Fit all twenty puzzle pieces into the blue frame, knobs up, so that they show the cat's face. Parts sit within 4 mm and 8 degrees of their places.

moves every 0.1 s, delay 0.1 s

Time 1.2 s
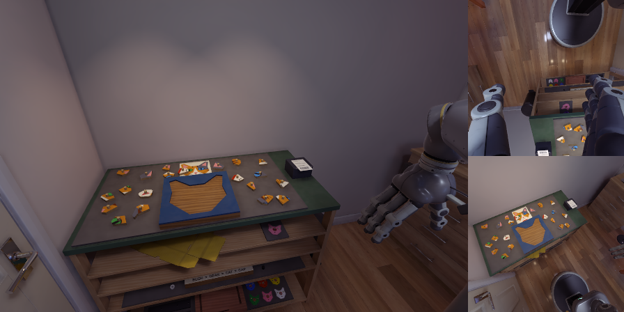C529 R612607351500600500400500493152t500408676i530590678m500590678r470590678e560533268

hold
R500498500
R500494500e500494500
R500489500e500488500
R500484500e500483500
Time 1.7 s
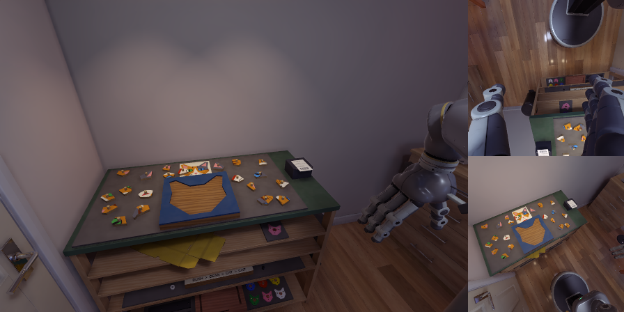C529 R613606351500600500400500493152t500408676i530590678m500590678r470590678e560533268

R500480500e500481500
R500475500e499480500
R500476500e499480500
R500479500e500480500
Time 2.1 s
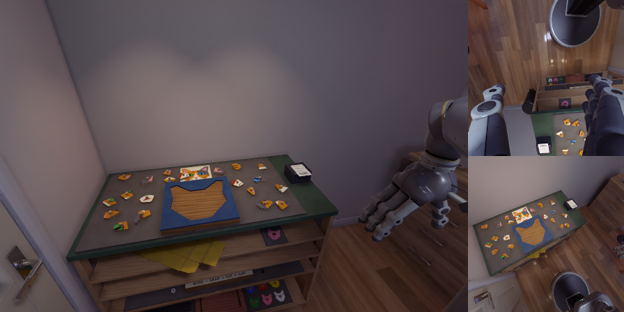C529 R612605351500600500400500493152t500408676i530590678m500590678r470590678e560533268

R500481500e501480500
R500480500e500480500
R500479500e500480500
R500480500e500480500
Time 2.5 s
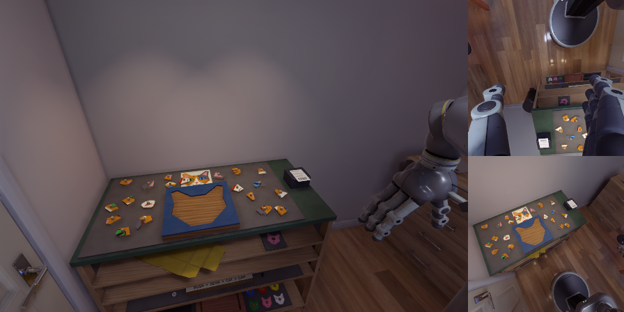C529 R612605351500600500400500493152t500408676i530590678m500590678r470590678e560533268

R500480500e500480500
R500481500e500480500
R500480500e500480500
R500480500e500480500
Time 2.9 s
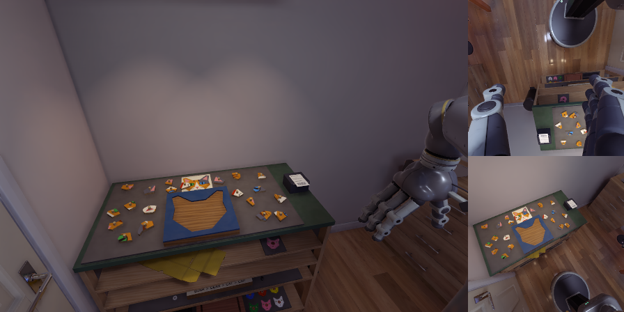C529 R612605351500600500400500493152t500408676i530590678m500590678r470590678e560533268

R500480500e500480500
R500481500e500480500
R500480500e500480500
R500480500e500480500
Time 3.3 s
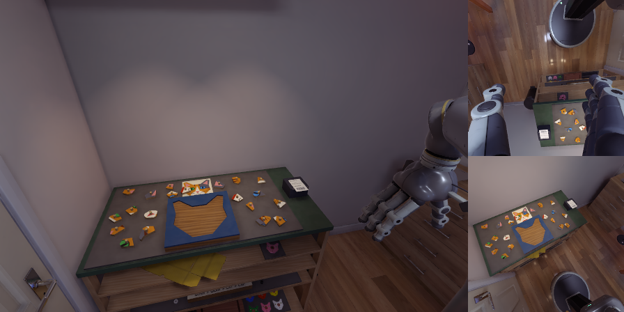C529 R613605351500600500400500493152t500408676i530590678m500590678r470590678e560533268

R500480500e500480499
R500480500e500480499
R500482500e500480500
R500487500e501480500
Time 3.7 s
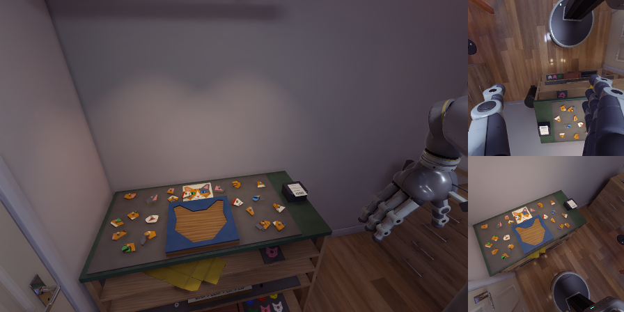C529 R613605352500600500400500493152t500408676i530590678m500590678r470590678e560533268

R500492500e501486500
Re500495500
hold
hold
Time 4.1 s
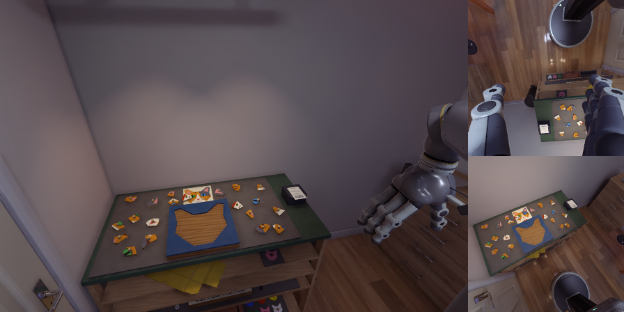C529 R613607351500600500400500493152t500408676i530590678m500590678r470590678e560533268

hold
hold
B500500501
B500500507
B500500518
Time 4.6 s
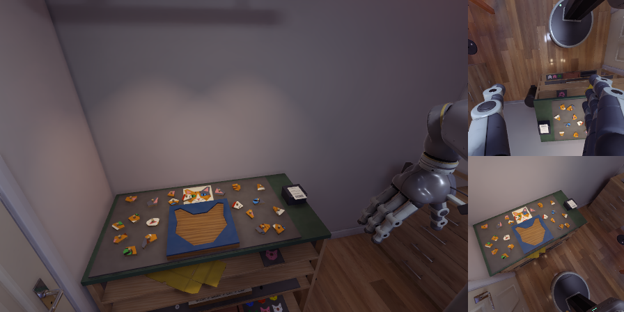C529 R613607351500600500400500493152t500408676i530590678m500590678r470590678e560533268

B500500531
R498500501 B500500541
B500500551
B500500559
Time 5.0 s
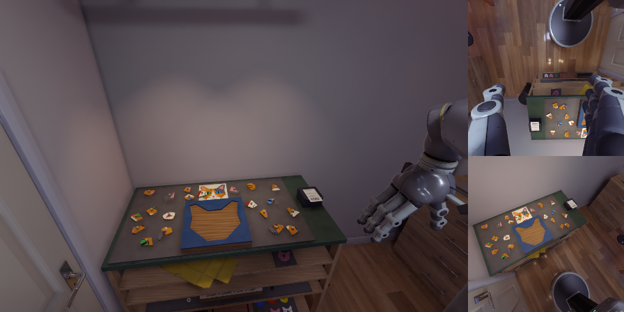C529 R612607352500600500400500493152t500408676i530590678m500590678r470590678e560533268

B500500566
R499499500 B500500570
B500500574
B500500577
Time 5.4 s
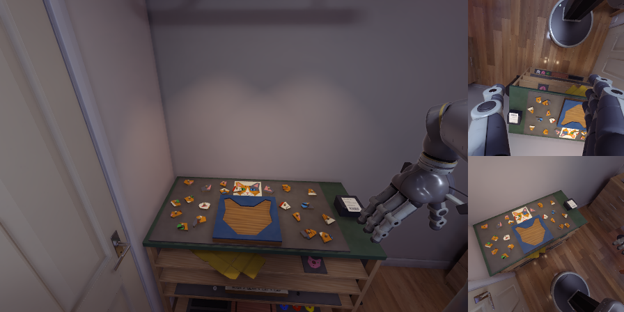C529 R612607352500600500400500493152t500408676i530590678m500590678r470590678e560533268

B500500578
B500500577
B500500573
B500500568
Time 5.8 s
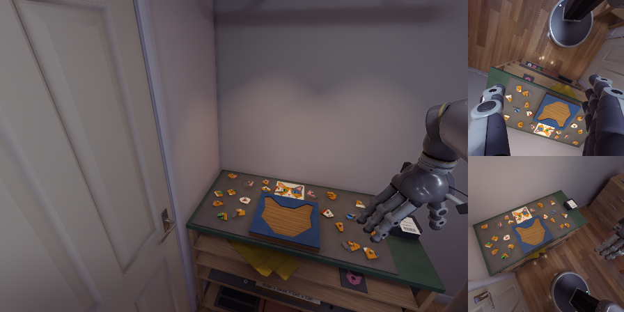C529 R612607352500600500400500493152t500408676i530590678m500590678r470590678e560533268

B500500561
B500500554
B500500545
R501500499 B500500535
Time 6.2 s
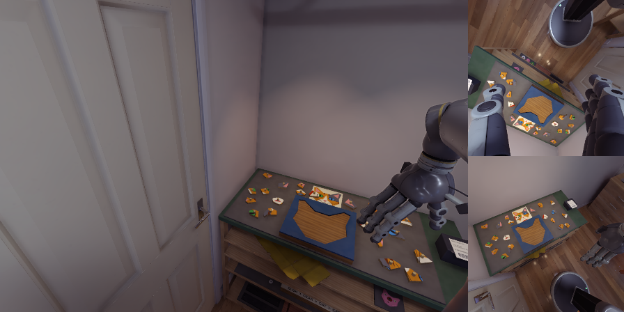C529 R612606352500600500400500493152t500408676i530590678m500590678r470590678e560533268

B500500524
B500500513
R501500499
hold
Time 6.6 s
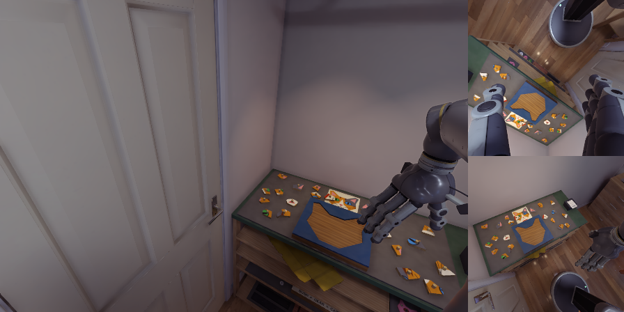C529 R612607351500600500400500493152t500408676i530590678m500590678r470590678e560533268

hold
hold
hold
B502500499
B509500495
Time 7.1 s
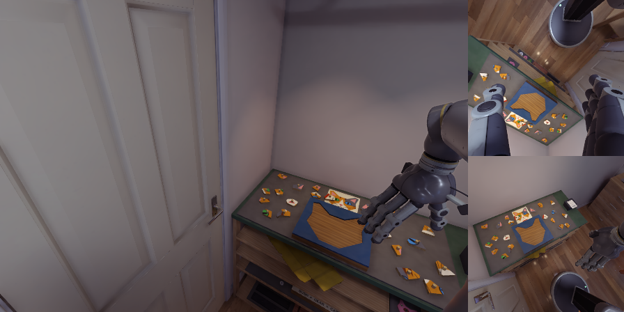C529 R612607351500600500400500493152t500408676i530590678m500590678r470590678e559533268

B518500489
B528500483
B537499478
B546499473
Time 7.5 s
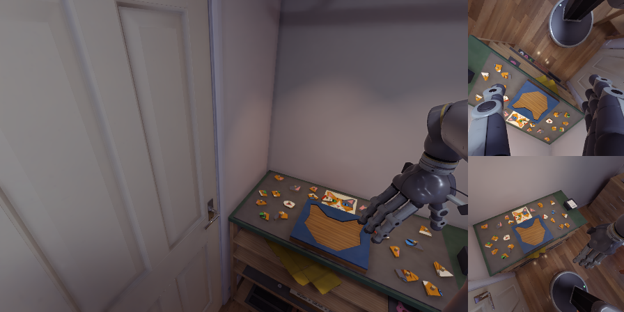C529 R612606351500600500400500493152t500408676i530590678m500590678r470590678e559533271

R501500501 B552499470
B558498467
B562498463
R501501500 B566498462
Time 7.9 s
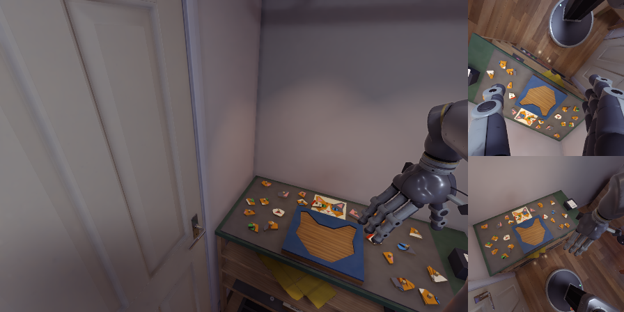C529 R613606351500600500400500493152t500408676i530590678m500590678r470590678e560533272

B568497461
B568497460
B567497462
B564498464
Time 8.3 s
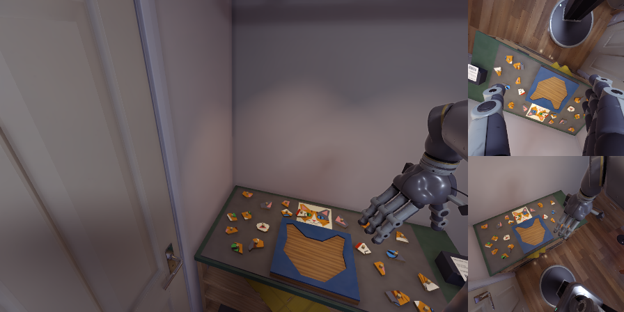C529 R613607351500600500400500493152t500408676i530590678m500590678r470590678e560533271

B560498466
B555498468
B549498471
B542499477
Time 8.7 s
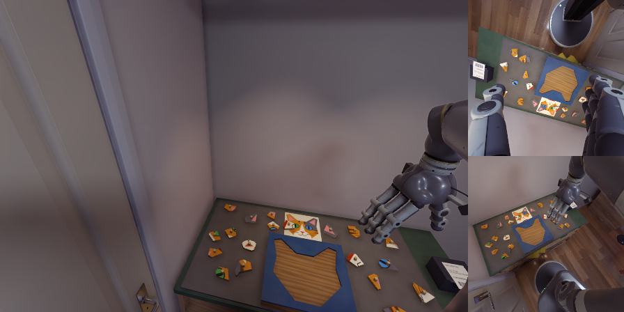C529 R613607351500600500400500493152t500408676i530590678m500590678r470590678e560533270

B533499482
R499499499 B524499486
R499499498 B515499491
hold
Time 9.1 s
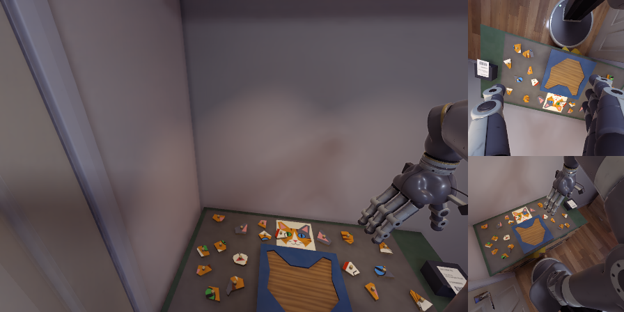C529 R613607351500600500400500493152t500408676i530590678m500590678r470590678e560533268

hold
hold
hold
hold
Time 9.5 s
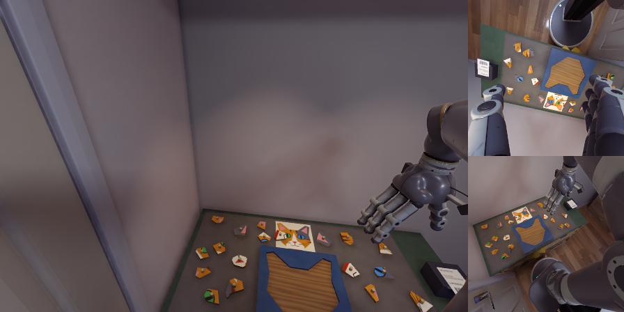C529 R612606351500600500400500493152t500408676i530590678m500590678r470590678e559533269

hold
hold
B500500500
Ri500507497r500507497
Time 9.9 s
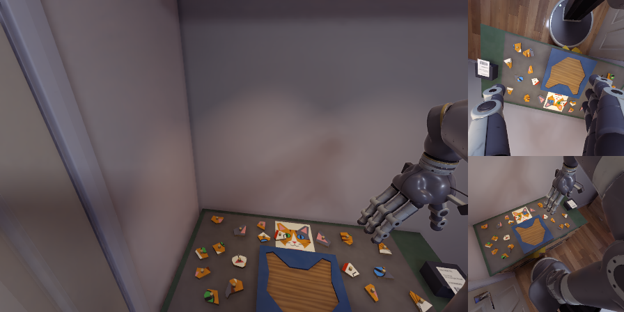C529 R612607351500600500400500493152t500408676i530590678m500590678r470590678e559533268

Ri500517491r500517491
Ri500523487r500523487
Ri500522486r500522486
Ri500516489r500516489
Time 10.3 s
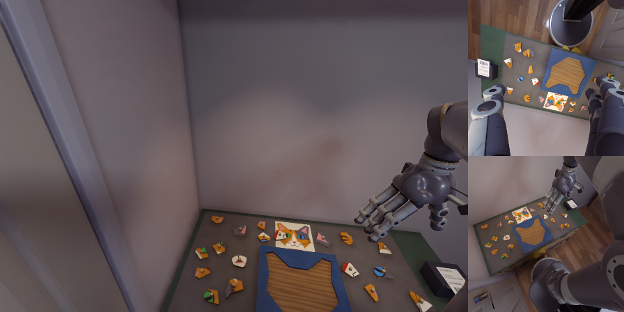C529 R612607351500600500400500493152t500408676i530609669m500590678r470609669e559533268

Ri500511492r500511492
Ri500507495r500507495
Ri500505496r500505496
Rt500505500m500495500
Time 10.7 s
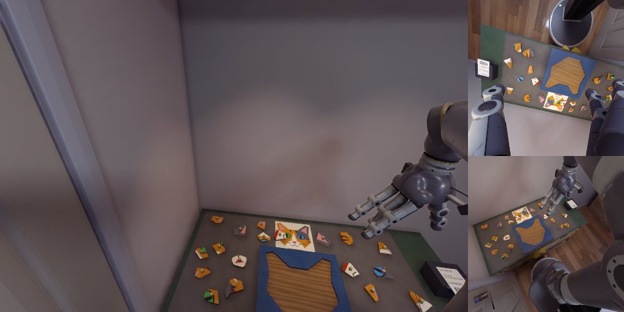C529 R612607351500600500400500493152t500407676i530624658m500590678r470624658e559533268

R500502502500502500500t500512500m500488500
R500506505500505500500t500511500m500489500
R500514513500512500500t500510499m500490499
R500522521500520500500t500508499m500490499
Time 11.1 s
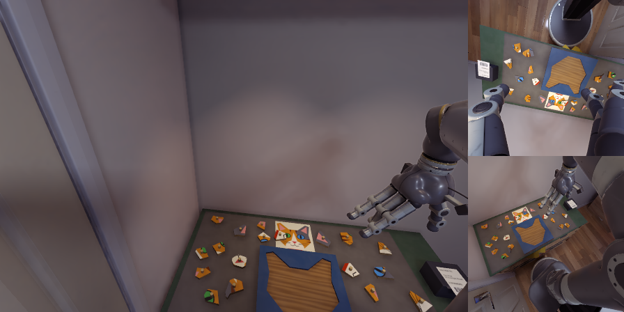C529 R613609353500600500400500499137t500418676i530622659m500578679r470622659e563534269

R500529527500526500500t500507500m500489500
R500533531501530500500t500507500m500488500
R500535533501532500500t500507500m500488500
R500536534501533500500t500507500m500488500
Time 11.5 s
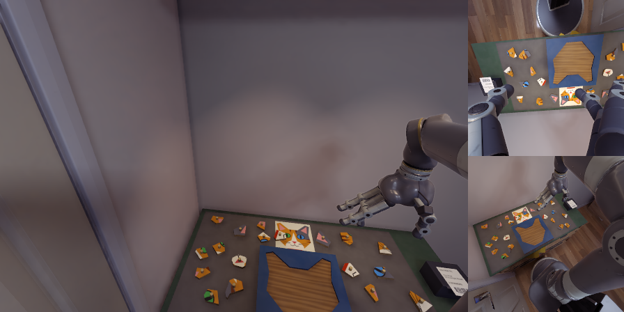C529 R612622365500600499408500540115t500427676i530622659m500565678r470622659e575539277

R500537535501534500500t500508500m500488500
R500537535501534500500t500508499m500488500
R500537535502533500500t500509499m500488500e519519528
R500537534502533500500t500509500m500488500e517520529
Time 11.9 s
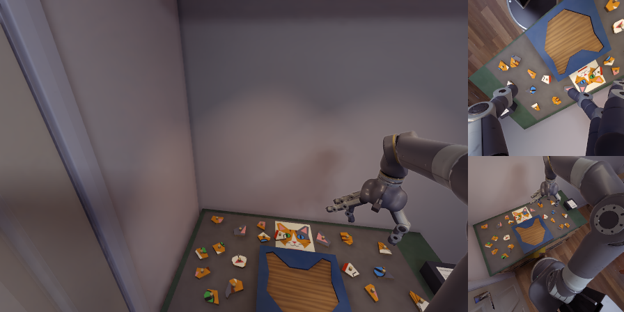C529 R612638380499600499440500580092t500435676i530622659m500550678r470622659e585547291

R501536534501534500500t500510500m500488500e512521531
R500536535501534499500t500510500m500488500e509522532
R500537535502533499500t500510500m500488500
R500537534502533499500t500511500m500488500
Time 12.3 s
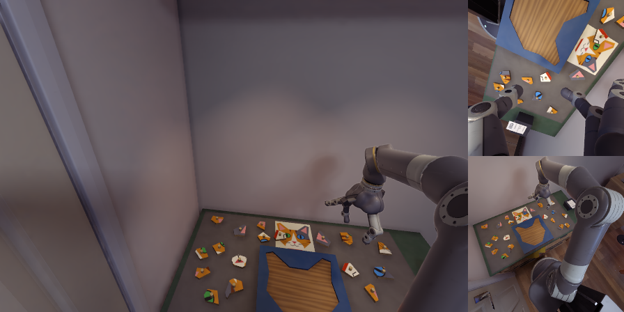C529 R612655395499600500487500599067t500446676i530622659m500536678r470622659e589557306

R500537534501534500500t500512500m500488500
R500537535501534500500t500512500m500495500
R501537535502534499500t500512500m500495500
R501536534502534499500t500512500m500496500
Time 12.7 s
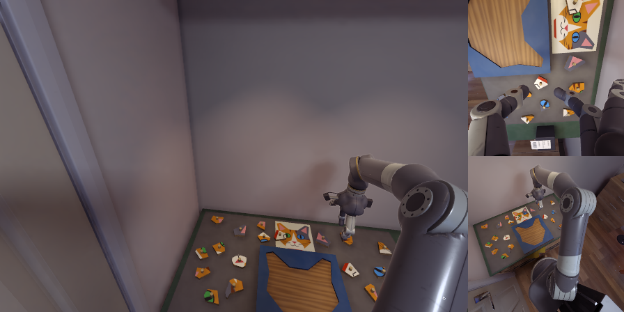C529 R612671410500600500538500593043t500458676i530622659m500525678r470622659e589570322

R501536535501534499500t500512500
R501537535501534499500t500512500
R500537535501533499500t500502499i500502498m500495499r500502498e493545531
R501536533502532499500t500508497i500499500m500486495r500499500
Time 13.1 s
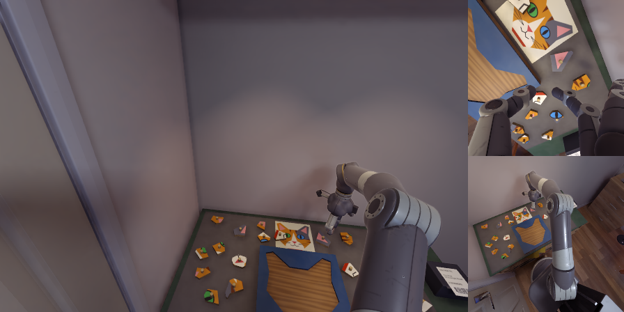C529 R612688425501600500579499561026t500472676i530622659m500521678r470622659e585589337

R501534529502528499500t500502500i500503497m500499500r500503497
R501531524501523499500t500507499i500502498m500495498r500502498
R501524516501515499500t500500501i500506495m500508502r500506495
R501517508501507500500t500502501i500503497m500506502r500503497
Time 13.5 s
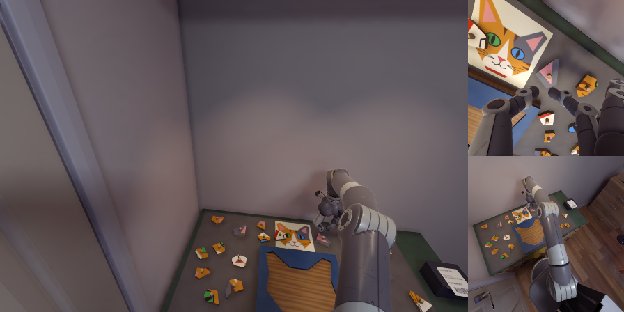C529 R611702437502600500596498527015t500476675i530620661m500515676r470620661e581609346

R501509503t500500501i500505496r500505496
R500505501i500504496m500503501r500504496
R500502501501500499500
hold
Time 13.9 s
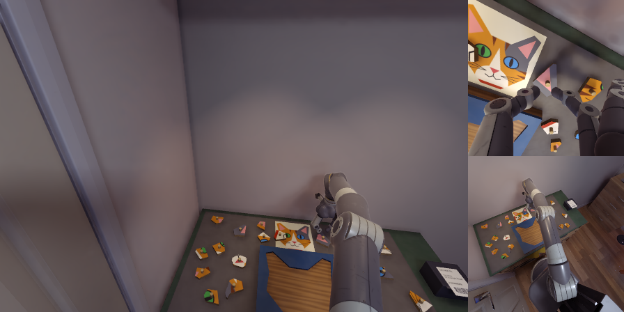C529 R612706438502600500597498523021t500476676i530621660m500521678r470622660e581612347

Ri500505496r500505496
Ri500503497r500503497
Ri500503497r500503497
Ri500501499r500501499
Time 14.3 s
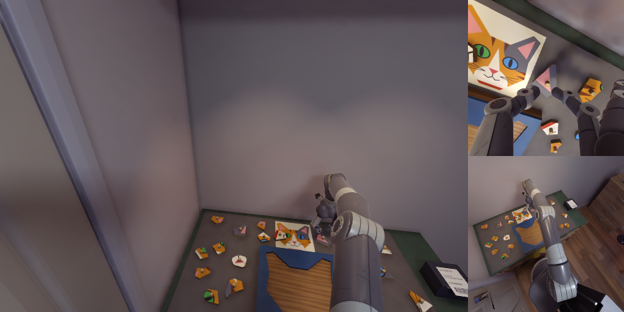C529 R612706438503600501597497523022t500476676i530624657m500521678r470624657e581611347

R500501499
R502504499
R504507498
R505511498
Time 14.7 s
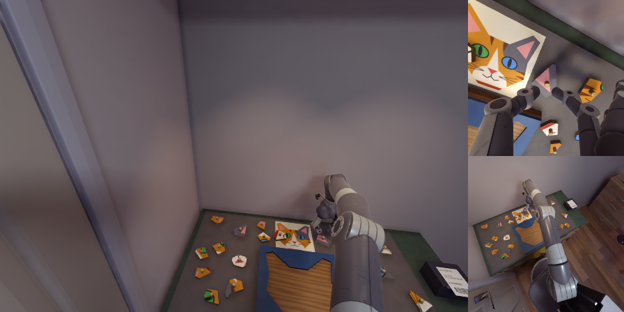C529 R613708438503600501597497523022t500476676i530625656m500521678r470625656e581612347

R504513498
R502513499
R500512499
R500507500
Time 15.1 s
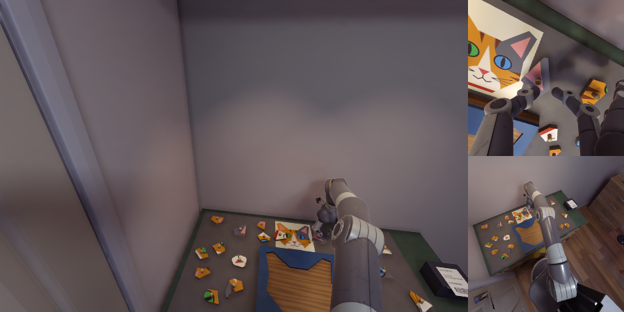C529 R614713437503600501597497523022t500476676i530625657m500521678r470625657e582616347

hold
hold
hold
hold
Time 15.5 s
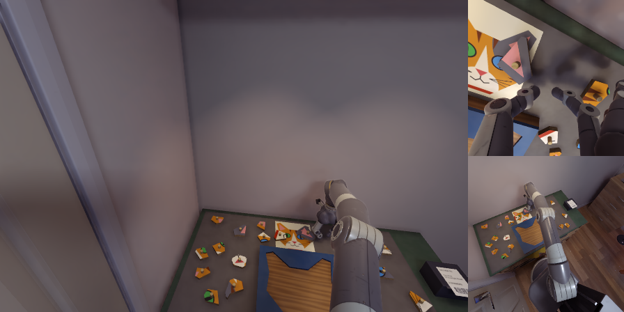C529 R614714437503600501597497523022t500476676i530625657m500521678r470625657e582616347

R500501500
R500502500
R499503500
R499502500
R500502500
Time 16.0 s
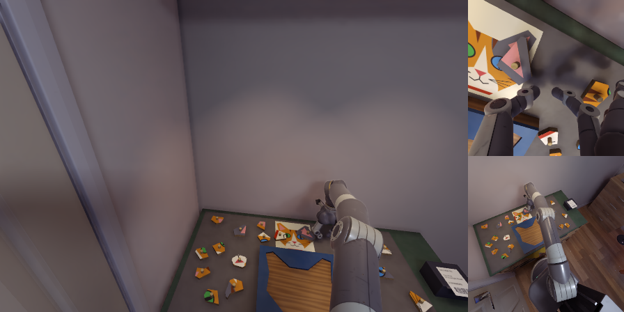C529 R614715438503600501597497523022t500476676i530625657m500521678r470625657e582617347

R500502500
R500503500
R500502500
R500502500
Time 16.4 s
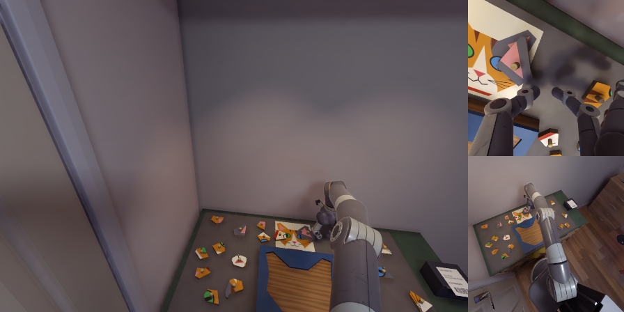C529 R614716438503600501597497523022t500476676i530625657m500521678r470625657e582618348

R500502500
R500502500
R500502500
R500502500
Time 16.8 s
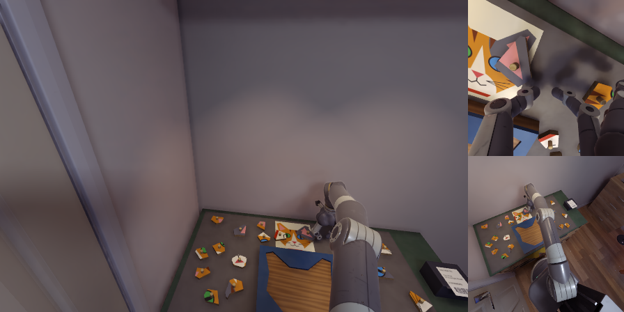C529 R614717438503600501597497523022t500476676i530625657m500521678r470625657e581619348

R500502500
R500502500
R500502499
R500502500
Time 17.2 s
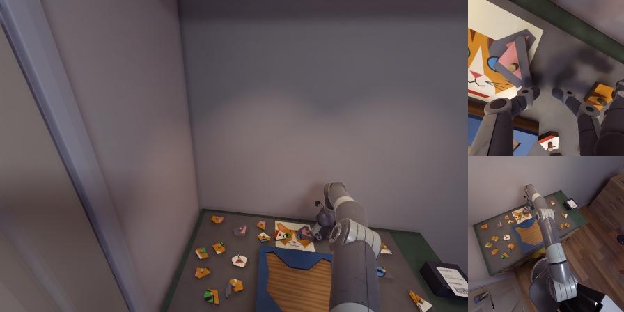C529 R614718438503600501597497523022t500476676i530625657m500521678r470625657e582619348

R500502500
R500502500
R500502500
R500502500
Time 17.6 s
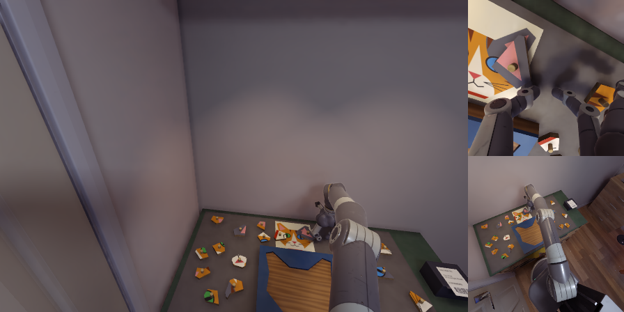C529 R614719438503600501597497523022t500476676i530625657m500521678r470625657e581620348

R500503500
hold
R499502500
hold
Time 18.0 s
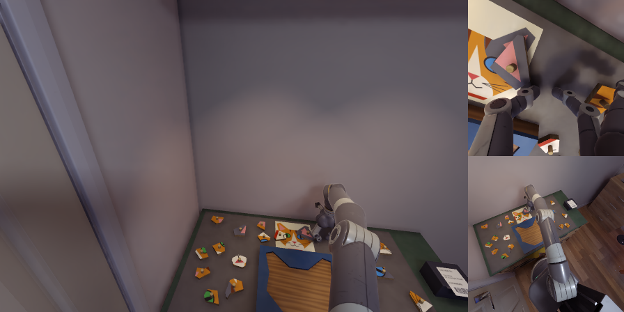C529 R614719438503600501597497523021t500476676i530625657m500521678r470625657e581621348

R500501500
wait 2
R500497500t500497501m500502500
R500492500
R497482501501500501500t500498500
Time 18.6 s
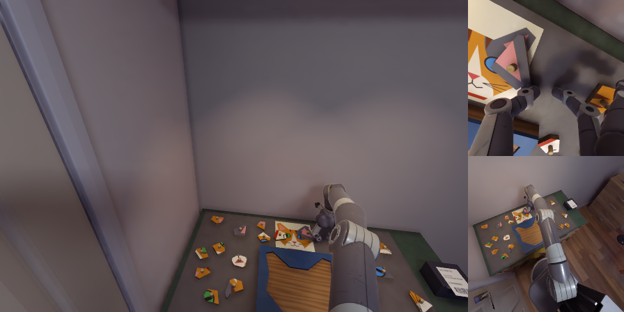C529 R614719438503600501597497523023t500476676i530625657m500522678r470625657e581619348

R493476503
R483479508504501501500
R473488512506501503500
R469494513507501503500
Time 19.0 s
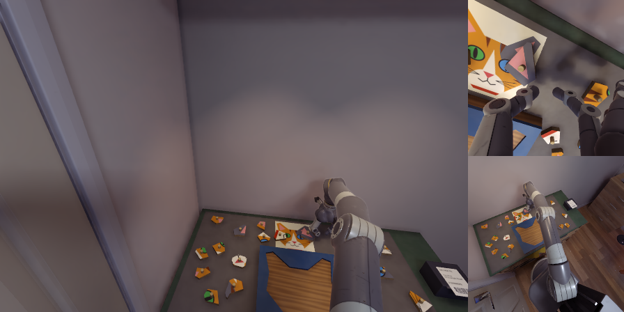C529 R608711440501600505598498522025t500475676i530625657m500523678r470625657e581609347

R471498513506501503500e500488497
R479500510505501502500
R490500505503500501500
R496500501501500501500
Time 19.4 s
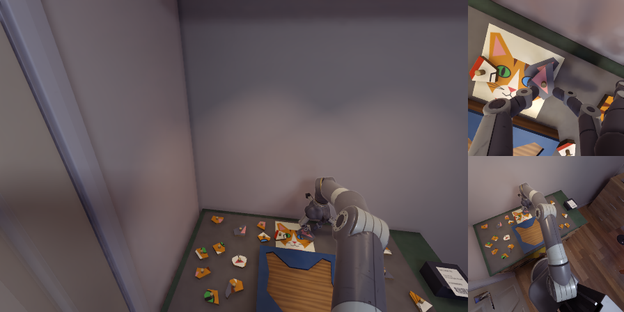C529 R598710445498599513598500521025t500474676i530625657m500523678r470625657e580605346

R499500500
hold
hold
hold
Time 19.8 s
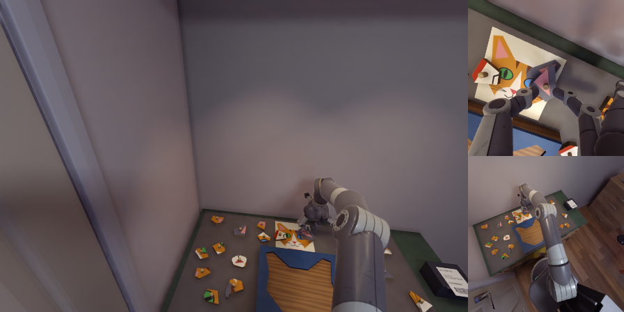C529 R597710445497599513598500521025t500474676i530625657m500523678r470625657e580606346

R501507500t500505500m500495500
R501515500
R500517500t500505500m500495500
R500513501t500505500m500494500
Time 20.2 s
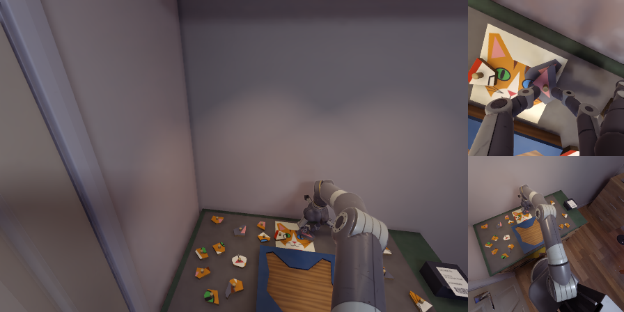C529 R597715445497599513598500521017t500479676i530625657m500519678r470625657e580609346

R500507500t500505500m500495500
R500502500t500505500m500494500
Rt500502500m500494500
Rt500502499i500498502m500495498r500498502
Ri500494505r500494505
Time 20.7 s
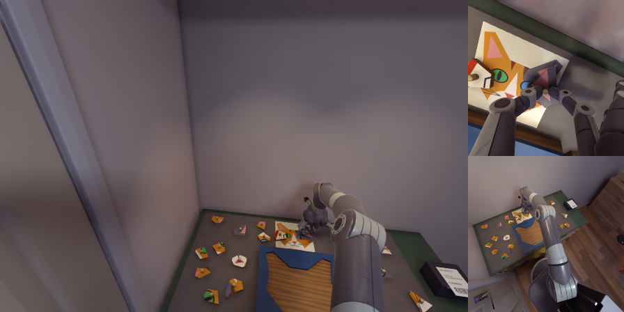C529 R597716445497599513598500521009t500481676i530625657m500514679r470625657e581610347

Ri500493506r500493506
Rt500503499i500494505r500494505
R500495500i500493505r500493505
R500486499
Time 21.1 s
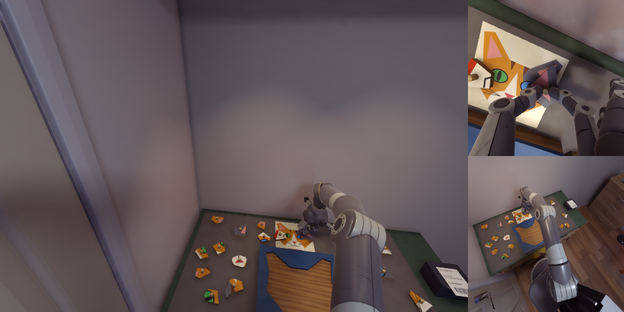C529 R597716445497599513598501521009t500482676i530617663m500514678r470617663e580610347

R500469498501498500500i500495503r500495503
R500458495501495500500i500496502r500496502
R500464488500487500500
R500480481499479500500
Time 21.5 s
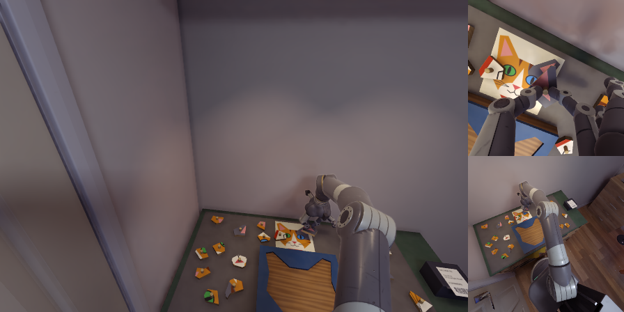C529 R597701443496599514595500530009t500482676i530611667m500514678r470611667e582598343

R501492474499472500500
R501497469499467500500
R501499466500464500500e522486480
R501500467500464500500e522489479
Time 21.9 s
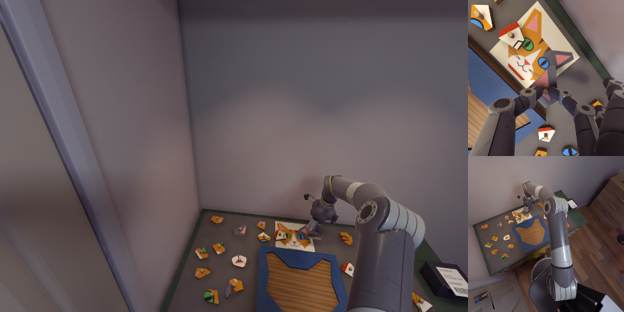C529 R597699430491599510570499571009t500482676i530610667m500514678r470610667e590589334

R501500467499464501500
R500499467499464501500
R500500466499464500500
R500500466499463500500
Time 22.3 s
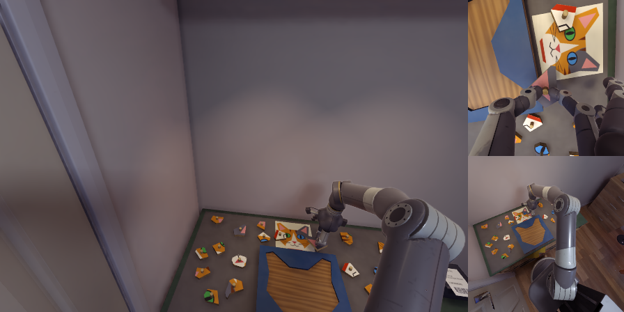C529 R598699415487599503522500598009t500482676i530610667m500514678r470610667e597584326

R501500468499464500500
R501501469499465500500e511494484
R500503472499470500500
R499507477499476500500
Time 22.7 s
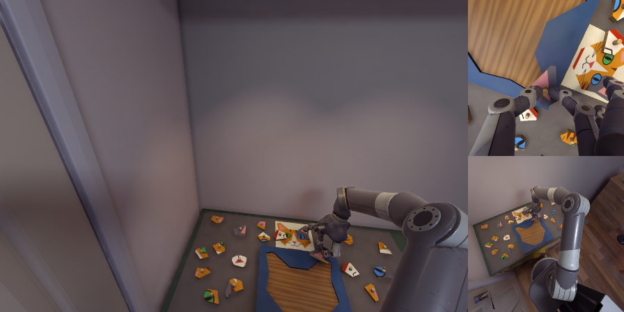C529 R598699401487599496470500596009t500482676i530610667m500514678r470610667e602581319

R499510486499485500500
R500510494500492500500
R501508498
R500505499499500500500
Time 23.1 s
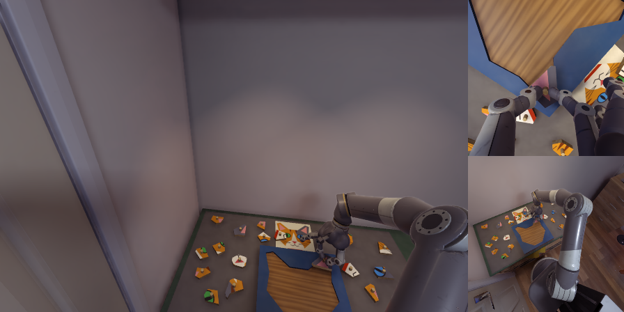C529 R598704397488599494456500590009t500482676i530610667m500514678r470610667e603581318

R499503500
hold
hold
R501500500
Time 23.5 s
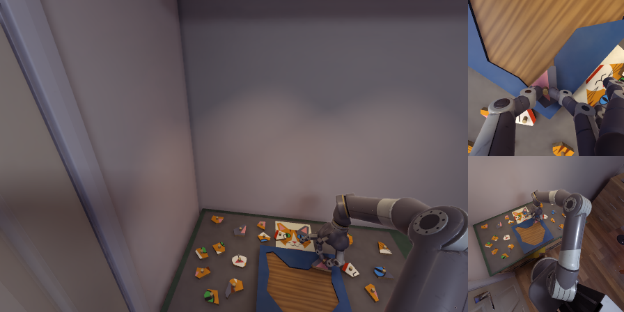C529 R598704397488599493456501590009t500482676i530610667m500514678r470610667e603582319

hold
hold
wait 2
R500501499
R501503499
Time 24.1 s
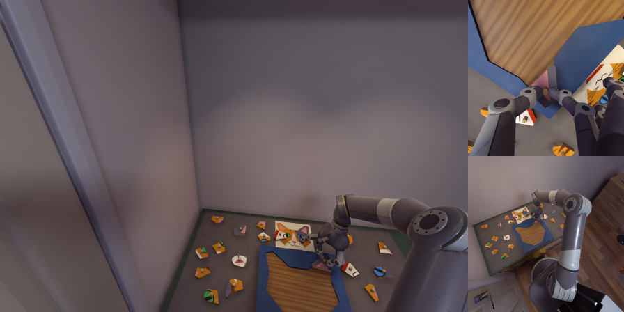C529 R598705397488599493456501590009t500482676i530610667m500514678r470610667e603582319

R501504500
R501505500
R500506500
R500505501
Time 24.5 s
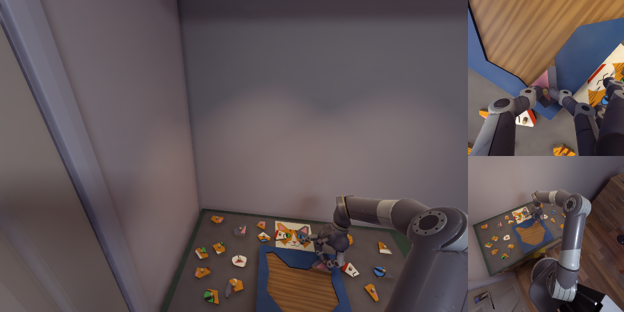C529 R598707397488599493456501590009t500482676i530610667m500514678r470610667e603584319

R501504501
R501504501
R500503500
R500501500
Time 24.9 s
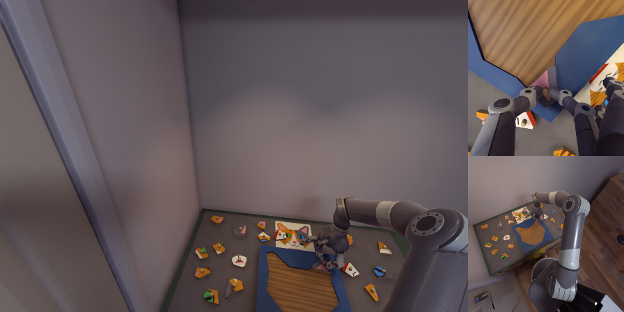C529 R599709397488599493456501590009t500482676i530610667m500514678r470610667e603585320

R500500500
hold
hold
R500499500t500501499m500498499
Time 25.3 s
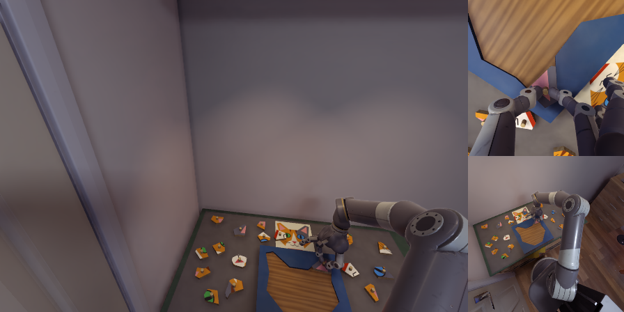C529 R599709397488599493456501590009t500482676i530610667m500514678r470610667e603585320

Rt500501500m500499500
R500499500t500499500m500501500
Rt500497500m500503500
Rt500496500m500504500
Rt500493500i500503498m500508500r500503498
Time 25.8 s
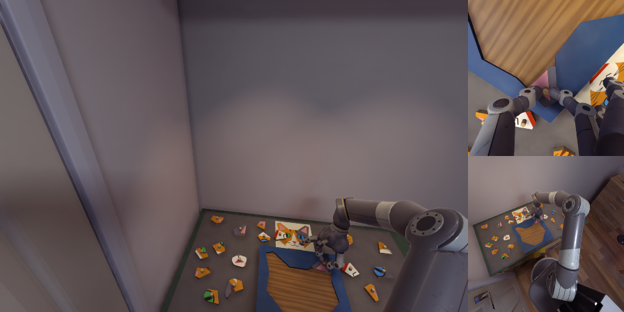C529 R599708397488599493456501590014t500479676i530610667m500517678r470610667e603585320

Rt500495500i500508495r500508495
Rt500497500i500509494m500504500r500509494
R500499500i500509494r500509494
R500497500i500507494r500507494
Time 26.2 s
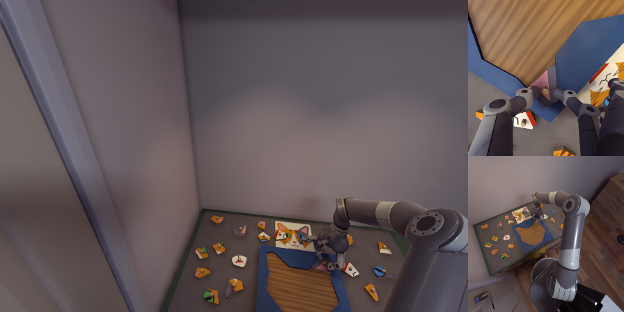C529 R599708397488599493456501590025t500475676i530620661m500523679r470620661e603585320

R500493500
R502486498i500502498r500502498
R507482495i500503497r500503497
R518485489501501498500i500503497r500503497
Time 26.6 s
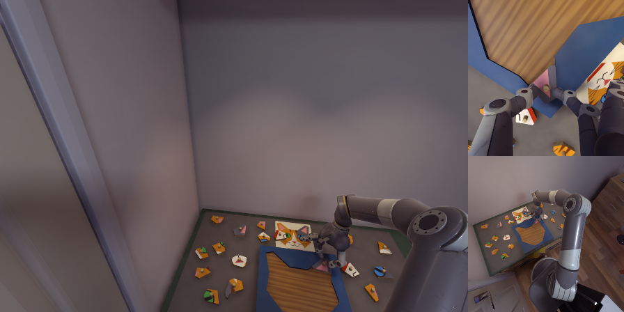C529 R600703396488599493456501590025t500475676i530621661m500523679r470621661e603581318

R530490482502501497500i500505496r500505496e510489479
R542495475503501497500i500503497r500503497
R549499471503502497500
R552500469503502496500i500505496r500505496
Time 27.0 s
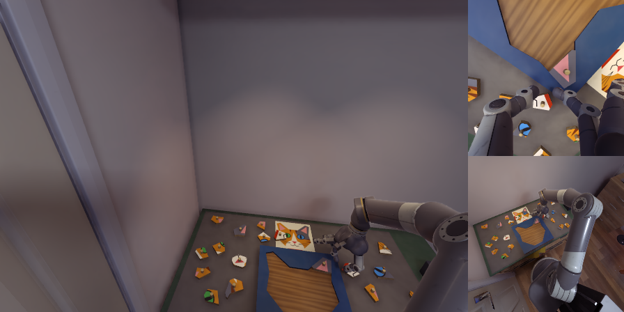C529 R617701387493600498458499591025t500475676i530620661m500523679r470620661e608577308

R550501471503501496500i500503497r500503497
R544506474503501496500
R535513479502501497500i500505496r500505496
R522516488501501498500i500503497r500503497e511509492
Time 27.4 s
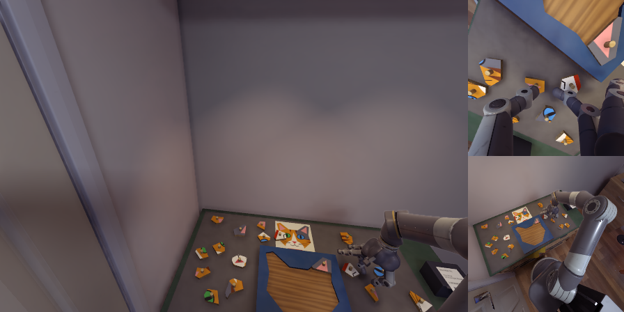C529 R637703376498600502459497591025t500475676i530619662m500523679r470619662e613576298

R511517494
R504513498500500499500i500505496r500505496
R500508499i500505496r500505496
R499503500
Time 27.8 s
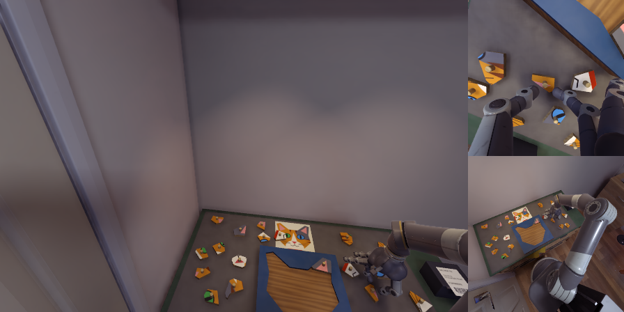C529 R640709374499600502460497592025t500475676i530621660m500523679r470621660e616580298

R500502500i500503497r500503497
Rr500502498
hold
Ri500501499
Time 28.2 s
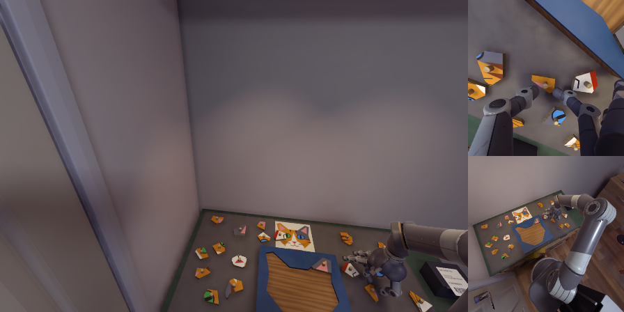C529 R640710374499600502460497592025t500475676i530624657m500523679r470625657e616580298

R499499500
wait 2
R500508500t500505500m500494500
R500515500
R500517500t500505500m500494500
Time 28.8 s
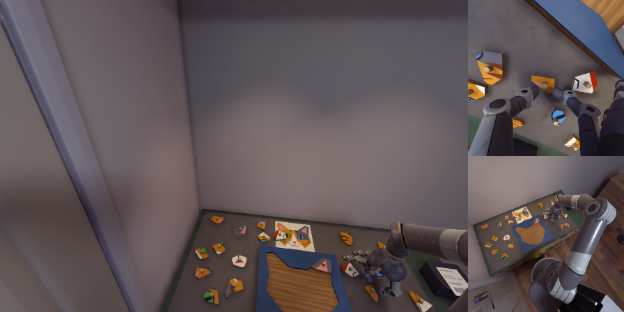C529 R640712374499600502460497592021t500476676i530624657m500520679r470625657e617582299

R500513500t500505500m500494500
R500507499t500505500m500494500
Rt500505500m500494500
Rt500501500m500497499
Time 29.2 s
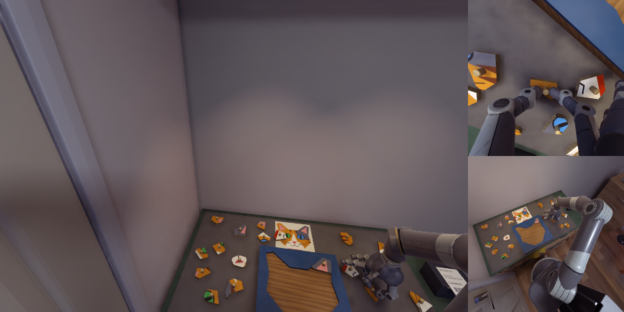C529 R640716374499600502460497591010t500482676i530624657m500515679r470625657e617584300

Rt500502499i500497503m500493497r500497503
Ri500493506r500493506
hold
R499500500
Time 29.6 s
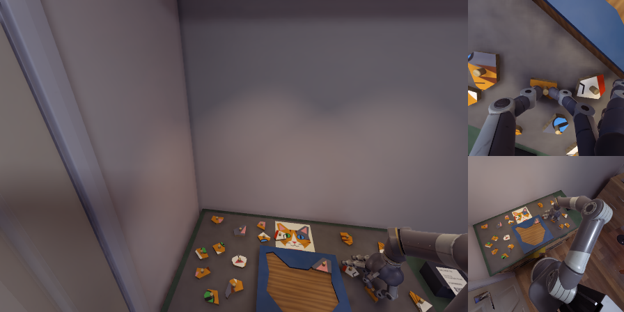C529 R640716374499600502460497591009t500482676i530619662m500514679r470619662e617584300

R500494500i500495504m500494498r500495503
R499486500t500503499i500495504r500495503
R497471501m500495498r500495504
R492460503
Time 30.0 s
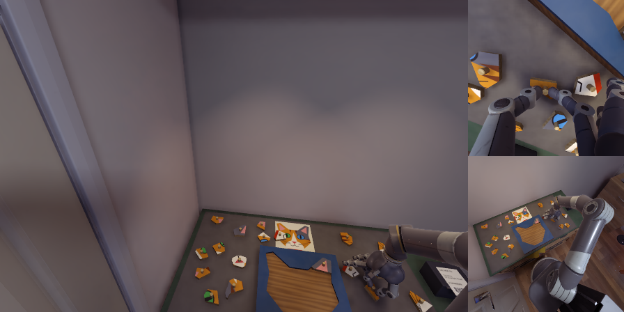C529 R639710374499600503460497592009t500482676i530614666m500514679r470614665e615580299

R480465507500502500500r500497502e487478495
R466479512500503500500
R454491516500503500500
R445497520500504500500
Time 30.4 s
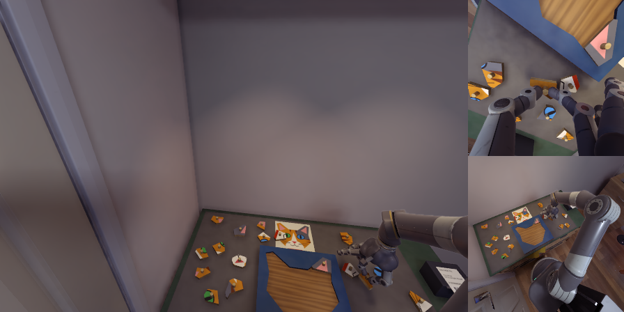C529 R625699379499600503463497593009t500482676i530613666m500514679r470610668e608571300

R442500520499504500500
R441500520499504501500e480495522
R441500521500504501500e481497521
R441500521500504500500e479497522
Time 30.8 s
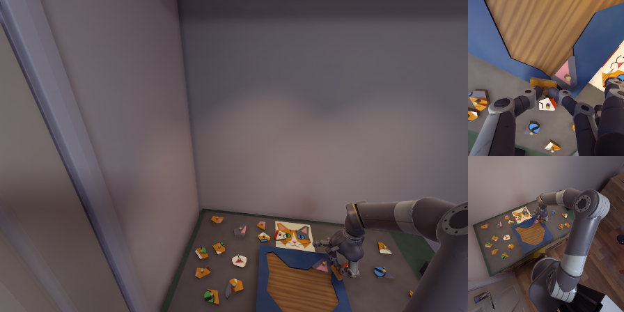C529 R600699388499600502469498595009t500482676i530613666m500514679r470611668e599568309

R441500521500504500500
R441500520500503501500
R442500520501503501500
R442500520501504500500
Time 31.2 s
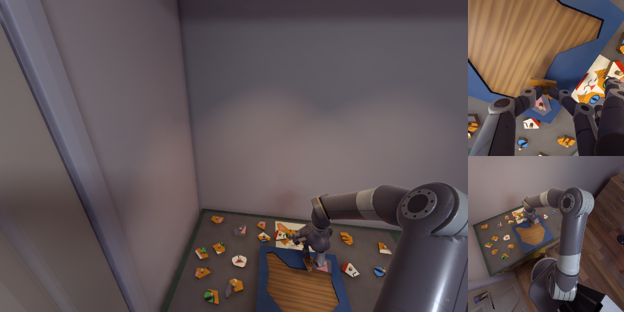C529 R574699397499600503475497597009t500482676i530613666m500514679r470611668e588567320

R442500520500504500500
R443500520500504501500e475507522
R451503517500503501500e479509520
R462507513500502500500e482510518
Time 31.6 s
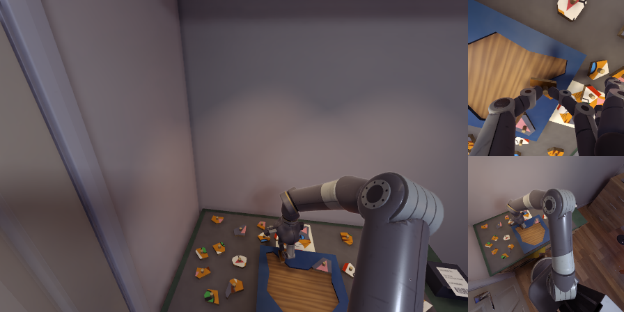C529 R550700405499600502481498598009t500482676i530613666m500514679r470611668e576570330

R476509509501502500500
R488510504
R497508501
R500505500
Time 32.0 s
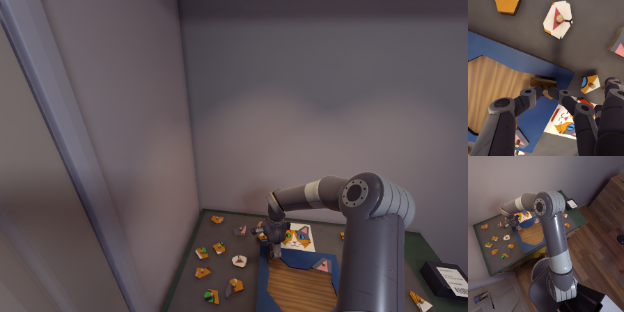C529 R543704407500600503482497598009t500482676i530613666m500514679r470611668e572573334

R500503500
R500502500
hold
hold
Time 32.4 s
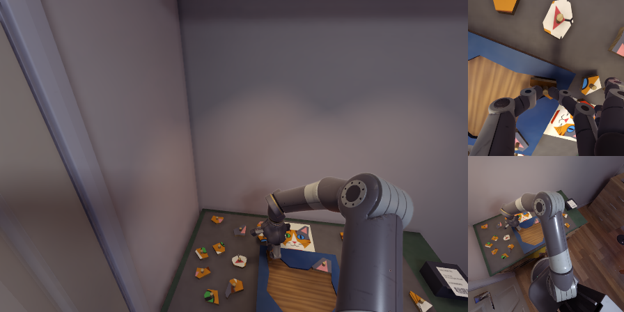C529 R543705407500600503482497598009t500482676i530613666m500514679r470611668e572574334

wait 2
R500502499
R500504499
R500505500
R500505500500501500500
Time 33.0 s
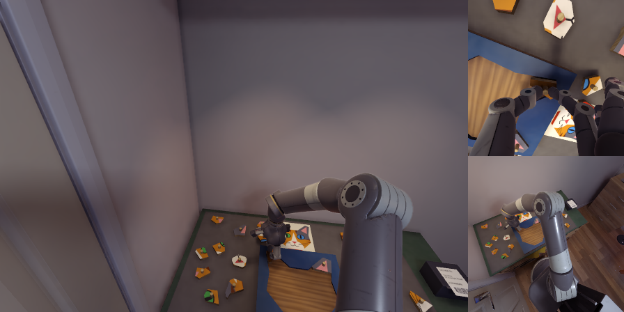C529 R543706407499600503482497598009t500482676i530613666m500514679r470611668e572574335

R500505501
R500505501
R500505501
R499504500
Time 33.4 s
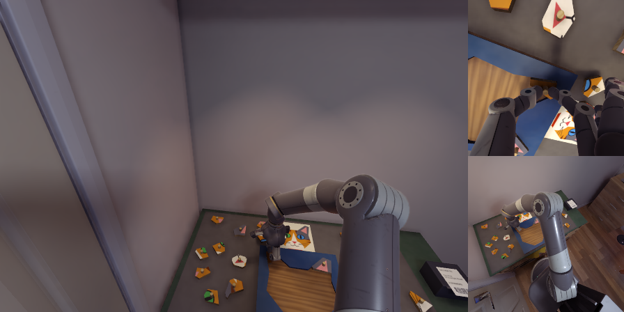C529 R543709407499600503483497599009t500482676i530613666m500514679r470611668e572576336

R499502500
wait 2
R500500500t500502499m500497499
R500499500t500501500m500499500
Rt500498500m500501500
Rt500497500m500503500
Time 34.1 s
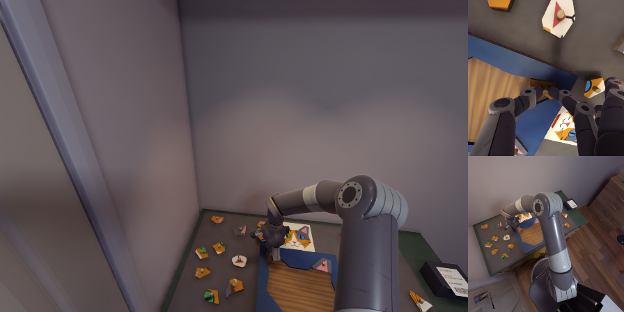C529 R543709407500600503483497599010t500481676i530613666m500515679r470611668e572576336

Rt500496500m500504500
Rt500493500i500503498m500508500r500503498
Rt500495500i500507495m500507499r500508494
R500497500t500497500i500508493r500511492
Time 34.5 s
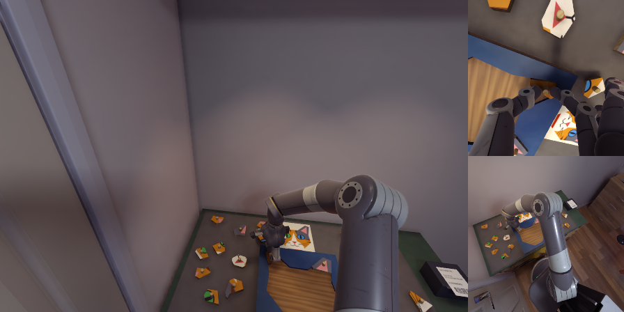C529 R543709408500600503483497599021t500476676i530615665m500520679r470612667e572576336

R500494500r500510493
R499488502500499500500i500505496r500506495
R497482505500498500500i500509492r500503497
R490483513499495500500r500502498
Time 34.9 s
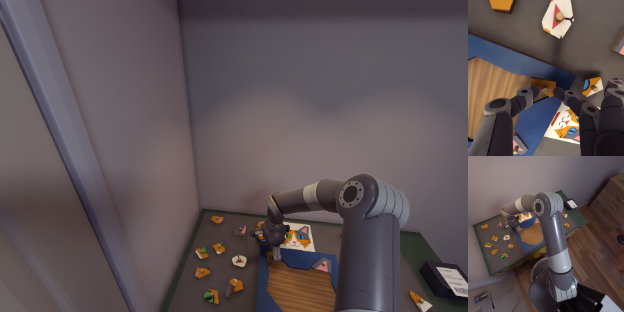C529 R542705408500600503482497598026t500475676i530619662m500524678r470622660e571573334

R482489523499491500500i500505496m500499500r500505496
R474496533500487499500
R470499540500485499500r500503497e482528523
R468500542500483500500
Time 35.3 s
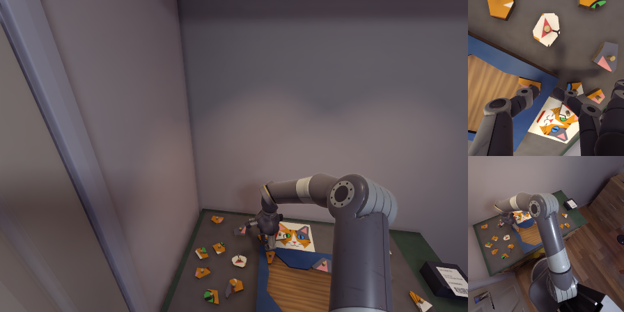C529 R533701419500600502467498594025t500475676i530624657m500523678r470624657e565582342

R468501543500483500500
R469500542501484500500
R470500540501484500500
R474503535501486500500
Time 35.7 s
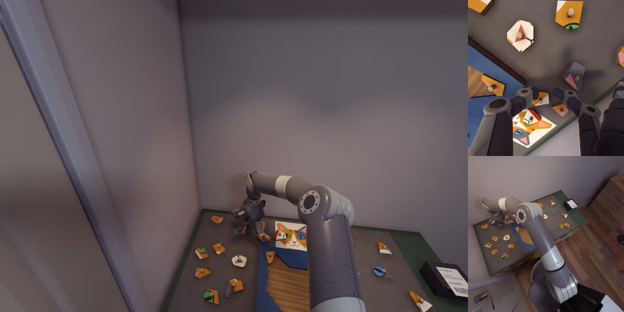C529 R520701438499600501444499583025t500475676i530625657m500523678r470625657e551598352

R478509530501489500500
R484513524502491500500
R490515515502494500500
R496514508
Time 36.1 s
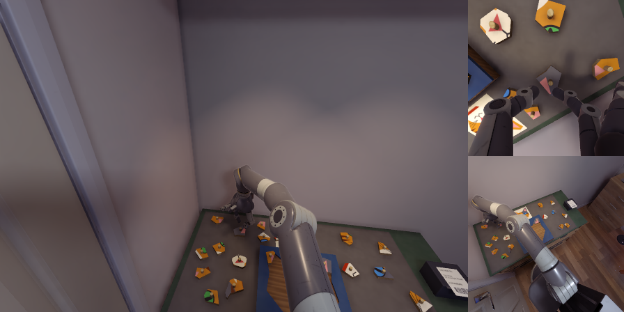C529 R511705449498600501431498573025t500475676i530625657m500523678r470625657e538614356

R499511503
R500507501
R500503500
hold
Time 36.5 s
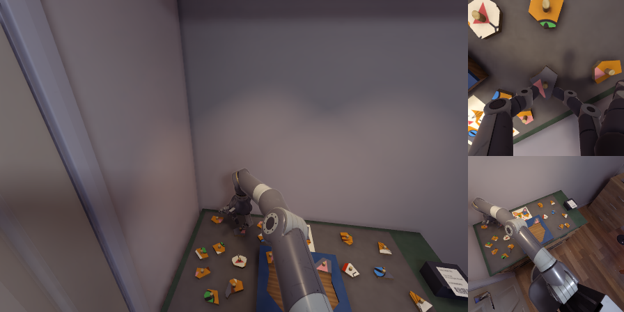C529 R510710450498600502431498572025t500475676i530625657m500523678r470625657e537618357

hold
R501507501500499500500t500503500m500498500
R501515501t500506500m500495500
R500517501
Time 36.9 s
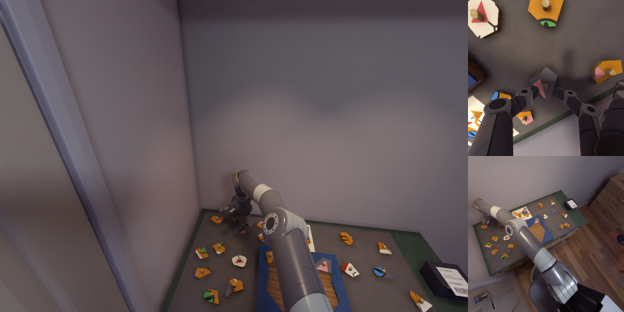C529 R510712451498600502430498572023t500476676i530625657m500522678r470625657e536620357

R500514500t500506500m500495500
Rt500506500m500495500
R501502499t500506500m500495500
Rt500506500m500495500
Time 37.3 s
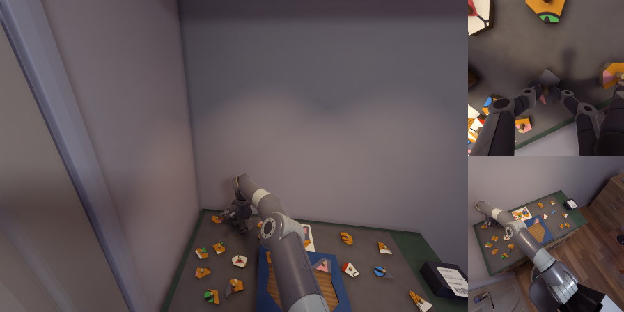C529 R510716451498600502430498572011t500482676i530625657m500516678r470625657e536622357

Rt500502499i500498502m500496498r500498502
Rt500502498i500495504m500495497r500493506
Ri500494505r500493506
R500500500i500494505r500493506
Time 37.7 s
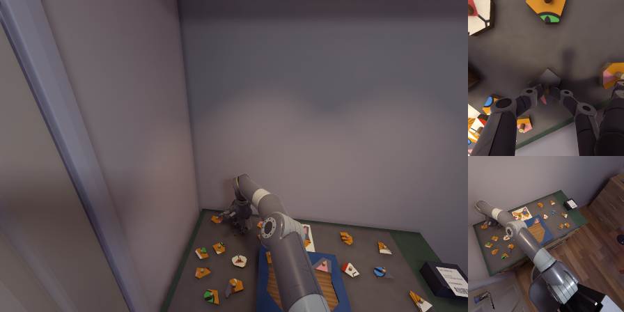C529 R510716451498600502430498572009t500483676i530622660m500516678r470621660e536622357

R500494501i500493505m500496499r500494505
R500486500
R503470498500499500500i500495504r500499501
R507459495500497500500i500496503
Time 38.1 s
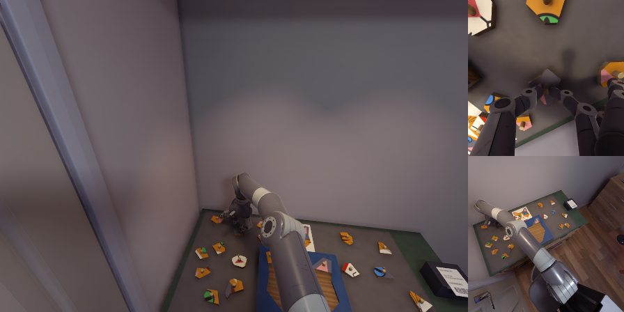C529 R510712450499600502430498571010t500483676i530614665m500516678r470614666e538617357

R517465486500492500500e529459493
R527479477500487500500i500498501r500501499e542458489
R537491471499482500500e546462484
R543496466499479500500e548466481
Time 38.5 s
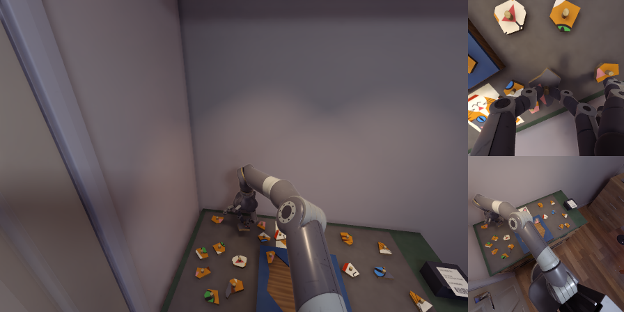C529 R519700444499600502420497560010t500483676i530611668m500516678r470615665e553599352

R547500462499477500500
R549499460499476501500
R551500459499476501500
R551500459499476500500
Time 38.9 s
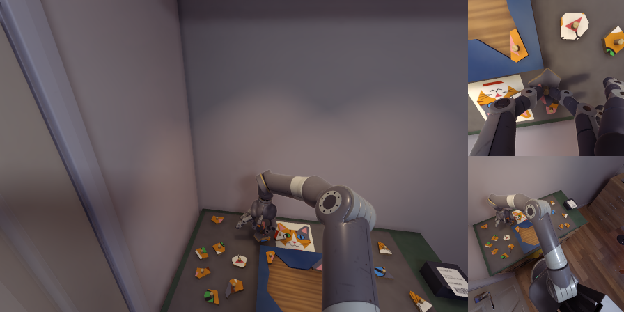C529 R540699427498600501404497528010t500483676i530611668m500516678r470613667e575586341

R550500459499476500500e541483468
R551500460500475500500
R552500460500475500500
R551500459499476500500
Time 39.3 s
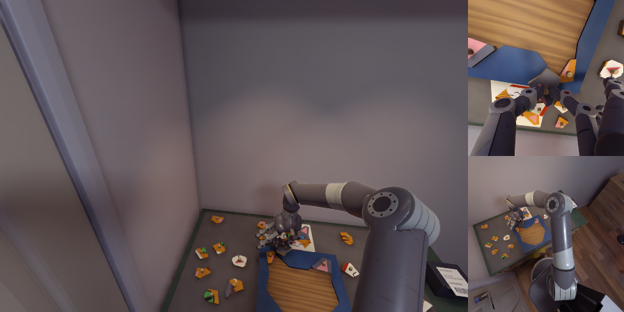C529 R563699409497600501400498490010t500483676i530611668m500516678r470613667e592578326

R549500460499476499500
R550500460499476499500e528493464
R545502464499479500500
R537506470499483500500
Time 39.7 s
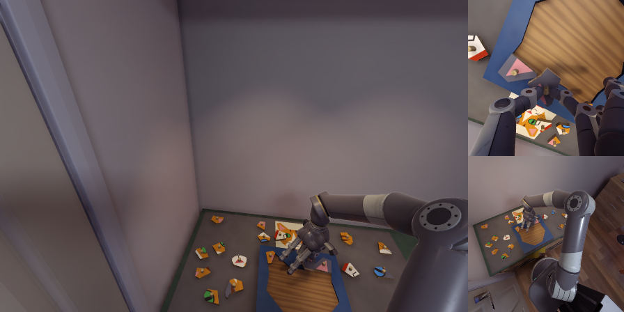C529 R585699391498600500411498455010t500483676i530611668m500516678r470613667e604574310

R524509481499488500500
R512510490500493500500
R505509496
R502507499
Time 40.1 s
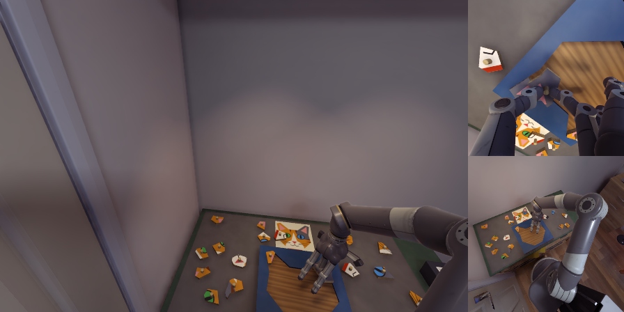C529 R594703384497600499419497441010t500483676i530611668m500516678r470613667e608576306

hold
R499502500
hold
R500500500
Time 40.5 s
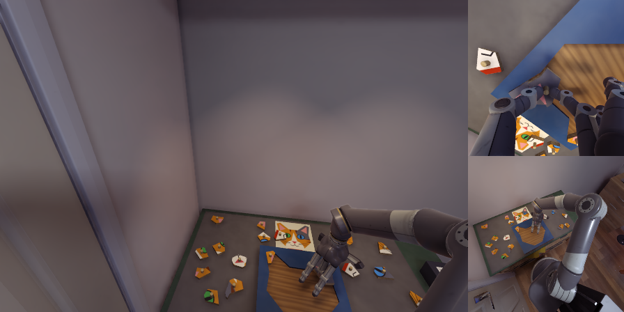C529 R594705384498600499419498442010t500483676i530611668m500516678r470613667e608576306

hold
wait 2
R500501500
R500502501
R500504501
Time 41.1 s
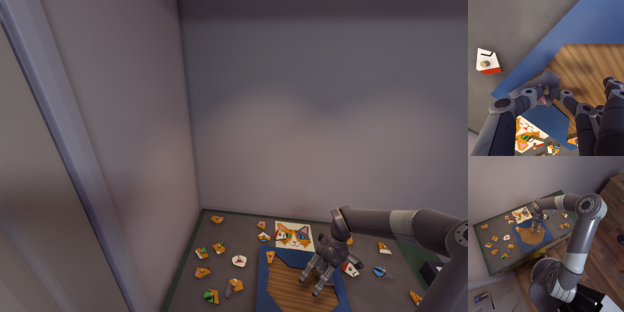C529 R594705384498600499419498442010t500483676i530611668m500516678r470613667e608577307

R500505500
R500506500
R500505500
R501505500
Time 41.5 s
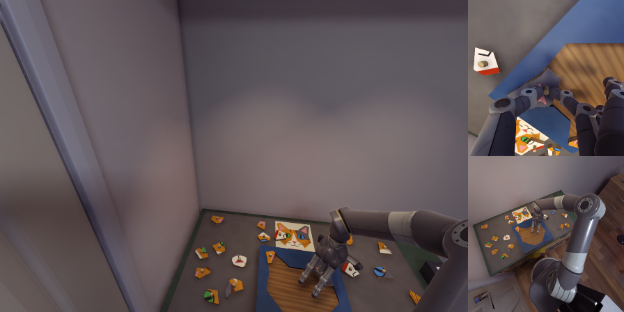C529 R594708384498600499419498442010t500483676i530611668m500516678r470613667e609578308

R501504500
R501503500
hold
hold
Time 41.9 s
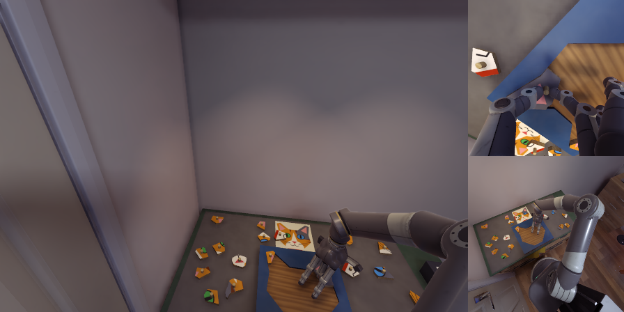C529 R595709384498600499419498442010t500483676i530611668m500516678r470613667e609579308

R500499500
R500498500t500501500m500498500r500502499
Rt500499500m500501500r500501500
Rt500498500m500502500
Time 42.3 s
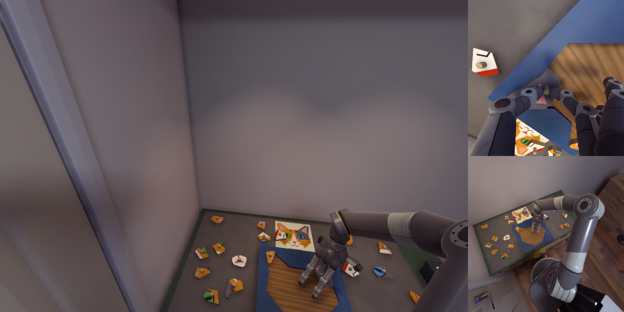C529 R595709384498600499419498442011t500483676i530611668m500516678r470614666e609578308

Rt500497500m500503500
Rt500496500m500504500
Rt500494500i500505496m500505500r500505496
R500498500i500509493r500507494
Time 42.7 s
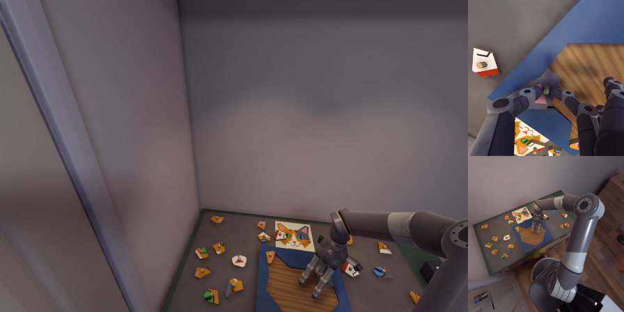C529 R595708384498600499419498442019t500479676i530612667m500520678r470613667e609578308

R500495500t500496500i500511492r500506495
R498488502i500508494r500505496
R496482505i500505496r500505496
R489484514500501500500r500505496
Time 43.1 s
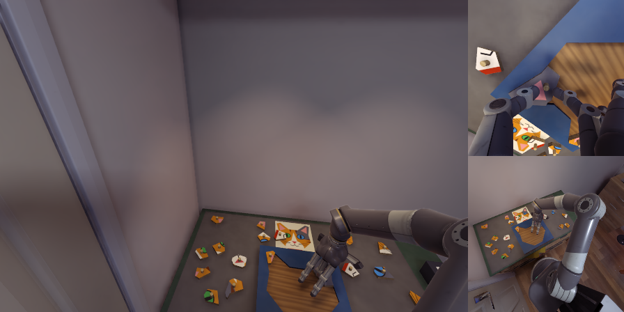C529 R594704385498600499419498442024t500475676i530622659m500523678r470616665e607576307

R480489527501501500500i500502498r500505496e492504515
R472495539502502501500r500505496
R466498547502502501500r500505496
R462500551502502501500r500505495
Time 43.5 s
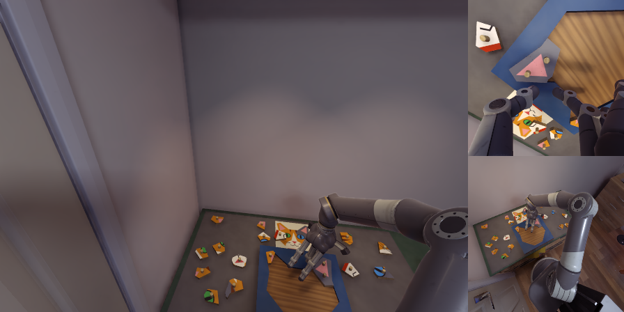C529 R582700401497600501417498444025t500475676i530624657m500523678r470621661e602580318

R461500553503502501500r500504496
R461500553503502501500r500504496
R462500552503502501500r500503497e473524535
R462500552504502501500e472526533
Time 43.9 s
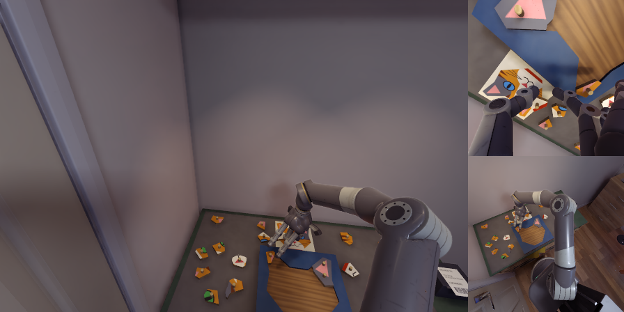C529 R565701424495600504416498447025t500475676i530624657m500523678r470620661e590590334

R462500553504502500500e465527533
R462500552504502500500r500503497e460529533
R463500550504502501500r500503497e458532530
R468504545503502501500r500503497
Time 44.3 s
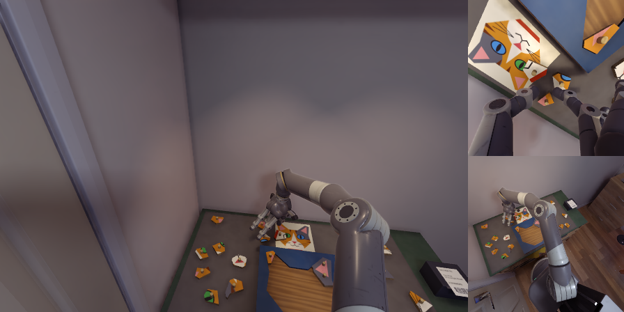C529 R548701447494599508414499449025t500475676i530624657m500523678r470618663e573603348

R475509537503502500500r500507494
R481514528
R489516517r500508493
R497516508502500500500r500503497
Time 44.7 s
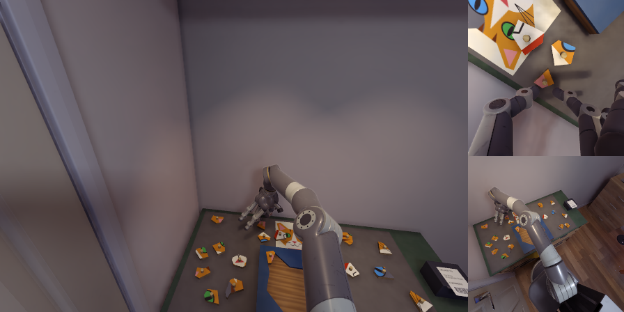C529 R539706459493599510413499451025t500475676i530624657m500523678r470624658e556618355

R501511503
R501506501
hold
R500501500
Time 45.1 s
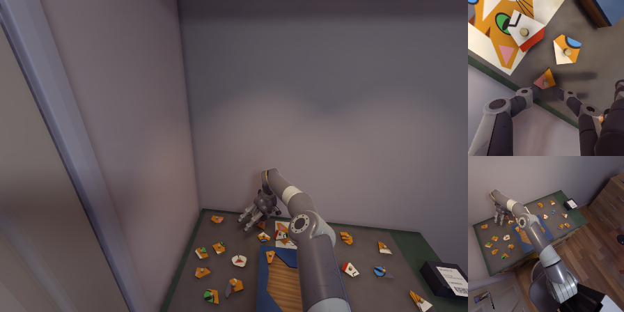C529 R539709460493599512413500451025t500475676i530624657m500523678r470625657e556620356

hold
hold
hold
hold
R500507500t500505500m500495500
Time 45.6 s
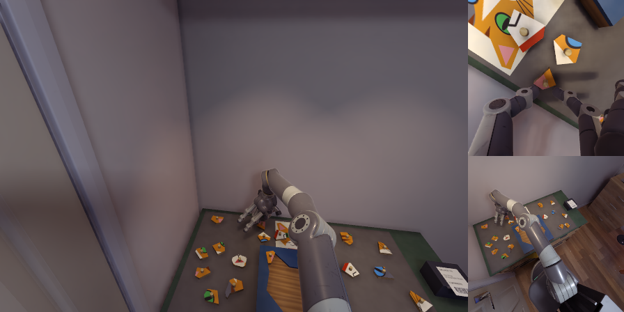C529 R539709460493599512413500451025t500475676i530624657m500523678r470625657e556620356

R501515500
R501518500t500505500m500495500
R500514500t500505500m500494500
R500507500t500505500m500495500
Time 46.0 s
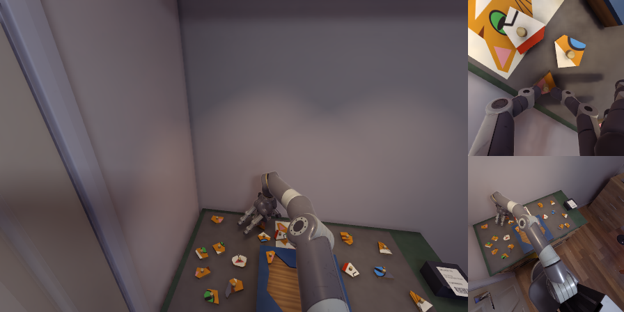C529 R539715460493599512413500451015t500479676i530624657m500518678r470625657e555624356

Rt500505500m500494500
Rt500501499m500498499
Rt500503499i500497503m500495498r500496503
Ri500494505r500493506
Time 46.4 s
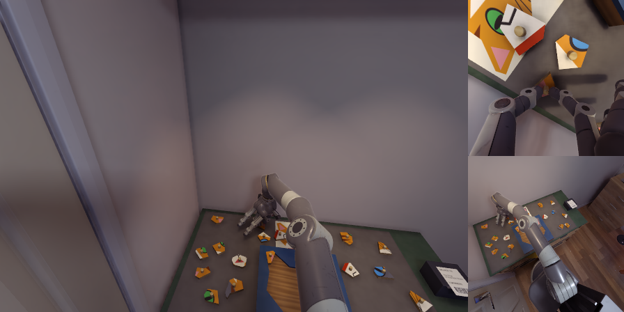C529 R539716460493599512413500451010t500482676i530624657m500515678r470624658e555625356

Rt500504499i500493506m500494498r500493506
R500500500i500492506r500493505
R500494500i500492506r500493505
R500486500500501500500
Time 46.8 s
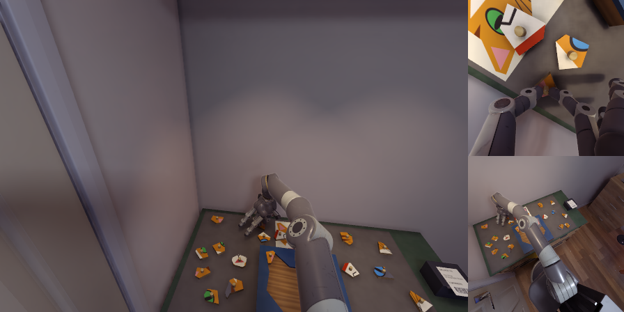C529 R539715460493599512413500451009t500482676i530615665m500515678r470615665e555624356

R500470499500502500500i500496503r500496503
R501460496500505500500
R502465492500513500500
R502479487500522500500
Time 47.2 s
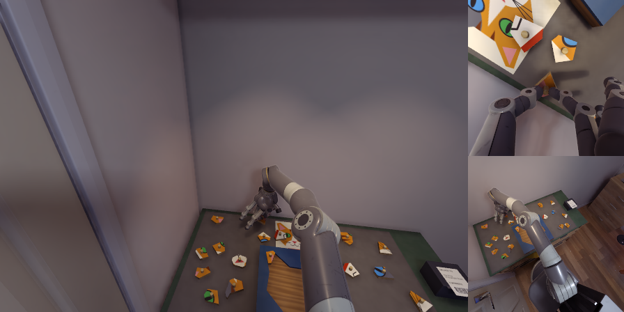C529 R539701458495599513408500460009t500482676i530611667m500515678r470611667e559611354

R502491482500530500500
R502497479499535500500e502465490
R503499477499538501500e496466491
R503499478500539501500e496471491
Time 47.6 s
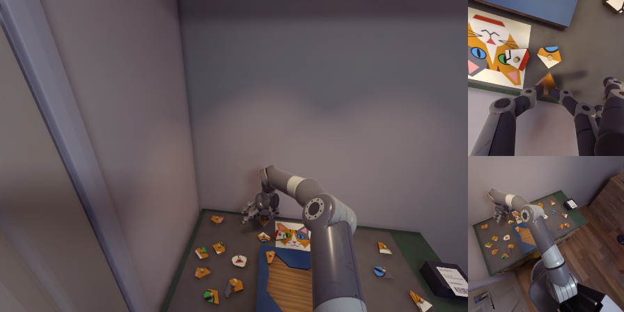C529 R541699450502599514400500510009t500482676i530611668m500515678r470611668e561597350

R504500477499539500500e496478492
R504500477499538500500
R503500478499538500500
R503500478499539500500
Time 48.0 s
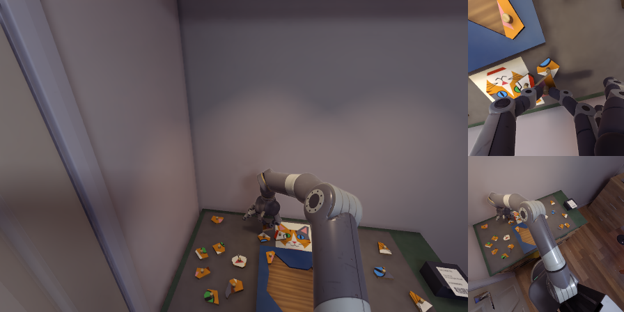C529 R543699440509599510423500564009t500482676i530611668m500515678r470611668e559587347

R503499478500539500500
R504500478500538500500
R503500478499538500500
R504500479499539500500e495491495
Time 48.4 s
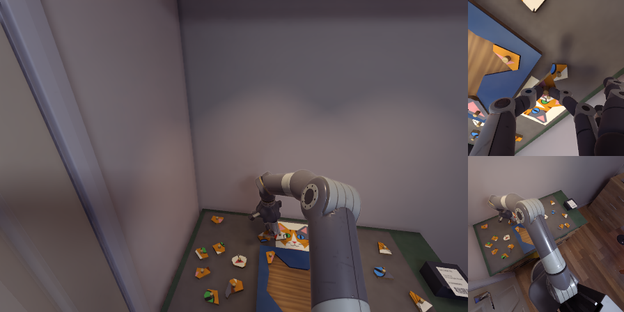C529 R545699430513599504472500596009t500482676i530611668m500515678r470611668e555581344

R504500479499538500500e498492495
R505500478499538500500
R504500478500538500500
R504499478500539500500
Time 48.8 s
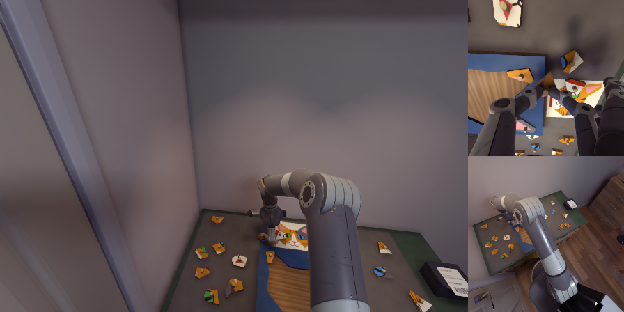C529 R546699420513599496530500595009t500482676i530611668m500515678r470611668e553577342

R504499478499539500500
R505500478499538500500
R504501478500538500500
R504500479500537500500e504489491
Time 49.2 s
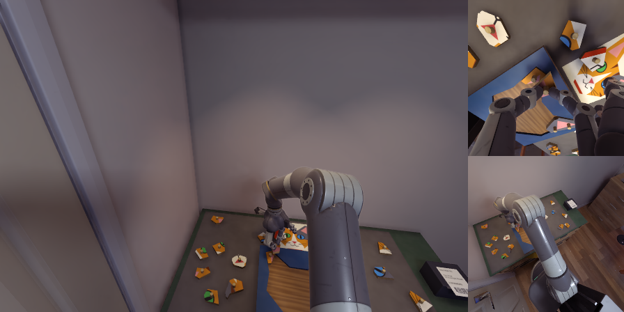C529 R548699410509599489579500562009t500482676i530611668m500515678r470611668e552572339

R504503482500532501500
R504507485500525501500
R502510490499516500500
R500510495499508500500
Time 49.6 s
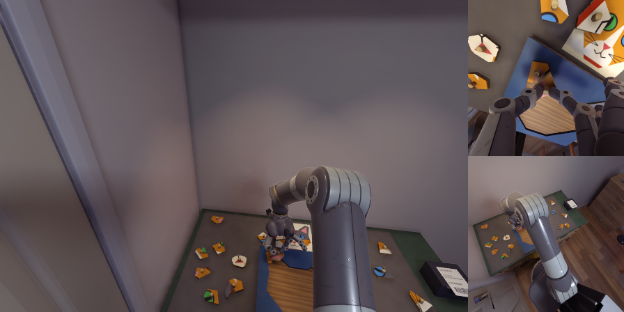C529 R550702404503599487596500528009t500482676i530611668m500515678r470611668e553570337

R500509499
R501506500
hold
R500501500
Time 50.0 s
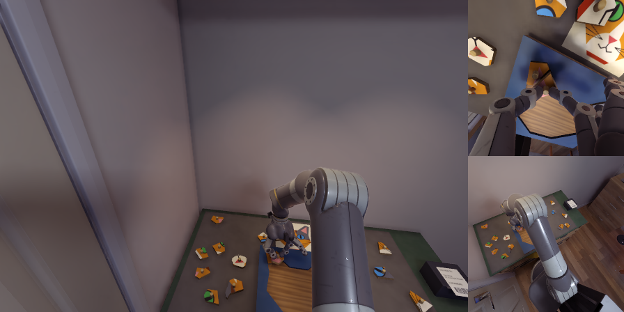C529 R550705403503599486597501525009t500482676i530611668m500515678r470611668e554571338

hold
hold
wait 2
R499501500
R499503500
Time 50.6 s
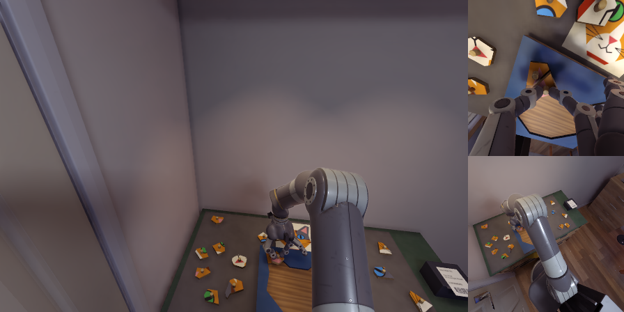C529 R550705403503599486597501525009t500482676i530611668m500515678r470611668e554572338

R499504500
R500505500
R500505500
R500505500501500500500
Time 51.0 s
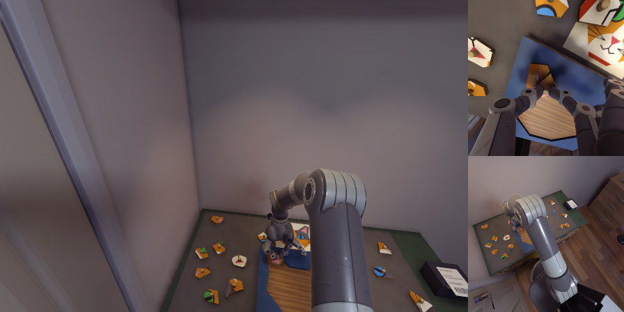C529 R549707403503599486597501525009t500482676i530611668m500515678r470611668e554573339

R500505500
R500504501
R500502501
hold
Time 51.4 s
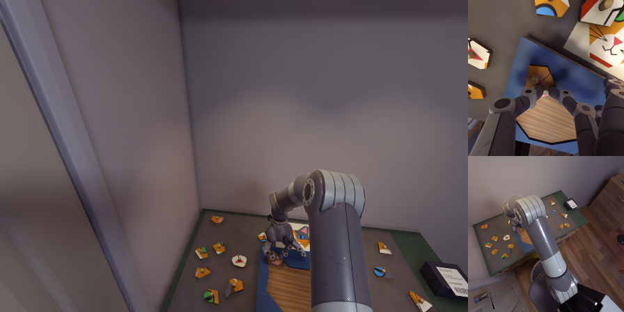C529 R549709404503599487597501525009t500482676i530611668m500515678r470611668e554574340

R500501500
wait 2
R500500500t500502499m500497499
R500499500t500499500m500499500
Rt500498500m500502500
Rt500497500m500503500
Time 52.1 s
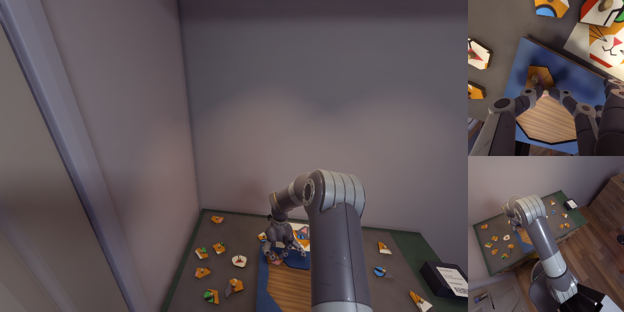C529 R549709404503599487597501525011t500481676i530611668m500515679r470611668e554574340

Rt500496500m500504500
Rt500494500i500504497m500507500r500504497
Ri500508494r500509494
R500498500i500510492r500511492
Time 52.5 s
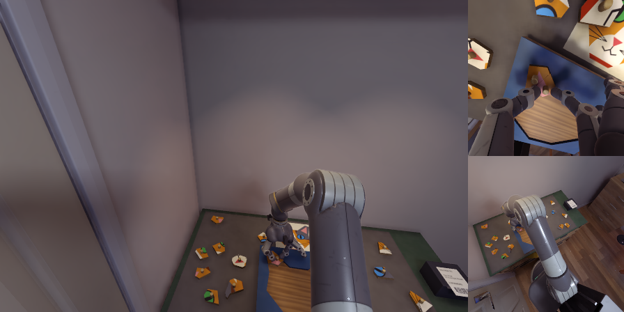C529 R549709404503599487597500525022t500476676i530614665m500522678r470615665e554574340

R500495500i500509493r500508493
R498489501i500506495r500504496
R496482503i500504497r500505496
R489483510502501500500r500505496
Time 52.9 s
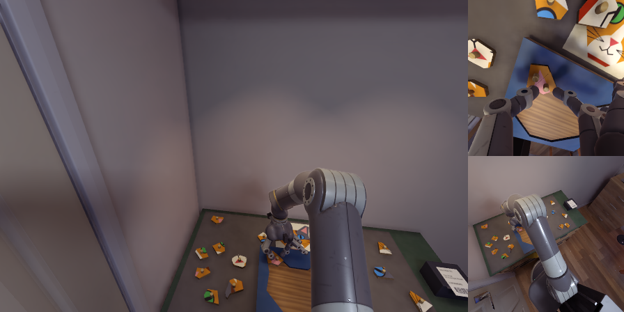C529 R549704404503599487597500525025t500475676i530624658m500523679r470619662e553571338

R480488518504502501500i500501499
R470494528506502502500r500503497
R463498535508503502500
R458500538509503502500i500503497
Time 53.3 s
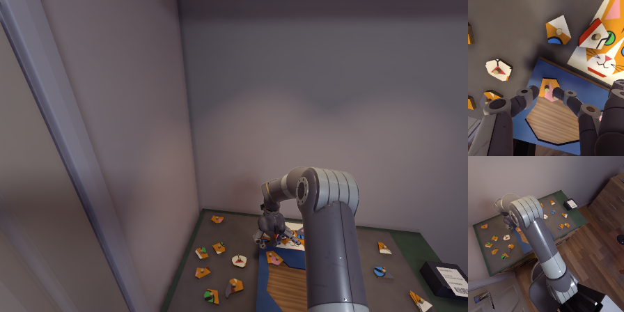C529 R536701416500600496598501522025t500475676i530622660m500523679r470624658e547573340

R457500539510503501500e482514510
R458500539510504501500
R458501539510504502500
R457500539510503502500
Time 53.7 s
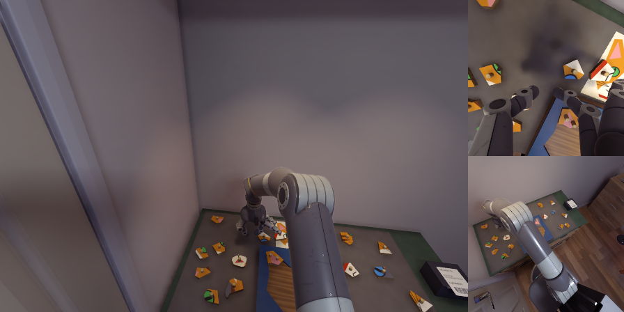C529 R517701433498600509599500517025t500475676i530622659m500523679r470624657e538580345

R457500539510503502500
R457500539511504501500
R458501539511504501500
R457500540510503501500
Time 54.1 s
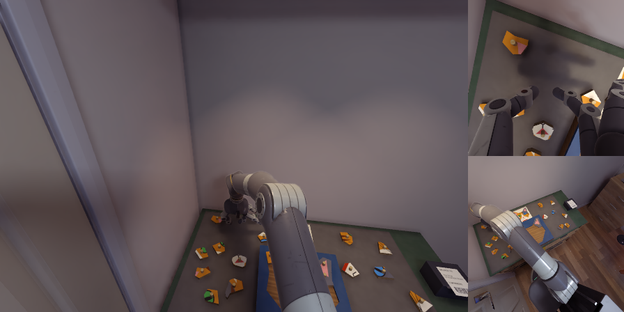C529 R498700450497597524599500511026t500475676i530622659m500523679r470624657e526590349

R458501540510503501500
R462505535510503501500
R468510529509503501500
R478514521506502500500
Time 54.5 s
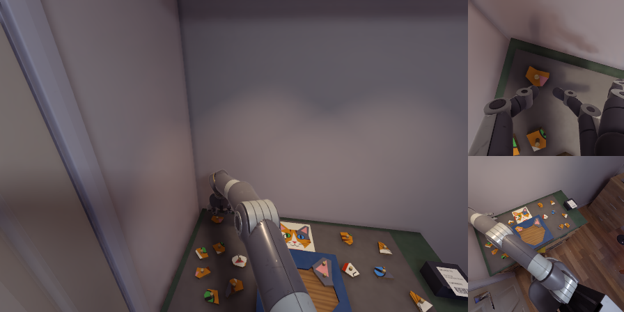C529 R482702465498593536600500507026t500475676i530622659m500523679r470624657e514608352

R489517513504501500500
R496516506
R499510502
R500505501
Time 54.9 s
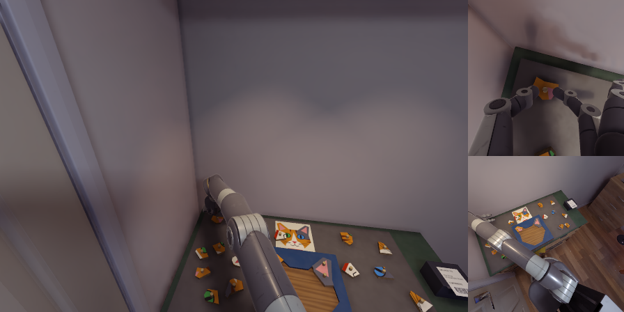C529 R478708469498592539600500506026t500475676i530622659m500523679r470624657e511618352

R500503500
hold
hold
hold
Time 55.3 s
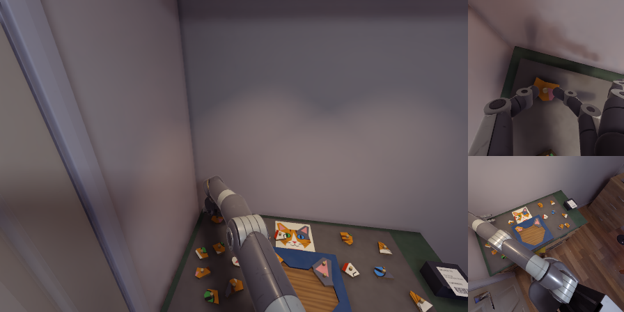C529 R478709469498592539600500506026t500475676i530622659m500523679r470624657e511618353

hold
R501508500t500506500i500503498m500494500
R501515500
R500518500t500506500m500494500
R500514500t500506500m500494500
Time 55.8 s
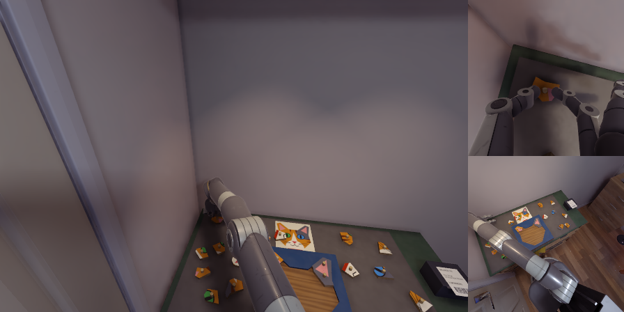C529 R478713469498592539600500506017t500479676i530624658m500519679r470624657e511623353

R500508500t500506500m500494500
Rt500506500m500494500
Rt500502499i500499501m500496498r500499501
Rt500502498i500494505m500494497r500495505
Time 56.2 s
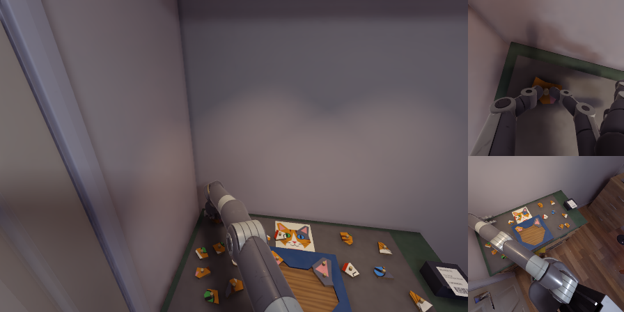C529 R478716469498592539600500506009t500483677i530624657m500515679r470624657e511624353

Ri500493506r500493506
Ri500492506r500493506
R501501500i500493506m500495498
R500495500i500493505r500496503
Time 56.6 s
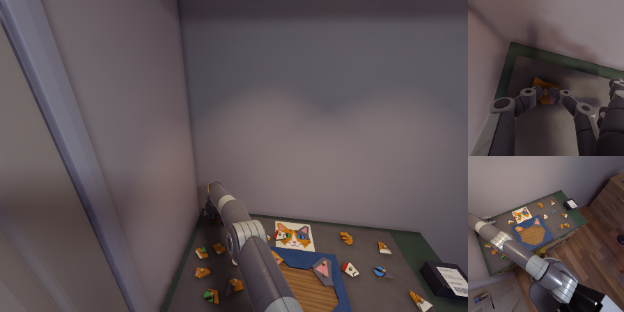C529 R478716469498592539600500506009t500482676i530616664m500515678r470617663e511624353

R501486499
R502470497500498500500
R505459494500496500500r500498501
R511466487500492500500e519448496
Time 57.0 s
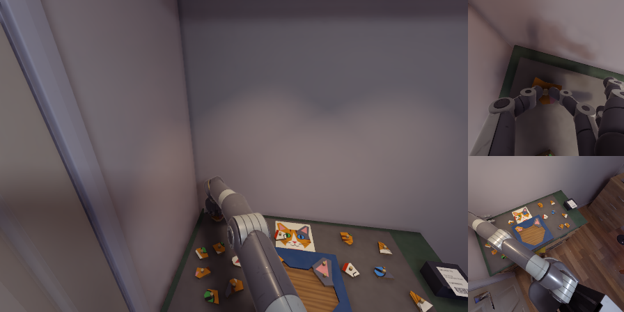C529 R479705468496592539600500509009t500482676i530611667m500515678r470614666e513611352

R517482480500488500500r500497502
R522491476499486500500
R527495470499482500500
R530498465499478500500
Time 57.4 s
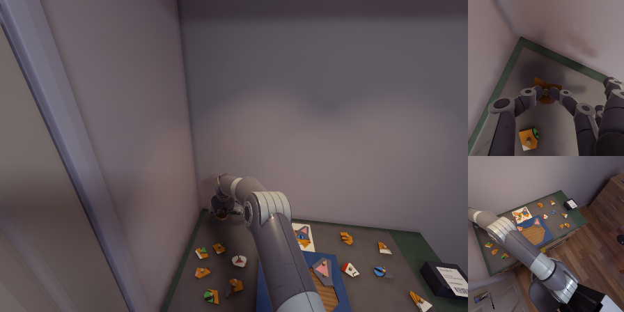C529 R488699457489592537595499531009t500482676i530611667m500515678r470611667e527591349

R535499460499475500500
R538500457499473501500
R539500455499472501500
R540500455499471500500e570492483
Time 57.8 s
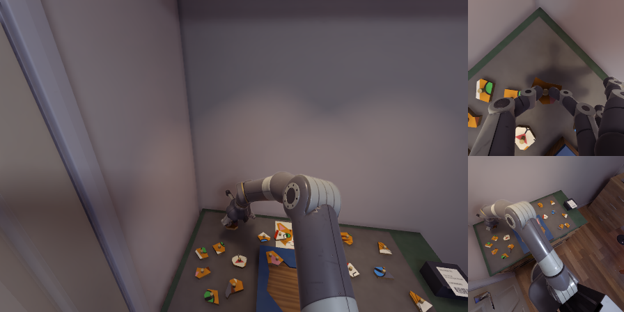C529 R504699439475592530576499565009t500482676i530611667m500515678r470611668e552579343

R540500455499471500500
R541500455499471501500
R541501454498470501500
R542501453498470500500
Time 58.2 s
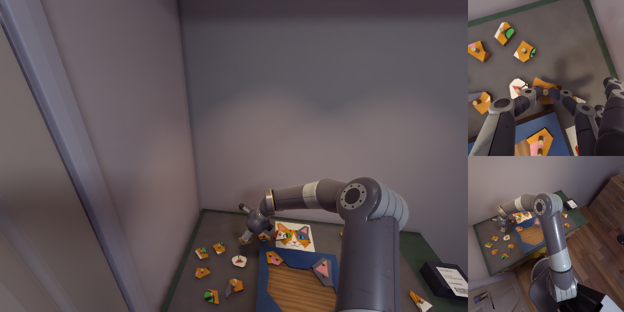C529 R521699419465592517540498592009t500482676i530611667m500514678r470611668e579578334

R541501454498470500500
R541501454498470501500
R538503458498473501500
R532506465499477500500e525509484
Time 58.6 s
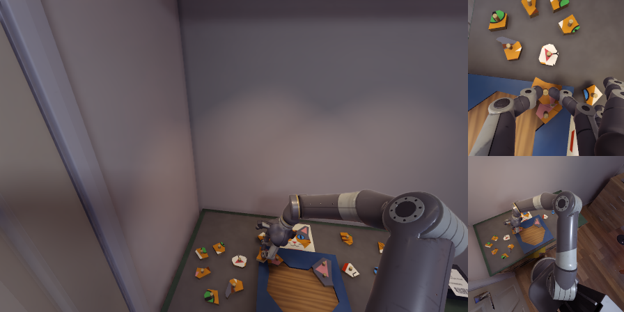C529 R538699399461592500498499600009t500482676i530611667m500514678r470611668e596579323

R522510474499483500500
R512511486498491500500
R506510494498496500500
R502508498
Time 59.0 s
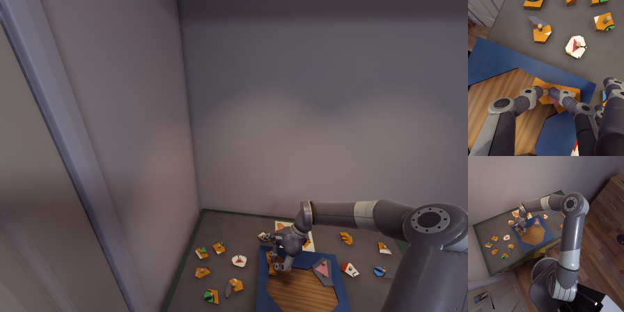C529 R545703391461592493480500598009t500482676i530611667m500515678r470611668e601583321

R501505500
hold
hold
R500500500
hold
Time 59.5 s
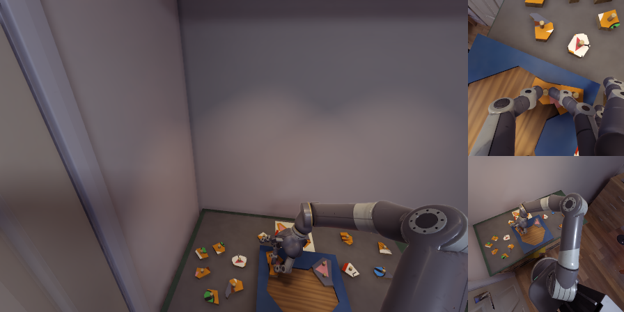C529 R545705391462592492480500598009t500482676i530611667m500515678r470611668e601584321

hold
R499501500
R499502500
R500504500499501500500
R500505500
R500505500
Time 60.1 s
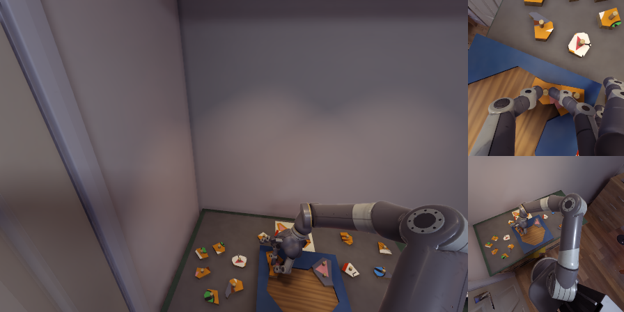C529 R545706391461592492481501598009t500482676i530611667m500515678r470611668e601585322

R500505500
R499505500
R499505500
R499504500
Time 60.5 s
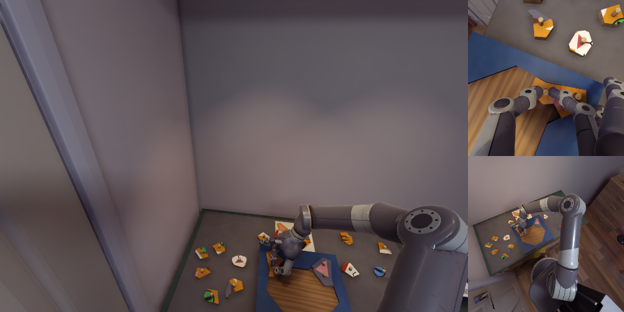C529 R545709391461592492481501598009t500482676i530611667m500515678r470611668e601586323

hold
R500500500
hold
hold
R500499500t500501500m500498499
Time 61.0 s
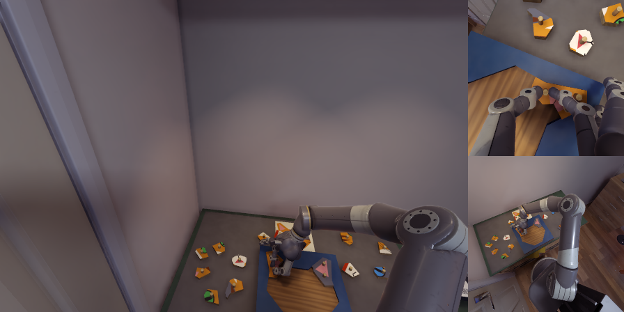C529 R545709391461592492481501598009t500482676i530611667m500515678r470611668e601586324

R500498500t500499500m500499500
Rt500498500m500502500
Rt500497500m500503500
Rt500496500m500504500
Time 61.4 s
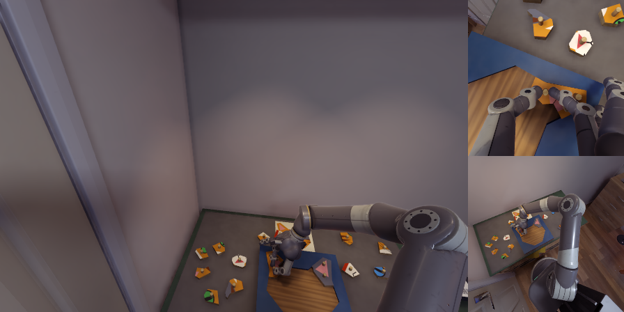C529 R545709391461592492481501598012t500481676i530611667m500516679r470611668e601586323

Rt500494500i500504497m500507500r500504497
Rt500496500i500508494r500509494
Ri500510492r500510492
Rt500499500i500509493r500509493
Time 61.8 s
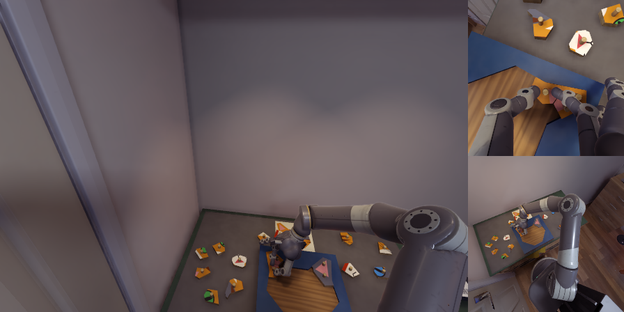C529 R545709391461592492481501598023t500476676i530616664m500522678r470617664e601586323

R500497500i500506495r500506495
R499493500i500504497
R496487500500500499500r500501499
R491482500500500498500
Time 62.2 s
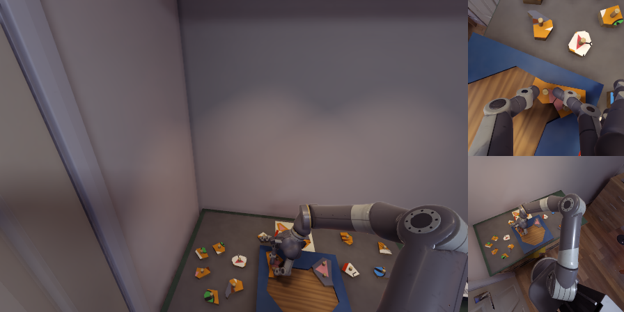C529 R544706391462592492481501598025t500475676i530624657m500523678r470624658e600584323

R478484501501500497500r500501499
R463491501502500495500r500502498
R449496501502500492500e464484517
R440498502502500491500e454484521
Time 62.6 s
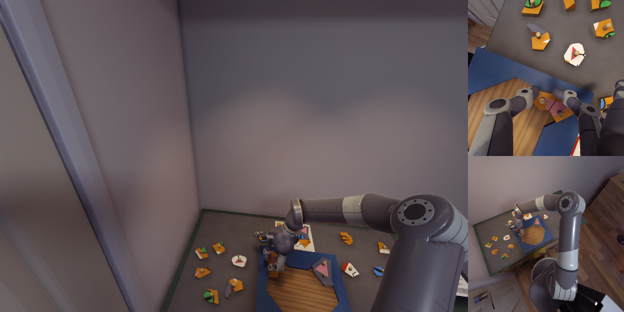C529 R532701391467594494482500598025t500475676i530625657m500523678r470623659e589576326

R436499502502500491500e445485523
R435499502503500491500r500503497e441487521
R435499502503501491500e439490518
R435499502503501491500e437494515
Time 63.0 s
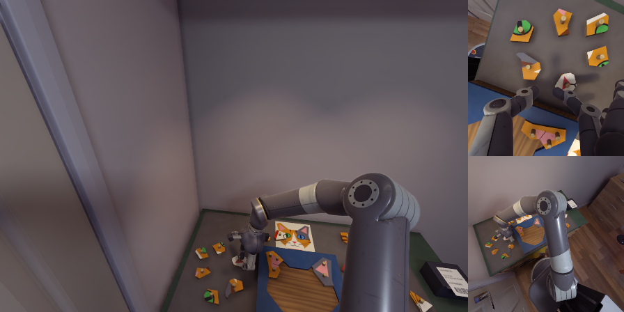C529 R505701392481598497482500598025t500475676i530625657m500523678r470623659e564571336

R436499502503500490500e436499513
R438501501503500491500
R446506501503501492500
R457512501502501494500
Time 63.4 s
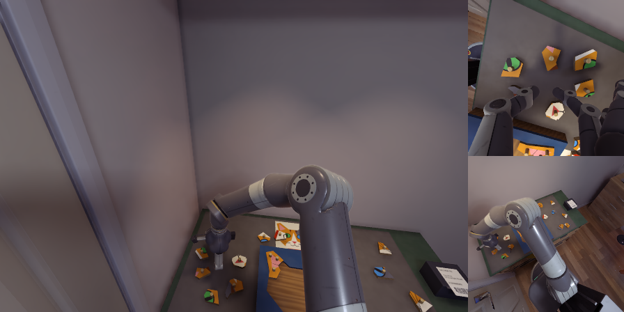C529 R478701393495600501483498599025t500475676i530625657m500523678r470622659e537573340

R473516501502500496500
R488517500
R496512500
R500507500
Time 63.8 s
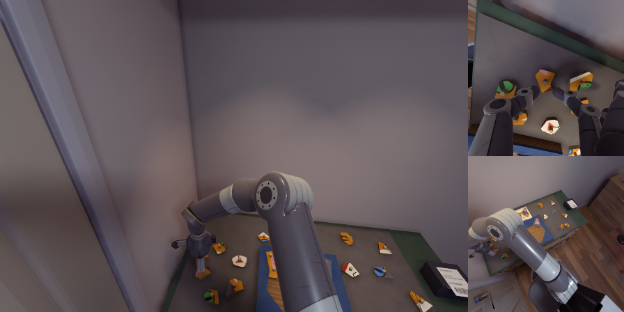C529 R468708393500600502483498599025t500475676i530624657m500523678r470622659e528578343

R500504500
hold
hold
hold
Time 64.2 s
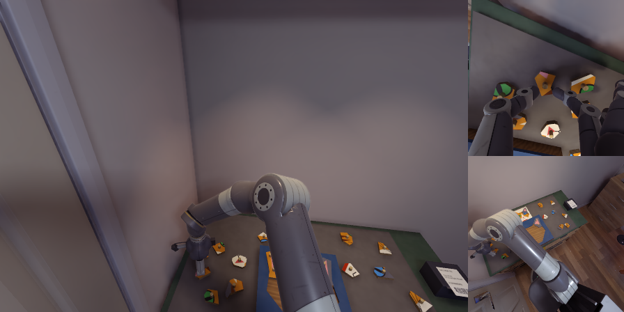C529 R467710393500600503483497599025t500475676i530624657m500523678r470622659e528578343

R501507500t500505500m500494500r500502498
R501515500
R501517500t500505500m500494500
R500513501t500505500m500494500r500503497
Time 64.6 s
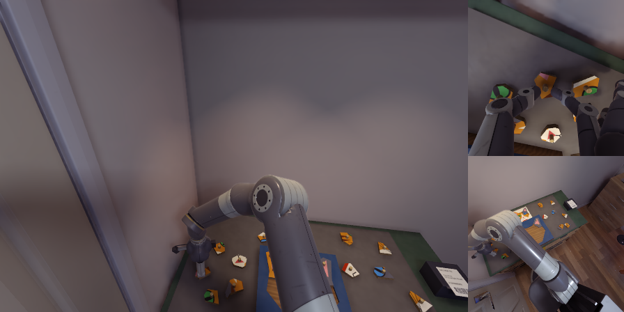C529 R468715393500600503483497599015t500479676i530624657m500518679r470621660e527581344

R500507500t500505500m500494500
Rt500505500m500494500e503504502
Rt500501500m500497499
Rt500502499i500497503m500493497r500502498
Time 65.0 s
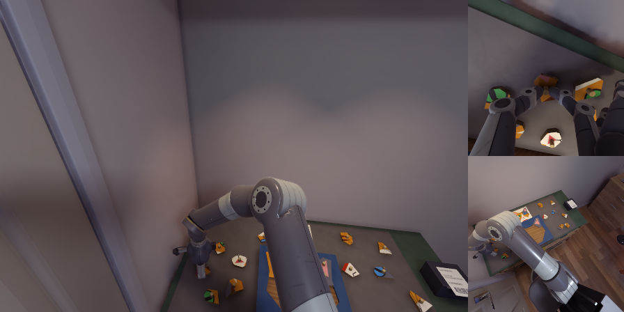C529 R468716393500600503483497599010t500482676i530624657m500515679r470621661e527583345

Ri500493506r500499500
Rm500494497r500498501
R500500500r500499501
R500494500i500496503m500495498r500501499
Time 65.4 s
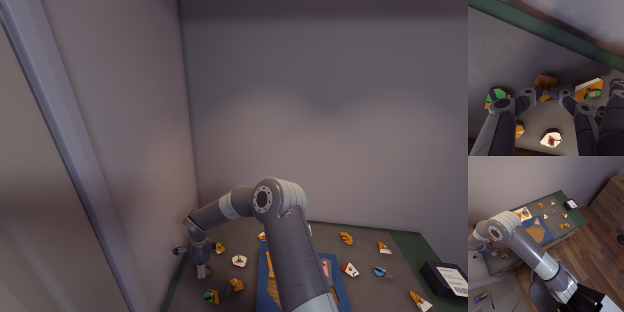C529 R468716393500600503483497599009t500482676i530618663m500514678r470615666e527583345

R501486500i500495503
R504470500500501500500
R509460500499502500500t500503499i500495503r500498501
R521466500500505500500r500496503
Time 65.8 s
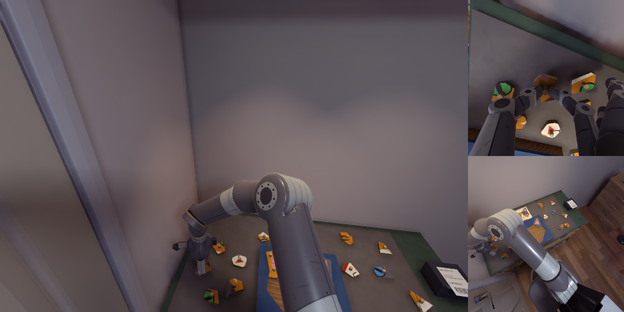C529 R469704393499600503485497599009t500482676i530613666m500514678r470616664e530575341

R536480500500509500500
R550491500499512500500r500496503
R559497501499514500500e533486490
R563500501499515500500e534488490
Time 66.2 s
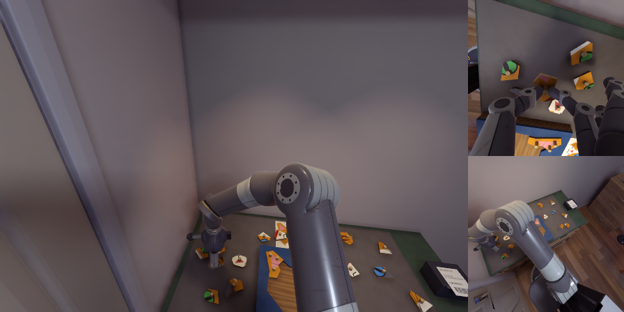C529 R490699393500600503502497600009t500482676i530611667m500514678r470612667e542567336

R564500500500515500500e531489488
R563500500500516499500e529490487
R562500500499516499500
R563500500499515500500
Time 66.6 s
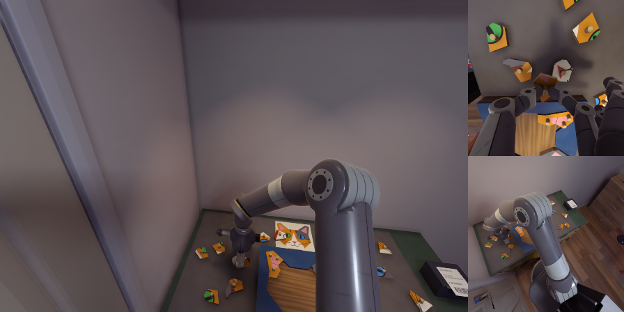C529 R518699394501600502526497597009t500482676i530611667m500514678r470611668e555563331

R563500500500515500500
R563500501500515499500
R561501500500515499500
R553503501500513500500e524502493
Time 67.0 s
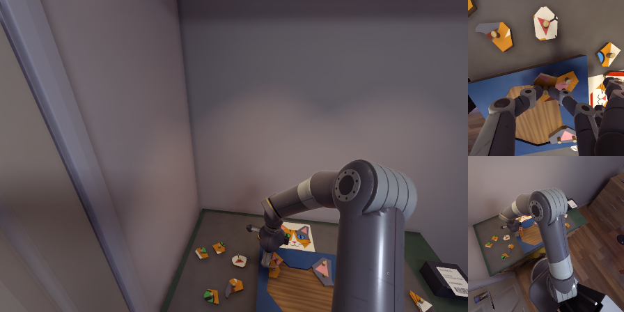C529 R545699394501600502547497588009t500482676i530611667m500514678r470611668e566561326

R543507500500510500500
R527510500500506499500
R512510500500503499500
R503508500
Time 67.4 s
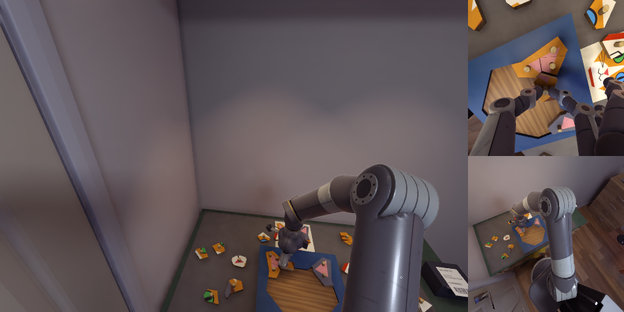C529 R558703394501600502556498583009t500482676i530611667m500514678r470611668e572563326

R501505500
R500503500
hold
R499501500
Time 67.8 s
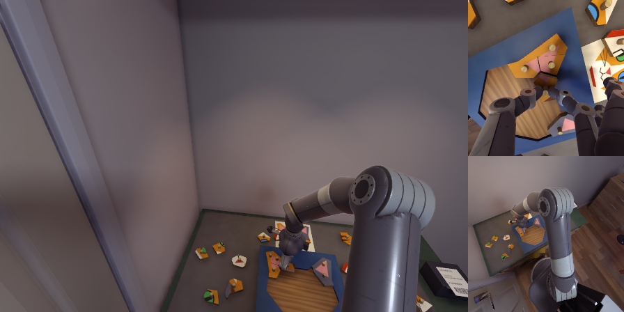C529 R558705394502600502556497583009t500482676i530611667m500514678r470611668e572564326

hold
hold
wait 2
R499502499499501501500
R499504499
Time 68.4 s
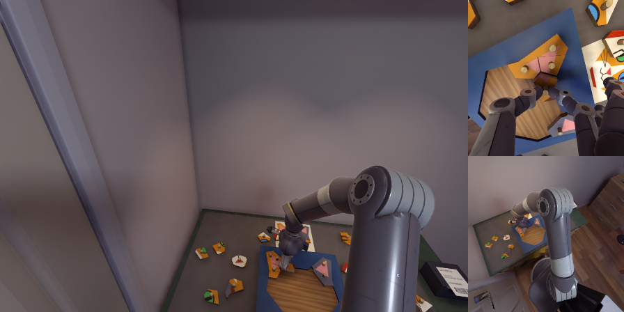C529 R558705394501600501557498582009t500482676i530611667m500514678r470611668e572565327

R500505500
R500505500
R499505500
R499505501
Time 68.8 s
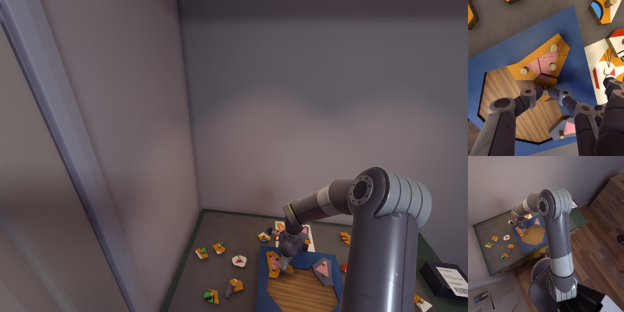C529 R558708394501600501557499582009t500482676i530611667m500514678r470611668e572566328

R500504501
R500503501
R500502500
hold
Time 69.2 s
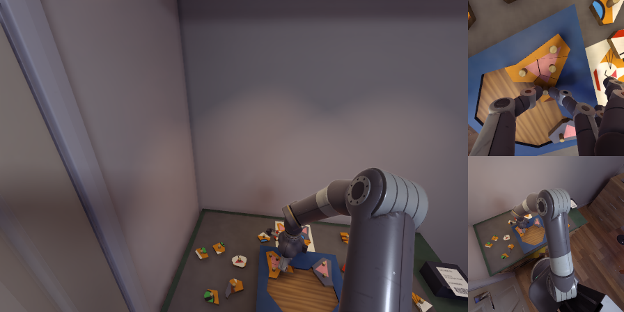C529 R558709395501600501557499582009t500482676i530611667m500514678r470611668e572567329

hold
R500500500t500502499m500498499
R500499500t500499500m500499500
Rt500498500m500501500
R500499500t500497500m500503500
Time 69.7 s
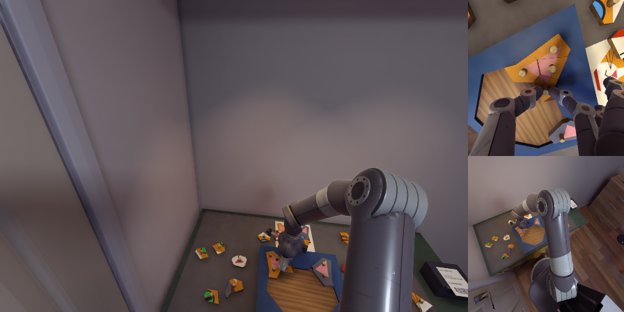C529 R558709394501600501557499582011t500481676i530611667m500515679r470611668e572567329

Rt500496500m500504500
Rt500494500i500504497m500508500r500504497
Rt500496500i500509494r500508494
R500498500t500497500i500510493r500510492
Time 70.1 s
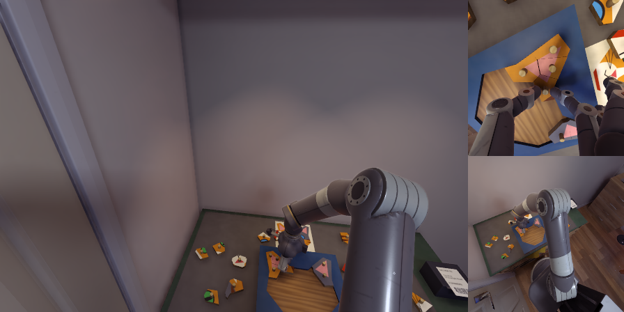C529 R558709394501600501557499582021t500476676i530613666m500521679r470613667e572567329

R500495500i500509493r500509493
R498488499r500506495
R494482498i500504497r500504497
R484483496500498500500
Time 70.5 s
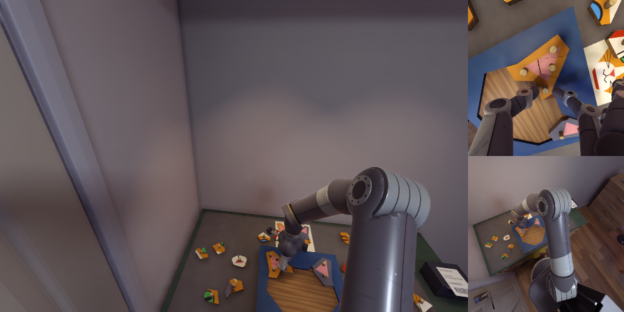C529 R557705394501600501557498582026t500475676i530623658m500524679r470623658e571564326

R471489492500496500500r500502498
R459494488500494500500e484491498
R450498485500493500500e480493500
R445499484500492500500e476494502
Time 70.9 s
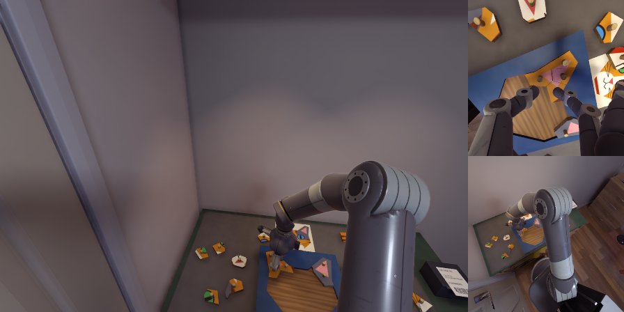C529 R543701390501600501551498586026t500475676i530625657m500524679r470624657e564560325

R444500484500492500500e474495503
R444500484500492500500e474496503
R445500484500492500500e474498504
R451504486500493500500
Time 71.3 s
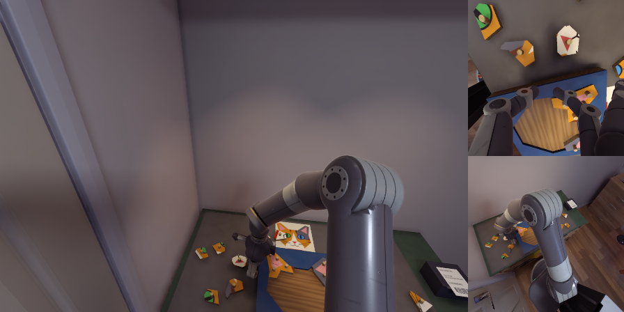C529 R518701383501600502540498591026t500475676i530625657m500524679r470625657e552558327

R459511488500494501500
R472516491500496501500
R486517495500498500500
R494514498
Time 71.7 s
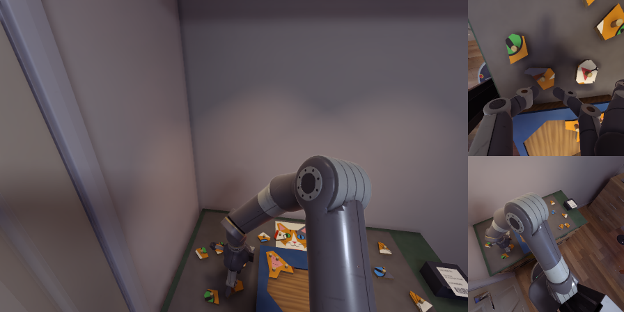C529 R503706378501600502533498594026t500475676i530625657m500524679r470625657e544561331

R499509500
R501505500
R501502500
hold
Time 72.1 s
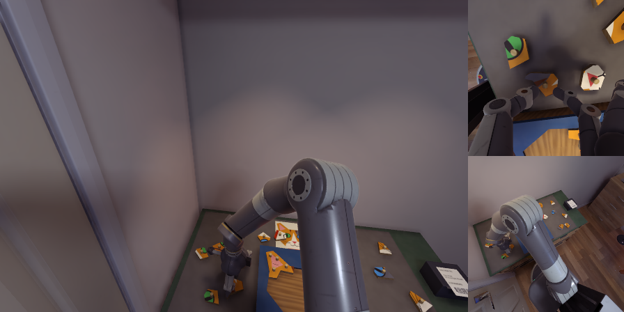C529 R502710378501600502533498594026t500475676i530625657m500524679r470625657e543562332

R500500500
hold
R500500500
Rt500502500m500497500
R500505500t500506500m500494500
R501513500501499501500m500494500
R501516500t500506500m500493500
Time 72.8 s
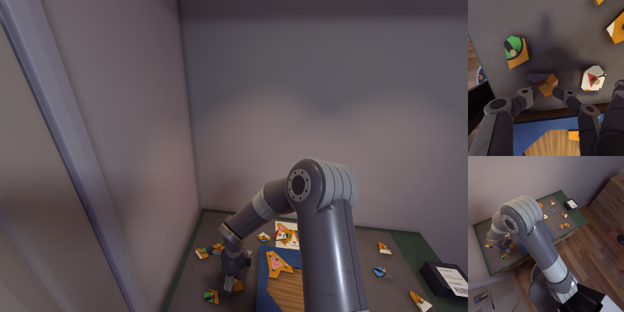C529 R502711378501600502533497594019t500477676i530625657m500520679r470625657e542564334

R500514500500500500500t500506500m500493500
R499509500t500506500m500493500
Rt500501500m500497499
R501501500t500503499i500499501m500494497r500498502
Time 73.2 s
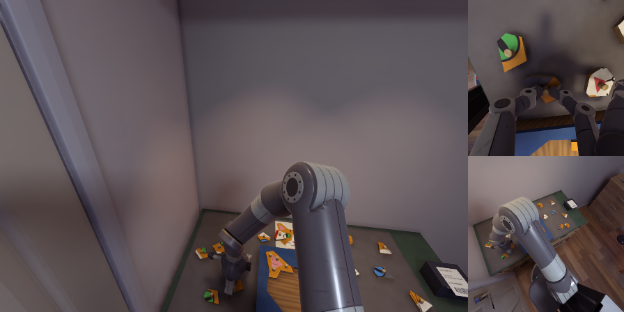C529 R502716378501600502532497595009t500483676i530625657m500515680r470625657e541566335

Ri500496503r500494505
Ri500495505r500493506
Ri500495505r500494505
Ri500493506r500494505
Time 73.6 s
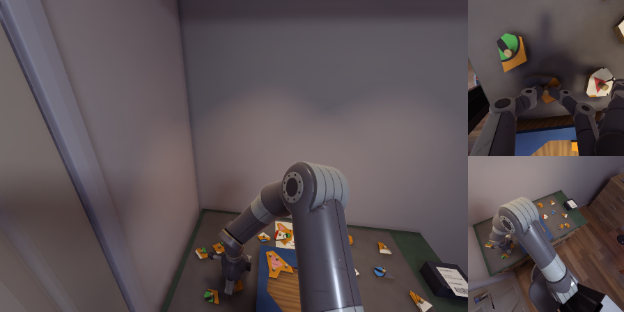C529 R502716378500600503533497595009t500483676i530620661m500515679r470619662e541566336

R501496500i500495504
R501490500i500498501r500497502
R502475501500499500500
R503461501500496500500e515479480
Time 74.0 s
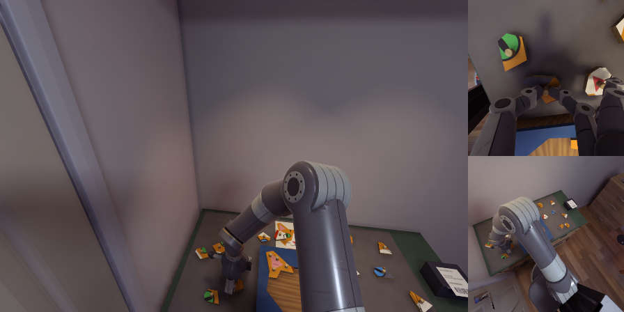C529 R503713378501600502533497595009t500483676i530613667m500515679r470614666e543563332

R511463501500488500500r500498501e521482480
R520476502500479500500r500497502e525489486
R528488504500471500500e530497492
R535496505499464500500
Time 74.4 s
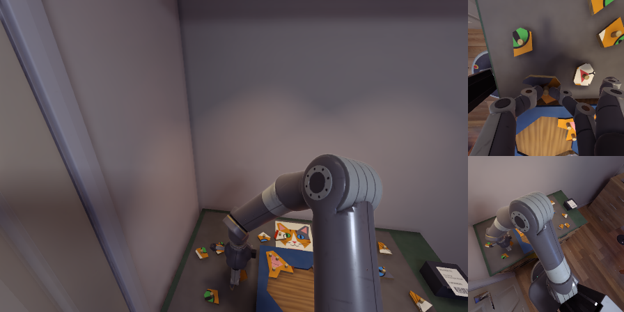C529 R509700379500600503509497600009t500483676i530611668m500515679r470612667e554557326

R538500505499460500500
R539501506500459500500
R538500505500460500500
R537500505500461500500
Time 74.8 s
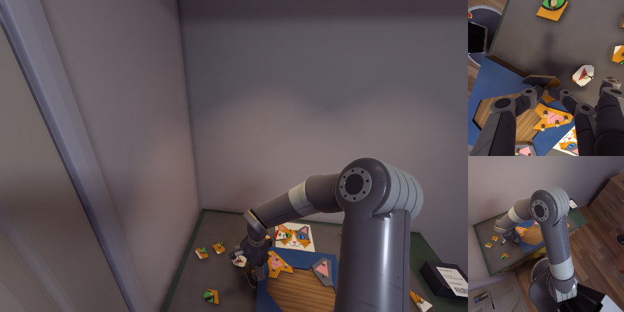C529 R525699381498600502451497587009t500483676i530611668m500515679r470611668e569560324

R537500505500461499500
R537500505500461499500e532511492
R537500505500461500500
R537500505500461500500
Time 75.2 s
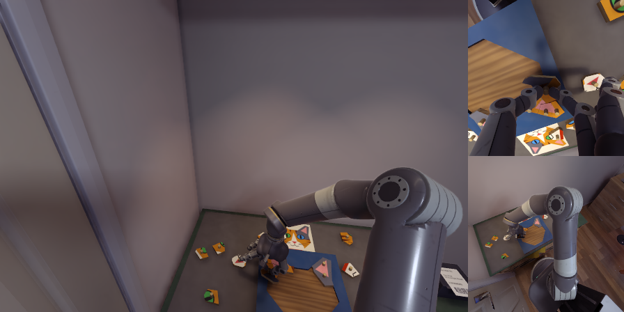C529 R541699383497600501411497545009t500483676i530611668m500515679r470611668e584564320

R537500505500461500500e530514491
R536500505500461500500e529515491
R537501505500461499500e524513491
R536500505501462499500
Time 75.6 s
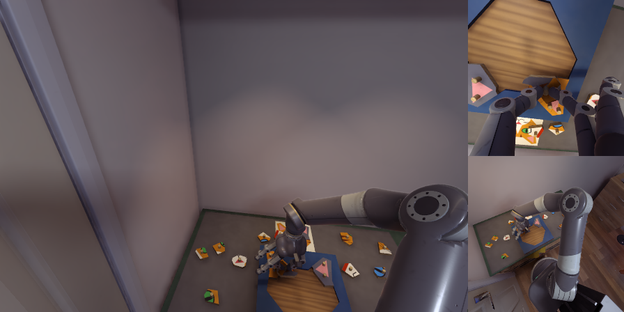C529 R558699386497600499401497487009t500483676i530611668m500515679r470611668e596571316

R533501505500463500500
R530504504500467500500
R524508503500475499500
R514510502500485499500
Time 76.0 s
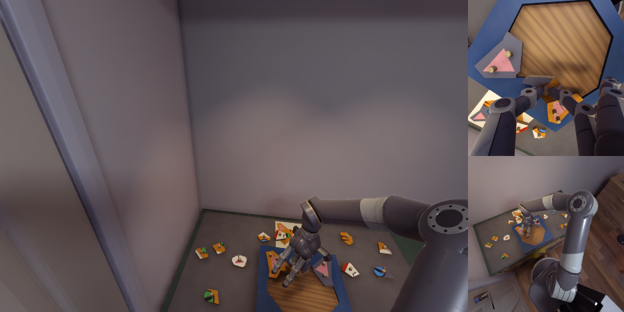C529 R571701388497600498421496439009t500483676i530611668m500515679r470611668e602575314

R506510501500493499500
R502508500
R500505500501499500500
R499503500
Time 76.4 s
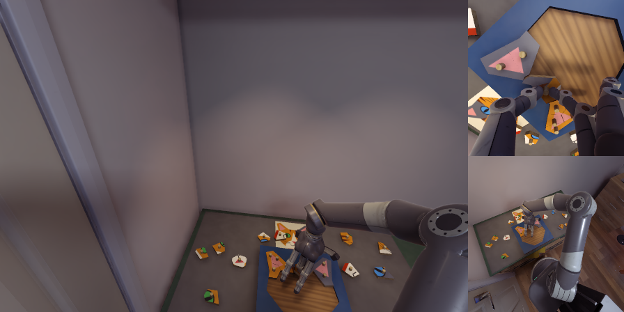C529 R574704388499600497428497431009t500483676i530611668m500515679r470611668e603578315

hold
R500500500
hold
hold
hold
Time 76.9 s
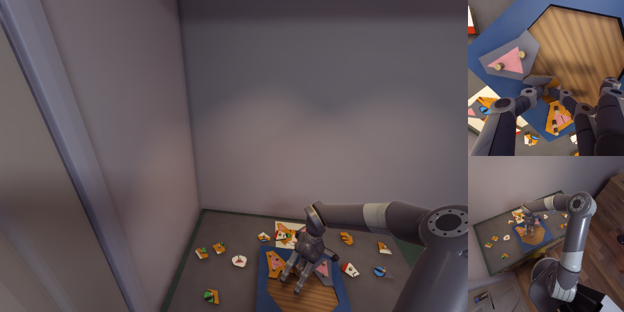C529 R574705388498600498428497430009t500483676i530611668m500515679r470611668e603578315

R500501500
R500502500500498500500
R501503500
R501504500
R500505500
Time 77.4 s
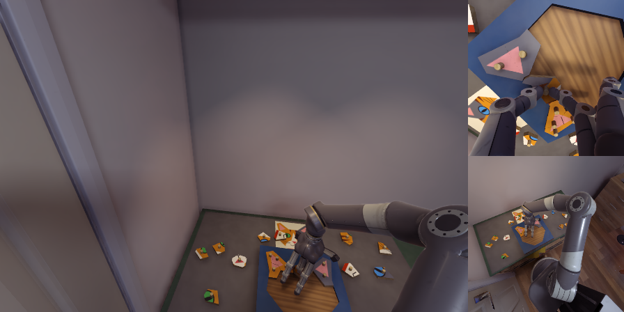C529 R575706388498600498429497429009t500483676i530611668m500515679r470611668e603578315

R499505501e503506502
R500505501
R500505501
R500503501
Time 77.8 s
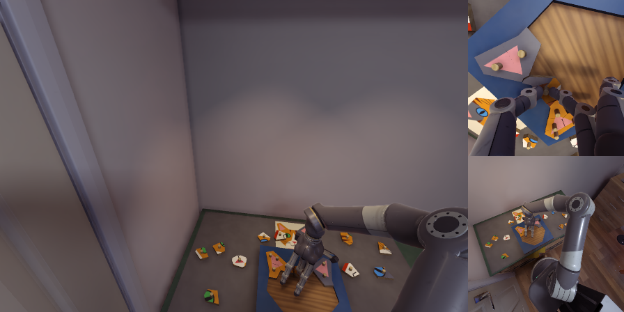C529 R575709389498600498429497429009t500483676i530611668m500515679r470611668e604581316

R500501500
hold
hold
hold
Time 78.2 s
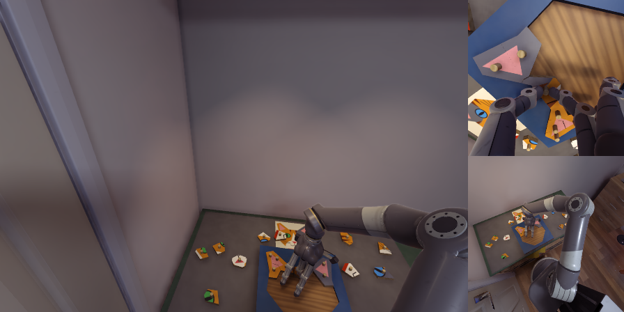C529 R575709389498600498429497429009t500483676i530611668m500515679r470611668e604581316

Rt500502499i500504497m500497499
R500499500t500501500i500501499m500499500
Rt500499500i500501500m500501500
Rt500497500m500502500
Rt500496500m500503500
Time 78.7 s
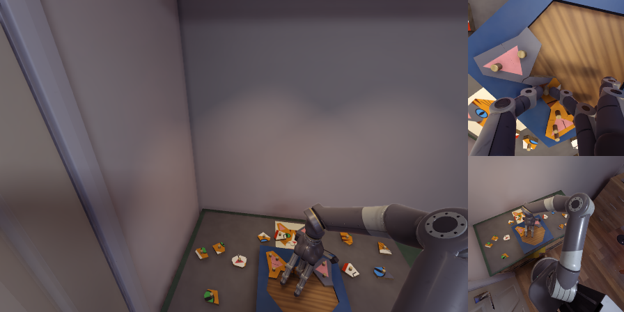C529 R575709389498600498429497429012t500481676i530610669m500516679r470611668e604581316

Rt500494500i500503498m500506500r500502499
Rt500494500i500508494m500507500r500507495
R500497500i500510492m500505499r500510493
R500494500i500507494m500502499r500509492
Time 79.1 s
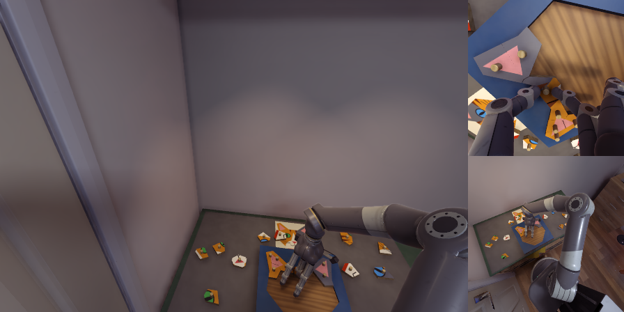C529 R575708389498600498429497429024t500475676i530616664m500523679r470617664e604580316

R502489500500501500500r500507494
R506483500500504500500i500505496
R517483501500512500500r500503498
R531488502500521500500i500505496
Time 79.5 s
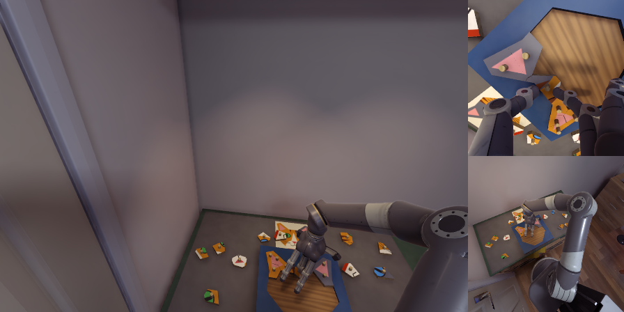C529 R578702389498600498423498436025t500475676i530620661m500523678r470624657e604577313

R545495502500530500500i500505496
R555499503500536501500e513506488
R560500503500540501500e514509490
R562500503500541500500i500502498e512509493
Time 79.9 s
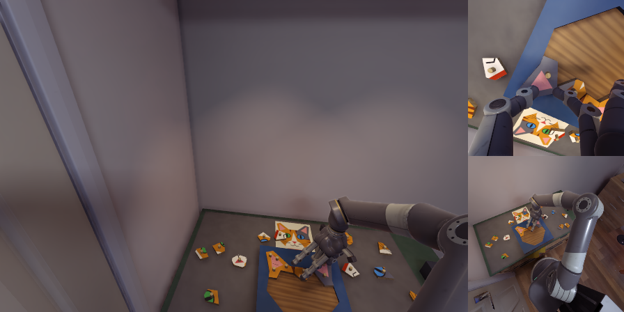C529 R601701390497600499401497483025t500474676i530623659m500523678r470624657e609578308

R561500503500541499500e510510495
R561500503500541500500
R561500503500541500500
R562500503500541499500
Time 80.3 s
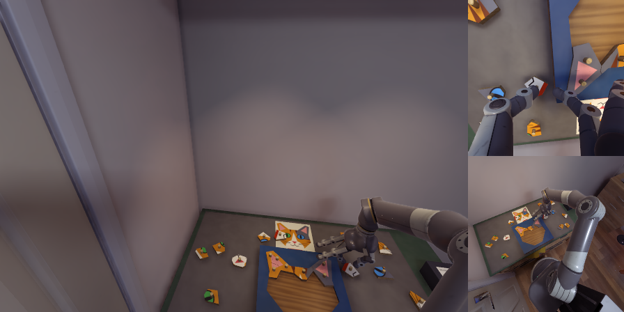C529 R628701392497600501411497545025t500474676i530623659m500523678r470624657e613583307

R560500503500541499500
R560500503500540499500e508522507
R554505503500536499500
R545511502500530499500
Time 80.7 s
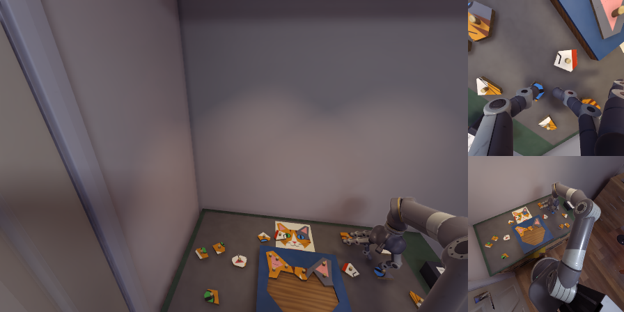C529 R654702394498600502453497588025t500474676i530623659m500523678r470624657e616593311

R529515502501520499500
R515517501501510499500
R506515501500503499500
R501510501
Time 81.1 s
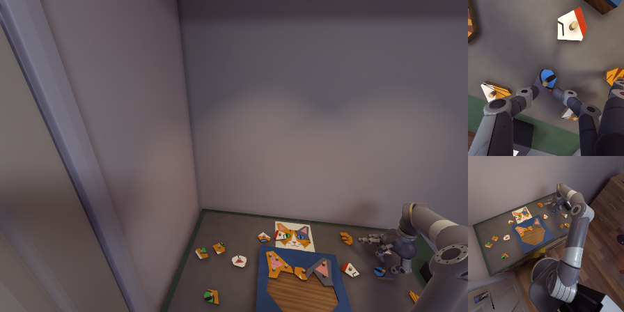C529 R663708394499600502472497596025t500474676i530623659m500523678r470624657e617602314

R499505500i500503497
hold
R500500500
hold
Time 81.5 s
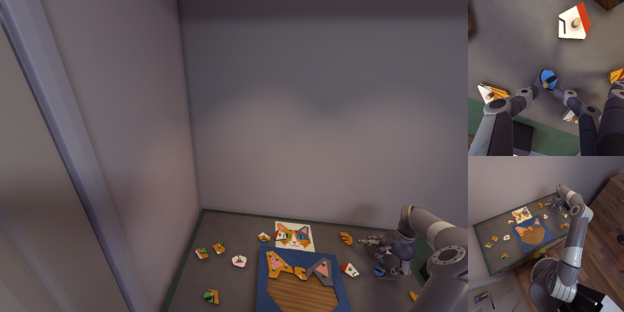C529 R663710394499600502471497596025t500474676i530622659m500523678r470624657e617603314

hold
hold
R499507500t500503500i500502498m500498500
R499515501t500506500m500495500
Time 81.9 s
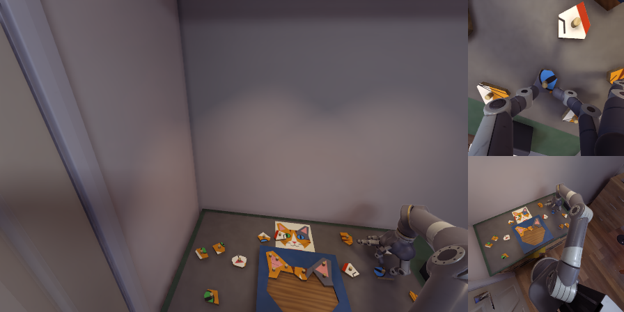C529 R663711394499600502471497596025t500475676i530622659m500523678r470624657e617603314

R499517501500501500500
R500514500t500506500m500495500
R500507499t500506500m500495500
Rt500506500m500495500
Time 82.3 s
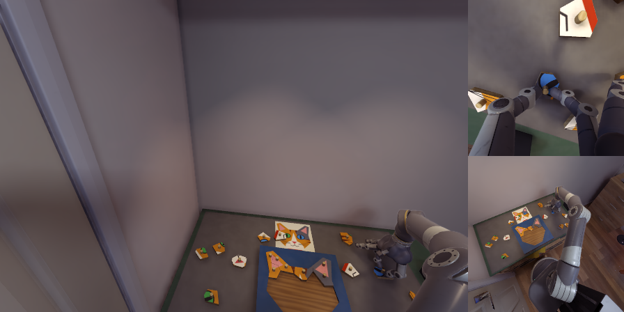C529 R662716394499600502472498596012t500481676i530621660m500517678r470624657e617607315

Rt500506500m500495500
Rt500502499m500497499
Rt500503498i500500499m500495498r500497502
Ri500498501r500495504
R500500501i500498502r500495505
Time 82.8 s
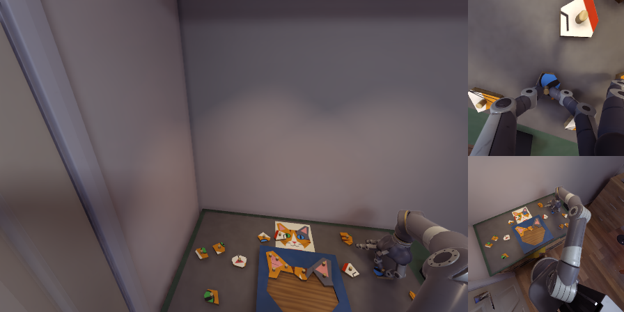C529 R662716394499600502472498596009t500483676i530618663m500515678r470621660e617606315

R500494500r500492506
R499486500500499500500i500501499r500494505
R497470499500497500500r500498501
R492460499500494500500e497473488
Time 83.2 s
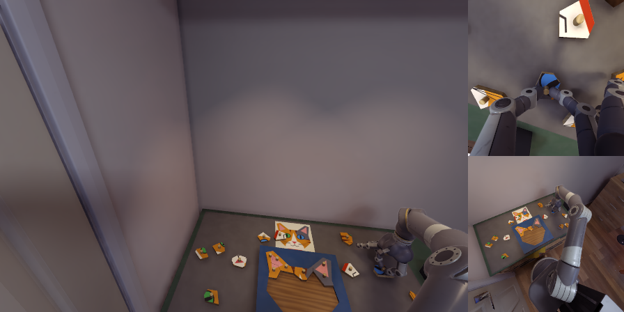C529 R662710394499600502470497595009t500483676i530615666m500515678r470612667e617602314

R481465496500486500500
R469479494500477500500
R457491493500468500500
R449497491499462501500
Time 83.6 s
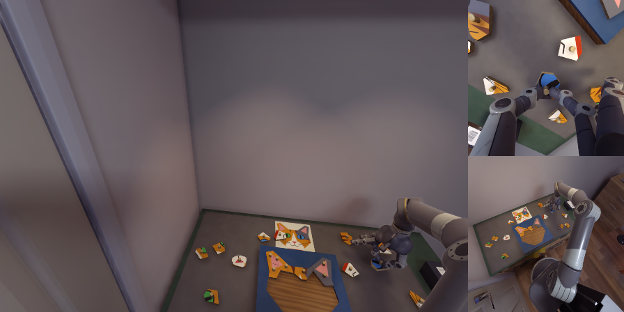C529 R649699392499600503440497580009t500483676i530613667m500515678r470611668e615588307

R446499490499459501500
R445500490500459500500e496482488
R445500490500459500500e496485490
R446500490499459501500e495487494
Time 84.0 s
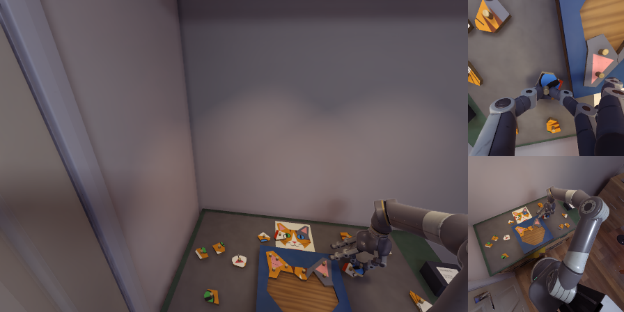C529 R625699387498600501404498529009t500483676i530613667m500515678r470611668e613579303

R445500490499458501500e494488497
R445500490500459501500e494489498
R445500490500459500500e493491500
R447500491500460500500
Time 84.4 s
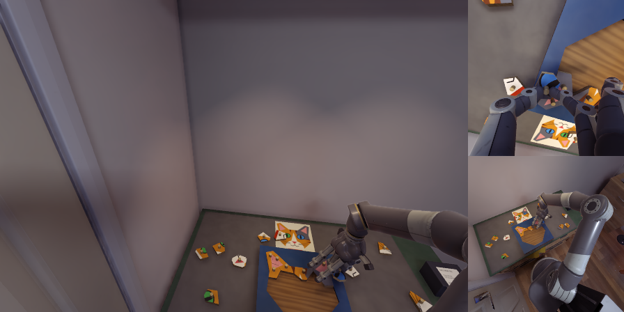C529 R601699383498600500406498466009t500483676i530613667m500515678r470611668e610574302

R454503492499466501500
R463507493499473501500
R477510496500483501500
R489510498500492501500
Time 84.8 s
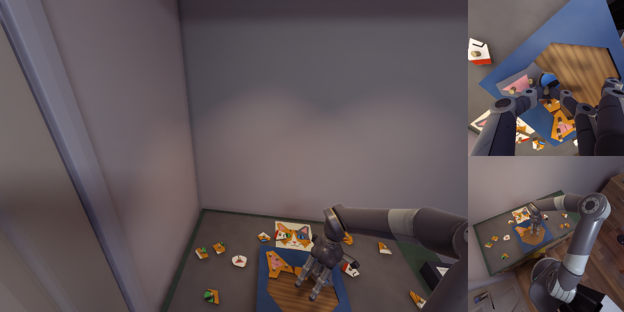C529 R585702379498600498428497430009t500483676i530613667m500515678r470611668e608573305

R497508499500497500500
R499505500
R500503500
hold
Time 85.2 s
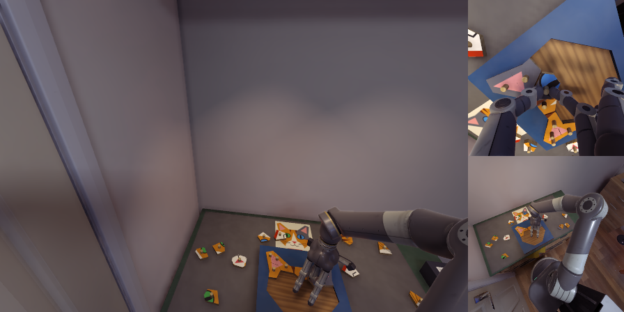C529 R584705379498600498430498428009t500483676i530613667m500515678r470611668e608575306

hold
R500500500
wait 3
R500501500500499501500
R500503500
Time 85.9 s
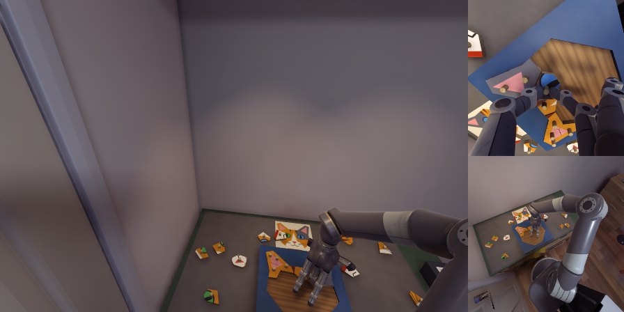C529 R584705379498600498430497428009t500483676i530613667m500515678r470611668e608575306

R500504500
R500505500
R500505500
R500505501
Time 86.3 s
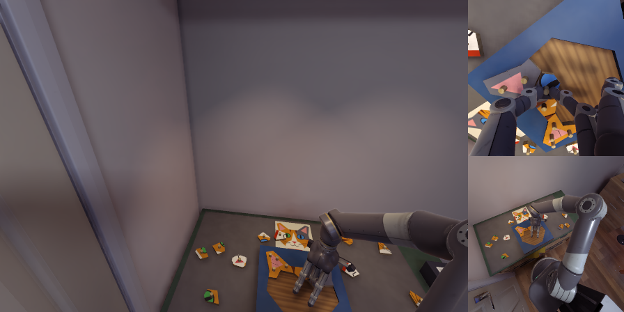C529 R584707379497600498431497428009t500483676i530613667m500515678r470611668e608576307

R500505501
R500504501
R499503500
R499501500500499500500
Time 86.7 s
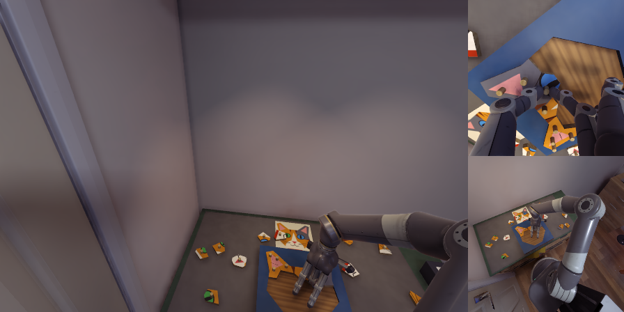C529 R584709380497600498431497428009t500483676i530613667m500515678r470611668e609578308

R500500500
Re502503500
hold
hold
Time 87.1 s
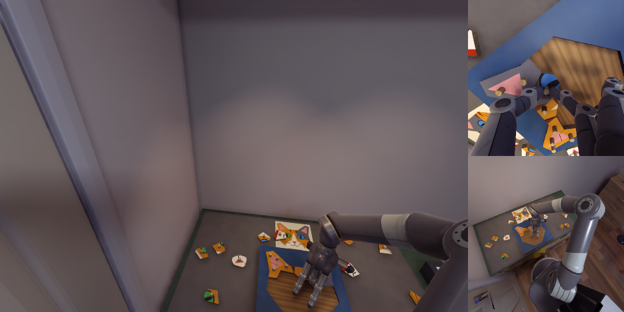C529 R584709380497600498431497427009t500483676i530613667m500515678r470611668e609578307

R500499500t500501500i500502499m500498499r500503498
Rt500499500i500501500m500499500r500501500
R500499500t500498500m500501500
Rt500497500m500503500
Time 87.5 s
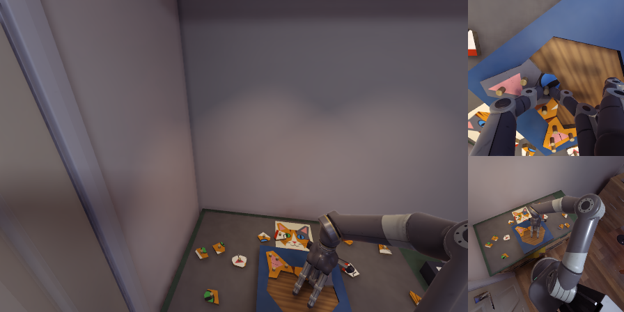C529 R584709380497600498431497427010t500482676i530614666m500516678r470612668e609578307

Rt500496500m500504500r500498501
Rt500493500i500504497m500507500r500503498
Ri500507494m500505500r500509494
Ri500509492r500511492
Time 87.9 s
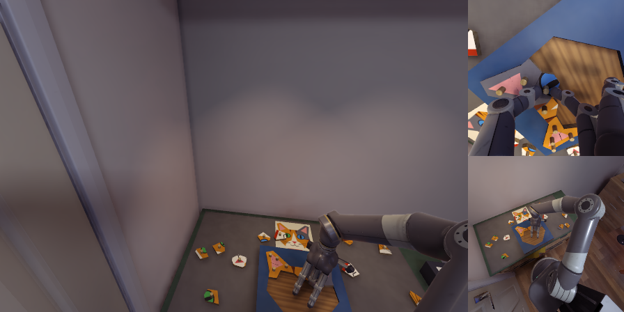C529 R584709380497600498431497427021t500477676i530614666m500521678r470613667e609578307

R500497500i500509493r500508493
R500493500i500509492r500506495
R502487501500501500500i500507494
R505482504500503500500
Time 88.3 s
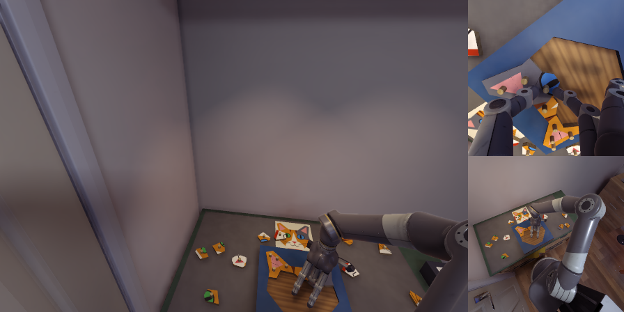C529 R584707380497600498431497427025t500474676i530620661m500523678r470623659e608576306

R514484513501507501500i500505496r500501499
R523490523502512502500
R533496532503516502500e509516504
R540499538504519502500
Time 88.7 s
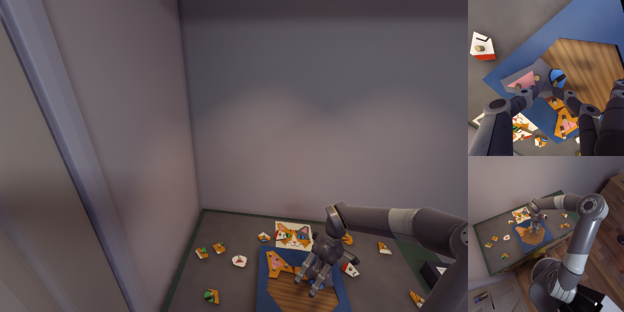C529 R591701387496600501422497438025t500474676i530624658m500523678r470624657e610578306

R542500540505521502500
R542500540505521501500
R542501540505521501500
R542501541505521500500
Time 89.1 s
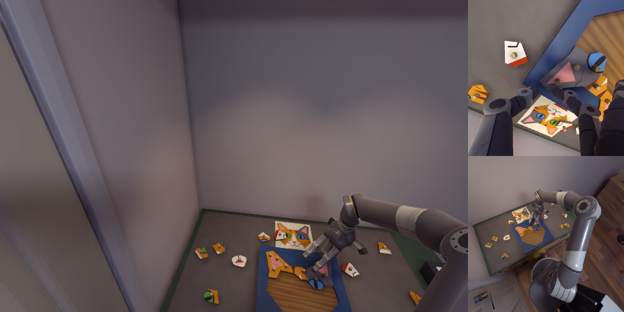C529 R610701405494599508407497465025t500474676i530625657m500523678r470625657e612588312

R543500541506521499500e499525519
R542500541506521499500e498529520
R541500540506520499500
R539501539506519498500
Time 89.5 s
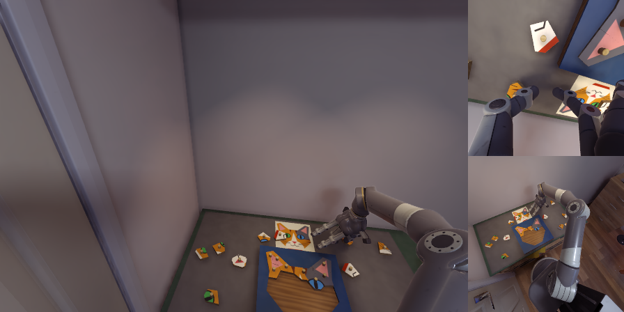C529 R628701423497599517400498496025t500474676i530625657m500523678r470625657e610601322

R535505536505518498500
R529511530504515498500
R520515520503510498500
R510517511502505498500
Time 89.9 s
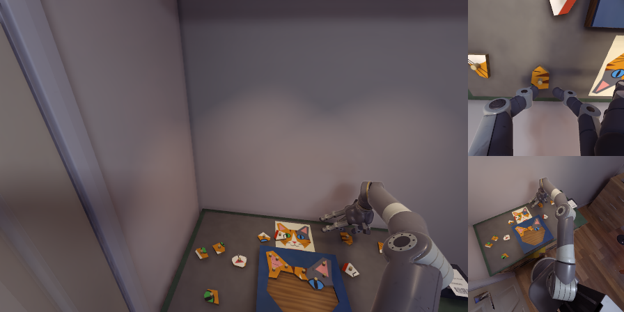C529 R642704437503597522402499520025t500474676i530625657m500523678r470625657e603617333

R504513505
R501509502
R500505500
hold
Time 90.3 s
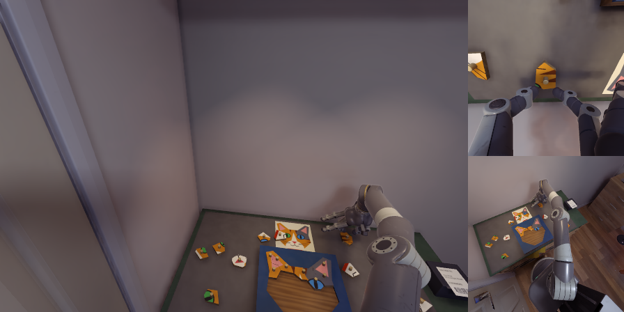C529 R644709439505597523403499523025t500474676i530625657m500523678r470625657e602621335

R500500500
hold
hold
R500508500t500504500m500497500
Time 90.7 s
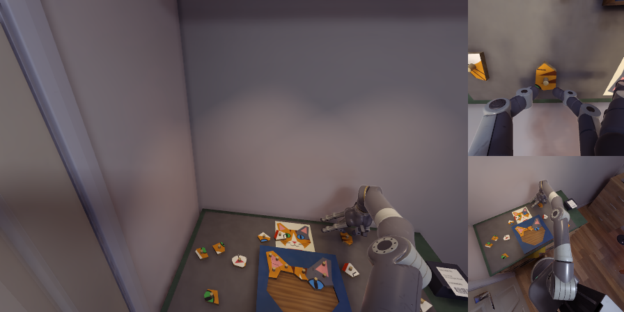C529 R644709439505597523403500523025t500474676i530625657m500523678r470625657e602621335

R500515500t500506500m500494500
R499517500
R500513501t500506500m500494500
R500508500t500506500m500494500
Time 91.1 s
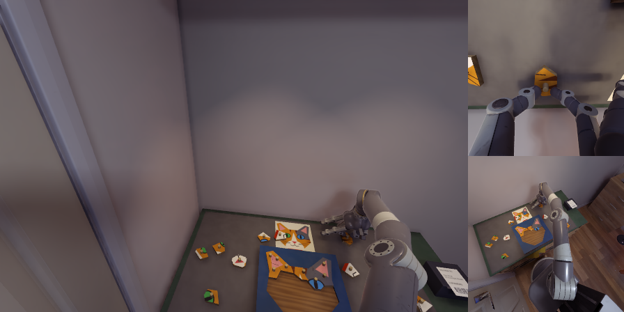C529 R644716439505597523403500523014t500480676i530625657m500517679r470625657e601625336

Rt500506500m500494500
Rt500506499m500499499
Rt500502499i500499501m500495498r500499500
Rt500503498i500496503m500493497r500495504
Ri500494505m500492497r500493506
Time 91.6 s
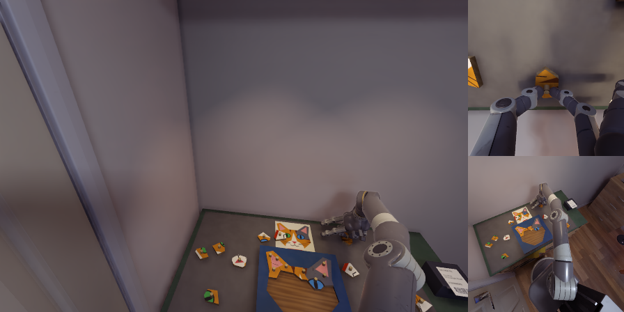C529 R644716439506597523403500523009t500483676i530624658m500516679r470623658e601625336

R498500500i500493505
R499495500i500492506r500493505
R499486500i500493505m500494498r500494505
R497470499i500495504r500494504
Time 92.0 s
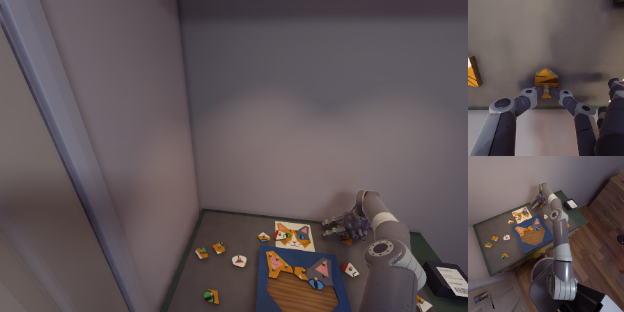C529 R644714439505597523403500523009t500483676i530615665m500515678r470615665e602623335

R493459496
R484466490500501500500i500497502r500498501e512459481
R475480484
R468490480500501500500
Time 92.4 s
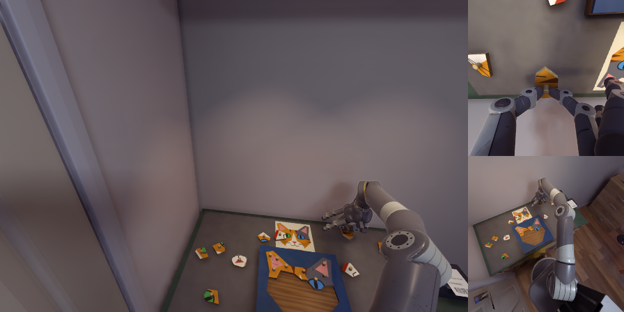C529 R637700435506597523403500524009t500483676i530611668m500515678r470611667e606606328

R462495476500502501500r500499501
R456499472
R451500469499501501500
R446500466499502500500e494463482
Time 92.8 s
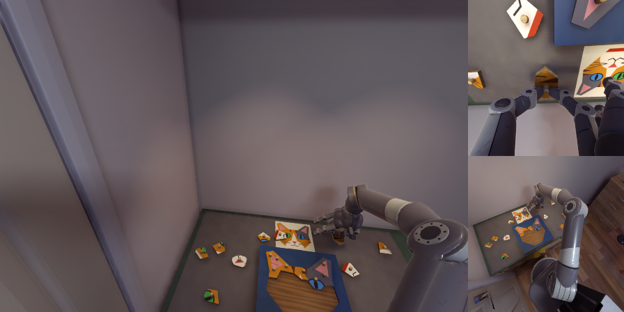C529 R619699424507597524403500526009t500483676i530610668m500515678r470610668e606588319

R444500464e490465484
R444501464499501501500
R445501465499502501500
R444500466499502501500
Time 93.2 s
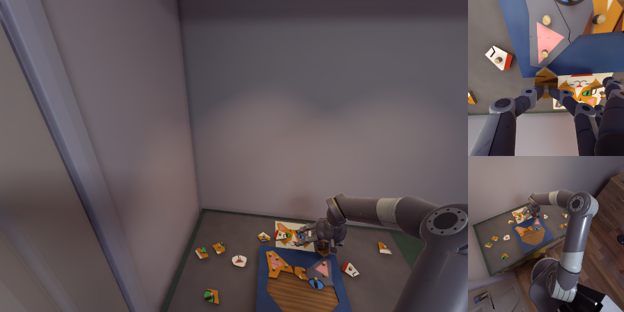C529 R595699408508597524404501529009t500483676i530610668m500515678r470610668e600572313

R444500465499502501500e477473496
R444500465499502501500e475476497
R444500465499502501500e472477499
R445500465499502501500e469478500
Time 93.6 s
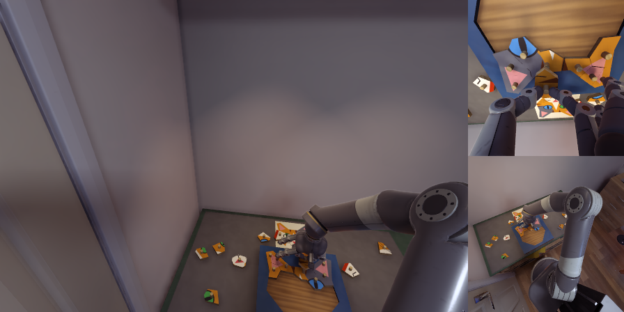C529 R570699392508597523405500532009t500483676i530610668m500515678r470610668e588560312

R446500466499502500500e468481501
R447501467499502500500e469484502
R454504471e474490505
R463508476499501501500e479495507
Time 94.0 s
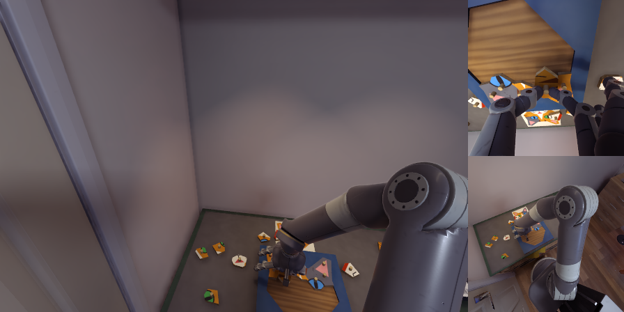C529 R548700378509597523406501534009t500483676i530610668m500515678r470610668e574553313

R477510485e487501509
R488510493e495504509
R496508498e499505507
R499506499e501504504
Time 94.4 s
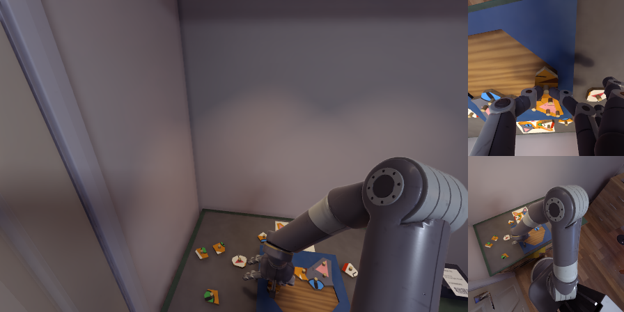C529 R541704373509597522406500535009t500483676i530610668m500515678r470610668e570554316

R500503500e501502502
Re500501501
R500500500500501500500
hold
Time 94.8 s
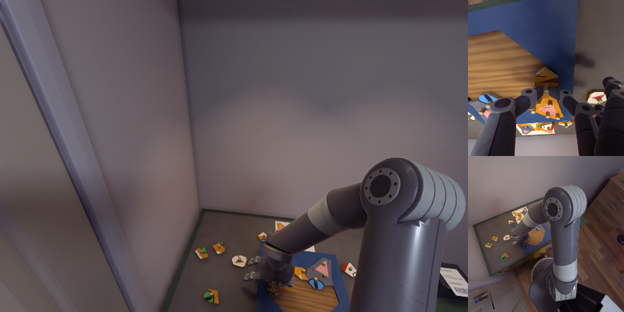C529 R541705373508597522407500535009t500483676i530610668m500515678r470610668e570554317

hold
R501500500
R501502500
R501504500500499500500
R501505500
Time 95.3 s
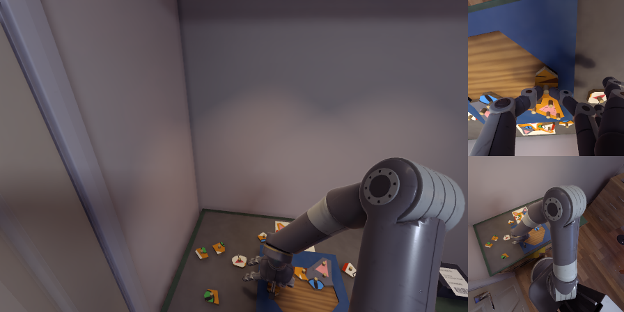C529 R542705373508597522407500536009t500483676i530610668m500515678r470610668e570555317

R501505500
R500505500
R499505501
R498505501
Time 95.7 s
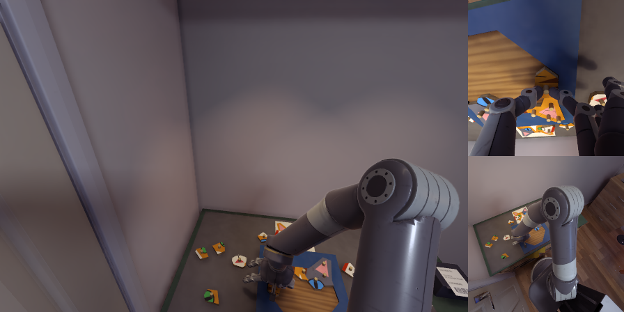C529 R542708373508597522406500535009t500483676i530610668m500515678r470610668e570556319

R499504500
R500502500
R500501500
hold
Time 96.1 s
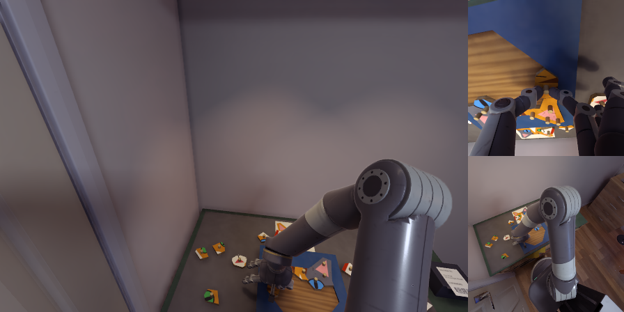C529 R541709374508597522406500535009t500483676i530610668m500515678r470610668e569557320

hold
R500500500t500502499m500497499
R500499500t500501500m500499500
Rt500498500m500502500
R500499500t500497500m500503500
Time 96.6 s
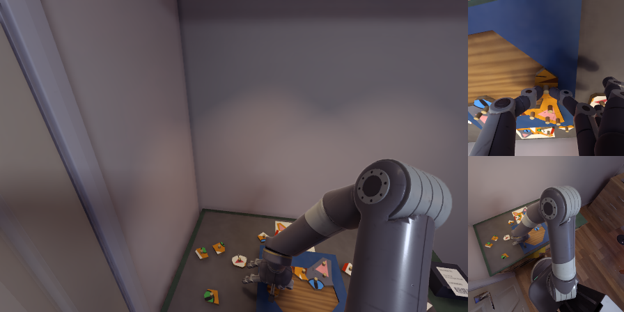C529 R541709374508597522406500535011t500482676i530610668m500516679r470610668e569557320

Rt500496500m500504500
Rt500493500i500504497m500507500r500504497
Ri500509494r500509493
R500497500t500496500i500511492m500503499r500511492
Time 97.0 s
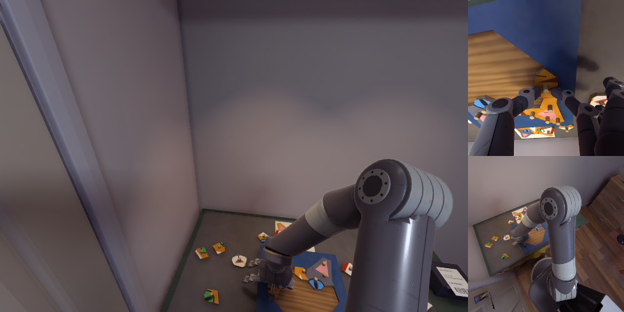C529 R541709374508597522406500535022t500476676i530614665m500522679r470614666e569557320

R500494500i500509493r500509493
R498488499i500506495r500506495
R494482499
R481484499498500501500i500502498r500504496
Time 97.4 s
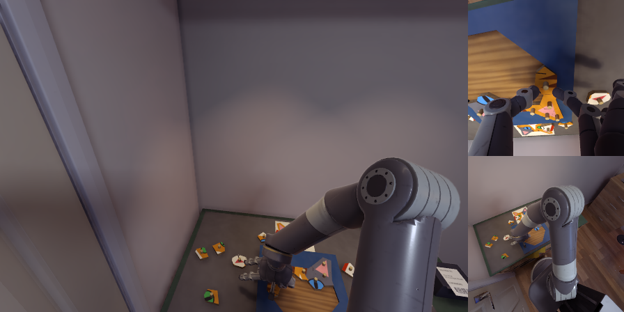C529 R540703373508597522406500535025t500475676i530624658m500523678r470621660e568554316

R467490498496500502500i500501499e497501503
R453496498495500502500e493507513
R444499497494500503500r500505496e488511519
R439500495494500503500e485513522
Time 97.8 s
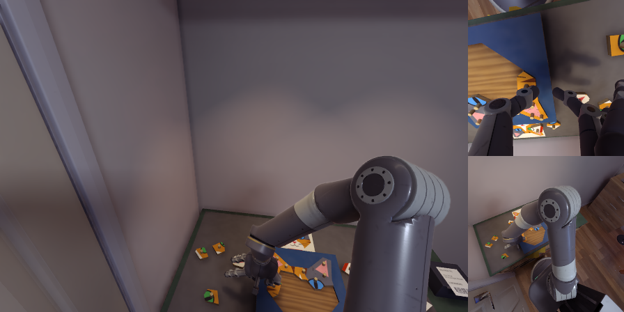C529 R518701372505599514406499535025t500475676i530624657m500523678r470623658e565556321

R438500495494499503500r500503497
R439500496494499504500
R440500496494500504500
R447505496494500503500
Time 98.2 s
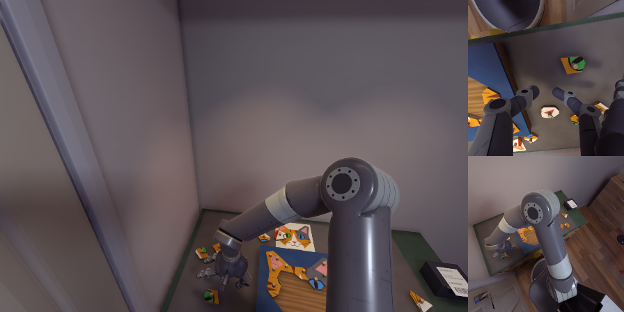C529 R494701370501600506406498535025t500475676i530624657m500523678r470625657e555563331

R456511497495499503500e483522523
R471515498e489520518
R486517499499500502500e492515512
R495514499e496510507
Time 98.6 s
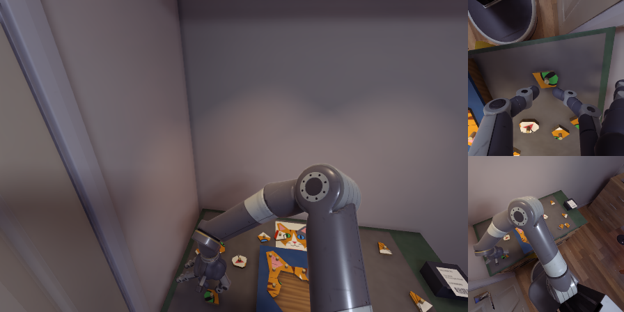C529 R480707368498600501406498534025t500475676i530625657m500523678r470625657e549571339

R499508500
R500504500
R500502500
hold
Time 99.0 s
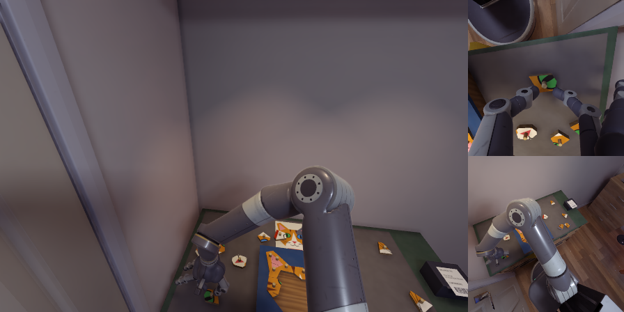C529 R480709368497600501406497534025t500475676i530625657m500523678r470625657e548573340

hold
R501507500t500503500m500498500
R501515500t500505500m500496500
R501517500t500505500m500496500
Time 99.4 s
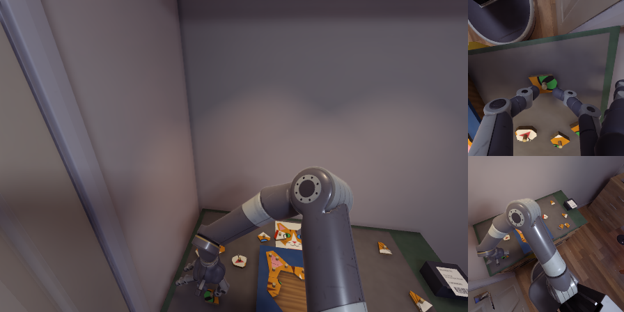C529 R480713368497600501406497534021t500477676i530625657m500521678r470625657e547575341

R500513500t500505500m500496500
R500507500t500505500m500496500
Rt500505500m500496500
Rt500505500m500496500
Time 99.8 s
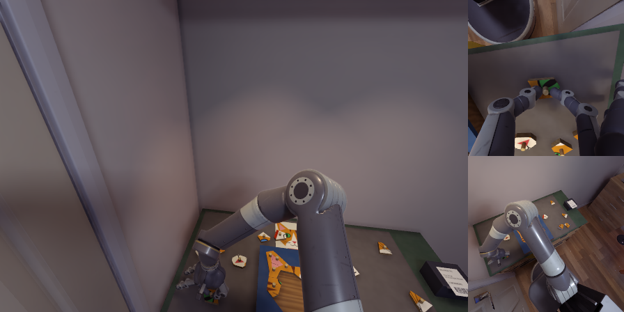C529 R480716368498600501406497534011t500482676i530625657m500517678r470625657e546577343

Rt500499500m500495500
Rt500502499i500498501m500496499r500498502
Ri500494505m500496498r500493506
R501500500t500505499i500493506m500496498r500493506
R501494500r500492506
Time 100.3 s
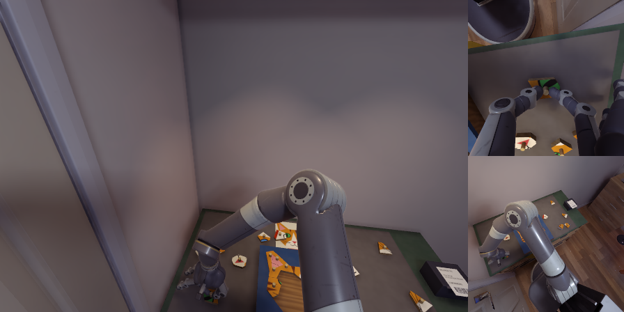C529 R480716368498600501406497534009t500483676i530620661m500515678r470620661e546576343

R501485500i500493505r500493505
R503470501500499500500i500494505r500494504
R508461502500496500500i500494504r500495503e517479483
R521466504500490500500e525482483
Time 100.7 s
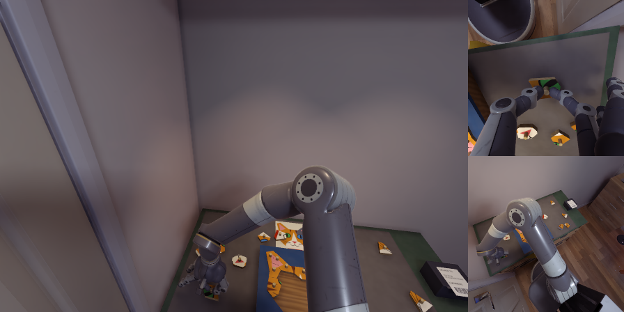C529 R482705369497600501405497532009t500484676i530613666m500516678r470612666e551569337

R536479507500485500500i500499501e532489485
R549491510500479500500i500499500r500499501e538495486
R557498511499475499500e541500487
R560500512500474499500e542502486
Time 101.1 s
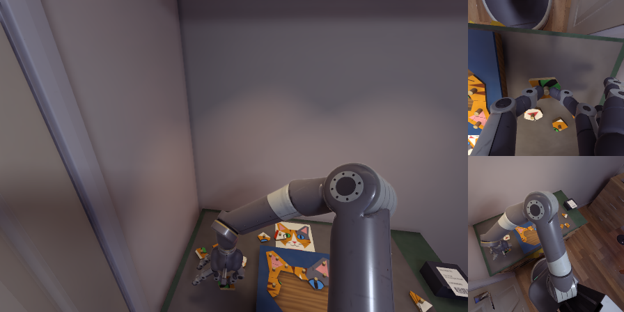C529 R501699373497600500400497502009t500484676i530610668m500516678r470611667e567566331

R561501512500473500500
R561500511500473500500
R561500512500473499500
R561500512500473499500
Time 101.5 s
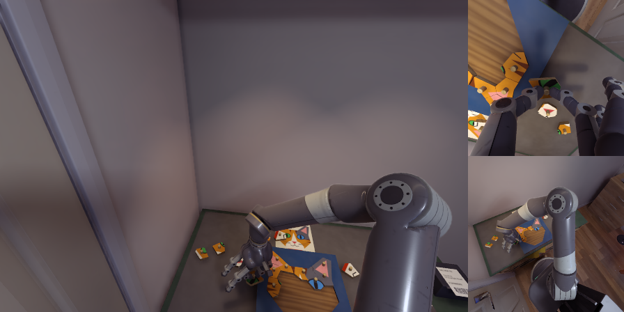C529 R528699378497600499408497462009t500484676i530610668m500516678r470610668e584568323

R558501512500474499500e532509483
R551504510500477499500
R541508508500481499500
R526510505500488499500
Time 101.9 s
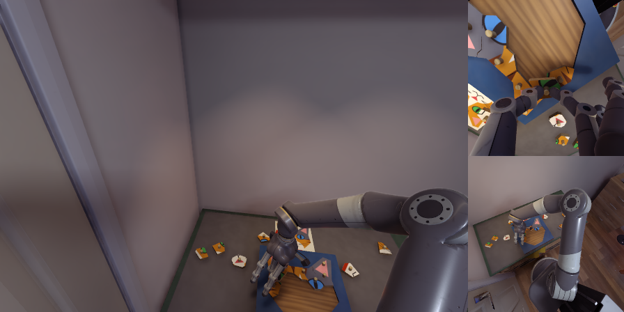C529 R551701383498600498427497432009t500484676i530610668m500516678r470610668e595573318

R512510503501495500500
R504508501501498500500
R501506500
R499503500500500499500
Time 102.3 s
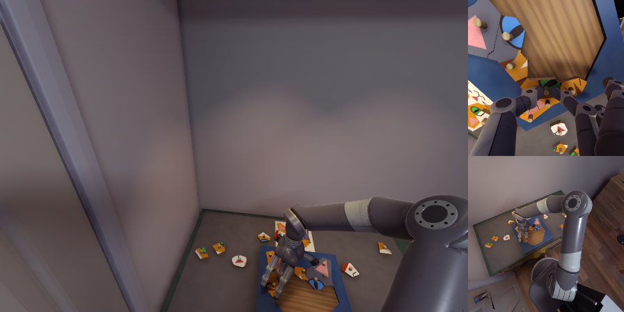C529 R554705383497600499430497428009t500484676i530610668m500516678r470610668e597575318

R499501500
hold
hold
hold
R500500500
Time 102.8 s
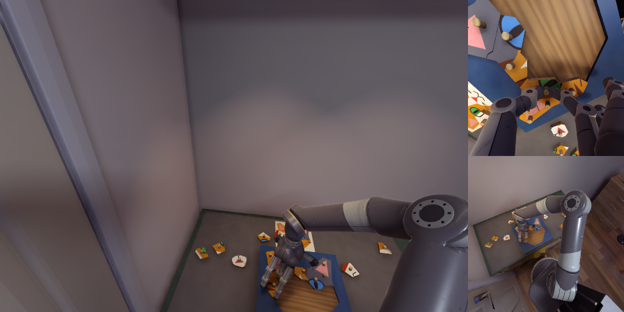C529 R554705383498600499430498428009t500484676i530610668m500516678r470610668e597575319

R501502501500498500500
R501503501
R501505500
R500505500
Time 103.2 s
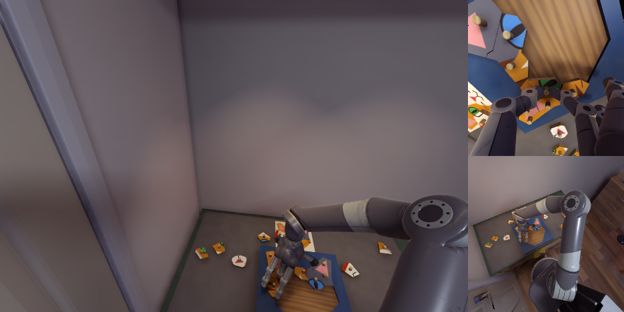C529 R554706384498600498432498427009t500484676i530610668m500516678r470610668e597576319

R500505500
R500505501
R500505501
R499504501
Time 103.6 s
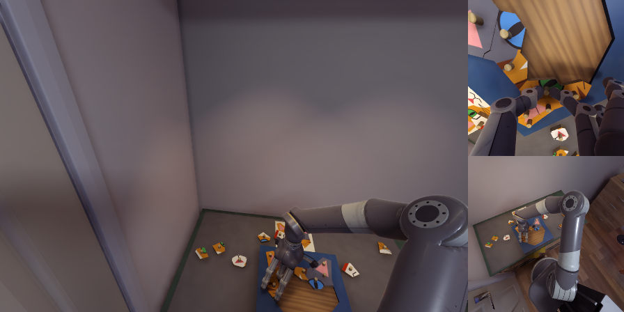C529 R554709384498600498431498427009t500484676i530610668m500516678r470610668e597577320

hold
R500500500
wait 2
R500499500t500502499m500497499
R500498500t500499500m500499500
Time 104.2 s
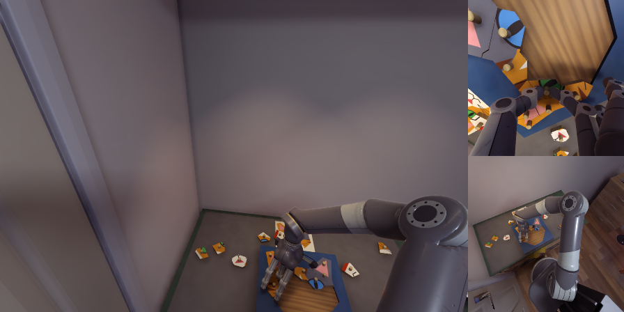C529 R554709384498600499431498427009t500484676i530610668m500516678r470610668e597577321

Rt500498500m500502500
Rt500497500m500503500
Rt500496500m500504500
Rt500492500i500504497m500506500r500504497
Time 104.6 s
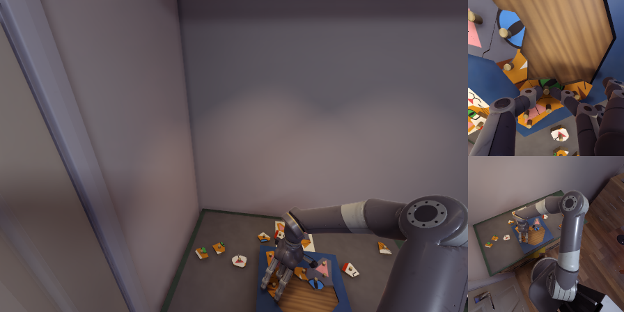C529 R554709384498600499431498427015t500481676i530610668m500519678r470610668e597577321

Ri500509494m500504500r500509494
R500498500t500496500i500509494r500511492
R500494500i500508494r500509493
R498488500500501500500i500507495r500506495
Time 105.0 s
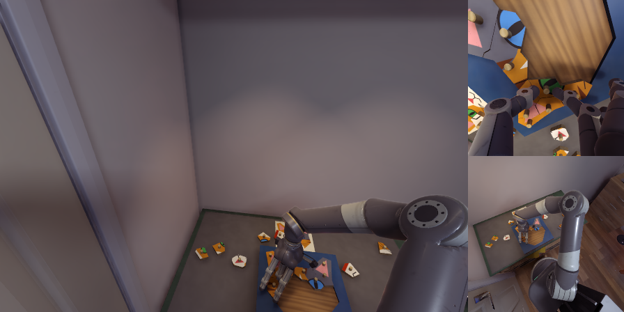C529 R554707384498600499432498427024t500475676i530619661m500523678r470620661e597576320

R494482502500504500500e498492495
R483484506499511499500i500503497r500502498
R471489511499519499500i500501499r500501499
R459495516498528499500
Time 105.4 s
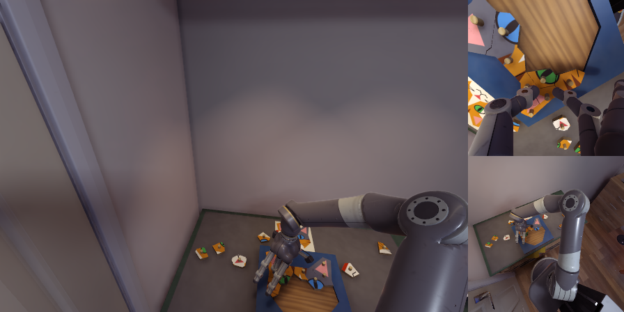C529 R547701387499600498420498440024t500475676i530624657m500523678r470624658e592574322

R450499518498534499500
R446500520498536499500e465509530
R446500520498537499500e465512529
R446500521498537500500
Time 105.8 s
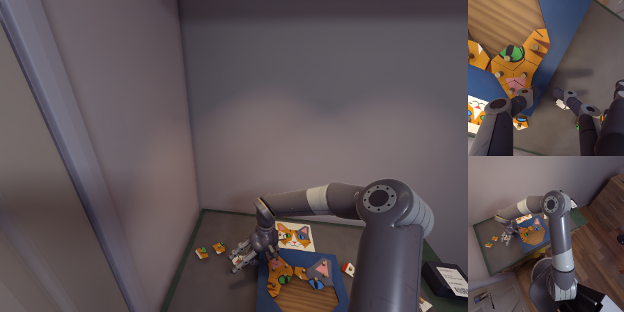C529 R524701395499600495401499490024t500475676i530625657m500523678r470624657e577577334

R446500520498537500500
R446500520497538500500
R445499521498538501500
R446500520498537501500e466516516
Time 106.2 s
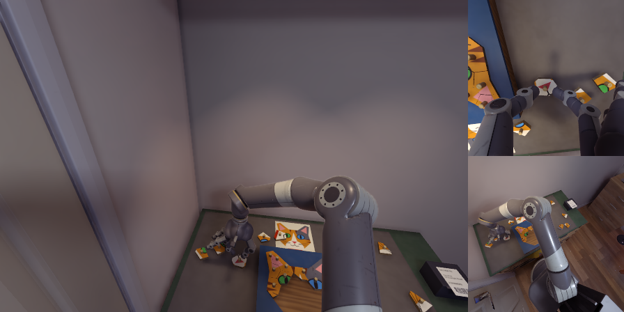C529 R500701404496600493411500546024t500475676i530625657m500523678r470624657e559582344

R447500520499537502500
R447500520499537502500
R447500520499536502500
R454505517499532502500
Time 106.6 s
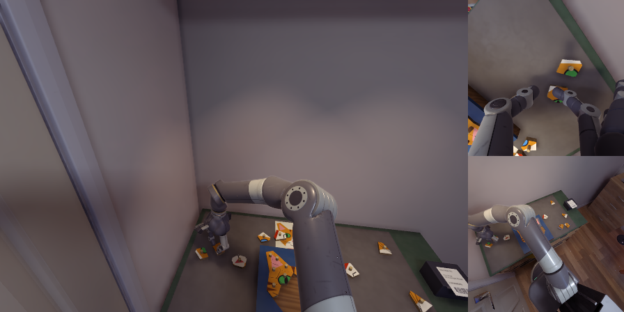C529 R476701412490599494450501586024t500475676i530625657m500523678r470624657e542590350

R462511514500527502500
R476515510501518502500
R488516505501509502500
R497514502501503501500e501511504
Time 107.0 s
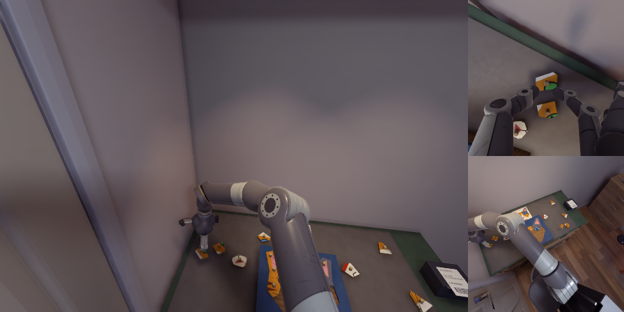C529 R464707416487599496477501597024t500475676i530625657m500523678r470624657e533596352

R500509501
R501505500
R501502500
hold
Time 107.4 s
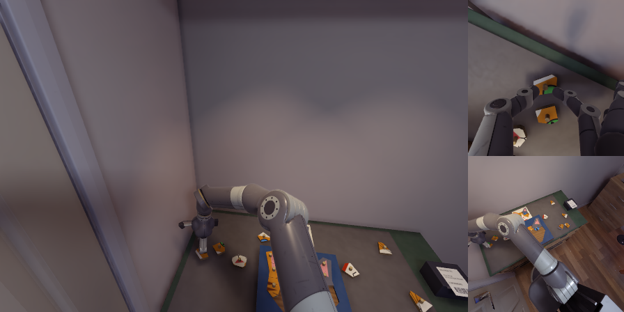C529 R464709417487599497477500597024t500475676i530625657m500523678r470624657e533598353

hold
hold
R501507500t500504500m500497500
R501515501t500506500m500494500
R501517501t500506500
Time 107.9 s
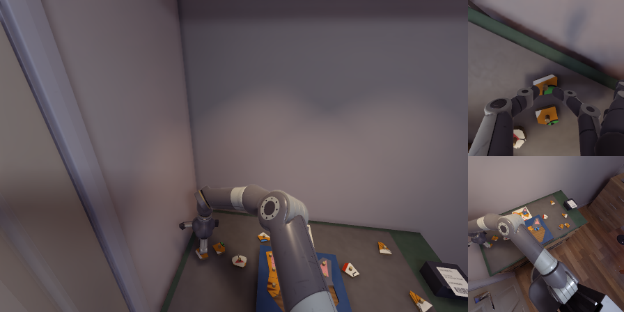C529 R464713417487599497477500597020t500478676i530625657m500520678r470624657e533600353

R500514500t500506500m500494500
R500507499t500506500m500494500
Rt500506500m500494500
Rt500502499m500497499
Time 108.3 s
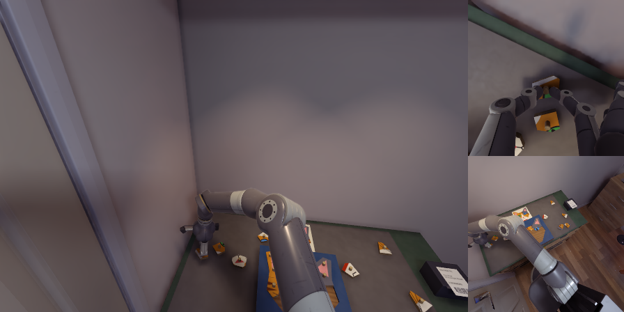C529 R464716417487599497477500597009t500483677i530625657m500516679r470624657e532602354

R500502500t500503498i500496503m500494497r500496503
Ri500493506r500493506
Ri500493506r500492506
R500500500i500493505m500495498r500493505
R500494500i500493505r500493505
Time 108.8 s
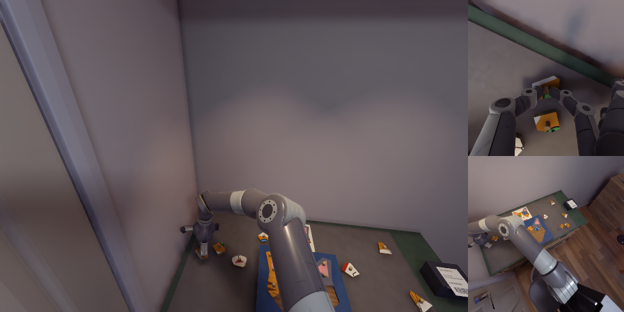C529 R464716417487599497477500597009t500483676i530618662m500515678r470617663e532602354

R501486500
R503470499500499500500i500496503r500496503
R508459496500495500500
R520465492500488500500
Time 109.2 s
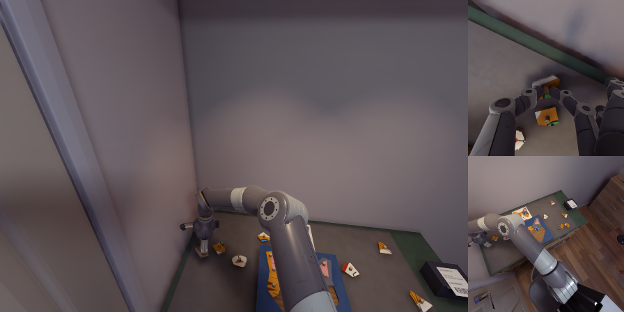C529 R465707417487599497475500597009t500483676i530612667m500515678r470611667e535594351

R535480487499480500500e532482493
R548492482499472500500e541486493
R556498478499467500500e543487490
R558500476499465500500e542487488
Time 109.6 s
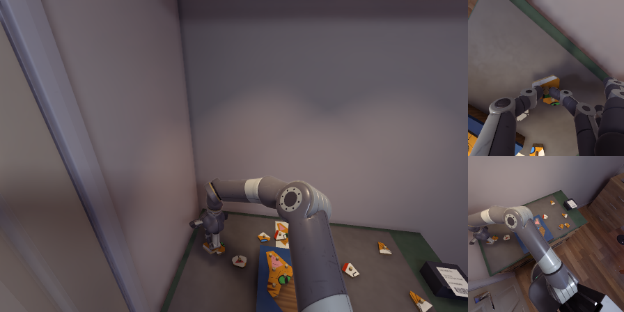C529 R482699410488599493444499583009t500483676i530611668m500515678r470611667e551587347

R559500476499465500500e540488486
R560500477499465499500e539488484
R560500476500464499500e536488482
R560501476500464499500e534488480
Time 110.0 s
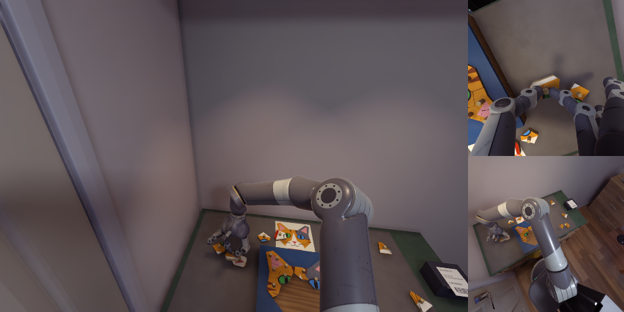C529 R508699400494599488410499543009t500483676i530611668m500515678r470611667e569581340

R560501476499465499500e532489479
R559500476499465499500e531489478
R559500476499464499500
R559501475499465499500
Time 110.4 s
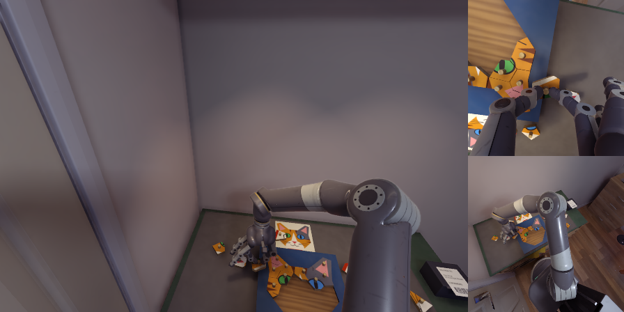C529 R534699389501599487401500490009t500483676i530611668m500515678r470611667e583575330

R558501477499466499500
R550504480500470499500
R540507484500476500500e519498481
R525510489499485500500e513503491
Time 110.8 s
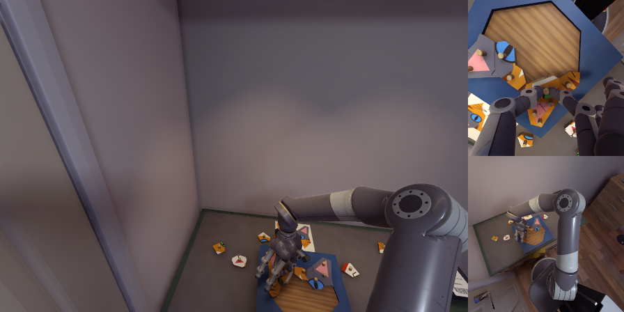C529 R558700380507599489417500444009t500483676i530611668m500515678r470611667e593572319

R512510495499493499500e506505499
R503508499500498499500e502504502
R500506500
R501503500
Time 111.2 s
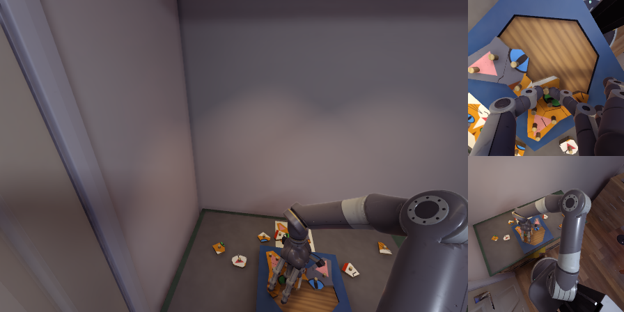C529 R563704378509599489423500436009t500483676i530611668m500515678r470611667e595573319

hold
R500500500
hold
hold
R500501500
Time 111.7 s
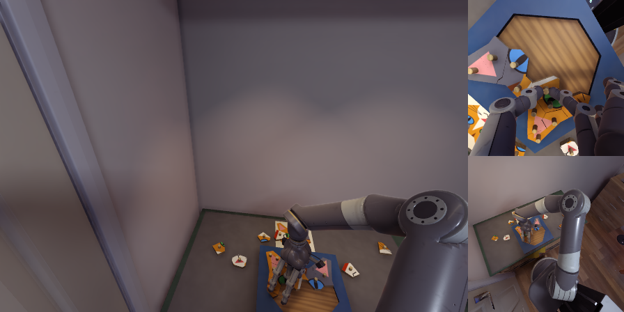C529 R563705378509599489423500436009t500483676i530611668m500515678r470611667e595573319

R500502501
R500504501
R500505501
R500505500
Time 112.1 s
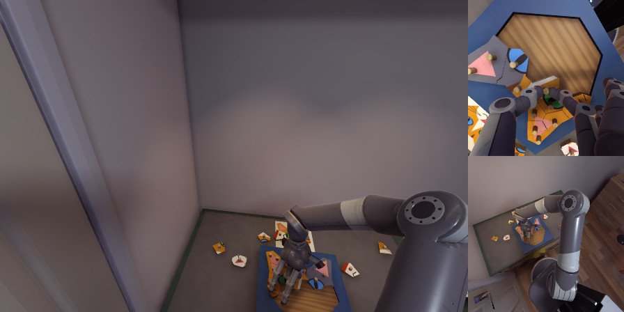C529 R563706378509599489423500436009t500483676i530611668m500515678r470611667e595574320

R500505500
R500505501
R500505501
R500504501
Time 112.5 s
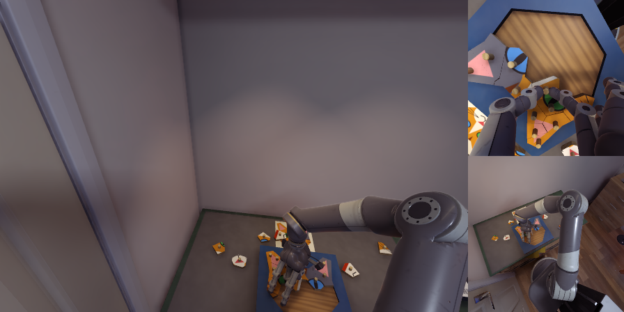C529 R563709379509599489423500436009t500483676i530611668m500515678r470611667e595576321

hold
hold
R500499500t500502499m500496498
Rt500501500m500499500
Rt500499500m500501500
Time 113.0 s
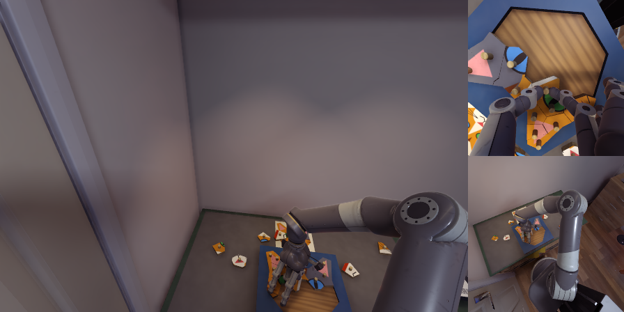C529 R563709379509599489423500436009t500483676i530611668m500515678r470611667e595576322

Rt500498500m500502500
R500499500t500496500m500503500
Rt500495500m500504500
Rt500494500i500507495m500506500r500507495
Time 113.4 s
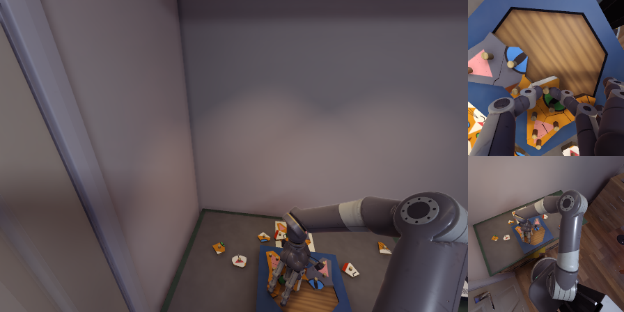C529 R563709379509599489423500436014t500480676i530611668m500518678r470611667e595576321

Ri500510493r500510493
R500499500i500511492r500511492
R500496500i500507494r500507494
R499491500i500504496r500504496
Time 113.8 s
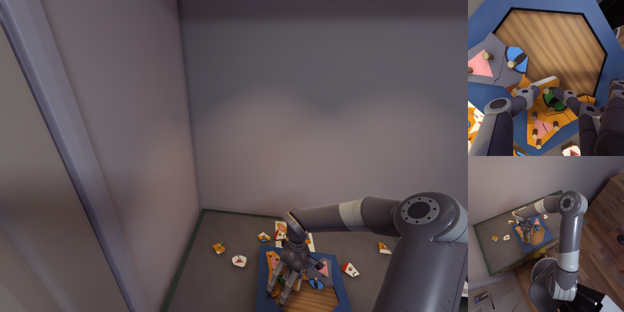C529 R563708379509599489423500436024t500475676i530622660m500523678r470621660e595575321

R496485501r500503497
R489483506501501500500i500503497
R477486513501502501500i500503497
R465492520501504501500i500503497
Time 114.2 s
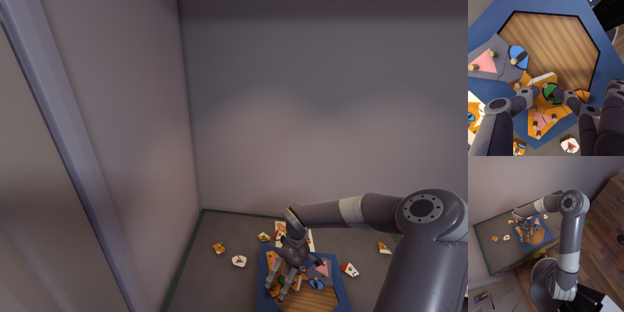C529 R559702381509599490422501437025t500475676i530620662m500523678r470624657e592572321

R454498527501505502500i500503497e482513525
R447500531502505502500i500503497e479517529
R445500532502505502500i500503497e474517529
R445500531502505502500i500503497e471516528
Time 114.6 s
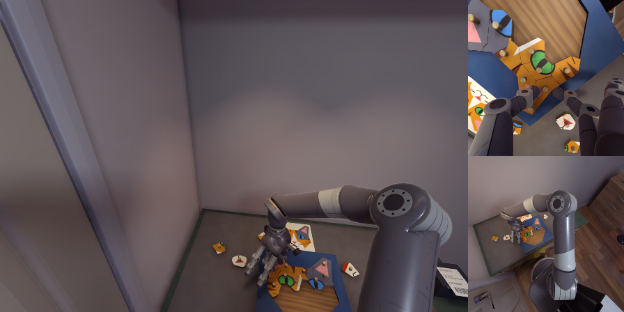C529 R539701393505600492418500443025t500475676i530617664m500523678r470624657e581579333

R446500531503505502500i500504496e470517526
R446500531503506502500
R446500531503506503500i500506495
R445500532503505502500
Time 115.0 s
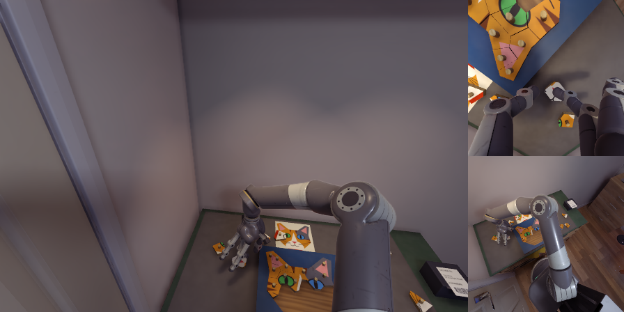C529 R514701406502600494413499450025t500475676i530615665m500523678r470624657e567586344

R446500531503505502500
R449502529503505502500i500505496e463523517
R457508525503504502500i500505496
R468514519502503502500i500505496
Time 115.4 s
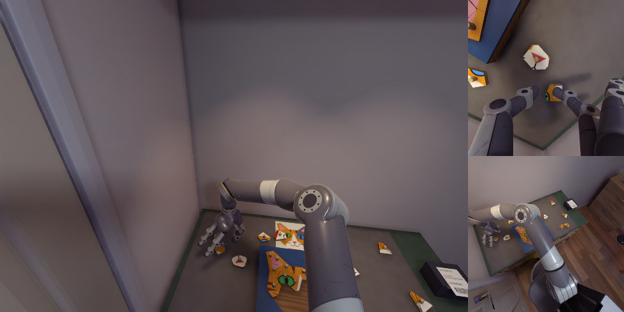C529 R491702419499600497410498457025t500475676i530619662m500523678r470624657e549597352

R482516511502502501500i500505496
R493515505
R499511502
R500507501
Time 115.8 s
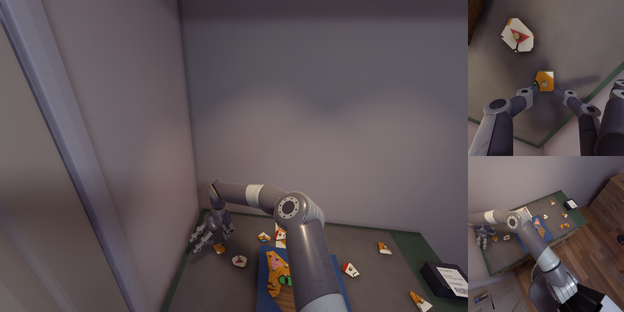C529 R484708423498600499409498459025t500475676i530623658m500523678r470624657e544602354

R501504500i500502498
hold
hold
hold
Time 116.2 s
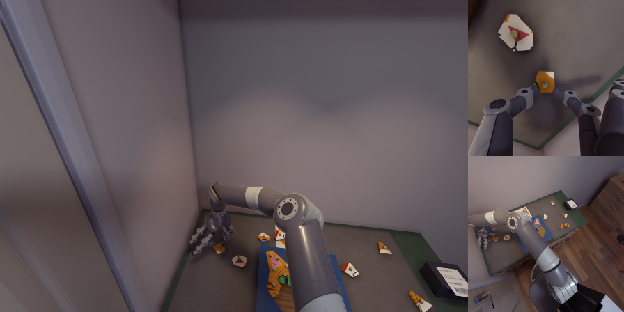C529 R484710424498600499409498459025t500475676i530623659m500523678r470624657e544603354

Ri500503497
hold
R500503500t500505500i500502498m500494500
R500510500
R500515500t500505500m500494500
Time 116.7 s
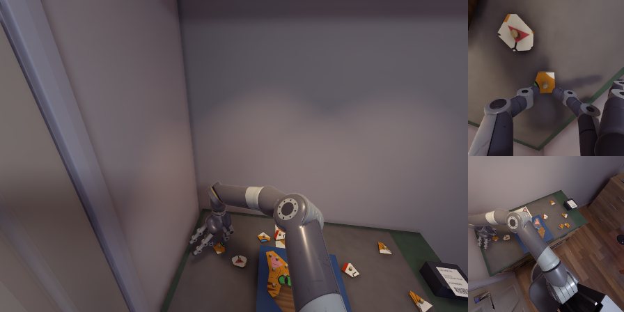C529 R484712424498600499409498459018t500478676i530622659m500519679r470624657e544604354

R500515500t500505500m500494500
R500512500t500505500m500494500
Rt500505500m500494500
Rt500501500m500497499
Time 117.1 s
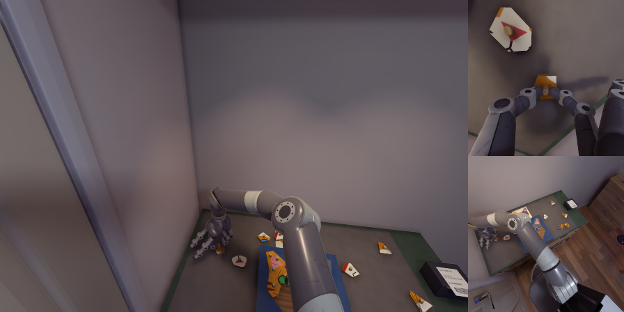C529 R484716424498600499409498459009t500482676i530622660m500515679r470624657e543607355

Rt500503499i500500499m500494497r500496504
Ri500498501r500494505
Ri500498502r500493506
Ri500499500r500493506
R500498500i500501499r500493505
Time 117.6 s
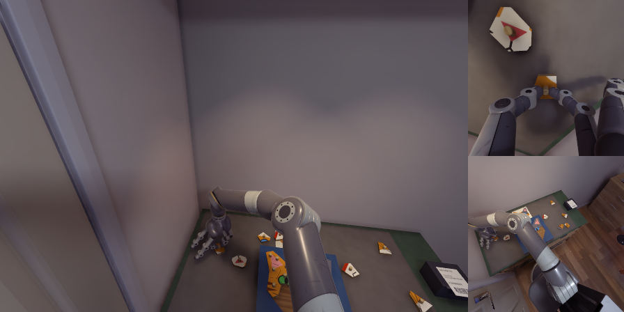C529 R484716424498600499409498459009t500482676i530616664m500515679r470618662e543607355

R500492500
R501481500m500495498r500499501
R504466497r500498501e508481495
R510461492500498500500
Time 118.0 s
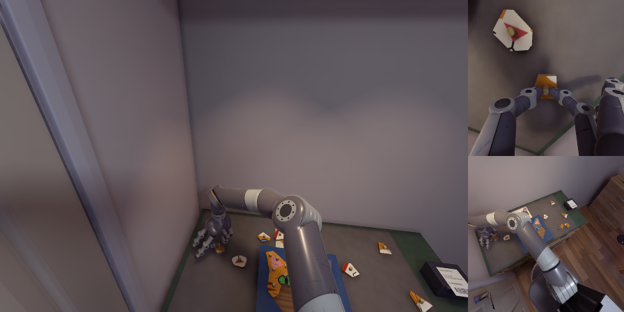C529 R484711423498600499409498459009t500482676i530614666m500515678r470614666e545601353

R520470484500495500500r500499500
R531483475499492500500i500503498r500499500
R541493468499490500500
R546498463499488500500e546477479
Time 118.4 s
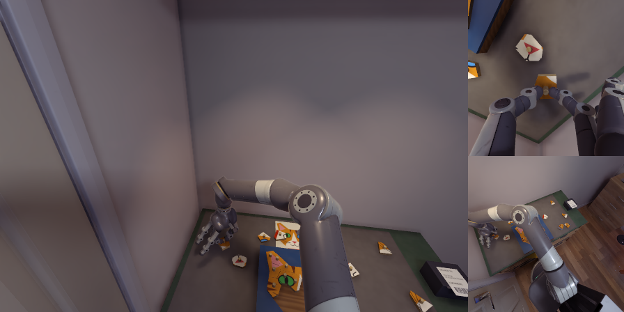C529 R495699415498600499413498451009t500482676i530614666m500515678r470611667e559588347

R548500461499488500500e546479476
R549500461499488500500e542479473
R548500461499488500500e539481471
R548500461499488500500e537482469
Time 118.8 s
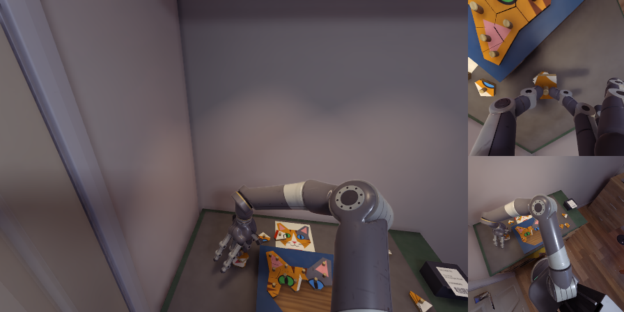C529 R516699398498600499423498436009t500482676i530616664m500515678r470610668e578579335

R548500461499488500500e535483467
R548500462499488499500e532484465
R548500462500488499500e530485463
R545502464499488500500
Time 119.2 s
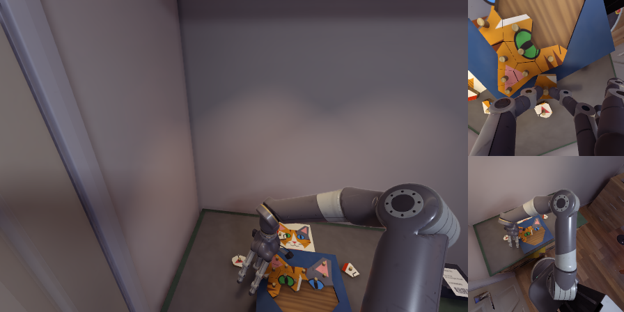C529 R537699381499600499437498422009t500482676i530616664m500515678r470610668e593572320

R538505469499490500500
R528508477499493500500
R517510487499496499500
R508510494
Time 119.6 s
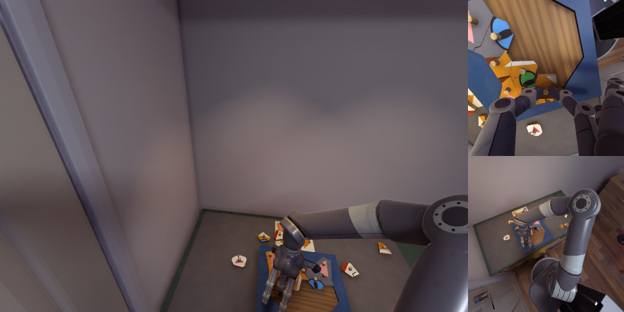C529 R552702369498600498448498415009t500482676i530616664m500515678r470610668e600570311

R502508498
R500505500500500500500
hold
R500501500
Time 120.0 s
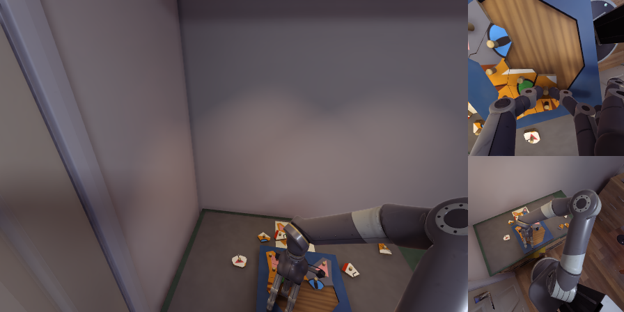C529 R553705368499600498449498414009t500482676i530616664m500515678r470610668e600571311

hold
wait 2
R500500500
R500502501500499500500
R500504501
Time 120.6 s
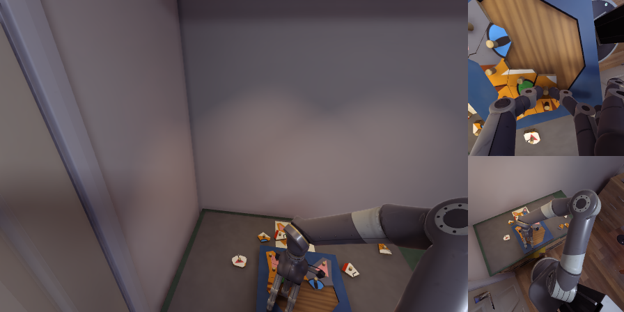C529 R553705369499600498449498414009t500482676i530616664m500515678r470610668e600571312

R500505501
R500505500
R500505500
R500505501
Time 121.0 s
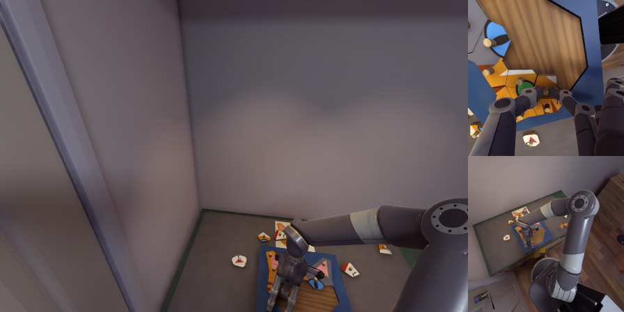C529 R553708369499600498449497414009t500482676i530616664m500515678r470610668e600573313

R500504501
R500503501
R500502500
hold
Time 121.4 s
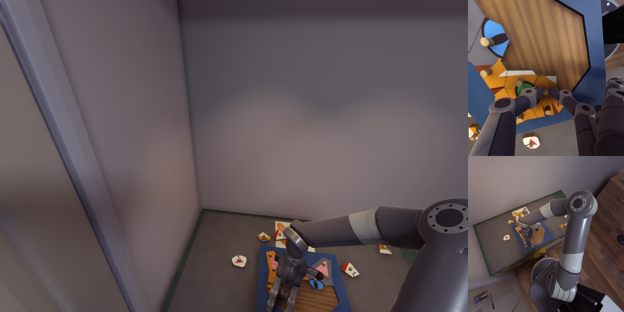C529 R553709369499600498449498414009t500482676i530616664m500515679r470610668e600573314

hold
R500500500t500502499m500497499
R500499500t500501500m500499500
Rt500499500m500501500
Rt500497500m500503500
Rt500496500m500504500
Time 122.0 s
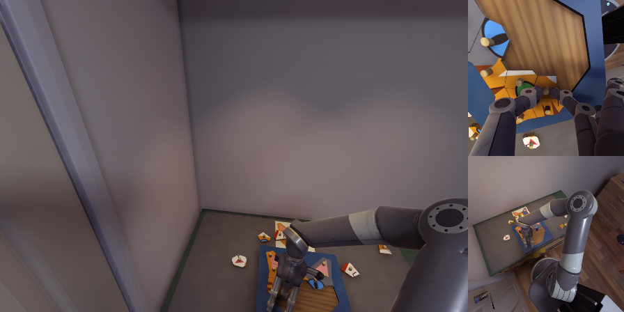C529 R553709369499600498449498414011t500482676i530616664m500516679r470610668e600573314

Rt500494500i500501499m500506500r500503498
Rt500494500i500505496m500506500r500508494
R500497500i500506494m500504499r500510493
R500494500i500506495r500508494
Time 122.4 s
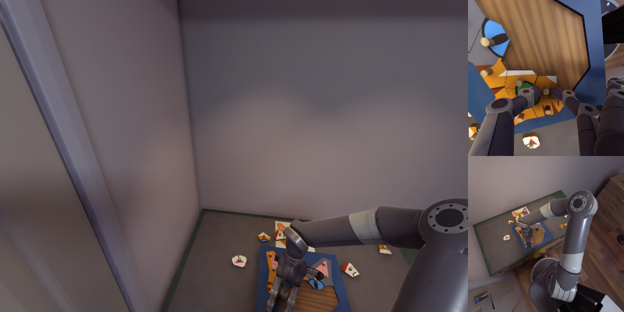C529 R553709369499600498449498414023t500476676i530619662m500522679r470615664e600573314

R499488502500502500500i500504497r500506496
R499482505500504500500i500505496r500505496e500493493
R497483515500512500500
R495489526500521500500
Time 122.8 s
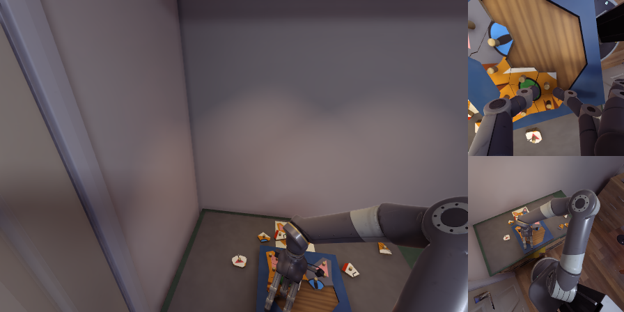C529 R553703371499600498445498417026t500474676i530623658m500523678r470623658e599571312

R492496538500529500500r500501499
R491499545500536500500
R491500548500539500500e486516527
R491500549500539500500
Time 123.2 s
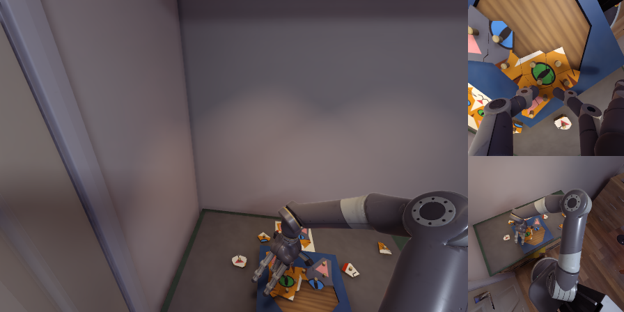C529 R549701388498600499412498452026t500474676i530624657m500523678r470624657e593575323

R491500549501540500500
R491500549501540500500
R491500549501539500500
R491500549501539500500e477521526
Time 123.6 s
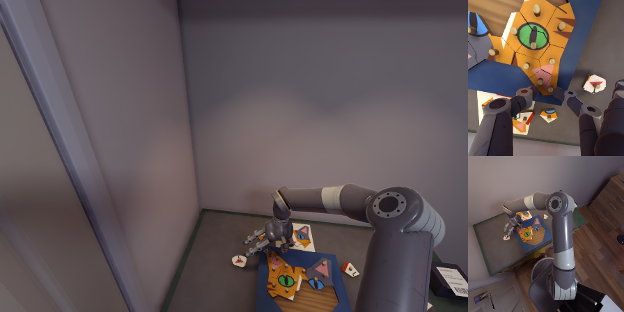C529 R545701410497600500401498511026t500474676i530624657m500523678r470624657e583583335

R491500549501539500500
R491501548501539500500
R492505543501534500500
R494511536501528499500
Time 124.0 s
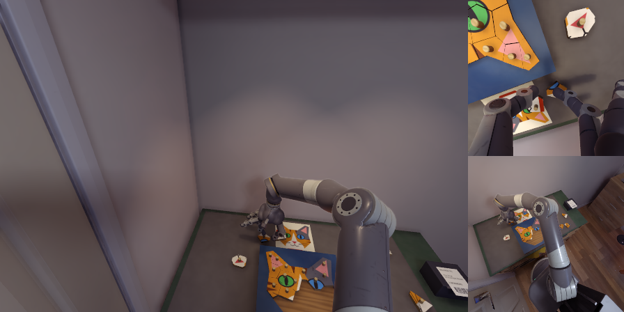C529 R541701431498600501424498565026t500474676i530624657m500523678r470624657e570594346

R497515524501519499500
R498517512501509500500
R500514504501503500500
R501510501
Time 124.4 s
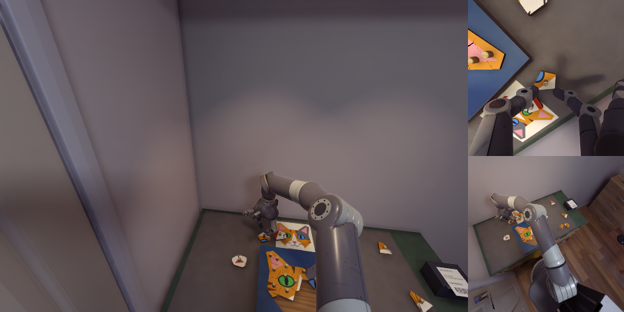C529 R539708440498600501442498582026t500474676i530624657m500523678r470624657e565602351

hold
R500502499501500500500
hold
hold
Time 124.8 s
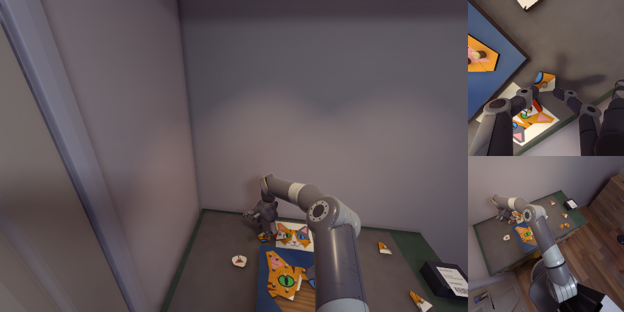C529 R539710440499600502443497582026t500474676i530624657m500523678r470624657e565602351

hold
R500507500t500504499m500498500
R500514499t500506499m500495500
R500517499t500506500e502512503
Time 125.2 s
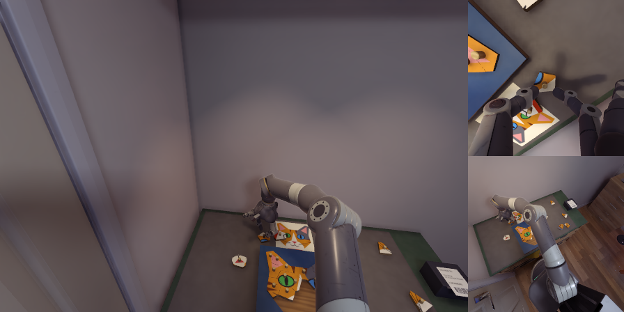C529 R539712440499600502442497582024t500476676i530624657m500523678r470624657e565604351

R500514500t500505500m500495500
R501507500t500504500m500495500
Rt500505500m500495500
Rt500505500m500495500
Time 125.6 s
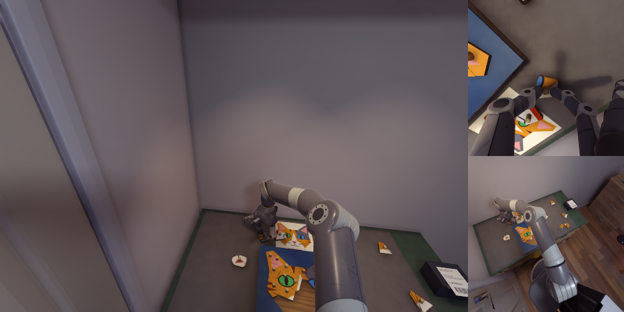C529 R539716440499600502442497582012t500481676i530624657m500517678r470624657e565607352

Rt500501500m500499500
R500501500t500502499i500497502m500495498r500496503
Ri500495504r500493506
R500500500t500504499i500493506m500494498
R500494500i500493506r500494505
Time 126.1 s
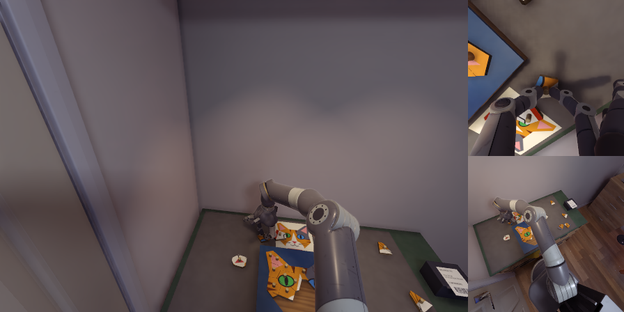C529 R539716440499600502442497582009t500483676i530621660m500515678r470620661e566606352

R500486500i500492506r500493505
R501470498500498500500i500496503r500494505
R503460493500495500500i500497502r500495503
R508465483500487500500i500497502r500497502
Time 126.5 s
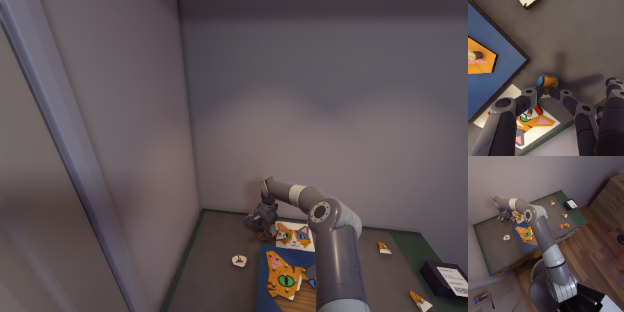C529 R540707439499600503441497580009t500483676i530614666m500515678r470613666e567598349

R514479473500478500500e525473481
R519491464499470500500e532476477
R522497457499465500500e535478474
R523499454499463500500
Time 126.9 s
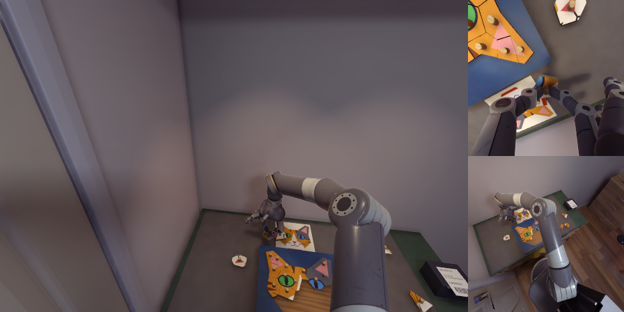C529 R546699426498600502415497553009t500483676i530611668m500515678r470611668e580587339

R523500453500462500500
R523500453500462500500
R523500453499462500500
R524500453499462500500e527489468
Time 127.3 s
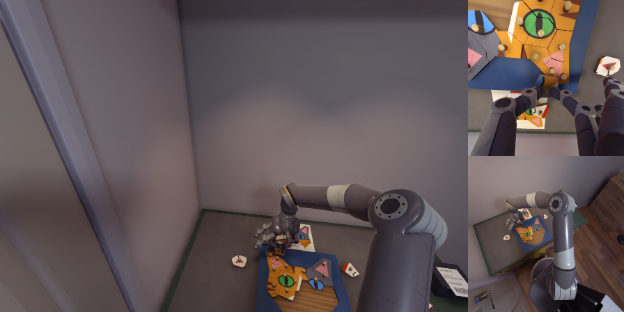C529 R557699405498600501400498498009t500483676i530611668m500515678r470611668e593578325

R524500454499462500500e526490467
R523500454499462500500e522489466
R522500455499464500500e519489467
R519504461499468500500e516493472
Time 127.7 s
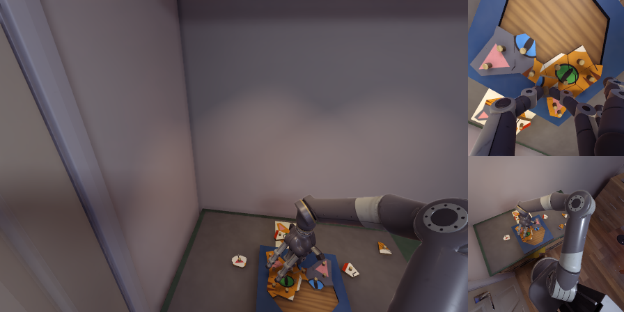C529 R567699385498600499418498443009t500483676i530611668m500515678r470611668e603573310

R516507469499474500500e513497479
R510510481499484500500e509502489
R504510491500493500500
R501509497
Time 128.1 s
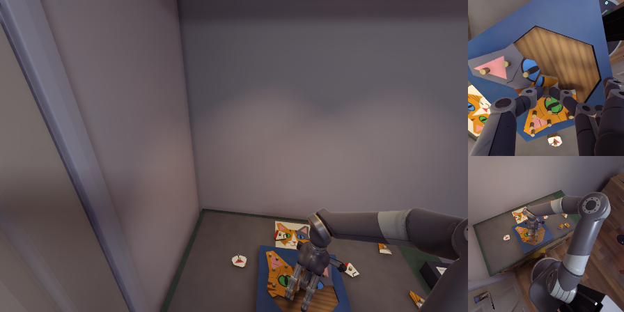C529 R573702373498600498441497419009t500483676i530611668m500515678r470611668e607573304

R501506499
R500503500499500500500
R500501500
hold
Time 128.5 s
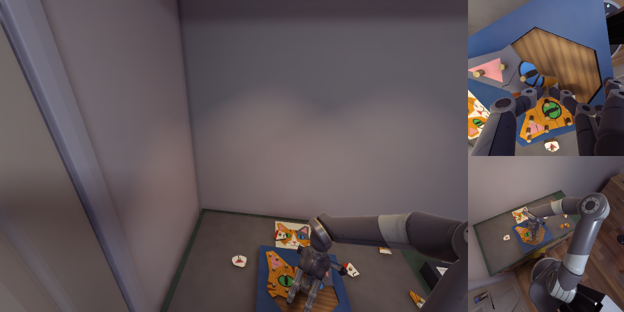C529 R573705373498600498442497419009t500483676i530611668m500515678r470611668e607574305

R500500500
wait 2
R500501500
R501502501500501500500
R501503501
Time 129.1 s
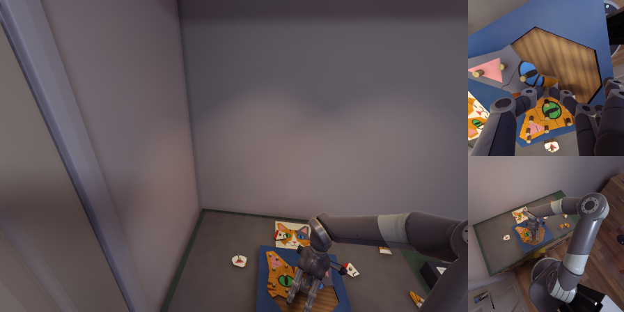C529 R573705373498600498442497419009t500483676i530611668m500515678r470611668e608574305

R500505500
R500506500
R500505500
R500504501
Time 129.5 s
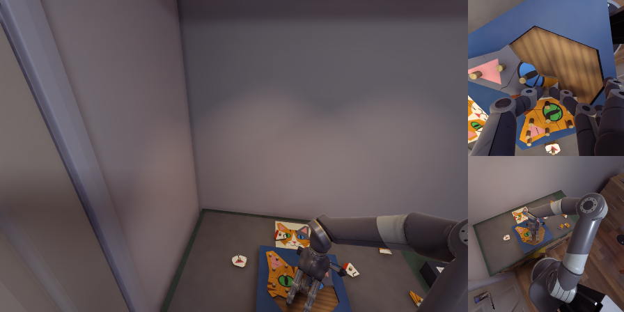C529 R573707373498600498441497419009t500483676i530611668m500515678r470611668e608575306

R500504501
R500504500
R500502500
hold
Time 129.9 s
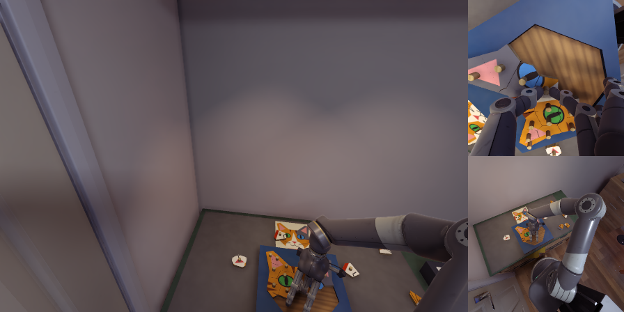C529 R573709373498600498441497419009t500483676i530611668m500515678r470611668e608576307

hold
R500499500t500502499m500497499
Rt500499500m500499500
Rt500498500m500502500
Rt500497500m500503500
Rt500496500m500504500
Rt500493500i500504497m500507500r500504497
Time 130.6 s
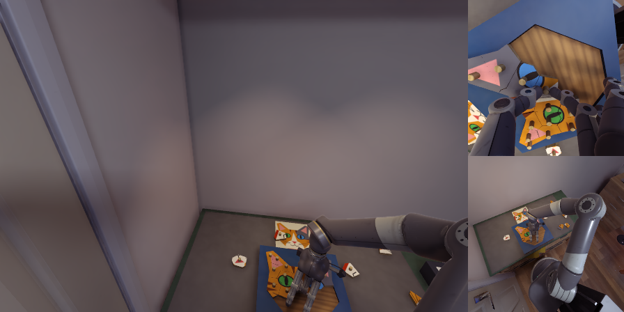C529 R573709373498600498441497419015t500480676i530611668m500518679r470611668e608576307

Ri500509494m500505500r500509494
Ri500511492r500511492
Ri500509493r500509493
R500499500i500505495r500505496
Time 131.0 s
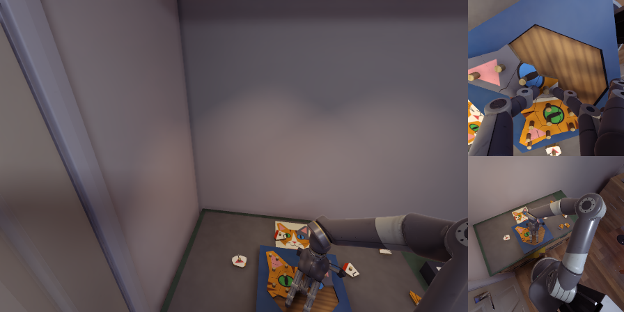C529 R573709373498600498441497419025t500475676i530621660m500523679r470621660e608576307

R500496500i500503497
R500493499i500502498r500502498
R503487498500501500500i500503497r500502498
R508482496500503500500r500503497
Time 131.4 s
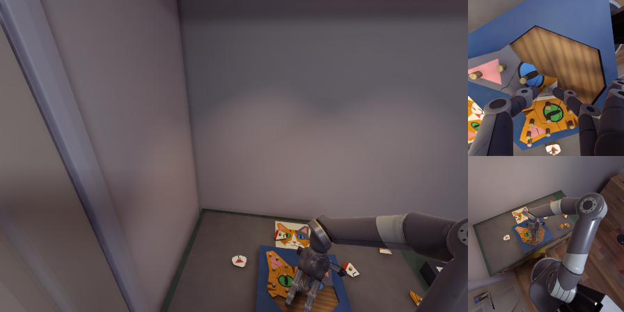C529 R574705373498600498441497420025t500474676i530621660m500523679r470622659e607574305

R520485491500507500500i500505496e505490479
R533490486500511500500i500503497e509493474
R546496480500515500500i500504496e511494469
R554499476500518500500e512496467
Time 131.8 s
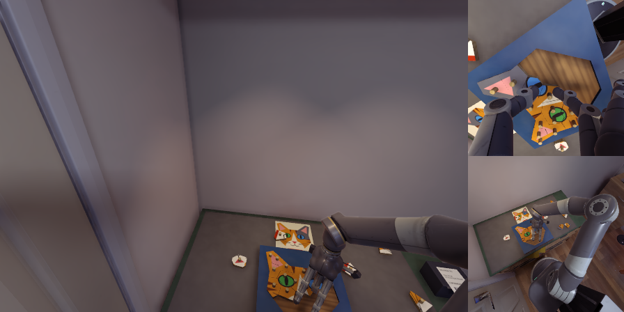C529 R587701367498600498429497430025t500474676i530623658m500523679r470622659e610570294

R558500474500519500500e511497467
R559500475500519500500e510499469
R559500475500519499500e509501471
R557501474500519499500e508502473
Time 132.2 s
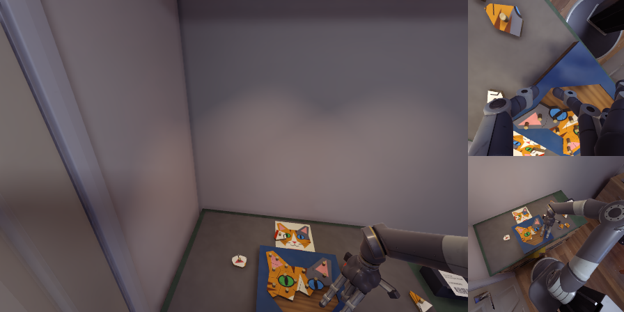C529 R613701356497600499411497454025t500474676i530625657m500523679r470622659e615569280

R557500475500519499500e508503476
R556501475500518500500
R549506479500516500500
R539512483499513499500
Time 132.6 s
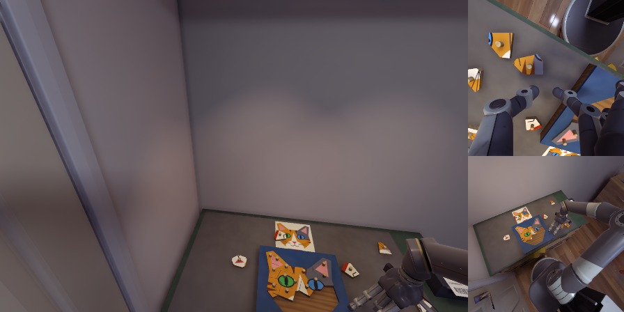C529 R637702346497600500402497479025t500474676i530625657m500523679r470622659e619572270

R524516490499508499500
R511516495500504499500
R503513498
R500508499
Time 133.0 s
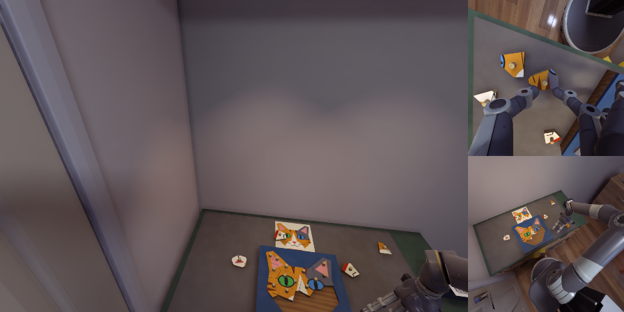C529 R644709343497600500401497488025t500474676i530625657m500523679r470622659e622577270

R500504501
hold
R500500500
hold
hold
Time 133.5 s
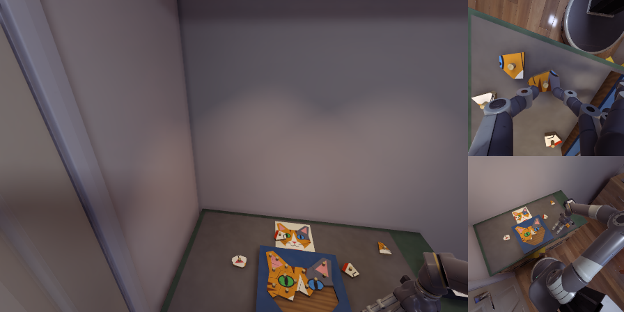C529 R644710343498600500401498487025t500474676i530625657m500523679r470622659e622577271

hold
R499508500t500506499m500494499r500502498
R499515499
R500516499t500506500m500494500e507513501
R500513499t500505500m500495500r500503497e506511501
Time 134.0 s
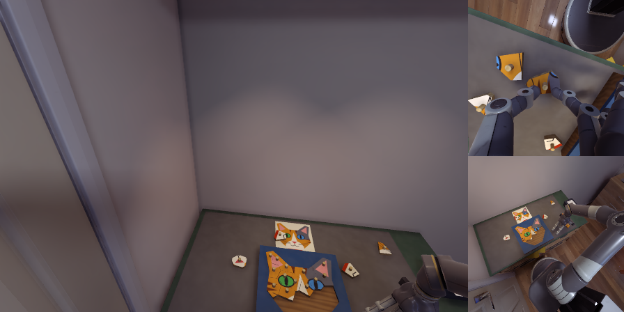C529 R644714343498600500401498487017t500479676i530625657m500519678r470621660e624580271

R500507499500500500500t500505500m500495500
Rt500505500m500494500
Rt500501500m500498500
Rt500502499i500497503m500495498r500502498
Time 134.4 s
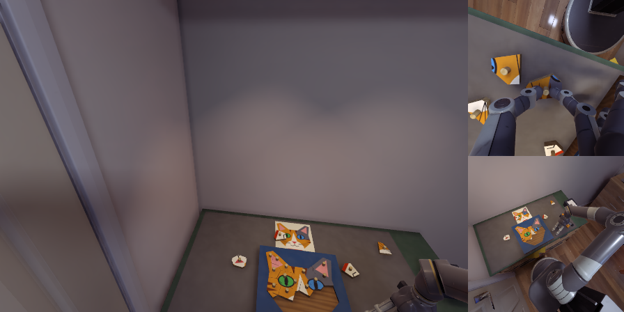C529 R644716342498600500401498487010t500482676i530625657m500515679r470621661e625582272

Ri500494505r500499500
Rt500505498i500493506m500493497r500498501
Ri500492506m500494498r500499501
R500494500i500492506r500501499
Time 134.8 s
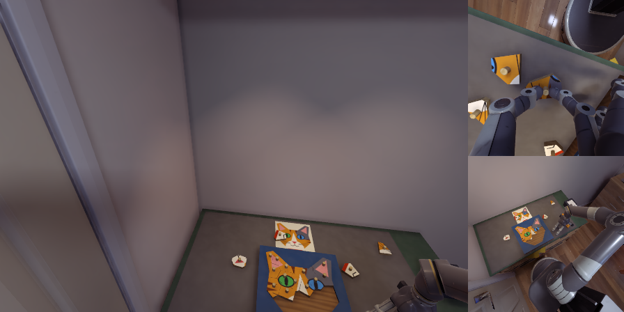C529 R644716342498600500401498487009t500482676i530618662m500515678r470615666e625582272

R499485501
R498470501500502500500
R495461502500505501500t500504499i500497502r500498501
R488466506500513501500r500496503
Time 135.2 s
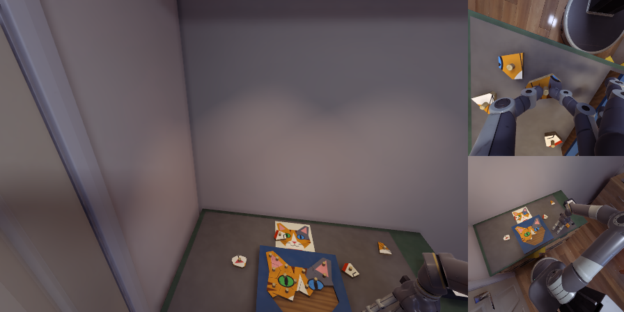C529 R643705343498600500400498491009t500483676i530612667m500515678r470616664e621574270

R480480509499522500500
R472491514499529500500r500496503e488487512
R467497517500534500500
R466500517500537501500
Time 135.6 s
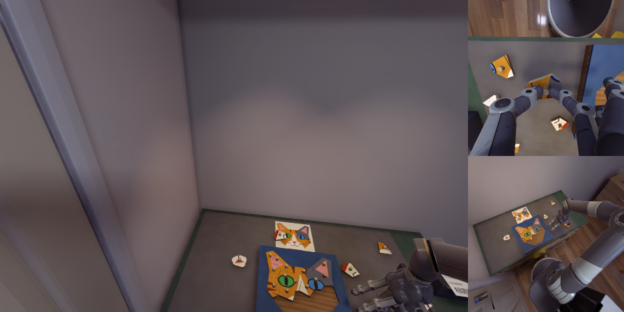C529 R632699348498600501405498532009t500483676i530611668m500515679r470612667e615567274

R466500517500538501500
R465500517500538500500
R464500517500537500500
R465500517500537500500e483490522
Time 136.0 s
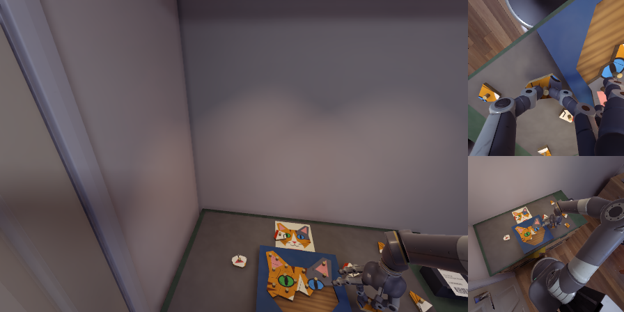C529 R616699356499600502439498579009t500483676i530611668m500515679r470611668e607561285

R466500517500538500500e483491521
R465500517500538501500
R466500516500536501500
R471503514500531500500
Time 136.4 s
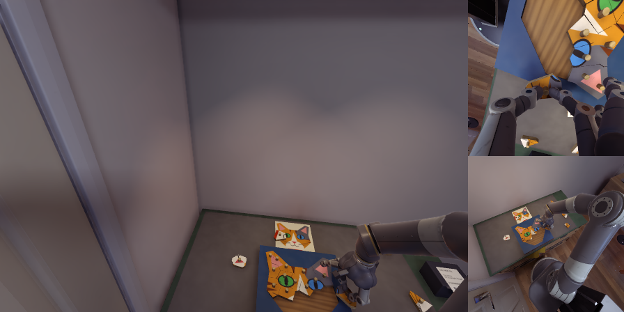C529 R601700363500600502491498600009t500483676i530611668m500515679r470611668e598558295

R477507511501525500500
R485510507501517500500
R493510503500508500500
R498508501
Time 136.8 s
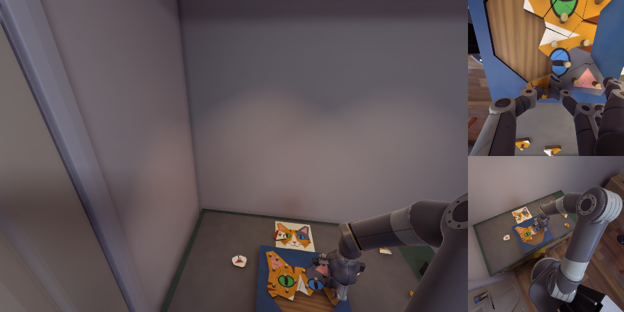C529 R594703367501600502518498598009t500483676i530611668m500515679r470611668e593558302

R500505500
R500503500
hold
hold
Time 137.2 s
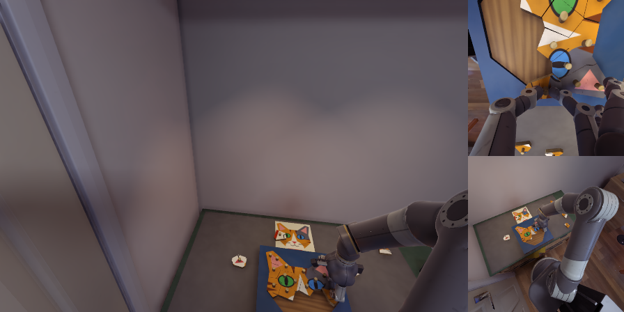C529 R594705367501600502518498598009t500483676i530611668m500515679r470611668e594559303

R500500500500501500500
hold
hold
hold
R500501498
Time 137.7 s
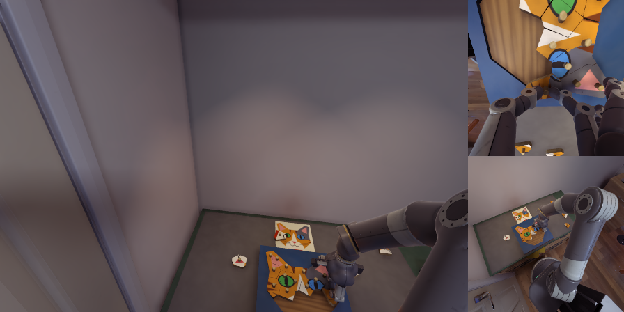C529 R594705367501600502519498598009t500483676i530611668m500515679r470611668e593559303

R499502497
R499504498
R500505500
R500506500
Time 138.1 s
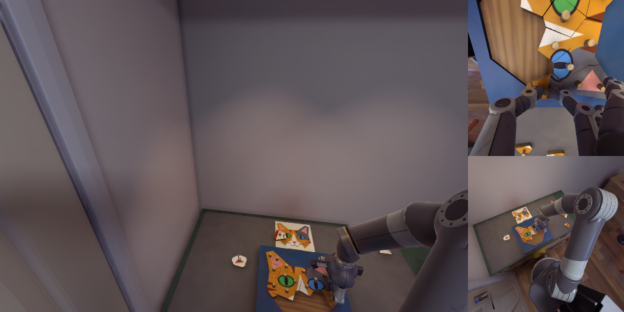C529 R594707366501600502519498598009t500483676i530611668m500515679r470611668e594560304

R501505500
R501504500
R501504501
hold
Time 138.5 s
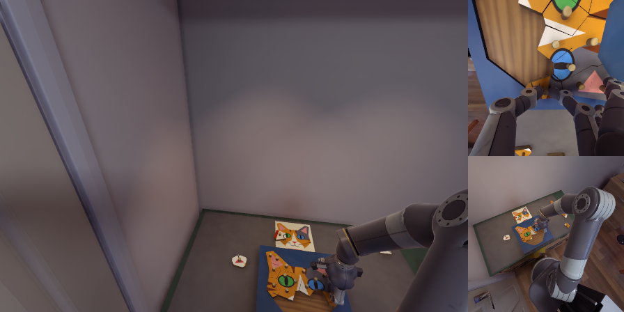C529 R594709366501600502519498598009t500483676i530611668m500515679r470611668e594561305

R500501500
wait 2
R500500500t500502499m500497499
R500499500t500499500m500499500
Rt500498500m500501500
Rt500497500m500503500
Rt500496500m500504500
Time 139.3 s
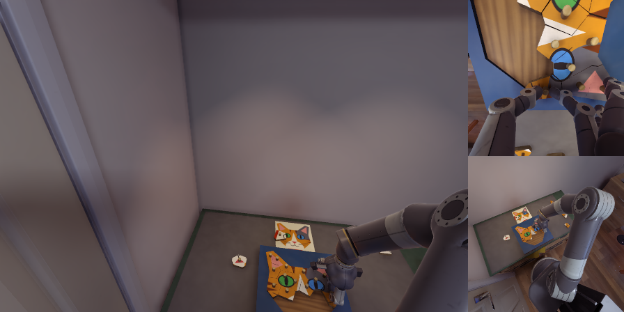C529 R594709366501600502519498598012t500481676i530611668m500516679r470611668e594561305

Rt500493500i500504497m500508500r500504497
Rt500495500i500509494m500506500r500508494
R500499500i500511492m500504499r500510492
R500496500i500508493r500509493
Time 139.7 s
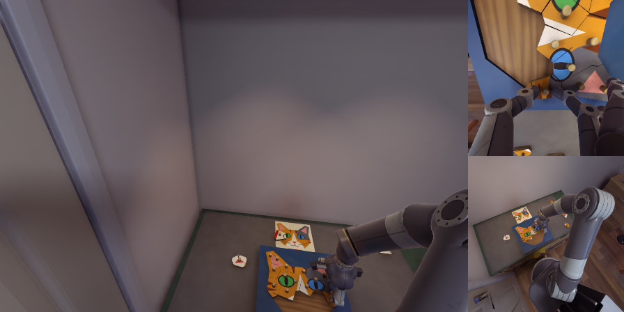C529 R594709366501600502519498598024t500475676i530620662m500523679r470618663e594561305

R501492499i500504496r500506495
R503486498i500505496r500504497
R508482496i500505496
R521485491500499500500r500502498e508495480
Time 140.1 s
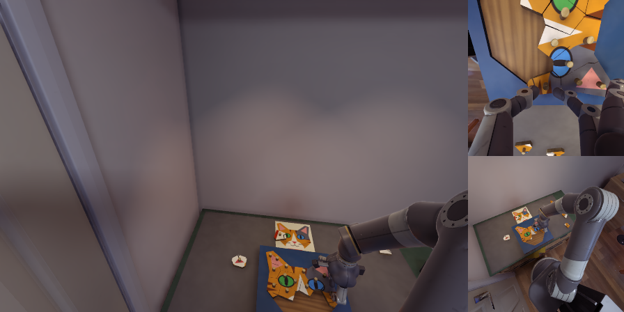C529 R596703366501600502519498598025t500475676i530621660m500523678r470623658e593558301

R535491485i500503497
R547497479500498501500
R554500476
R557500474500498500500i500501499
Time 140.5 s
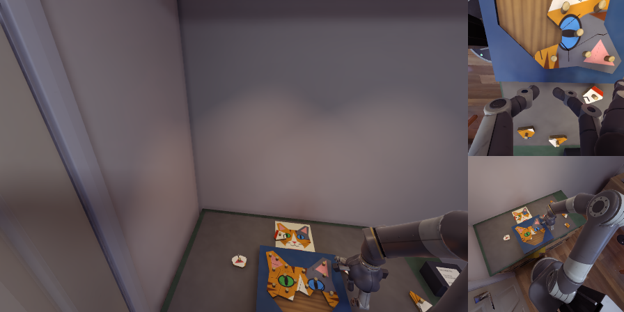C529 R615701357500600502516498599025t500475676i530624657m500523678r470625657e601558291

R557500474500498500500
R557500474500498500500e521512475
R557500475500498499500e520513475
R557500475500498499500
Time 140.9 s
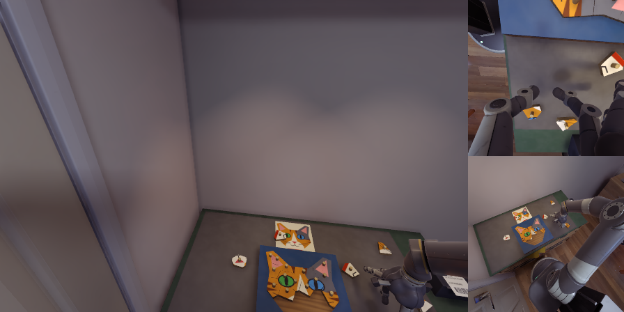C529 R640701346500600503513497599025t500475676i530624657m500523678r470625657e610563280

R554501476
R547507479500499500500
R537513483500498499500
R523516489500499499500
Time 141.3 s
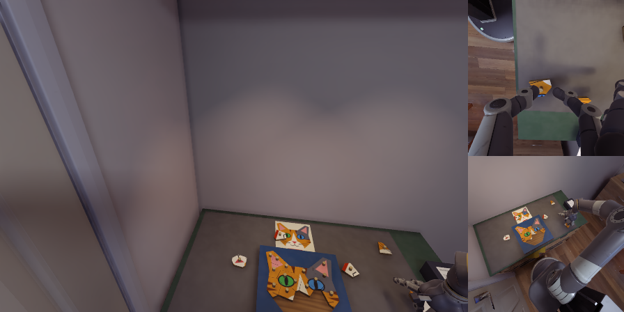C529 R661704337499600503510497599025t500475676i530624657m500523678r470625657e617571274

R511516496
R503512499
R500507500
R499504500
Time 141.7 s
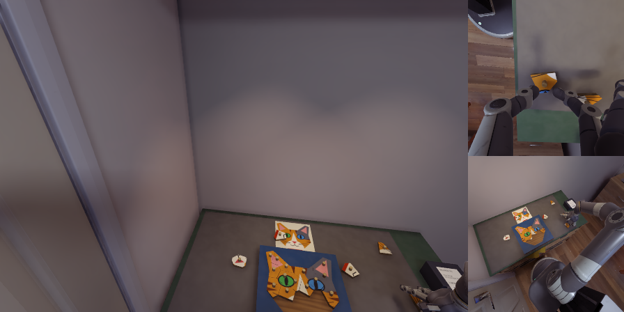C529 R664709336500600503510497599025t500475676i530624657m500523678r470625657e620575274

hold
hold
R500501500t500502499
R499507500t500506499m500495500
R499514500t500506500
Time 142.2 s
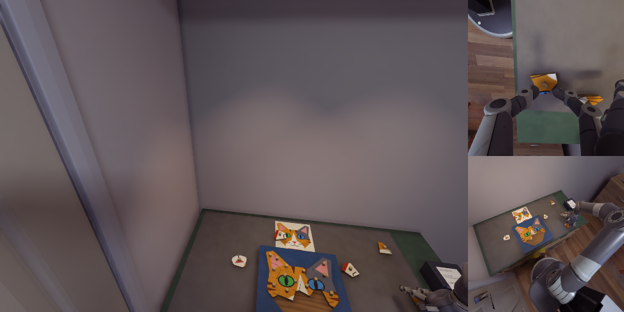C529 R664710336500600503510497599024t500476676i530624657m500523678r470625657e621575275

R499516500
R499513499t500504500m500495500
R500507499t500505500m500495500e503505499
R500502500t500505500m500495500e502502498
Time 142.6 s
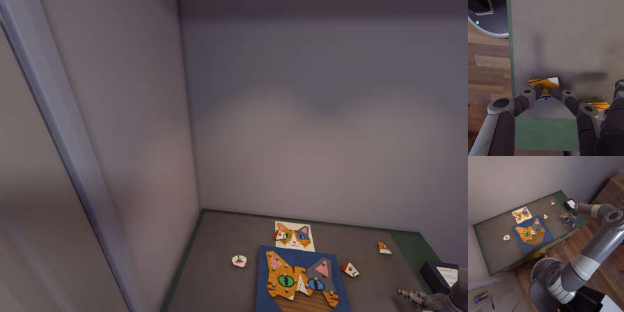C529 R664716336500600503510497599013t500481676i530624657m500517678r470625657e622579276

Rt500502500m500500499e501501499
Rt500502499i500498502m500495498r500498502
Ri500493506r500494505
Rt500502499r500493506
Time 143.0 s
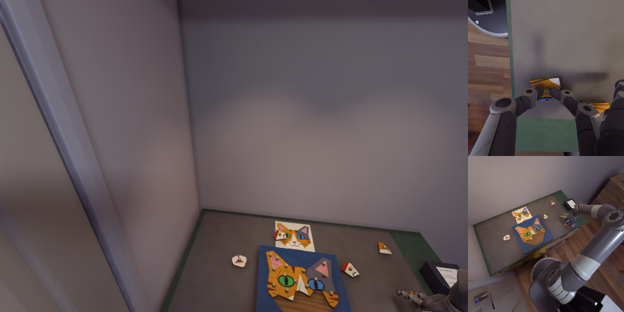C529 R664716336500600503510497599010t500483676i530624658m500516678r470624658e623579276

R499499500i500493506
R500494500i500494504r500494505
R500485500
R497470501500498500500
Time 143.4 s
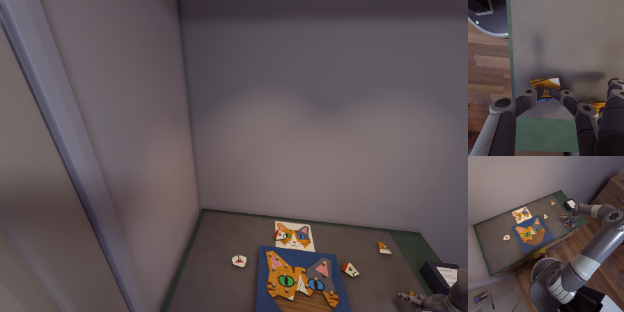C529 R664714336500600503510497599009t500483676i530615665m500516678r470617664e621577275

R492460503500496500500t500503499i500497502r500499500
R480466507500490500500
R467480511500483500500
R456491516500477500500r500497502e489487502
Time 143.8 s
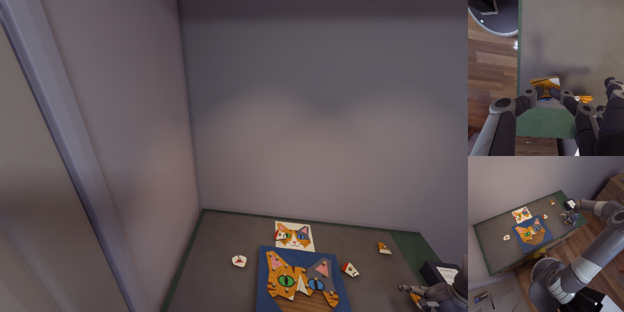C529 R658700338500600503499497600009t500483676i530611667m500516678r470614665e615567273

R447497520499473500500e491490505
R443500520499471500500
R443500521500471500500
R443500520500471501500
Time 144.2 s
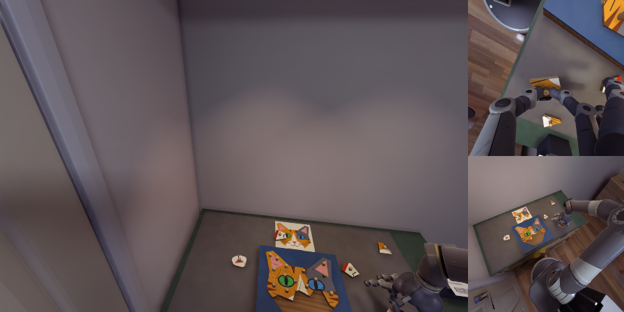C529 R635699346500600502458498591009t500483676i530611668m500516678r470611667e610562277

R442500520500471501500
R443500521500471501500
R443500520500471501500e494500517
R443500520500471500500e495502519
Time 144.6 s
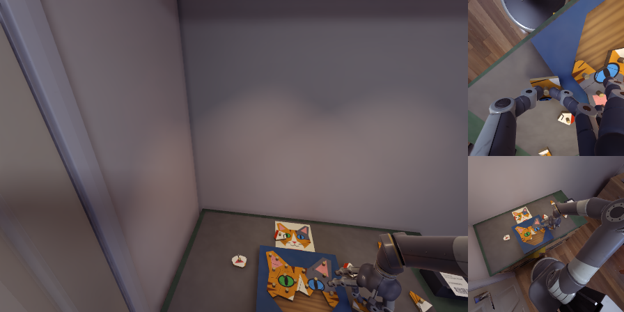C529 R609699355498600502423497564009t500483676i530611668m500516678r470611668e606560284

R445501519500472500500
R452504517500476501500
R462507514500481501500
R476509509500488501500
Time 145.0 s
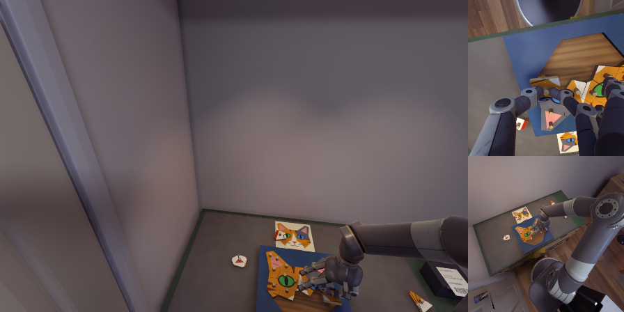C529 R587701362498600500404498529009t500483676i530611668m500516678r470611668e603562294

R488510504501494501500
R496508501
R500505500500499500500
R501503500500500500500
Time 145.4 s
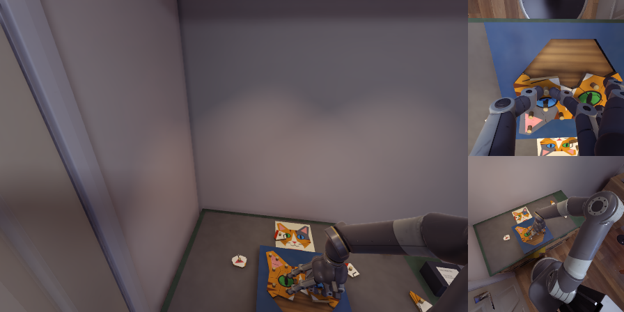C529 R582704364497600501402497520009t500483676i530611668m500516678r470611668e603564298

R500502500
hold
hold
hold
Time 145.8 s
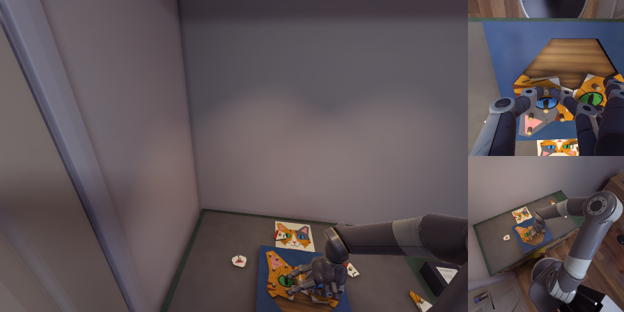C529 R582705364497600501402497520009t500483676i530611668m500516678r470611668e604565298

R501500500
R502500498500501500500
R502501498
R501502499
R500503500
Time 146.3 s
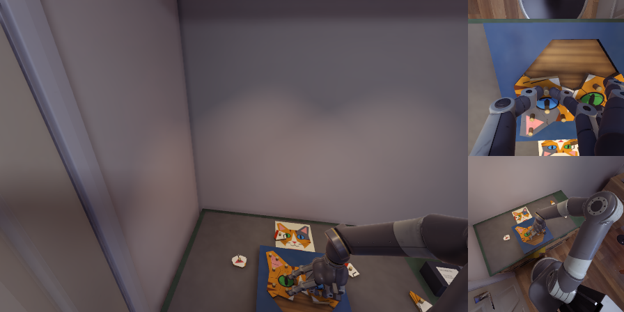C529 R582705363497600501402497521009t500483676i530611668m500516678r470611668e604565298

R499504500
R499505500
R500505500
R501505501
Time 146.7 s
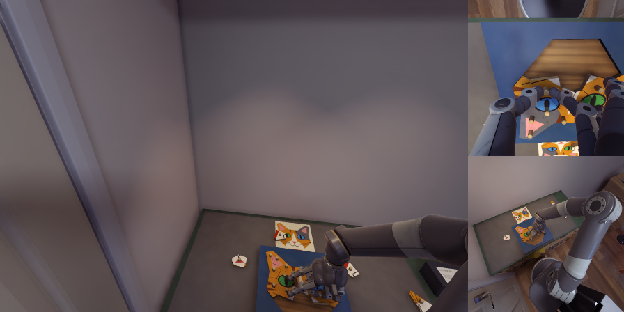C529 R582707363497600501402497521009t500483676i530611668m500516678r470611668e604566299

R501504501
R501503500
R500502500
hold
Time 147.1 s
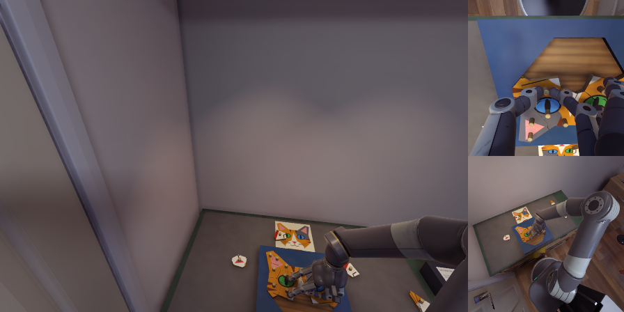C529 R583709364497600501402497521009t500483676i530611668m500516678r470611668e605567300

hold
R500499500t500502499m500497499
R500498500t500501500m500499500
Rt500499500m500501500
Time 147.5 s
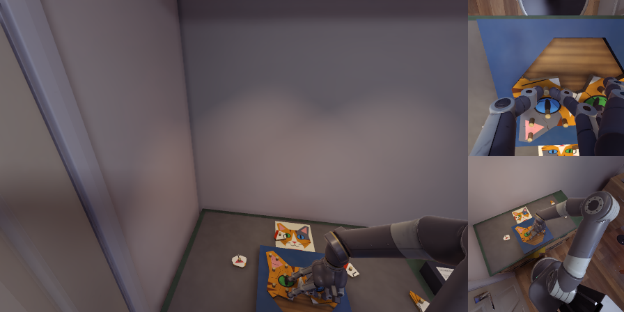C529 R583709364497600501402497521010t500483676i530611668m500516678r470611668e604567300

Rt500498500m500502500
Rt500496500m500503500
Rt500495500m500504500
Rt500493500i500507495m500505500r500507495
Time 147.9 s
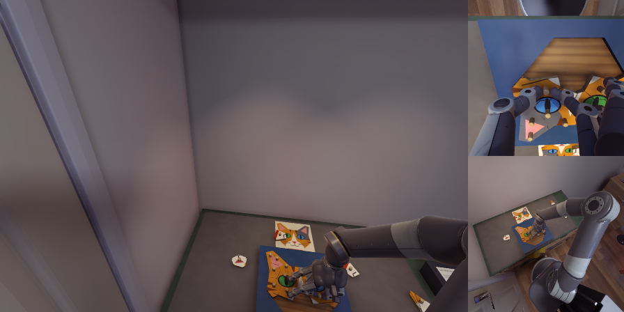C529 R583709364497600501402497521016t500480676i530611668m500519678r470611668e604566300

R500498500t500495500i500510493r500510493
R500494500i500511492r500511492
R502488500i500507494r500507494
R506482500i500504496r500504497e500493488
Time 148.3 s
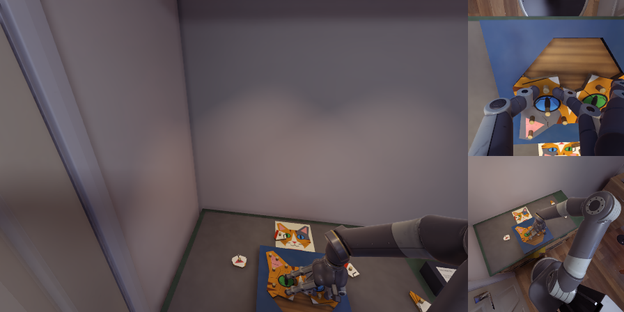C529 R583706364497600501402497521024t500475676i530623659m500523678r470622659e604565298

R518484500500501500500i500502498r500503497e504496485
R532490499500502500500i500503497r500503497e508500485
R545495500500503500500i500503497e512506485
R554498500500504500500i500505496e515510486
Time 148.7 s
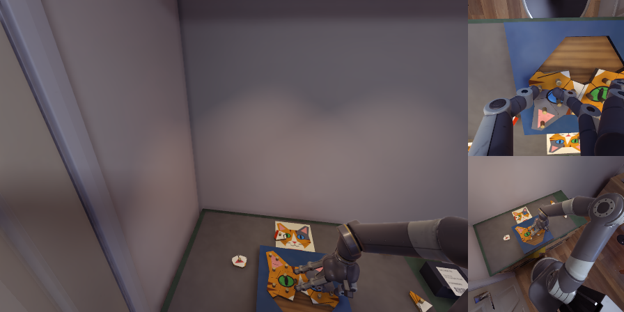C529 R596701364497600501403497524025t500475676i530620661m500523678r470624657e607565291

R558500500500504500500e517513487
R559501500500504500500i500505496e516514489
R559501500500504499500i500504496e515515491
R559500500500504499500i500502498e514516493
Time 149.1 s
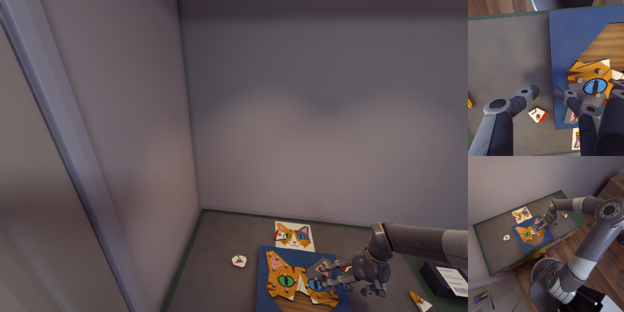C529 R621701364497600501404497529025t500475676i530624658m500523678r470625657e614571286

R559500499500504499500e514517496
R560500499500504499500e513518498
R559500500500504499500e513520500
R559500500500504499500e512522503
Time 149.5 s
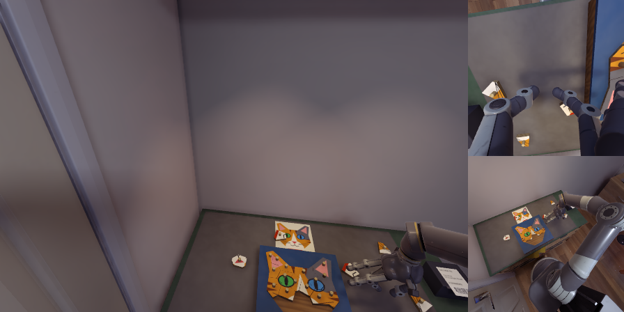C529 R648701364497600501406497535025t500475676i530625657m500523678r470625657e621580285

R559500500500504499500e511524505
R557500500500503499500e511526508
R551505500500503499500e510527510
R542511500500503499500e508528511
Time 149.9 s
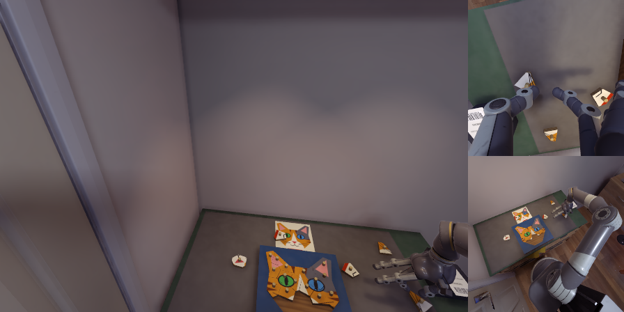C529 R672702364497600501408497540025t500475676i530625657m500523678r470625657e626592288

R527516500
R514517500
R505513501
R501509500
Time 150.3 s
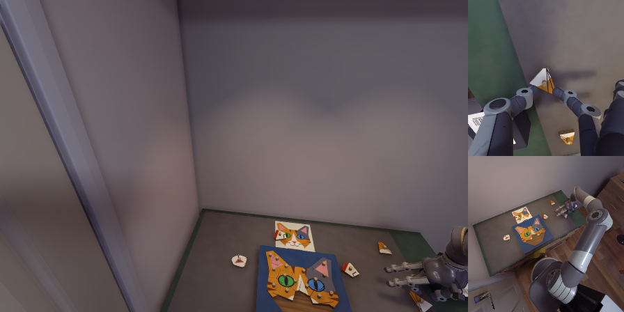C529 R681708364497600501409497541025t500475676i530625657m500523678r470625657e628600291

R500505500
hold
hold
R499507500t500503500m500497500
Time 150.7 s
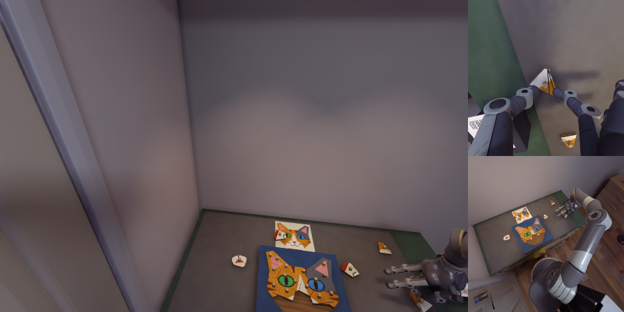C529 R681709364498600501409497541025t500475676i530625657m500523678r470625657e628600292

R500515500500501500500t500506500m500495500
R500517500m500495500
R500513500t500505500m500495500
R499507500t500505500m500495500
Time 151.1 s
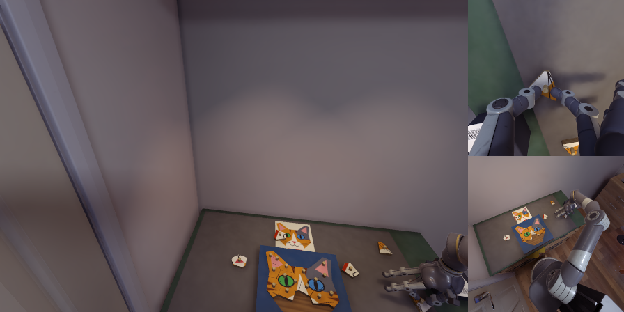C529 R681716364497600501409497542014t500480676i530625657m500518678r470625657e628604292

Rt500505500m500495500
Rt500502500m500495500
Rt500502499i500499501m500496498r500499501
Rt500503498i500494505m500495497r500494505
Ri500493506r500493506
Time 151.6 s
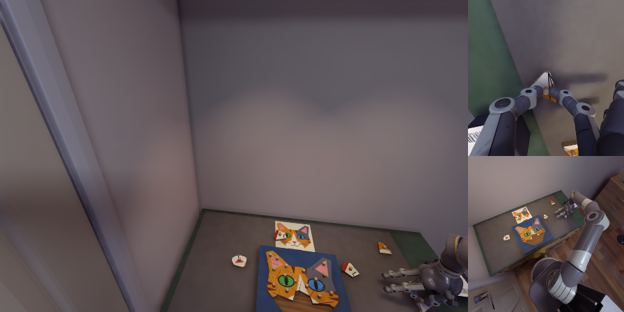C529 R681716364498600501409498542009t500482676i530623658m500515678r470623658e629604293

R500500500t500503499i500493506m500496498r500492506
R500494500i500493505r500492506
R499485500
R497470500500501500500i500496503r500495503
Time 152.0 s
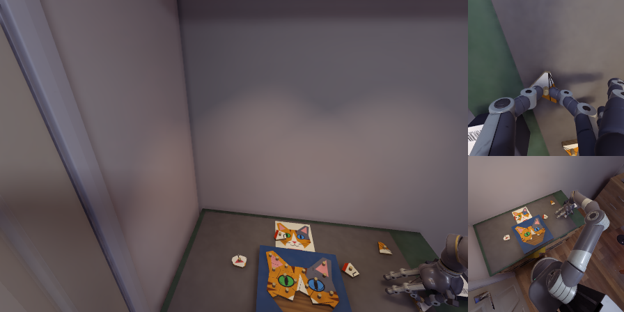C529 R680713364498600501409497542009t500483676i530614665m500515678r470614666e628602292

R492460499500504500500i500497502r500497502e494472490
R479465497500510500500e493467486
R466479495500516500500
R453491496500521500500
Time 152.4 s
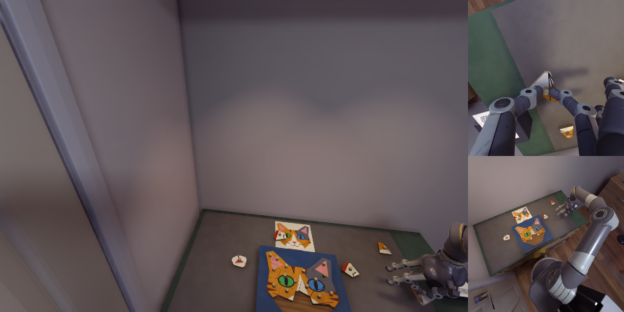C529 R672700363499600502416498554009t500483676i530611667m500515678r470611667e625588287

R444497495500525501500
R440500494500527501500
R440500494500528501500e481470497
R440500494500528501500e479472500
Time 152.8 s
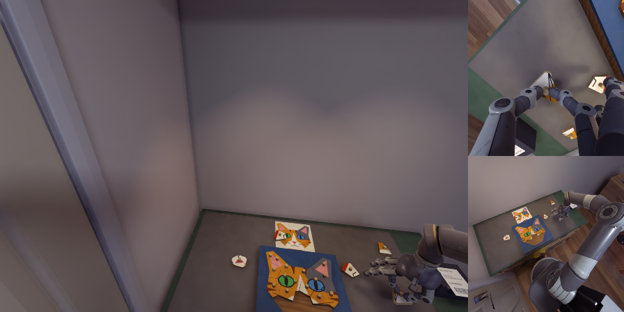C529 R647700361500600503444498583009t500483676i530611667m500515678r470611667e617573284

R440499494500528501500e477473504
R440499494500528501500
R440500493499528501500
R440500493499528502500
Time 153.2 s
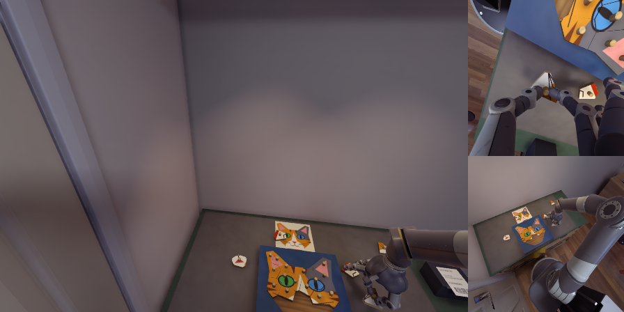C529 R620699358501600502484498599009t500483676i530611667m500515678r470611667e605560288

R440500494500527501500
R441500494500527501500e469481513
R442500495500527501500e470484513
R450503495500524501500e473488514
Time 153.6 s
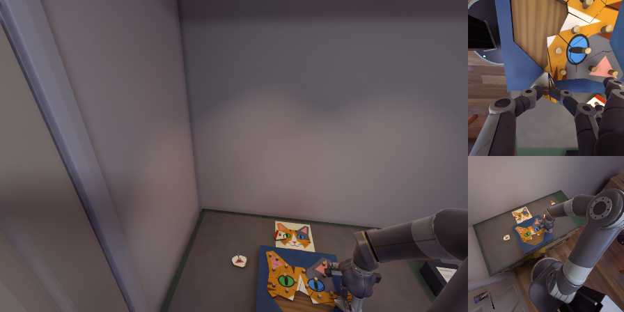C529 R594699355501600502525497597009t500483676i530611667m500515678r470611667e590551294

R460507496500518501500e478493515
R474510497500512501500e488500513
R487510498499506501500e497503510
R496508499e501504507
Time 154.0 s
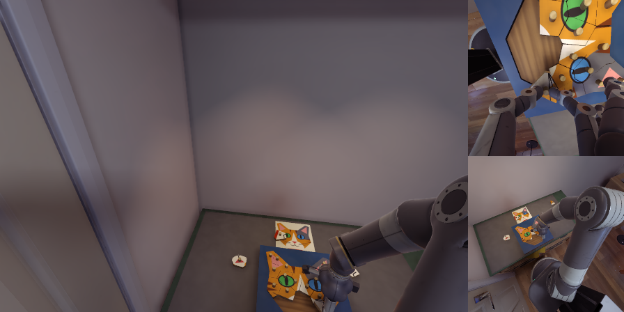C529 R582703353501600502543498590009t500483676i530611667m500515678r470611667e584550299

R500506500500500500500e502503504
hold
R500501500
hold
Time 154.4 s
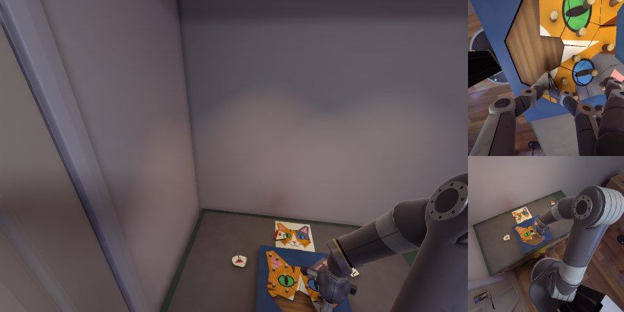C529 R582705353501600502544498590009t500483676i530611667m500515678r470611668e584551301

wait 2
R499501500
R499503499
R500504499500499500500
R500505499
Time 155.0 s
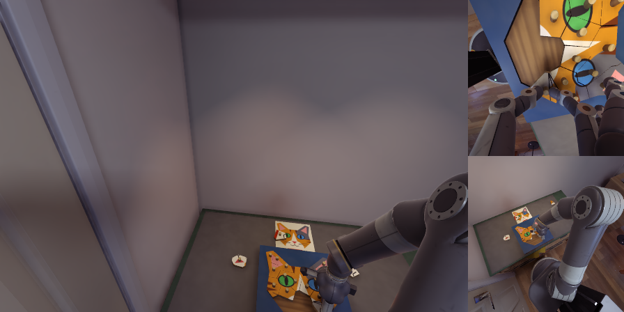C529 R582706353501600502543498590009t500483676i530611667m500515678r470611667e584552301

R500506499
R500505500
R501504500
R501504500
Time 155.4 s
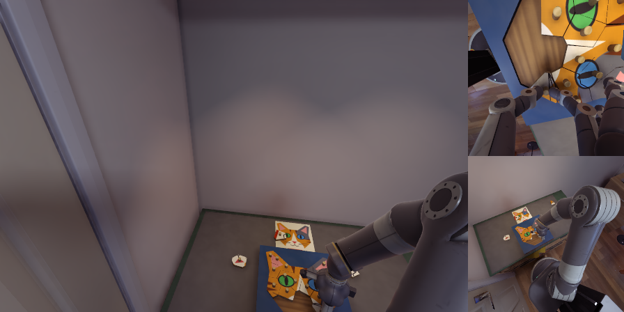C529 R582708353501600502543498590009t500483676i530611667m500515678r470611667e585553303

R501504500
hold
hold
R500500500t500502499m500497499
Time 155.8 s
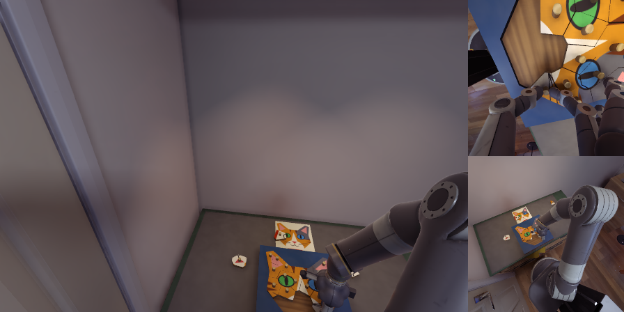C529 R582709353501600502543498590009t500483676i530611667m500515678r470611667e585553304

R500499500t500501500m500499500
Rt500499500m500501500
R500499500t500498500m500502500
Rt500496500m500503500
Rt500495500m500504500
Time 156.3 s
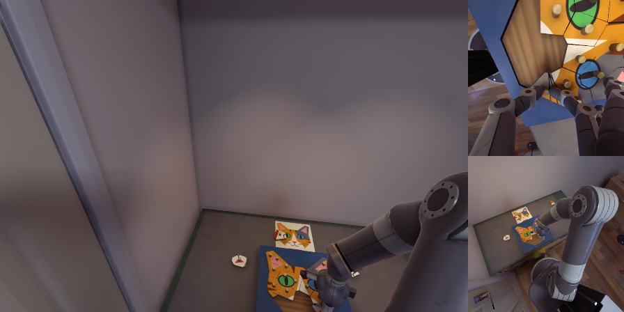C529 R582709353501600502543498590012t500481676i530611667m500517678r470611667e585553304

Rt500494500i500507495m500505500r500507495
Ri500510493m500504500r500510493
R500497500i500511492m500503500r500511492
R501493500i500507494r500507494
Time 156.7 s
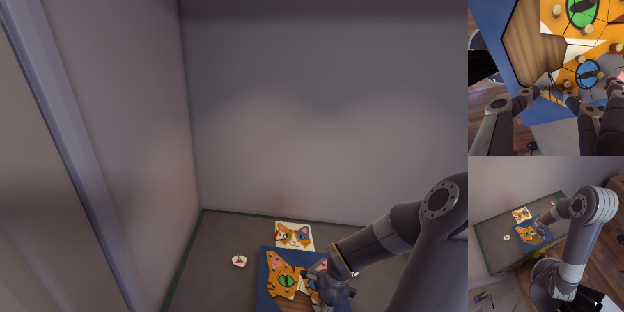C529 R582708353501600502543498590024t500475676i530621661m500522678r470620661e585553303

R503486501500499500500r500504496
R507481505499498500500i500502498r500502498
R518485513499494498500i500505496r500503497
R530491522499490497500r500503497
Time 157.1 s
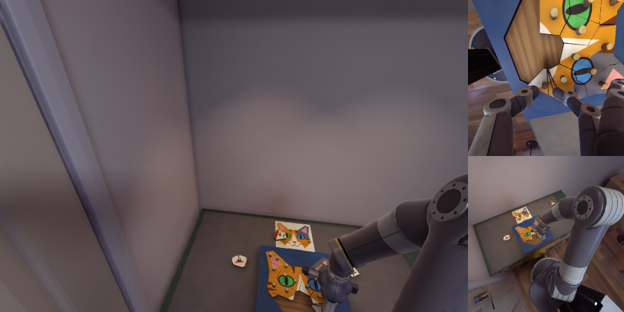C529 R585702355502600501540498592025t500475676i530621661m500523678r470620661e585551300

R541497530498486496500i500503497r500505496
R549499535498483495500r500505496e523521512
R552500537498482495500e523524513
R553500538499483494500r500503497e519524514
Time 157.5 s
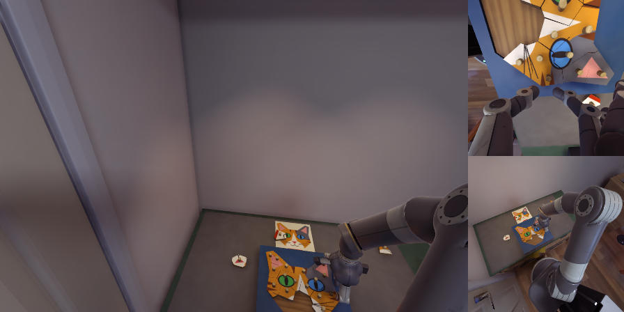C529 R603701368507600500518499598025t500475676i530624657m500523678r470623659e594560304

R552500538500482493500
R552500537500482493500
R553500537501482493500
R553500537501482494500
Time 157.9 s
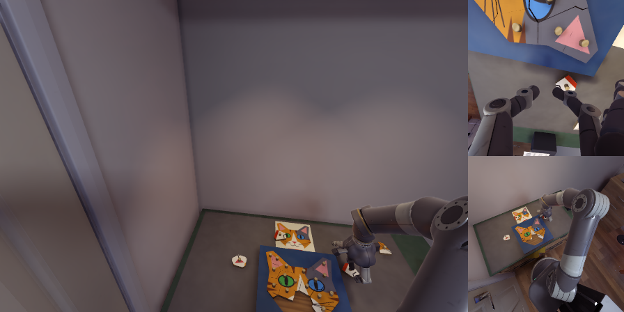C529 R627701385516599501491500600025t500475676i530625657m500523678r470624657e601571310

R553500538502482494500
R552500538503482493500e516532511
R552500538503482493500
R552500537503482493500
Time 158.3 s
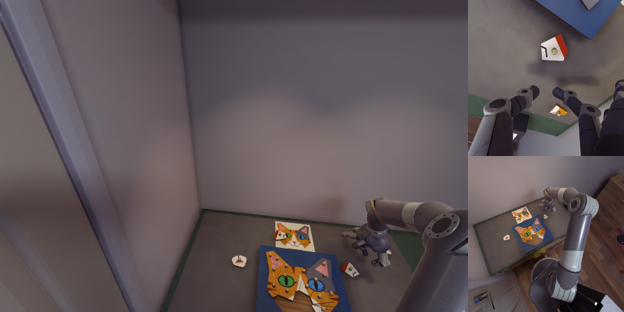C529 R650701402522597508465500594025t500475676i530625657m500523678r470624657e608586316

R550500535503483494500
R546500534504484495500
R541503530504485495500
R535509525503487495500
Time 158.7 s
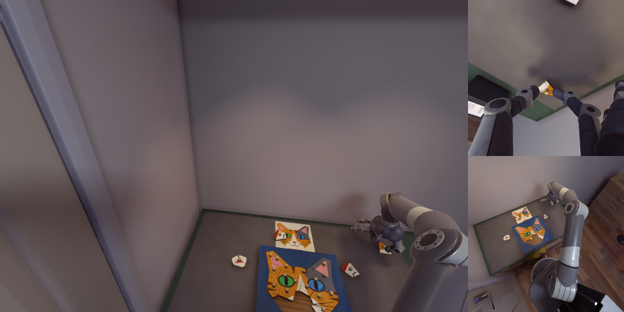C529 R671701417525595518442500582025t500475676i530625657m500523678r470624657e611605322

R526514519503491496500
R515516512502495498500
R507514506502498498500
R501510504
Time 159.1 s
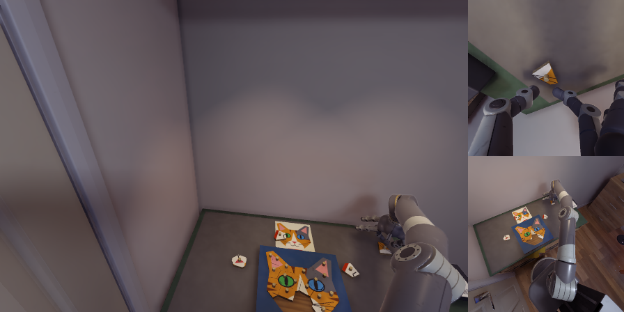C529 R681707423526594523433500574025t500475676i530625657m500523678r470624657e610620327

R500505502
R500502501
R500500500500500500500
hold
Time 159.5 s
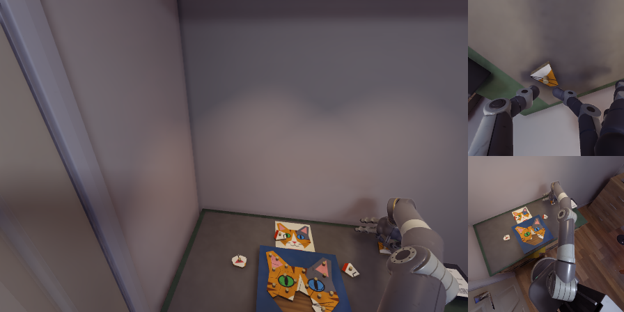C529 R681710424527593524433500574025t500475676i530625657m500523678r470624657e610621327

hold
hold
R499508500t500505500m500495500
R499515500
R499518500t500505500m500495500
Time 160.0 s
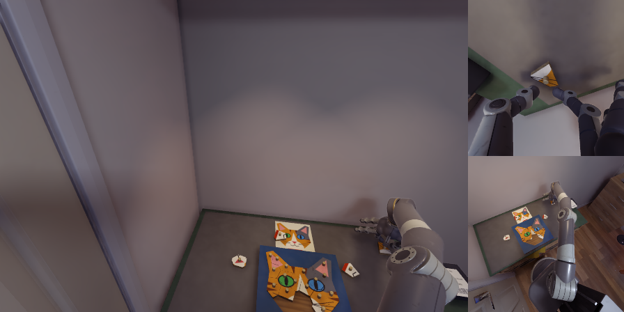C529 R681712424527593524433500574021t500477676i530625657m500521678r470624657e610623328

R500515500t500505500m500495500
R500508499t500505500m500495500
Rt500505500m500495500
Rt500505500m500499500
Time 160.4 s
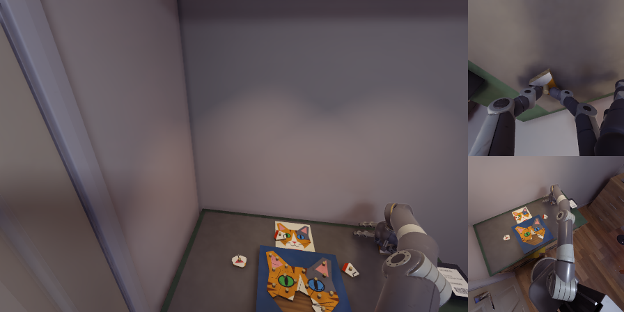C529 R681716424527593524433500574011t500482676i530625657m500516679r470624657e610625328

Rt500502499i500499501m500495498r500499501
Ri500494505m500494497r500494505
Rt500503498i500493506m500492497r500493506
R499501501i500492506m500493498r500492506
R499495500t500504499i500492506r500492506
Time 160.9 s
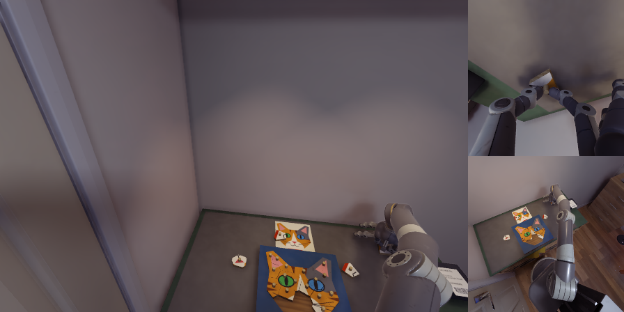C529 R681716424527593524433501574009t500483676i530619662m500515678r470619662e610625328

R499487500
R497470498501499500500i500495503r500495503
R493459496501498500500e509461485
R484465492500496500500e509458481
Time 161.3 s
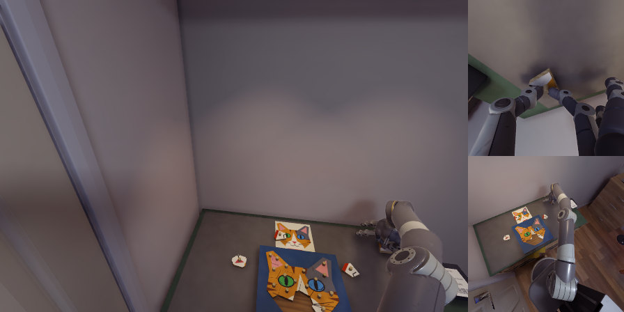C529 R680707423527593525432500574009t500483676i530611667m500515678r470611667e612614324

R475481488499495501500
R469490485500494501500
R462496480500492500500
R456498477500490500500
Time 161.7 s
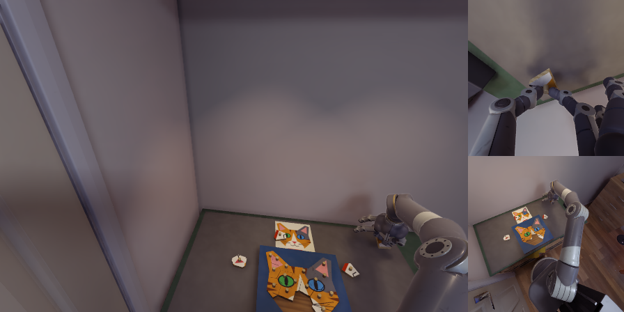C529 R668700417525593527427500568009t500483676i530610667m500515678r470610667e614595314

R449500475499489501500
R444501473499488501500e495465477
R442500472499487501500e493467478
R442500472500487501500e490469481
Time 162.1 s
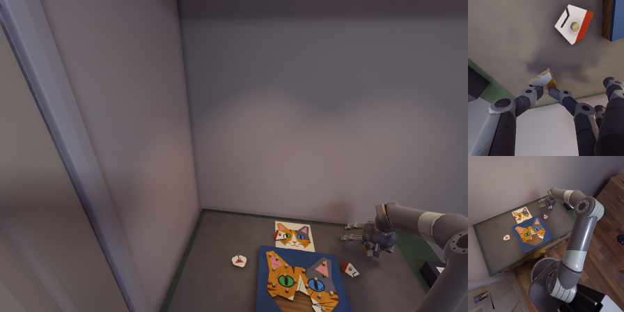C529 R646699406520593530416501554009t500483676i530611667m500515678r470610667e611578304

R442500472500488501500e487471485
R442501472499488501500e485473488
R443501472499487501500e483475490
R443501473499487501500e481476493
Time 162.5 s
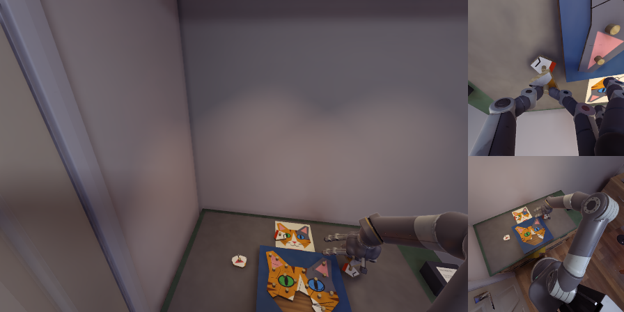C529 R621699394514593534407500538009t500483676i530611667m500515678r470610667e604565299

R442500473499487500500e478477495
R442500473499488500500
R442501472500488501500
R443501473500487501500
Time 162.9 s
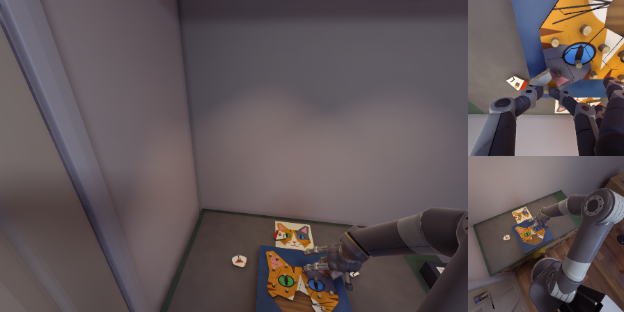C529 R596699381508593536402501520009t500483676i530611667m500515678r470610667e591554298

R448501475499488501500e471483504
R455501478499490500500e485490499
R458502479499491500500e499497494
R453502476500490501500e507501492
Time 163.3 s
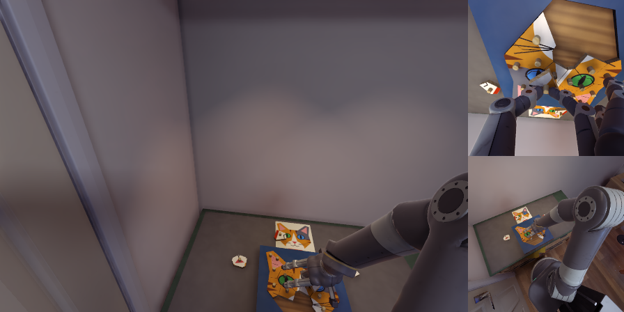C529 R574699370502593536400501503009t500483676i530611667m500515678r470610667e583549297

R448502474500489501500e511503494
R453504477500490500500e513508500
R463508483500492500500
R478510490500495501500
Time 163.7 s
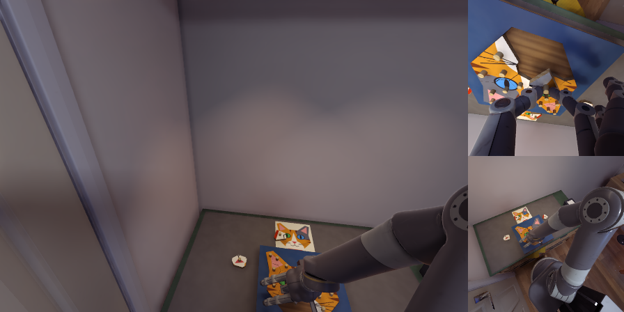C529 R553700360497593536401501488009t500483676i530611667m500515678r470611667e588552297

R489510495500497501500
R496508498
R499505499
R500503500
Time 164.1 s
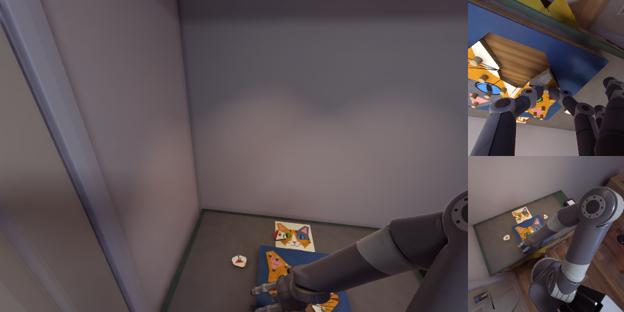C529 R548704358495593536401500484009t500483676i530611667m500515678r470611667e592556300

hold
hold
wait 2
R501500500
R501502500500501500500
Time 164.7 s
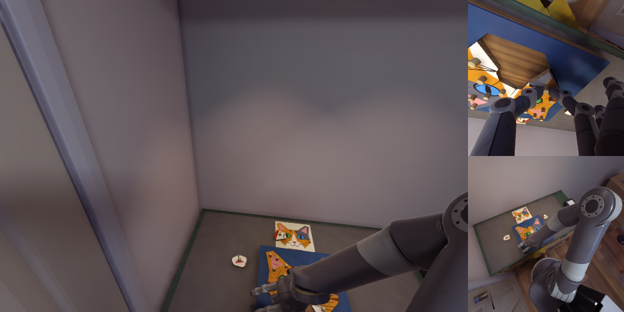C529 R549705358494593536401500484009t500483676i530611667m500515678r470611667e593556300

R501503500
R500504500
R500505500
R500506500
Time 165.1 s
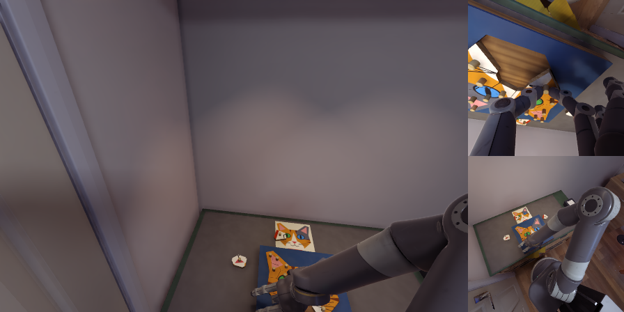C529 R549707358495593536401500485009t500483676i530611667m500515678r470611667e595559302

R499505500
R499504500
R499504500
R499503500
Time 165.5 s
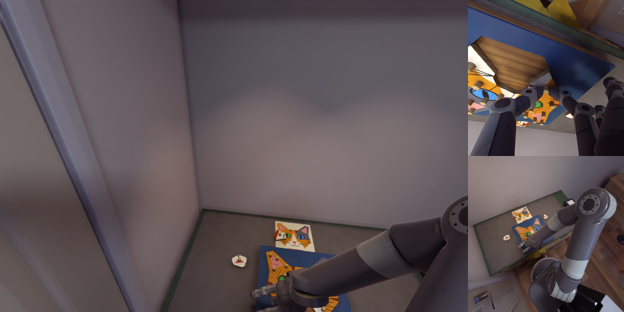C529 R549709358495593536401500485009t500483676i530611667m500515678r470611667e597561303

hold
R500500500
hold
hold
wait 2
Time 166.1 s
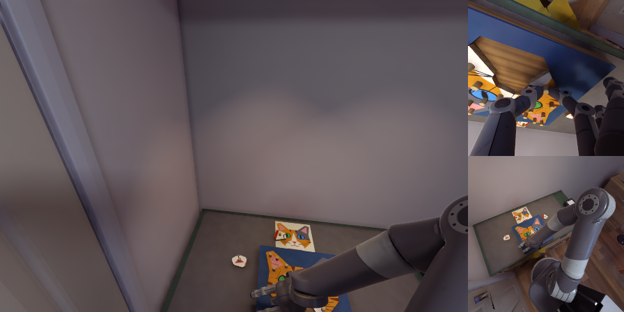C529 R548709358495593536401500485009t500483676i530611667m500515679r470611667e596561304

hold
R500499500t500503499m500496499
Rt500501500m500499500
R500499500t500499500m500501500
Rt500497500m500502500
Rt500496500m500503500
Rt500494500i500502499m500506500r500502499
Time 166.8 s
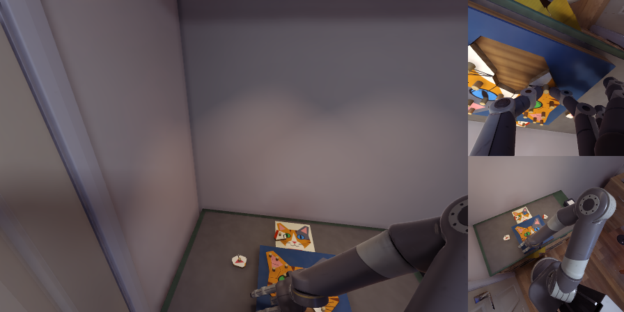C529 R548709358495593536401500485012t500481676i530611667m500517679r470611667e596561303

Rt500494500i500508495m500507500r500508495
R500498500i500509494m500505499r500509493
R500494500i500509493m500502499r500509493
R498488502499500499500i500507495r500507495
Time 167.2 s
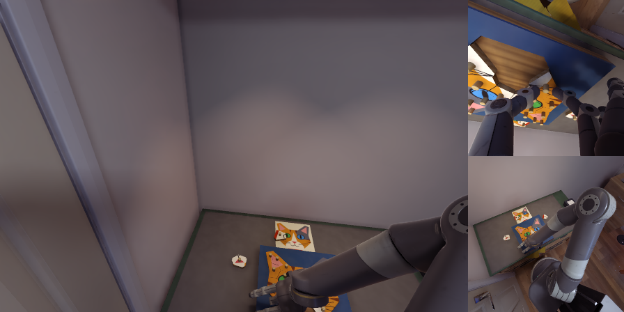C529 R548708358495593536401500485025t500475676i530618662m500523678r470618662e595560302

R496483504i500505496r500505496
R490485512497499500500
R485491519496498500500i500501499r500501499
R481494526495498500500e475496518
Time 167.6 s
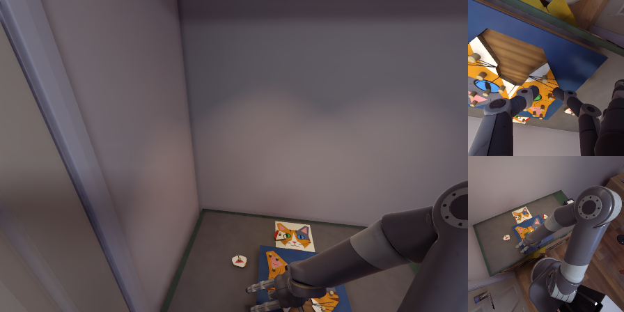C529 R546702362495594533401500484025t500475676i530625657m500523678r470624658e582551304

R477497530494498499500e492509522
R474499532493498499500e501518527
R472500534492497499500e501523531
R466500541491496499500e496528537
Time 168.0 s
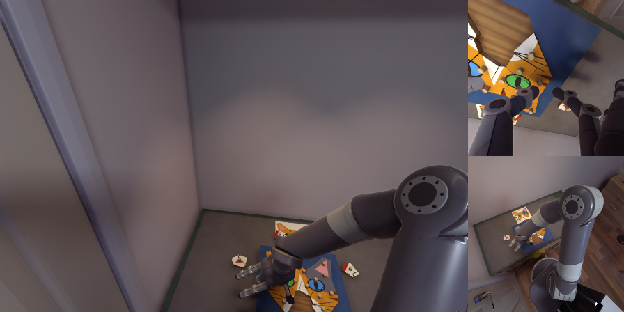C529 R535701375495597524402500481025t500475676i530624657m500523678r470625657e580558315

R461500547490495499500e491534544
R459500550490495499500e485538546
R461501548490496498500e477539544
R466507540492496498500
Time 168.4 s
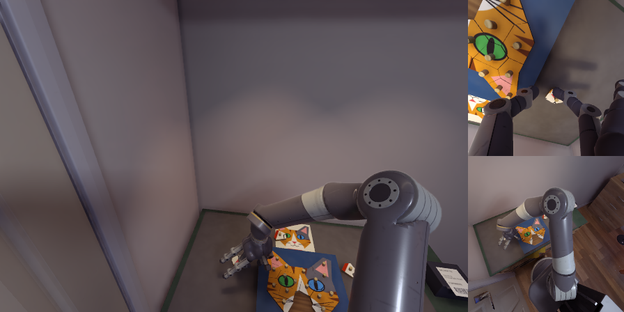C529 R518701394496600508403498474025t500475676i530624657m500523678r470625657e573574334

R474512532494497499500
R485515520497498499500
R494516510
R499512503500500500500
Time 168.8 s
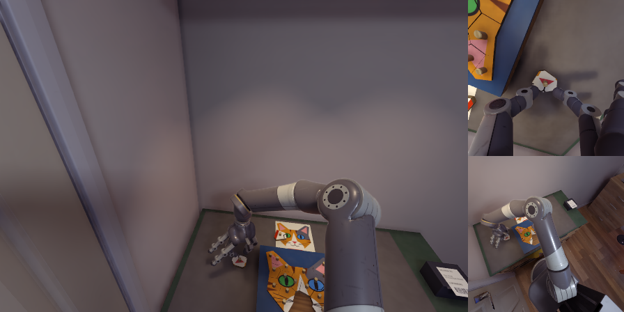C529 R508707406498600499405498470025t500475676i530624657m500523678r470625657e564585344

R500507501
R501504501
R501502500501500500500
hold
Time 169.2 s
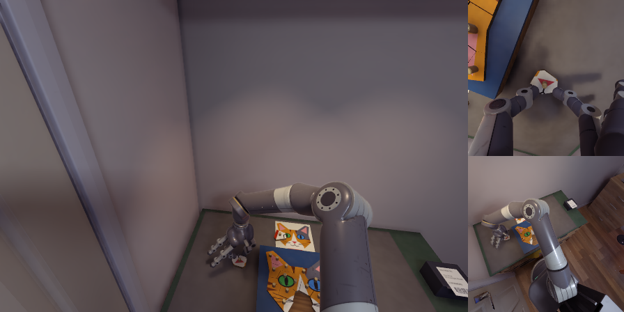C529 R508710406498600499405498470025t500475676i530624657m500523678r470625657e564587345

hold
hold
R500507500t500506500m500495500
R501514500
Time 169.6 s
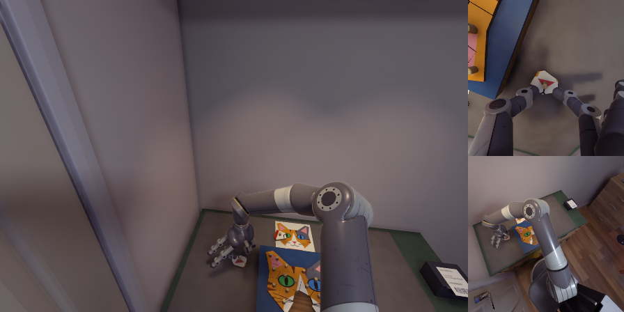C529 R508710406498600499405498470025t500475676i530624657m500523678r470625657e564587345

R501516500t500506500m500495500
R500513500t500506500m500495500
R499507499t500506500m500495500
R500502499t500506500m500495500
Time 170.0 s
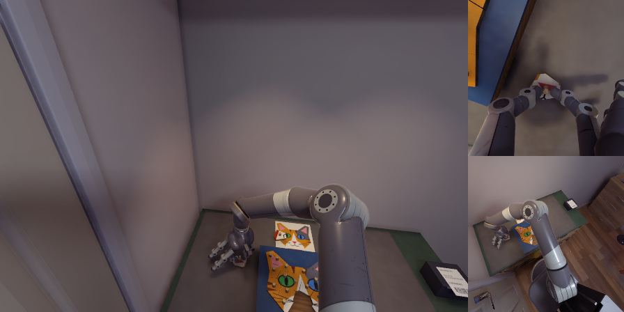C529 R508716406498600499405498470012t500482676i530624657m500517678r470625657e564590347

R500501499t500502499m500498499
Rt500503498i500496503m500495498r500496503
Ri500493506r500493506
Rt500504499i500492506m500494498r500493506
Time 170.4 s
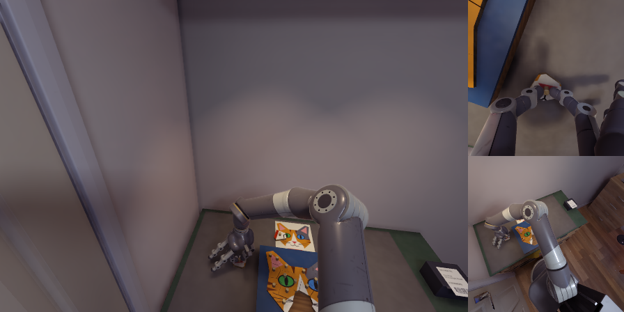C529 R508716406498600499405498470009t500483676i530622659m500516678r470622659e564590347

R500499500i500493505r500494505
R500494500i500493505r500493505
R500486500
R501471499500502500500i500496503r500495503e506484491
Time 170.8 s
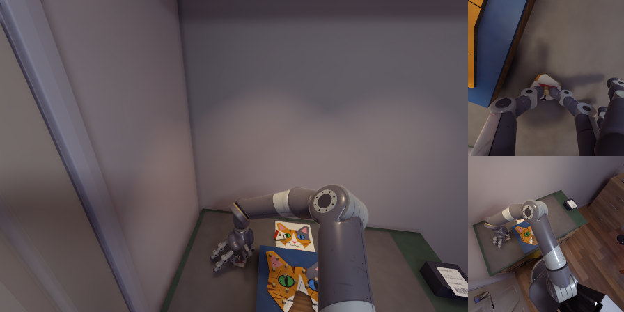C529 R508715406498600499405498470009t500484676i530613665m500516678r470614665e564588346

R503460498500505500500
R509466494500513500500
R513479489500522500500
R518491486499530500500
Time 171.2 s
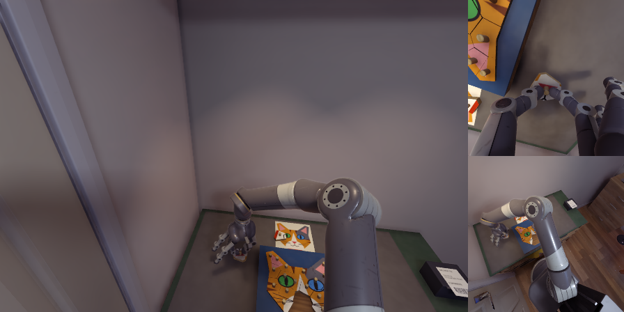C529 R511701404498600500401498485009t500484676i530611667m500516678r470610667e567578340

R521497484499536501500
R523500483500538500500e510484485
R523500482500538500500
R523500482499538500500
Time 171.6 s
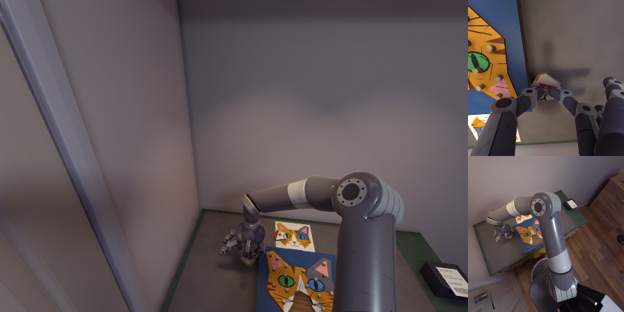C529 R520699397498600501407498538009t500484676i530611668m500516678r470610667e571571333

R523500482499538500500
R523500482499538500500
R523500482499538500500
R523500482500539500500e501485484
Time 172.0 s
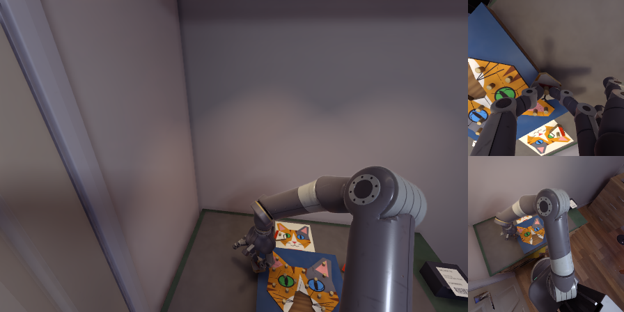C529 R531700389499600502450498587009t500484676i530611668m500516678r470610667e571563326

R523500482500539500500
R523499482499538500500
R523500482499538500500
R522500482500538500500
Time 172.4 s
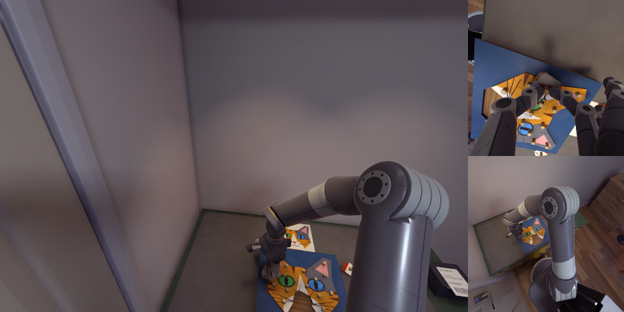C529 R540699382500600502500498600009t500484676i530611668m500516678r470610667e570557320

R522500482500538500500
R523500482499538500500e497489488
R523500482499538500500e497491489
R523500483500538499500e496491489
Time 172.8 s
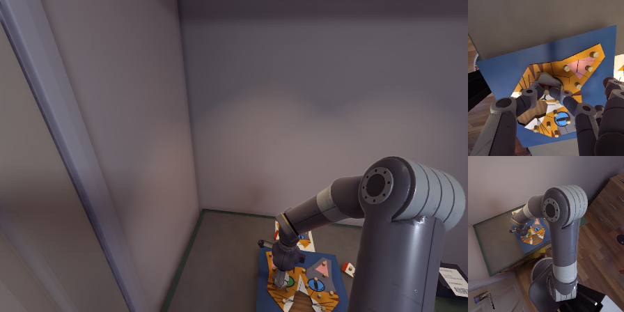C529 R551699374501600502556498583009t500484676i530611668m500516678r470610667e568552314

R522499483500538499500
R522500482500538500500
R522501483500537500500
R519504485499532500500
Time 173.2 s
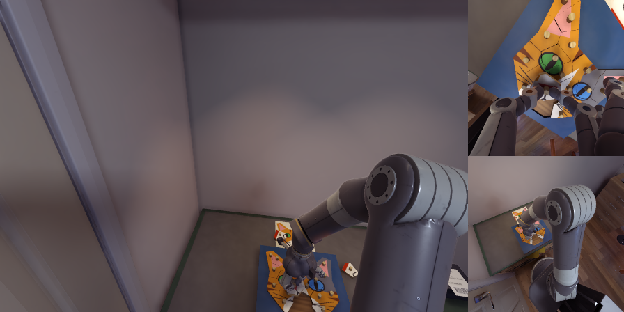C529 R561699366502600501592498538009t500484676i530611668m500516678r470610667e566548310

R515507489500525500500
R510510492500516500500
R505510496500508499500
R502508499500503499500
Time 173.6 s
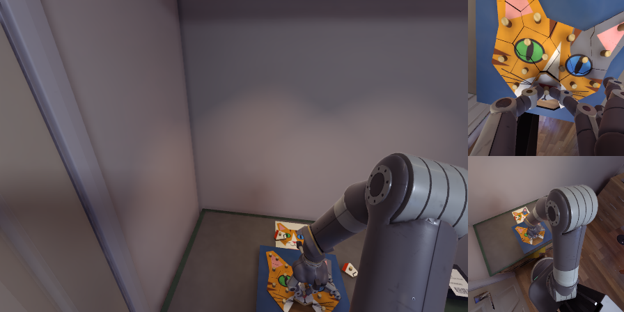C529 R566703362502600500600498506009t500484676i530611668m500516678r470610667e566549311

R500506500
R500503500
R500501500
R500500500500500500500
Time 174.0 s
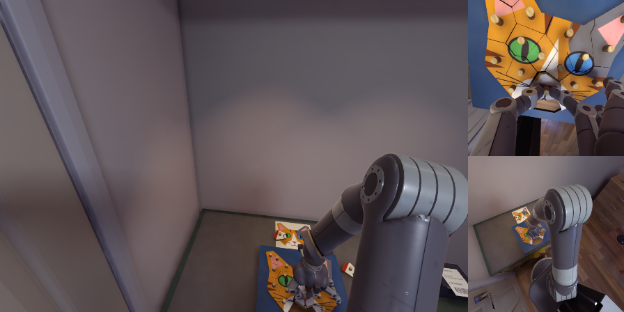C529 R567705362502600500600498504009t500484676i530611668m500516678r470610667e566550313

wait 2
R499500500
R498502500
R498503500
R499504501
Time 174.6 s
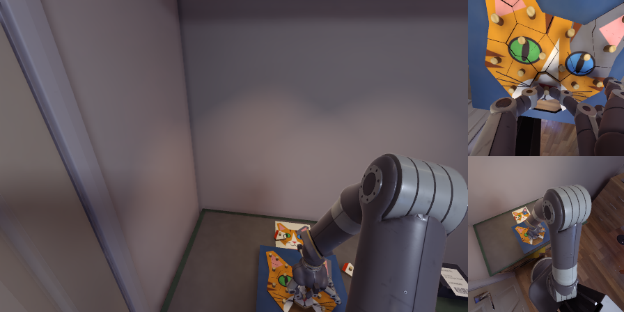C529 R566706362502600500600498504009t500484676i530611668m500516678r470610667e565550313

R500505500
R500505500
R500505500
R500504501
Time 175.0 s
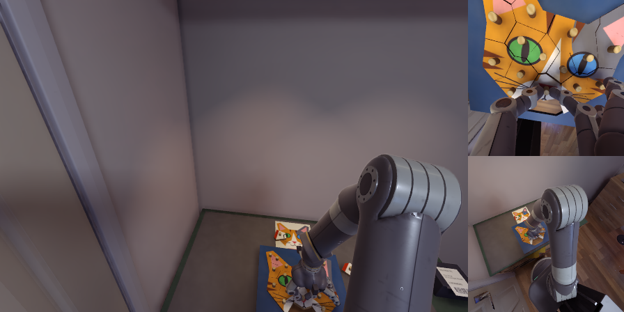C529 R566708362502600500600498504009t500484676i530611668m500516678r470610667e566552315

R500504501
hold
hold
R500500500
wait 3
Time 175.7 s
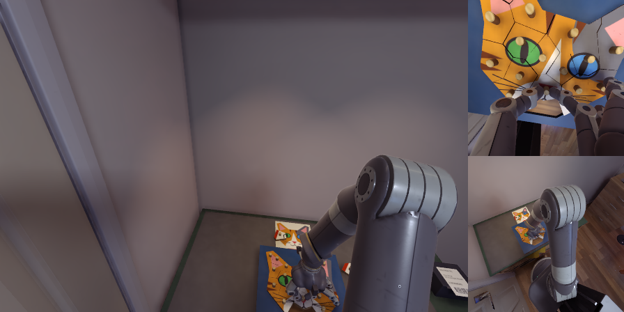C529 R566709362502600500600498504009t500484676i530611668m500516678r470610667e566552316

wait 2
Rt500502499m500497499
R500499500t500500499m500499500
Rt500498500m500502500
Rt500497500m500503500
Rt500496500m500504500
Rt500492500i500504497m500507500r500504497
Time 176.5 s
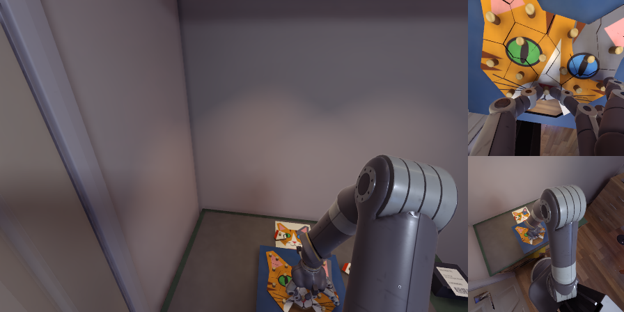C529 R566709362502600500600498504013t500481676i530611668m500518678r470610667e566552316

Ri500509494m500505500r500509494
R500497499i500511492r500510493
R500494500t500498500i500509493r500508494
R500488502r500506495
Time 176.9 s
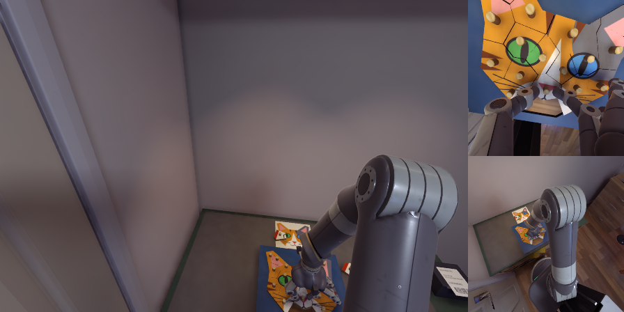C529 R566708362502600500600498504026t500475676i530620661m500523678r470619661e565551315

R500482506i500503497
R499484517i500502498
R498490529
R497495543r500501499
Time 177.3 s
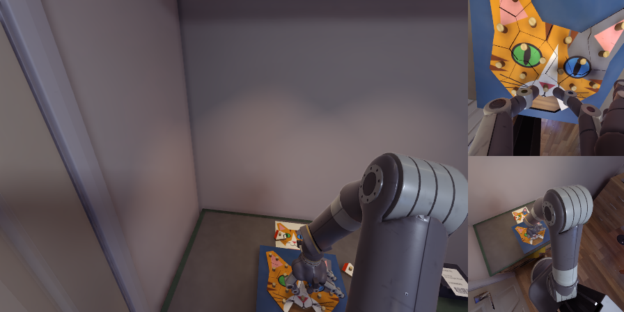C529 R566701368503600500600497504026t500474676i530624658m500524678r470624658e565550314

R497499552500501500500
R497500556500502500500e503523527
R497500556e503526528
R497500556501501500500e500527528
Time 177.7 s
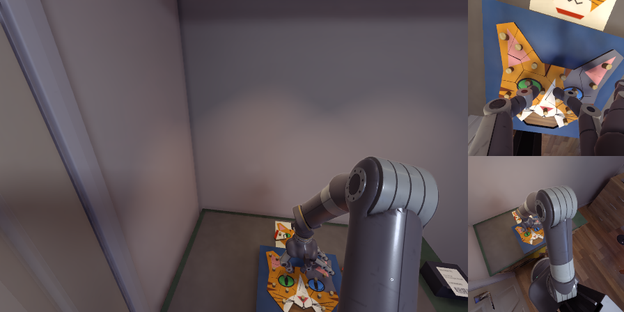C529 R564701390502600499600498502026t500474676i530624657m500524678r470624657e565560325

R497500557501501500500
R496500556501501500500
R497500556
R497500555501501500500
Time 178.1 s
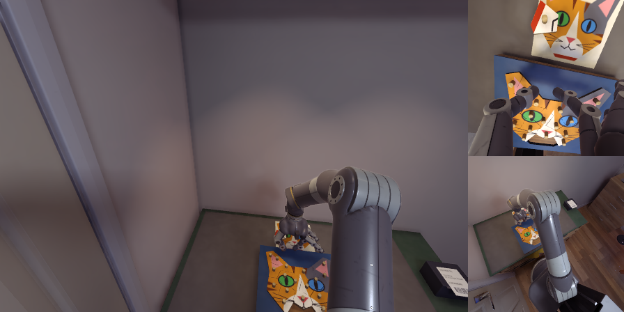C529 R562701415502600499600498501026t500474676i530624657m500524678r470624657e563574338

R497500554501502500500
R497505549
R498511541
R499515528
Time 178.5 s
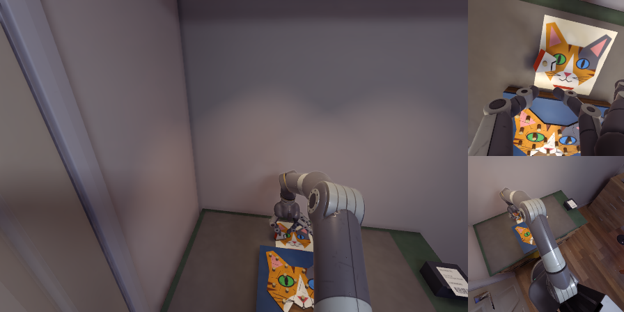C529 R561702437502600499600498499026t500474676i530624657m500524678r470625657e558594349

R500516516
R500513507501501499500e501515504
R500509502
R501505500501500500500
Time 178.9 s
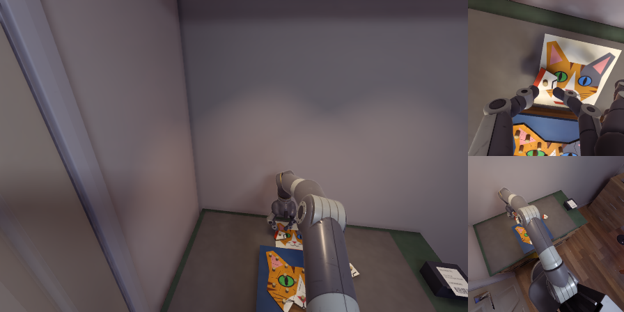C529 R560709443503600499600497498026t500474676i530624657m500524678r470625657e558602352

hold
hold
R500508500t500503500m500497500
R501515501t500506500m500494500
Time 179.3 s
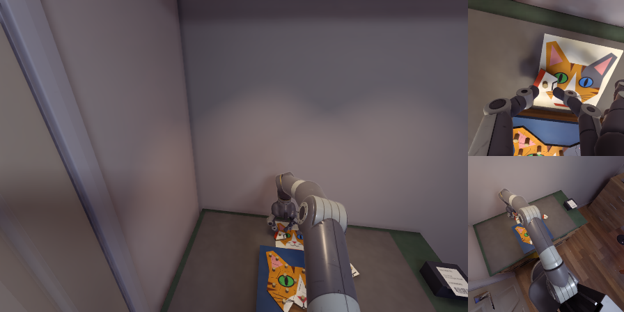C529 R561710443502600500600498498026t500474676i530624657m500523678r470625657e558603352

R501517500
R500513500t500506500m500494500
Rt500506500m500494500
R500502500t500506500m500494500
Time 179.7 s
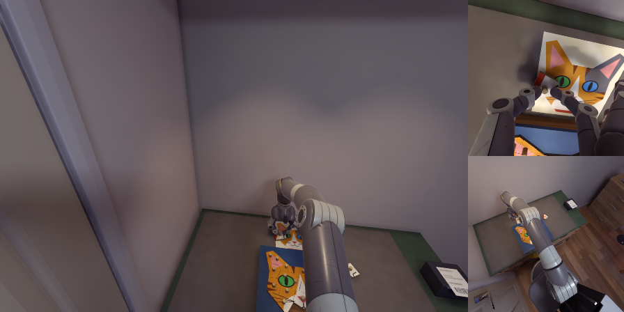C529 R561716443502600500600498498013t500481676i530624657m500517679r470625657e558606353

Rt500503500m500497500
Rt500503498i500498502m500494497r500498502
Ri500494505r500494505
Ri500493506r500493506
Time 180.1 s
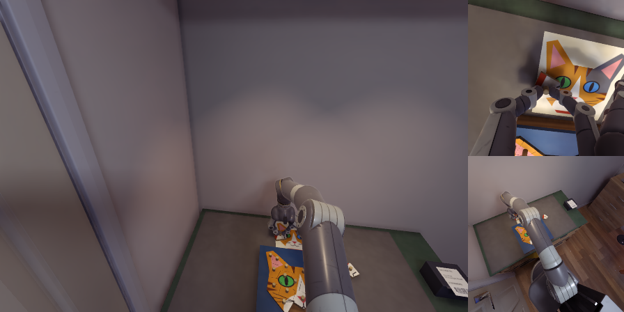C529 R561716443502600500600498498009t500482676i530622659m500515678r470623659e558606353

R500500500i500492506m500495498r500492506
R500494500i500493505r500492506
R500485500i500494504
R500470497500499500500
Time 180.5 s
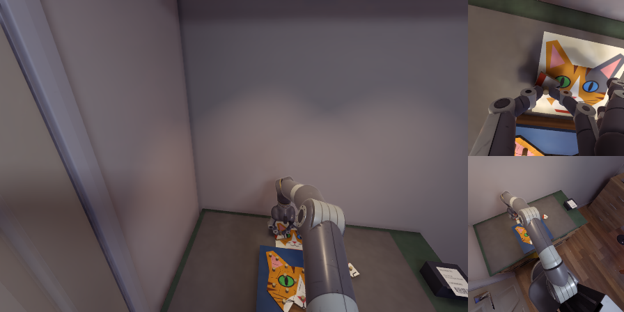C529 R561713443502600500600498498009t500482676i530613666m500515678r470613666e558604353

R501460492500496500500i500497502r500497502
R502465480500489500500
R503479467500482500500
R505491456500476500500
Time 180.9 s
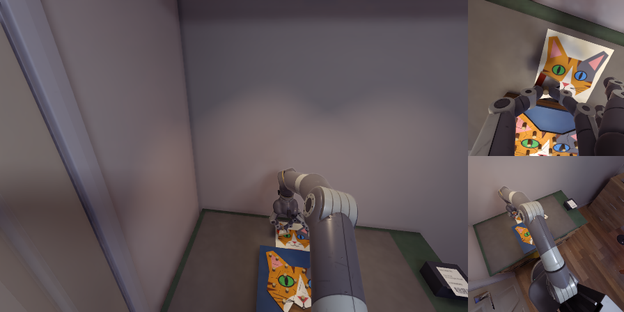C529 R562700435503600501599497514009t500482676i530611667m500515678r470611667e561586346

R505497448499471500500e522459470
R505499444499469500500
R505500443499469500500
R505500442499468500500
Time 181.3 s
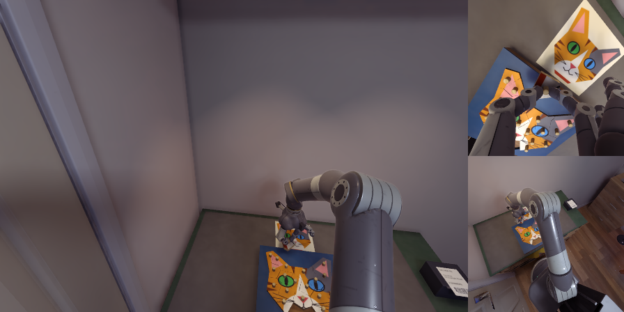C529 R564699411502600503582497557009t500482676i530611667m500515678r470611667e569569332

R505500441499468500500
R506500441499469500500e518477466
R506501441499468500500
R506500442498468500500
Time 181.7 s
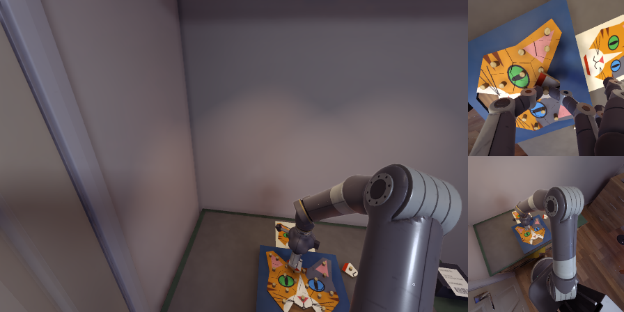C529 R567699385502600504545496589009t500482676i530611667m500515678r470611668e576557317

R506500443498469500500
R505500443499469501500
R505501444499469501500
R505504450499473500500
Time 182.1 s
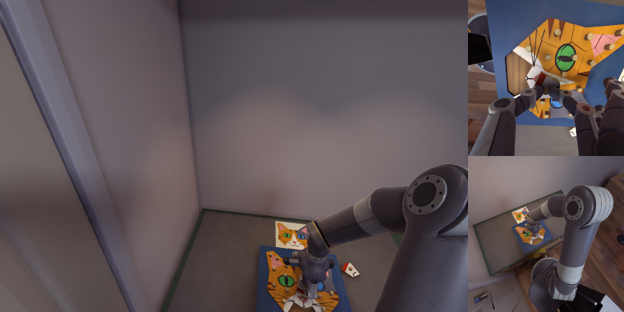C529 R569699360500600504498496600009t500482676i530611667m500515678r470611668e580549302

R504507460499478500500e509495482
R503509475499486500500e509501492
R502511487499493500500
R500509496
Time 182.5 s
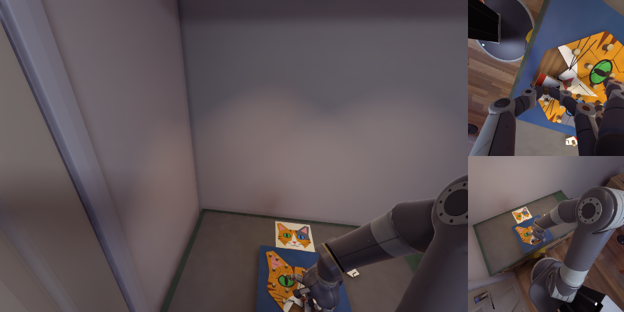C529 R571703348499600503474497597009t500482676i530611667m500515678r470611668e582549298

R500506500499500500500
R501503500
hold
hold
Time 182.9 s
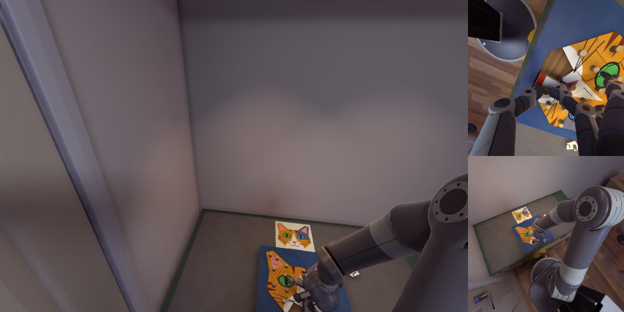C529 R571705348499600502474498597009t500482676i530611667m500515678r470611668e583550299

R499500500
hold
hold
hold
R500502500
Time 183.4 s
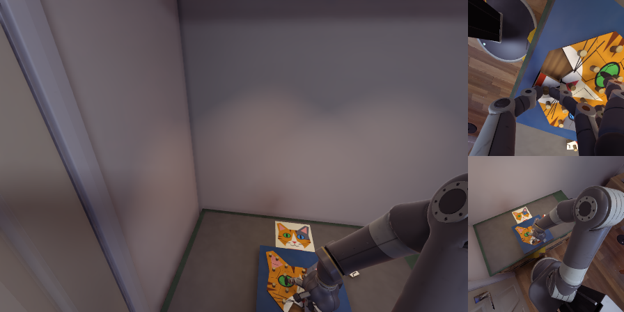C529 R571705348499600502474498597009t500482676i530611667m500515678r470611668e583550299

R500504500
R500505500
R500505499
R500505499
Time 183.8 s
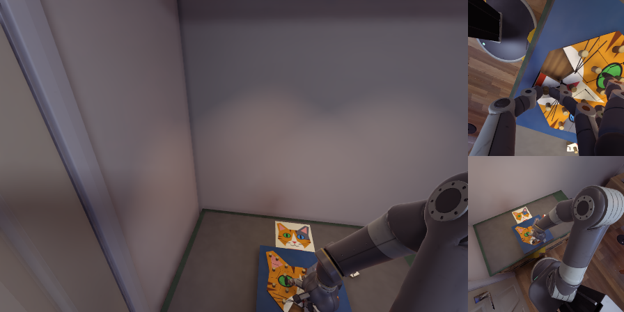C529 R571707347499600502474498597009t500482676i530611667m500515678r470611668e583551301

R500505500
R501505500
R501504500
R500502500
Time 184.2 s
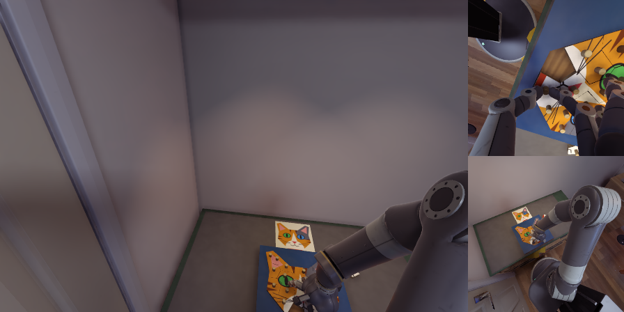C529 R571709347499600502474498597009t500482676i530611667m500515678r470611668e584552303

R500501500
hold
hold
R500499500t500502500m500497499
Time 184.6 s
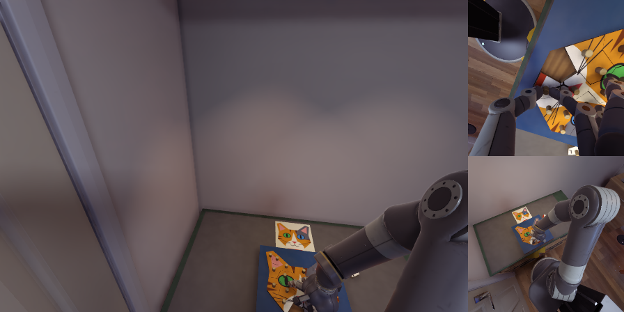C529 R571709348499600502474498597009t500483676i530611667m500515678r470611668e583552303

Rt500501500m500499500
R500499499t500499500m500501500
Rt500497500m500503500
R500499500t500496500m500504500
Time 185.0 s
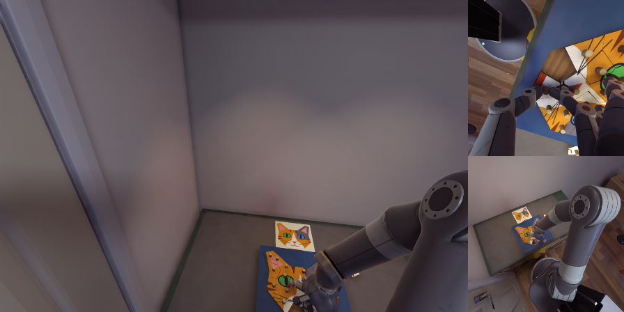C529 R571709347499600502474498597012t500481676i530611667m500516679r470611668e583552302

Rt500493500i500503498m500507500r500503498
Rt500495500i500508494r500508494
Ri500511492r500511492
R500498500i500510493r500510493
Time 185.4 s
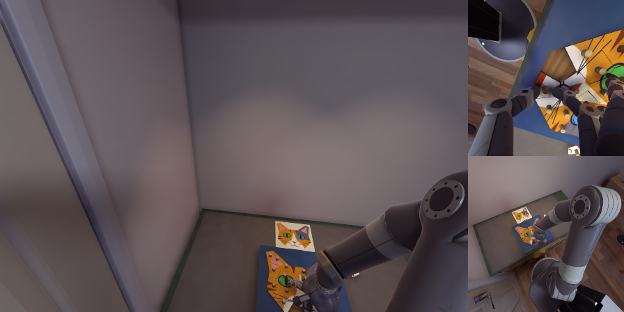C529 R571709347499600502474498597024t500475676i530617663m500523679r470617663e583552302

R500494500i500506495r500506495
R502487502i500503497r500503497
R506482505r500502498
R516484513r500505496
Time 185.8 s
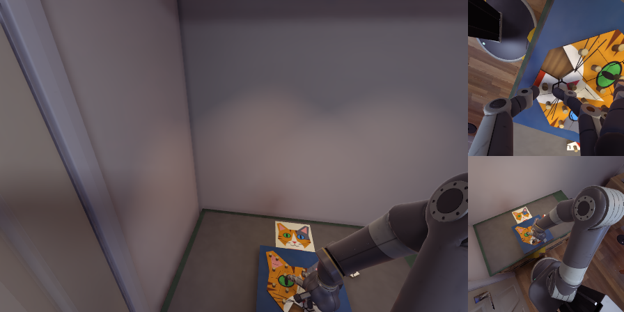C529 R572703348499600502474498597025t500475676i530623658m500523679r470621661e583549298

R526490522i500501499
R537496532r500503497
R544499538
R548500540e527524508
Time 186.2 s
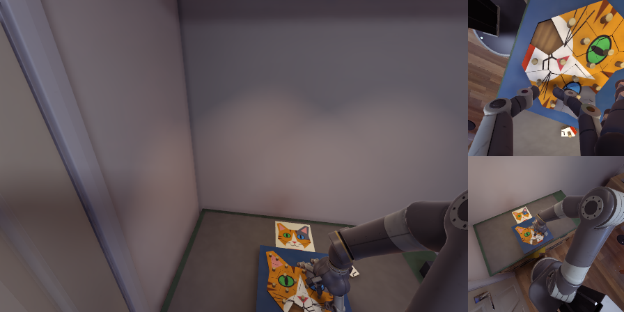C529 R587701361499600502474498597025t500475676i530624657m500523679r470624657e592555298

R548500540501501499500e525525510
R548500540
R548500540
R547500540
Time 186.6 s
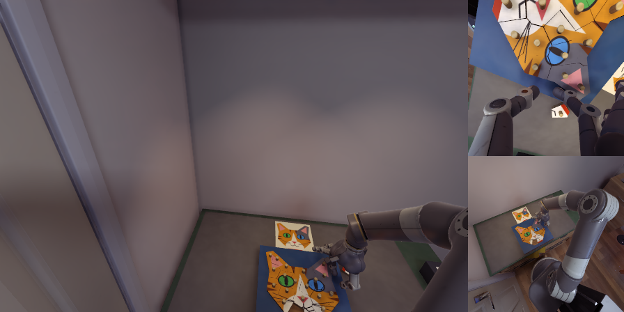C529 R608701379499600502475498597025t500475676i530624657m500523679r470625657e602567304

R546501540
R541506535
R534511528501501499500
R521515518
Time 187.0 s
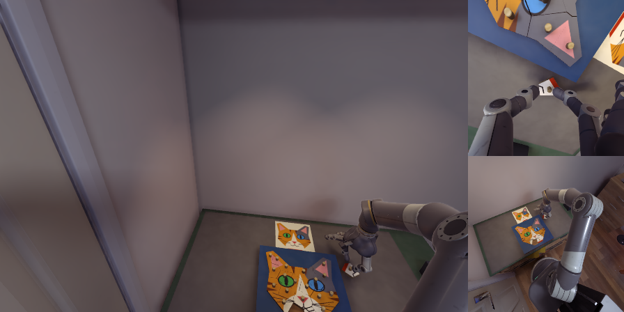C529 R626703394498600502475498597025t500475676i530624657m500523679r470625657e607581312

R510517509
R503513503e505511503
R501508501
R500504500
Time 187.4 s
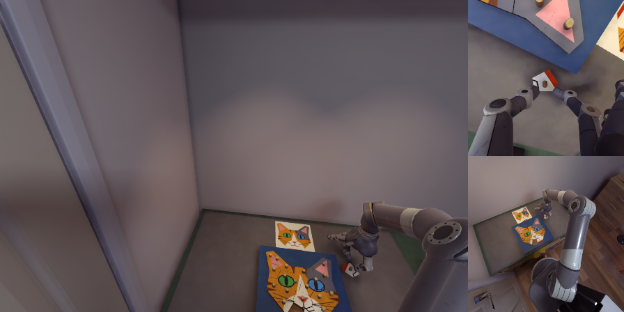C529 R629709397499600502476497597025t500475676i530624657m500523679r470625657e609586315

R499502500
hold
hold
R499508500t500504500m500495500
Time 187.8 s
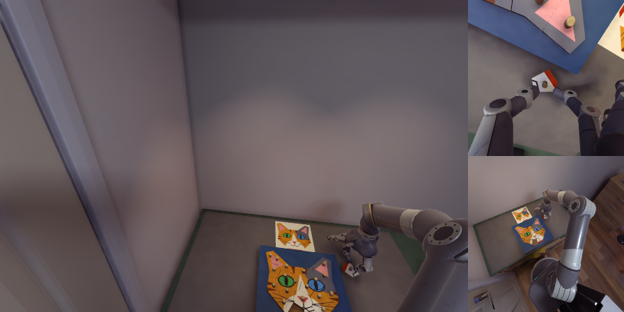C529 R629710397499600503476497597025t500475676i530624657m500523679r470625657e609587315

R498515500t500505500m500494500
R499517500t500505500m500494500
R500513500500500500500t500505500m500494500
R500507499t500505500m500494500
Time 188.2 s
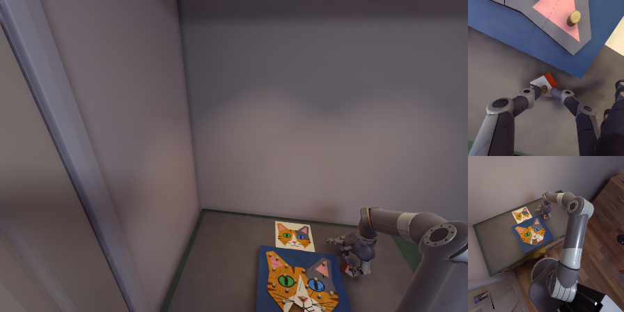C529 R628716397499600503476497597014t500480676i530624657m500517679r470625657e610590317

R500502500t500505500m500494500
Rt500502500m500498499
Rt500503499i500498502m500494497r500498502
Ri500496504r500493506
Ri500495505r500493506
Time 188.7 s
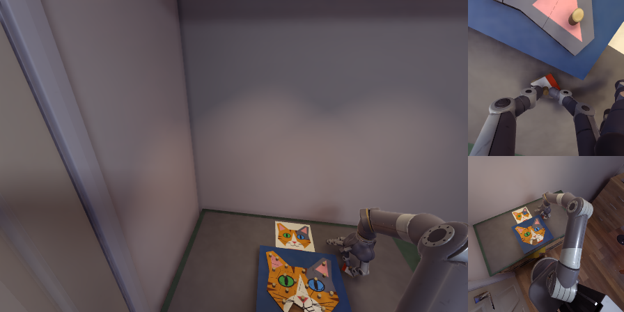C529 R628716397499600502476498597009t500482676i530623658m500515679r470623659e610590317

R500500500i500493506r500493506
R500495500i500493505r500494505
R500486500
R498470499500498500500i500496503r500499501
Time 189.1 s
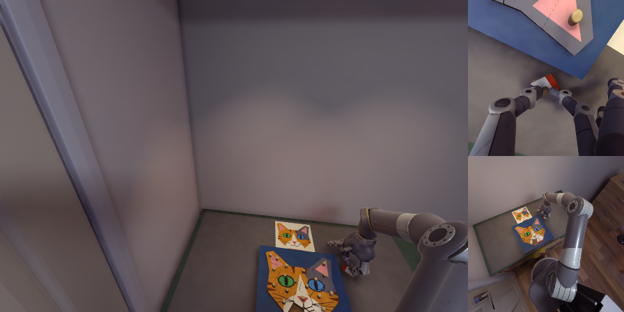C529 R628714397499600502476497597009t500482676i530615665m500514678r470615665e609589316

R494460496500495500500i500496503
R485466490500487500500
R475479484500479500500r500501499e497478482
R466491478500471500500e499481481
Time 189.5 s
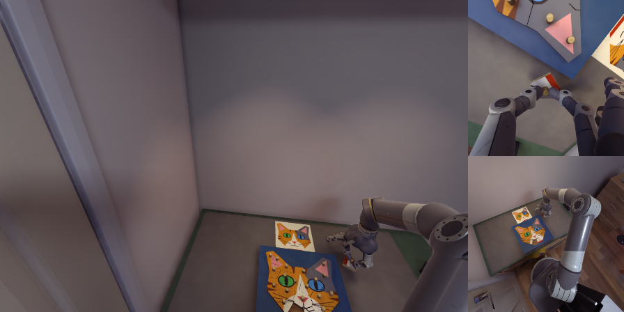C529 R622700393499600503458497591009t500482676i530611667m500514678r470616665e607577310

R460497474499466500500
R458499472499464500500
R457500472499463501500
R457500472499463501500
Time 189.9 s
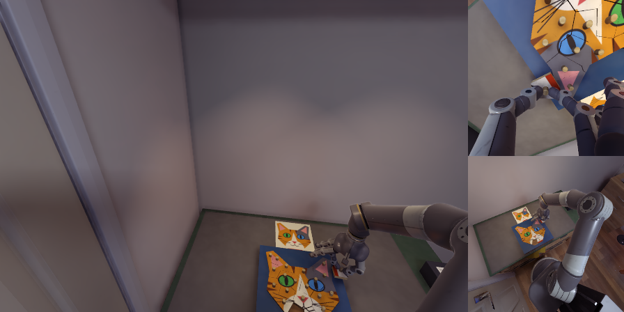C529 R604699381498600502417498555009t500482676i530611667m500514678r470613667e605569302

R457500472500463500500e497488487
R457500472500463500500
R457500472499463501500
R457500472499463501500
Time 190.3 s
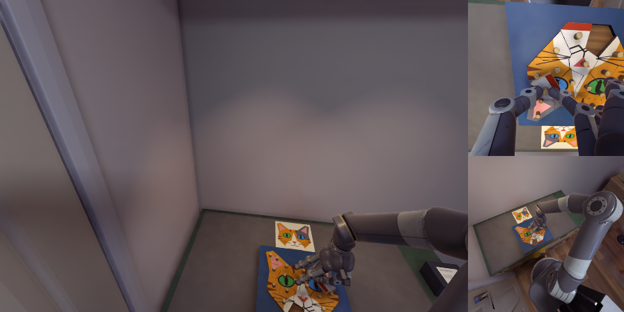C529 R585699368498600500400498501009t500482676i530611668m500514678r470613667e603563297

R457500472500464500500
R457500472500464500500e494492496
R458500473499465500500
R464504477499469501500
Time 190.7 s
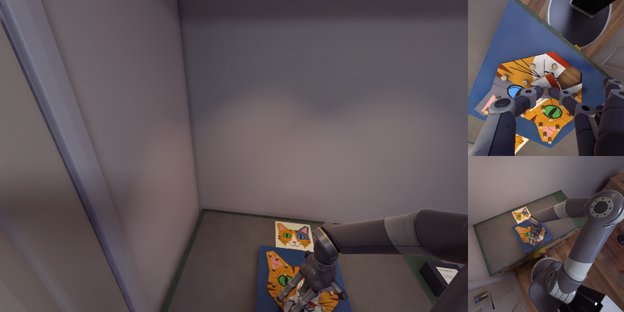C529 R567699356499600499415498448009t500482676i530611668m500514678r470613667e599559296

R471507482499475501500
R482510488500485501500
R491510494500493501500
R497508498
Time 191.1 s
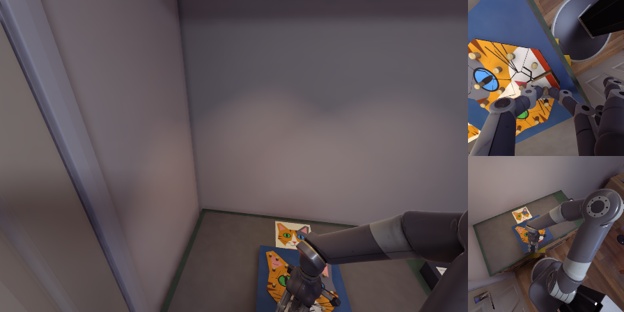C529 R558703350498600498431498427009t500482676i530611668m500514678r470613667e598560299

R499506500
R500503500500500500500
R501501500
hold
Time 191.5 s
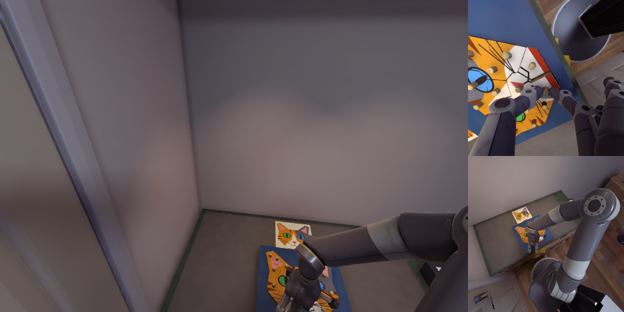C529 R558705350498600498432497427009t500482676i530611668m500514678r470613667e598561300

hold
hold
R500501500
R500502499501500499500
R501503499501499499500
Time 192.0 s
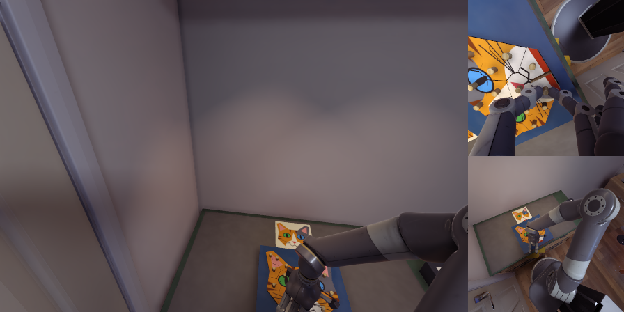C529 R558706350499600499431498427009t500482676i530611668m500514678r470613667e597561301

R500504500
R500505500
R500506500
R500505500
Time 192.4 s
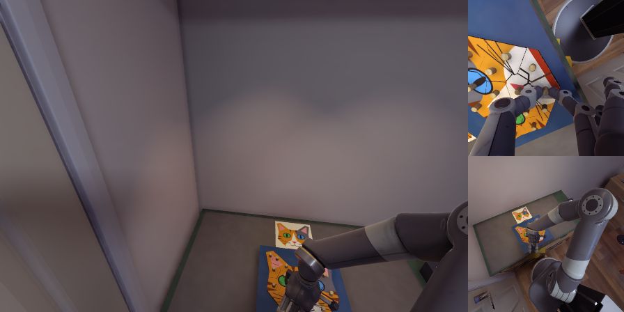C529 R558708350499600499432498427009t500482676i530611668m500514678r470613667e598562302

R500504500
R500503500
hold
hold
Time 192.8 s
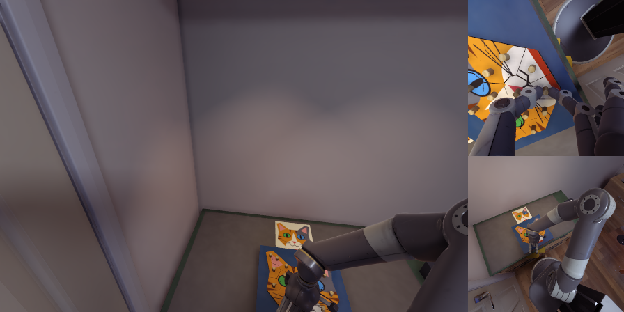C529 R558709350499600499432498427009t500482676i530611668m500514678r470613667e598562303

hold
Rt500502499m500498499r500502499
R500499500t500501500m500499500r500501500
Rt500498500m500501500
Rt500497500m500503500
Rt500495500m500504500
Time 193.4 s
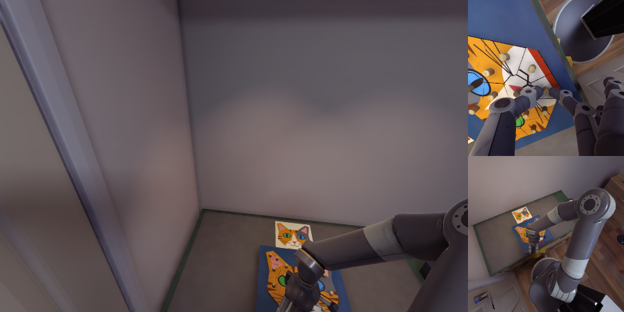C529 R558709350499600499432498427011t500481676i530611668m500516679r470613667e598562303

Rt500493500i500504497m500508500r500504497
Rt500498500i500508494m500503500r500507494
R500496499t500491500i500510492m500510500r500506495
R500492499t500484499i500509493m500516499r500505496
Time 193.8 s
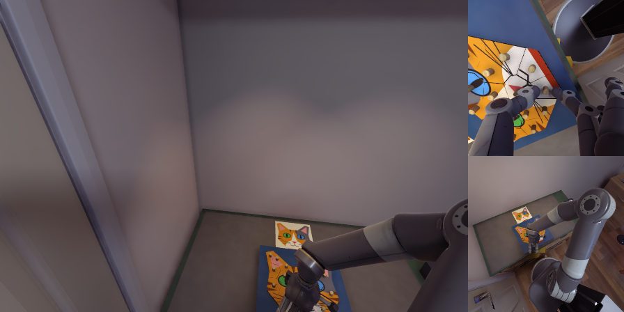C529 R558709350499600499432498427022t500476676i530616664m500522679r470615665e598562303

R502484500t500482499i500506495m500518499r500506495e500492486
R507477500i500504497r500505496e500488478
R518474499t500493500r500505496e502487471
R530473499r500505496e504488466
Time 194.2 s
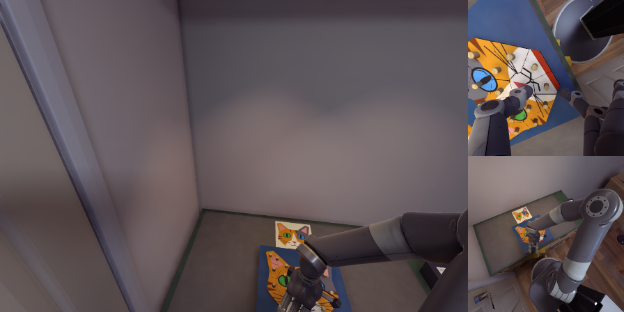C529 R560700350499600499432499427056t500459676i530624657m500539678r470619662e598557294

R541473500r500505496e506490463
R548473500e506492463
R552473500r500502498e506494464
R553472500r500502498e504496468
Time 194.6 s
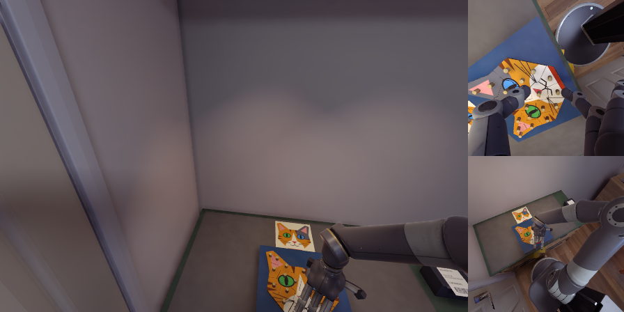C529 R578688350499600499432498426059t500458676i530625657m500540678r470623659e600553278

R553473500r500503497e503497472
R552475500e504499478
R552482499500501499500e507503484
R551490499
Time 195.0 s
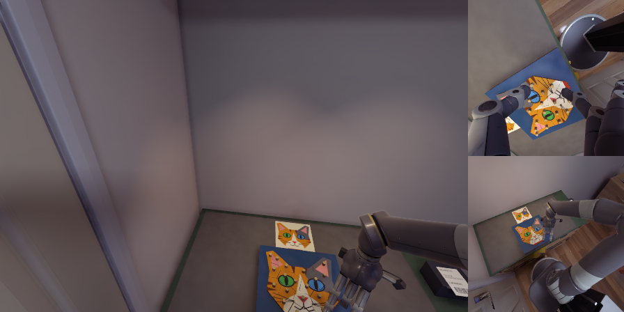C529 R601677350498600499432498427059t500458676i530625657m500540678r470622659e602553267

R545496500
R535499500
R521500500
R510500500
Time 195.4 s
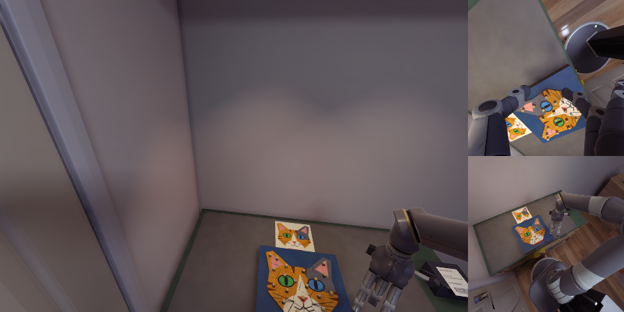C529 R619676349498600499432498427059t500458676i530625657m500540678r470622659e606557266

R504500500
R501500500
hold
hold
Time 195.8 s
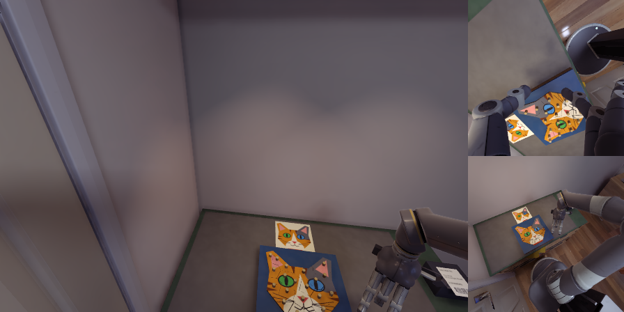C529 R620675350499600499432499427059t500458676i530625657m500540678r470622659e606557266

hold
hold
hold
hold
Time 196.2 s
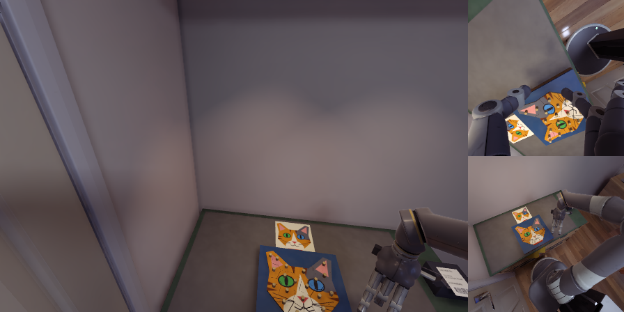C529 R620675350499600499432499427059t500458676i530625657m500540678r470622659e606557266

hold
hold
hold
hold
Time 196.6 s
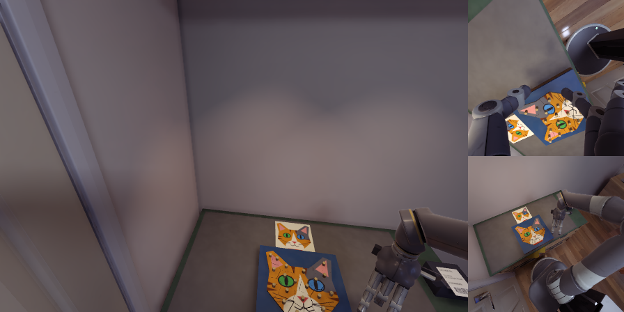C529 R620675350499600499432499427059t500458676i530625657m500540678r470622659e606557266

done
